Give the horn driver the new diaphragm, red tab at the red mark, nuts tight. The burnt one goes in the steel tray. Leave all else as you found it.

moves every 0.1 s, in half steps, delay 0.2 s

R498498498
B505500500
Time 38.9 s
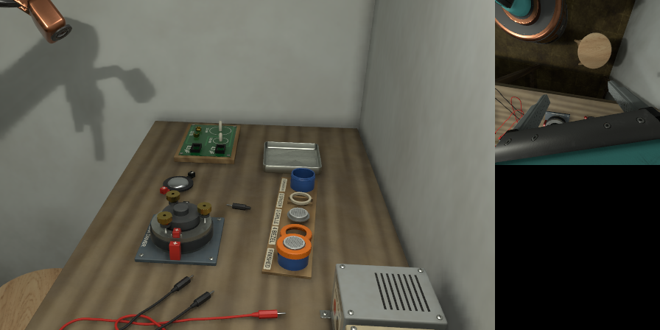C527 R386570459500600500466500594110

B517498500
B532497500
B546495500
R502498498 B555495500
B557494500
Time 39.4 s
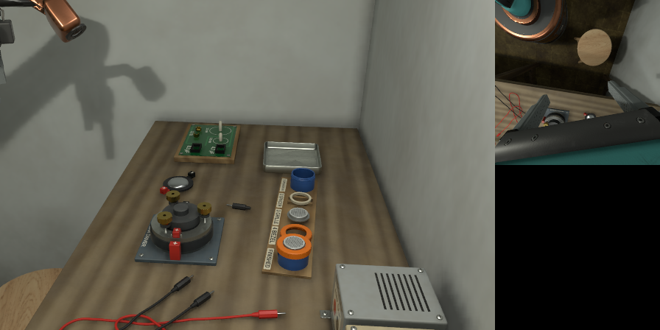C527 R394570461500600500466500594110

B553495500
B544495499
B530497499
B514498500
hold
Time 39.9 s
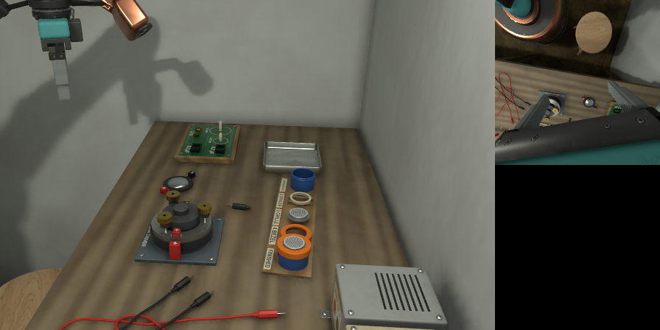C527 R421570467500600500466500594110

hold
hold
hold
hold
hold
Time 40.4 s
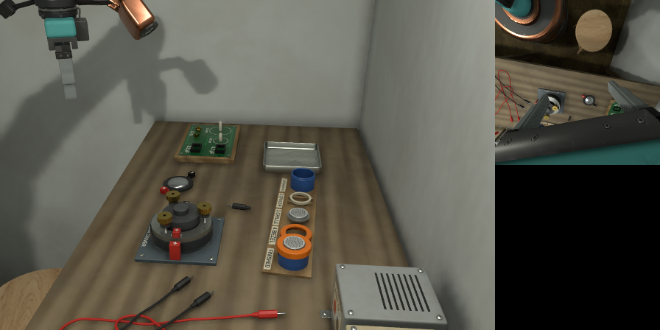C527 R422570468500600500466500594110

R515506483500516500472
R535514467500532500460
R563528444500546500460
R586538426500552500460
R599544415500552500465
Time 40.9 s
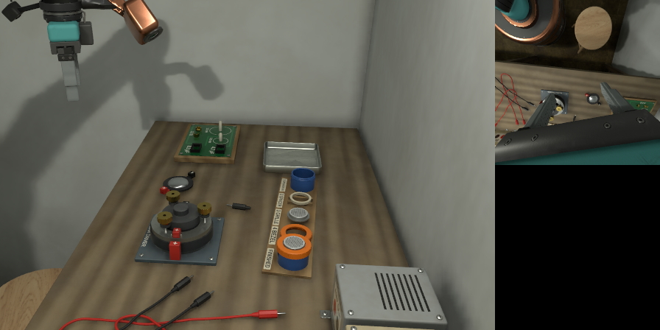C527 R425572465500600500475500597074

R605548411500552498500
R606550408500552498500
R608550408500552498500
R608552408498552498500
R607556410498552498500
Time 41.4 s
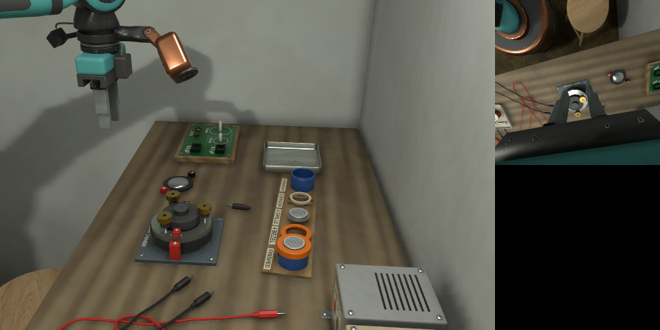C527 R445581448499600500512500599031

R597568417498552498500
R584578426500552498500
R560578447500552498500
R535568467498548498500
R515542485498534500500
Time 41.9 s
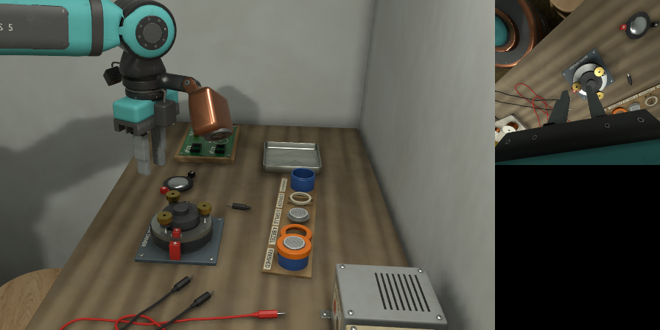C527 R466595432499600500548500588031

R503520494
hold
R500500498500502498500
hold
hold
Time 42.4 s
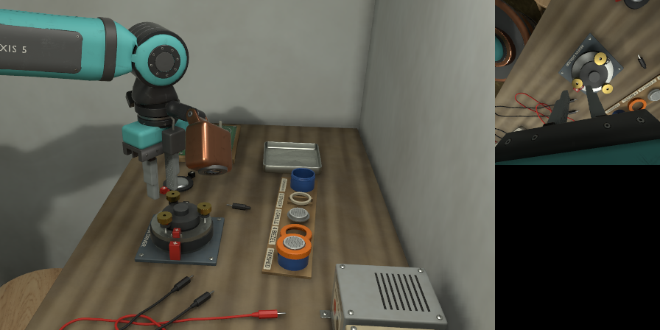C527 R469602429499600500563501577031

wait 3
R496496498
hold
hold
R498496498
hold
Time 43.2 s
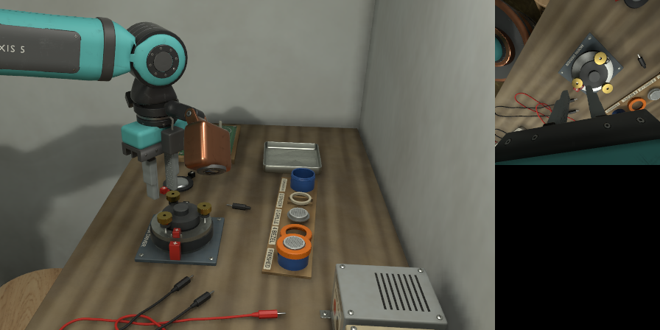C527 R469602429500600500564500577031

hold
R498512498500516500500
R498526498500532500500
R498540496500546500500
R498546496500550500500
R498544496500552500500
R498540498500552500500
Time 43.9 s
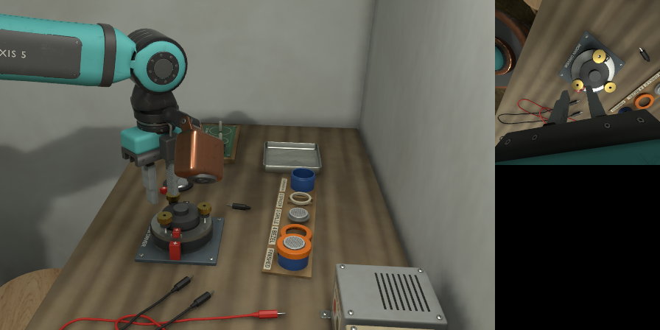C527 R469606429500600500574500568031

R498536498500552500500
R498530498500556500500
R500520498500578500500
R500510498500602500500
R500502500500622500500
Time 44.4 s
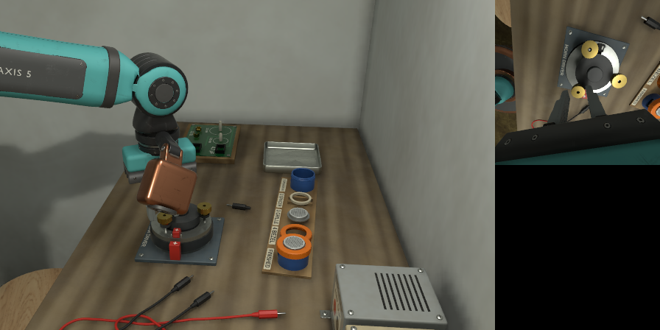C527 R469614428500600500593500536031

R498498500500630500500
R498498500500632500500
R498498498500626500500
R498498498500592500500
hold
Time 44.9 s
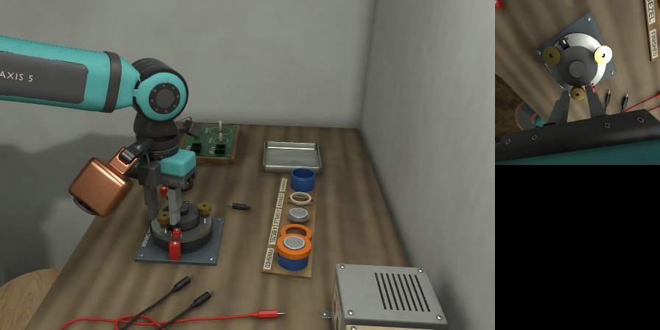C527 R469616428500600500590500456031

hold
R500498498500504500469
hold
hold
hold
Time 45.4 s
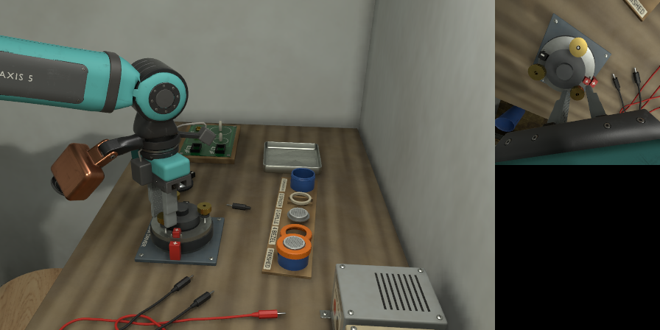C527 R469616428500600499565500424031

hold
hold
hold
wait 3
R498496498500454500500
R498496498500408500500
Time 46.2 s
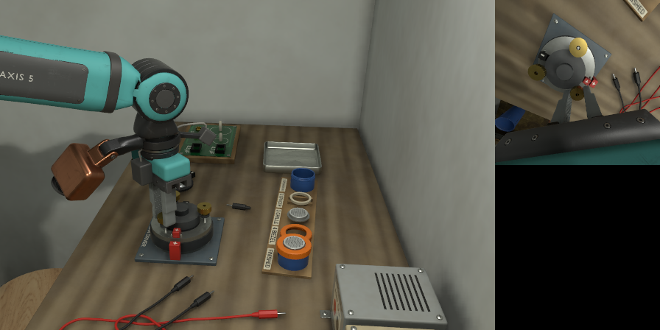C527 R469616428500600499566500424024

R498496498500370500500
R498498498500356500500
R498496500500352500500
R498496500500352500500
R498496500500354500500
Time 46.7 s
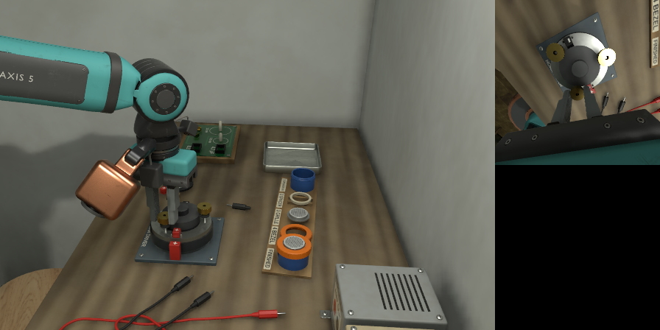C527 R469616428500600500599500485023

R496498500500354500500
R496496500500352500500
R496496498500352500500
R496496498500352500500
R496498498500354500500
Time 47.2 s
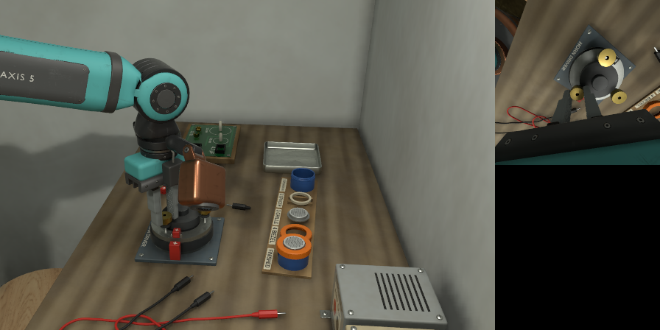C527 R469616428500600500562500578023

R494496499500354502500
R494496499500354502500
R494496497500352502500
R494498497500352502500
R494498497500352502500
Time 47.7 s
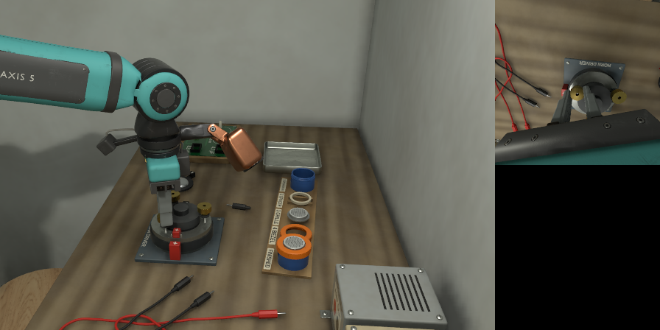C527 R469616429500600500464500593023

R496496496500354502500
R496498496498354502500
R495498494498354500500
R495498494498354500500
R497496494498354502500
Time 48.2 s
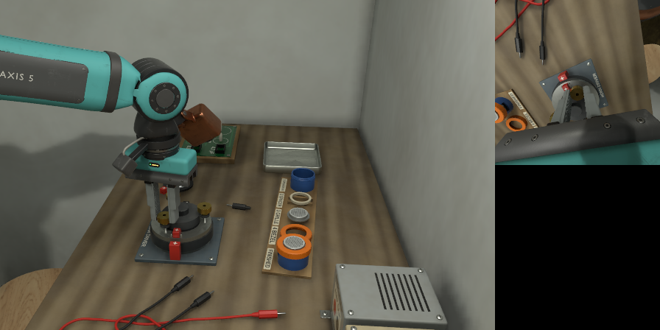C527 R469616429500600500401500515023

R497496494498354502500
R497498494498352502500
R497496494498352500500
R500496496498352500500
R500498496498354500500
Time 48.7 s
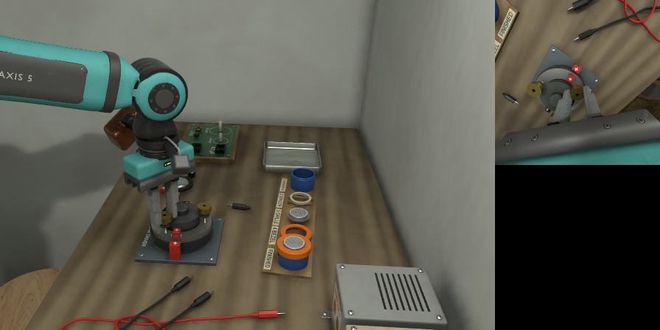C527 R469616429500600500438500422023

R500498496498362500500
R500498496498400500500
R500498496498444500510
R500498498498480500508
hold
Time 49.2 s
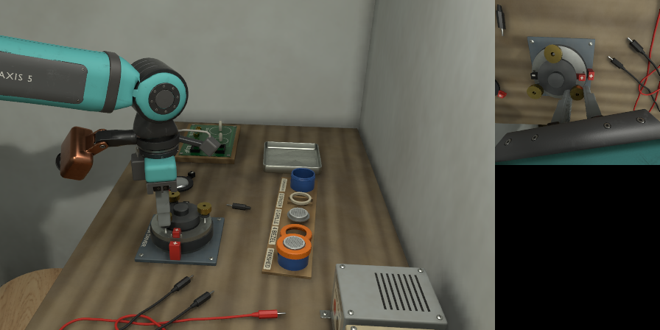C527 R468616428500600500525500403024

hold
R498496498500508500500
R498496498500546500500
R498498498500592498500
R498498498500626498500
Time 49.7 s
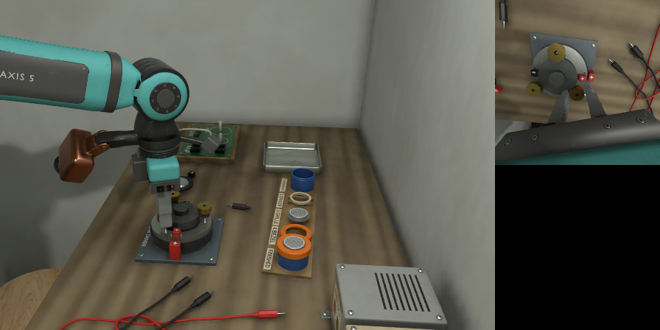C527 R469616428499600500527500404031

R498498500500642498500
R500498498502646500500
R500498498502646500500
R500498498502646500500
R498498500500646500500
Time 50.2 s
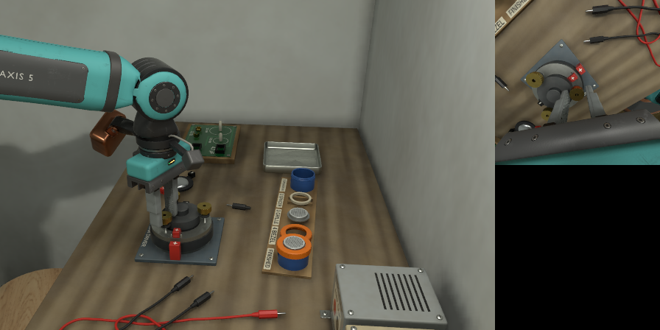C527 R469616428500600499442499419031

R498498500500648498500
R498498500500648498500
R498496498500648498500
R498496498500646498500
R498498498500646498500
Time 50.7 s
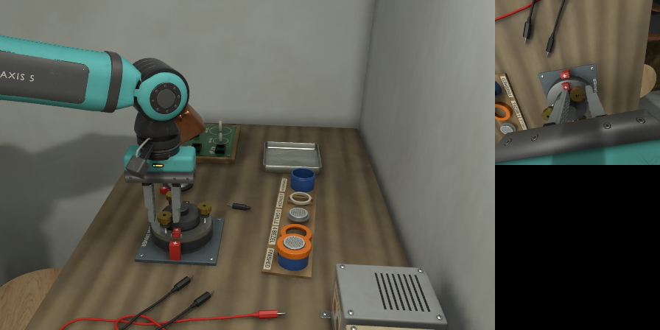C527 R469616428500600500400500510031

R498498498500646498500
R498498498500646498500
R498498500500646500500
R498498500500646500500
R498498500500646500500
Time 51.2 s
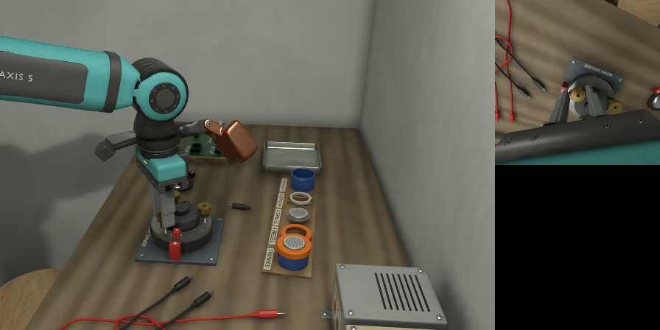C527 R469616428500600500459500591031

R500498498500648498500
R498496498498648500500
R498498498498646500500
R498498500500646500500
R500498500500646500500
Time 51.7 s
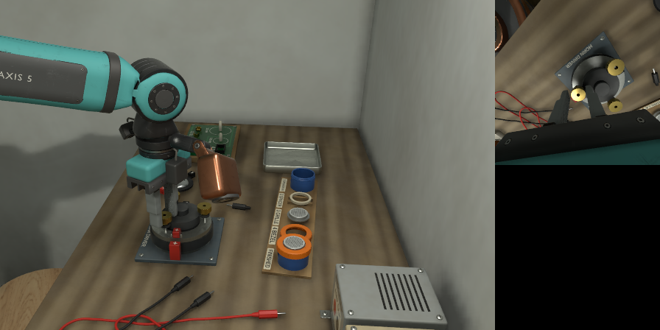C527 R469616428500600500558500581031

R500496500500640500500
R500498498500600500500
R498498498498556500500
hold
R498498500500504502469
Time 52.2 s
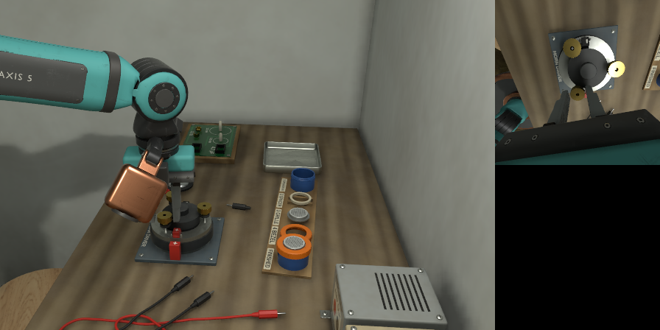C527 R469616428500600500600500503031

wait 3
R498498498500500500500
hold
hold
R498498498500454500500
R498498498500406500500
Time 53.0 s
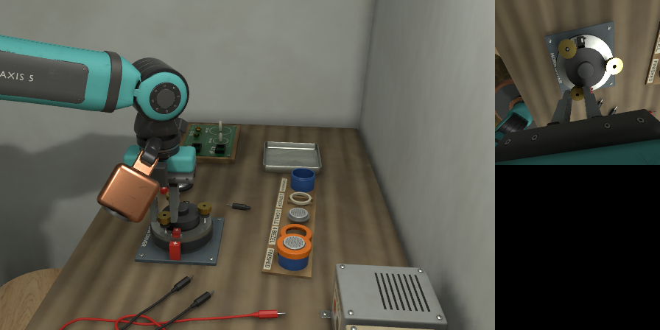C527 R469616428500600500600500498023

R498498498500370500500
R496498498500356500500
R496498498500354500500
R496498498500352500500
R496498498500352500500
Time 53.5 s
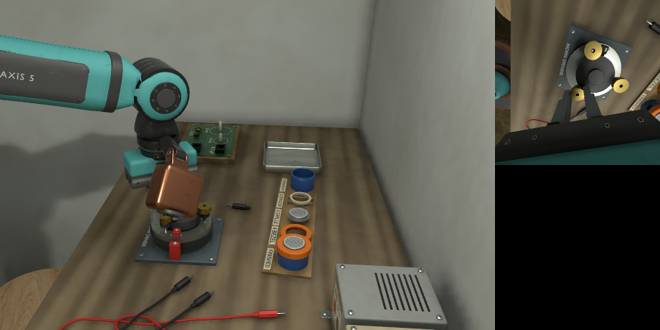C527 R469616428500600500584500555023

R496498498500352500500
R496498498500352500500
R496498498500352502500
R496498496500352502500
R496498496500352502500
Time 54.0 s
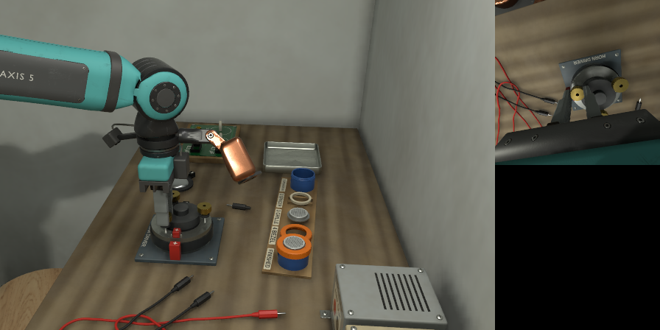C527 R469616428500600500495500600023

R496498496500352502500
R496498496500352502500
R496498496500350502500
R496498496500350502500
R496498496500352502500
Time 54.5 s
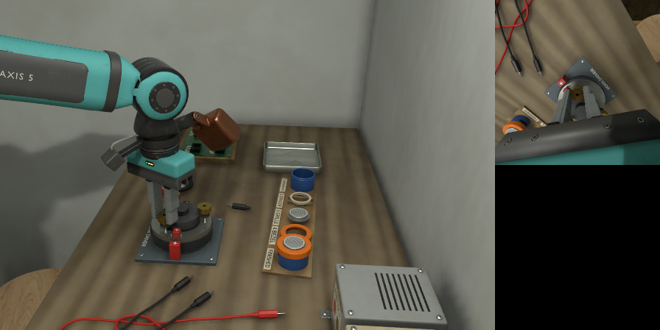C527 R469616429500600500411500546023

R498498496498352502500
R498498496498352502500
R498498496498352500500
R498498496498352500500
R498498496498352500500
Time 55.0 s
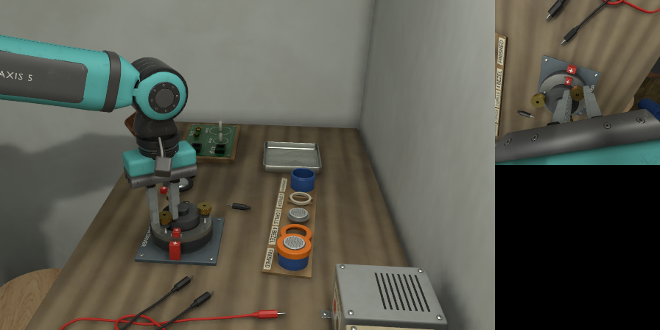C527 R469615429500600500416500445023

R498498496498352502500
R498498496498360500500
R498498496498398500500
R498498496498444500510
R498498498498478500508
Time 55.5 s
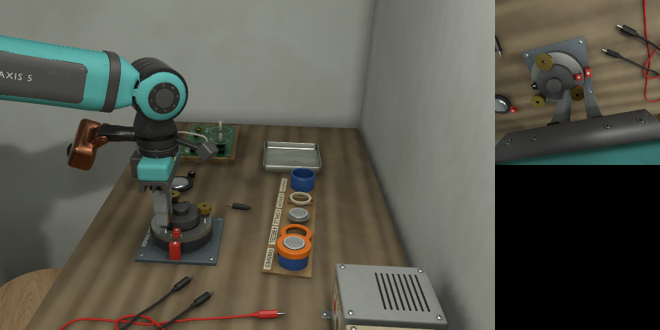C527 R469615428500600501505501400023

hold
hold
R500498498500508500500
R500498498500548500500
R500498498500592500500
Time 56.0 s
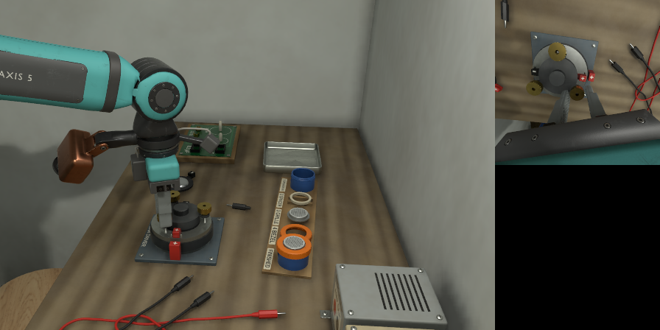C527 R469616428500600500530500405031

R498498498500628500500
R498498498500642500500
R498496498500646500500
R498496500500646500500
R498498500500646498500
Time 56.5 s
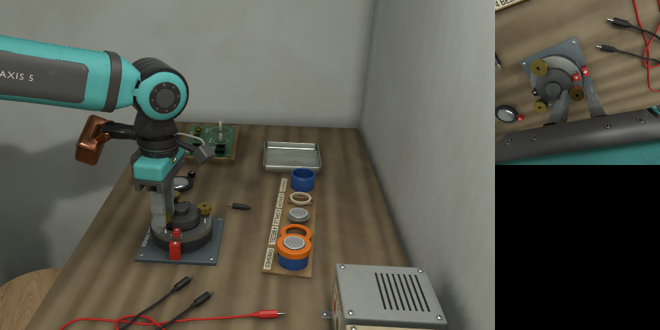C527 R469616428500600499470499405031

R498498500502646498500
R498498498502648498500
R498496498502648498500
R500498498500648498500
R500498498500646500500
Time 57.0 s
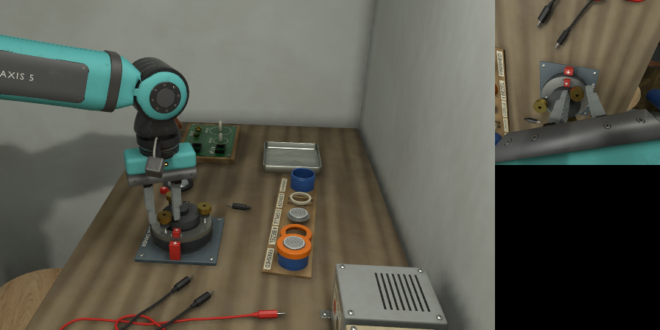C527 R469615428500600500402499478031

R498498498500646500500
R498498498500646500500
R498498500500646498500
R498498500498646498500
R498498500498646498500
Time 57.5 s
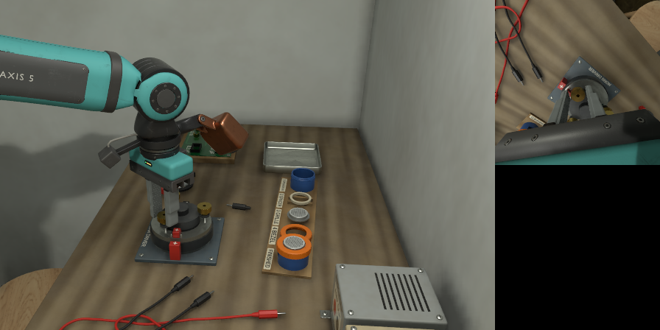C527 R469615428499600500433499574031

R498498500500646500500
R498498498500646500500
R500496498500648500500
R500496498498648500500
R500498500498648500500
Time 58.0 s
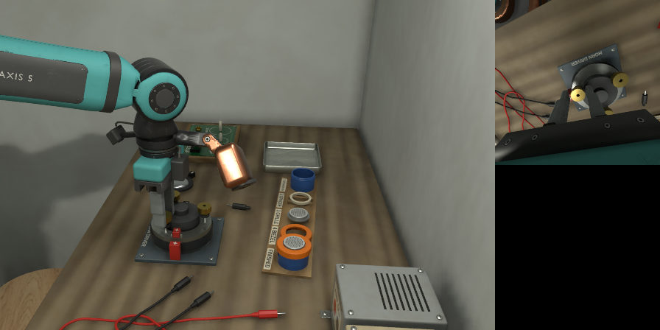C527 R469616428500600500530500595031

R498498500498646500500
R498498500500638500500
R498498498500600500500
hold
hold
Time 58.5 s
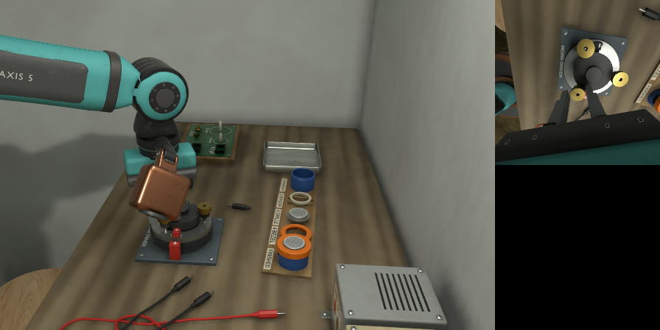C527 R469615428500600500598500522031

R498498500500504500469
hold
R498496500500500500500
hold
hold
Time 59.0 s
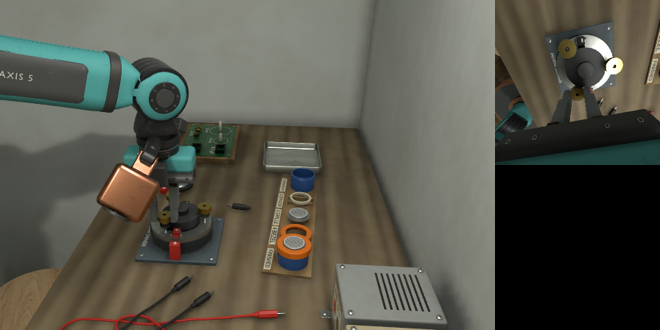C527 R469616428500600500600500498023

hold
R498496498500454500500
R498496498500406500500
R498496498500368500500
R496496498500356500500
R496496498500354500500
R496496498500352500500
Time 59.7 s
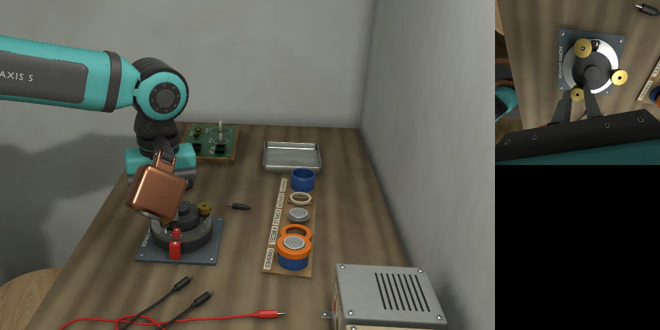C527 R469616428500600500593500537023

R496496498500352500500
R496496498500352500500
R496496498500352500500
R496496498500350500500
R496496496500350500500
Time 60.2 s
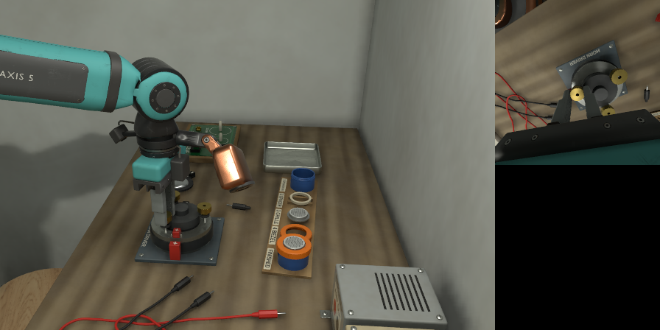C527 R469615428500600500516500599023

R496496496500350500500
R496496496500352500500
R496496496498352502500
R496496496498352502500
R496496496498352502500
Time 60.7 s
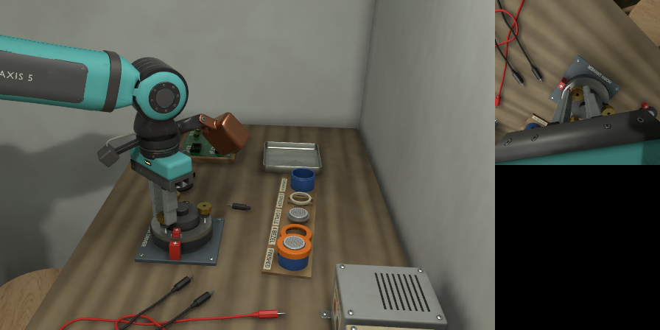C527 R469615429500600500422500563023

R496496496500352502500
R498496496500352502500
R498496496500352502500
R498498496498350500500
R498496496498350500500
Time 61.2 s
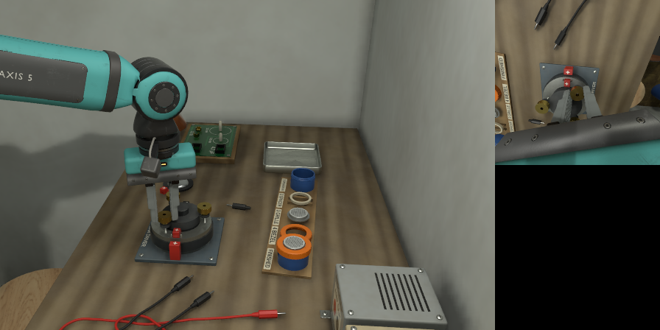C527 R469615429500600500407500464023

R498496496498350500500
R498496496498352502500
R498498496498360500500
R498498496498400500500
R498498496498444500510
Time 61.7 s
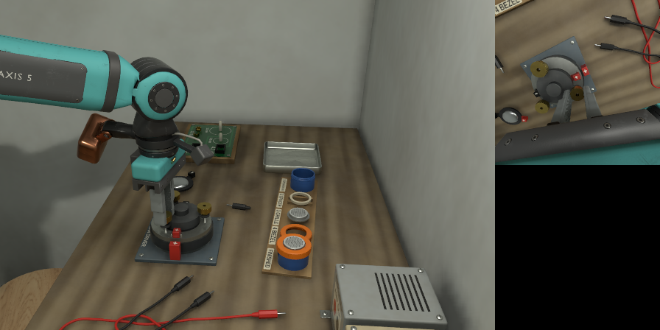C527 R469615428500600500485500401023

R498498498498480500508
hold
hold
R500498498500508500500
R500496498500546500500
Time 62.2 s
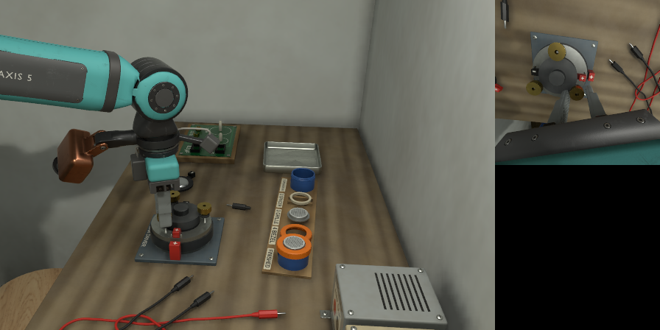C527 R469615428500600500529500404031

R500496498500592500500
R498498498500626500500
R498498498500642500500
R498498498500646500500
R498498500500648498500
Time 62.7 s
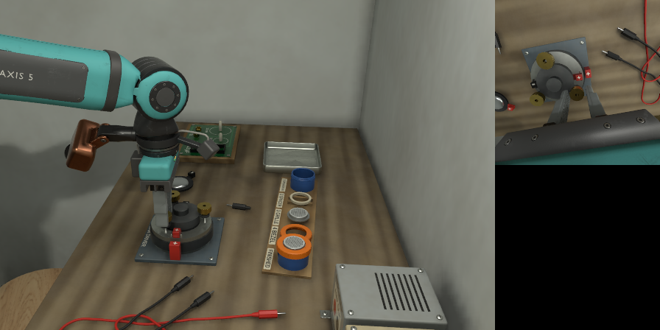C527 R469615428500600499490499401031

R498498500500646498500
R498498500502646498500
R498498498502646498500
R500498498502648498500
R498498498500648500500
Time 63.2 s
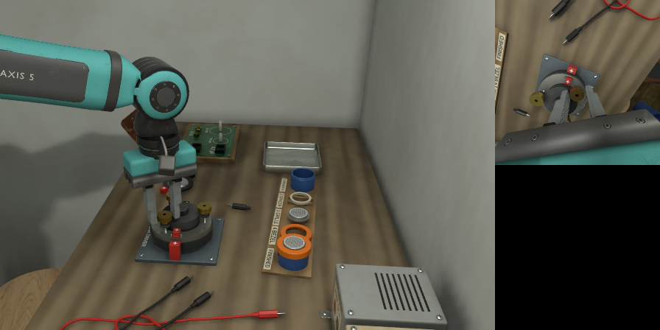C527 R469615428500600499409499458031

R498496498500646500500
R498496498500646500500
R498496500500646498500
R498498500500646498500
R498498500500646498500
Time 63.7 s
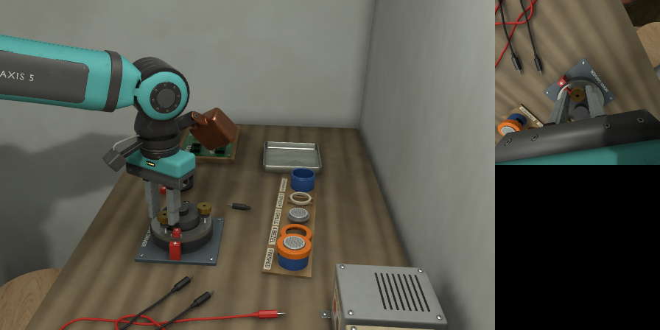C527 R469615428499600500419499558031

R500498498498646498500
R500498498498648500500
R500498498498648500500
R498498500500648500500
R498498500500646500500
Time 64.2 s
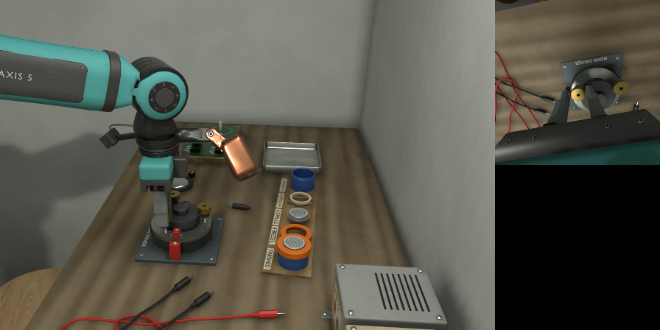C527 R469615428500600500510500600031

R498498500500646500500
R498498498498646500500
R498498498498638500500
R498498498500600500500
R500498500500556500500
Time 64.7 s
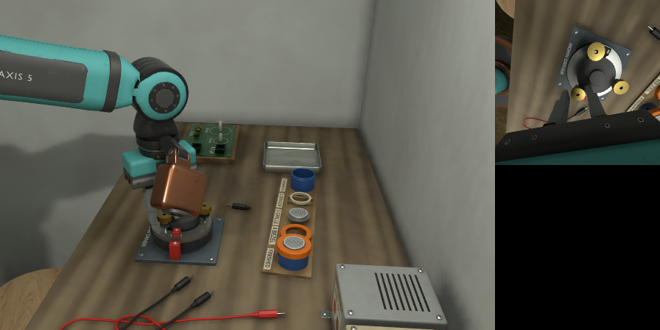C527 R469615428500600500591500541031

hold
R500498500500504500469
R498498498
hold
hold
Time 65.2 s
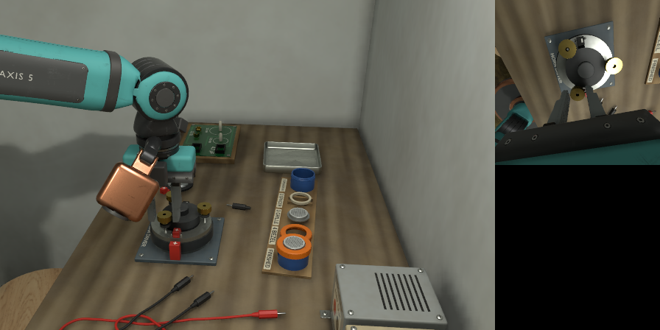C527 R469615428500600500600500498025

R498496498500500500500
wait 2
R498496498500454500500
R498496498500406500500
R498496498500370500500
R498496498500356500500
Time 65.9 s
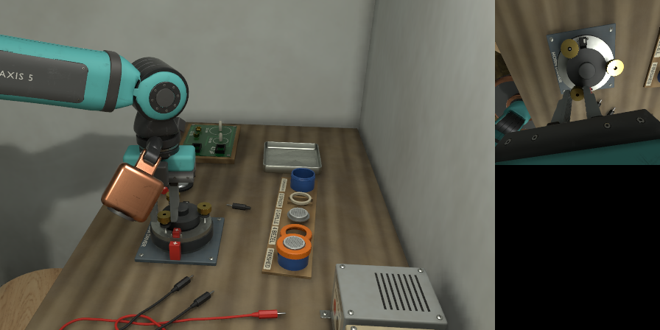C527 R469615428500600500600500509023

R496496498500354500500
R496496498500352500500
R496496498500352500500
R496496498500352500500
R496496498500352500500
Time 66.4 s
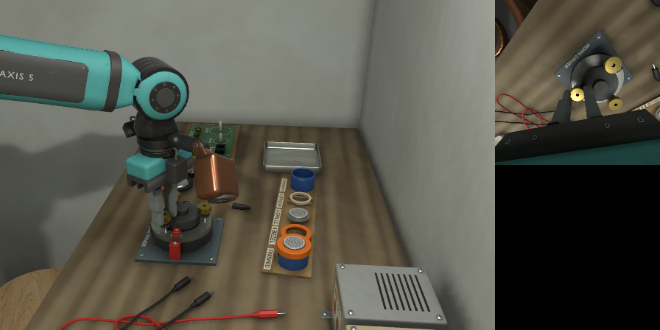C527 R469615428500600500545500589023

R496496496500352500500
R496496496500352500500
R496496496500352500500
R496496496500352502500
R496496496498352502500
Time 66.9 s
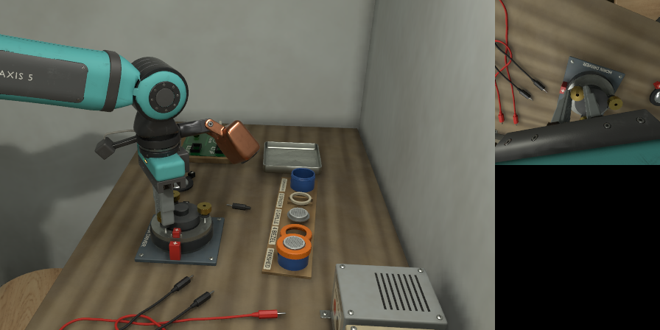C527 R469615428500600500446500584023

R496496496498352502500
R496496496498352502500
R498496496500350502500
R498496496500350502500
R498496496500352502500
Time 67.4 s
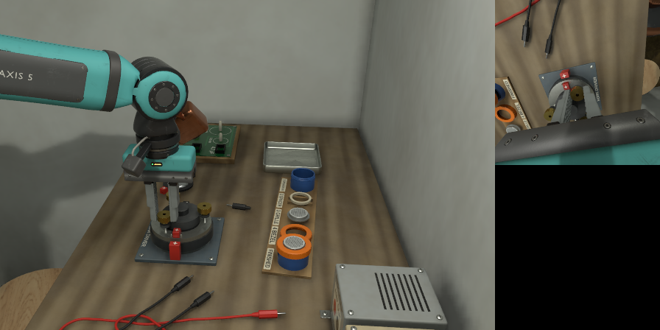C527 R469615428500600500400500495023

R498496496498352502500
R498496496498352500500
R498496496498352500500
R498496496498352500500
R498496496498360500500
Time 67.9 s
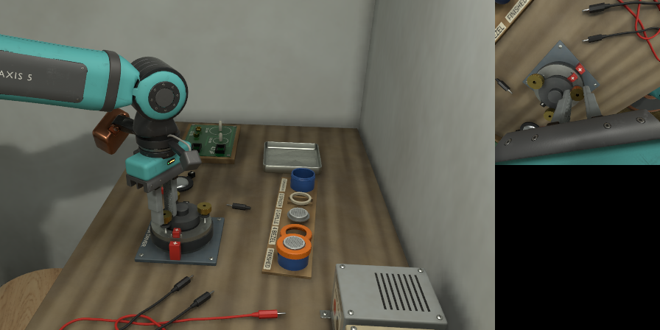C527 R469615428500600500455500411023

R498498496498398500500
R498498496498444500510
R498498498498478500508
hold
hold
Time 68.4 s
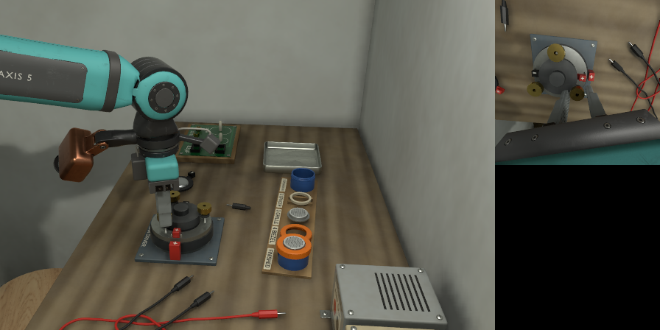C527 R469615428500600500528500404032

R500498498500508500500
R498496498500546500500
R498496498500592500500
R498498498500626500500
R500498498500642500500
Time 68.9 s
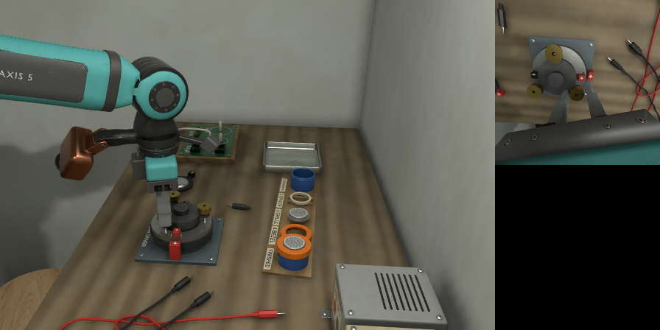C527 R469615428500600500517500401031

R500498498500646500500
R498498500500646500500
R498498500500646498500
R498498500500646498500
R498498498502648498500
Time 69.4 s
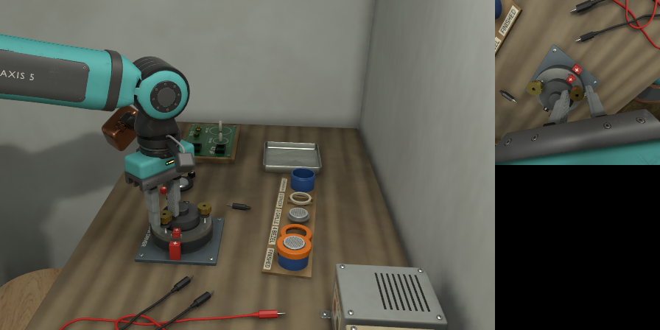C527 R469615428499600499426499432031

R498498498502648498500
R498496498500646498500
R498496498500646498500
R498498500500646498500
R498498498500646498500
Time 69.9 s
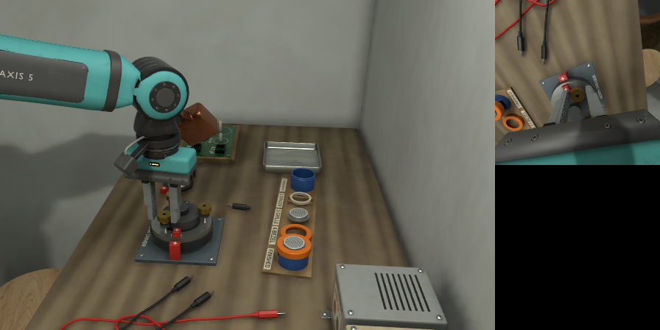C527 R469615428499600500405500530031

R498498498500646500500
R500498498500646500500
R500498500500648500500
R500498500500648498500
R498498500498648498500
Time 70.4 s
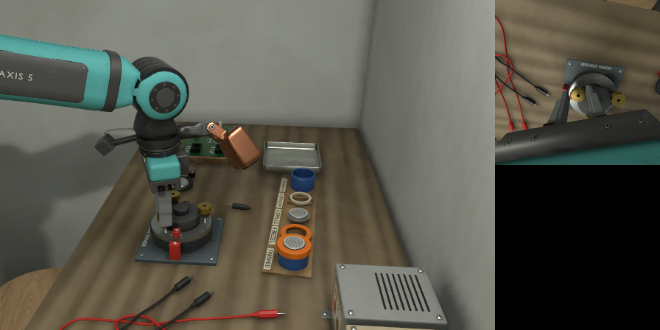C527 R469615428499600500478500598031

R498498498498646500500
R498498498498646500500
R498498498500646500500
R498496500500646500500
R498496500500638500500
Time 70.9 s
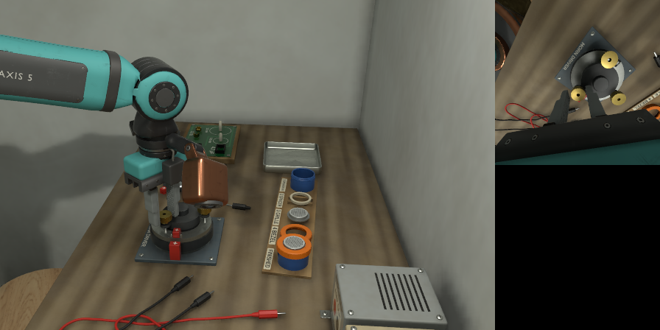C527 R469615428500600500574500567031

R500498500500600500500
R500498498500556500500
hold
R498498498500504502469
hold
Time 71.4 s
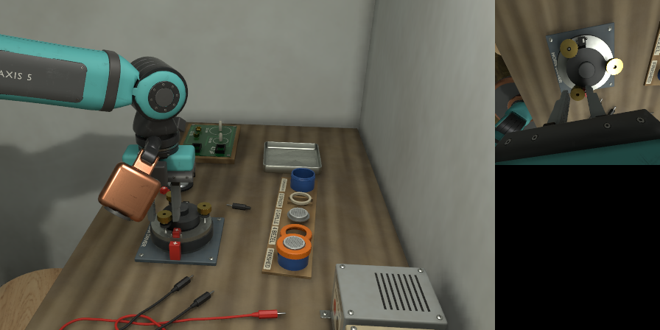C527 R469615428500600500600500499031

hold
R498498500500500500500
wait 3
R498498500500454500500
R498498500500406500500
R498498500500370500500
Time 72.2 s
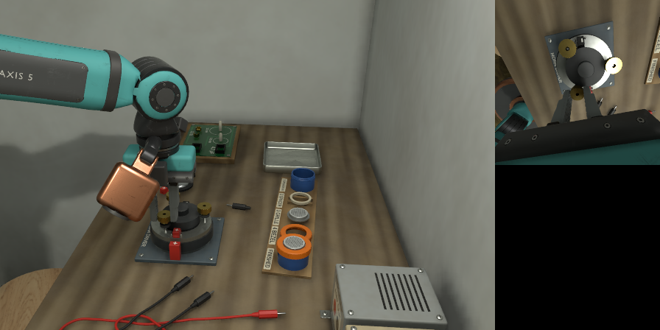C527 R469615428500600500600500499023

R496498500500356500500
R496498498500354500500
R496496498500352500500
R496496498500352500500
R496496498500352500500
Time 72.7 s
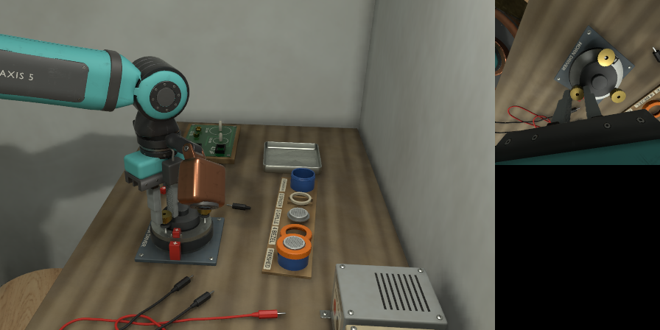C527 R469615428500600500563500578023

R496496498500352500500
R494496499500352500500
R494496497500352500500
R496496496500352502500
R496496496500352502500
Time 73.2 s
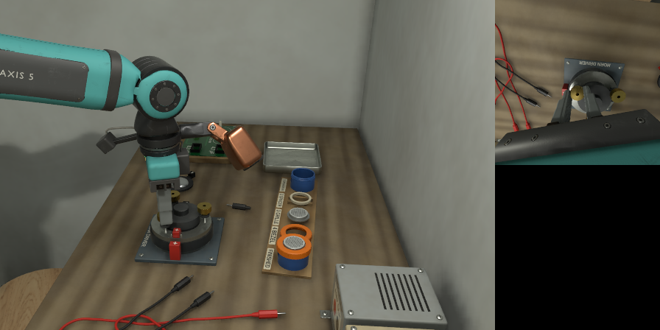C527 R469615428500600500464500593023

R496496496498352502500
R496496496498352502500
R496494496498352502500
R496494496500352502500
R497494494500352502500
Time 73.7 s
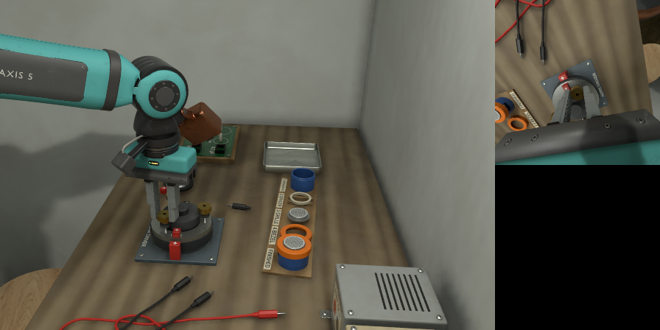C527 R469615429500600500401500516023

R497494494500352502500
R497494494498352502500
R498494496498352500500
R498494496498352500500
R498494496498352500500
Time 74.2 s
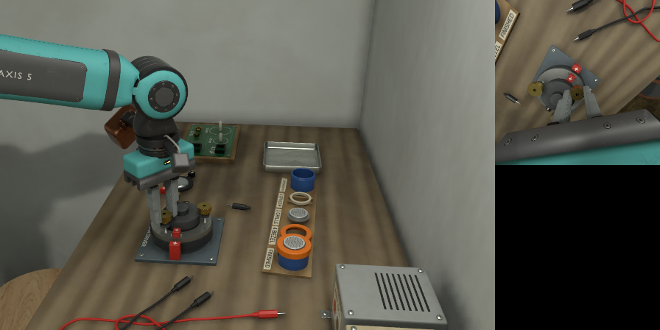C527 R469615429500600500437500422023

R500494496498358500500
R500496498498398500500
hold
hold
hold
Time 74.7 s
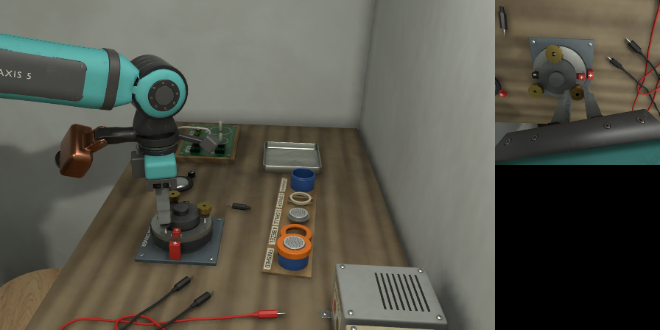C527 R469614428500600500525500403023

R498496498500498500500
hold
hold
hold
R500486498
R498476496500504500500
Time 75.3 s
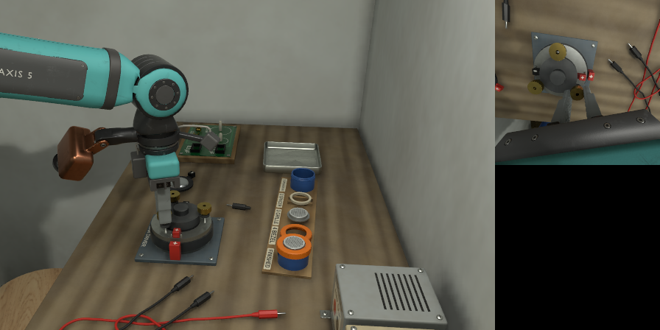C527 R469614428500600500529500404023

R494468480500518500500
R489468461500532500500
R482476437500544500500
R477488420500550500500
R476510414500552500500
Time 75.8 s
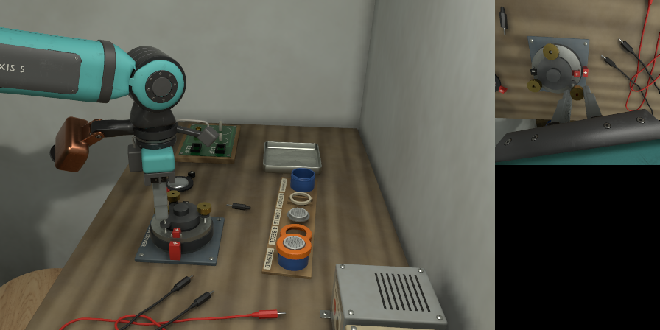C527 R468610425499600500519500402023

R479536420500552500500
R485562443500552498500
R491582465500552498500
R493588485500550500500
R495584494500550500500
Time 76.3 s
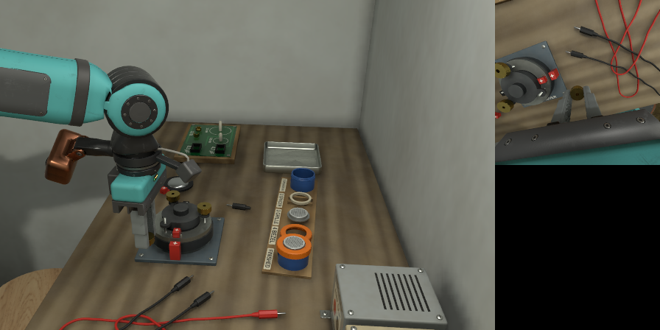C527 R464616410500600500482500402023

R496566498500544500500
R498546498500534500500
R498524498500522500500
hold
hold
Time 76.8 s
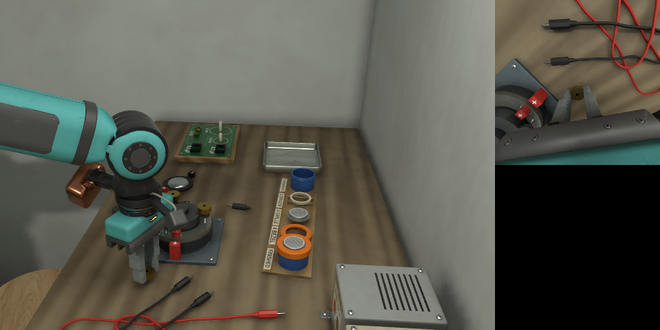C527 R463631409500600500452499412023

hold
hold
R498502500500500500510
R498502500500500500508
hold
hold
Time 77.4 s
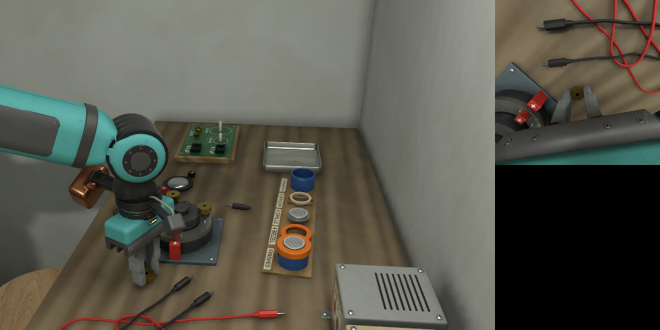C527 R463631409500600500449500414033

R500490498500504500500
R500482498500514500500
R500470500500526500500
R498462500500538498500
R498442500500546498500
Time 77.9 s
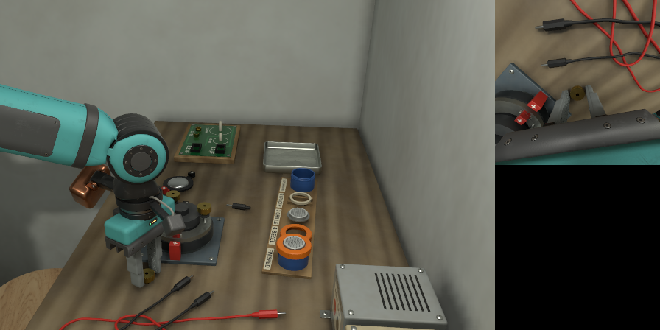C527 R464631409499600500447499415031

R498416500500550500500
R511400515500552500500
R532396539500552500500
R554418570500552500500
R572450594500552500500
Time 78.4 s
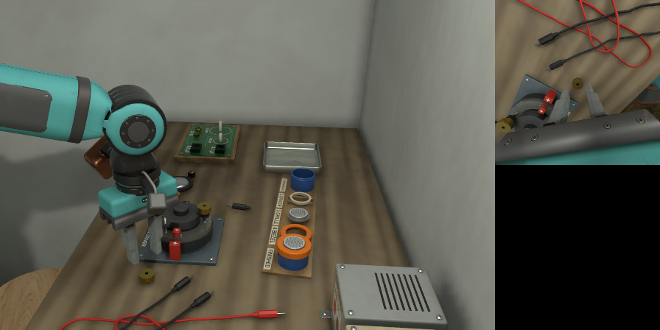C527 R464618409500600500424499435031

R582480609500552500500
R586498613500552500500
R575512600502550498500
R554526572502550498500
R530536542502550498500
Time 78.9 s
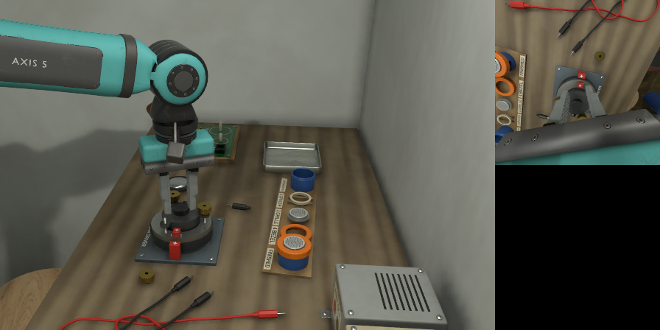C527 R478608427499600499405499468031

R512540519500552498500
R503534506500566498500
R500520502500592498500
R500508500502616500500
R500500498502630500500
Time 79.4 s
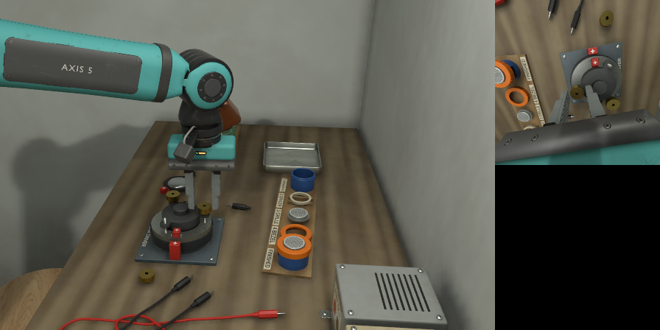C527 R485615437500600499400500506031

R498498498500636500500
R498498498500636498500
R498498500498636498500
R498498500500636498500
R498498500500638500500
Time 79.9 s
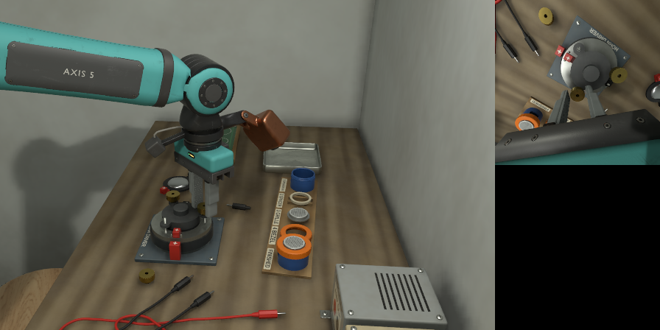C527 R485616437499600500441500581031

R498498498500638500500
R500498498500638500500
R500498498498636500500
R500498498498636500500
R498498500498636500500
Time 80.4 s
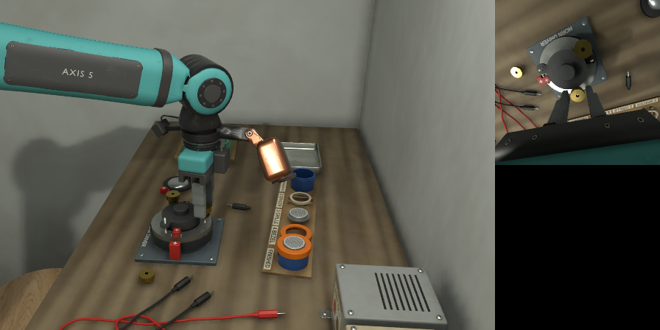C527 R485616437500600500534500594031

R498498500500638500500
R498496500500638500500
R498496498500638500500
R498498498500638500500
R498498498500636500500
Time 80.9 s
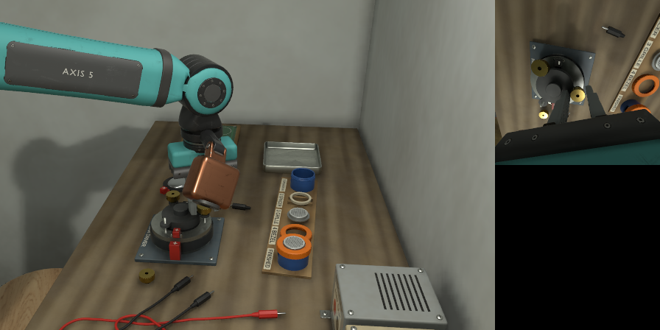C527 R485616437500600500597500524031

R500498498500636500500
R500498498500614500500
R500498498500572500500
hold
hold
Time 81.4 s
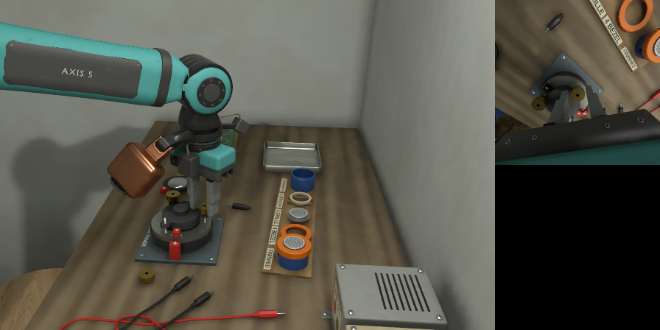C527 R485616437500600500575499434031

R498496500500502502469
hold
hold
hold
hold
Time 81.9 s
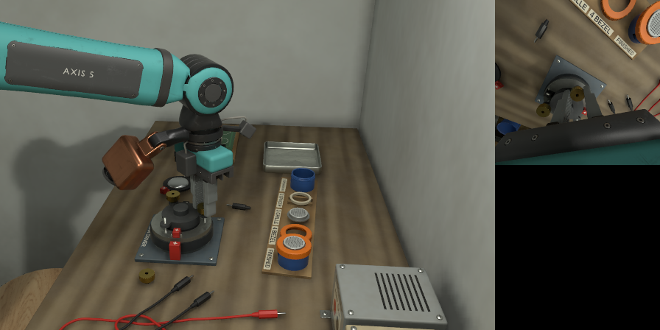C527 R485616437500600499565500424024

hold
R498498500502454500500
R498498500502406500500
R498498498502368500500
R498498498500356500500
R498498498500352500500
R498498500500352500500
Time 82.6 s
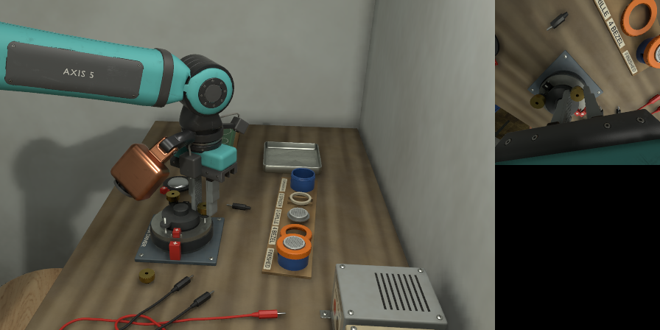C527 R485616437500600500589500455023

R498498500500352500500
R498498500500354500500
R498498500500354500500
R498498500500354500500
R498498498500352500500
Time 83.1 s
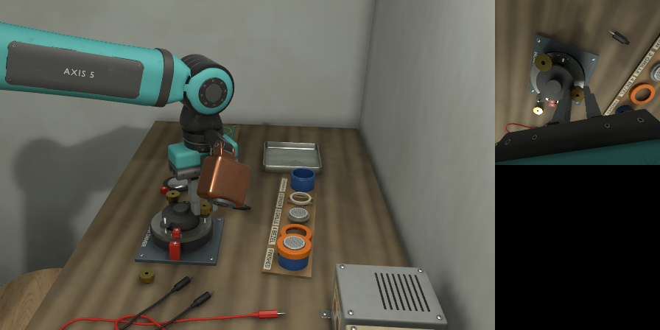C527 R485616437499600500584501555023

R498498498500352500500
R498498498500354500500
R498498498500354500500
R498498498500354500500
R498498498500352500500
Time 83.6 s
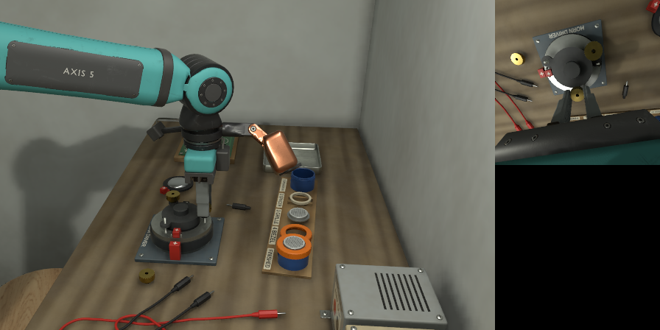C527 R485616437500600499494501600023

R498498498500352502500
R498498498500354502500
R498498498500354502500
R498498498500354502500
R498498498500354502500
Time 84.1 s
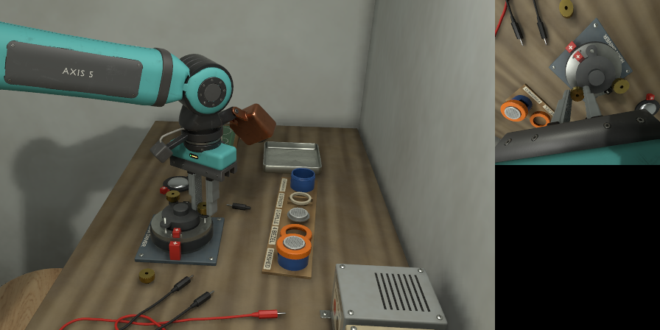C527 R485616437500600500411500545023

R498498498500354502500
R498498498500352502500
R498498498500352502500
R498498498500352500500
R498498498498354500500
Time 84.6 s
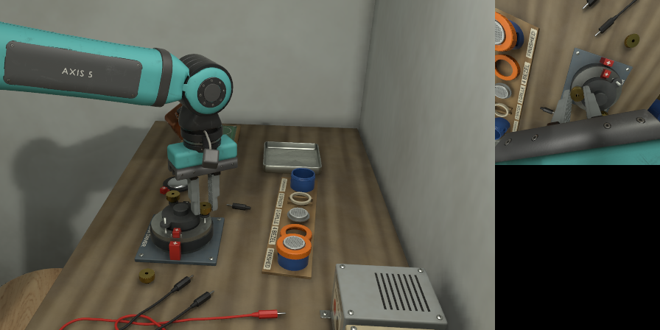C527 R485616437500600500416500445023

R498498498498354500500
R498498498498362500500
R498498498498400500500
R498498498498444500510
R498498498498480500508
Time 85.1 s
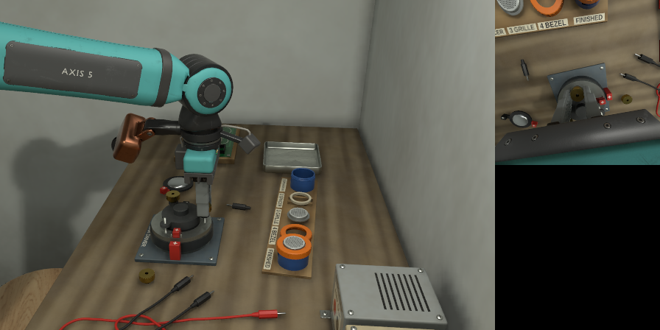C527 R485616437500600500505500400023

hold
R498496500500500500500
R500496500500508500500
R500496498500546500500
R500498498500592500500
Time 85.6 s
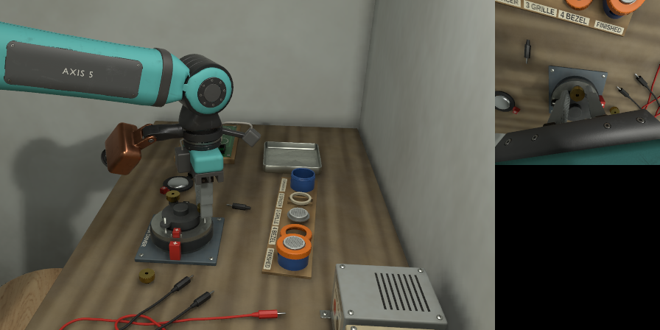C527 R485616437500600500529500404031

R498498498500626500500
R498498498500642500500
R498498498500646500500
R498498498500646498500
R498498500500646498500
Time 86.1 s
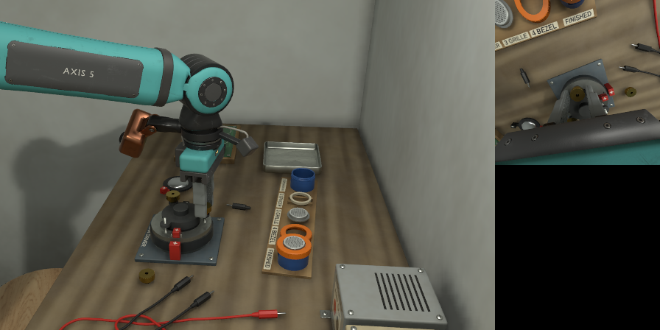C527 R485616437500600499469499405031

R498496500500646498500
R498496498502648498500
R500498498502648498500
R498498498502646498500
R498498500500646500500
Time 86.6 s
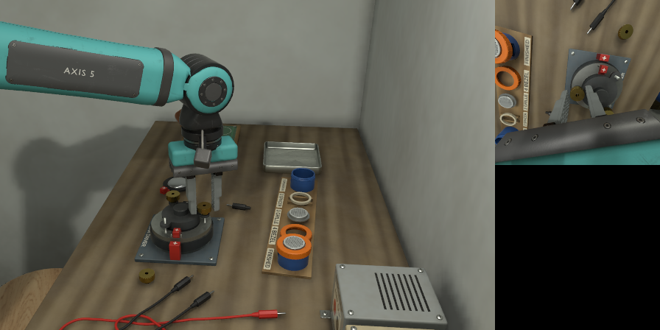C527 R485616437499600499402499479031

R498498500500646500500
R498498498500646500500
R498498498500646498500
R498496498500646498500
R500496498498648498500
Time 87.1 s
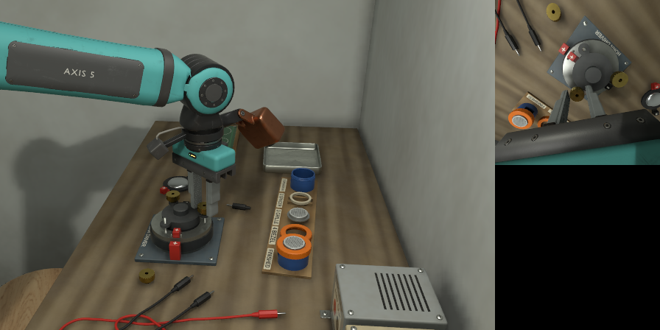C527 R485616437499600500433499574031

R500498500498648500500
R500498500500646500500
R498498500500646500500
R498496498500646500500
R498498498498646500500
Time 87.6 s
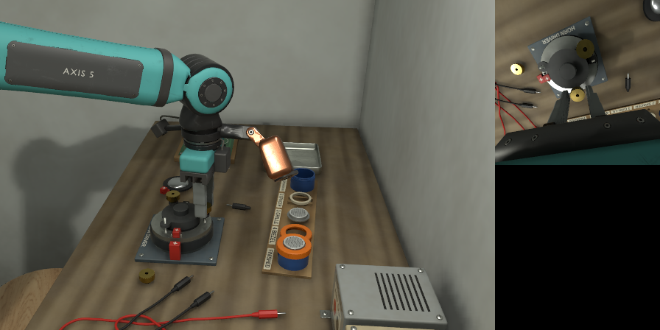C527 R485616437500600500531500595031

R500498498498646500500
R498498498498640500500
R498498500500600500500
R498498500500556500500
hold
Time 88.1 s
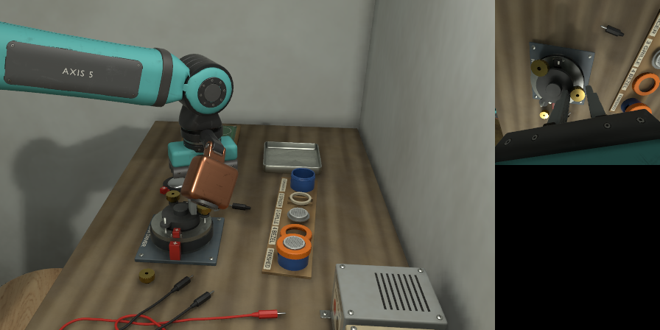C527 R485616437500600500598500522031

R500498498500506500469
R500496498500500500500
hold
R498496498
hold
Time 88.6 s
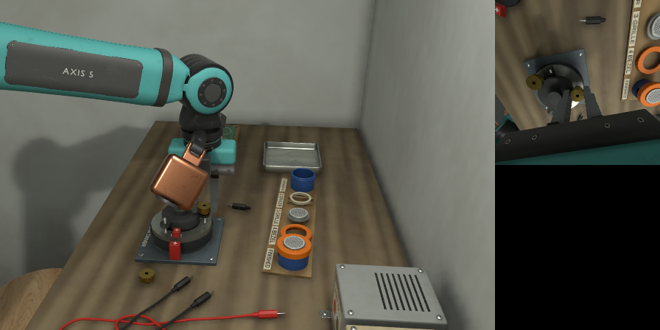C527 R485616437500600500600500497023

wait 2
R498496498500454500500
R498496498500406500500
R498496498500370500500
R498496498500358500500
R498496498500354500500
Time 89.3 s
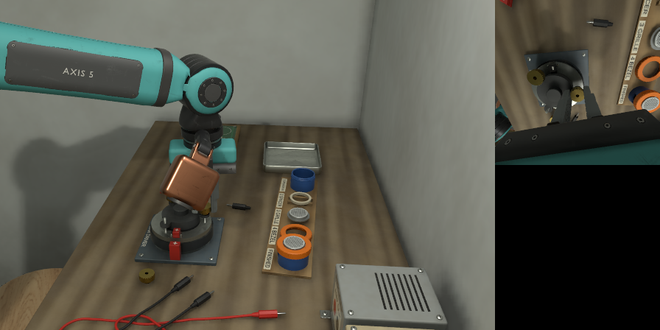C527 R485616437500600500598500518023

R498496498500354500500
R498496498500354500500
R498496498500354500500
R498496498500352500500
R498496498500352500500
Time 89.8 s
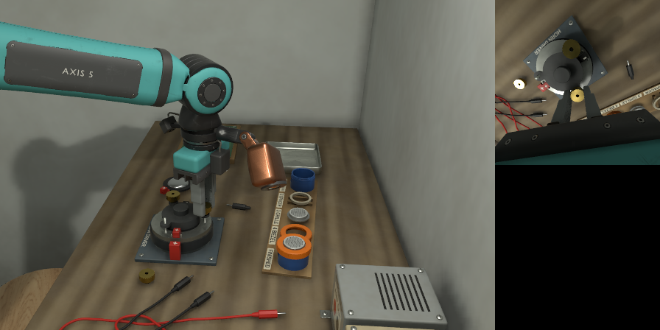C527 R485616437500600500536500593023

R498496498500354500500
R498496500500354500500
R498496500500354500500
R498496500500352500500
R498496500500352500500
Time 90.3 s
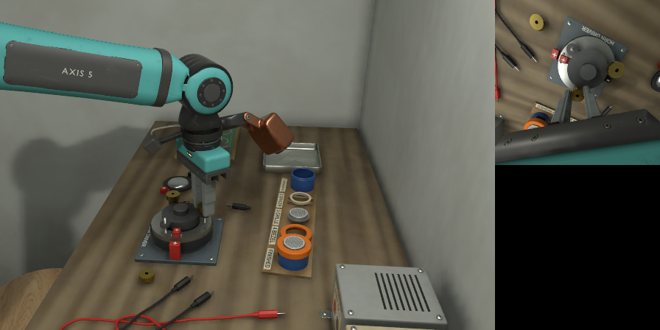C527 R485616437500600500437500578023

R498496500500354500500
R498496500500354500500
R498496500500354500500
R498496500500352502500
R498496500500352502500
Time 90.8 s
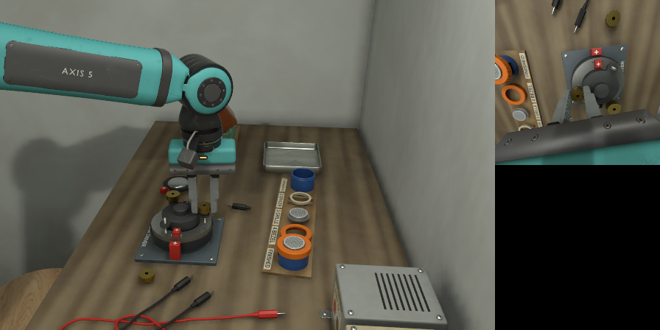C527 R485616437500600500401500484023

R498496500500354500500
R498496500500354500500
R498496500498354500500
R496496500498360500500
R496496498498400500500
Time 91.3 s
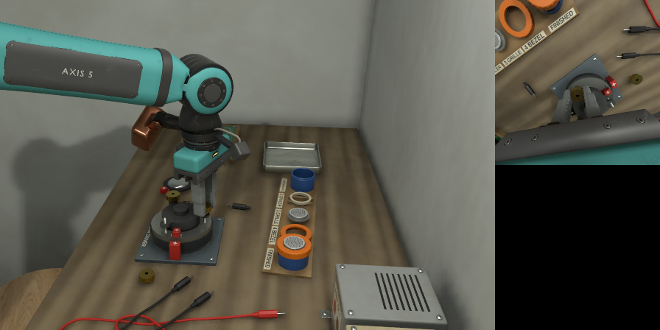C527 R486616437500600500464500407023

R496496498500444500510
R496496498500480500508
hold
R500498500498500500500
R500500500498508500500
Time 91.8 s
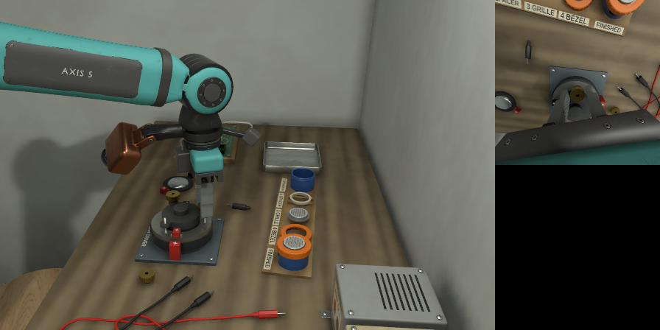C527 R485616437500600500529500404031

R500498500500546500500
R498498498500592500500
R498496498500626500500
R498498498500642500500
R500498498500646500500
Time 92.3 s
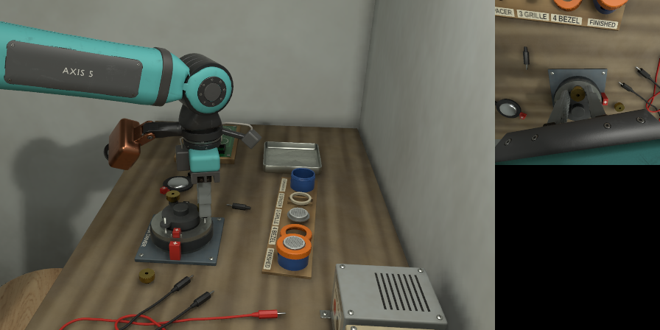C527 R485616437500600500509500400031

R500498498500648500500
R500498498500648498500
R498498498502646498500
R498496498502646498500
R498496498502646498500
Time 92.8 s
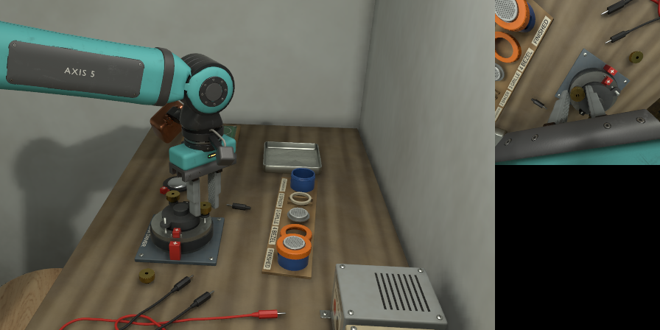C527 R486616437499600499419499441031

R498498500500646500500
R498498500500646500500
R498498500500646500500
R498496498500648498500
R498496498500648498500
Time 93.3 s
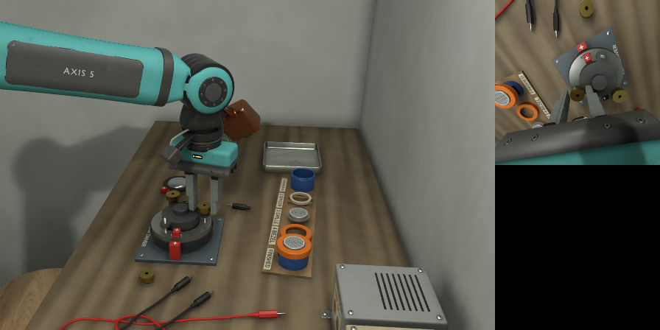C527 R485616437499600500408499540031

R498498498498648498500
R498498498498646500500
R500498500498646500500
R500498500500646500500
R500498500500646498500
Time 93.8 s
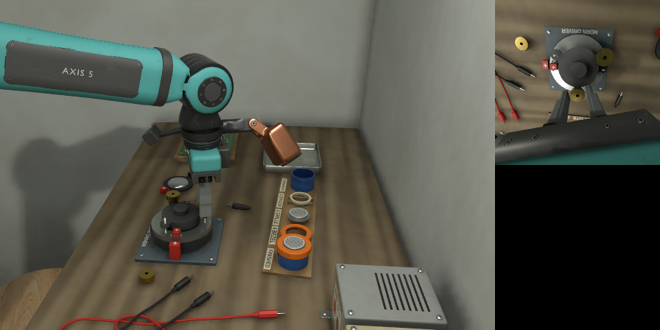C527 R485616437500600500490500599031

R498498498500646498500
R498498498498646500500
R498498498500646500500
R500498498500640500500
R498496498500600500500
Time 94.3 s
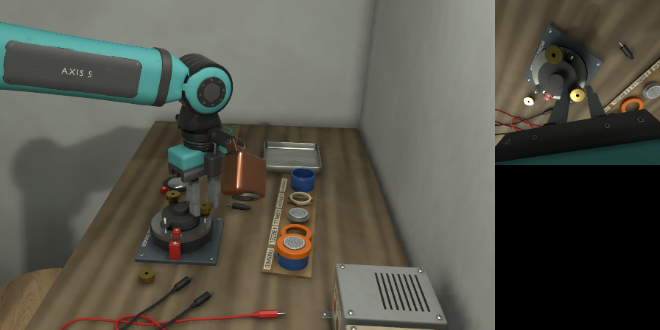C527 R485616437500600500581500559031

R498496498500556502500
hold
R500498500500506500469
R500498500500500500500
hold
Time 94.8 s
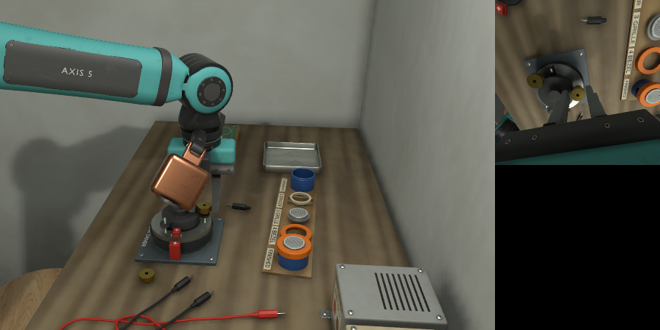C527 R485616437500600500600500498031

hold
hold
hold
R498498498500454500500
R498498498500406500500
R498498498500370500500
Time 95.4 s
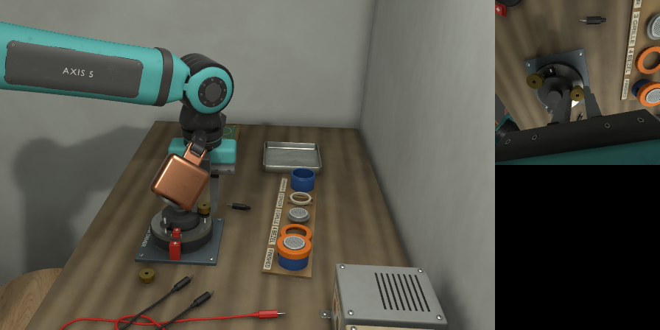C527 R485616437500600500600500498023

R498498500500358500500
R498498500500354500500
R498498500500354500500
R498498498500354500500
R498498498500354500500
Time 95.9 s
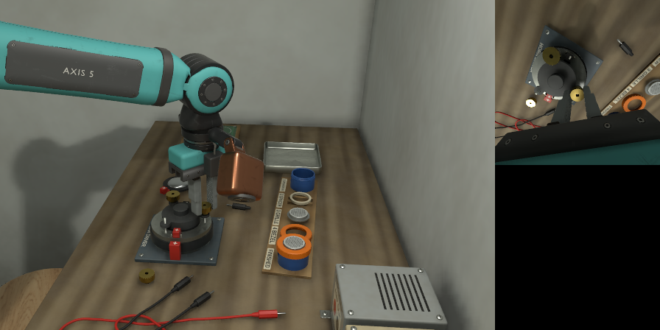C527 R485616437500600500570500571023

R498498498500352500500
R498498498500352500500
R498498498500354500500
R498498498500354500500
R498498498500354500500
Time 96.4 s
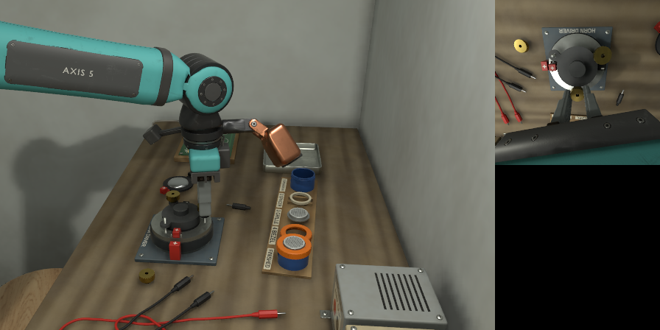C527 R485616437500600500474500596023

R498498498500352500500
R498498498500352502500
R498498498500354502500
R498498498500354502500
R498498498500354502500
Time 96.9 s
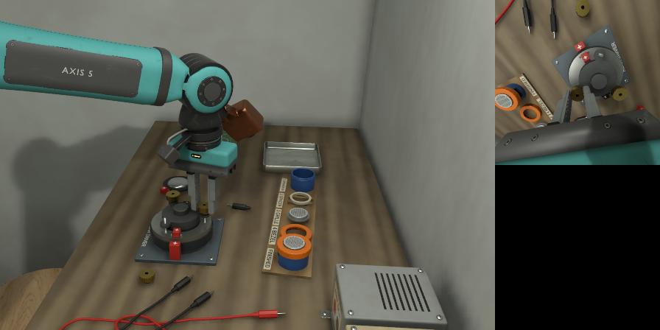C527 R485616437500600500403500525023

R498498498500352502500
R498498498500354500500
R498498498500354500500
R498498498498354500500
R498498498498352500500
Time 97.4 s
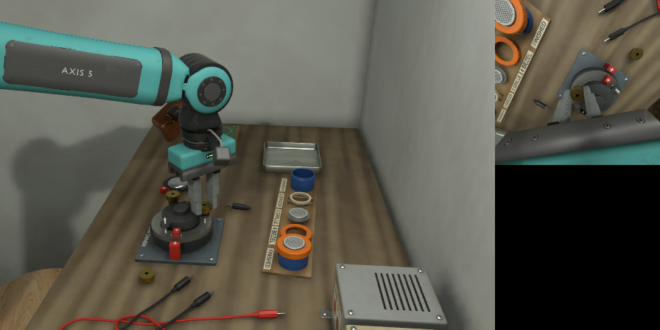C527 R485616437500600500430500429023

R498498498498360500500
R498498498498400500500
R498498498498444500510
R498498498498480500508
hold
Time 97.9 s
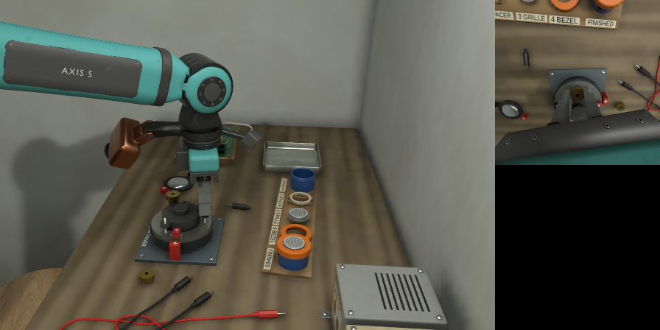C527 R485616437500600500520500402023

hold
R500498500500508500500
R498498500500546500500
R498498500500592500500
R498496498500626500500
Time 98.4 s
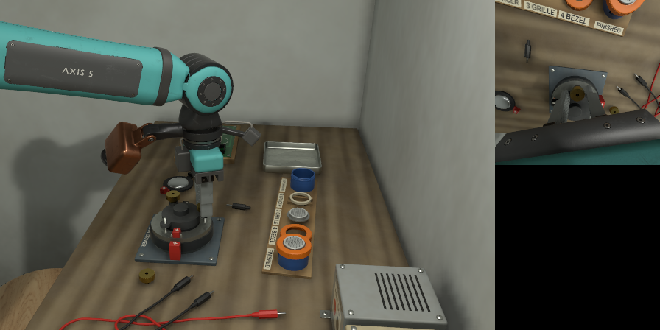C527 R485616437500600500528500404031

R500496498500642500500
R500496498500646500500
R498498498502648498500
R498498498502646498500
R498498498500646498500
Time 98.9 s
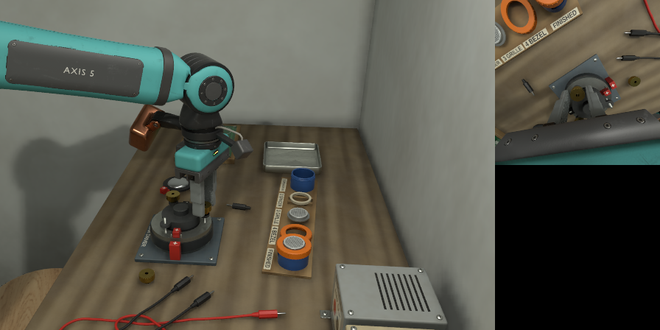C527 R485616437499600499450499413031

R498498498500646500500
R500498500500648500500
R498496498500648498500
R498496498500646498500
R498498498500646498500
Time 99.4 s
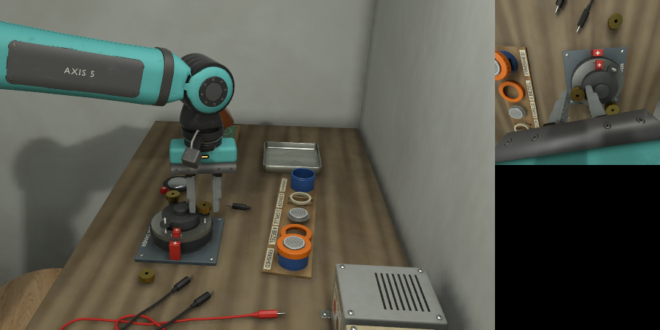C527 R485616437499600499400499500031

R498498500500646498500
R498498500500646498500
R498498500500646498500
R498498498500646498500
R500498498500648500500
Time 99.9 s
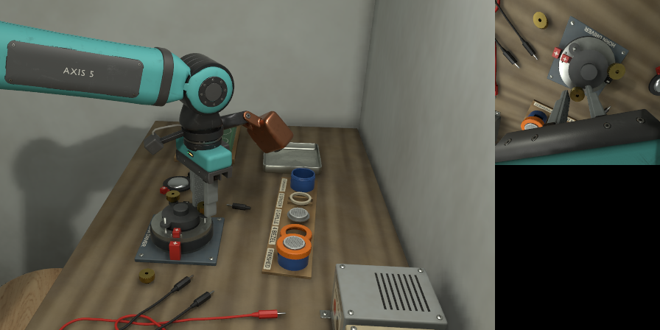C527 R485616437499600500450500586031

R500496498500648500500
R500496498500648500500
R498498500498646500500
R498498500498646500500
R498498500498646500500
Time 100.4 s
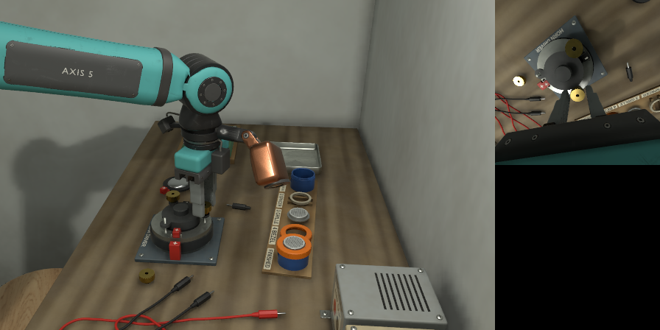C527 R485616437500600500550500587031

R498498498500638500500
R498498498500600500500
hold
R500498498500520500500
R500498498500506500469
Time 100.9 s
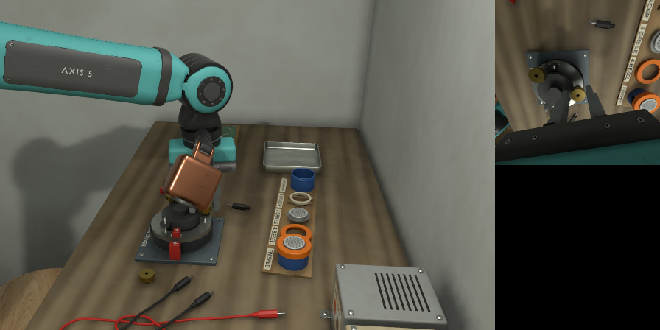C527 R485616437500600500600500507031

hold
hold
hold
hold
R498496500
hold
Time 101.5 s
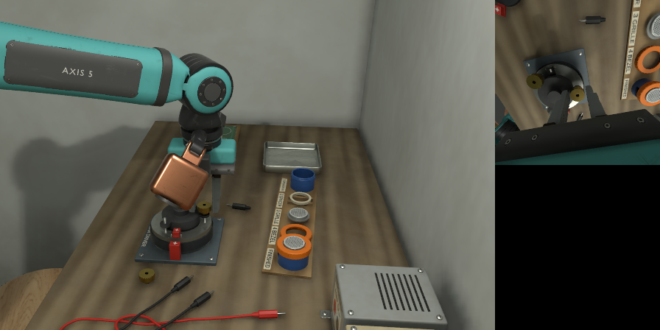C527 R485616437500600500600500497031

hold
hold
hold
R498496500500452500500
R498496500500406500500
R498496500500368500500
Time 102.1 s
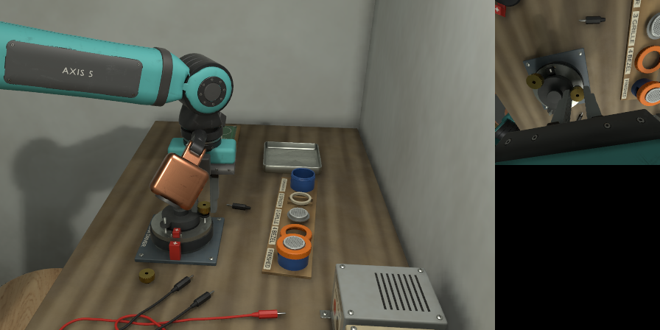C527 R485616437500600500600500498023

R498496500500358500500
R498496500500354500500
R498496500500352500500
R498496500500352500500
R498496498500352500500
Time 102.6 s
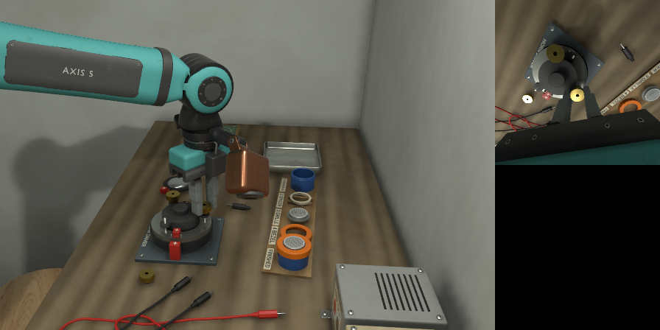C527 R486616437500600500563500577023

R498496498500352500500
R498496498500352502500
R498496498500352502500
R498496498500352502500
R498496498500354500500
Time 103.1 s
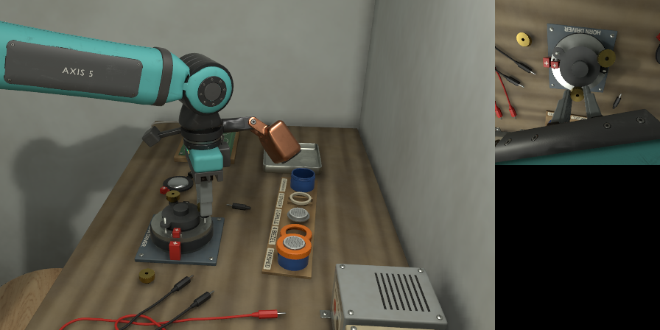C527 R486616437500600500464500593023

R498496498500354500500
R498496498500354502500
R498496498500354502500
R498496498500354502500
R498496498500352502500
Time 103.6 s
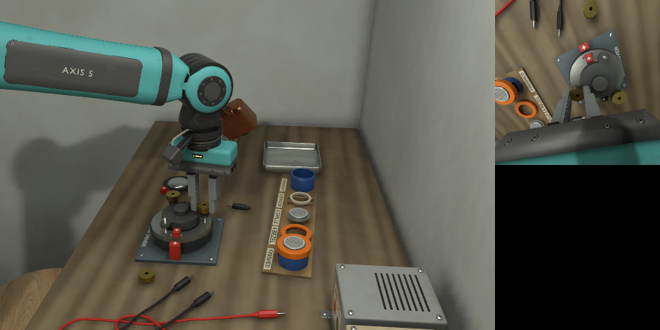C527 R485616437500600500401500515023

R498496498500352502500
R498496498500352502500
R498496498500354502500
R498496498500354502500
R498496498498354500500
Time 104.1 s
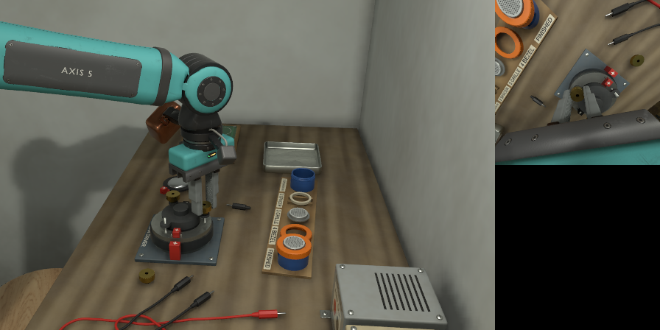C527 R485616437500600500438500422023

R498496498498360500500
R498496498498400500500
R498496498498444500510
R498496498500480500508
hold
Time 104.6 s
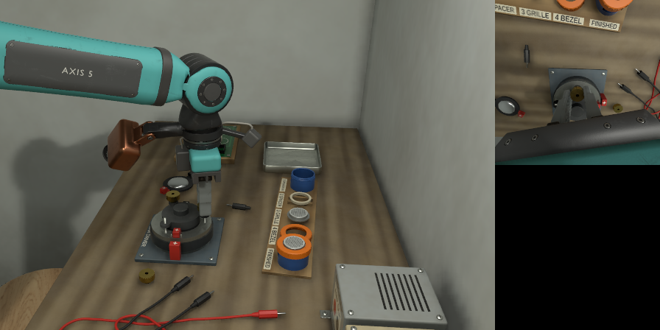C527 R485616437500600500524500403023

hold
R500498500500508500500
R500498500498546500500
R498498500498592500500
R498498498500626500500
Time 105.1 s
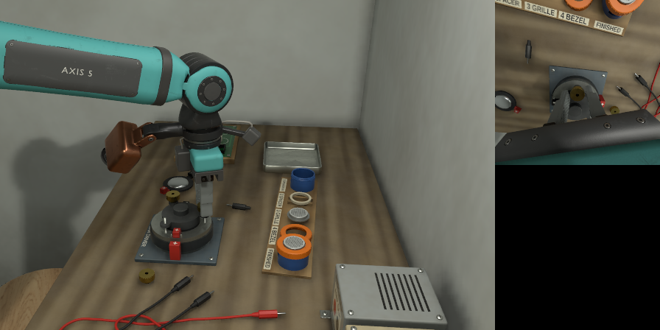C527 R485615437500600500527500404031

R498498498500642500500
R498498498500646500500
R500498498500648500500
R498498498500646498500
R498498498500646498500
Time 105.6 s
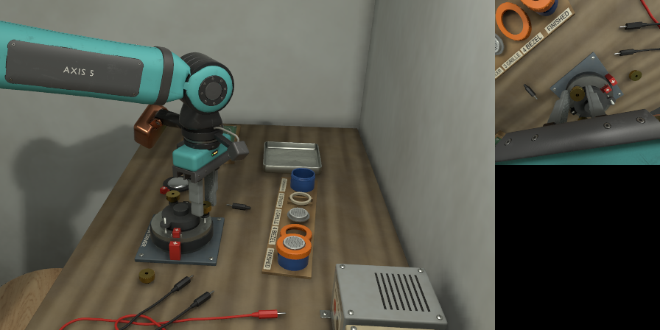C527 R485615437499600499442499419031

R498498498500646498500
R498498500502648498500
R500496498502648498500
R498496498500646498500
R498496498500646498500
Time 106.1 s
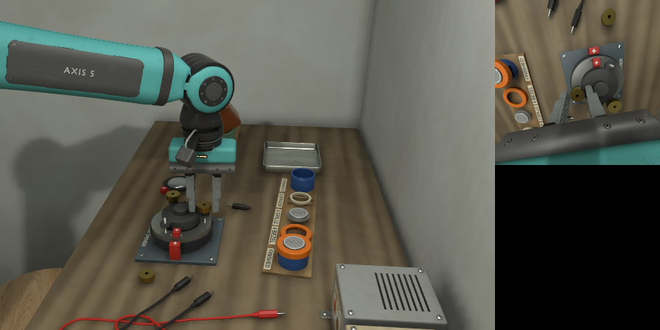C527 R485616437499600500401499510031

R498498500500646498500
R498498500500646498500
R498498498500646500500
R500498498500646500500
R500498498500648500500
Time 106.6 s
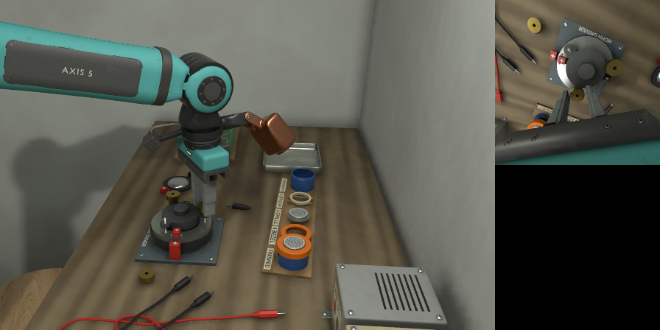C527 R485615437500600500459500591031

R500498500498648500500
R498498500498648500500
R498498500498646500500
R498498498500646500500
R498496498500646500500
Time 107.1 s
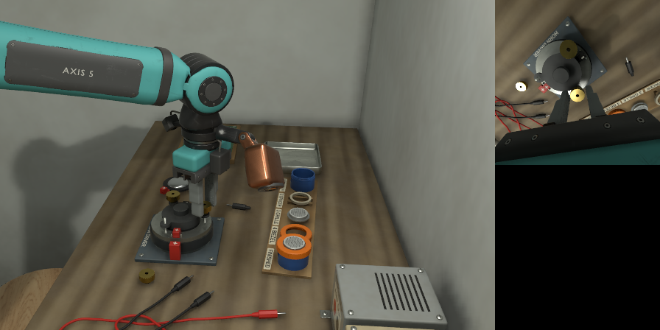C527 R485616437500600500559500581031

R498496498500638500500
R500498500498600500500
R500498500498556500500
hold
R498498498500504500469
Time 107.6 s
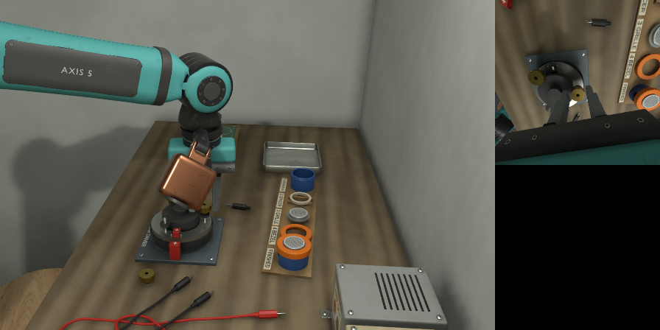C527 R485615437500600500600500502031

hold
hold
hold
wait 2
R498496498500454500500
R498496498500408500500
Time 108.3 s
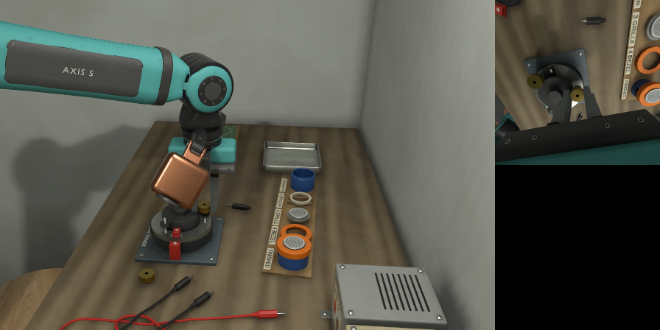C527 R485616437500600500600500498023

R498496498500370500500
R498496498500358500500
R498496498500354500500
R498496498500352500500
R498496498500352500500
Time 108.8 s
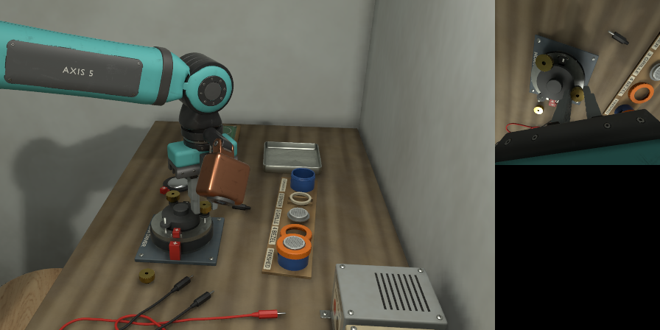C527 R485615437500600500584500555023

R498496498500354502500
R498496498500354502500
R498494498500354502500
R500494498502352500500
R498494500502352500500
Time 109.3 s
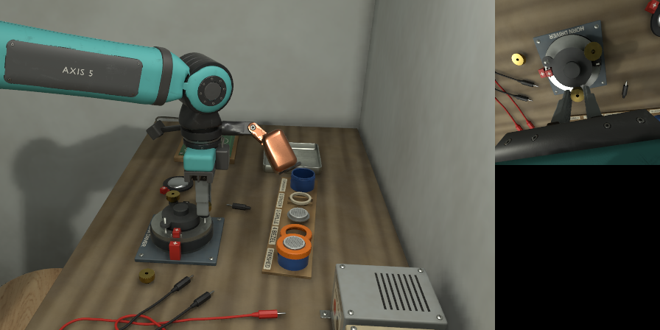C527 R485615437500600499495501600023

R498494500502354500500
R498494500500354500500
R498494500500354502500
R498494500500354502500
R498494500500354502500
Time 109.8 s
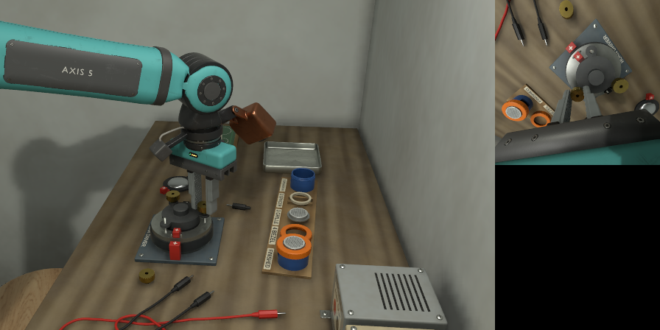C527 R485615437500600499411501545023

R498494500500352502500
R498492500500352502500
R498492500500352502500
R498492500500354502500
R498492500500354502500
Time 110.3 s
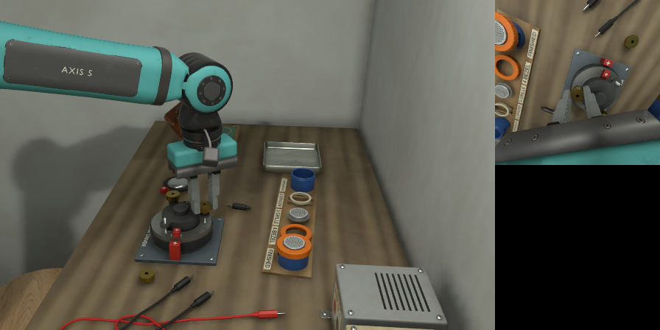C527 R486615437501600500416500445023

R496492500500354502500
R496492500500360502500
R498496498498400500500
R498498498498444500500
hold
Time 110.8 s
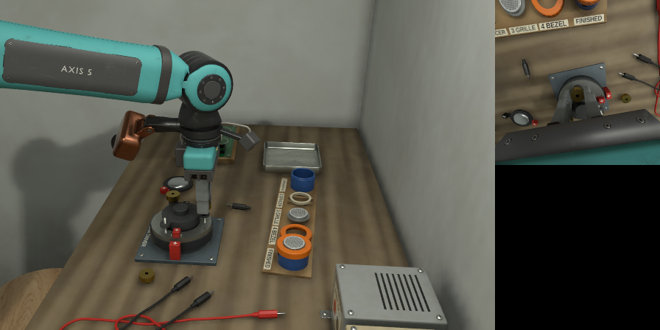C527 R485615437500600500505500400023

hold
hold
hold
R498486500
R500474500500504500500
R514464499500518500500
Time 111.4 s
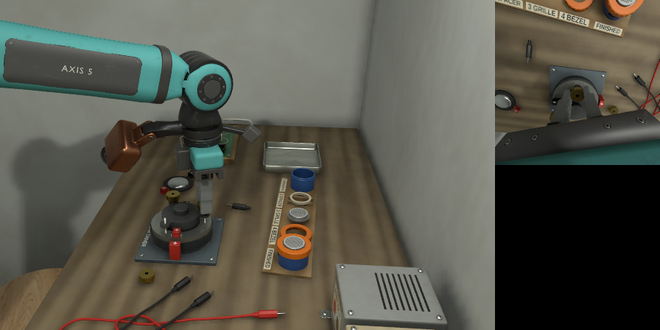C527 R485615437500600499529499404023

R534466497502532500500
R560476495502544500500
R578490493500550500500
R582514493500552500500
R574540494500552500500
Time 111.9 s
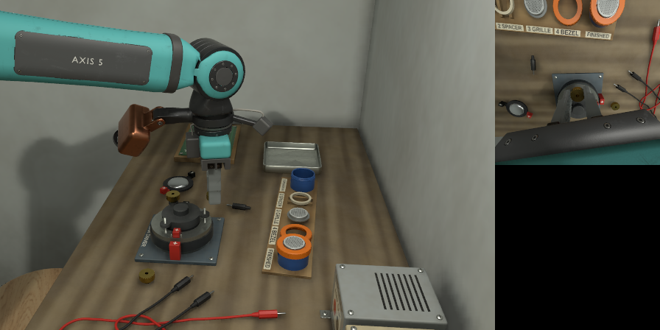C527 R491609437500600500512500401023

R550566496500552500500
R528580498500552498500
R510586499500552498500
R502580498500550498500
R500564498502542500500
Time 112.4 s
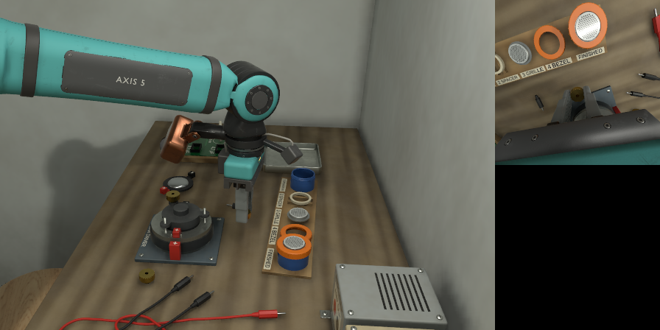C527 R504620436499600499474499403023

R498544498502534500500
R498524498
R498510500500510500500
hold
hold
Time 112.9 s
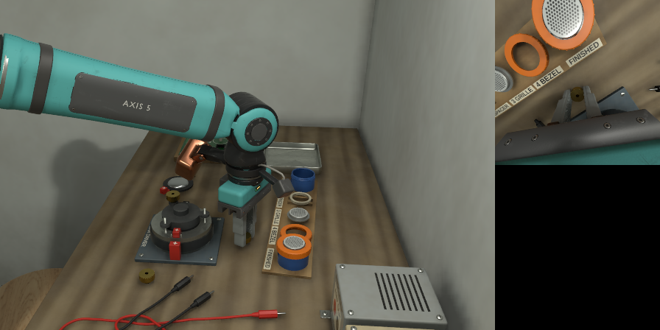C527 R504631436500600500451500413023

hold
R498498498500500500510
R498498498500500500508
R498496498500502500500
R498486498500510498500
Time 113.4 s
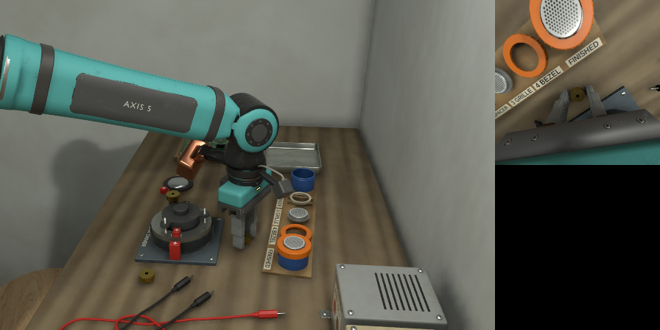C527 R504632436499600500450499414033

R500476500500522498500
R500464500500534500500
R500454500500544500500
R498430498500548500500
R490406501500550500500
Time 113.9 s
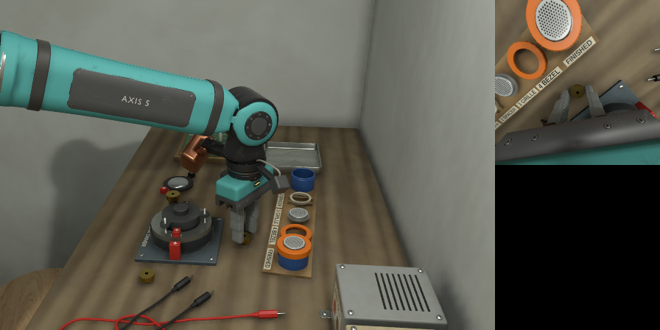C527 R504628436500600500439499421031

R465394509500552500500
R431402520502552498500
R396432533500552498500
R375464539500550500500
R365490544500550500500
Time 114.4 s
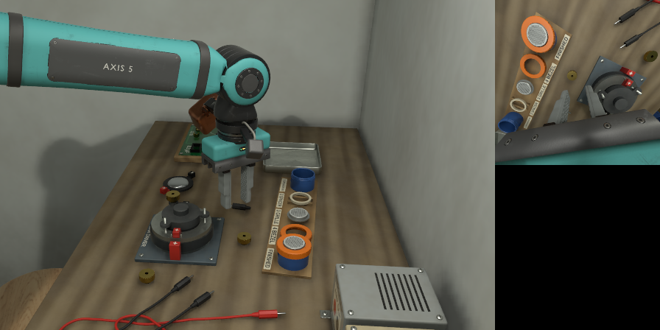C527 R498611438500600500415500448031

R369502542500552500500
R394516531502552500500
R428530520502552500500
R463540509502552500500
R482540504500556500500
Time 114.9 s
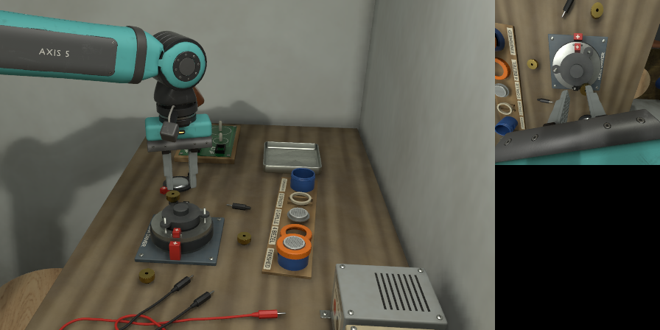C527 R473610446500600499402500482031

R494526501500578500500
R498512498500602500500
R500502498502620500500
R500498498502630500500
R498498498500632500500
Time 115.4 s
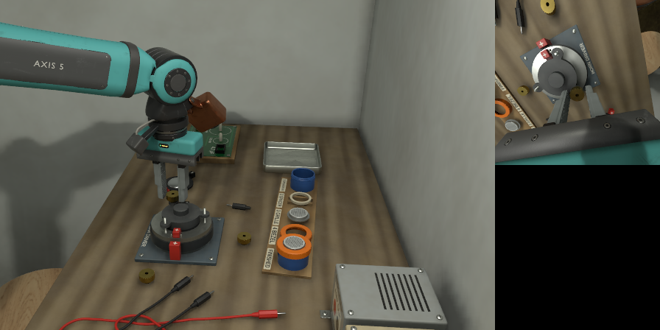C527 R470616447500600499406500535031

R498498498500634500500
R498498498500634498500
R498496498500634498500
R498496500498632498500
R500498500498632500500
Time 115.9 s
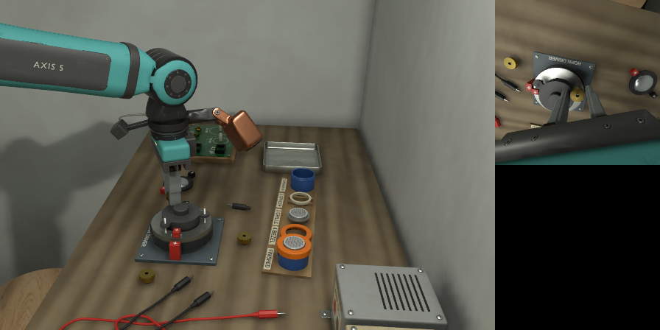C527 R470616447500600500474500596031

R500498500500632500500
R500498498500634500500
R498496498500634500500
R498498498500634500500
R498498498500634500500
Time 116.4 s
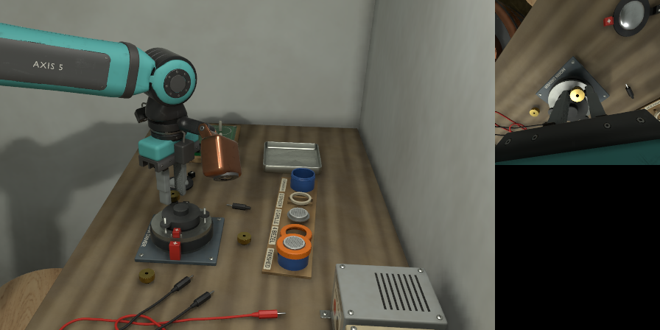C527 R470616447500600500563500578031

R498498498500632500500
R500498498500632500500
R500498498500632502500
R500498498500634502500
R498496498500626502500
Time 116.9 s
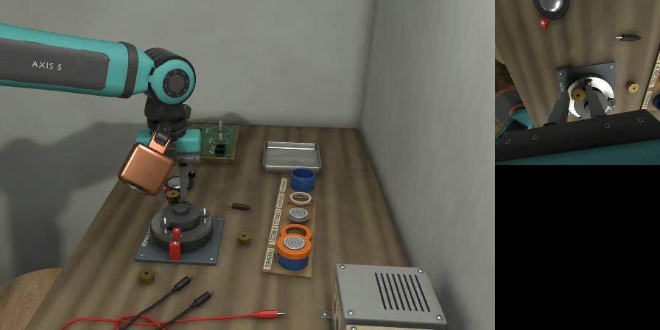C527 R470616447501600500600499494031

R498496498500592500500
R498496498500550500500
hold
R500498498500504500469
hold
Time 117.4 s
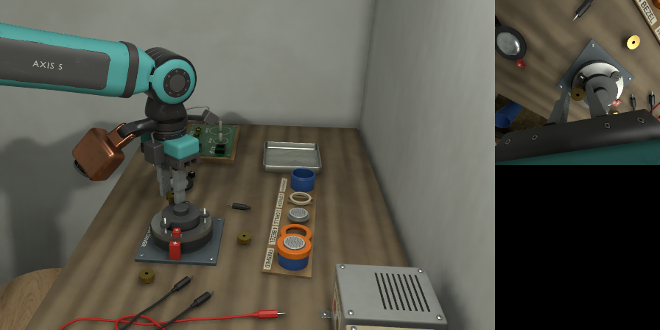C527 R470616447500600500573500432031

hold
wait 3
R498498500500454500500
R498498500500408500500
R498498500500370500500
R498498500500356500500
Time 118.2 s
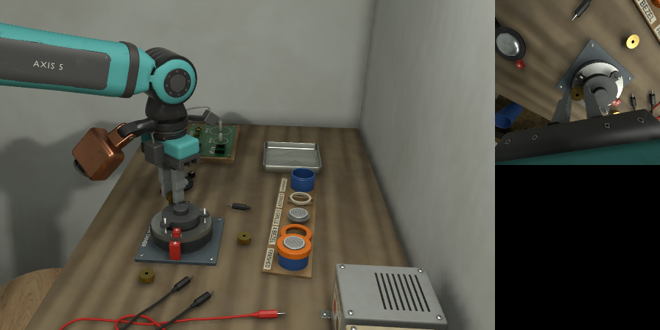C527 R470616447500600500576500435023

R498498498500352500500
R498498498500350500500
R498498498500352500500
R498498500500352500500
R498498500500354500500
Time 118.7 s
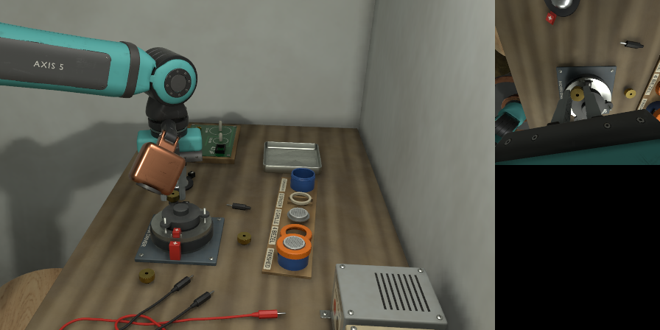C527 R470616447500600500597500526023

R498498500500354500500
R498498498500354500500
R498498498500352500500
R498498498500352502500
R498498498500352502500
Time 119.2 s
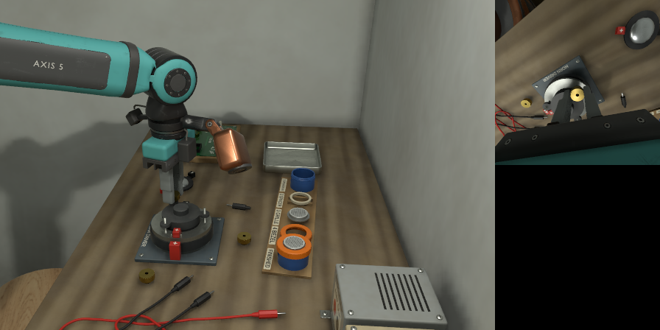C527 R470616447500600500526500597023

R498498498500354502500
R498498498500354500500
R498498498500354500500
R498498498500354500500
R498498498500352502500
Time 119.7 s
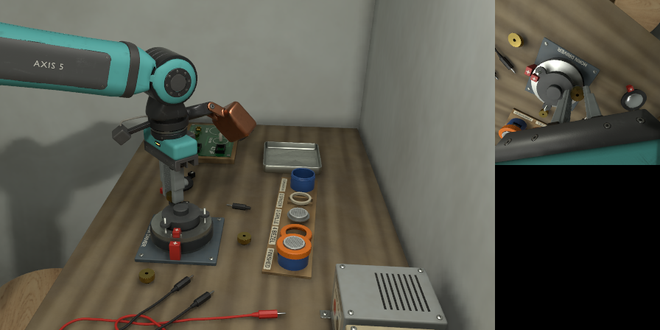C527 R470616447500600500429500570023

R498498498500352502500
R498498498500352502500
R498498498500354502500
R498498498500354502500
R498498498500354500500
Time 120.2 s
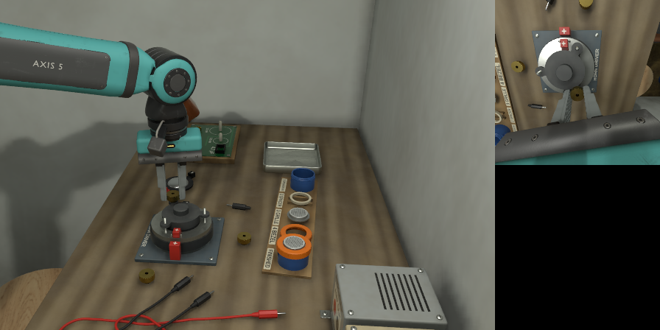C527 R470616447500600500404500473023

R498498498500354500500
R498498498498354500500
R498498498498354500500
R498498498498360500500
R498498498498398500500
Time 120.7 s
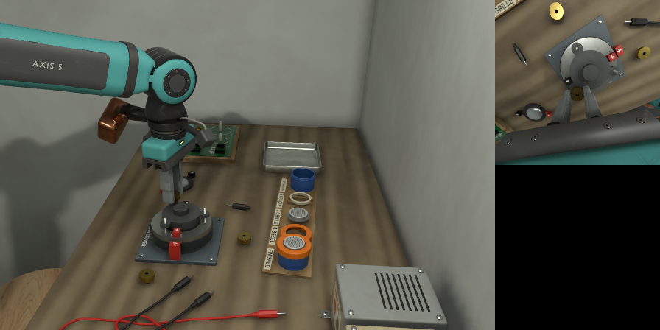C527 R470616447500600500474500403023

R498498498498444500510
R498498498500480500508
hold
R500498498500500500500
R500498498500508500500
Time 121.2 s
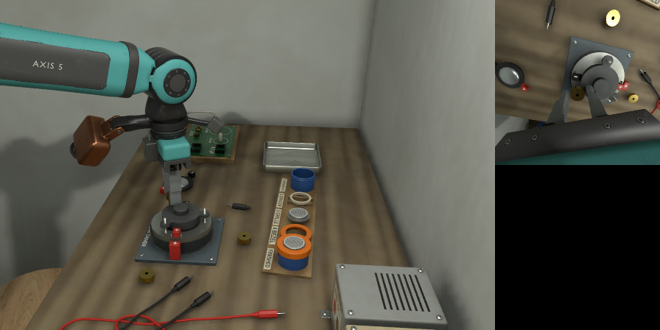C527 R470616447500600500539500408031

R500498500500546500500
R498496500500592500500
R498496498500626500500
R498496498500642500500
R500498498500646500500
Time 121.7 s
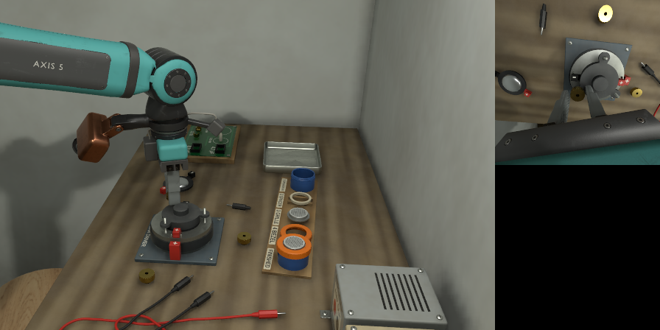C527 R470616447500600500519500402031

R500498498500648500500
R500498498500646500500
R498498498500646498500
R498496498500646498500
R498498498500648498500
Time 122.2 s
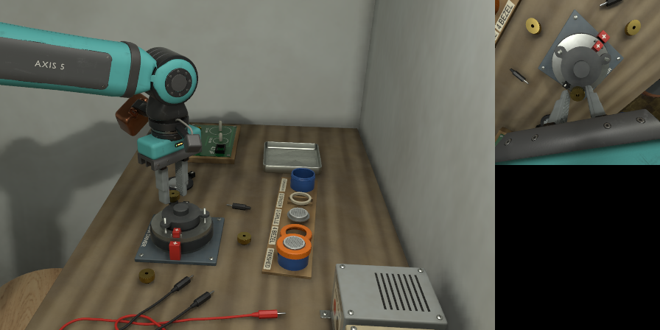C527 R470616447499600499426499433031

R498496498502648498500
R498498498502646498500
R498496498500646498500
R498498498500646498500
R500498498500646500500
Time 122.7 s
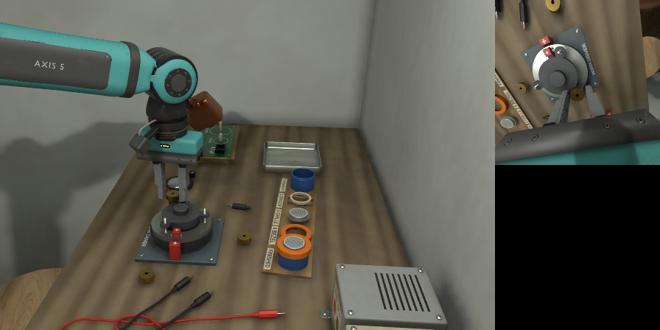C527 R470616447500600500405500531031

R500498498500646498500
R500498498500646500500
R498498500500648500500
R498498500500648500500
R498496498498648500500
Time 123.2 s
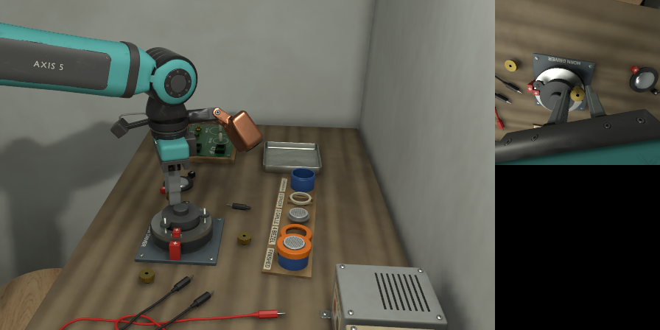C527 R470616447500600500478500598031

R498496498498646500500
R498498498498646500500
R500498500500646500500
R500498498500638500500
R500498498500600500500
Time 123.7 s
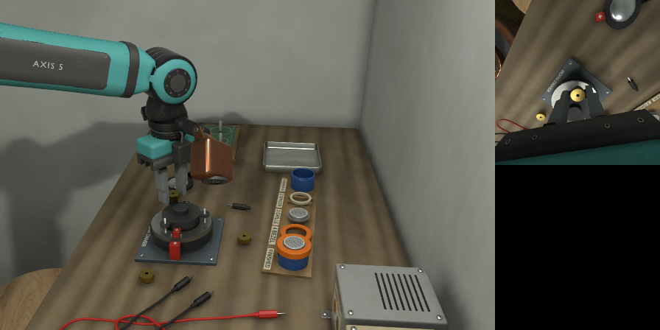C527 R470616447500600500574500567031

R498498498498556500500
hold
R498498498500504500469
hold
hold
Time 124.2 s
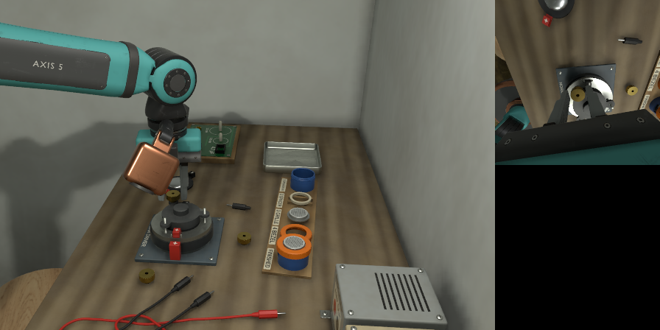C527 R470616447500600500600500508031

R498496498
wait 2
R498496498500454500500
R498496498500408500500
R498496498500370500500
R498496498500358500500
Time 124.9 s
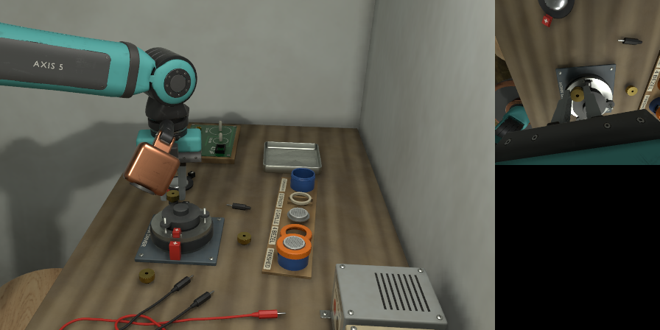C527 R470616447500600500599500513023

R498496498500354500500
R498496498500354500500
R498496498500352500500
R498496498500352500500
R498496498500352500500
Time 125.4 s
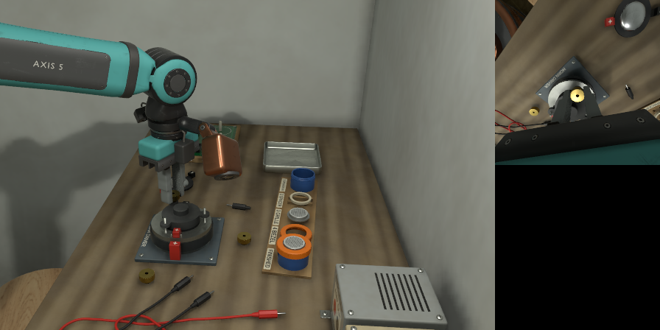C527 R470616447500600500545500589023

R498496498500354500500
R498496498500354500500
R498496498500354500500
R498496500500354500500
R498496500500354502500
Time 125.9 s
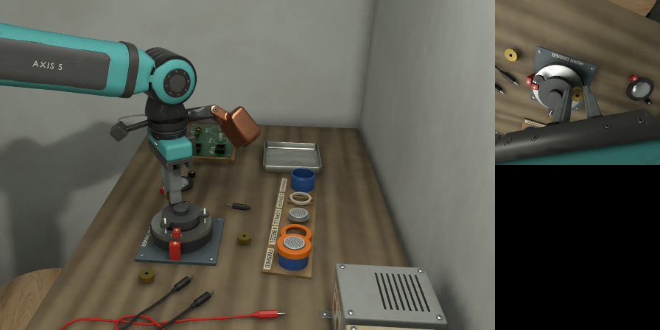C527 R470616447500600500445500584023

R498496500500352502500
R498496500500352502500
R498496500500352500500
R498496500500354502500
R498496500500354502500
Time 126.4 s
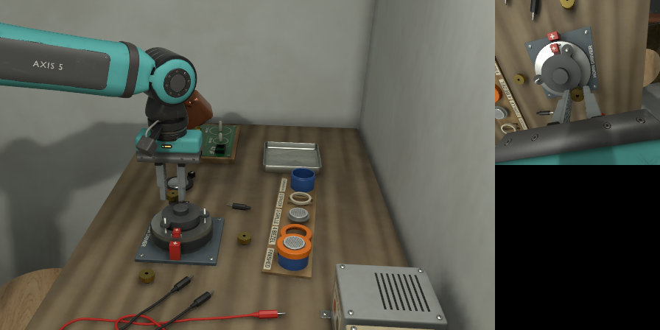C527 R470616447500600500400500494023

R498496500500354502500
R498496500500354502500
R496496500500354502500
R496496500500354500500
R496496498500360500500
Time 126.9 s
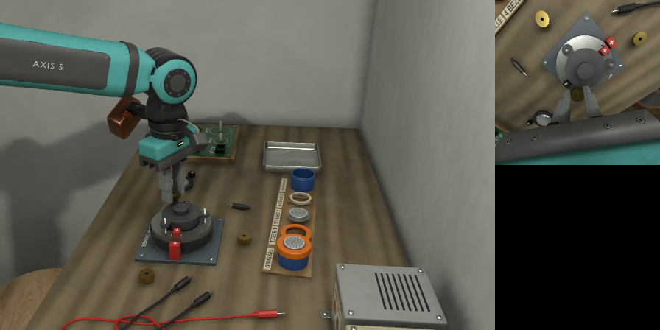C527 R470616447500600500455500411023

R496496498498398500500
R496496498498444500510
R496496498498480500508
hold
hold
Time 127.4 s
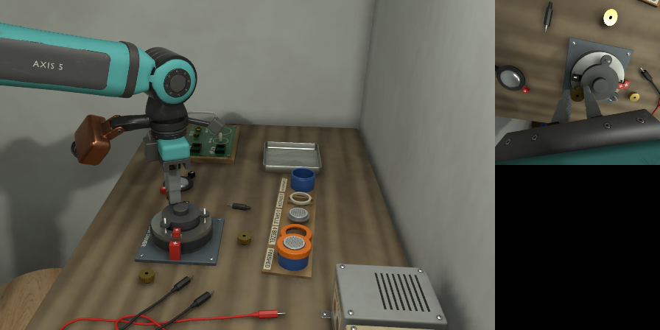C527 R470616447500600500537500407027

R500498498500508500500
R500498498500546500500
R500498498500592500500
R500498498500626500500
R500498498502642500500
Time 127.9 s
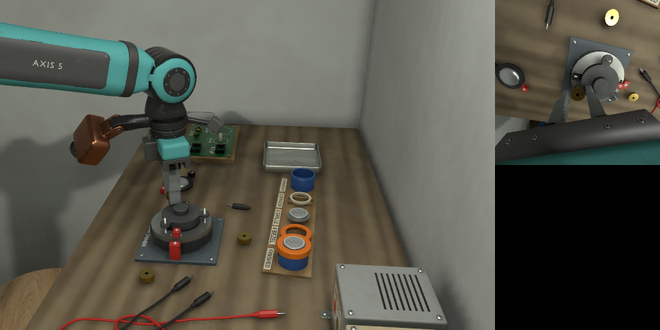C527 R470616447500600499533500406031

R498498498502646500500
R498498498502648500500
R498498498500646500500
R500496500500646498500
R500496500500646498500
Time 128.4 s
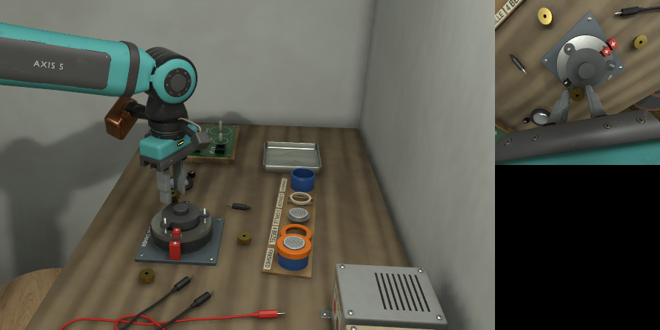C527 R470616447500600500442499419031

R498496498500648498500
R498498498500648498500
R498498498500646498500
R498498498500646498500
R498498498502646498500
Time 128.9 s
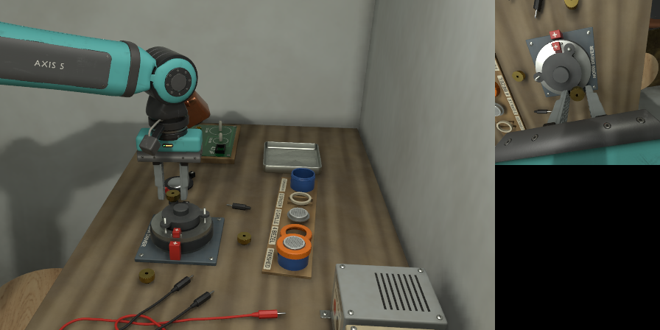C527 R470616447499600499401500510031

R498496498502646498500
R500496498500646498500
R500498498500646500500
R500498498500648500500
R498498498500648500500
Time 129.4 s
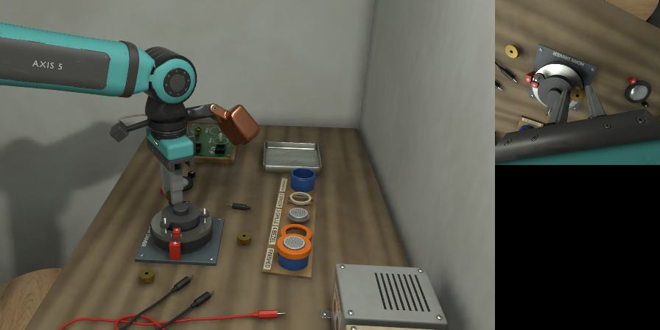C527 R470616447500600500459500591031

R498496500500648500500
R498498500498646500500
R498498500498646500500
R498498498498646500500
R500498498500638500500
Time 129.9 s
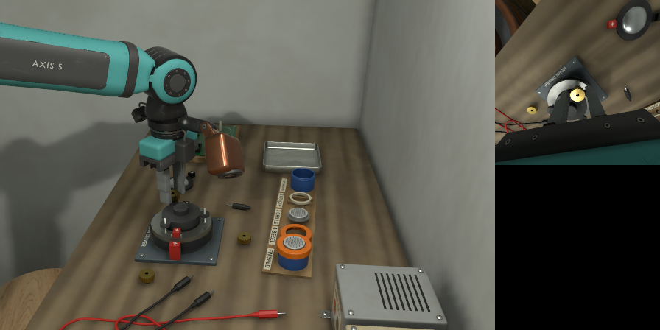C527 R470616447500600500559500581031

R500498498500600500500
R500498498500556500500
hold
R498496498500504500469
hold
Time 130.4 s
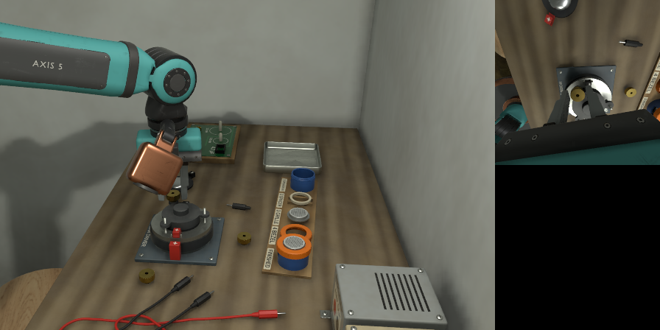C527 R470616447500600500599500510031

hold
hold
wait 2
R498498498500454500500
R498496498500408500500
R498496498500370500500
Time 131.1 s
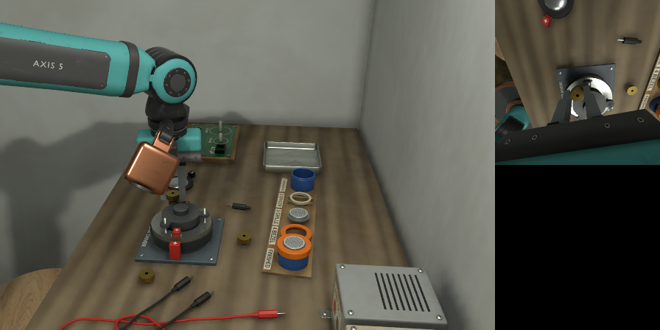C527 R470616447500600500600500509023

R498496498500356500500
R498496498500354500500
R498496498500352500500
R498496498500354500500
R498496498500354500500
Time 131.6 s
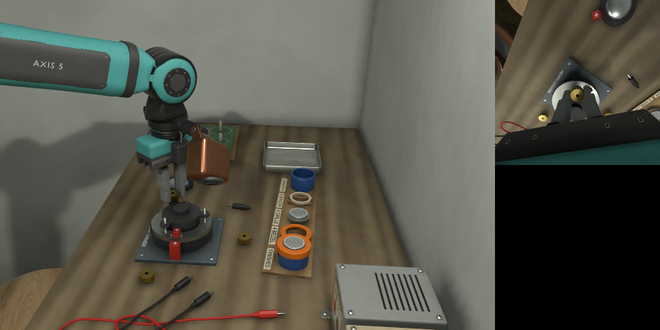C527 R470616447500600500562500578023

R498496498500354500500
R498496498500352500500
R498496498500352500500
R498498498500352500500
R498496498500354502500
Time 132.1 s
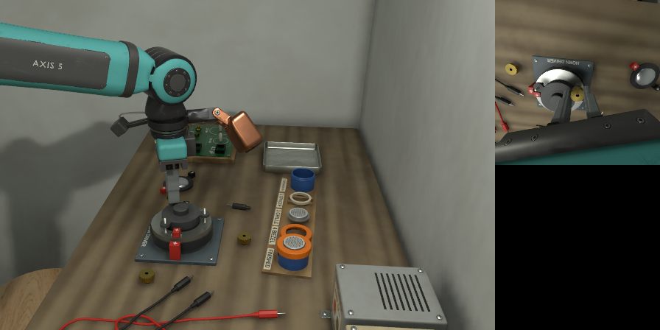C527 R470616447500600500464500593023

R498496500500354502500
R498496500500354500500
R498498500500354500500
R498498500500354502500
R498496500500352502500
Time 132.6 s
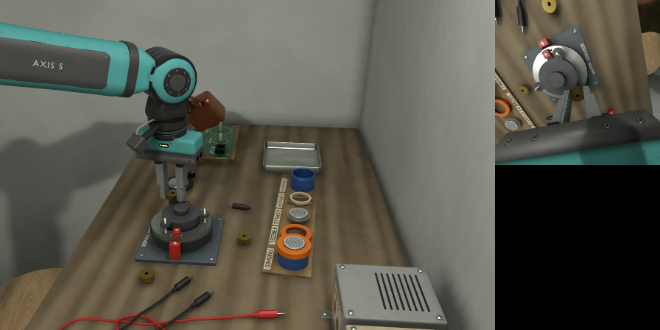C527 R470616447500600500401500515023

R498498500500352502500
R498498498500352502500
R498498498500354502500
R498496498500354500500
R498498498498354500500
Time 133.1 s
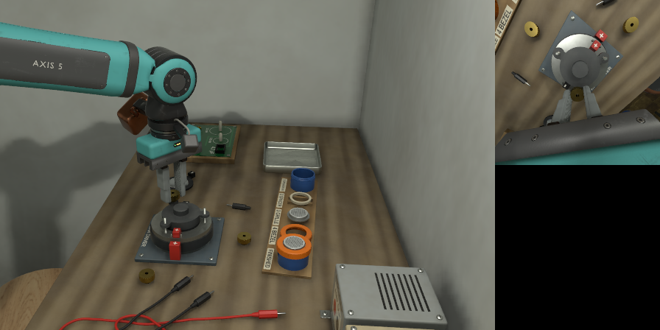C527 R470616447500600500438500422023

R498498498498360500500
R498498498498400500500
R498498498498444500510
R498498498498480500508
R498498500500502500500
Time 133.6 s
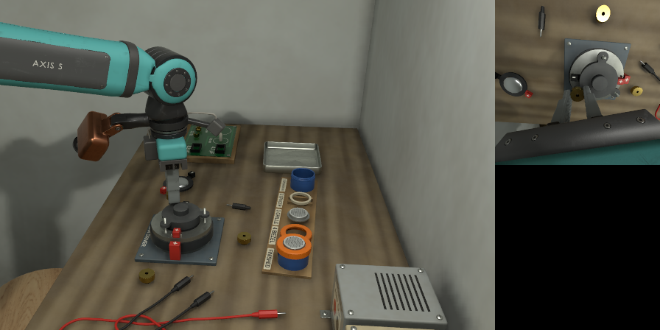C527 R470616447500600500531500405023

R498496500500546500500
R498496498500592500500
R498496498500628500500
R500498498500642500500
R500498498500646500500
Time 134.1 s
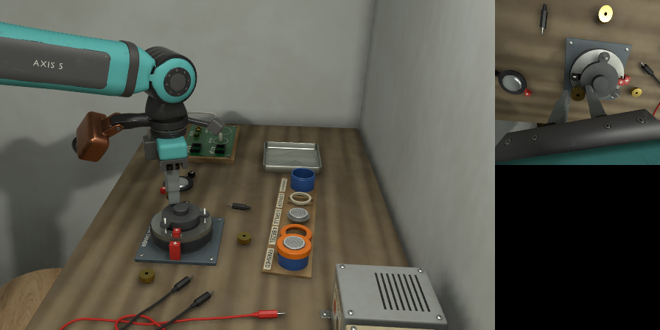C527 R470615447500600500519500402031

R500498498500646500500
R498498498502648498500
R498498498502648498500
R498496498502648498500
R498496498500646500500
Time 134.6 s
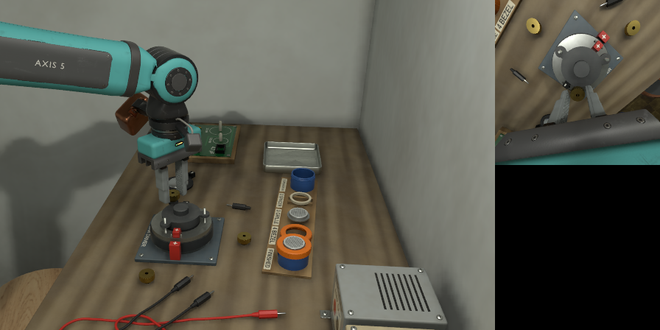C527 R470616447499600499426499433031

R500496498500646500500
R498498498500646500500
R498498498500646498500
R498498498500646498500
R498498498500646498500
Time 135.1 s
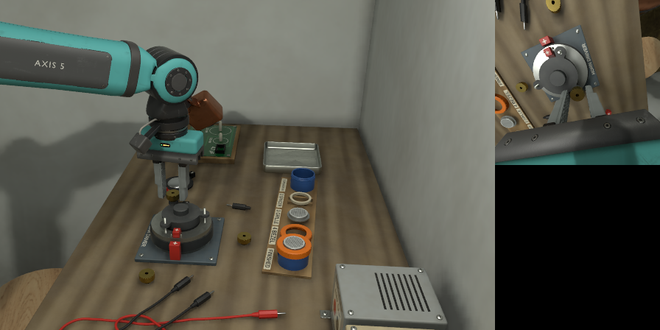C527 R470615447499600500405499531031

R500498498500646498500
R500498498500648498500
R500496500500648500500
R498496500500646500500
R498498498498646500500
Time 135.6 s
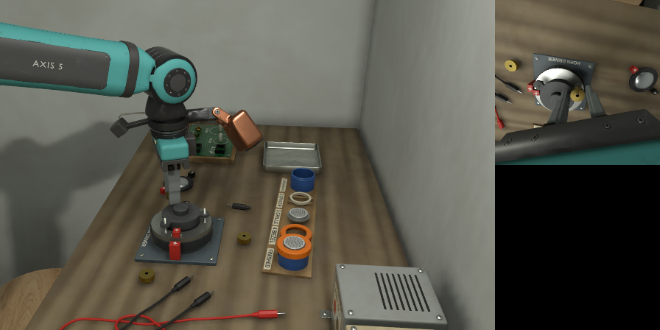C527 R470616447500600500479500598031

R498498498498646500500
R498498498498646500500
R500498498500646500500
R500498498500640500500
R500498498500600500500
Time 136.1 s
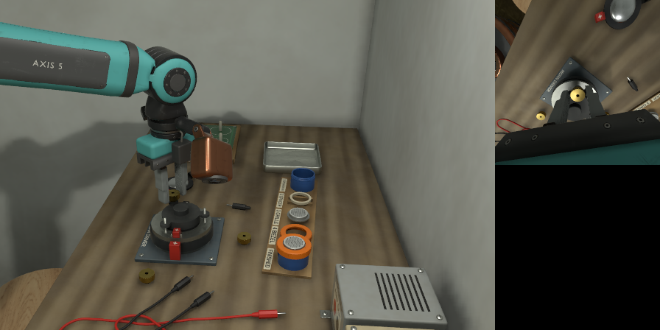C527 R470616447500600500574500567031

R498498500500556500500
hold
R498496498500504500469
hold
hold
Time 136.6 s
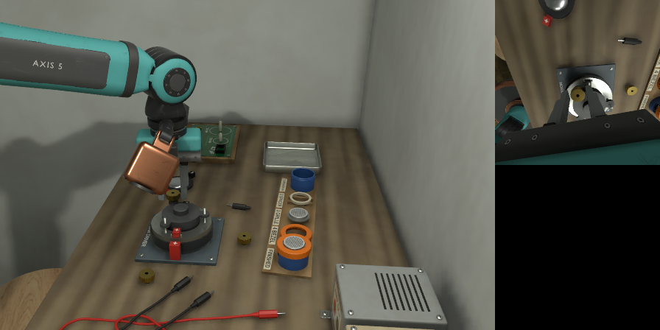C527 R470616447500600500600500508031

hold
hold
hold
R498496498500454500500
R498496498500408500500
R498496498500370500500
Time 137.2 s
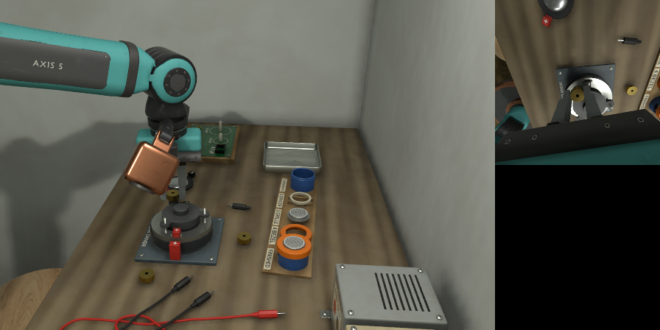C527 R470616447500600500600500509023

R498496498500356500500
R498496498500354500500
R498496498500354500500
R498496498500354500500
R500496498500354500500
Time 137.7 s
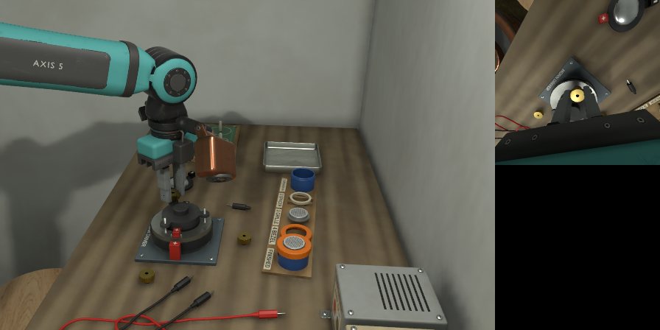C527 R470616447500600500554500584023

R500496498500352500500
R500496498500352500500
R500496498500352500500
R498496500500354500500
R498496500502354500500
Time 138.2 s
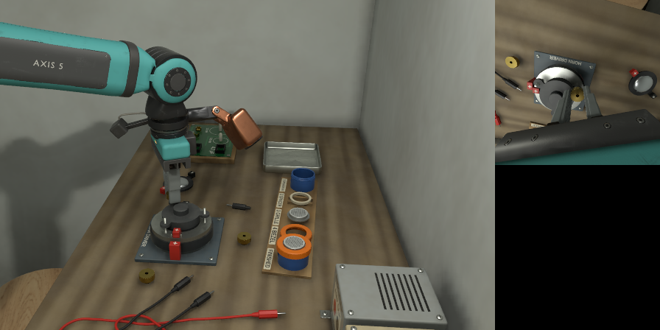C527 R470616447500600499454500589023

R498496500502354502500
R498496500502354502500
R498496500500354502500
R498496500500354502500
R498496500500352502500
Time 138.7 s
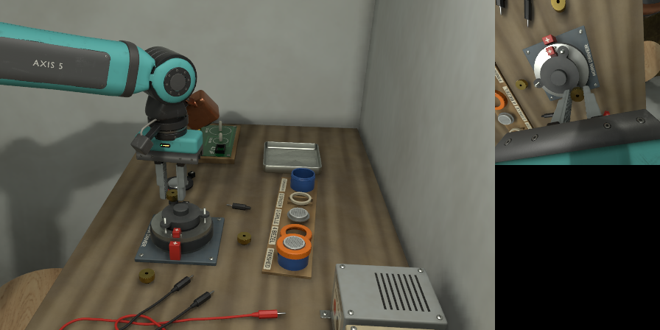C527 R470616447500600499400500505023

R498496500500352502500
R498496500500352502500
R498496500500354502500
R496496500500354502500
R496496500500354502500
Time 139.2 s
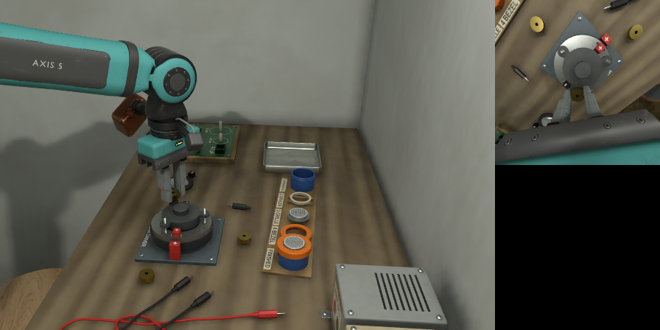C527 R470615447500600500446500416023

R496496498500360502500
R496496498498400502500
R496496498498444500510
R496496498500480500508
hold
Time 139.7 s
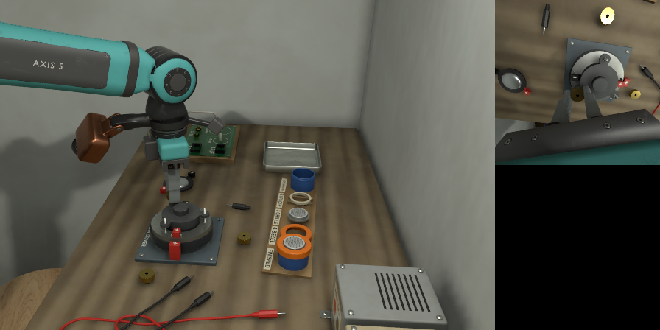C527 R470615447500600500534500406023

hold
R500500498500508500500
R500498498500548500500
R500498498500592500500
R498498500500626500500
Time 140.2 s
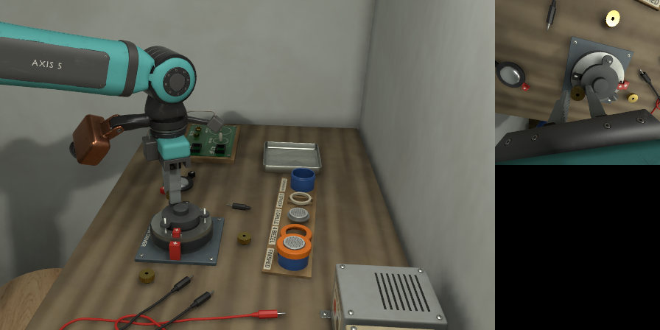C527 R470615447500600500537500407031

R498498500500640500500
R498498498500646500500
R500498498500648500500
R500498498502648500500
R500496498502646500500
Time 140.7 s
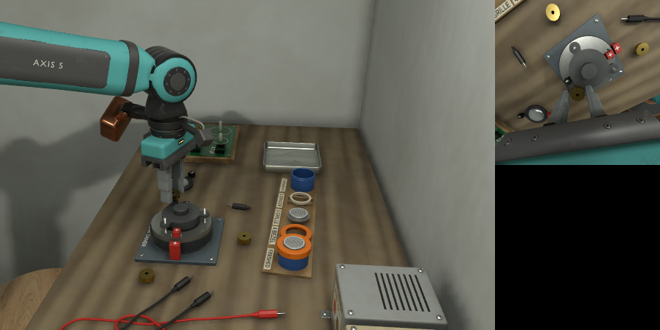C527 R470615447500600499451499413031

R498496498502646498500
R498496498500646498500
R498498498500646498500
R498498498500646500500
R498498498500646500500
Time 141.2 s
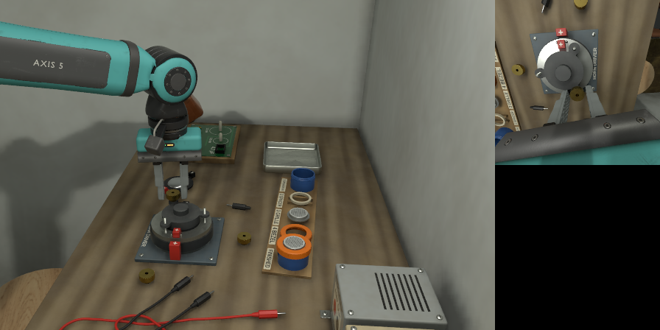C527 R470615447500600500400500499031

R498498498500648500500
R498498498500648498500
R500496498500648498500
R500496498500646498500
R500496498500646500500
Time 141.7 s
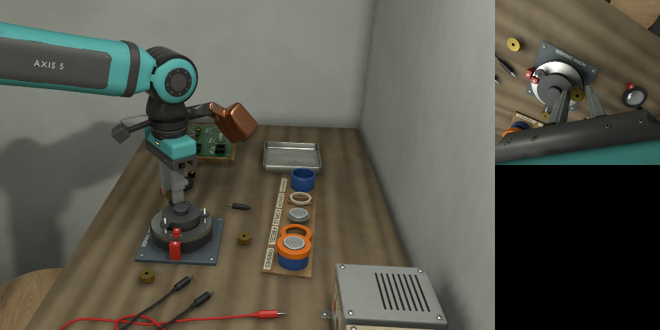C527 R470616447499600500450500586031

R498498500498646500500
R498498500498646500500
R498498500498646500500
R498498498500646500500
R498498498500648500500
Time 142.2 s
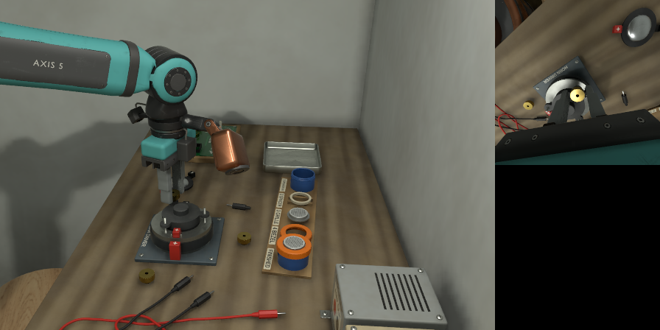C527 R470615447500600500550500587031

R500498498500640500500
R500498498498600500500
R500498498498554500500
R498498498500520500500
R498496498500504500469
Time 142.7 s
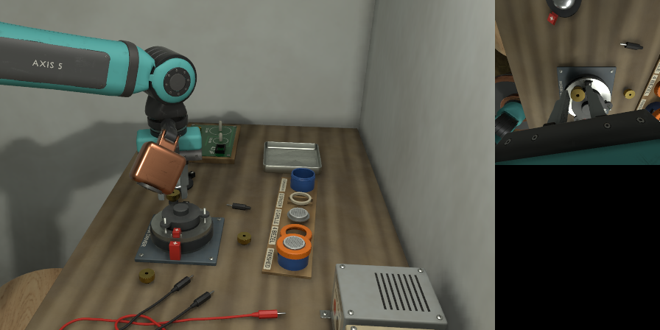C527 R470615447500600500599500513031

hold
hold
R498498498500500500500
hold
hold
R498496498500454500500
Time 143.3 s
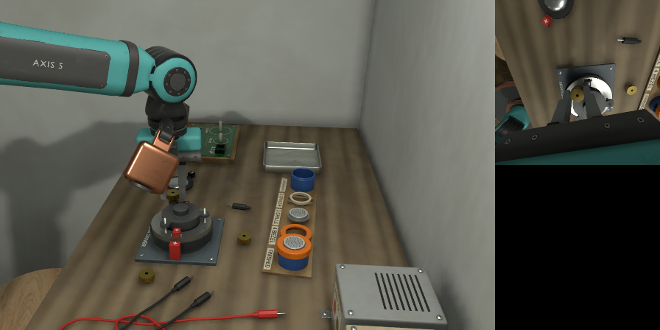C527 R470615447500600500600500508023

R498496498500406500500
R498496498500370500500
R498496498500358500500
R498496498500354500500
R498496498500354500500
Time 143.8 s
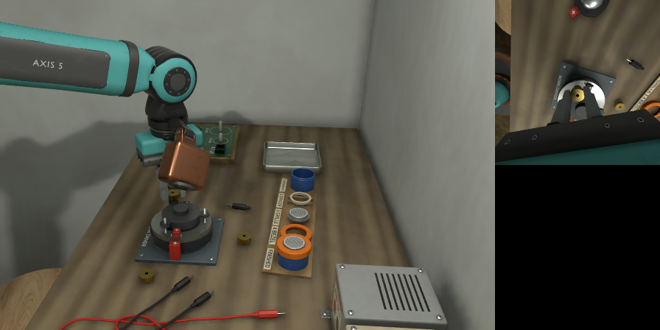C527 R470615447500600500583500555023

R498496498500352500500
R498496498500354500500
R498496498500354500500
R498496498500354500500
R498494498500352500500
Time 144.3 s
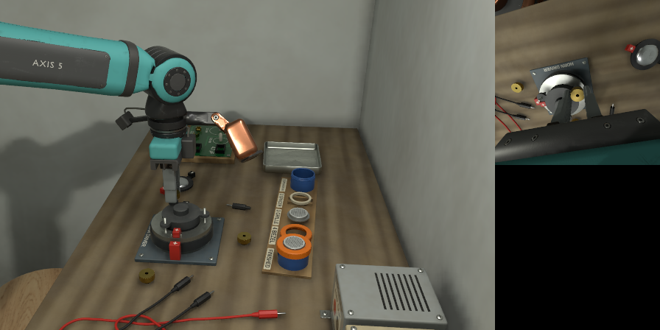C527 R470615447500600500494500600023

R498494498500352500500
R498494498500352502500
R498494500500354502500
R498494500500354502500
R498494500500354500500
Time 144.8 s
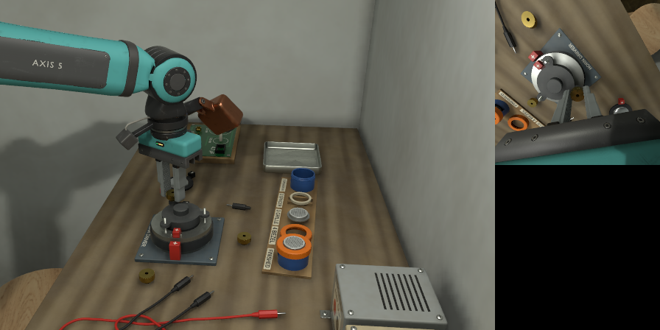C527 R470615447500600500411500545023

R498494500500354502500
R498494500500354502500
R498494498500352502500
R498494498500352502500
R498492498500352502500
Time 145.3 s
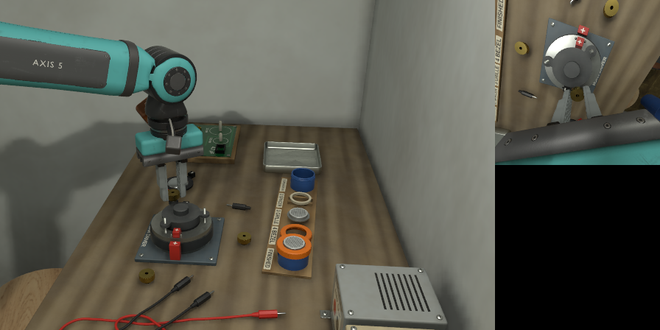C527 R470615447500600500416500445023

R498492498500354502500
R498492498500354500500
R498494498500362500500
R498498500498400500500
R498498500498444500500
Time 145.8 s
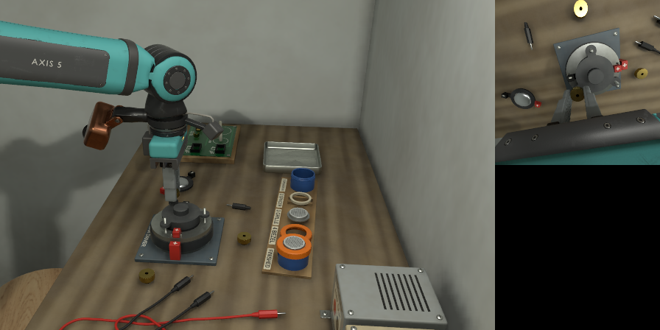C527 R470614447500600501506501400023

hold
hold
hold
hold
R498486498
R500474500500504500500
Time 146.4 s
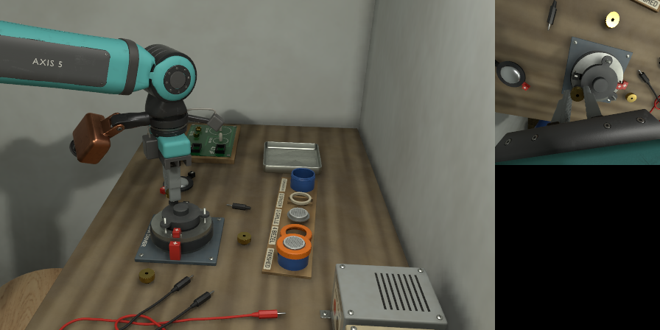C527 R470615447500600500539500408023

R505466516500518500500
R511466535500532500500
R519476561500544500500
R525488576500550500500
R527512582502552500500
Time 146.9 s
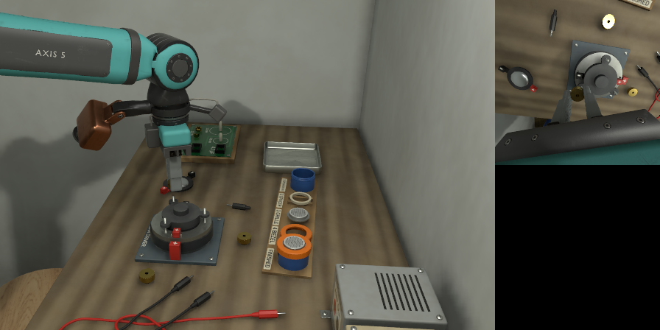C527 R471610450500600499529499404023

R525536576502552500500
R517562555502550500500
R509580533502550500500
R503588514502550500500
R500584502502550500500
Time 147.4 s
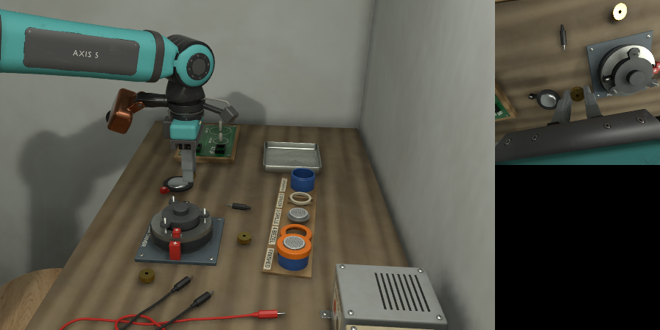C527 R476616465499600499492499400023

R500568498500544500500
R498546498500536500500
R498524498500522498500
hold
hold
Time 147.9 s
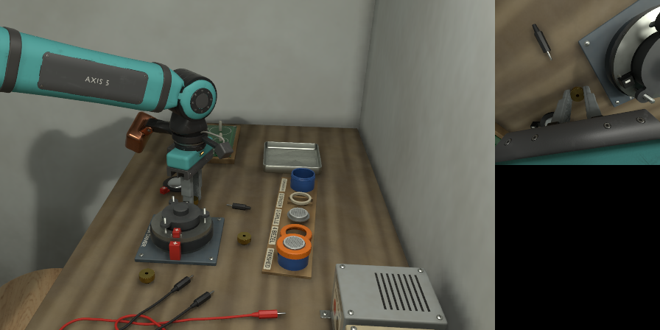C527 R476631466499600500461499408023

hold
hold
R500498498500500500510
R500498498500500500508
hold
hold
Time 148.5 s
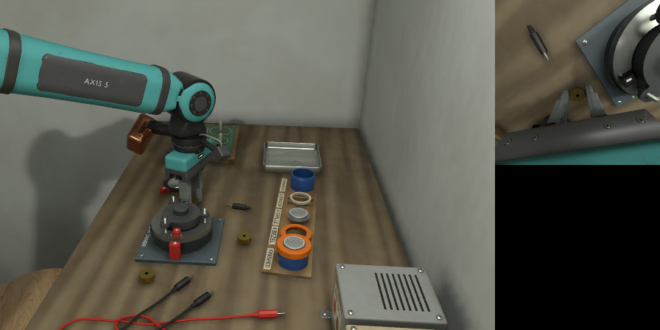C527 R476632466500600500459500409033

R500492498
R500484498
R498474498500502500500
R498466496500508500500
R498450496500516500507
R500426498500526500500
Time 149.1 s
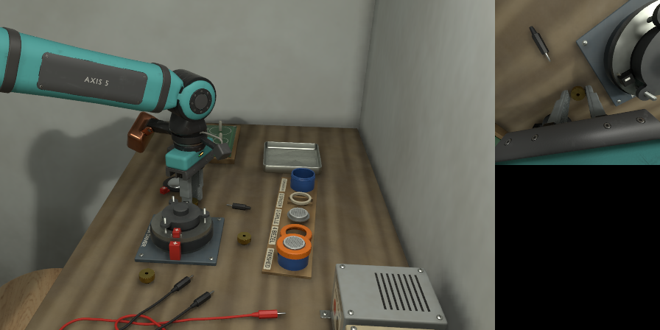C527 R476630466500600500459500409031

R499406486502534500507
R497396462500538500500
R496410426500540500500
R493440394500540500500
R493472376500540500500
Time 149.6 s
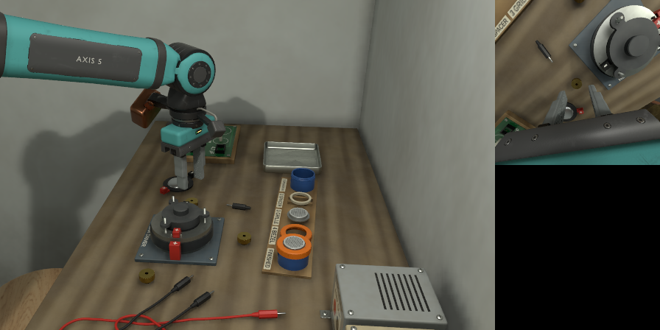C527 R476616465500600500443500418042

R493498372500540500500
R493516392500540500500
R494530426500540500500
R495538460500538500500
R499538484500532500500
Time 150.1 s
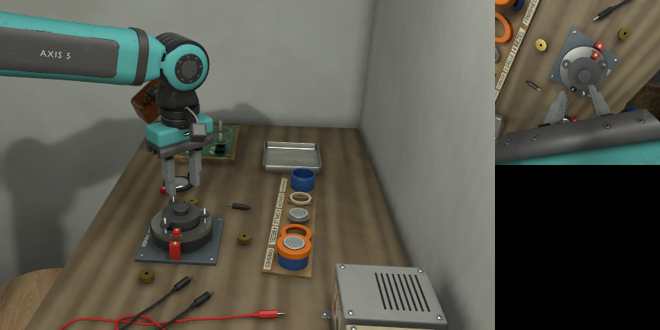C527 R475610442500600500422500437042

R497530494498522500500
R498516498
hold
hold
R498498498500500498460
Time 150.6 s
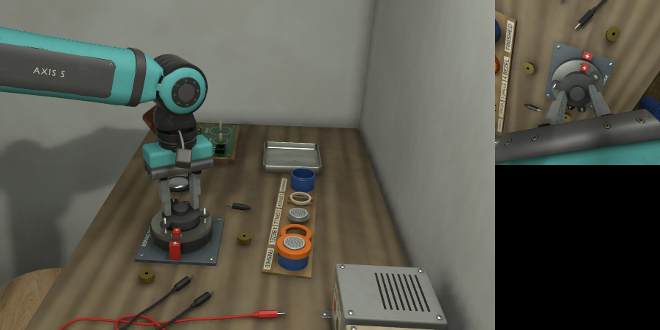C527 R475617437499600500411499455042

R500498498502500500460
R500498498502500500471
hold
R498492500
R498484500
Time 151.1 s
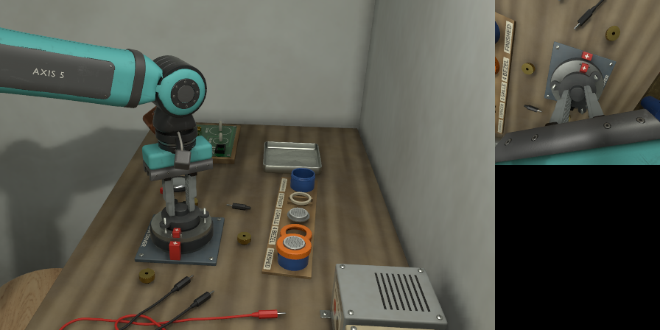C527 R475617437500600500411500455027

R498472500
R498466498
R500460498
R500458498
R500462498
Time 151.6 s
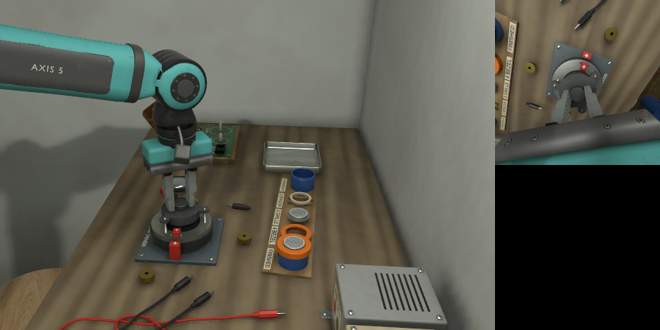C527 R475614437500600500411500455027

hold
hold
R498494500
hold
hold
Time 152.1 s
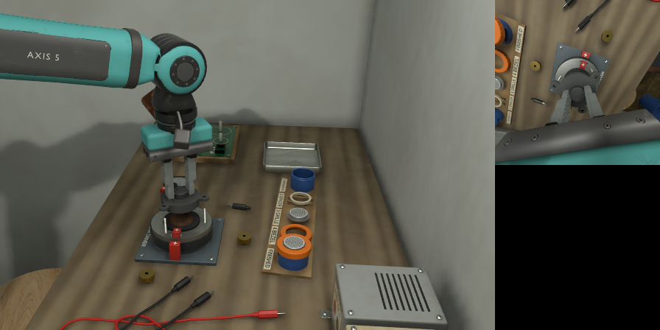C527 R475608437500600500411500455027

R485494511
R468490527
R444490549
R424492569
R409494584
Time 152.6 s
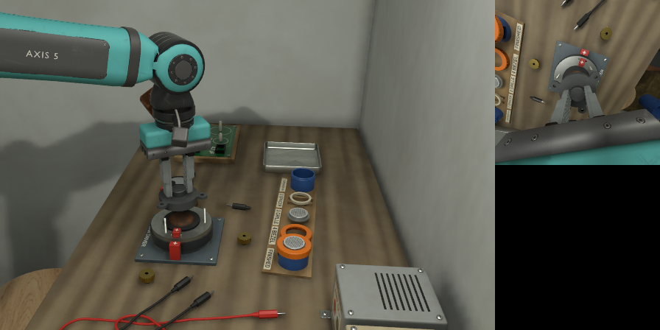C527 R473608439499600500411500455027

R402498591
R400506591
R405520585
R429552562
R457586538
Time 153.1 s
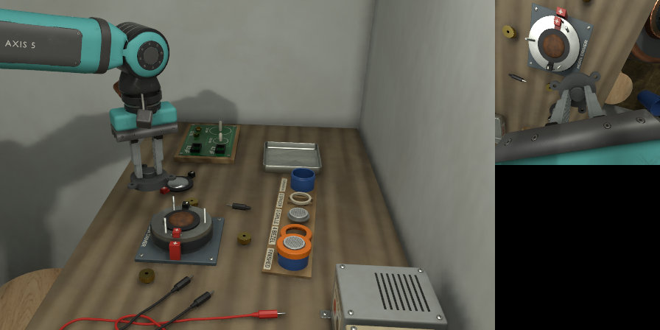C527 R456607455500600500411500455027

R481600516
R492592505
R496566498
R498542496
R498522496
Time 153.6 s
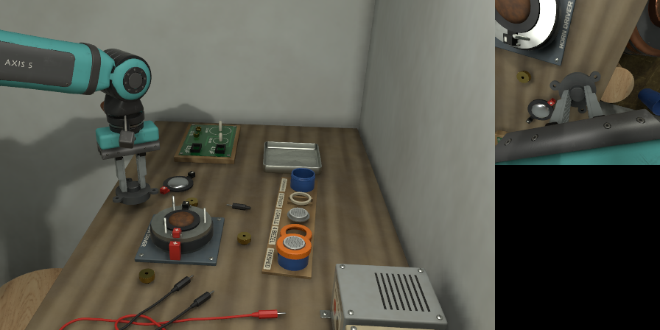C527 R447623464499600500411499455027

hold
hold
R500498498
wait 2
R500498498500500498513
hold
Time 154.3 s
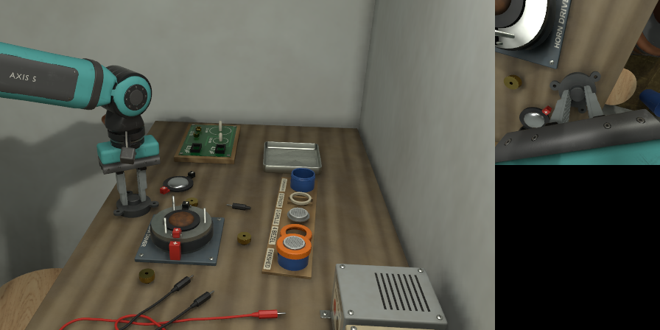C527 R447628464499600500411499455027

hold
R498498498500500500500
R498492498
R498484498
R500472498500500500513
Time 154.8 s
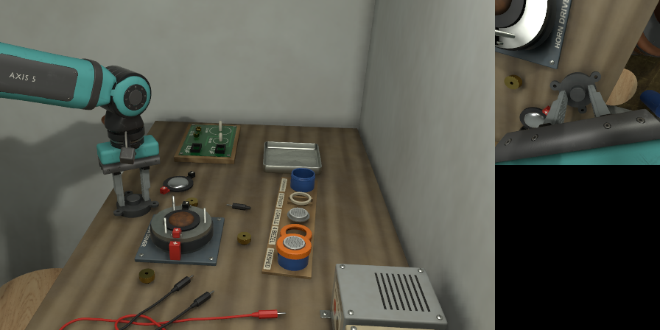C527 R447629464500600500411500455040

R500462498
R502442496500500500525
R505418492
R524410476500500500509
R552426447
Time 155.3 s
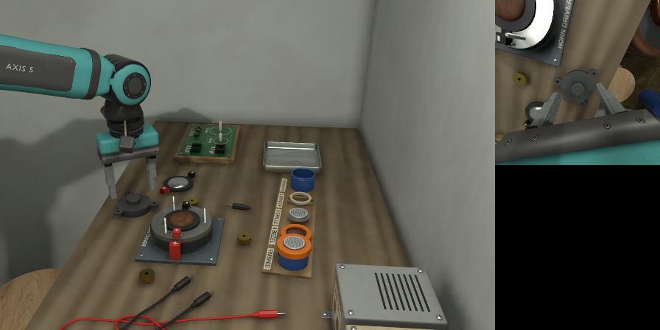C527 R447622464500600500411500455068

R580454423
R596476405
R602490401
R602496401
R587504414
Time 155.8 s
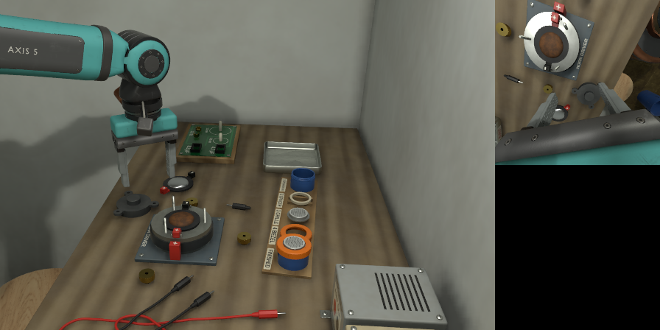C527 R460610452499600500411499455077

R563514436
R537518461
R516514480
hold
hold
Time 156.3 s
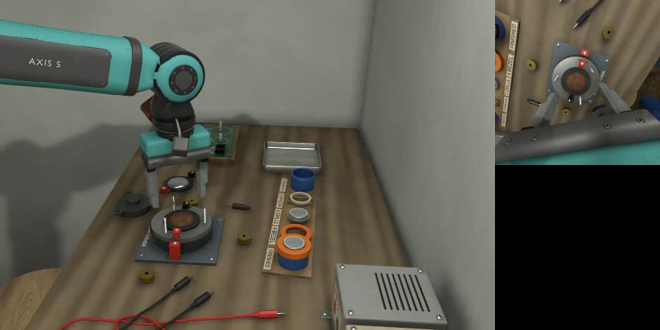C527 R474612438499600500411499455077

hold
R498516500
R498532498
R500544498
R500542498
R498534498
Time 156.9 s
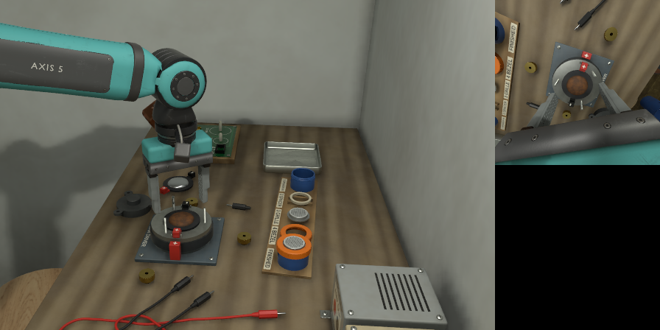C527 R475615437500600500411499455077

R498524498
hold
hold
R498500498
R498498500500500500496
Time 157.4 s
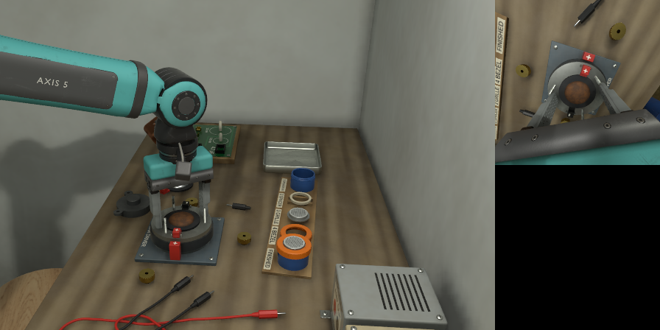C527 R475622437500600499411500455077

hold
R500498500500500500496
hold
R498498498502500500496
R498498498
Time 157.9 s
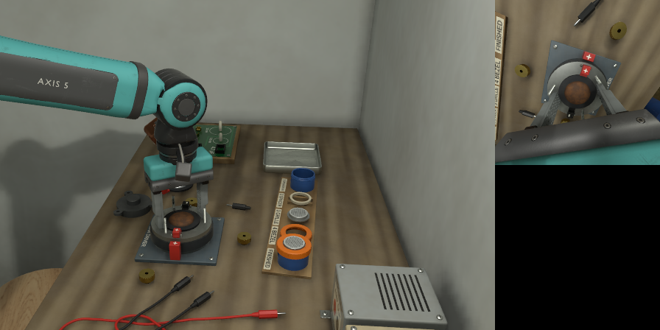C527 R475622437500600499411499455069

R498498498500500500496
hold
hold
R498492498
R498486498
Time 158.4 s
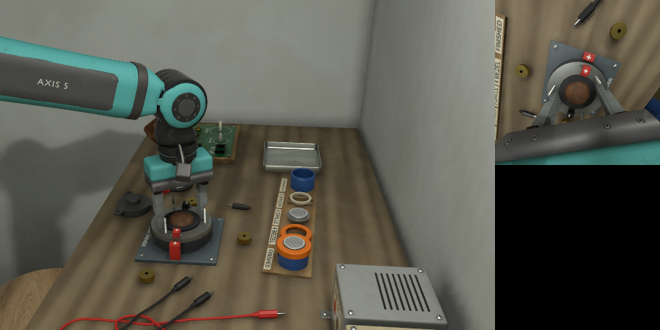C527 R475622437500600500411499455066

R498478498
R500474498
R500462498
R500450500
R498444500
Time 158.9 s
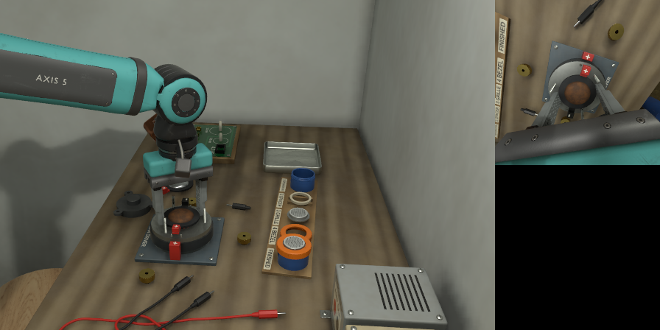C527 R475620437500600499411499455066

R498452500
R500468498
hold
hold
hold
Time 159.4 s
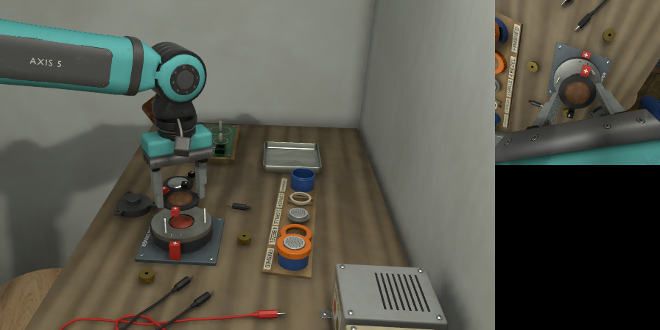C527 R475611437500600500411500455066

R507492513
R521486532
R542488563
R558492587
R570496606
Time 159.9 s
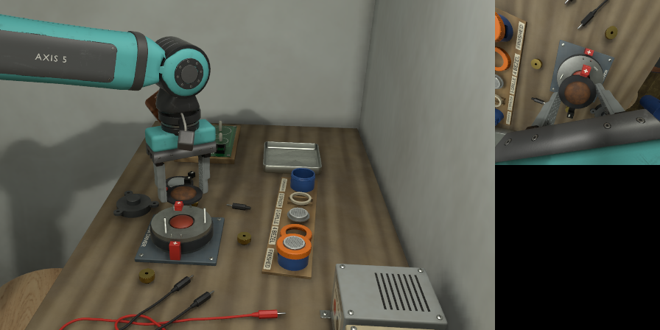C527 R477609440500600500411499455066

R576498614
R576498616
R576498616
R577498618
R578498616
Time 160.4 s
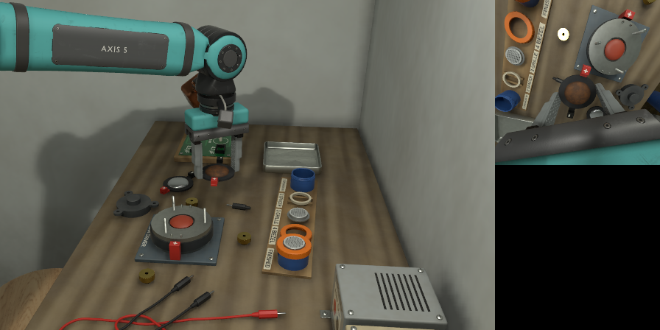C527 R492609462499600499411499455066

R578498616
R578498616
R578498616
R578498616
R576498616
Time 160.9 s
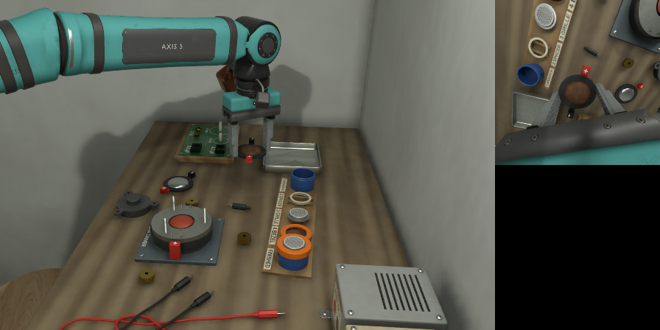C527 R508609486499600499411499455067

R576500614
R574506610
R572514606
R565536595
R553562580
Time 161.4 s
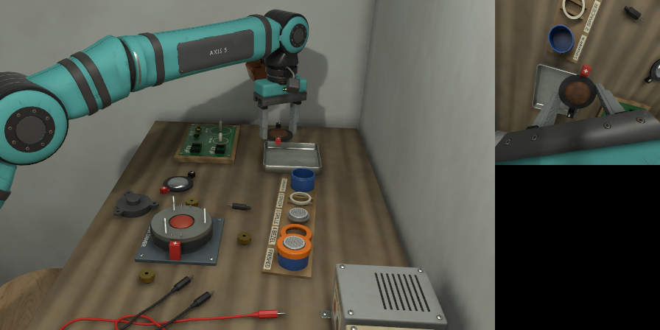C527 R524610510499600499411499455067

R537572553
R521568528
R507544509
hold
hold
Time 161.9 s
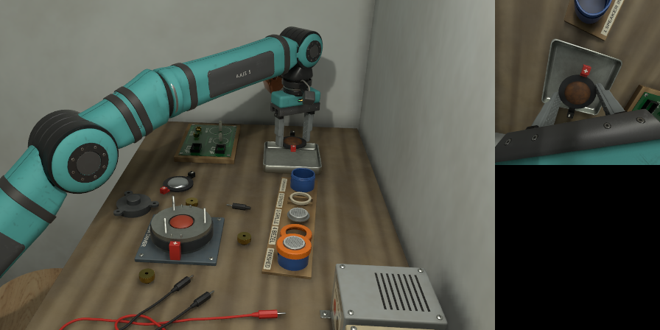C527 R533622524499600499411499455066

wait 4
R500496496
hold
hold
R499508494
R499522494
R499530494
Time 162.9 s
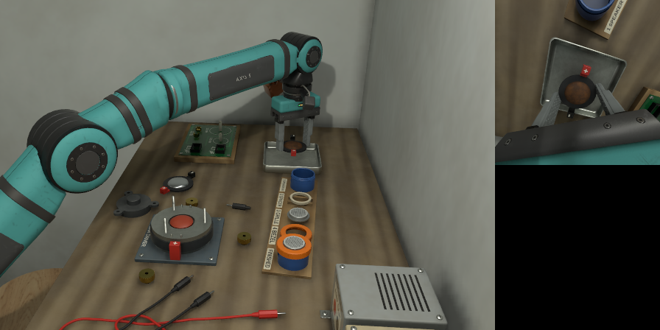C527 R533624524500600499411499455066

R497530494
R498524496
R498518496
hold
hold
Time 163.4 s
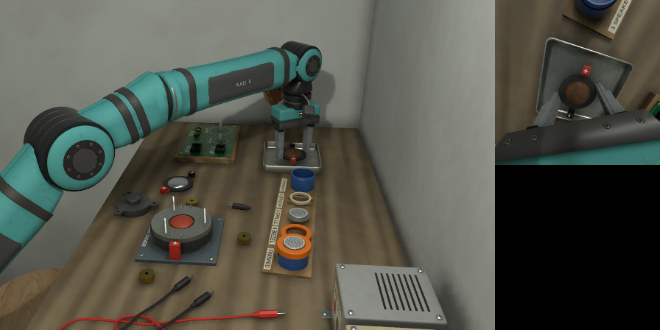C527 R533629523500600499411499455066

hold
hold
R498498498500500500510
hold
hold
hold
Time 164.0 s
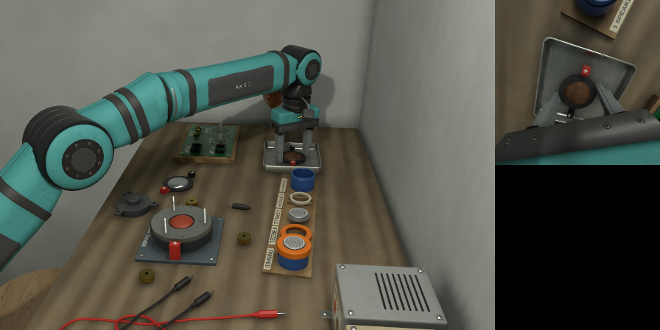C527 R533631523500600499411499455075

R500488498
R500476498
R500462498502502500500
R498450496502504500500
R491432493500510500504
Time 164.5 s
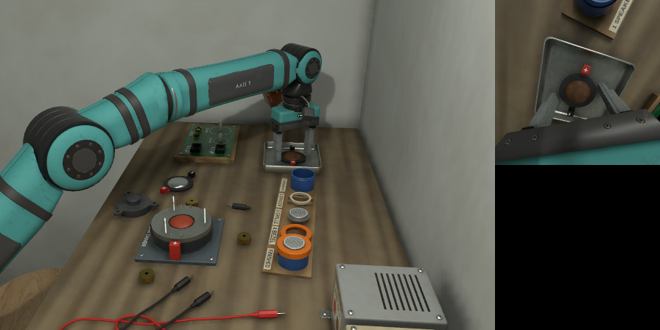C527 R533630523500600499411499455076

R481410488500516500500
R456408478500520500500
R426424462500522500500
R401450448500522500505
R382470440500522500500
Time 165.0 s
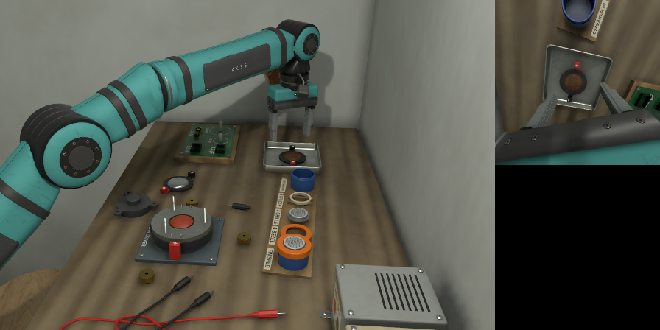C527 R530615521499600500407499464080

R372486435500522500500
R367494431500522500500
R365496429500522500500
R365496429500524500500
R364496432500524500500
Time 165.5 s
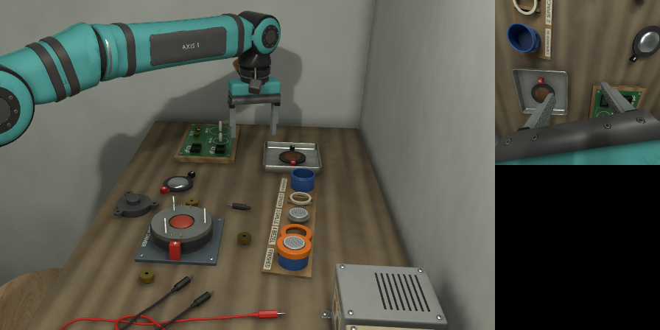C527 R505611509500600499402500479085

R364498432502524500500
R367506431502522500500
R376526435500524500500
R395546445500524500500
R428558462500524500500
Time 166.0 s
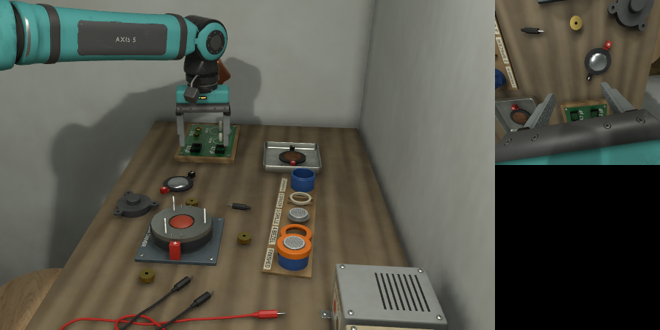C527 R478611496500600500400500495085

R460554477500520500500
R483534489500514502500
hold
hold
R498498498500500500500
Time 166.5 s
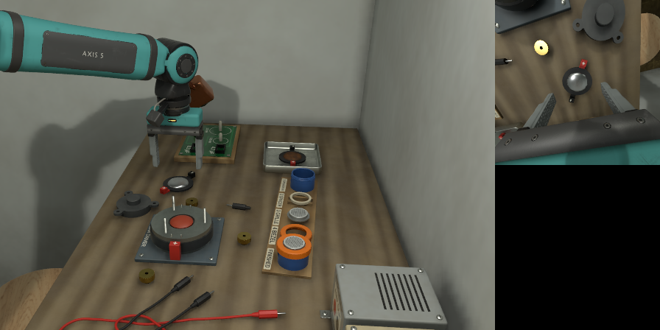C527 R466621490500600500400500510085

hold
R498498498500500500496
R500510496500498500500
R499530492
R499544490500496500496
R499546492
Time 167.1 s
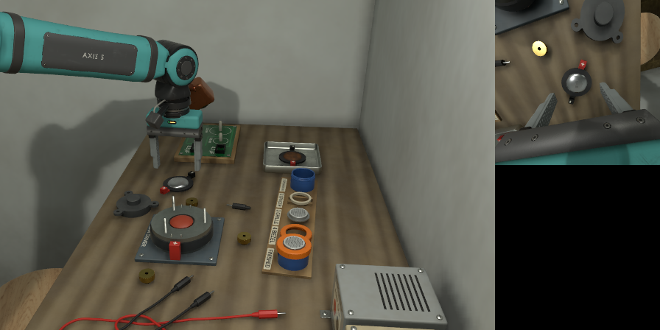C527 R466623490500600500401500510081

R497538494
R498528496
R498516498
hold
hold
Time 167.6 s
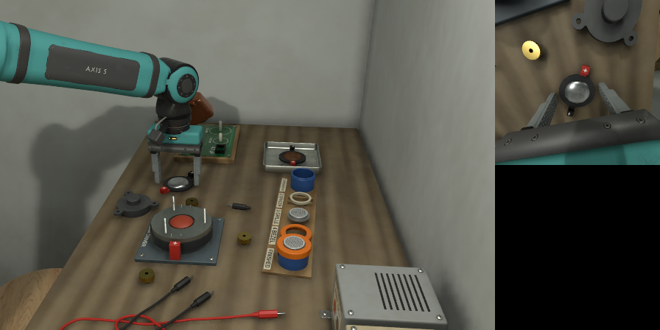C527 R466631489499600499400499509077

R500498498500500500496
hold
R500498498500500500496
hold
R498496496502500500496
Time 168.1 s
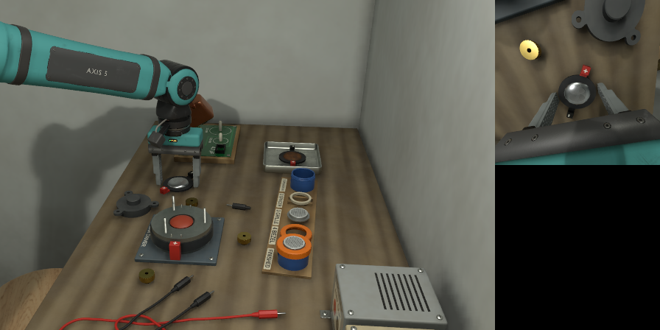C527 R466632489499600499400499509069

hold
R500496496500500500496
hold
hold
R498488498
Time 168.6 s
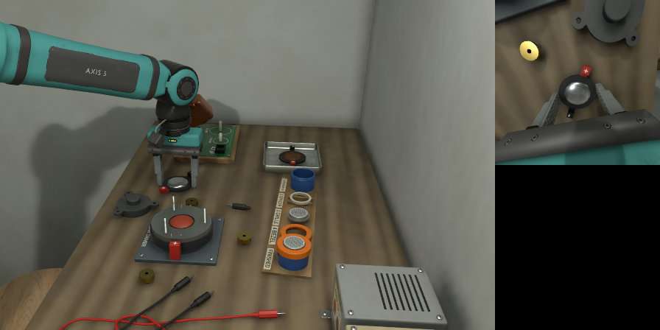C527 R466632489499600500400499509067

R498474498
R498464498
R500460498
R500470498
R500480498
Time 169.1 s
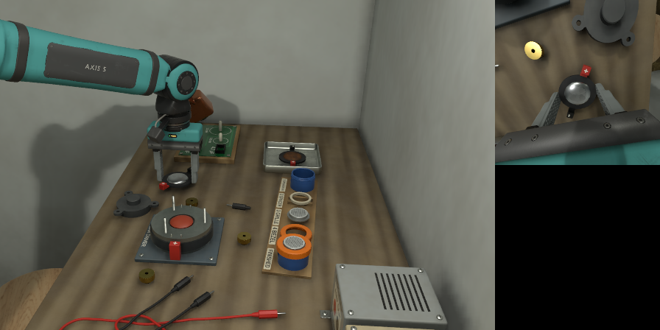C527 R466629489499600499400499509066

hold
hold
hold
R498476498502490500500
R499450494502480500500
R502420476500474498500
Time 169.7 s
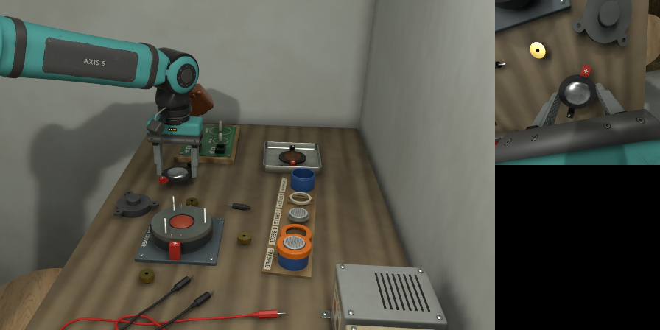C527 R466626489499600499400499509066

R508406449500472500500
R515420414500470500500
R520448384500470500500
R522474366500470500500
R522488358500470500500
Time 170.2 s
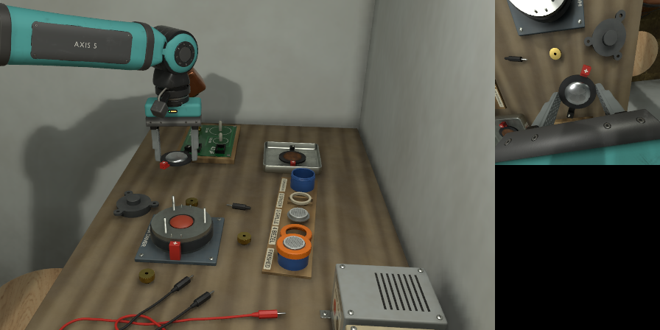C527 R467612482500600500400500492066

R523494355500470500500
R524498357498470500500
R522502364498470500500
R519506376498472500500
R512520411498476500500
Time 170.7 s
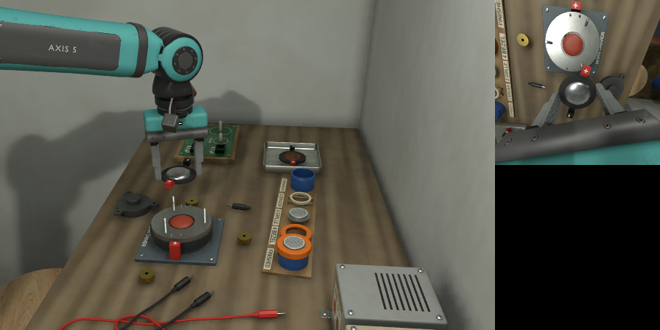C527 R472609454500600501405500470066

R507532447498482500500
R502540480
R501540494500494498500
R498526498
R498512498
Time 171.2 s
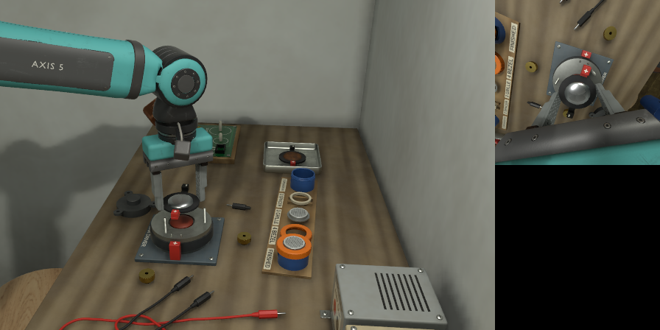C527 R475614438499600500410499455066

R498502498500500500500
hold
hold
hold
hold
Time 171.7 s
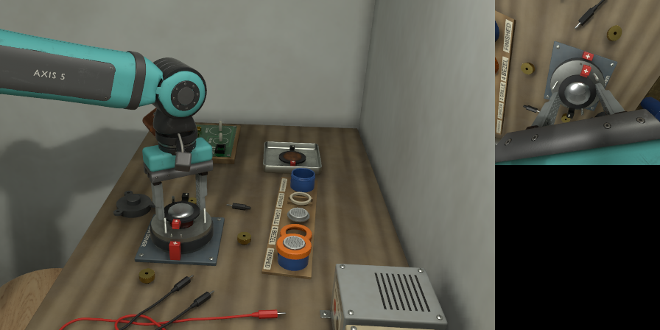C527 R475618437500600500411500455066

hold
R498498500
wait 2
R498500500
R498504498
R498510498
R498512498
R498512498
R500510498
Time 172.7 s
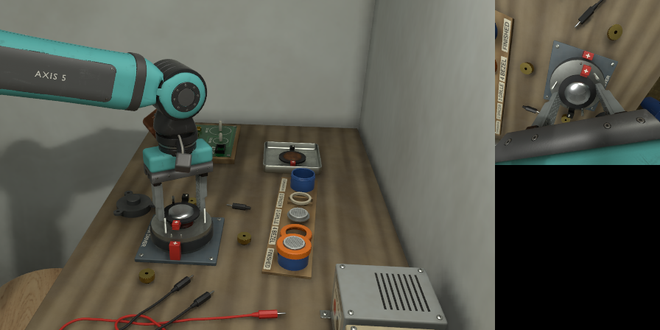C527 R475619438500600499411500455066

R500510498
R500510498
R498510500
hold
hold
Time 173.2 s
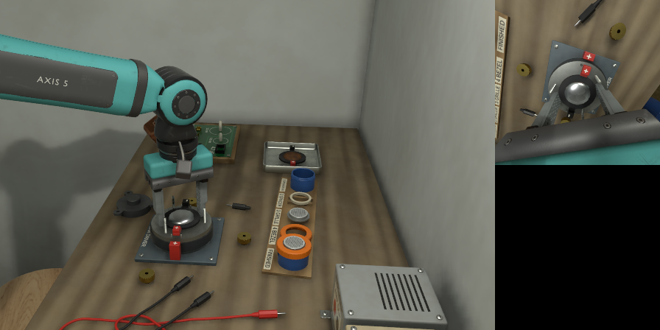C527 R475622438500600500411500455066

hold
hold
R498498498500500500510
hold
hold
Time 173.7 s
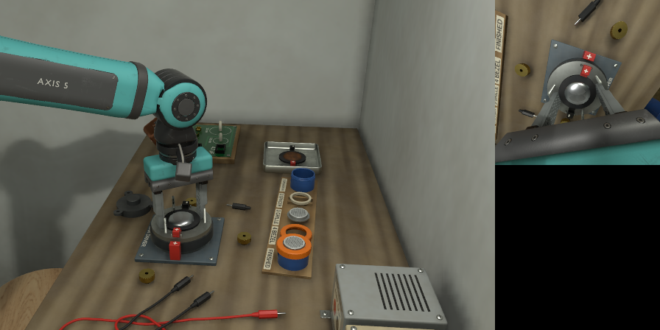C527 R475622438500600500411500455068

R500484498
R500466498
R498446498
R496436500500498500496
R479438518500490500500
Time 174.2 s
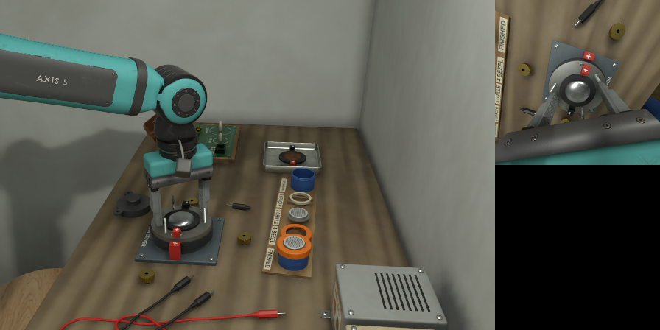C527 R475620438500600499411500455076

R457450538500480500496
R431466562500472500500
R414482578500468500496
R405492589500468500500
R402498591502468500496
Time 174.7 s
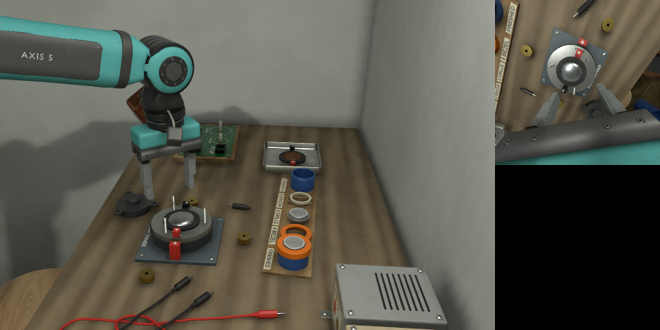C527 R468610444500600499416500445065

R407516584502466502500
R418538573502466502496
R442554551500466502500
R466554529500468502496
R485538511500476500500
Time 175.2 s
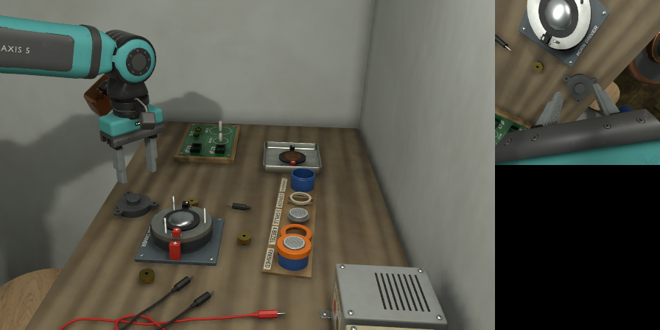C527 R449613462500600500432500427057

R494520503502486500496
hold
hold
hold
R498514496500484500491
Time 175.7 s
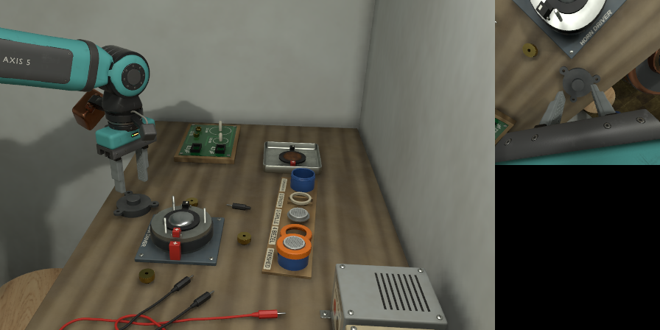C527 R447619464500600500442500418049

R498528496500468500500
R498540496500456500500
R498538498500454500500
R500532498500466500500
R498524498
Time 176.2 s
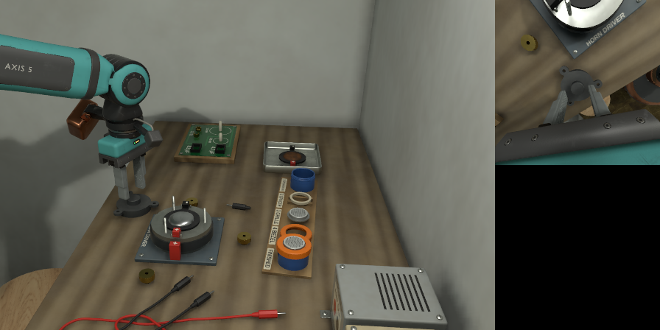C527 R446624464500600500457500410040

R500514498
hold
hold
R498498496500500500460
hold
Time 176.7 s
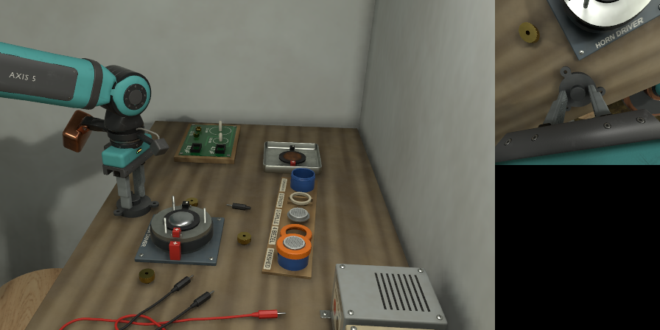C527 R447628464500600500468500405040

hold
hold
R500496498
R500484498
R500472498
R500462498
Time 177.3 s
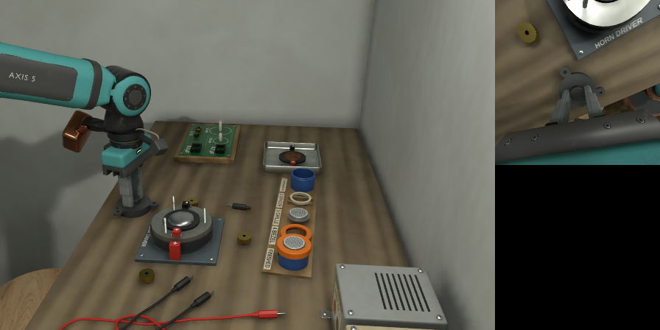C527 R446628464500600500468500405026

R498462498
R498472498
hold
hold
hold
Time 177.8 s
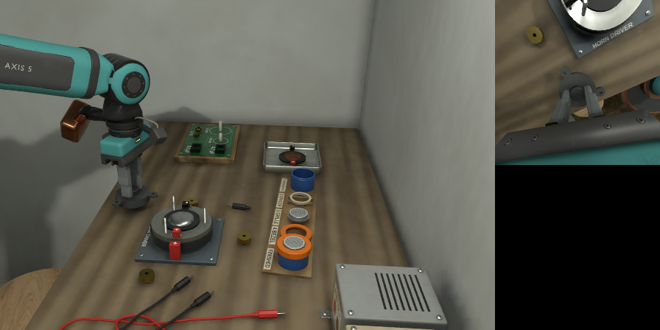C527 R446623464500600500468500405026

hold
R500478498
R500454496
R507424491
R518408480
R543420458
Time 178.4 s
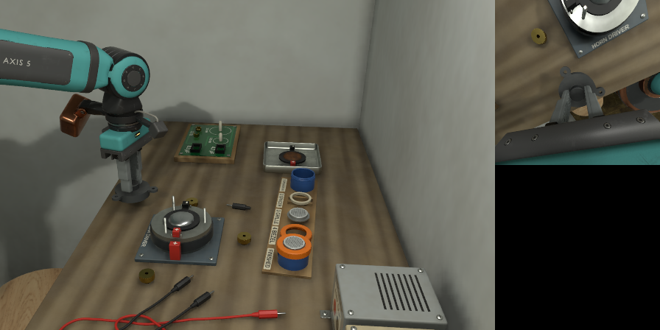C527 R447618464500600500468500405026

R566448434
R585474416
R594490407
R594494407
R590500410
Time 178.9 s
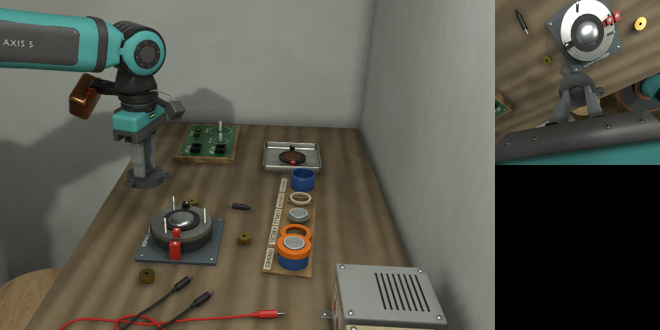C527 R458607454500600500468500405026

R574510425
R553520445
R531526469
R513526485
R503518494
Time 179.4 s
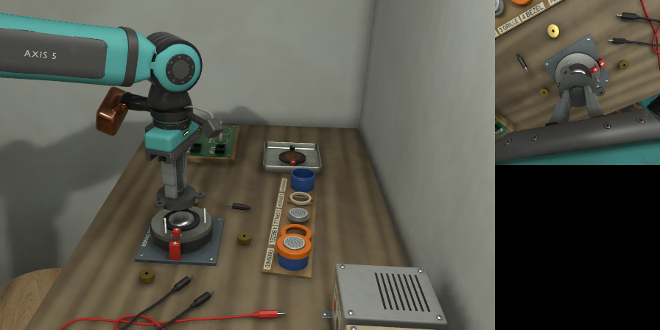C527 R473608438500600500468500405026

hold
hold
hold
R498498500
hold
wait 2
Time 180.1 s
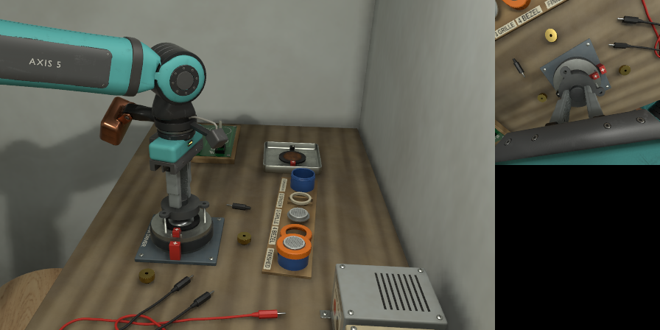C527 R475612437500600500468500405026

R498502498
R500506498
R500510498
R500510500
R498510500
R498510498
R498510498
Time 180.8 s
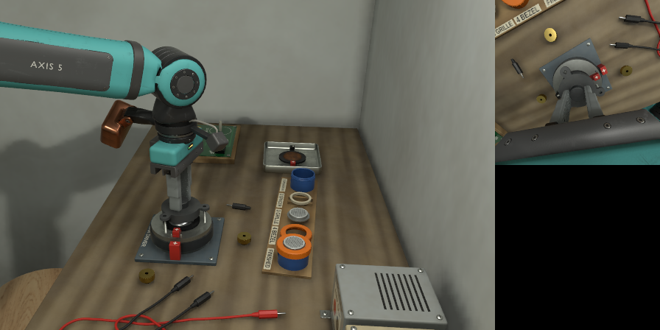C527 R475614437500600500468500405026

R498510498
R498510498
R498508498
hold
hold
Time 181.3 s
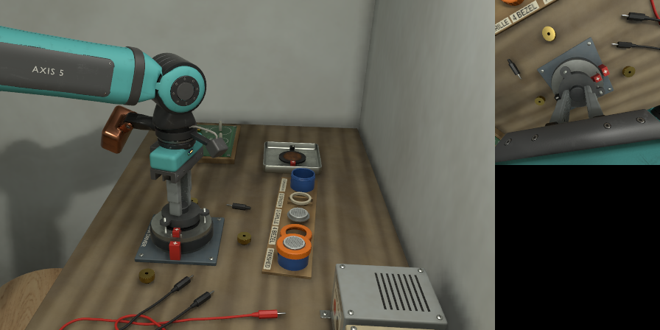C527 R475616437500600500468500405026

hold
R500498500500500500510
hold
hold
R498498498
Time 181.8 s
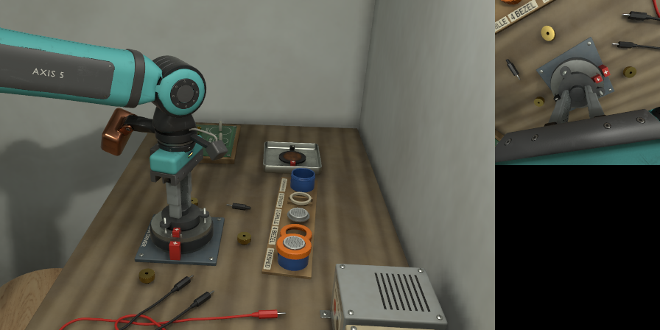C527 R475617437500600500468500405037

hold
R498490498
R498480498
R498472498500498500500
R497468494500494500503
R492462481500484500500
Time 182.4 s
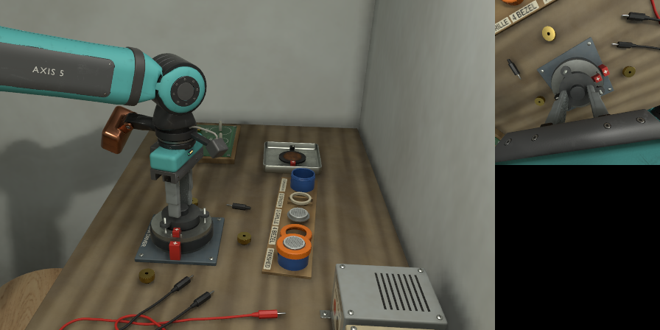C527 R475616437500600500468500405036

R484460459500474500503
R472468428500468500500
R463482401500466500500
R458500385500468500500
R456518385500466500500
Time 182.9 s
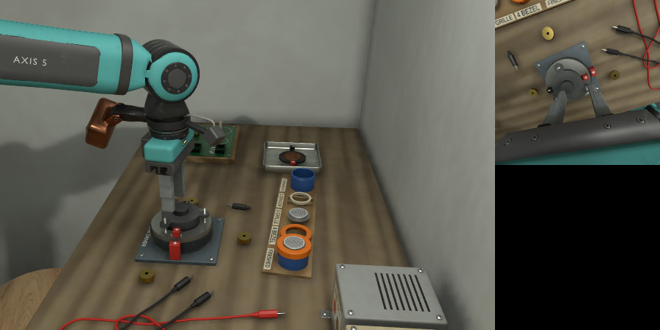C527 R472609430500600500482500402042

R463546403500466500500
R472568428500466500500
R482574457498468500500
R490562479498468500500
R495538492498478500500
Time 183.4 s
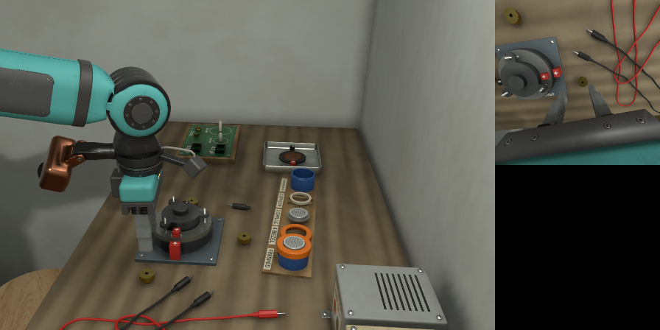C527 R465616410500600501506501400042

hold
R498504498500496500500
hold
hold
hold
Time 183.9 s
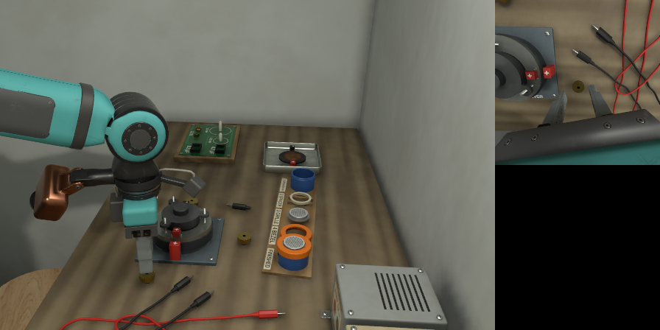C527 R464623409500600500518500402042

R498512498500500500494
R498524496
R496534496
R496534496
R496530498
R498526498
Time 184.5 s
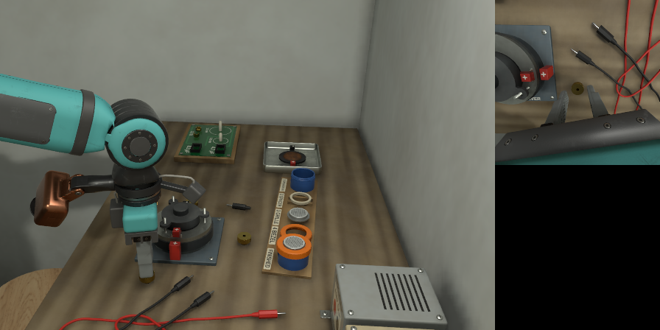C527 R464626408500600500518500402036

hold
hold
hold
R498498500500500500464
hold
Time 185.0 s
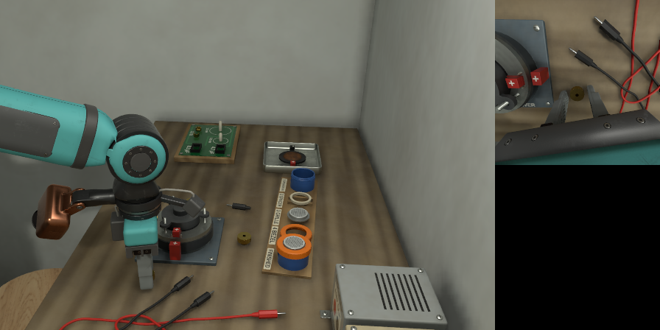C527 R464631408500600500518500402036

hold
hold
hold
R500486500
R500472500
R498462500
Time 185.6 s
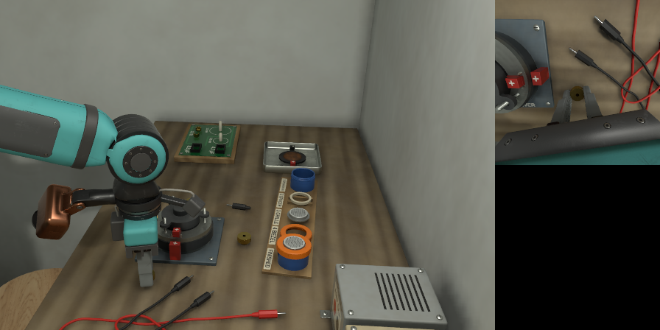C527 R464631408500600500518500402023

R498462498
R498472498
hold
hold
hold
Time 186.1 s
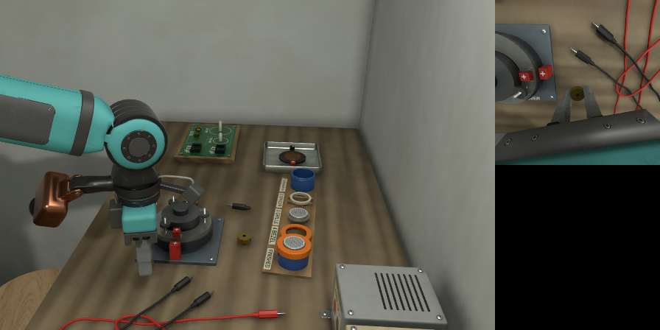C527 R464625408500600500518500402023

hold
R498478500500498500500
R498456500500496500500
R498432502500494500500
R501418508500492500500
R506424528500492500500
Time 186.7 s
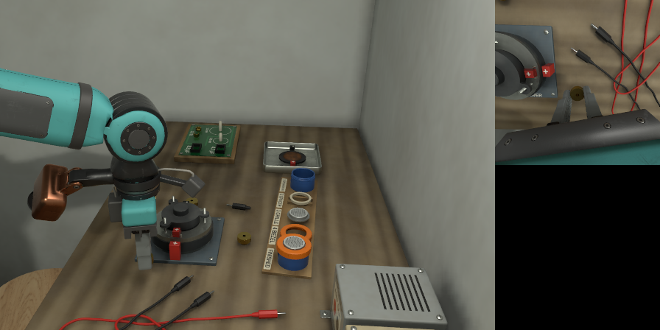C527 R464621408500600500520500402023

R513438551500492500500
R518462571500492500500
R519482583500492500500
R519496581502492500500
R516504573502492498500
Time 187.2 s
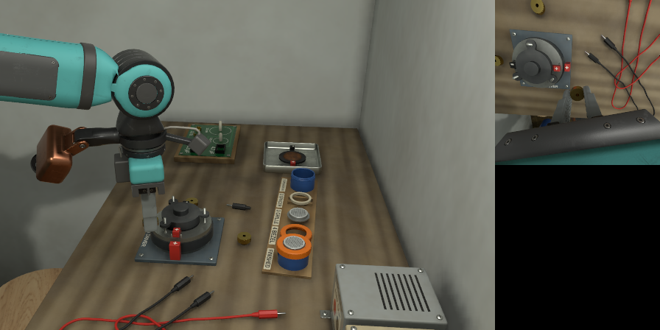C527 R466609417499600499525499403023

R510512549
R504516526
hold
R498506502
hold
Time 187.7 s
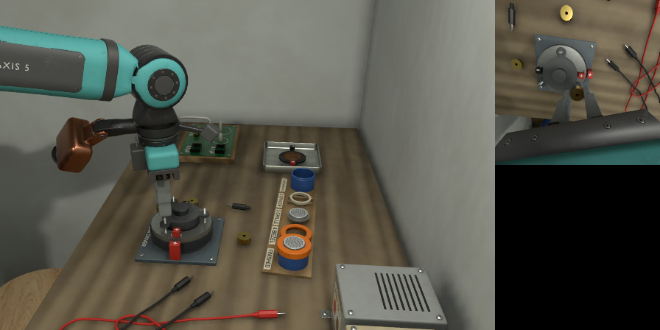C527 R469611428500600500529500404023

hold
R500498498
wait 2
R498498498
R498502498
R496508498
R496510498
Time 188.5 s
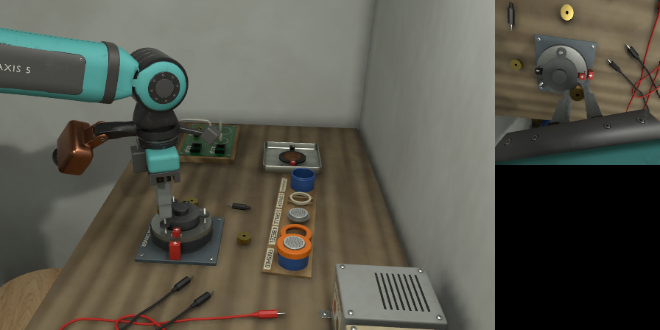C527 R469612428500600500529500404023

R498512498
R498512498
R500512498
R498508498
hold
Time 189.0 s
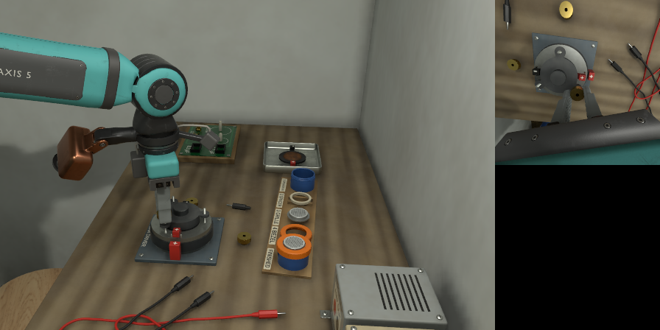C527 R469614428500600500529500404023

hold
R498500498500546502500
R498500498500592502500
R498500498500630500500
R498500498500642500500
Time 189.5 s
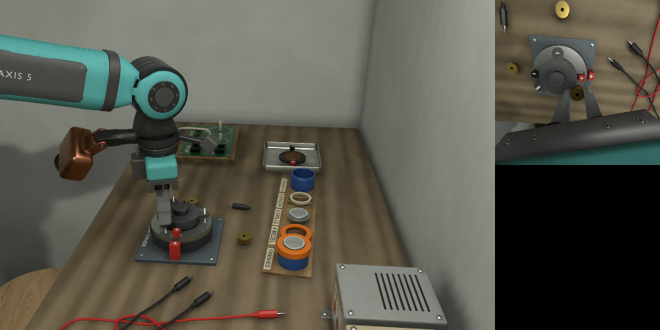C527 R469615428500600500518500402023

R498500498500646500500
R498500498500648500500
R498500498500648500500
R498500498500648500500
R498500496500648500500
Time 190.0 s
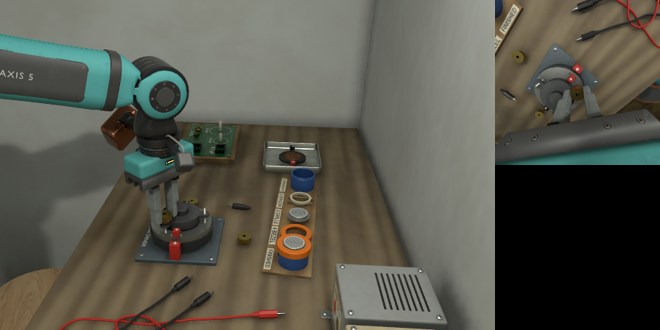C527 R469615429500600500427500432023

R498500496500648500500
R498500496500648500500
R498500496498648500500
R496500496498648500500
R496500496498648500500
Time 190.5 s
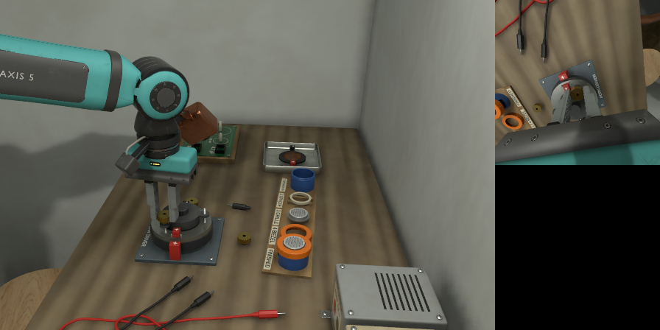C527 R469615429500600501404499530023

R496500496498648500500
R496500496498648500500
R496500496498648500500
R496500498498648500500
R496500498498648500500
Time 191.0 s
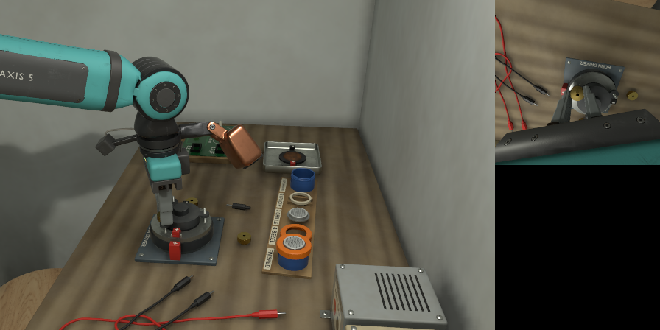C527 R469615428500600501478499598023

R496500498498648500500
R496500498500648502500
R496500498500648502500
R496500498500648502500
R496500498500648502500
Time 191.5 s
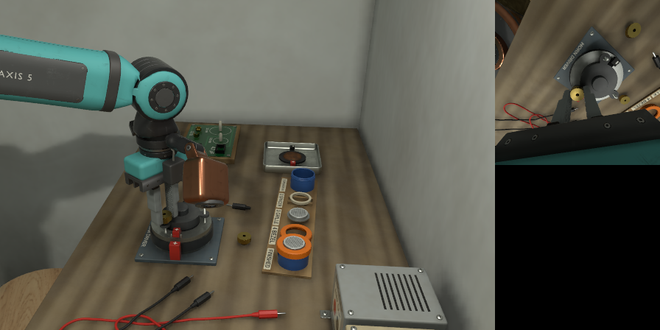C527 R469615428500600500573499568023

R496500500500648502500
R496500500500648502500
R496500500500648502500
R496500500500640500500
R498500500500602500500
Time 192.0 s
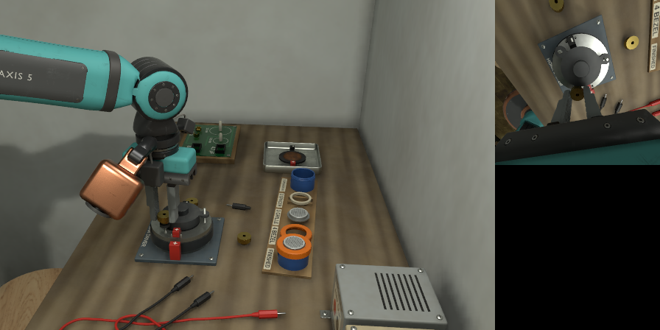C527 R469615428500600500595500470023

R498500500500556500510
R498500500500520500508
hold
hold
R498496498502492500500
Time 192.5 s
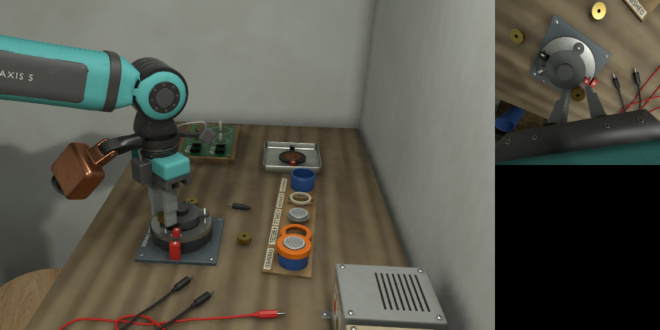C527 R469616428500600499565499424031

R498496498502454500500
R498498498500408502500
R498498498500374500500
R500498500500358500500
R500498498500354500500
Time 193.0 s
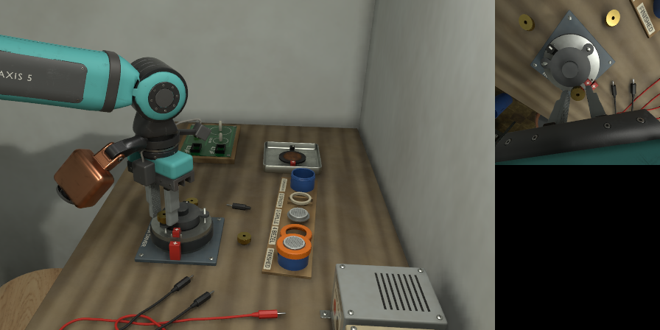C527 R468615428500600500585500447031

R498498498500354500500
R498498498500354500500
R498498500500354498500
R498496500500352498500
R500498500500352498500
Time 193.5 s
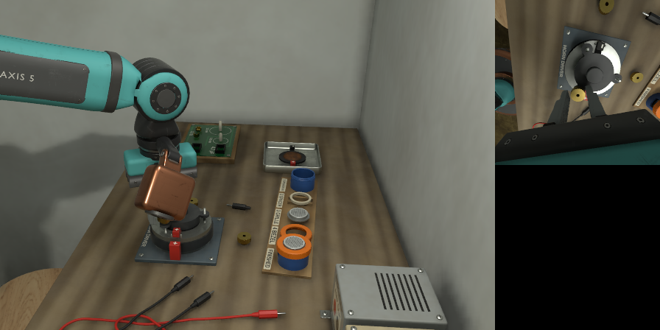C527 R469616428499600500589501546031

R500498498500354500500
R500498498502354500500
R498498498502354500500
R498496498502354500500
R498496498500354500500
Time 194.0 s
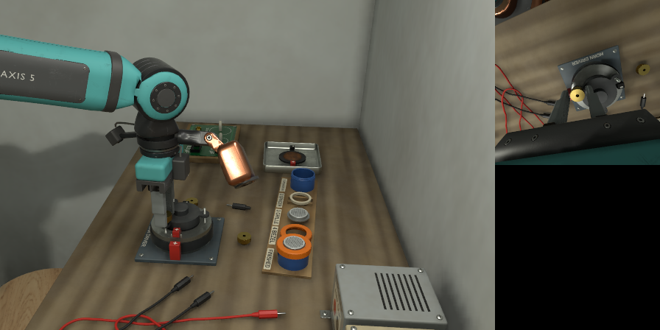C527 R469616428500600499505501600031

R498498500500354500500
R500498500500352500500
R500498498502352500500
R500498498502352502500
R498498498500354502500
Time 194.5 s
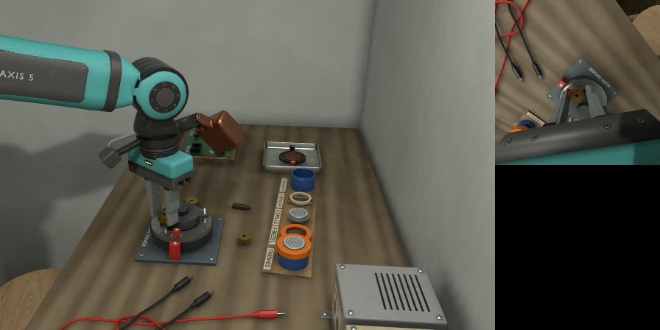C527 R469616429500600499416501554031

R498498500500354502500
R498498500500354500500
R500498498500354500500
R500498498500362500500
R500498498500400502500
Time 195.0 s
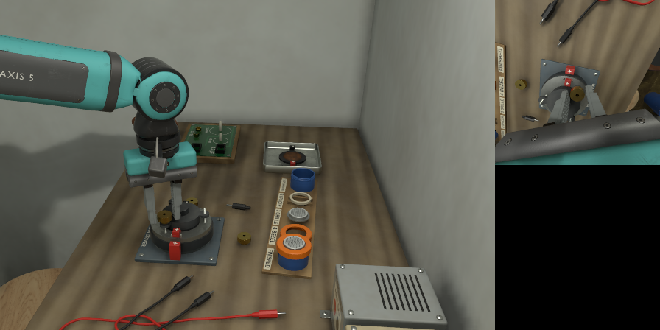C527 R469616428500600500411500454031

R498496498500444502500
hold
R498498500500496500469
R498498500500500500500
hold
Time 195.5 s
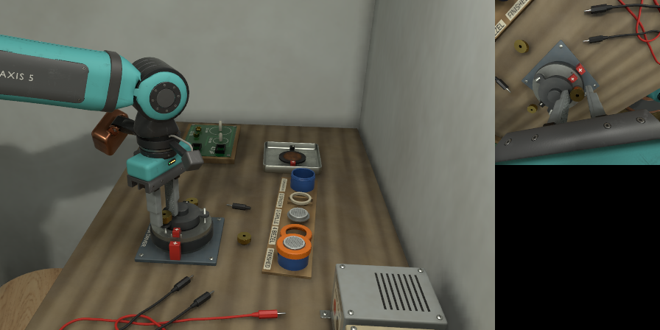C527 R469615428500600500449500414029

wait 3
R498498498500546500500
R498498498500594500500
R498498498500630500500
R498498498500642500500
R498498498500646500500
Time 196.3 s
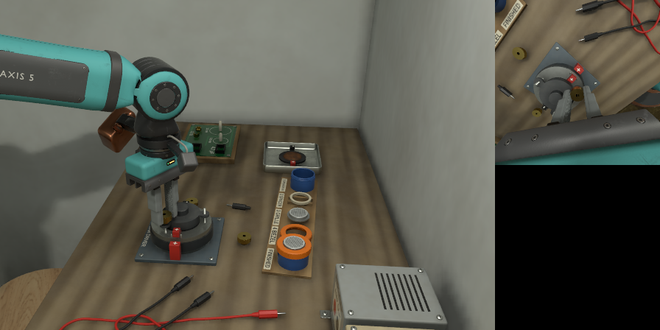C527 R469615428500600500432500427023

R498498498500646500500
R498498498500646500500
R498498498500646500500
R498498498500648500500
R498498498498648500500
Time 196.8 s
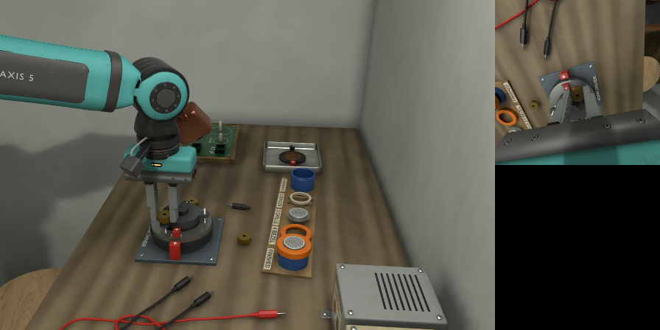C527 R469615428500600500402500520023

R498498498498648500500
R498498498498646500500
R498498498498646500500
R498498498498646500500
R498498498498646500500
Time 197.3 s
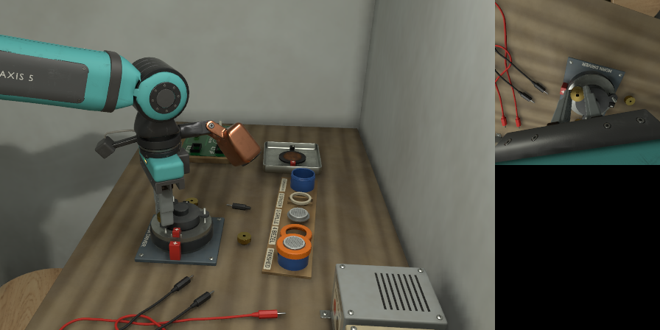C527 R469615428500600500469500595023

R498498498498646500500
R498498498498648500500
R498498498500648500500
R498498498500648500500
R498498498500646500500
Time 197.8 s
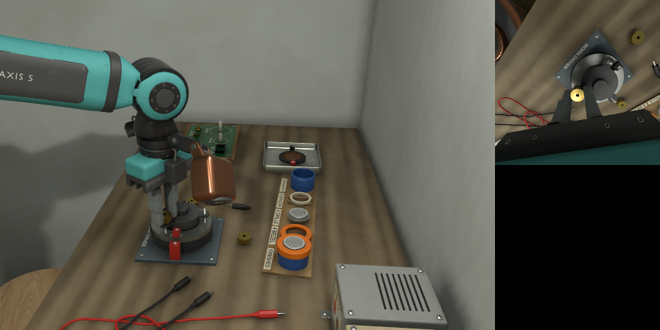C527 R469615428500600500566500575023

R498498498500646500500
R498498498500646500500
R498498498500646500500
R498498498500640500500
R498498498500600500500
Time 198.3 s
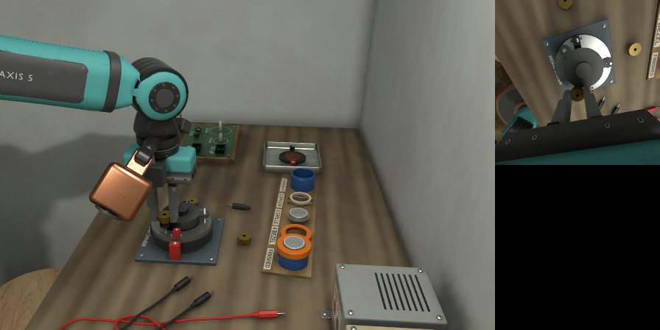C527 R469616428500600500598500480023

R498498498500556500510
R498498498500520500508
hold
hold
R500498500500492500500
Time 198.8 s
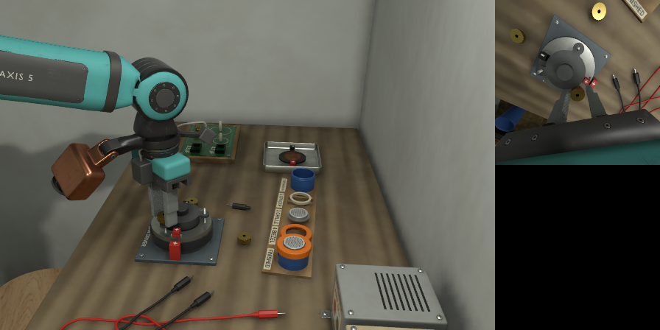C527 R469616428500600500565500424031

R500498500500454500500
R500498500500408500500
R498498498500374500500
R498498498500358500500
R498498498500354500500
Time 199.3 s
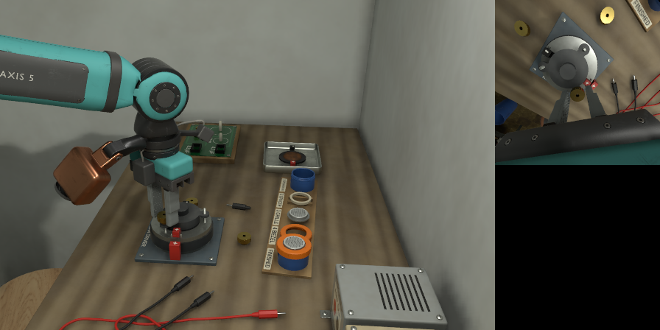C527 R469616428500600500579500439031

R498498500500352500500
R498498500500354500500
R498498500500354500500
R498498498500354500500
R498496498500352500500
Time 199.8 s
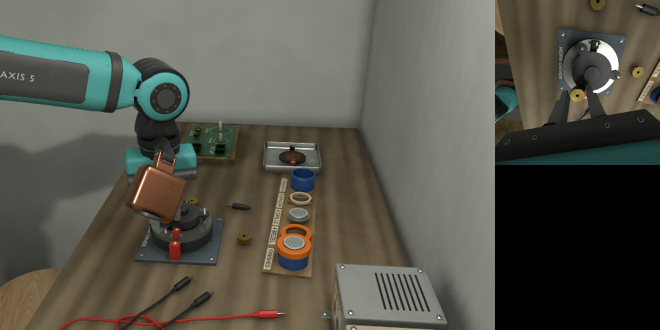C527 R469616428499600500593501537031

R498496498502352498500
R498496498502354498500
R500498498502354500500
R500498498500354500500
R500498500500354500500
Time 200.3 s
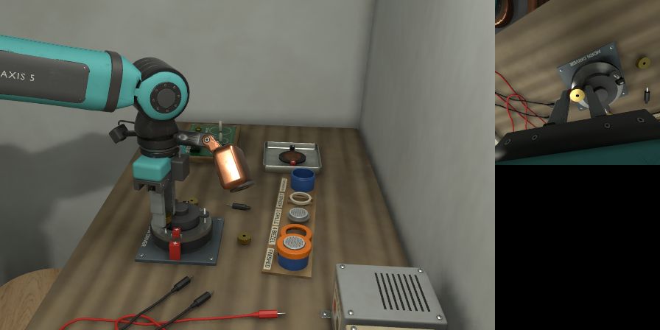C527 R469616428500600500515500599031

R498498498502354500500
R498498498502354500500
R498498498502352500500
R498498498500352500500
R498498500500352502500
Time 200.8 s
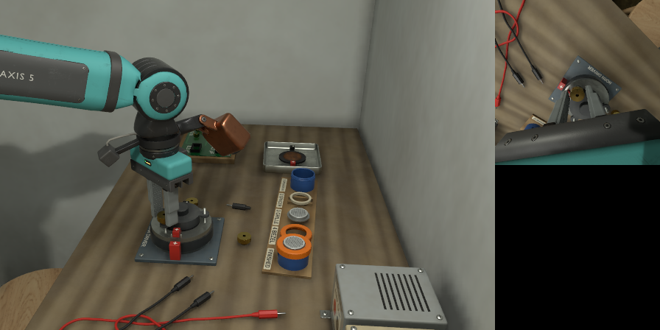C527 R469616428500600500422500563031

R500498498500354502500
R500498500500354502500
R500498498500354500500
R498498498500362500500
R498498498500400500500
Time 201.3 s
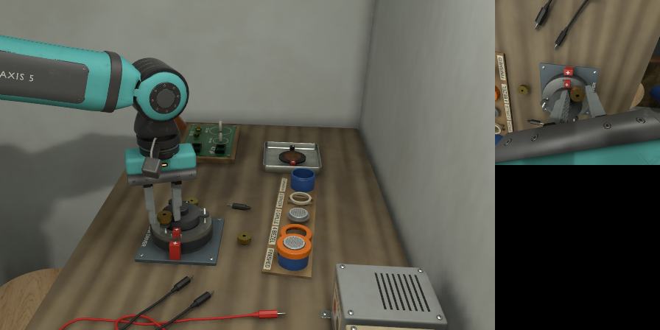C527 R469616428500600500407500463031

R498498498500444502500
hold
R500498500500496500469
R498496500500500500500
hold
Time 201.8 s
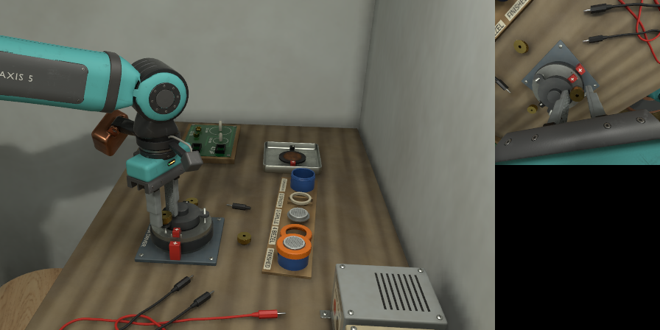C527 R469616428500600500448500414031

hold
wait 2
R498496498500548500500
R498496498500594500500
R498496498500632500500
R498496500500642500500
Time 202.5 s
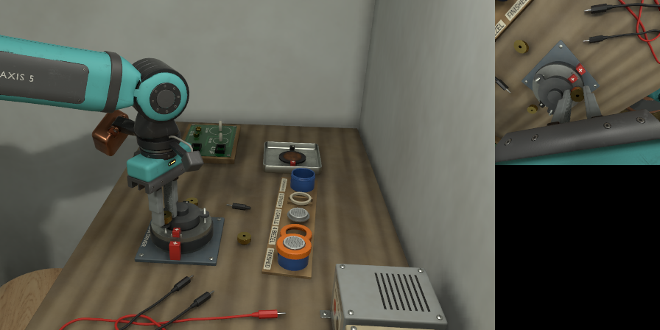C527 R469616428500600500445500417023

R498496500500644500500
R498496500500646500500
R498496500500646500500
R498496500500648500500
R498496500500646500500
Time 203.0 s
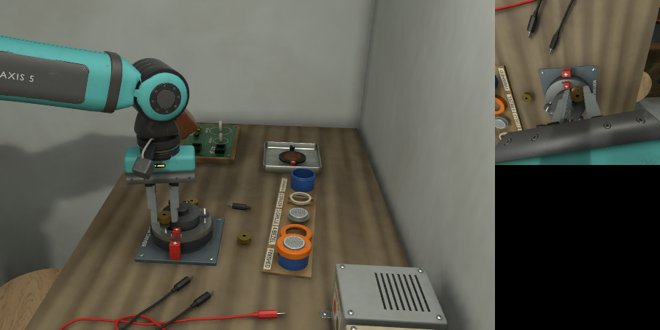C527 R469616428500600500400500499023

R498496500500646500500
R498496500500646500500
R498496500500648500500
R498496498498648500500
R500496498498648500500
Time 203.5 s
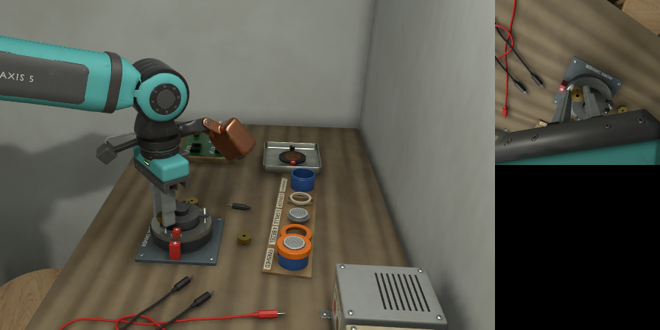C527 R469616428500600500449500586023

R500496498498646500500
R500496498498646500500
R498496498498646500500
R498496498498646500500
R498496498498646500500
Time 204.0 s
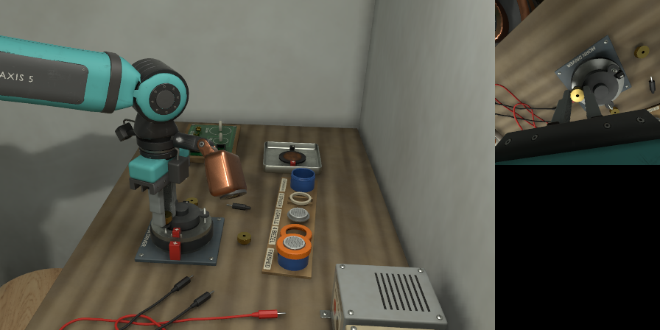C527 R469616428500600500549500587023

R498496498498648500500
R498496498500648500500
R498496498500648500500
R498496498500646500500
R498496498500638500500
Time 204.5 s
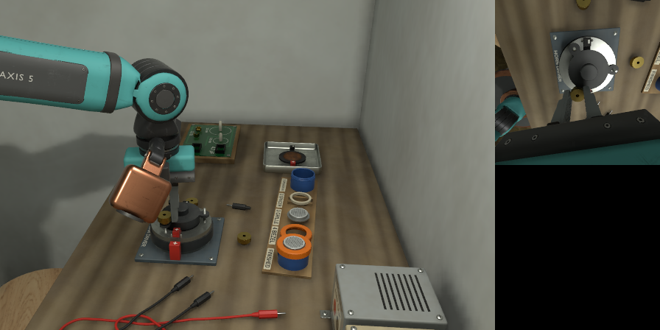C527 R469616428500600500600500500023

R498496498500600500500
R498496498500556500510
R498496498500520500508
hold
hold
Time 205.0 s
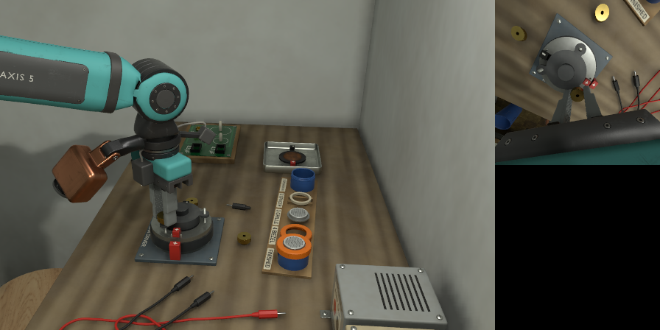C527 R469616428500600500567500426023

R500500500500492500500
R500498500500454500500
R498498498500408500500
R498498498500374500500
R498498498500358500500
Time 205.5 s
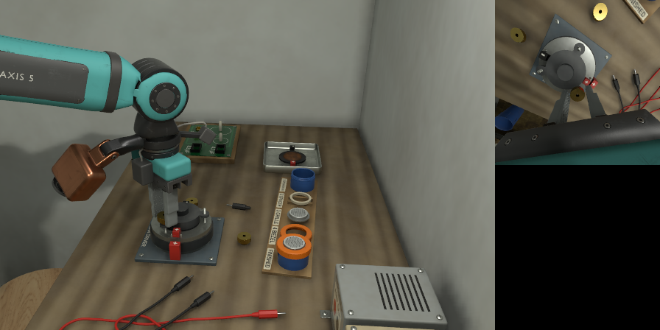C527 R469616428500600500570500429031

R498498500500354500500
R498498500500354500500
R498498498500354500500
R498498498500354500500
R500498498500352500500
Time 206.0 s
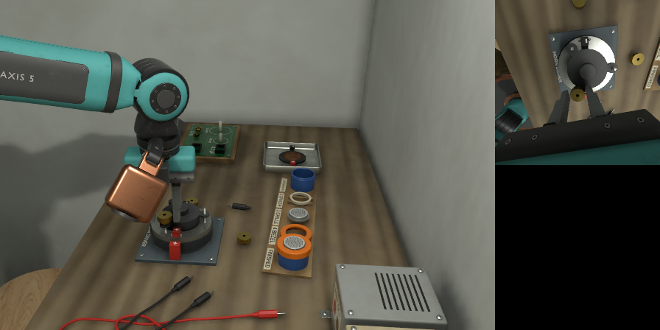C527 R469616428500600500599500516031

R500498500500352500500
R498498500502352500500
R498496498502354500500
R498496498502354500500
R498496498502354498500
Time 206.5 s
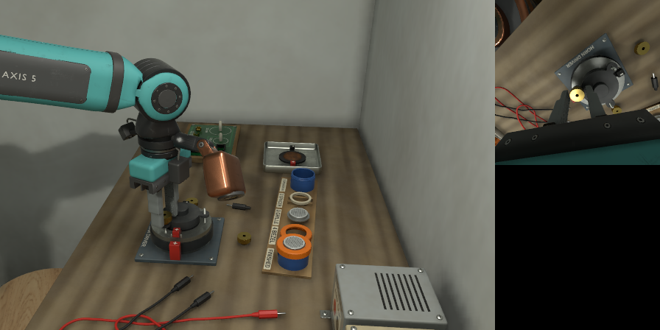C527 R469616429499600499535501594031

R498498498502354500500
R498498498502354500500
R500498498500354500500
R500498500500354500500
R500498500500352500500
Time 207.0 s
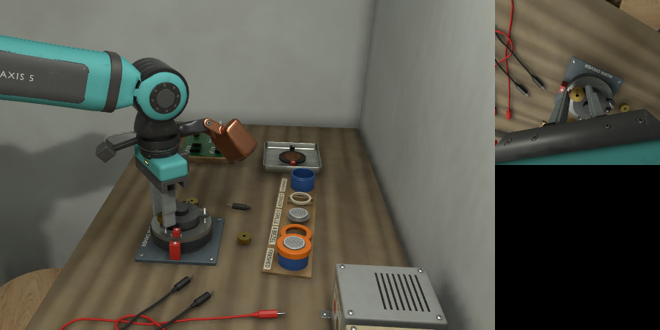C527 R469616428500600500437500577031

R498498498502352502500
R498498498502354502500
R498498498500354502500
R498498498500354500500
R500498500500360500500
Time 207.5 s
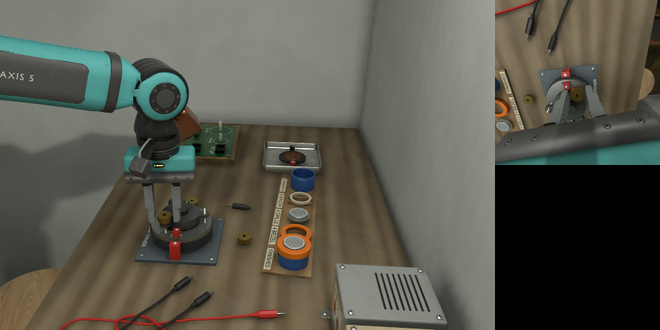C527 R469616428500600500401500484031

R500498498500400500500
R500498498500444502500
R498498498
R498498500500496500469
hold
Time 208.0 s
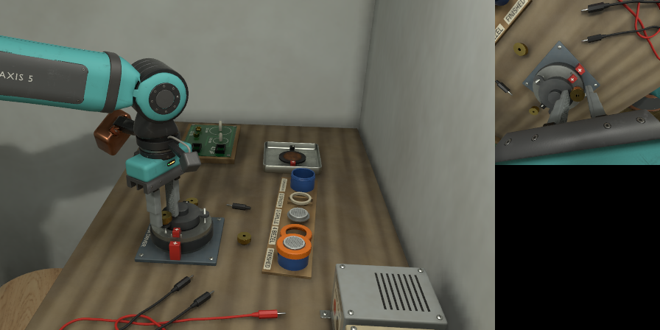C527 R469616428500600500447500415031

hold
R498496500500500500500
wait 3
R498496498500546500500
R498496498500594500500
R498496498500632500500
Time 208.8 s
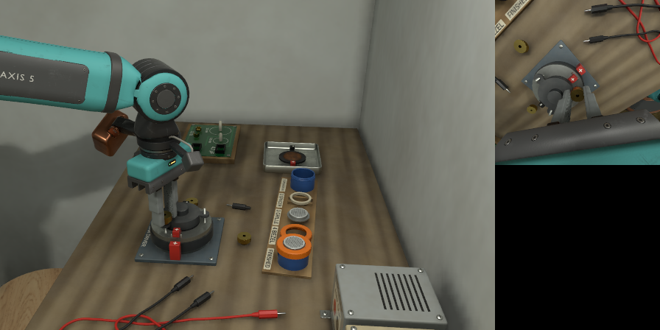C527 R469616428500600500448500414023

R498496500500642500500
R498496500500644500500
R498498500500646500500
R498498500500646500500
R498496500500648500500
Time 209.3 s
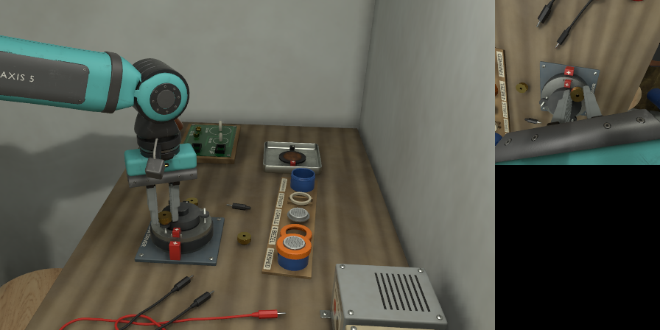C527 R469616428500600500402500479023

R498496500500648498500
R498498500500648498500
R498496500500646498500
R500496500500646498500
R500496500500646500500
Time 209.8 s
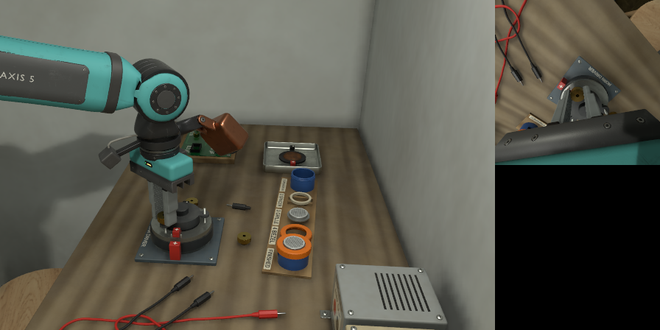C527 R469616428499600500433500574023

R500498498498646500500
R500496498498646500500
R500496498498648500500
R500496498498648500500
R498498498498648500500
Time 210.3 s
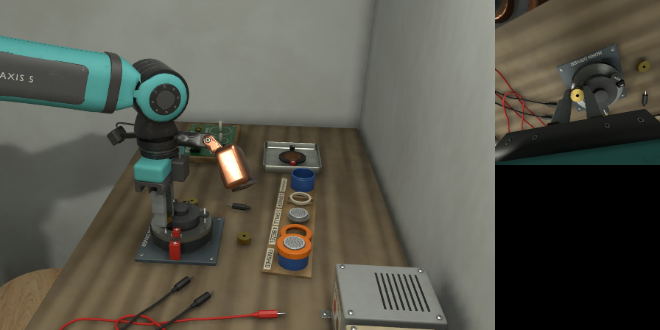C527 R469616428500600500530500595023

R498496498498646500500
R498496498498646500500
R498496498500646500500
R498496498500646500500
R498496498500646500500
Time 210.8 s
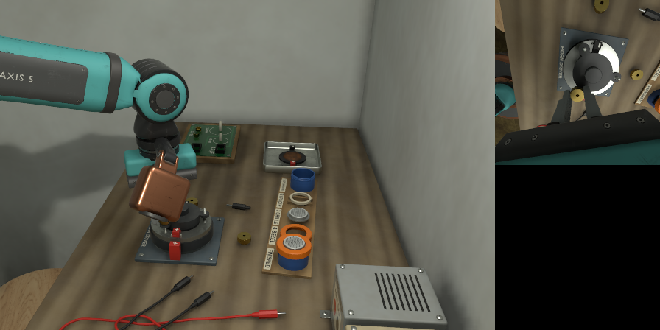C527 R469616428500600500598500521023

R498496498500640500500
R498496498500600500500
R498496498500556500510
R498496498500520500508
hold
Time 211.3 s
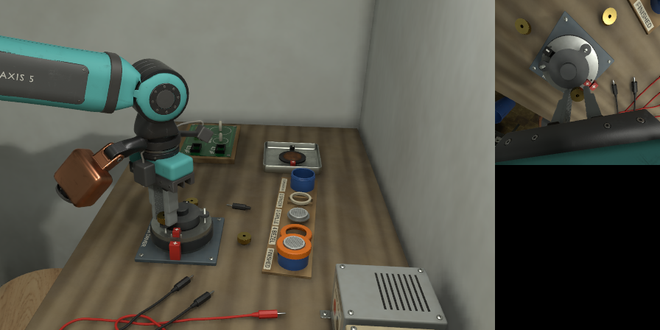C527 R469616428500600500572500430023

hold
R500500500500492500500
R498498498500456500500
R498498498500414500500
R498498498500382500500
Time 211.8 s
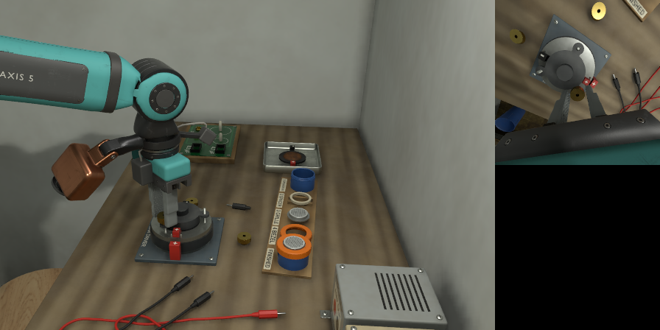C527 R469616428500600500566500425031

R498498500500368500500
R500498500500364500500
R498498500500362500500
R498498498500362500500
R498498498500362500500
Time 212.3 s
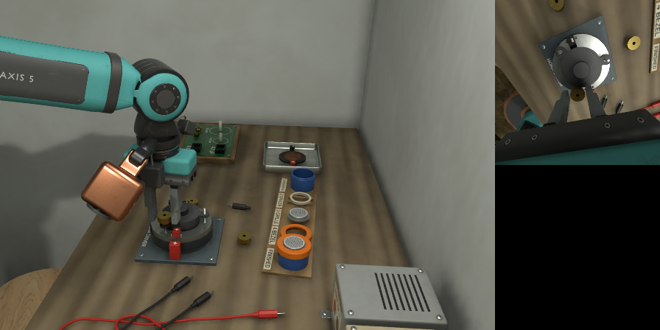C527 R469616428500600500600500490031

R498498498500362500500
R500498498500362500500
R500498498502362498500
R498496498502364498500
R498496498502364500500
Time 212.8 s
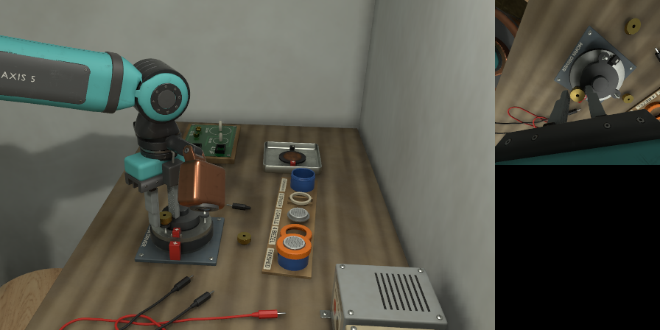C527 R469616428499600499563501578031

R498496500500364500500
R500498500500362500500
R498498500502370500500
R498498498502406500500
R498498498502448500500
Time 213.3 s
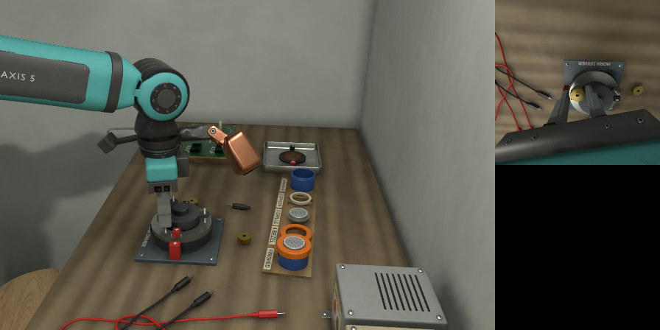C527 R469616428500600499471501596031

hold
R500498498500496500469
hold
hold
hold
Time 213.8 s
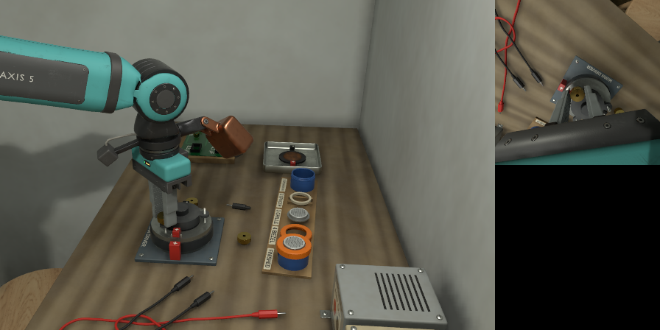C527 R469616428500600500434500575024

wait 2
R498498498500544500500
R498498498500586500500
R498498498500622500500
R498498498500632500500
R498498498500636500500
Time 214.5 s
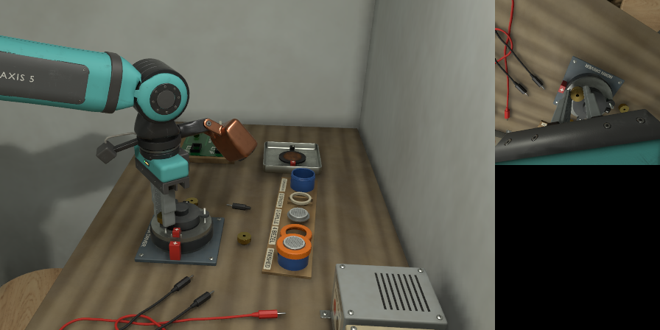C527 R469616428500600500450500587023

R498498498500638500500
R498498498498638500500
R498498498498638500500
R498498498498638500500
R498498498498638500500
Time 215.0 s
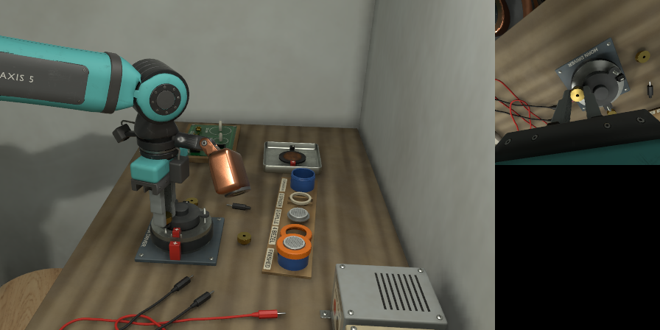C527 R469616428500600500543500590023

R498498498500638500500
R498498498500636500500
R498498498500636500500
R498498498500638500500
R498498498500638500500
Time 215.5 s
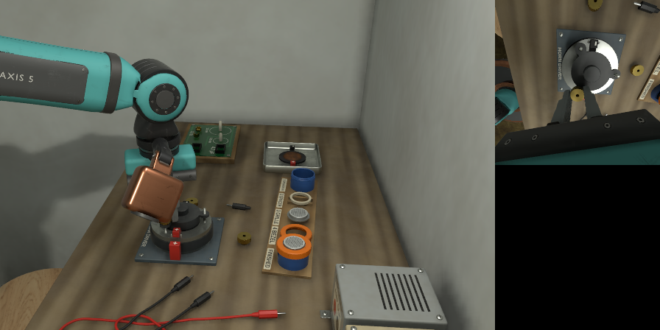C527 R469616428500600500599500515023

R498498498500630500500
R498498498500594500500
hold
hold
hold
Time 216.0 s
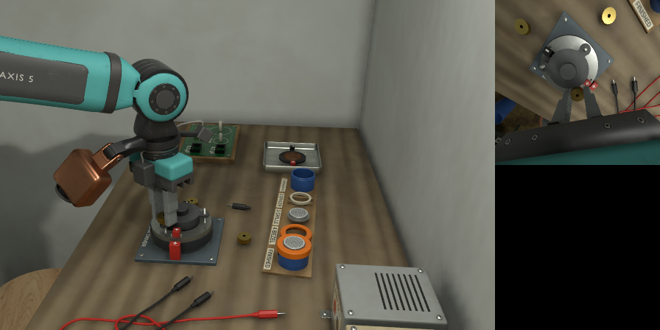C527 R469616428500600500572500430023

hold
R498498498500500500500
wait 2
R498498498500500500510
R498498498500500500508
hold
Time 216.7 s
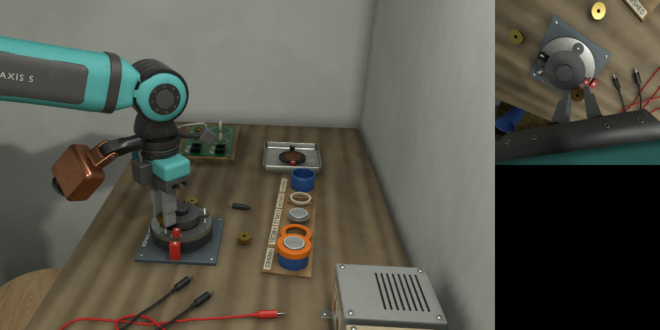C527 R469616428500600500565500424023

hold
R500492500
R500482500
R500474500500496500500
R500468500500490500503
R514466503500480500507
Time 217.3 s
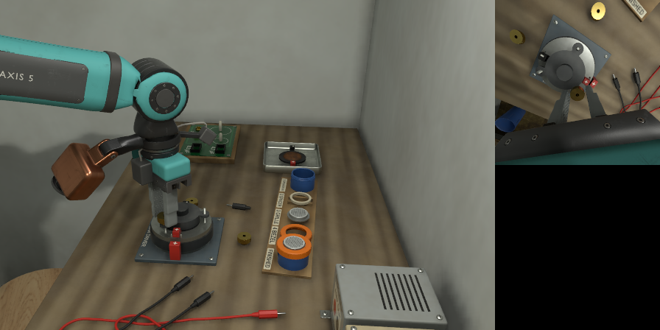C527 R469615428500600500565500424031

R543466508500466500500
R576474515500456500504
R606486521500450500500
R623496525500448500500
R631506525500448500500
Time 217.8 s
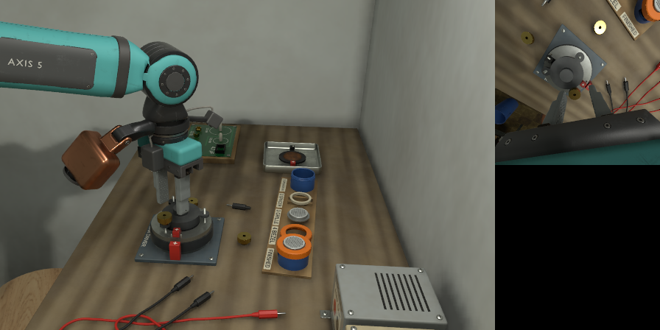C527 R474609430500600500577500436042

R619526524500448500500
R596558520500450498500
R565574512500450498500
R535572507502450498500
R512552501502458498500
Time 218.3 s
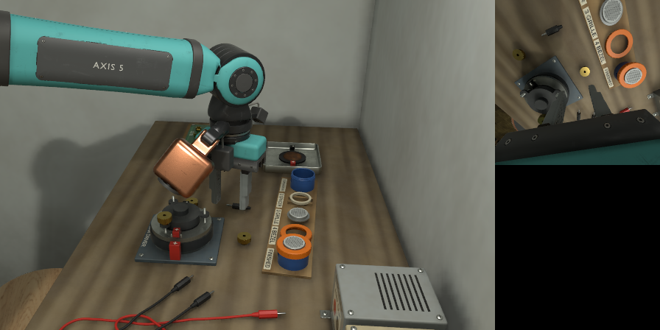C527 R499612435499600500595501468042

R502528500500474500500
R500510498500488498500
hold
hold
R498496500500500500500
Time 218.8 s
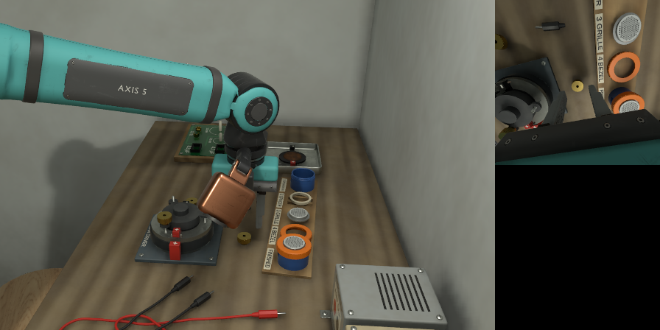C527 R504623436500600500600500494042

hold
R498498500
R498500498500498500494
R498512498500484500500
R498524498500468500500
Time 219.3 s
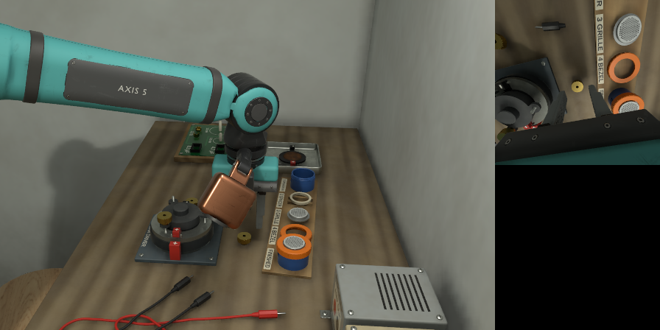C527 R504623436500600500600500494042

R498534500500460500500
R498534500500460500500
R498530500500472500500
R498524498
hold
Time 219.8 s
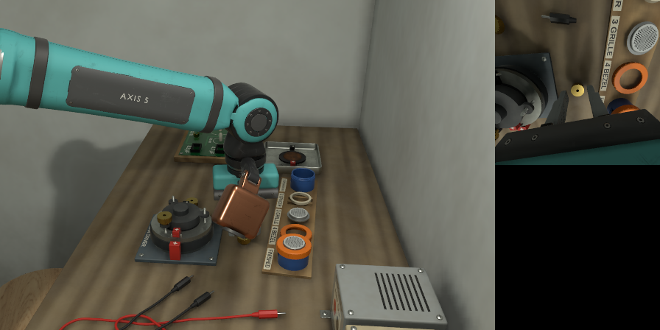C527 R504628436500600500599500513036

hold
hold
R500498500500500500464
hold
hold
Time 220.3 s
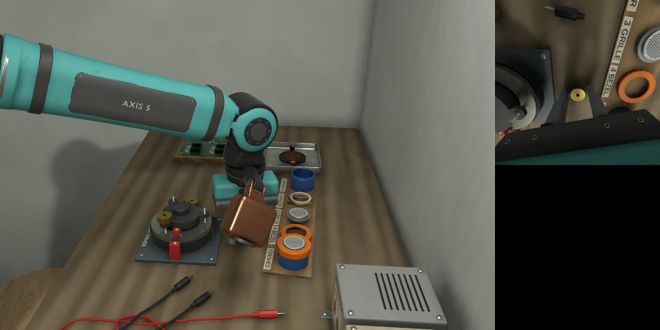C527 R503631436500600500598501520036

R498498498
R498496498
R498486498500492500500
R498472498500482500500
R498462500502468500500
R498462500502462500500
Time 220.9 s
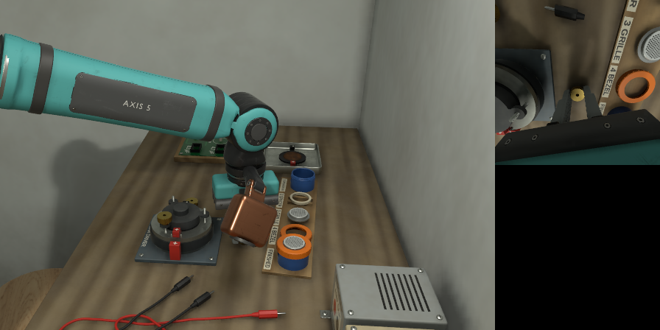C527 R504631436499600499598501521024

R500472498500470500500
R500484498500482498500
hold
hold
hold
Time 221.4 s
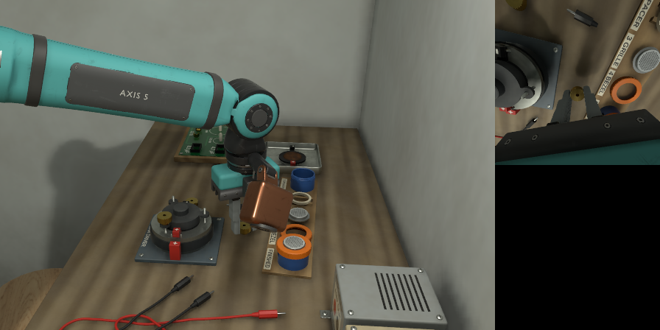C527 R504625436499600500592501540024

R498478500500484500500
R498458500500468500500
R496434500500454500500
R492422499500450500500
R476424500500448500500
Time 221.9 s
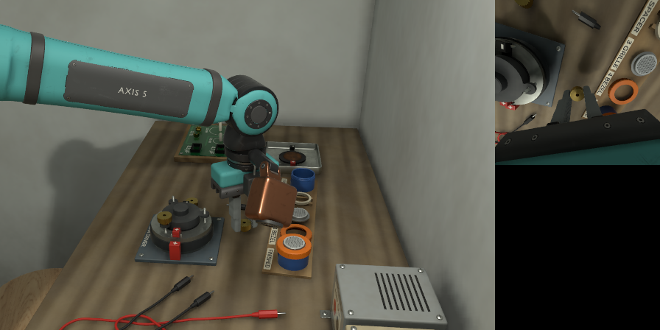C527 R504623436500600500588500547024

R454434500500448500500
R434456502500448500500
R422476503500450500500
R422494503500450500500
R430504504502452502500
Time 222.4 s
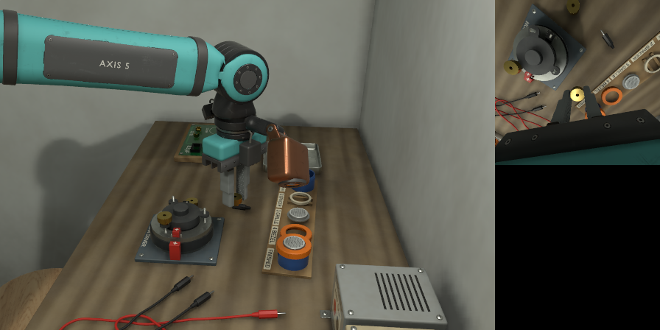C527 R498610436500600499565500576024

R452512500502464502500
R474516500502474500500
R490514499500450500500
R498506500500414500500
R498500498500384500500
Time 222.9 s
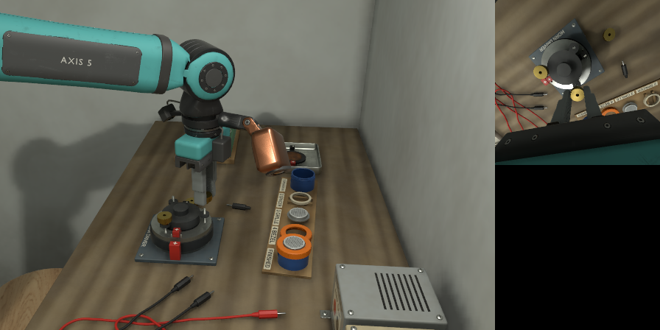C527 R486611437500600500540500592024

R498498498500372500500
R498498498500368500500
R498496500502366500500
R500496500502366500500
R500496498502366500500
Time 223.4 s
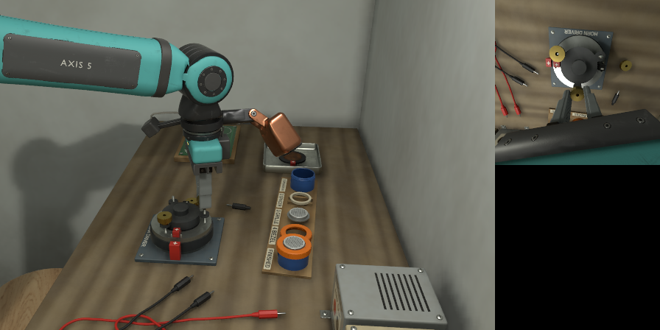C527 R485612437500600499467501594024

R498498498500366500500
R498498498500366500500
R498498498500366502500
R500496498500366502500
R500498498500366502500
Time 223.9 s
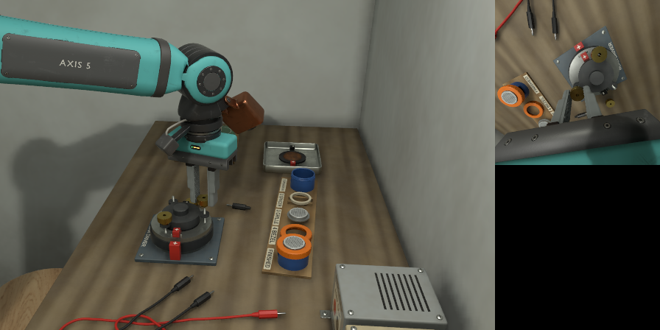C527 R485612437500600500404500527024

R498498498500366500500
R498498498500366500500
R498496498500366500500
R500496500500366502500
R500496500500366502500
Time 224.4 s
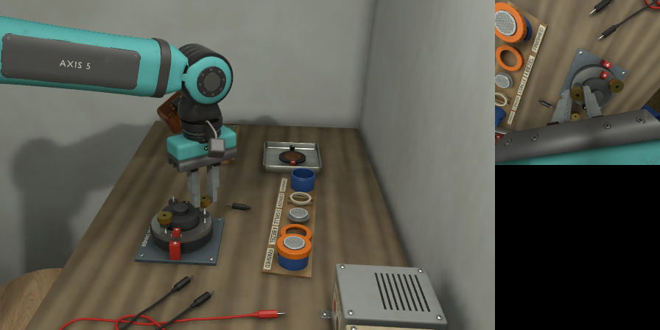C527 R485612437500600500422500437024

R498498500500366500500
R498498498500372500500
R498498498500408500500
R500498498498450500500
hold
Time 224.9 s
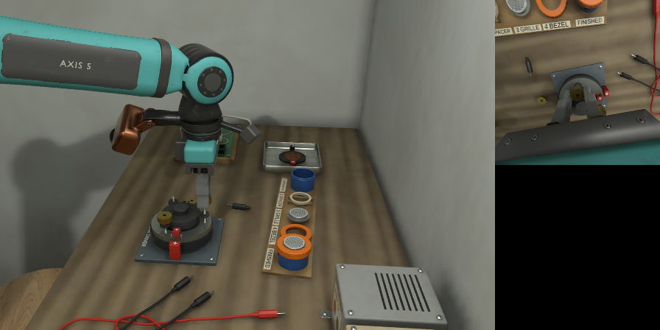C527 R485612437500600501506501400024

hold
R498496498500498500500
hold
hold
hold
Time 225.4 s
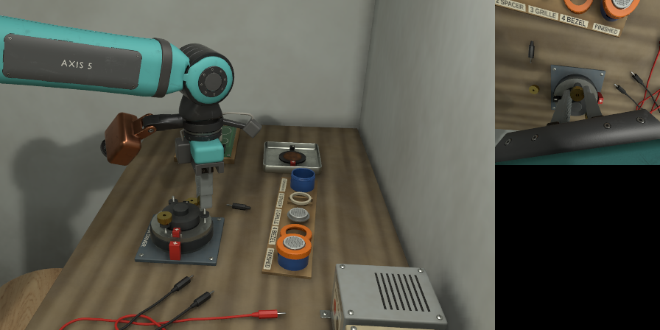C527 R485612437500600500528500404024

R498500500
R498504500
R498510498
R498512498
R498512498
R498510498
R500508498
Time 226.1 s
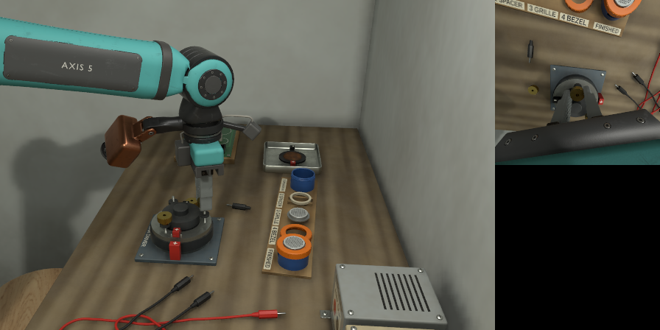C527 R485613437499600500528500404024

R500504498
hold
hold
R498500500500546500500
R498500500500592500500
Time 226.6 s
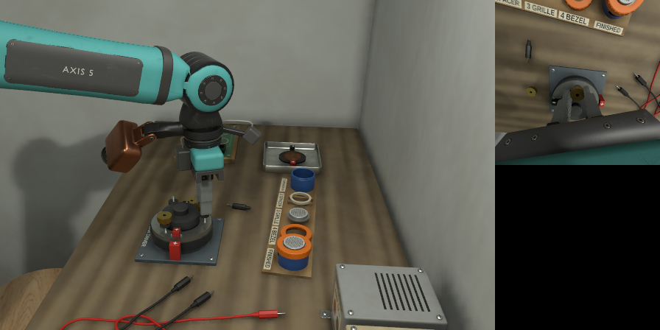C527 R485615437500600500528500404024

R498498500500630500500
R498498498500642500500
R498498498500646498500
R498498498500646498500
R498498498500648500500
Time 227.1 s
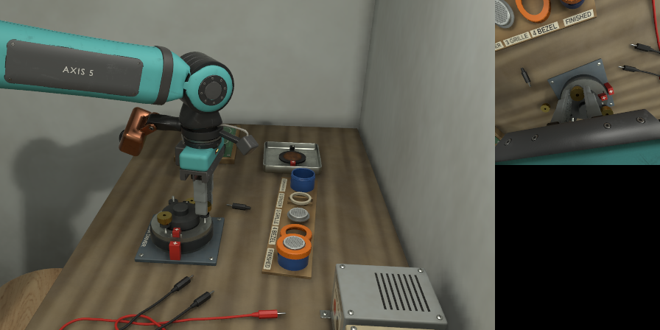C527 R485615437499600500469500405024

R498498498500648500500
R498498498500648500500
R498498498500646500500
R498498498500646500500
R498498498500646500500
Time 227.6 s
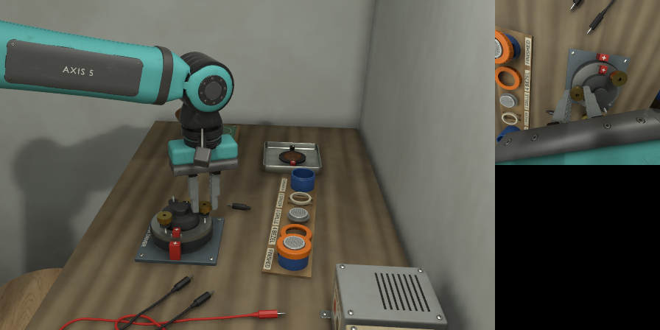C527 R485615437500600500402500479023

R498498498500646500500
R498498498500646500500
R498498498498648500500
R498498498498648500500
R498498498498648500500
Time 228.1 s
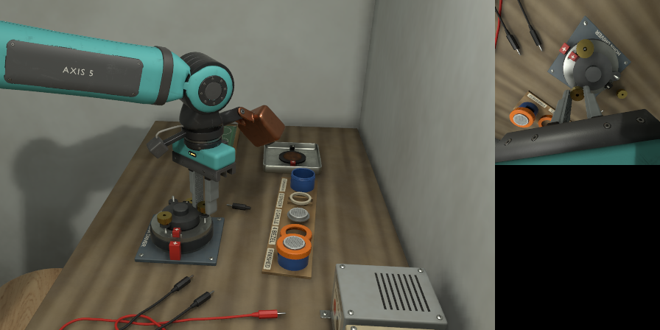C527 R486615437500600500433500574023

R498498498498646500500
R498498498498646500500
R498498498498646500500
R498498498498646500500
R498498500498646500500
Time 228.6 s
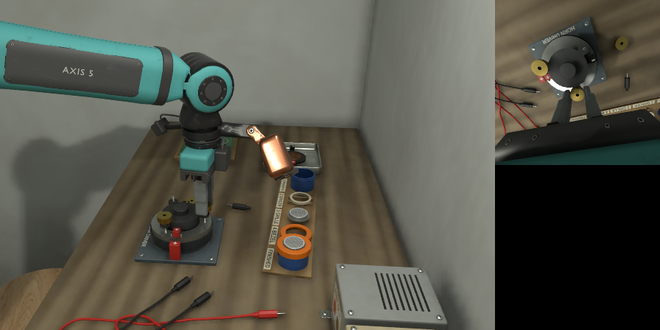C527 R486615437500600500531500595023

R498498500498648500500
R498498500500648500500
R498498500500648500500
R498498500500646500500
R498498500500646500500
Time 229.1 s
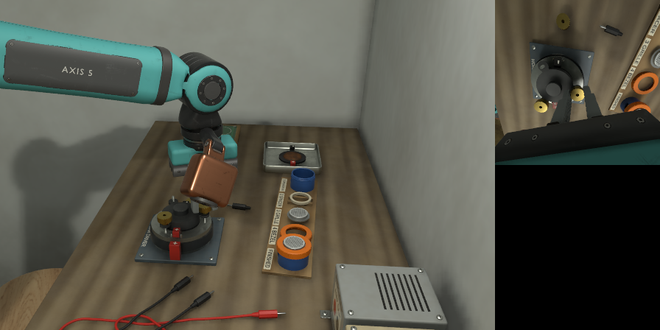C527 R485615437500600500598500521023

R498498500500638500500
R498498500500600500500
R498498500500556500510
R498498500500520500507
hold
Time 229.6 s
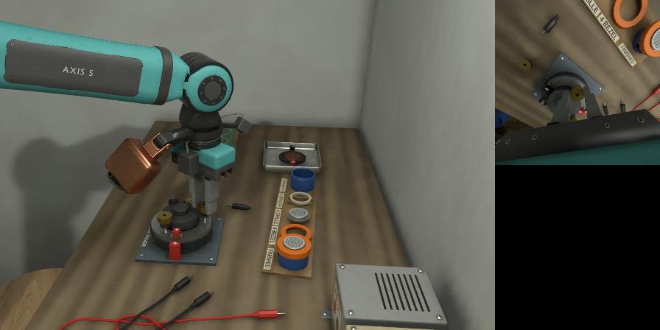C527 R485615437500600499572500430023

hold
R498498498502492500500
R500498498502454500500
R500498498500408500500
R500498498500374500500
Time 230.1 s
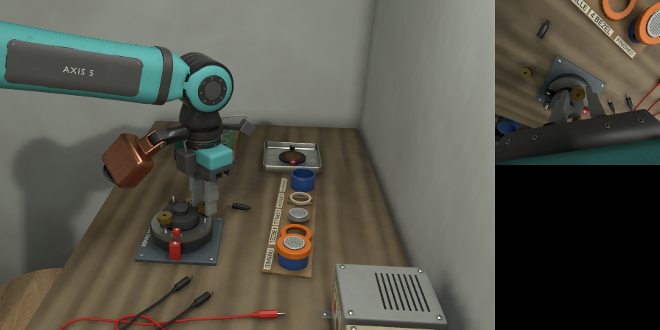C527 R485615437500600499566500425030

R498498498500358500500
R498498498500354500500
R498496498500354500500
R498496500500354500500
R498498500500354500500
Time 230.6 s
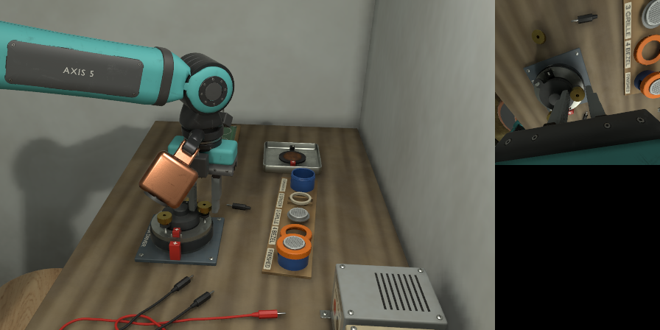C527 R485616437499600500600501495030

R498498500502352498500
R498498498502352498500
R498496498502354500500
R498496498500354500500
R500498498500354500500
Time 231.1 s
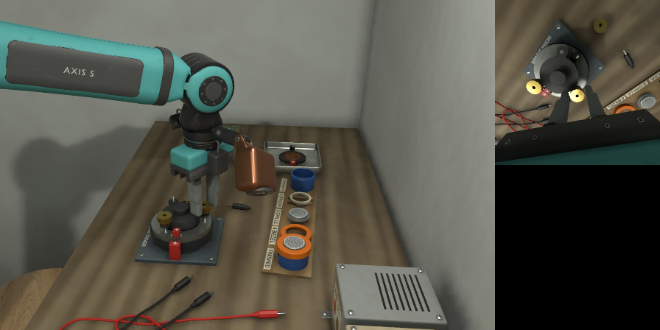C527 R485615437500600500554500584030

R500498498502354500500
R498498498502354500500
R498498498502354500500
R498498498502352500500
R498496498500352500500
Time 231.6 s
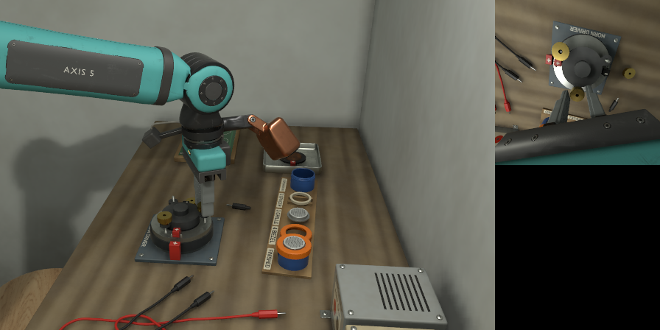C527 R485615437499600500455500589030

R500496498500352500500
R500496500500354500500
R500498500500354502500
R498498500500354502500
R498498498500354502500
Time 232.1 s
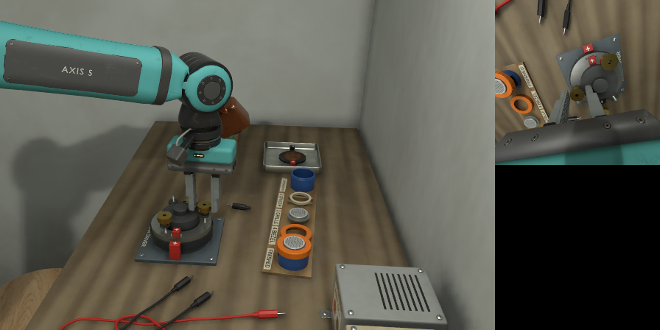C527 R485615437500600499400500505030

R498498498500362502500
R500498498500400500500
R500498498500444500500
hold
R498498498500496502469
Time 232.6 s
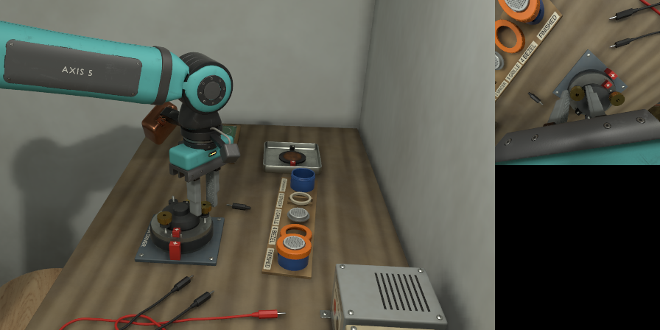C527 R485615437500600500440500420030

hold
hold
R498498500500500500500
hold
hold
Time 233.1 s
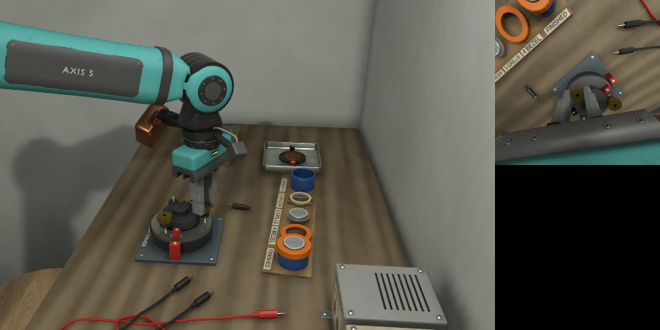C527 R485615437500600500448500415024

R498498498500546500500
R498498498500594500500
R498498498500630500500
R498498498500642500500
R498498498500646500500
R498498498500646500500
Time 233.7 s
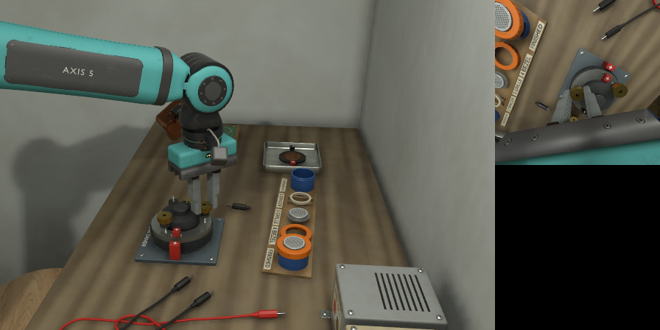C527 R485615437500600500413500450024

R498498498500646500500
R498498498500646500500
R498498498500648500500
R498498498500648500500
R498498498500646500500
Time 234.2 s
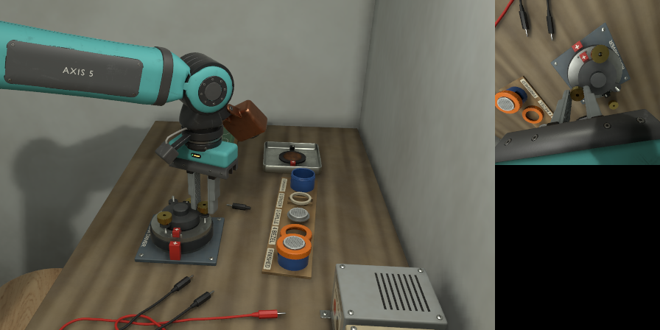C527 R485615437500600500413500550024

R498498500498646500500
R498498500498646500500
R498498500500648500500
R498498498500648500500
R498498498498646500500
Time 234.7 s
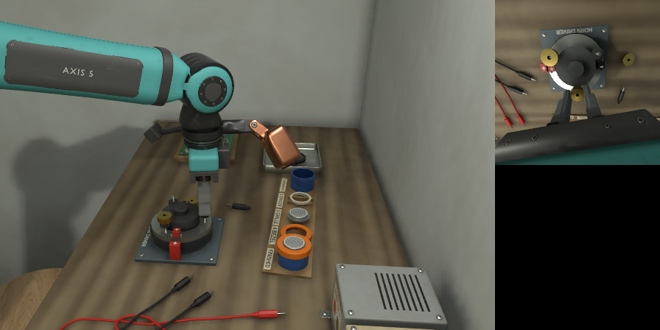C527 R486615437500600500500500600024

R498498500498646500500
R498498500498646500500
R498498500500648500500
R498498500500646500500
R498498500500646500500
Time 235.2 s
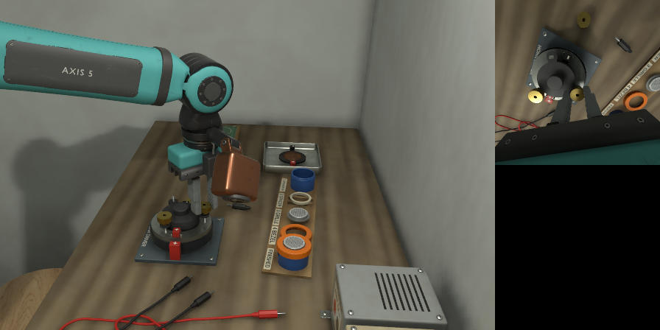C527 R485615437500600500586500550024

R498498500500646500500
R498498500500648500500
R498498500500640500500
R498498500500600500500
R498498500500554500510
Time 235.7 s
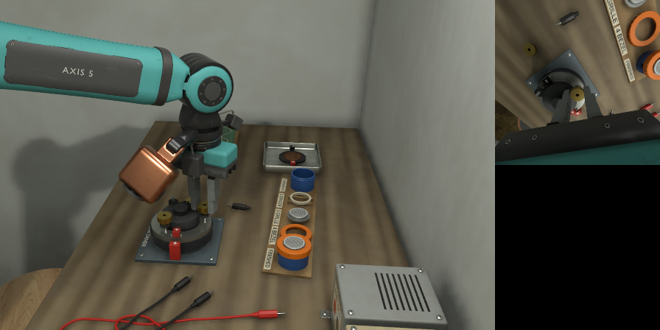C527 R485616437500600500587500450024

R498498500500520500507
hold
hold
R498496498500492500500
R498496498500454500500
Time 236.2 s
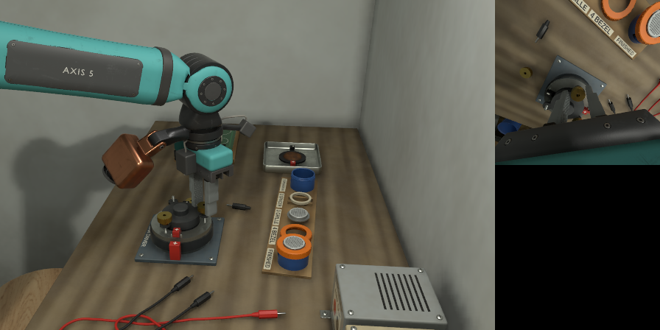C527 R485616437500600500565500424031

R498498498500408500500
R500498498500374500500
R500498498500358500500
R500498498500354500500
R498498500500352500500
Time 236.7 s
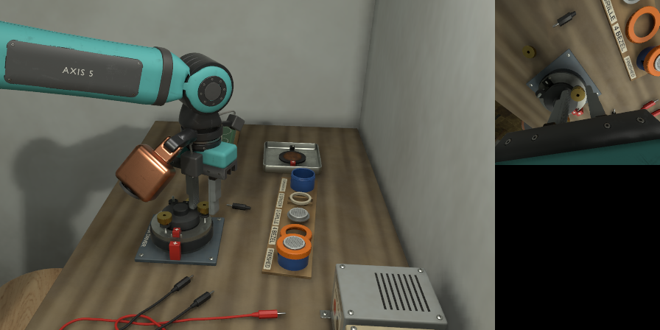C527 R485616437500600500593500464031

R498498500500354500500
R498496500500354500500
R498496498502354500500
R498496498502352500500
R498498498502352500500
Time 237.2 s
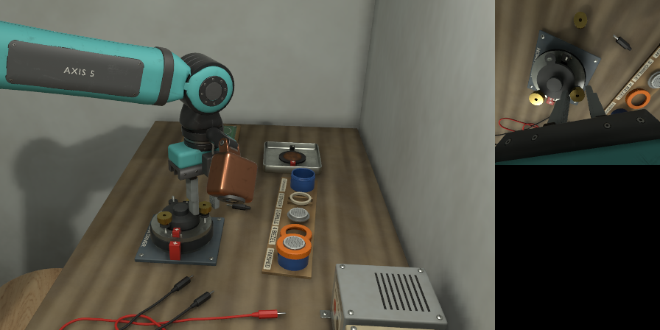C527 R485616437499600499578501563031

R498498498500354498500
R498498498500354498500
R498498498502354500500
R500498498502354500500
R500498498502354500500
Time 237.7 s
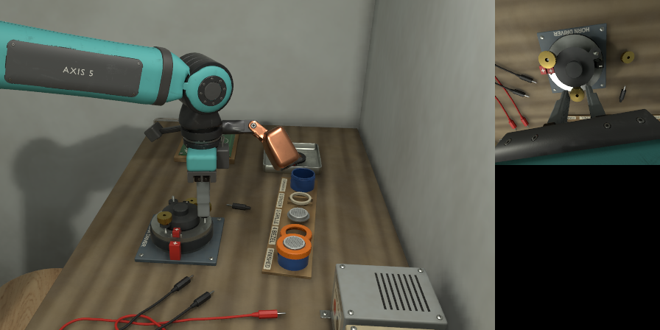C527 R485616437500600499484501599031

R500496498500354500500
R498496498500352500500
R498498500500352500500
R498498500500352502500
R498498498500354502500
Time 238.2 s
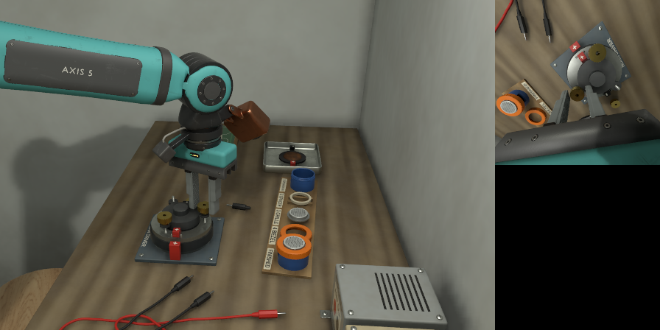C527 R485615437500600499407500536031

R500498498500354502500
R500498498500354502500
R500498498500362502500
R498498500500400500500
R498498498500444500500
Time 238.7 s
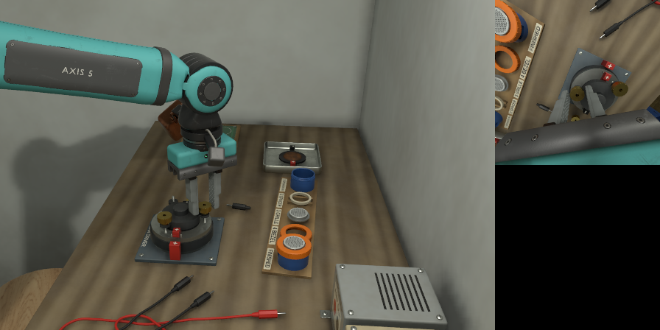C527 R485616437500600500422500437031

hold
R500496498500496500469
hold
hold
R498498500
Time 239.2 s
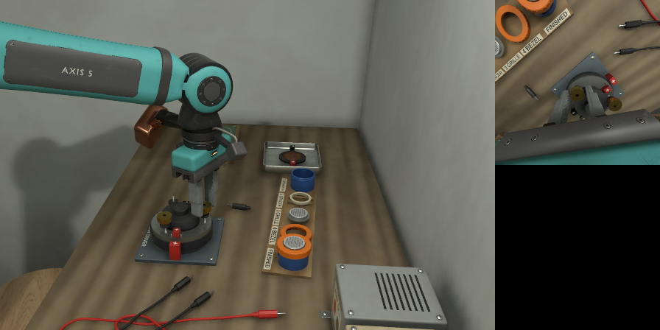C527 R485616437500600500448500414031

hold
hold
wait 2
R498498498500546500500
R498498498500592500500
R498498500500630500500
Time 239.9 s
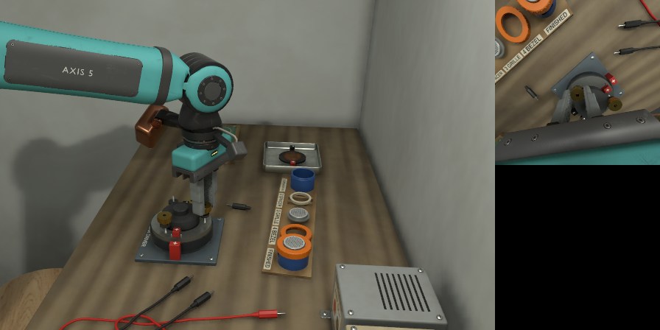C527 R485615437500600500447500415024

R498498500500642500500
R498498500500646500500
R498498500500646500500
R498498500500646500500
R498498500500646498500
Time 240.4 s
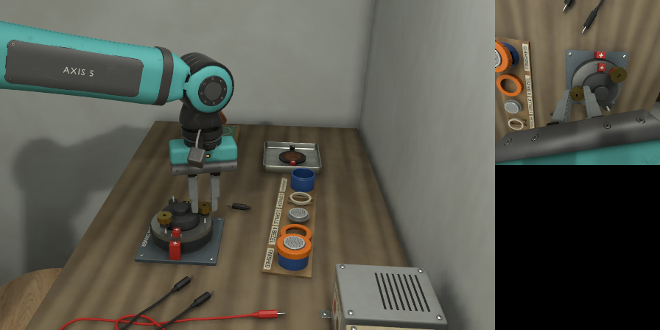C527 R485615437500600499401500489024

R498498500500648498500
R498498500500648498500
R498498500500646498500
R498498500500646498500
R498498500500646498500
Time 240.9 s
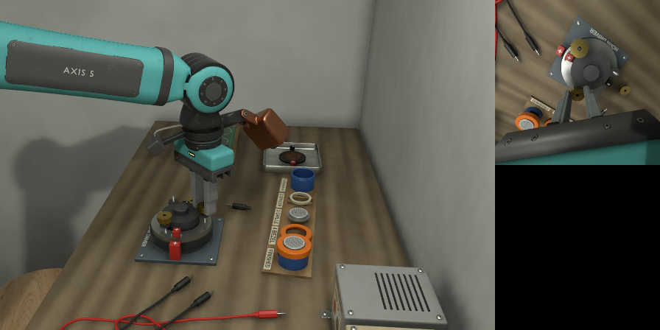C527 R485615437499600500441500581024

R498498500500648500500
R498498500498648500500
R498498500498646500500
R498498500500646500500
R498498500500646500500
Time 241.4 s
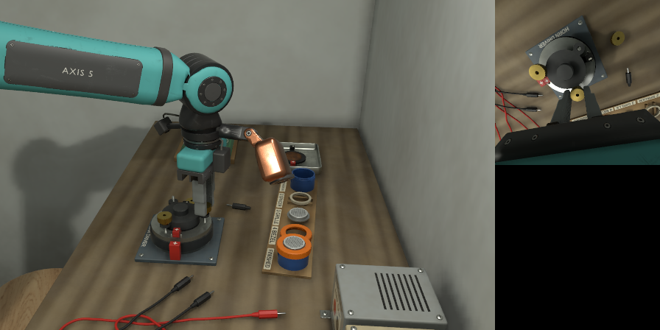C527 R485616437500600500541500591024

R498498500500648500500
R498498500500646500500
R498498500500646500500
R498498500500646500500
R498498500500648500500
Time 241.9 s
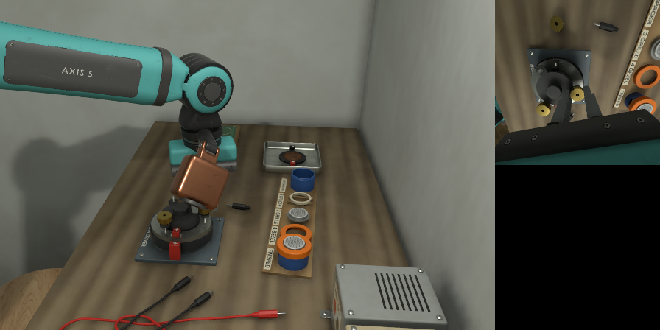C527 R485616437500600500599500511024

R498498500500640500500
R498498500500600500500
R498498500500554500510
R498498500500520500507
hold
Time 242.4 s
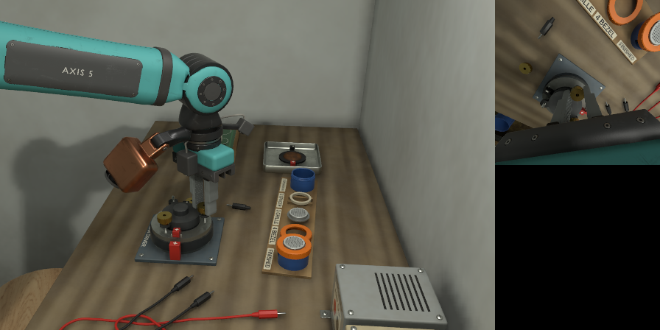C527 R485616437500600500569500427024

hold
R498498498500492500500
R498498498500454500500
R498498498500408500500
R498498498500374500500
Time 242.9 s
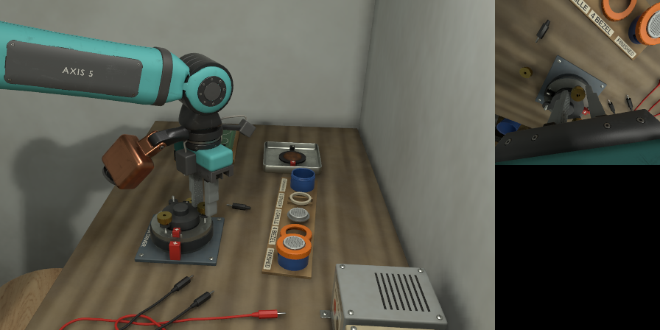C527 R485616437500600500567500426031

R500498498500358500500
R500496498500354500500
R500496498500352500500
R498496498500354500500
R498498498500354500500
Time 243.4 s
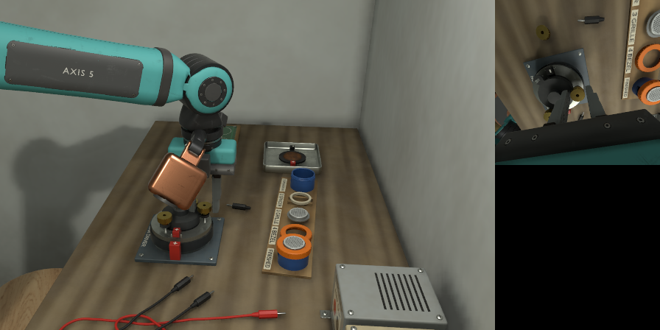C527 R485616437500600500600500505031

R498498500500354500500
R498498500500352500500
R498498500502352500500
R498498498502354500500
R498498498502354500500
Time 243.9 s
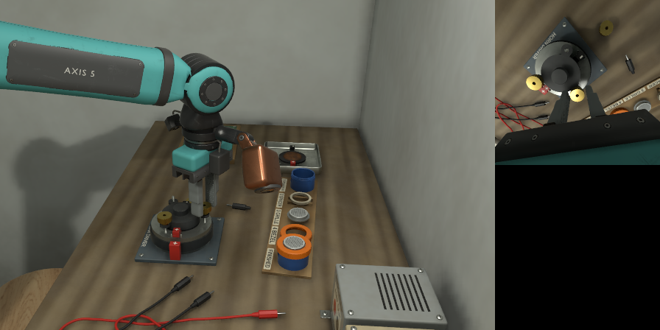C527 R485616437499600499545501589031

R498496498502354500500
R498496498502354500500
R500496498502354500500
R500498498502354500500
R500498498502352500500
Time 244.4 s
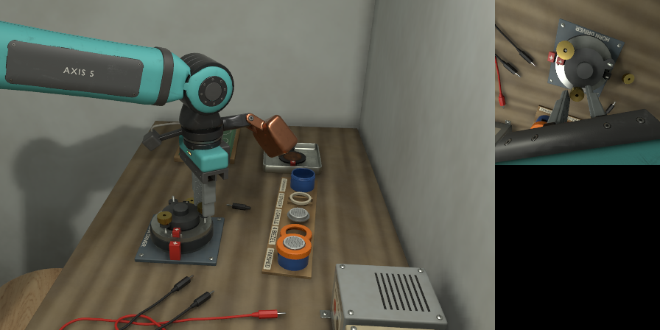C527 R485616437499600499445500584031

R498498498500352500500
R498498498500352500500
R498498500500354500500
R500498500500354502500
R500498498500354502500
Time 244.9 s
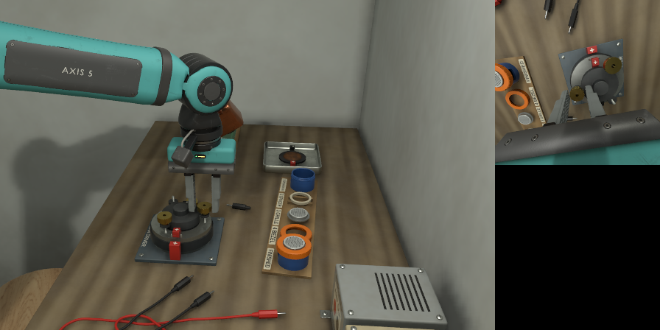C527 R485616437500600499400500494031

R500498498500362502500
R498498498500400500500
R498496498500444500500
hold
R498498500500496502469
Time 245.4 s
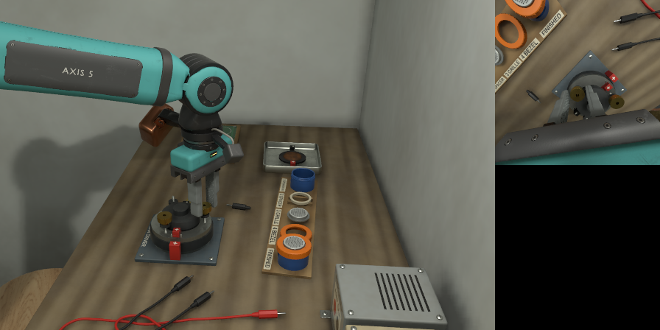C527 R485616437500600500444500417031

hold
hold
R498498498500500500500
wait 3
R498498498500546500500
R498498498500594500500
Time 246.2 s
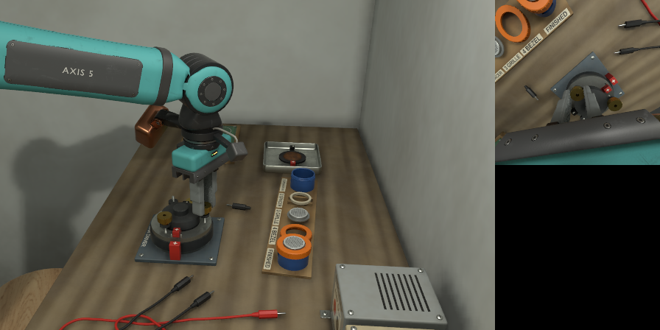C527 R485616437500600500448500415024

R498498498500630500500
R498498498500642500500
R498498498500646500500
R498498498500648500500
R498498498500648500500
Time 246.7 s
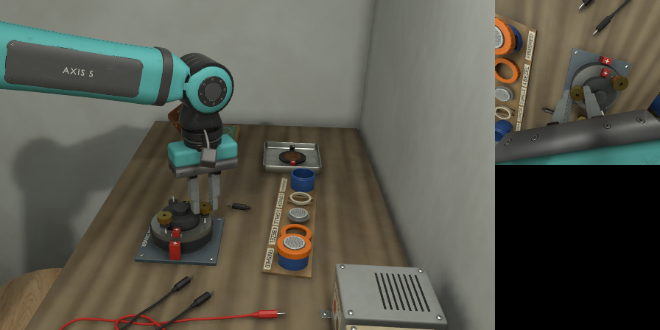C527 R485616437500600500405500468024

R498498498500648500500
R498498498500648500500
R498498498500648500500
R498498498500648500500
R498498498500648500500
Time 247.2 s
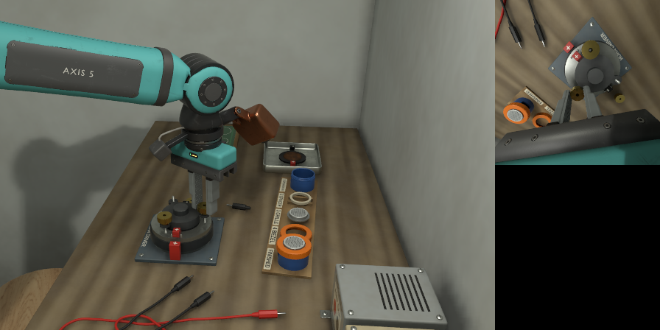C527 R486616437500600500425500567024

R498498498498648500500
R496498498498648500500
R496498500500648500500
R496498500500646500500
R496498500500646500500
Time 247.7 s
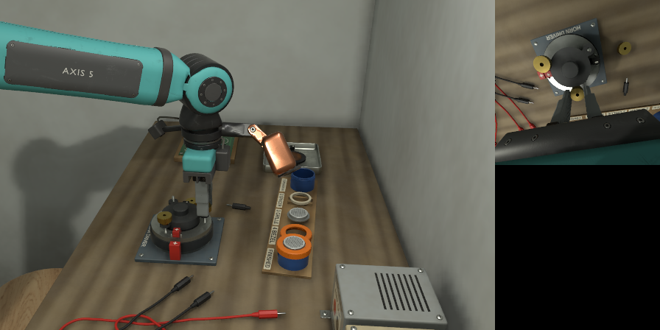C527 R486616437500600500521500598024

R498498500500646500500
R498498500500646500500
R498498500500646500500
R498498500500646500500
R498498500500648500500
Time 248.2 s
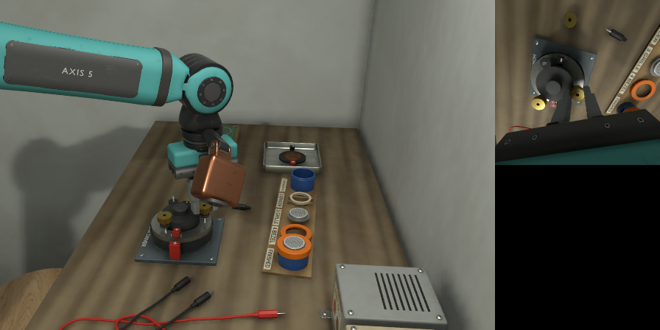C527 R486616437500600500595500531024

R498498500500648500500
R498498500500640500500
R498498500500600500500
R498498500500554500510
R498498500500520500507
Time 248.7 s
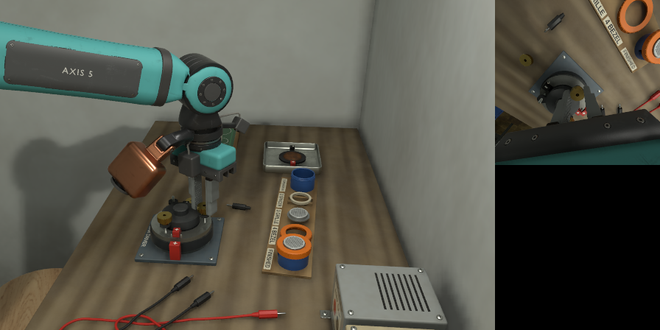C527 R485616437500600500576500435024

hold
hold
R498498498500492500500
R498498498500454500500
R498498498500412500500
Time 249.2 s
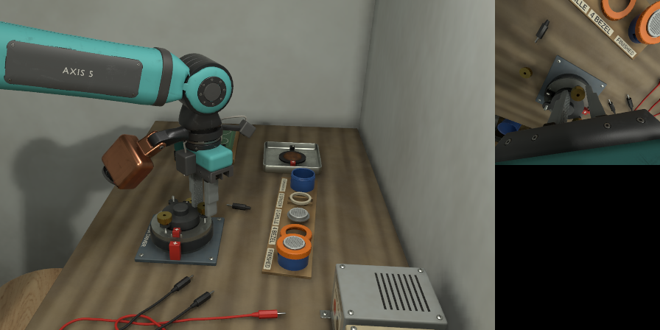C527 R485616437500600500565500424031

R500498498500378500500
R500498498500364500500
R500498500500360500500
R498496500500358500500
R498496500500358500500
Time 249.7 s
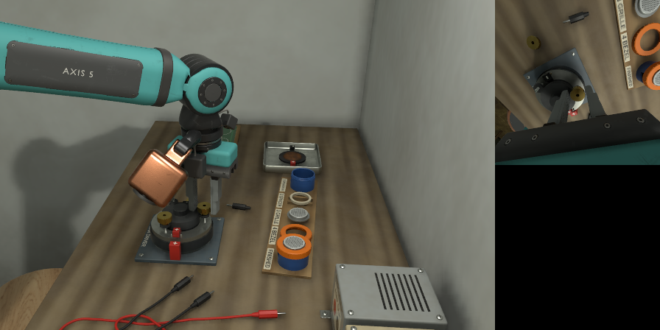C527 R485616437500600500598500482031

R498496498500358500500
R498498498500358500500
R498498498500358500500
R498498498502358500500
R498498498502360500500
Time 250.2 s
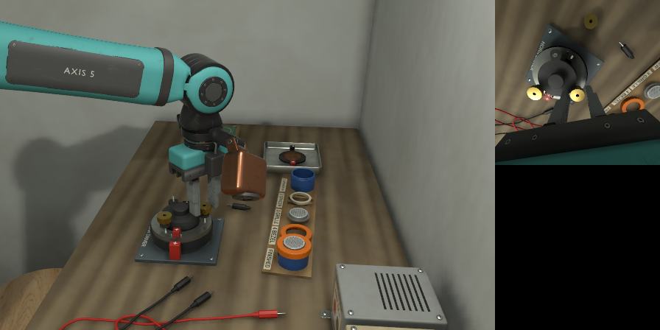C527 R485616437499600499567501574031

R498498498502360500500
R498496498502360500500
R500496500502358500500
R500496498502358500500
R500498498502358500500
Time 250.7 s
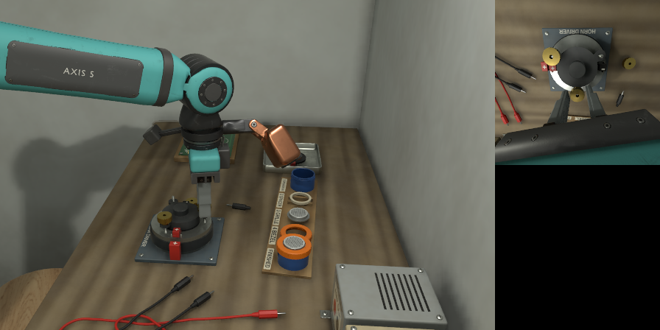C527 R485616437499600500474500596031

R498498498500358500500
R498498498500358500500
R498498500500360500500
R500498498502360500500
R500498498502360502500
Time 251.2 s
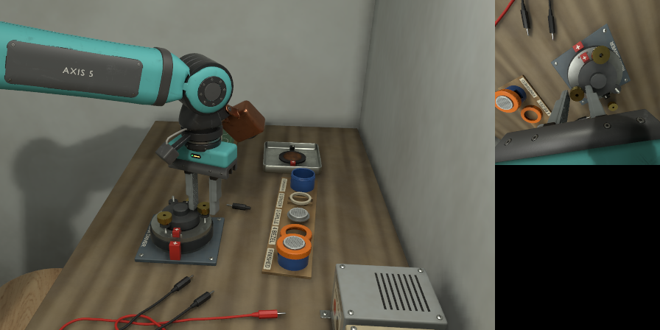C527 R485616437500600499404500528031

R500498498500358502500
R498498500500358502500
R498498500500358500500
R498496498500358500500
R498496498500358500500
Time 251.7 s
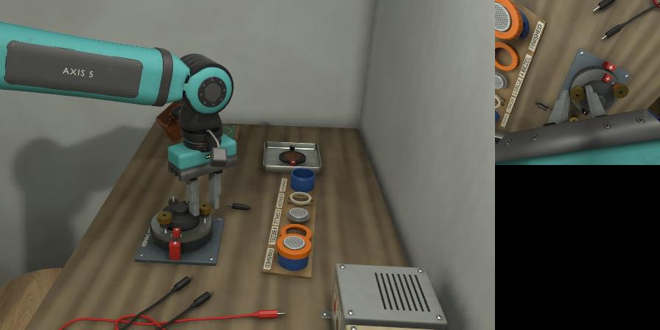C527 R485616437500600500425500434031

R500498498500366500500
R500498500500404500500
hold
hold
R498498498498496500469
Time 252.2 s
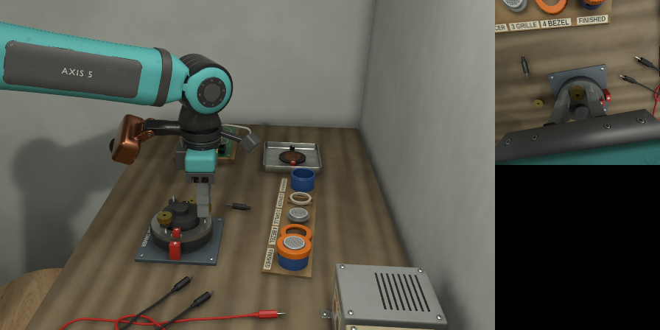C527 R485616437500600500504500400031

hold
hold
R498498500500500500500
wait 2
R498498500500546500500
R498498500500592500500
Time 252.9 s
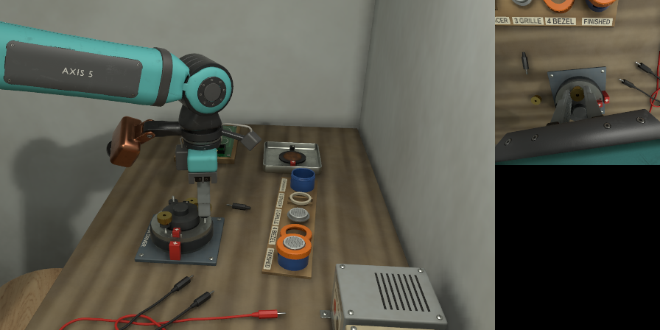C527 R485616437500600500508500400024

R498498500500630500500
R498498500500644500500
R498498500500648500500
R498498500500648500500
R498498500500648500500
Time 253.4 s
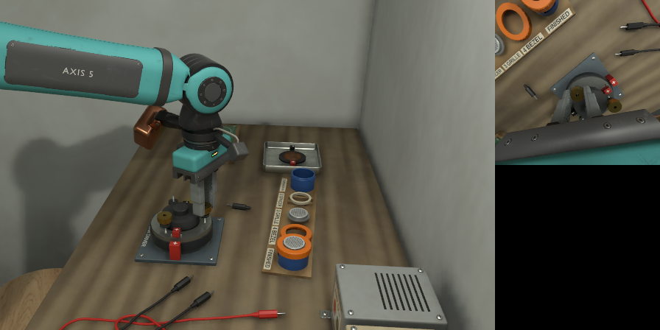C527 R485616437500600500442500419024

R498498500500648500500
R498498500500648500500
R498498500500648500500
R498498500500648500500
R498498500500648498500
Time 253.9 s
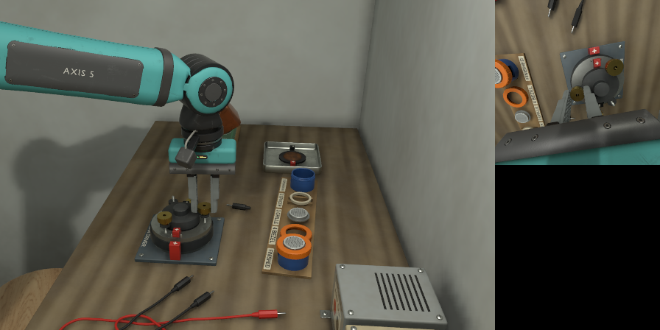C527 R485616437500600500400500510024

R498498500500648498500
R498498500500648498500
R498498500500648498500
R498498500500644500500
R498498500500622500500
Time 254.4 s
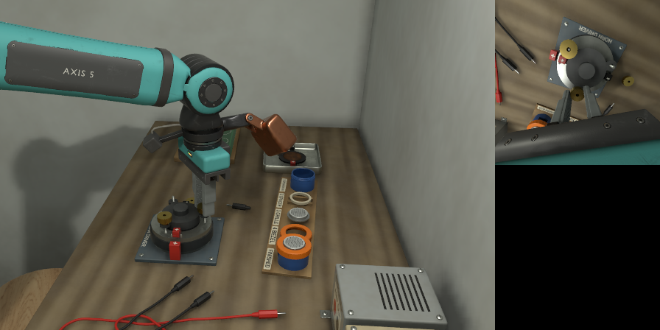C527 R485616437500600500459500591024

R498498500500598500500
R498498500498578500500
R498498500498570500500
R498498500500566500500
R498498500500566500500
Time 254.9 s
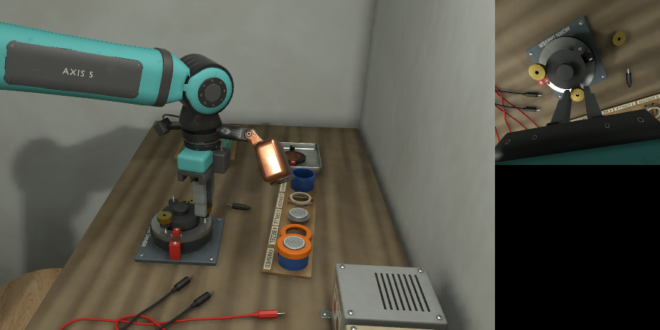C527 R485616437500600500534500594024

R498498500500566500500
R498498500500568500500
R498498500500568500500
R498498500500566500500
R498498500500554500500
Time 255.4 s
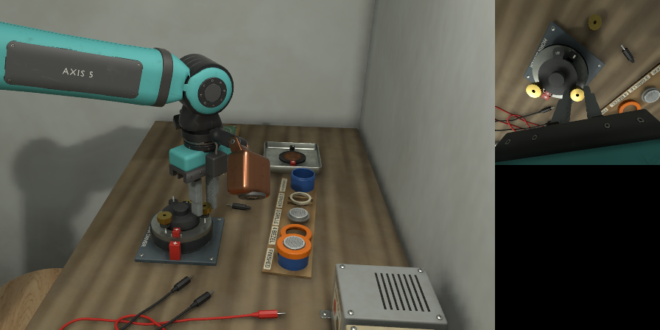C527 R485616437500600500573500568024

R498498498500540500500
R498498498500528500500
R498498498500524500500
R498498498500522500500
R498498498500524500500
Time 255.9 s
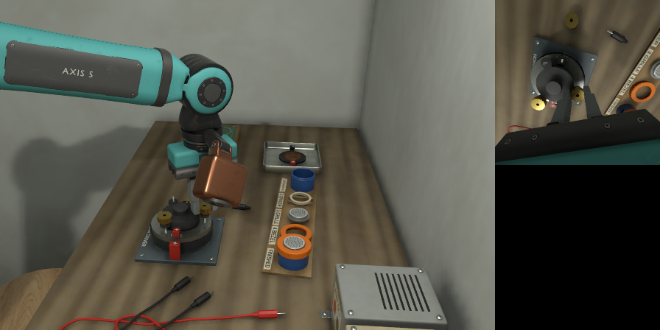C527 R485616437500600500591500541023

R498498498500536500500
R498498498500548500500
R498498498500548500500
R498498498500538500500
R498498498500486500500
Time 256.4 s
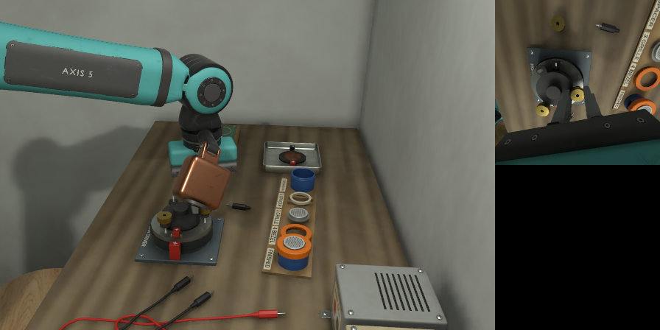C527 R485616437500600500598500519023

hold
hold
hold
hold
R498498500500516500500
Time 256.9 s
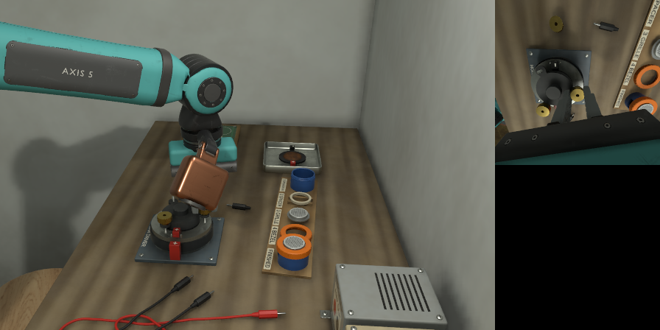C527 R485616437500600500598500521023

R498498500500536500500
R498498500500554500500
R498498498500558500500
R498498498500544500500
hold
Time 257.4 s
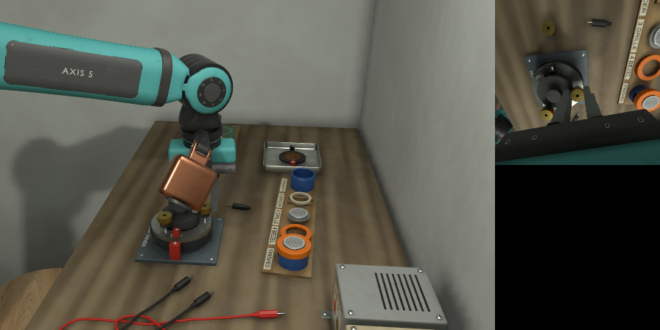C527 R485616437500600500600500503023

hold
hold
hold
R498498498502502500510
R498498498500502500508
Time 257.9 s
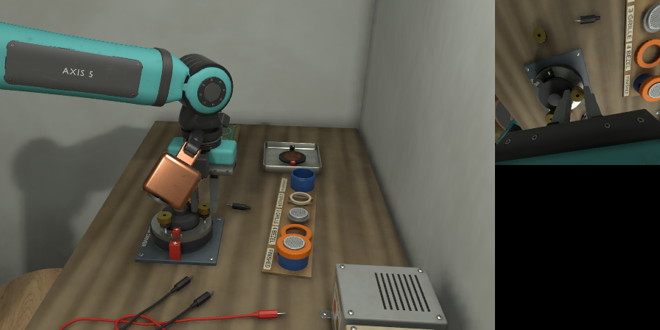C527 R485616437500600500599500489023

hold
R498498498500502500500
R500496500
R498486498
R498476500500498500503
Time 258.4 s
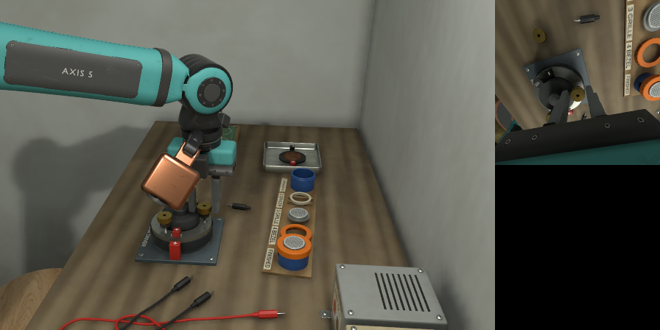C527 R485616437500600500599500488031

R498464502500490500500
R495460510500482500506
R484466542500470500500
R471476579500458500500
R462488612500452500500
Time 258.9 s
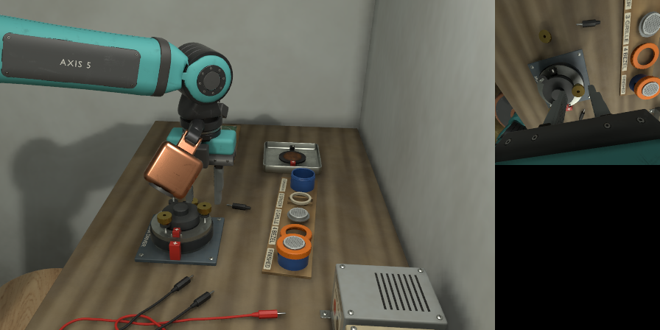C527 R485611438500600500600500493040

R457502628500448500500
R458534618500448500500
R465562599502448500503
R475578562502448500500
R487570531502452500500
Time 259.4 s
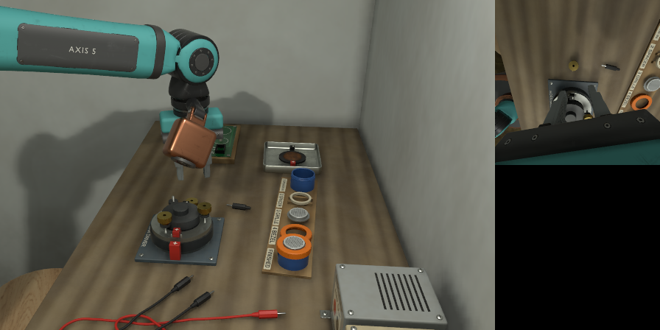C527 R478612460500600499596500528041

R495544508502466500500
hold
hold
R498500498500498500500
hold
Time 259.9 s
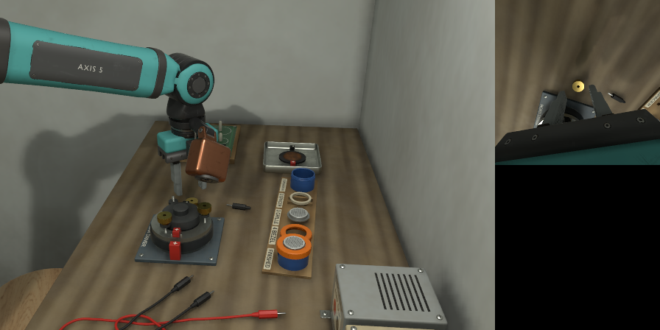C527 R476623466500600500586500551043

hold
R502512498500484500493
R502524500500468500500
R502534500500458500500
R500534498500460500500
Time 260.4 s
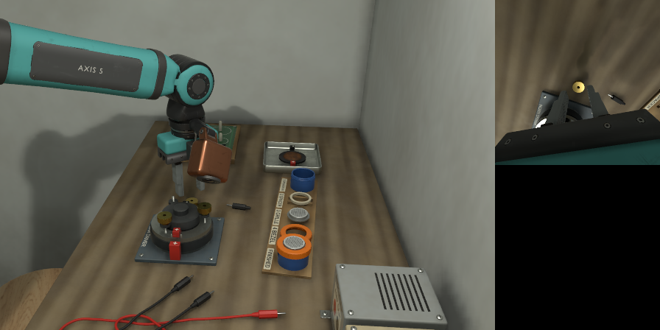C527 R476624466500600500583500555036

R500530498500472500500
R500524498
hold
hold
hold
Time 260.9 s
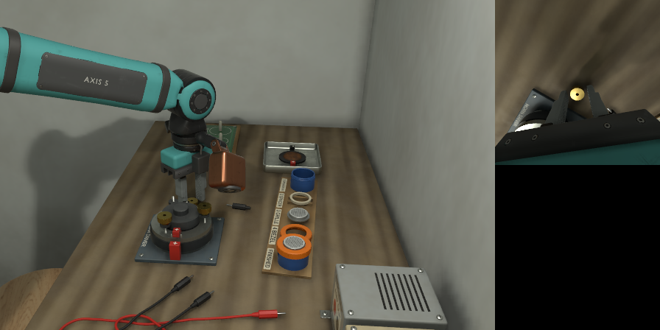C527 R476631467500600500569500572036

R498498498502500498464
hold
hold
R500498498500500500500
R500496498500498500500
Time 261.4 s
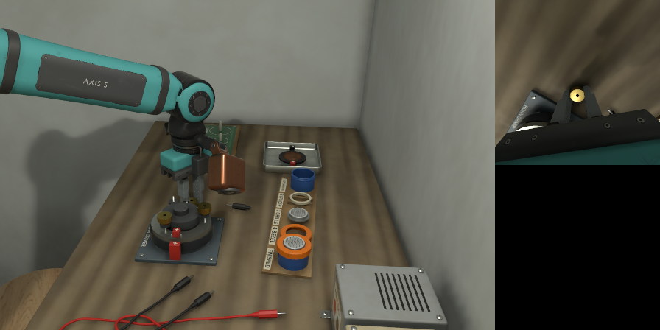C527 R476632467501600500569499572024

R500484498500492500500
R500472498500482500500
R500462498500470500500
R498462496500462500500
R498472496500468500500
hold
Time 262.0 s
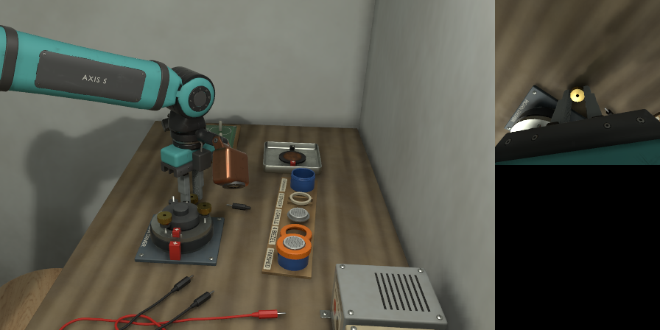C527 R476629467500600500563500578024

hold
hold
hold
R500478498500484500500
R500456498500468500500
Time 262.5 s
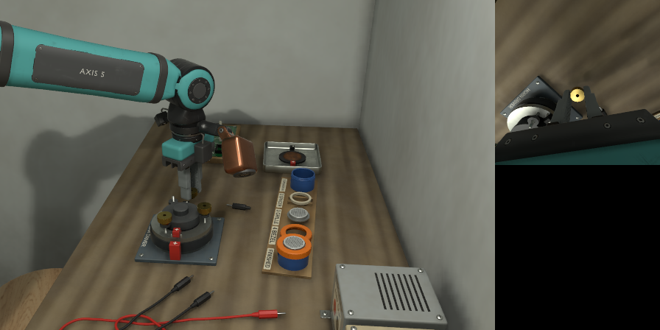C527 R476625466500600500551500586024

R498430496500454500500
R495418490500450500500
R489422471500448500500
R484438449500448500500
R478458428500448500500
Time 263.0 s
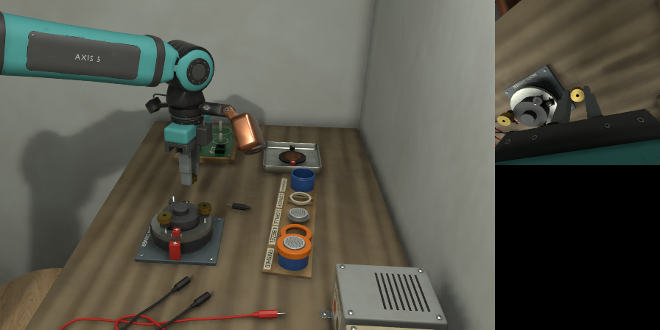C527 R476615466500600500529500596024

R473478416500450500500
R473494418500450500500
R475504426500452500500
R484512449500464500500
R492516473500472500500
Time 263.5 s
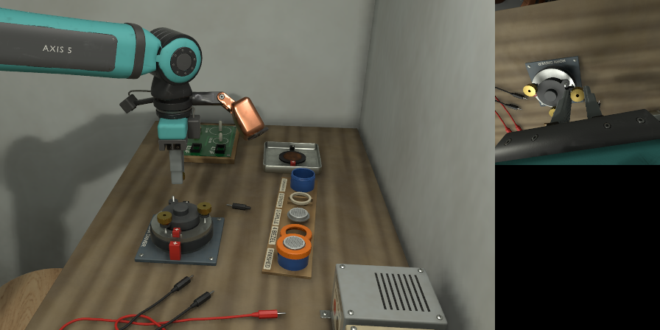C527 R471609452500600500492500600024

R497514490500446500500
R500506496500406500500
R498502498500374500500
R498498498500360500500
R498498498500356500500
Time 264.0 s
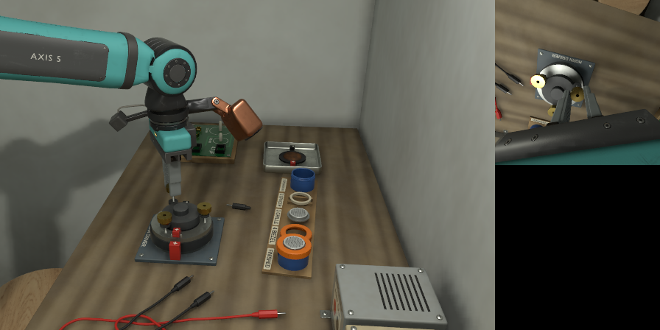C527 R470612447500600500451500587024

R500496498500354500500
R500496498500354500500
R498496498500354500500
R498498498500356500500
R498498498500356502500
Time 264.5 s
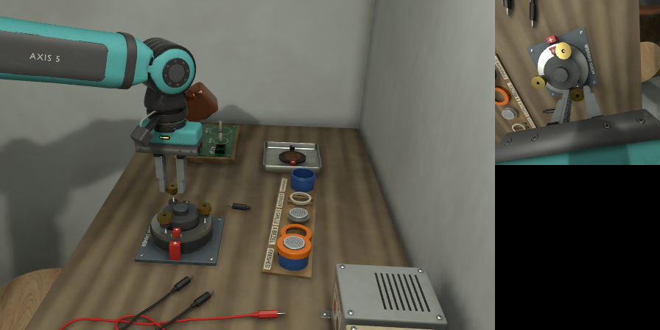C527 R470612447501600500400501503024

R500498498500354502500
R500498498498354502500
R500498498498354500500
R498498498498354500500
R498496500500354500500
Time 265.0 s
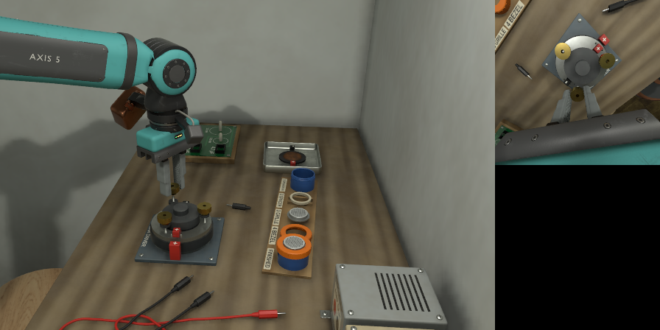C527 R470612447500600500446500416024

R498496498500362500500
R500496498500400500500
hold
hold
R498498500
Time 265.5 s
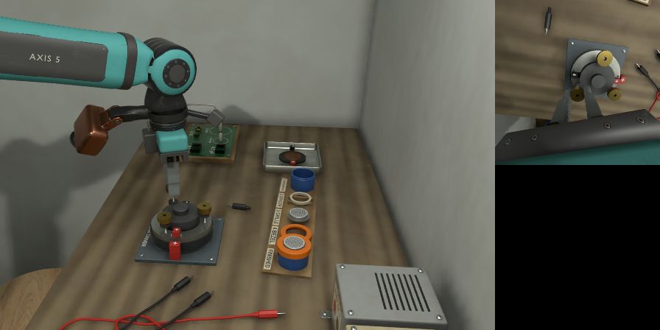C527 R470612447500600501534501406024

hold
hold
R498500498500498500500
R500504498
R500508498
R500510498
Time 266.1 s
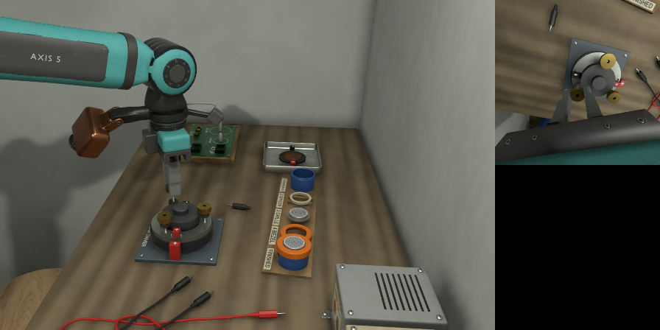C527 R470612447500600500538500408024

R498512498
R498512498
R498510500
R500504500
hold
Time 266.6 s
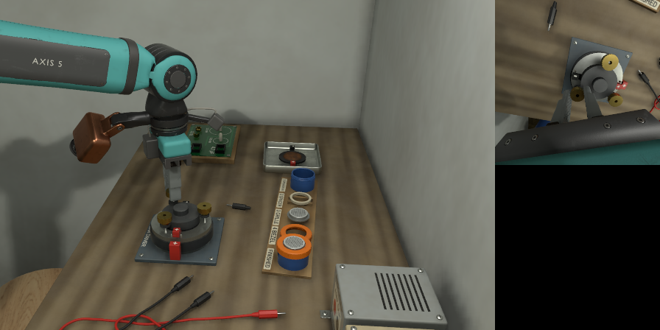C527 R470615447500600500539500408024

R498498498
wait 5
R500498500500546500500
R500498500500594500500
R500498500500630500500
R500498500500642498500
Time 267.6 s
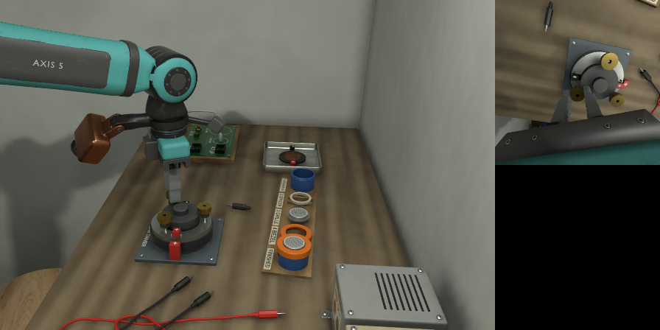C527 R470615447500600500528500404024

R500498500500646498500
R500498500502648498500
R498498500502648500500
R500498500502648500500
R500498500502648498500
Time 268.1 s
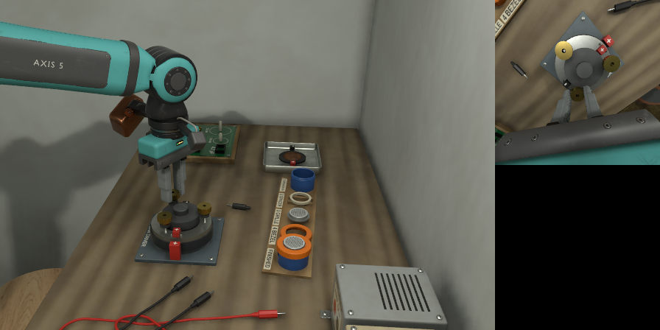C527 R470615447500600499434500425024

R500498500502648498500
R500498500502648498500
R500498500502646498500
R500498500502646498500
R500498500500646498500
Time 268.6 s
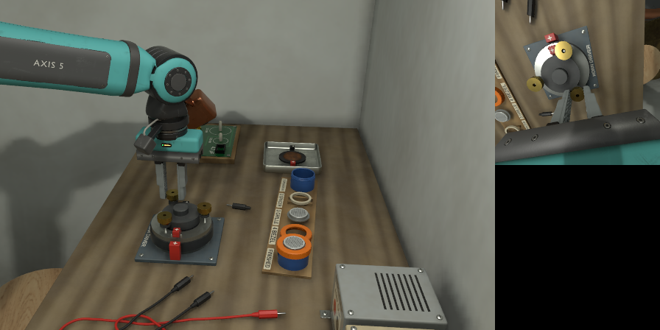C527 R470615447500600500402500520024

R500498500500648498500
R500498500500648498500
R500498500500648498500
R500498500500648498500
R500498500500648498500
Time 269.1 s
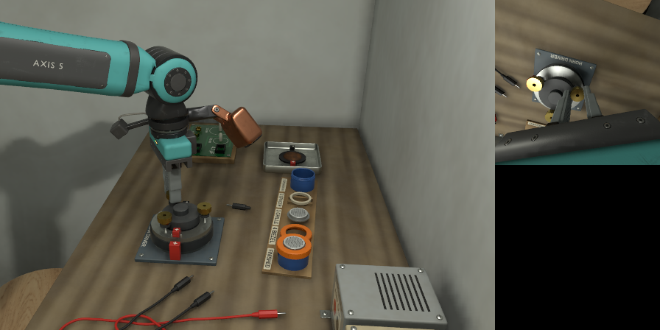C527 R470615447500600500468500595024

R500498500500646498500
R500498500500646500500
R500498500500646500500
R500498500500648500500
R500498500500648500500
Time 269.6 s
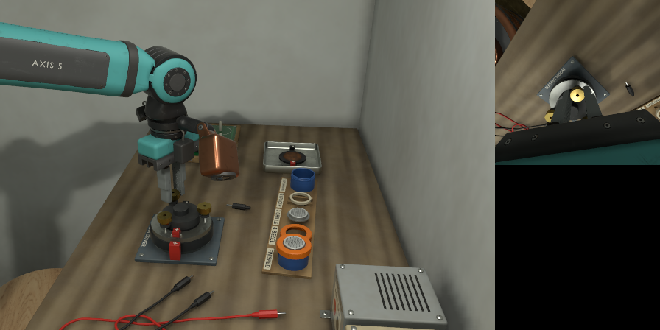C527 R470615447500600500566500575024

R500498500500648500500
R500498500500648500500
R500498500502648500500
R500498500502640500500
R500498500502600500500
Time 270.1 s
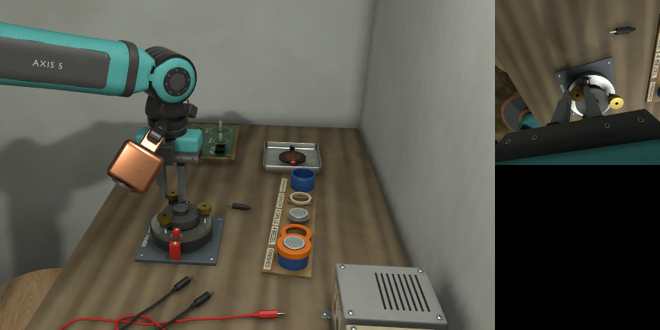C527 R470615447500600500598500480024

R500498500502556500510
R500498500502520500507
hold
R498498498500500500500
R498498498500492500500
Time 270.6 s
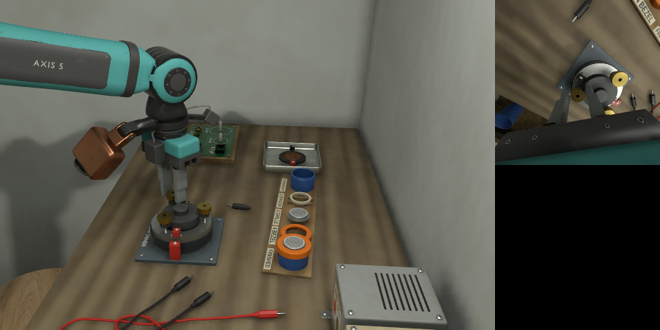C527 R470616447500600500573500431031

R498498498500454500500
R498498498500408500500
R498496498500374500500
R498496498500358500500
R500496498500354498500
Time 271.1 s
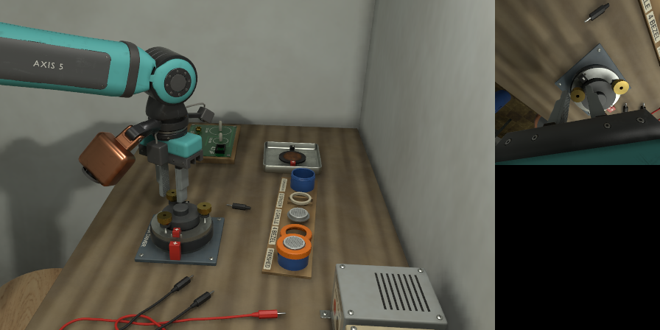C527 R470616447500600500590500456031

R500498498500352498500
R498498498500354498500
R498498498500354498500
R498498498500354498500
R498496498500352498500
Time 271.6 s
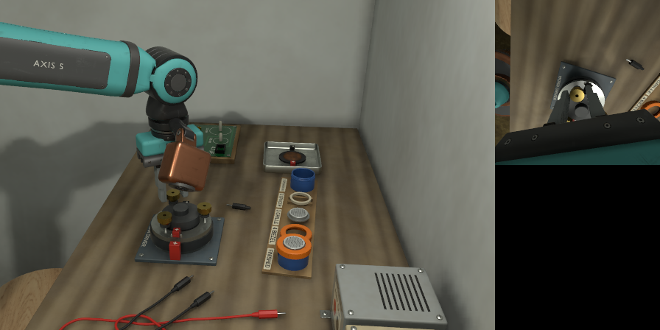C527 R470616447500600500584500555031

R498496498500352500500
R498496498500354500500
R500498498500354500500
R500498498500354498500
R498498498500354500500
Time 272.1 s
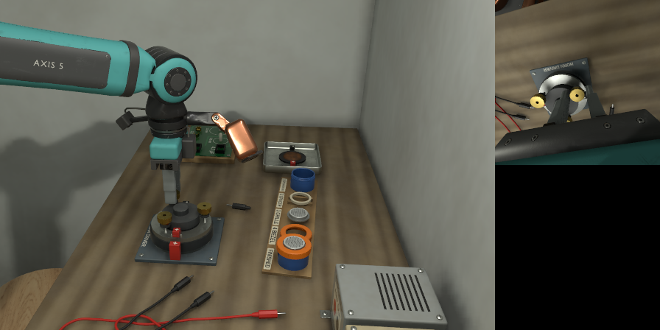C527 R470615447500600500494500600031

R498496498500354500500
R498496498500354500500
R500498498502352500500
R500498498502352500500
R500498498500354500500
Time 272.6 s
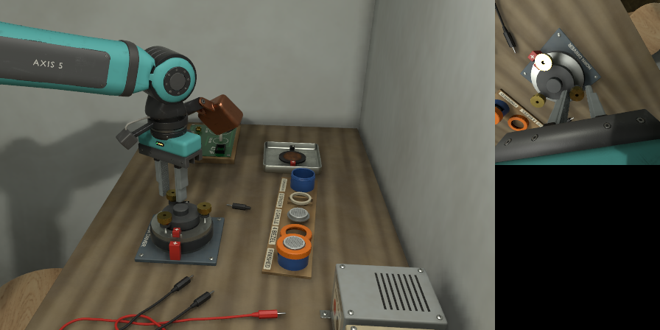C527 R470615447500600499411501545031

R498498498500354500500
R498498498498354500500
R498498498498354502500
R498496498498360502500
R500496498500400502500
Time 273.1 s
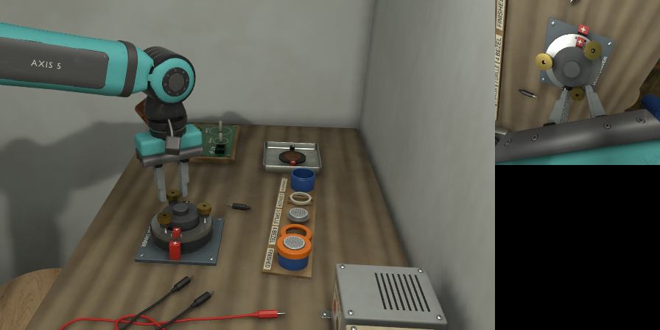C527 R470615447501600500416501445031

R500496498500444500500
hold
R498498498500496500469
hold
hold
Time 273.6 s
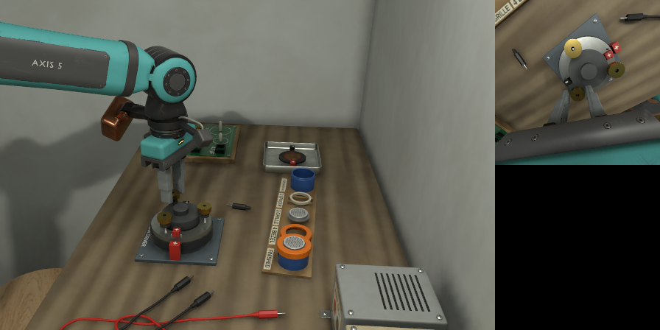C527 R470615447500600500458500409031

hold
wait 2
R498498498500546500500
R498498498500592500500
R498498498500630500500
R498498498502642500500
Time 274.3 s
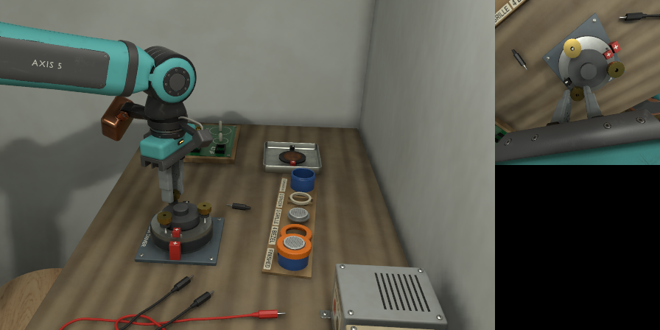C527 R470615447500600500453500412024

R498498498502646500500
R498498498502646500500
R498498498502646500500
R498498498502646500500
R498498498500648500500
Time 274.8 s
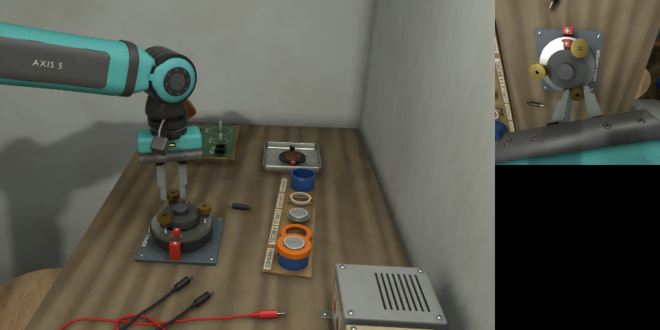C527 R470615447500600500401500489024

R498498498500648500500
R498498498500648500500
R498498498500646500500
R498498498500646500500
R498498498500646500500
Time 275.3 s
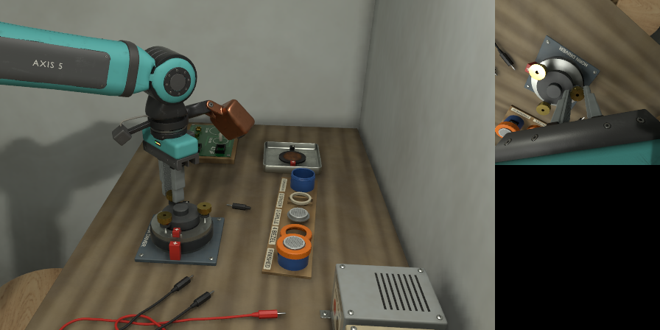C527 R470615447500600500441500581024

R498498498502646500500
R498498498502646500500
R498498498502648500500
R498498500500648500500
R498498500500648500500
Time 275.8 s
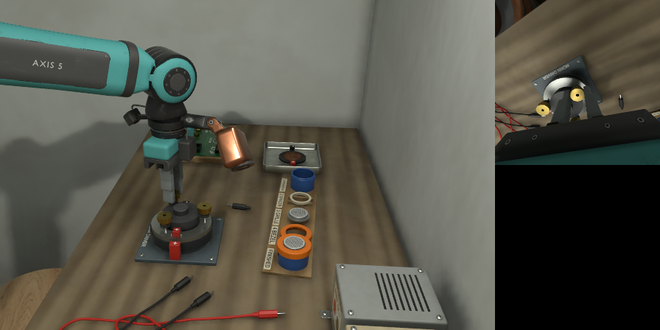C527 R470615447500600500540500592024

R498498500500646500500
R498498500502646500500
R498498500502646500500
R498498500502646500500
R498498500502640500500
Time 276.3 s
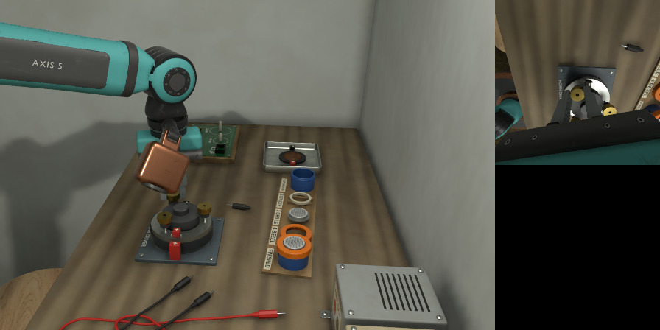C527 R470615447500600500599500511024

R498498500502600500500
R498498500502556500510
R498498500502520500507
hold
hold
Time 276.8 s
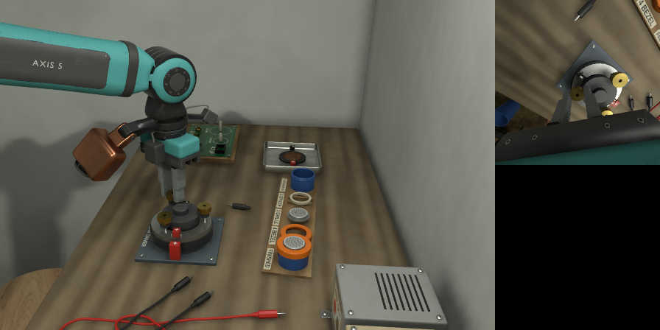C527 R470616447500600500574500433032

R500498498500492500500
R500498498500454500500
R500498498500408500500
R498496498500374500500
R498496498500358500500
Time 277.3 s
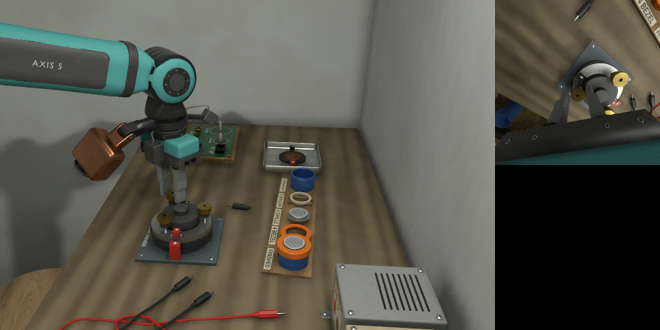C527 R470616447500600500577500436031

R498496498500354498500
R498498498500352498500
R498498498500352498500
R498498498498354498500
R500498498500354498500
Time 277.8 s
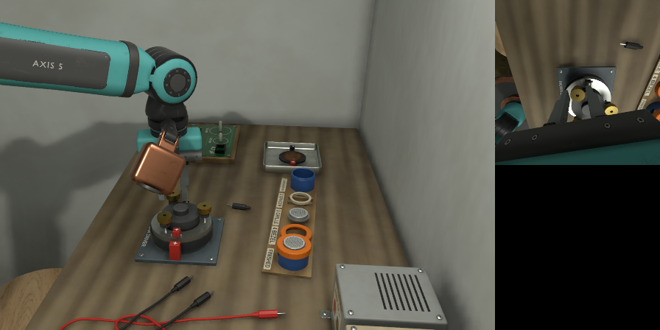C527 R470616447500600501596500526031

R500498498500354498500
R500498498500354500500
R498496498500354500500
R498496498500354500500
R498496498500352500500
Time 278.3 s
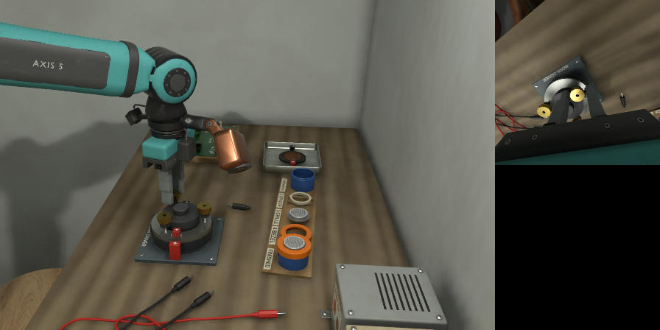C527 R470616447500600500525500597031

R498498498502352500500
R500498498502352500500
R500498498502354500500
R500498498500354500500
R498498498500354500500
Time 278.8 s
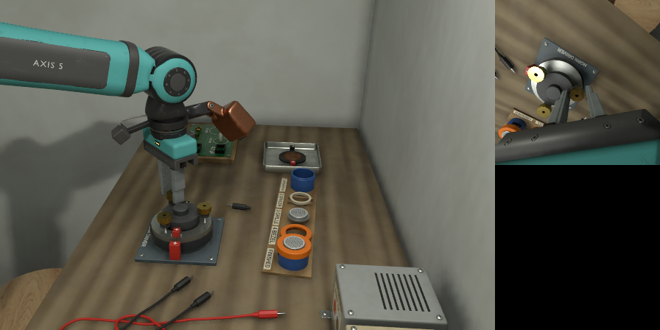C527 R470616447500600500429500570031

R498498498500354500500
R498496498500354500500
R500496498500354500500
R500498498500354500500
R500498498500360500500
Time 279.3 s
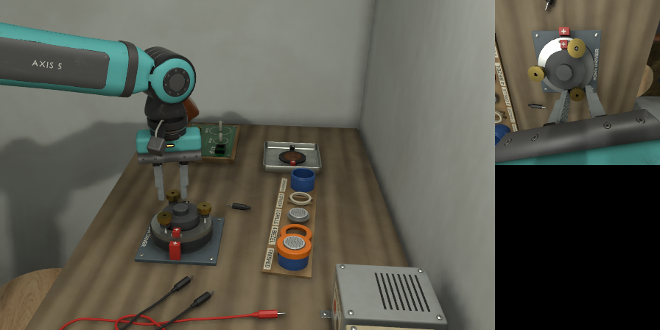C527 R470616447501600500404500474031

R498498498500400500500
R498498498500444502500
hold
R500498500498496500469
hold
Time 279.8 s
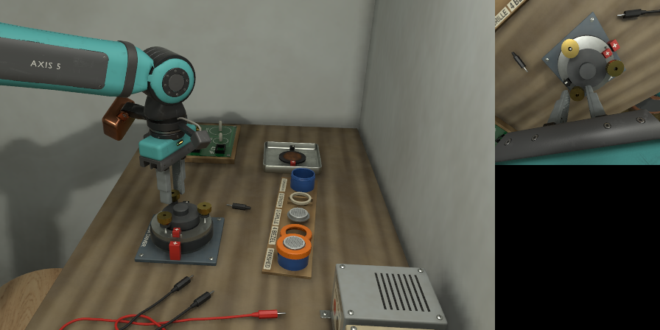C527 R470615447501600501456501410031

hold
R498496498500500500500
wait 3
R498496498500546500500
R498496498500594500500
R498496498500630500500
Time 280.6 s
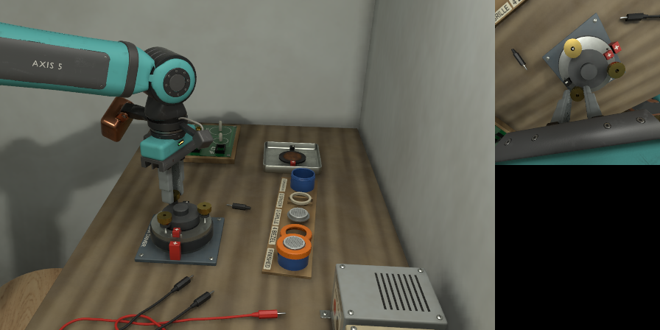C527 R470616447500600500458500409024

R498496498502642500500
R498496498502646500500
R498496498502646500500
R498496498502646500500
R498496498502646500500
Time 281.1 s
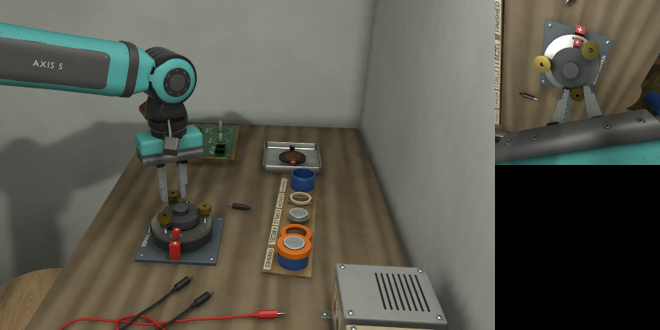C527 R470616447500600500405500469024

R498496498500648500500
R498496498500648500500
R498496498500648500500
R498496498500646500500
R498496498500646500500
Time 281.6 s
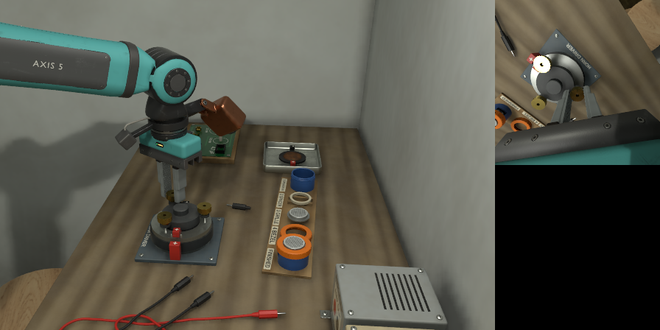C527 R470616447500600500425500567024

R498496498500646500500
R498496498500646500500
R498496498500648500500
R498496498502648500500
R498496500502648500500
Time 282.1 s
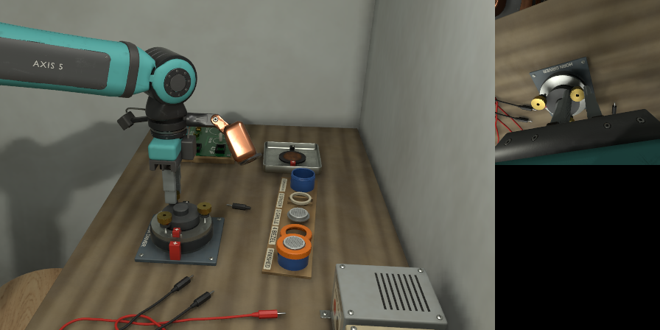C527 R470616447500600500520500598024

R498496500502646500500
R498496500500646500500
R498496500500646500500
R498496500502646500500
R498496500502646500500
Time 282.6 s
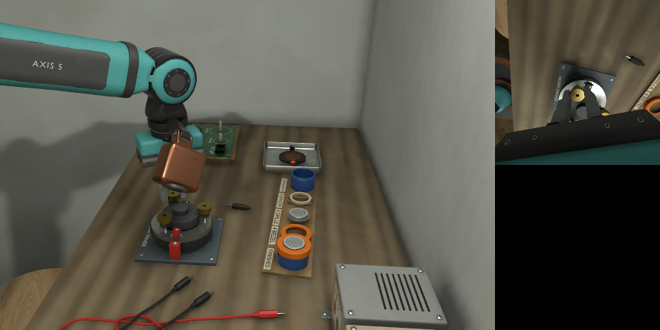C527 R470616447500600500595500531024

R498496500502640500500
R498496500502600500500
R498496500502556500510
R498496500502520500507
R498498498500498500500
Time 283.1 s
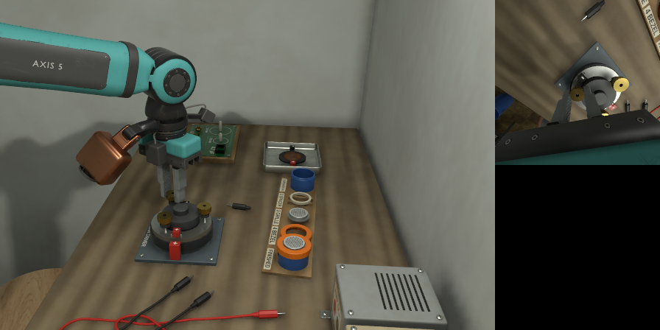C527 R470616447500600500579500438024

R500498498500454500500
R500498498500408500500
R500498498500372500500
R498498498500358500500
R498498498500354500500
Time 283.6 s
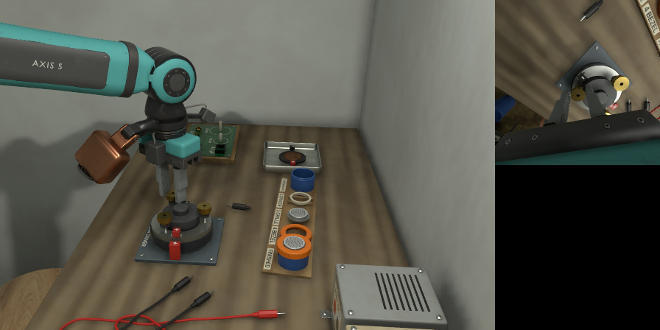C527 R470616447500600500585500448031

R498498498500354498500
R500498498500354498500
R498498498500354498500
R498496498500352498500
R498496498500352498500
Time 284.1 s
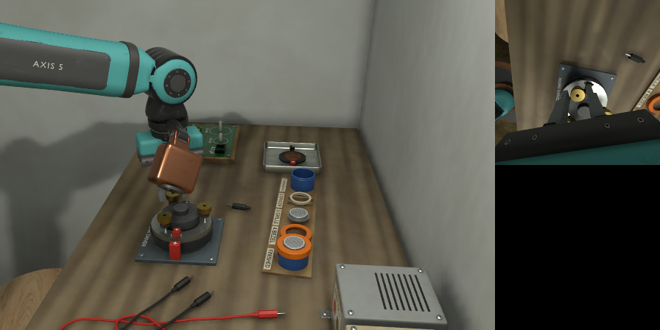C527 R470616447500600500589500546031

R498496498500354498500
R500498498500354500500
R500498498500354500500
R500498498500354500500
R498498498500354500500
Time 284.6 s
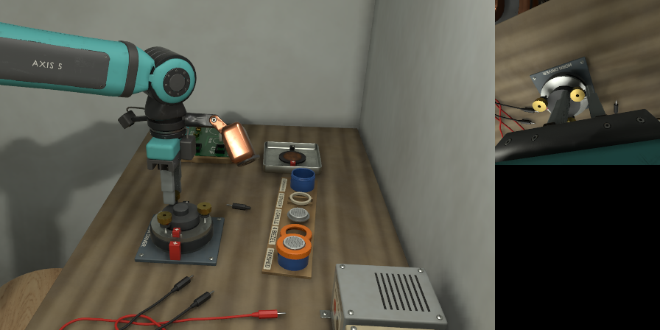C527 R470616447500600500505500600031

R498498498500354500500
R498498498500352500500
R500496498502352500500
R500496498502352500500
R500496498500354500500
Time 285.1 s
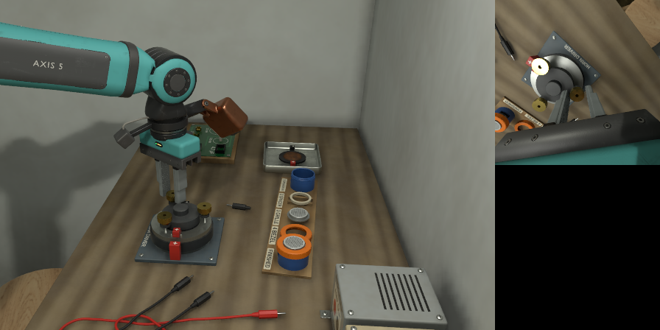C527 R470616447500600499416501554031

R498498498500354500500
R498498498500354500500
R498498498500354502500
R500498498498362500500
R500498500498400500500
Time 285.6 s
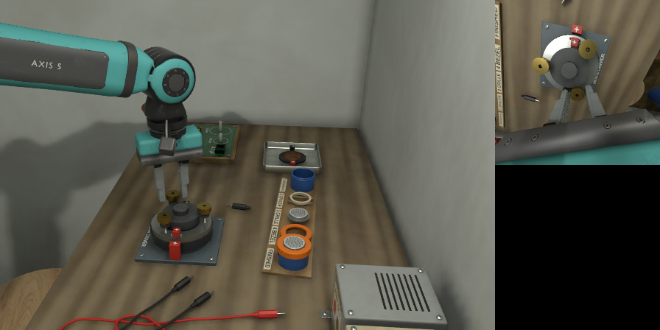C527 R470616447501600500411501454031

R500498500500444500500
hold
R498498498500496500469
hold
R498498498500500500500
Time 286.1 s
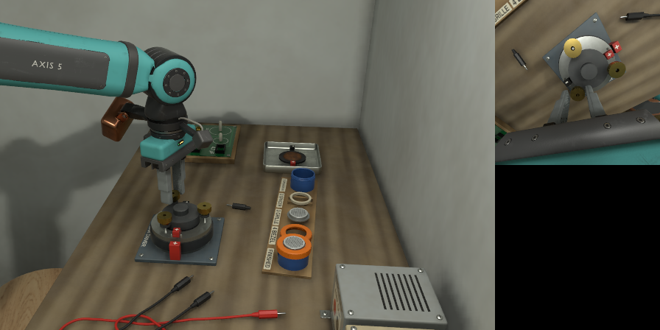C527 R470616447501600500457501409031

hold
hold
hold
R498498498500546500500
R498498498500594500500
R498498498500632500500
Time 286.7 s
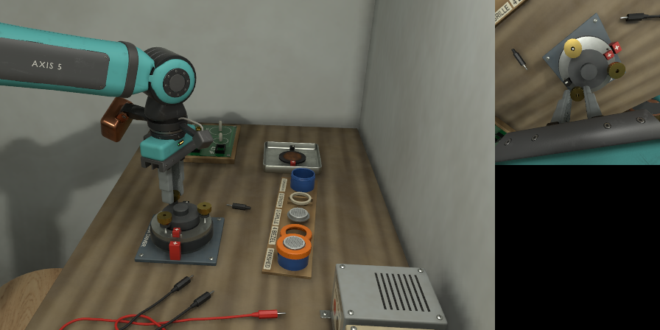C527 R470616447501600500457500410024

R498498498500642500500
R498498498502646500500
R498498498502646500500
R498498498502646500500
R498498498502646500500
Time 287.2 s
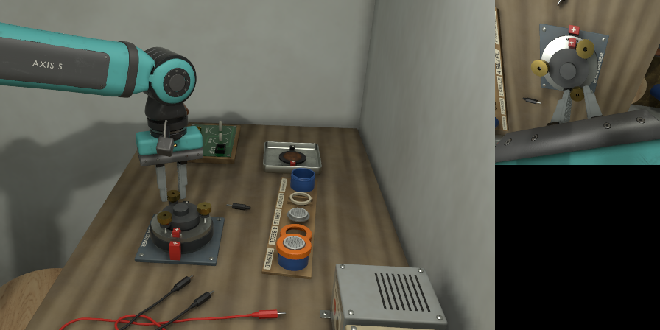C527 R470616447500600500402500479024

R498498498502646500500
R498498498500648500500
R498498498500648500500
R498498498500648500500
R498498498500646500500
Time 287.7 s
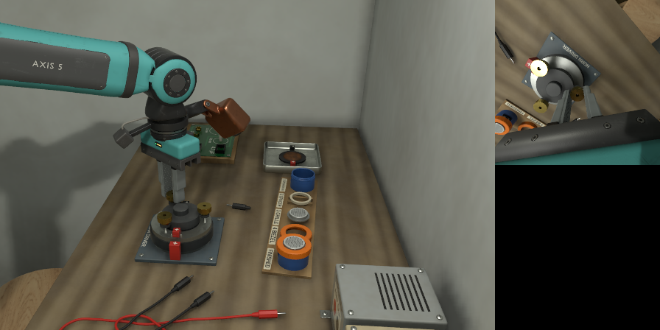C527 R470616447500600500433500574024

R498498498500646500500
R498498498502646500500
R498498498502646500500
R498498498502646500500
R498498498500648502500
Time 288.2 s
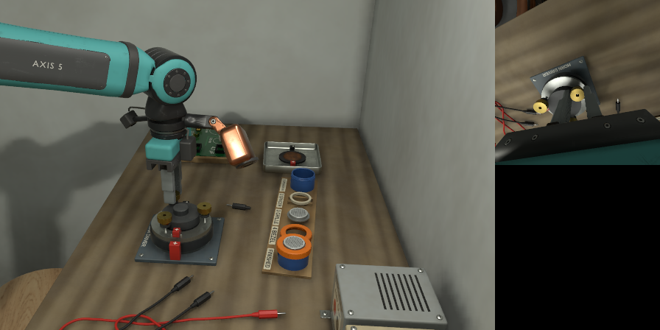C527 R470616447501600500530500595024

R498498498500648502500
R498498498500648502500
R498498498500646500500
R498498498502646500500
R498498498502646500500
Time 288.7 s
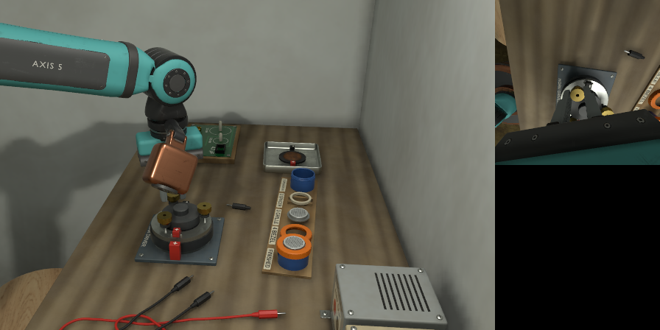C527 R470616447501600500598500521024

R498498498502640500500
R498498498500600500500
R498498498500556502510
R498498498500520500507
hold
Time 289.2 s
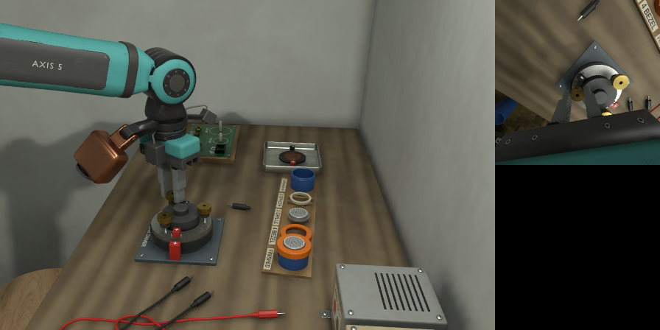C527 R470616447501600500576499435024

hold
R500496500500492500500
R500496500500454500500
R498496500500412500500
R498498498500378500500
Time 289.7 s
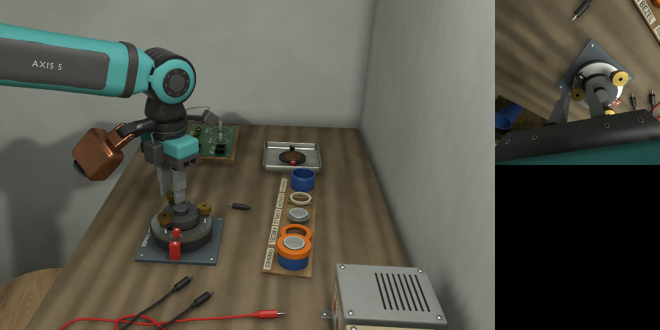C527 R470616447500600500574499433031

R498498498500364500500
R500498498500360500500
R500498498500358500500
R498496498500358500500
R498496498500358498500
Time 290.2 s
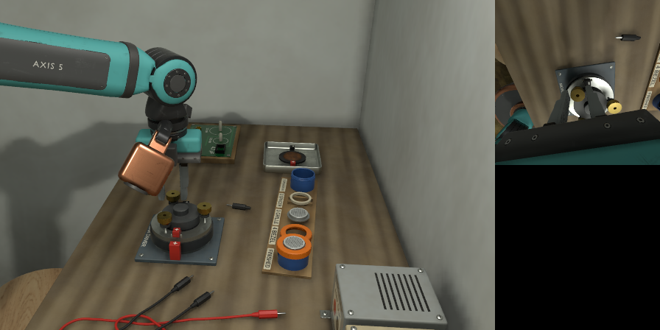C527 R470616447500600500599500513031

R498496498500358498500
R498498498500358498500
R498498498500358500500
R500498498500360500500
R500498498500360500500
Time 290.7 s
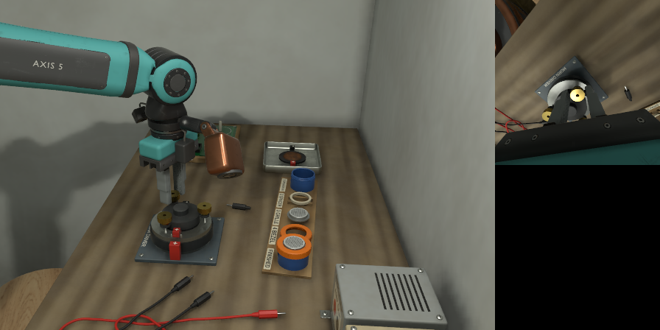C527 R470616447500600500541500591031

R500498498502360498500
R498498498502358500500
R498496498502358500500
R498496498500358500500
R500498498500358500500
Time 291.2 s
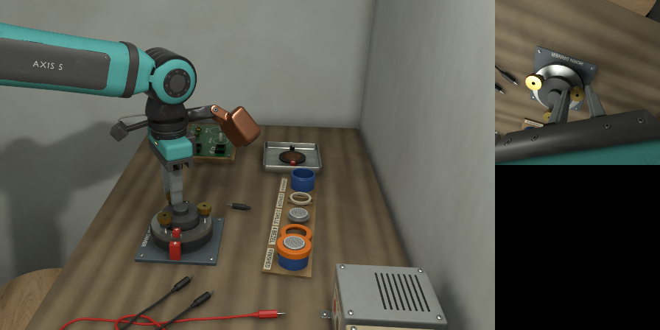C527 R470616447500600500445500584031

R500498498500358500500
R500498498500360500500
R498498498500360500500
R498498498500360500500
R498498498500358500500
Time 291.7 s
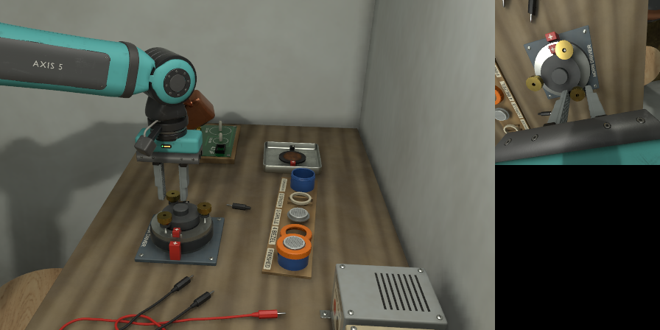C527 R470616447500600500400500498031

R500498498500358500500
R500496498500358502500
R498496498498358502500
R498498500498358500500
R498498500498366500500
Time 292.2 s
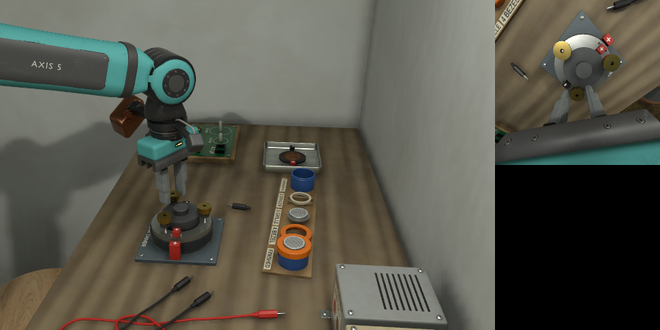C527 R470616447501600500449501414031

R500498498500404500500
R500498498500448500500
hold
R498498498500496500469
hold
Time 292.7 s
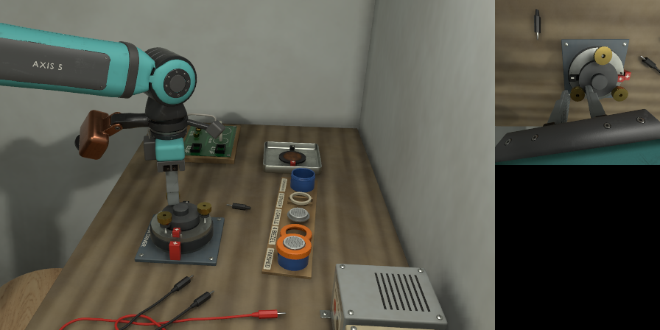C527 R470616447500600500518500402031

hold
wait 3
R498496498500546500500
R498496498500592500500
R498496498500630500500
R498496498500642500500
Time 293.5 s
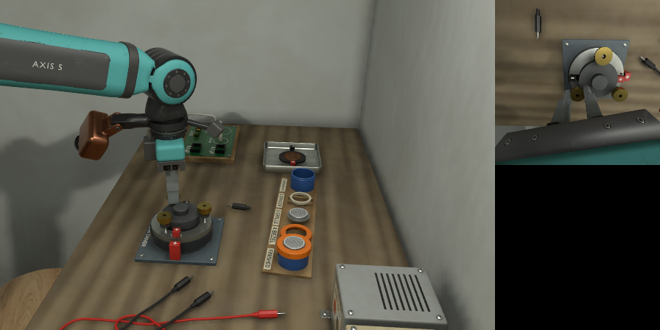C527 R470616447500600500514500401023

R498498498502646500500
R498498498502646500500
R498498498502646500500
R498498500502646500500
R498498500502648500500
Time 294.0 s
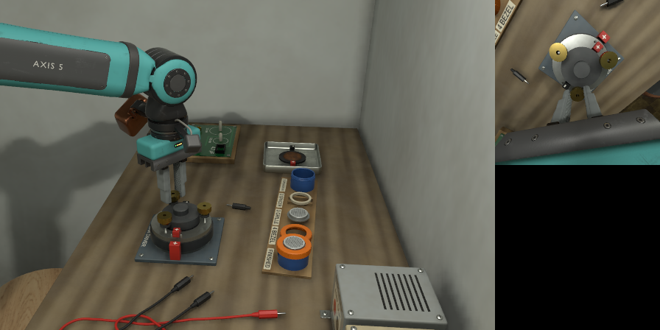C527 R470616447500600500426500433023

R498498500502648500500
R498498498502648500500
R498496498500646500500
R498498498500646500500
R498498498500646500500
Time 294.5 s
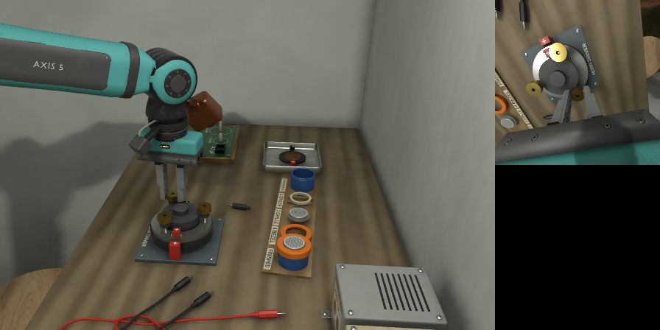C527 R470616447500600500405500531023

R498498498500648500500
R498496498500642500500
R498496498500622500500
R498496500500596500500
R498496500500578500500
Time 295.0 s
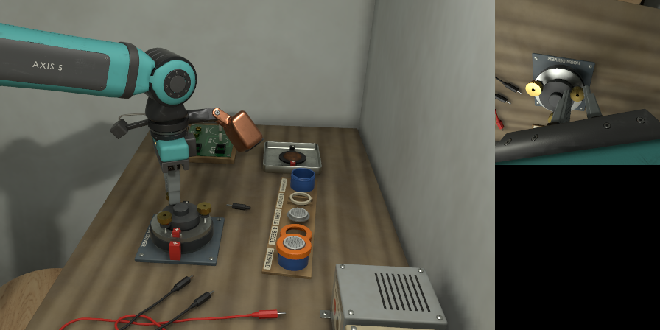C527 R470616447500600501478500598023

R498496500500570500500
R500496498500568500500
R500496498500564500500
R500496498500552500500
R500496498500538500500
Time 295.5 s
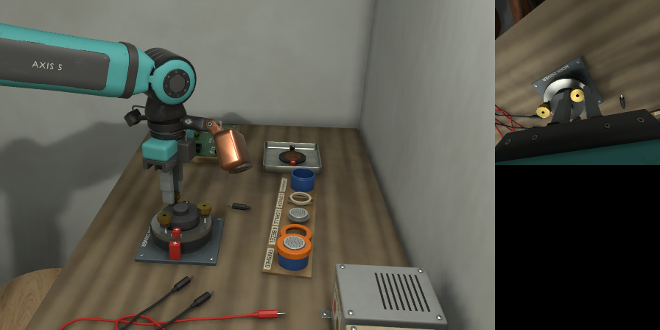C527 R470616447500600500538500593023

R498496498500528500500
R498498498500524500500
R498498498500524500500
R498498498500524500500
R498498498500524500500
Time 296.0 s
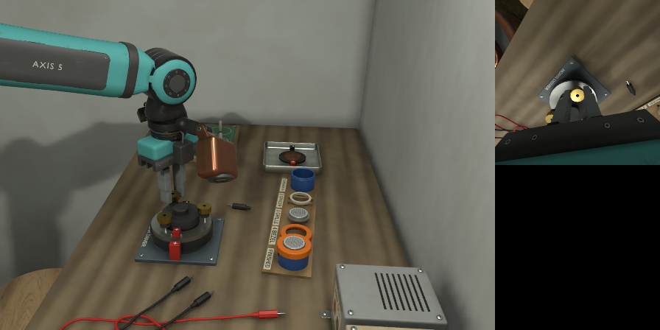C527 R470616447500600500562500579023

R498498498500524500500
R498498498500524500500
R498498498500494500500
R498498498500488500500
hold
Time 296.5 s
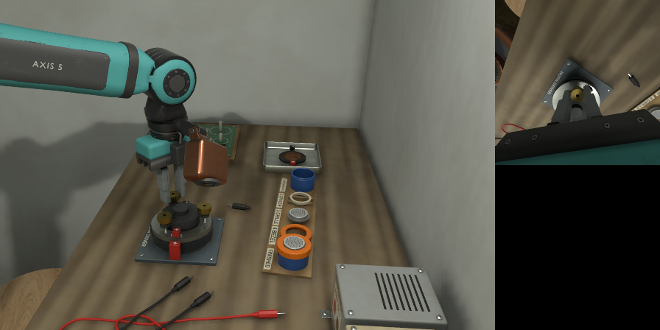C527 R470616447500600500573500568023

hold
hold
R500498498500518500500
R500498498500538500500
R500498498500554500500
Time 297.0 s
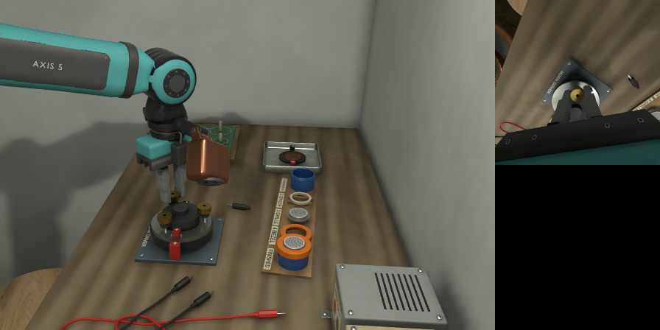C527 R470616447500600500570500571023

R498498498500558500500
R498498498500544500500
hold
hold
hold
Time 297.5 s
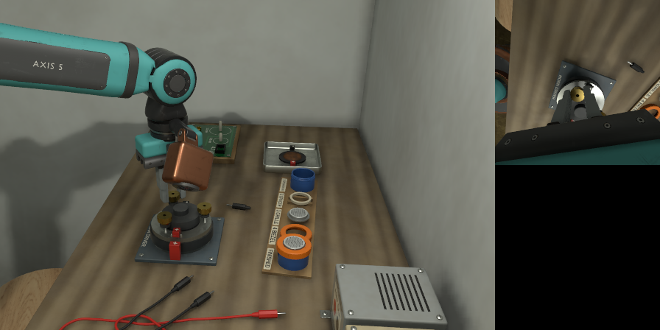C527 R470616447500600500588500548023

hold
R498498498502504500510
R498498498502504500508
hold
R500496498500502500500
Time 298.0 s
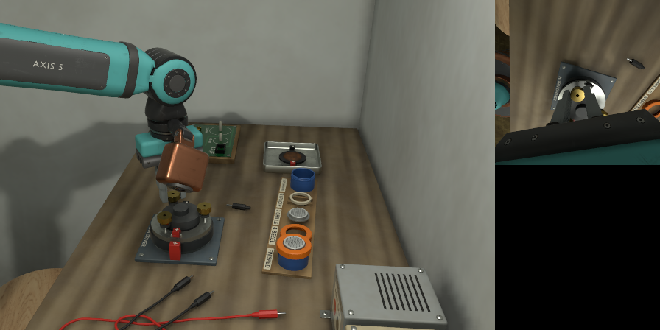C527 R470616447500600500590500545033

R500496498500498500500
R500488498500490500500
R498478498500480500500
R498470498500468500500
R497466492500458500500
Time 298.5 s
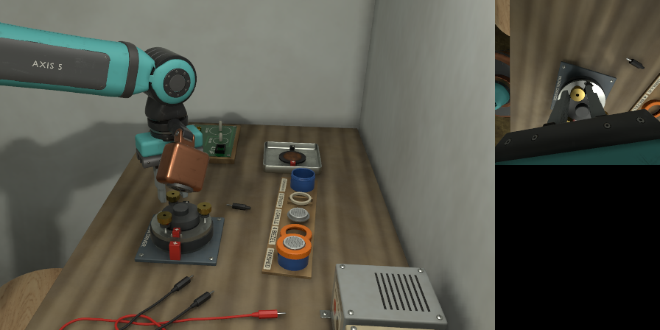C527 R470615447500600500589500546031

R497464470500452500500
R497466440500448500500
R494478412500448500500
R493494398500448498500
R495516416500448498500
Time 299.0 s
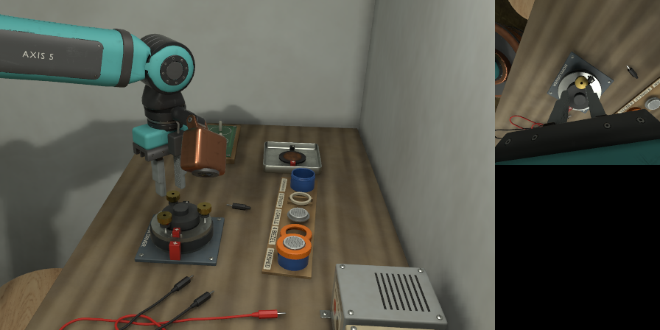C527 R470609442500600500570500571031

R497530444500448498500
R500538474498448500500
R499536490498444500500
R498524496498422500500
R498512498500404500500
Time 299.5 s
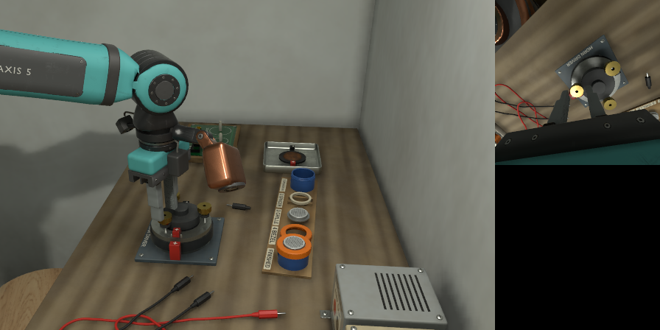C527 R469613428500600500539500592031

R498502498500420500500
hold
hold
hold
hold
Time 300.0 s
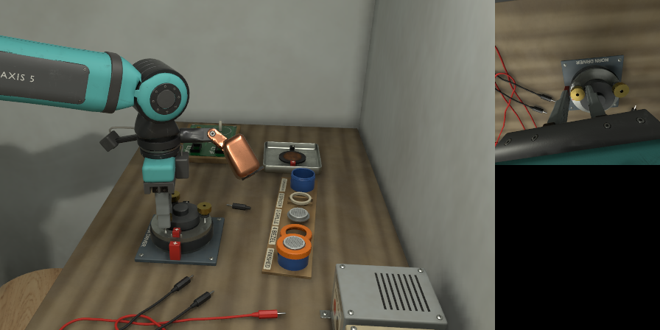C527 R469616428500600500491500600031

R498498500500500500469
hold
R498498498
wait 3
R498498498500520500500
R498498498500542500500
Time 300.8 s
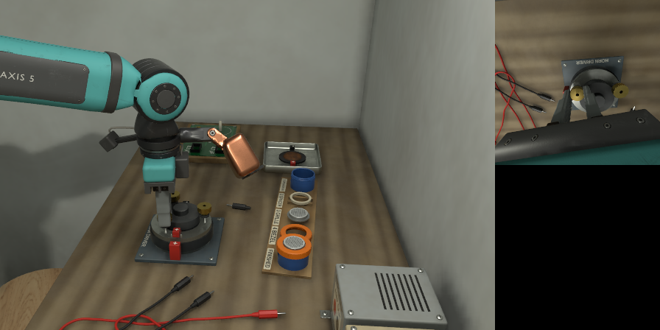C527 R469616428500600500491500600023

R498498498502560500500
R498498498502564500500
R498498498502566500500
R498498498500566500500
R498498498500566500500
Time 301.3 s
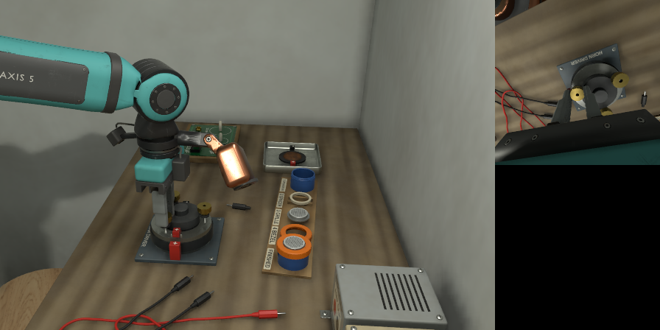C527 R469616428500600500522500597023

R498498500500566500500
R498498500500566500500
R498498500500566500500
R498498500500568500500
R498498500500566500500
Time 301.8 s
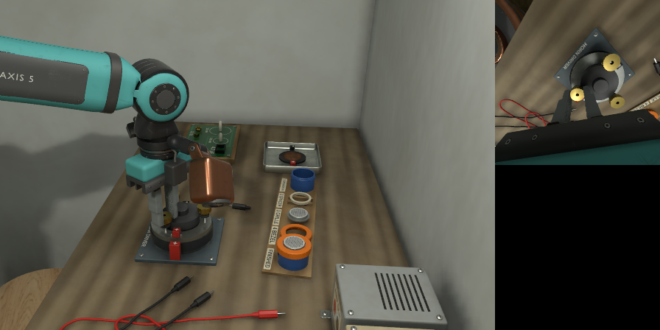C527 R469616428500600500564500577023

R498498500500490500500
R498498500500468500500
hold
R500498498
hold
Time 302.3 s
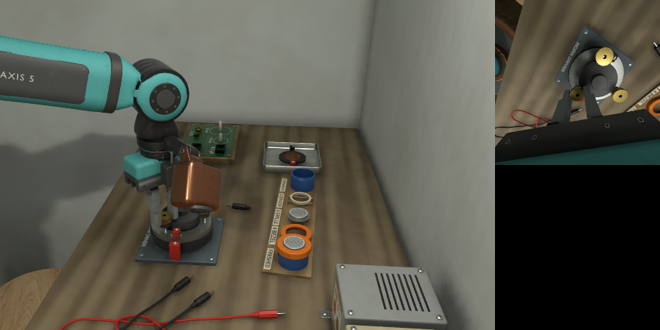C527 R469616428500600500573500568023

R500498498500500500500
R500498498500518500500
R500498498500538500500
R500498498500554500500
R498498500500558500500
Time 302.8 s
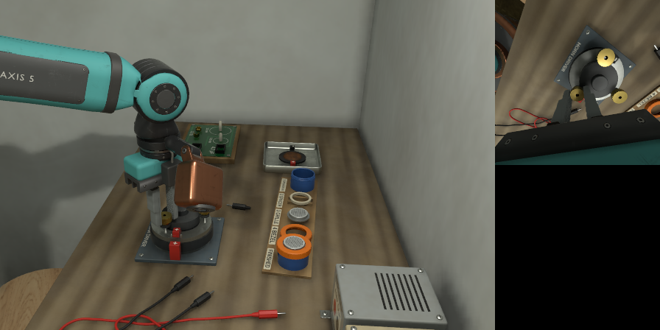C527 R469616428500600500574500567023

R498498500500542500500
hold
hold
hold
hold
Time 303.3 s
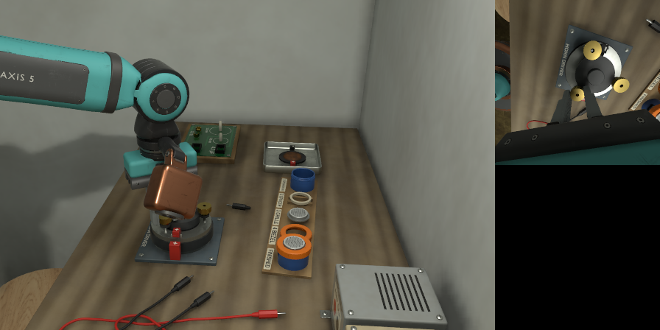C527 R469616428500600500590500544024

R500498498500504498510
R500498498500504498507
hold
hold
R498494500
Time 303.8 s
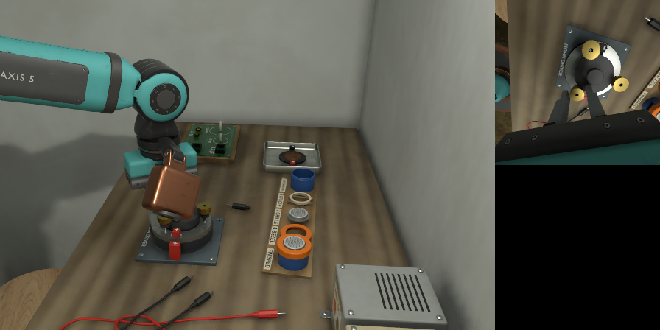C527 R469616428500600500591500542031

R498484500
R498472500500500500514
R498460498
R498448498502500500526
R494428499
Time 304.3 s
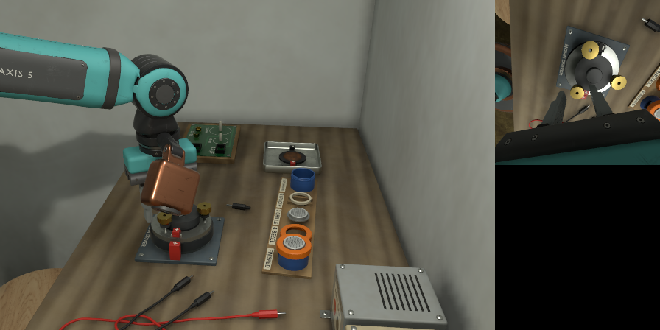C527 R469614428500600499591500542045

R486410499
R470400501
R460402501
R460418501
R468442499
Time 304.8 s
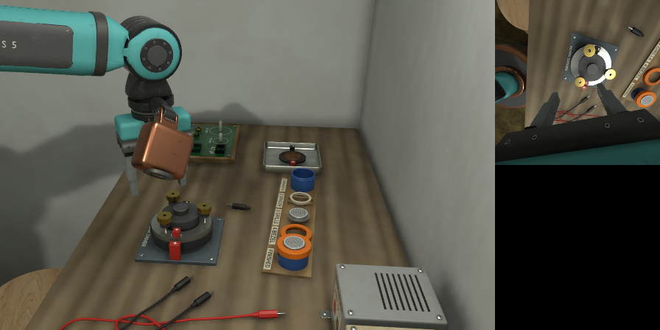C527 R466598428501600500591499542070

R480466500
hold
hold
hold
hold
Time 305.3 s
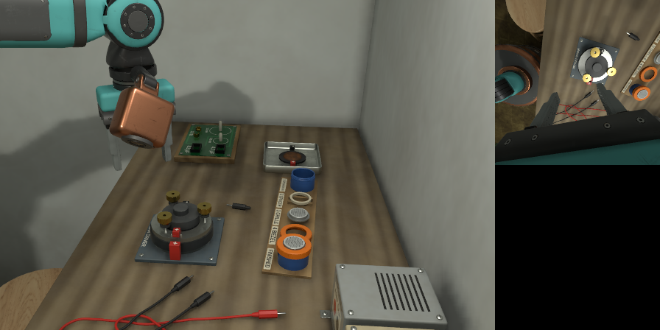C527 R461589429501600500591499542070

hold
hold
hold
hold
hold
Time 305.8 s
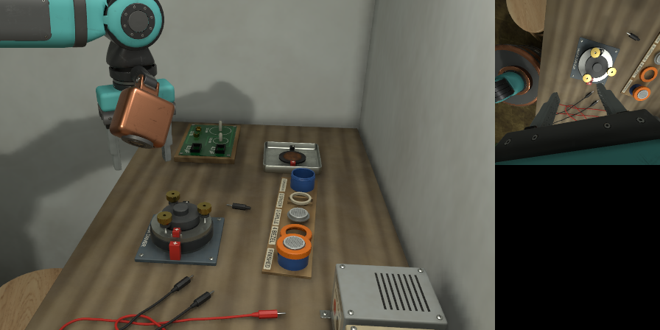C527 R461589429500600500591499542070

hold
hold
hold
hold
hold
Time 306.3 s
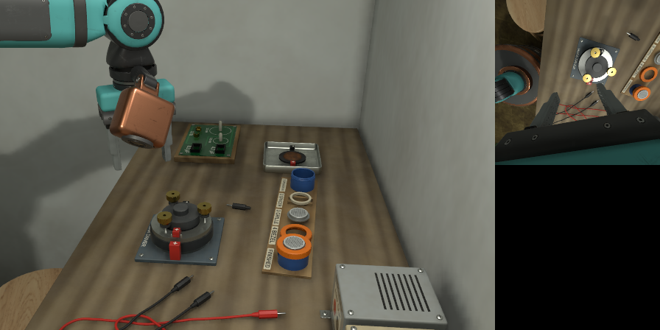C527 R461589429500600500591499542070

done
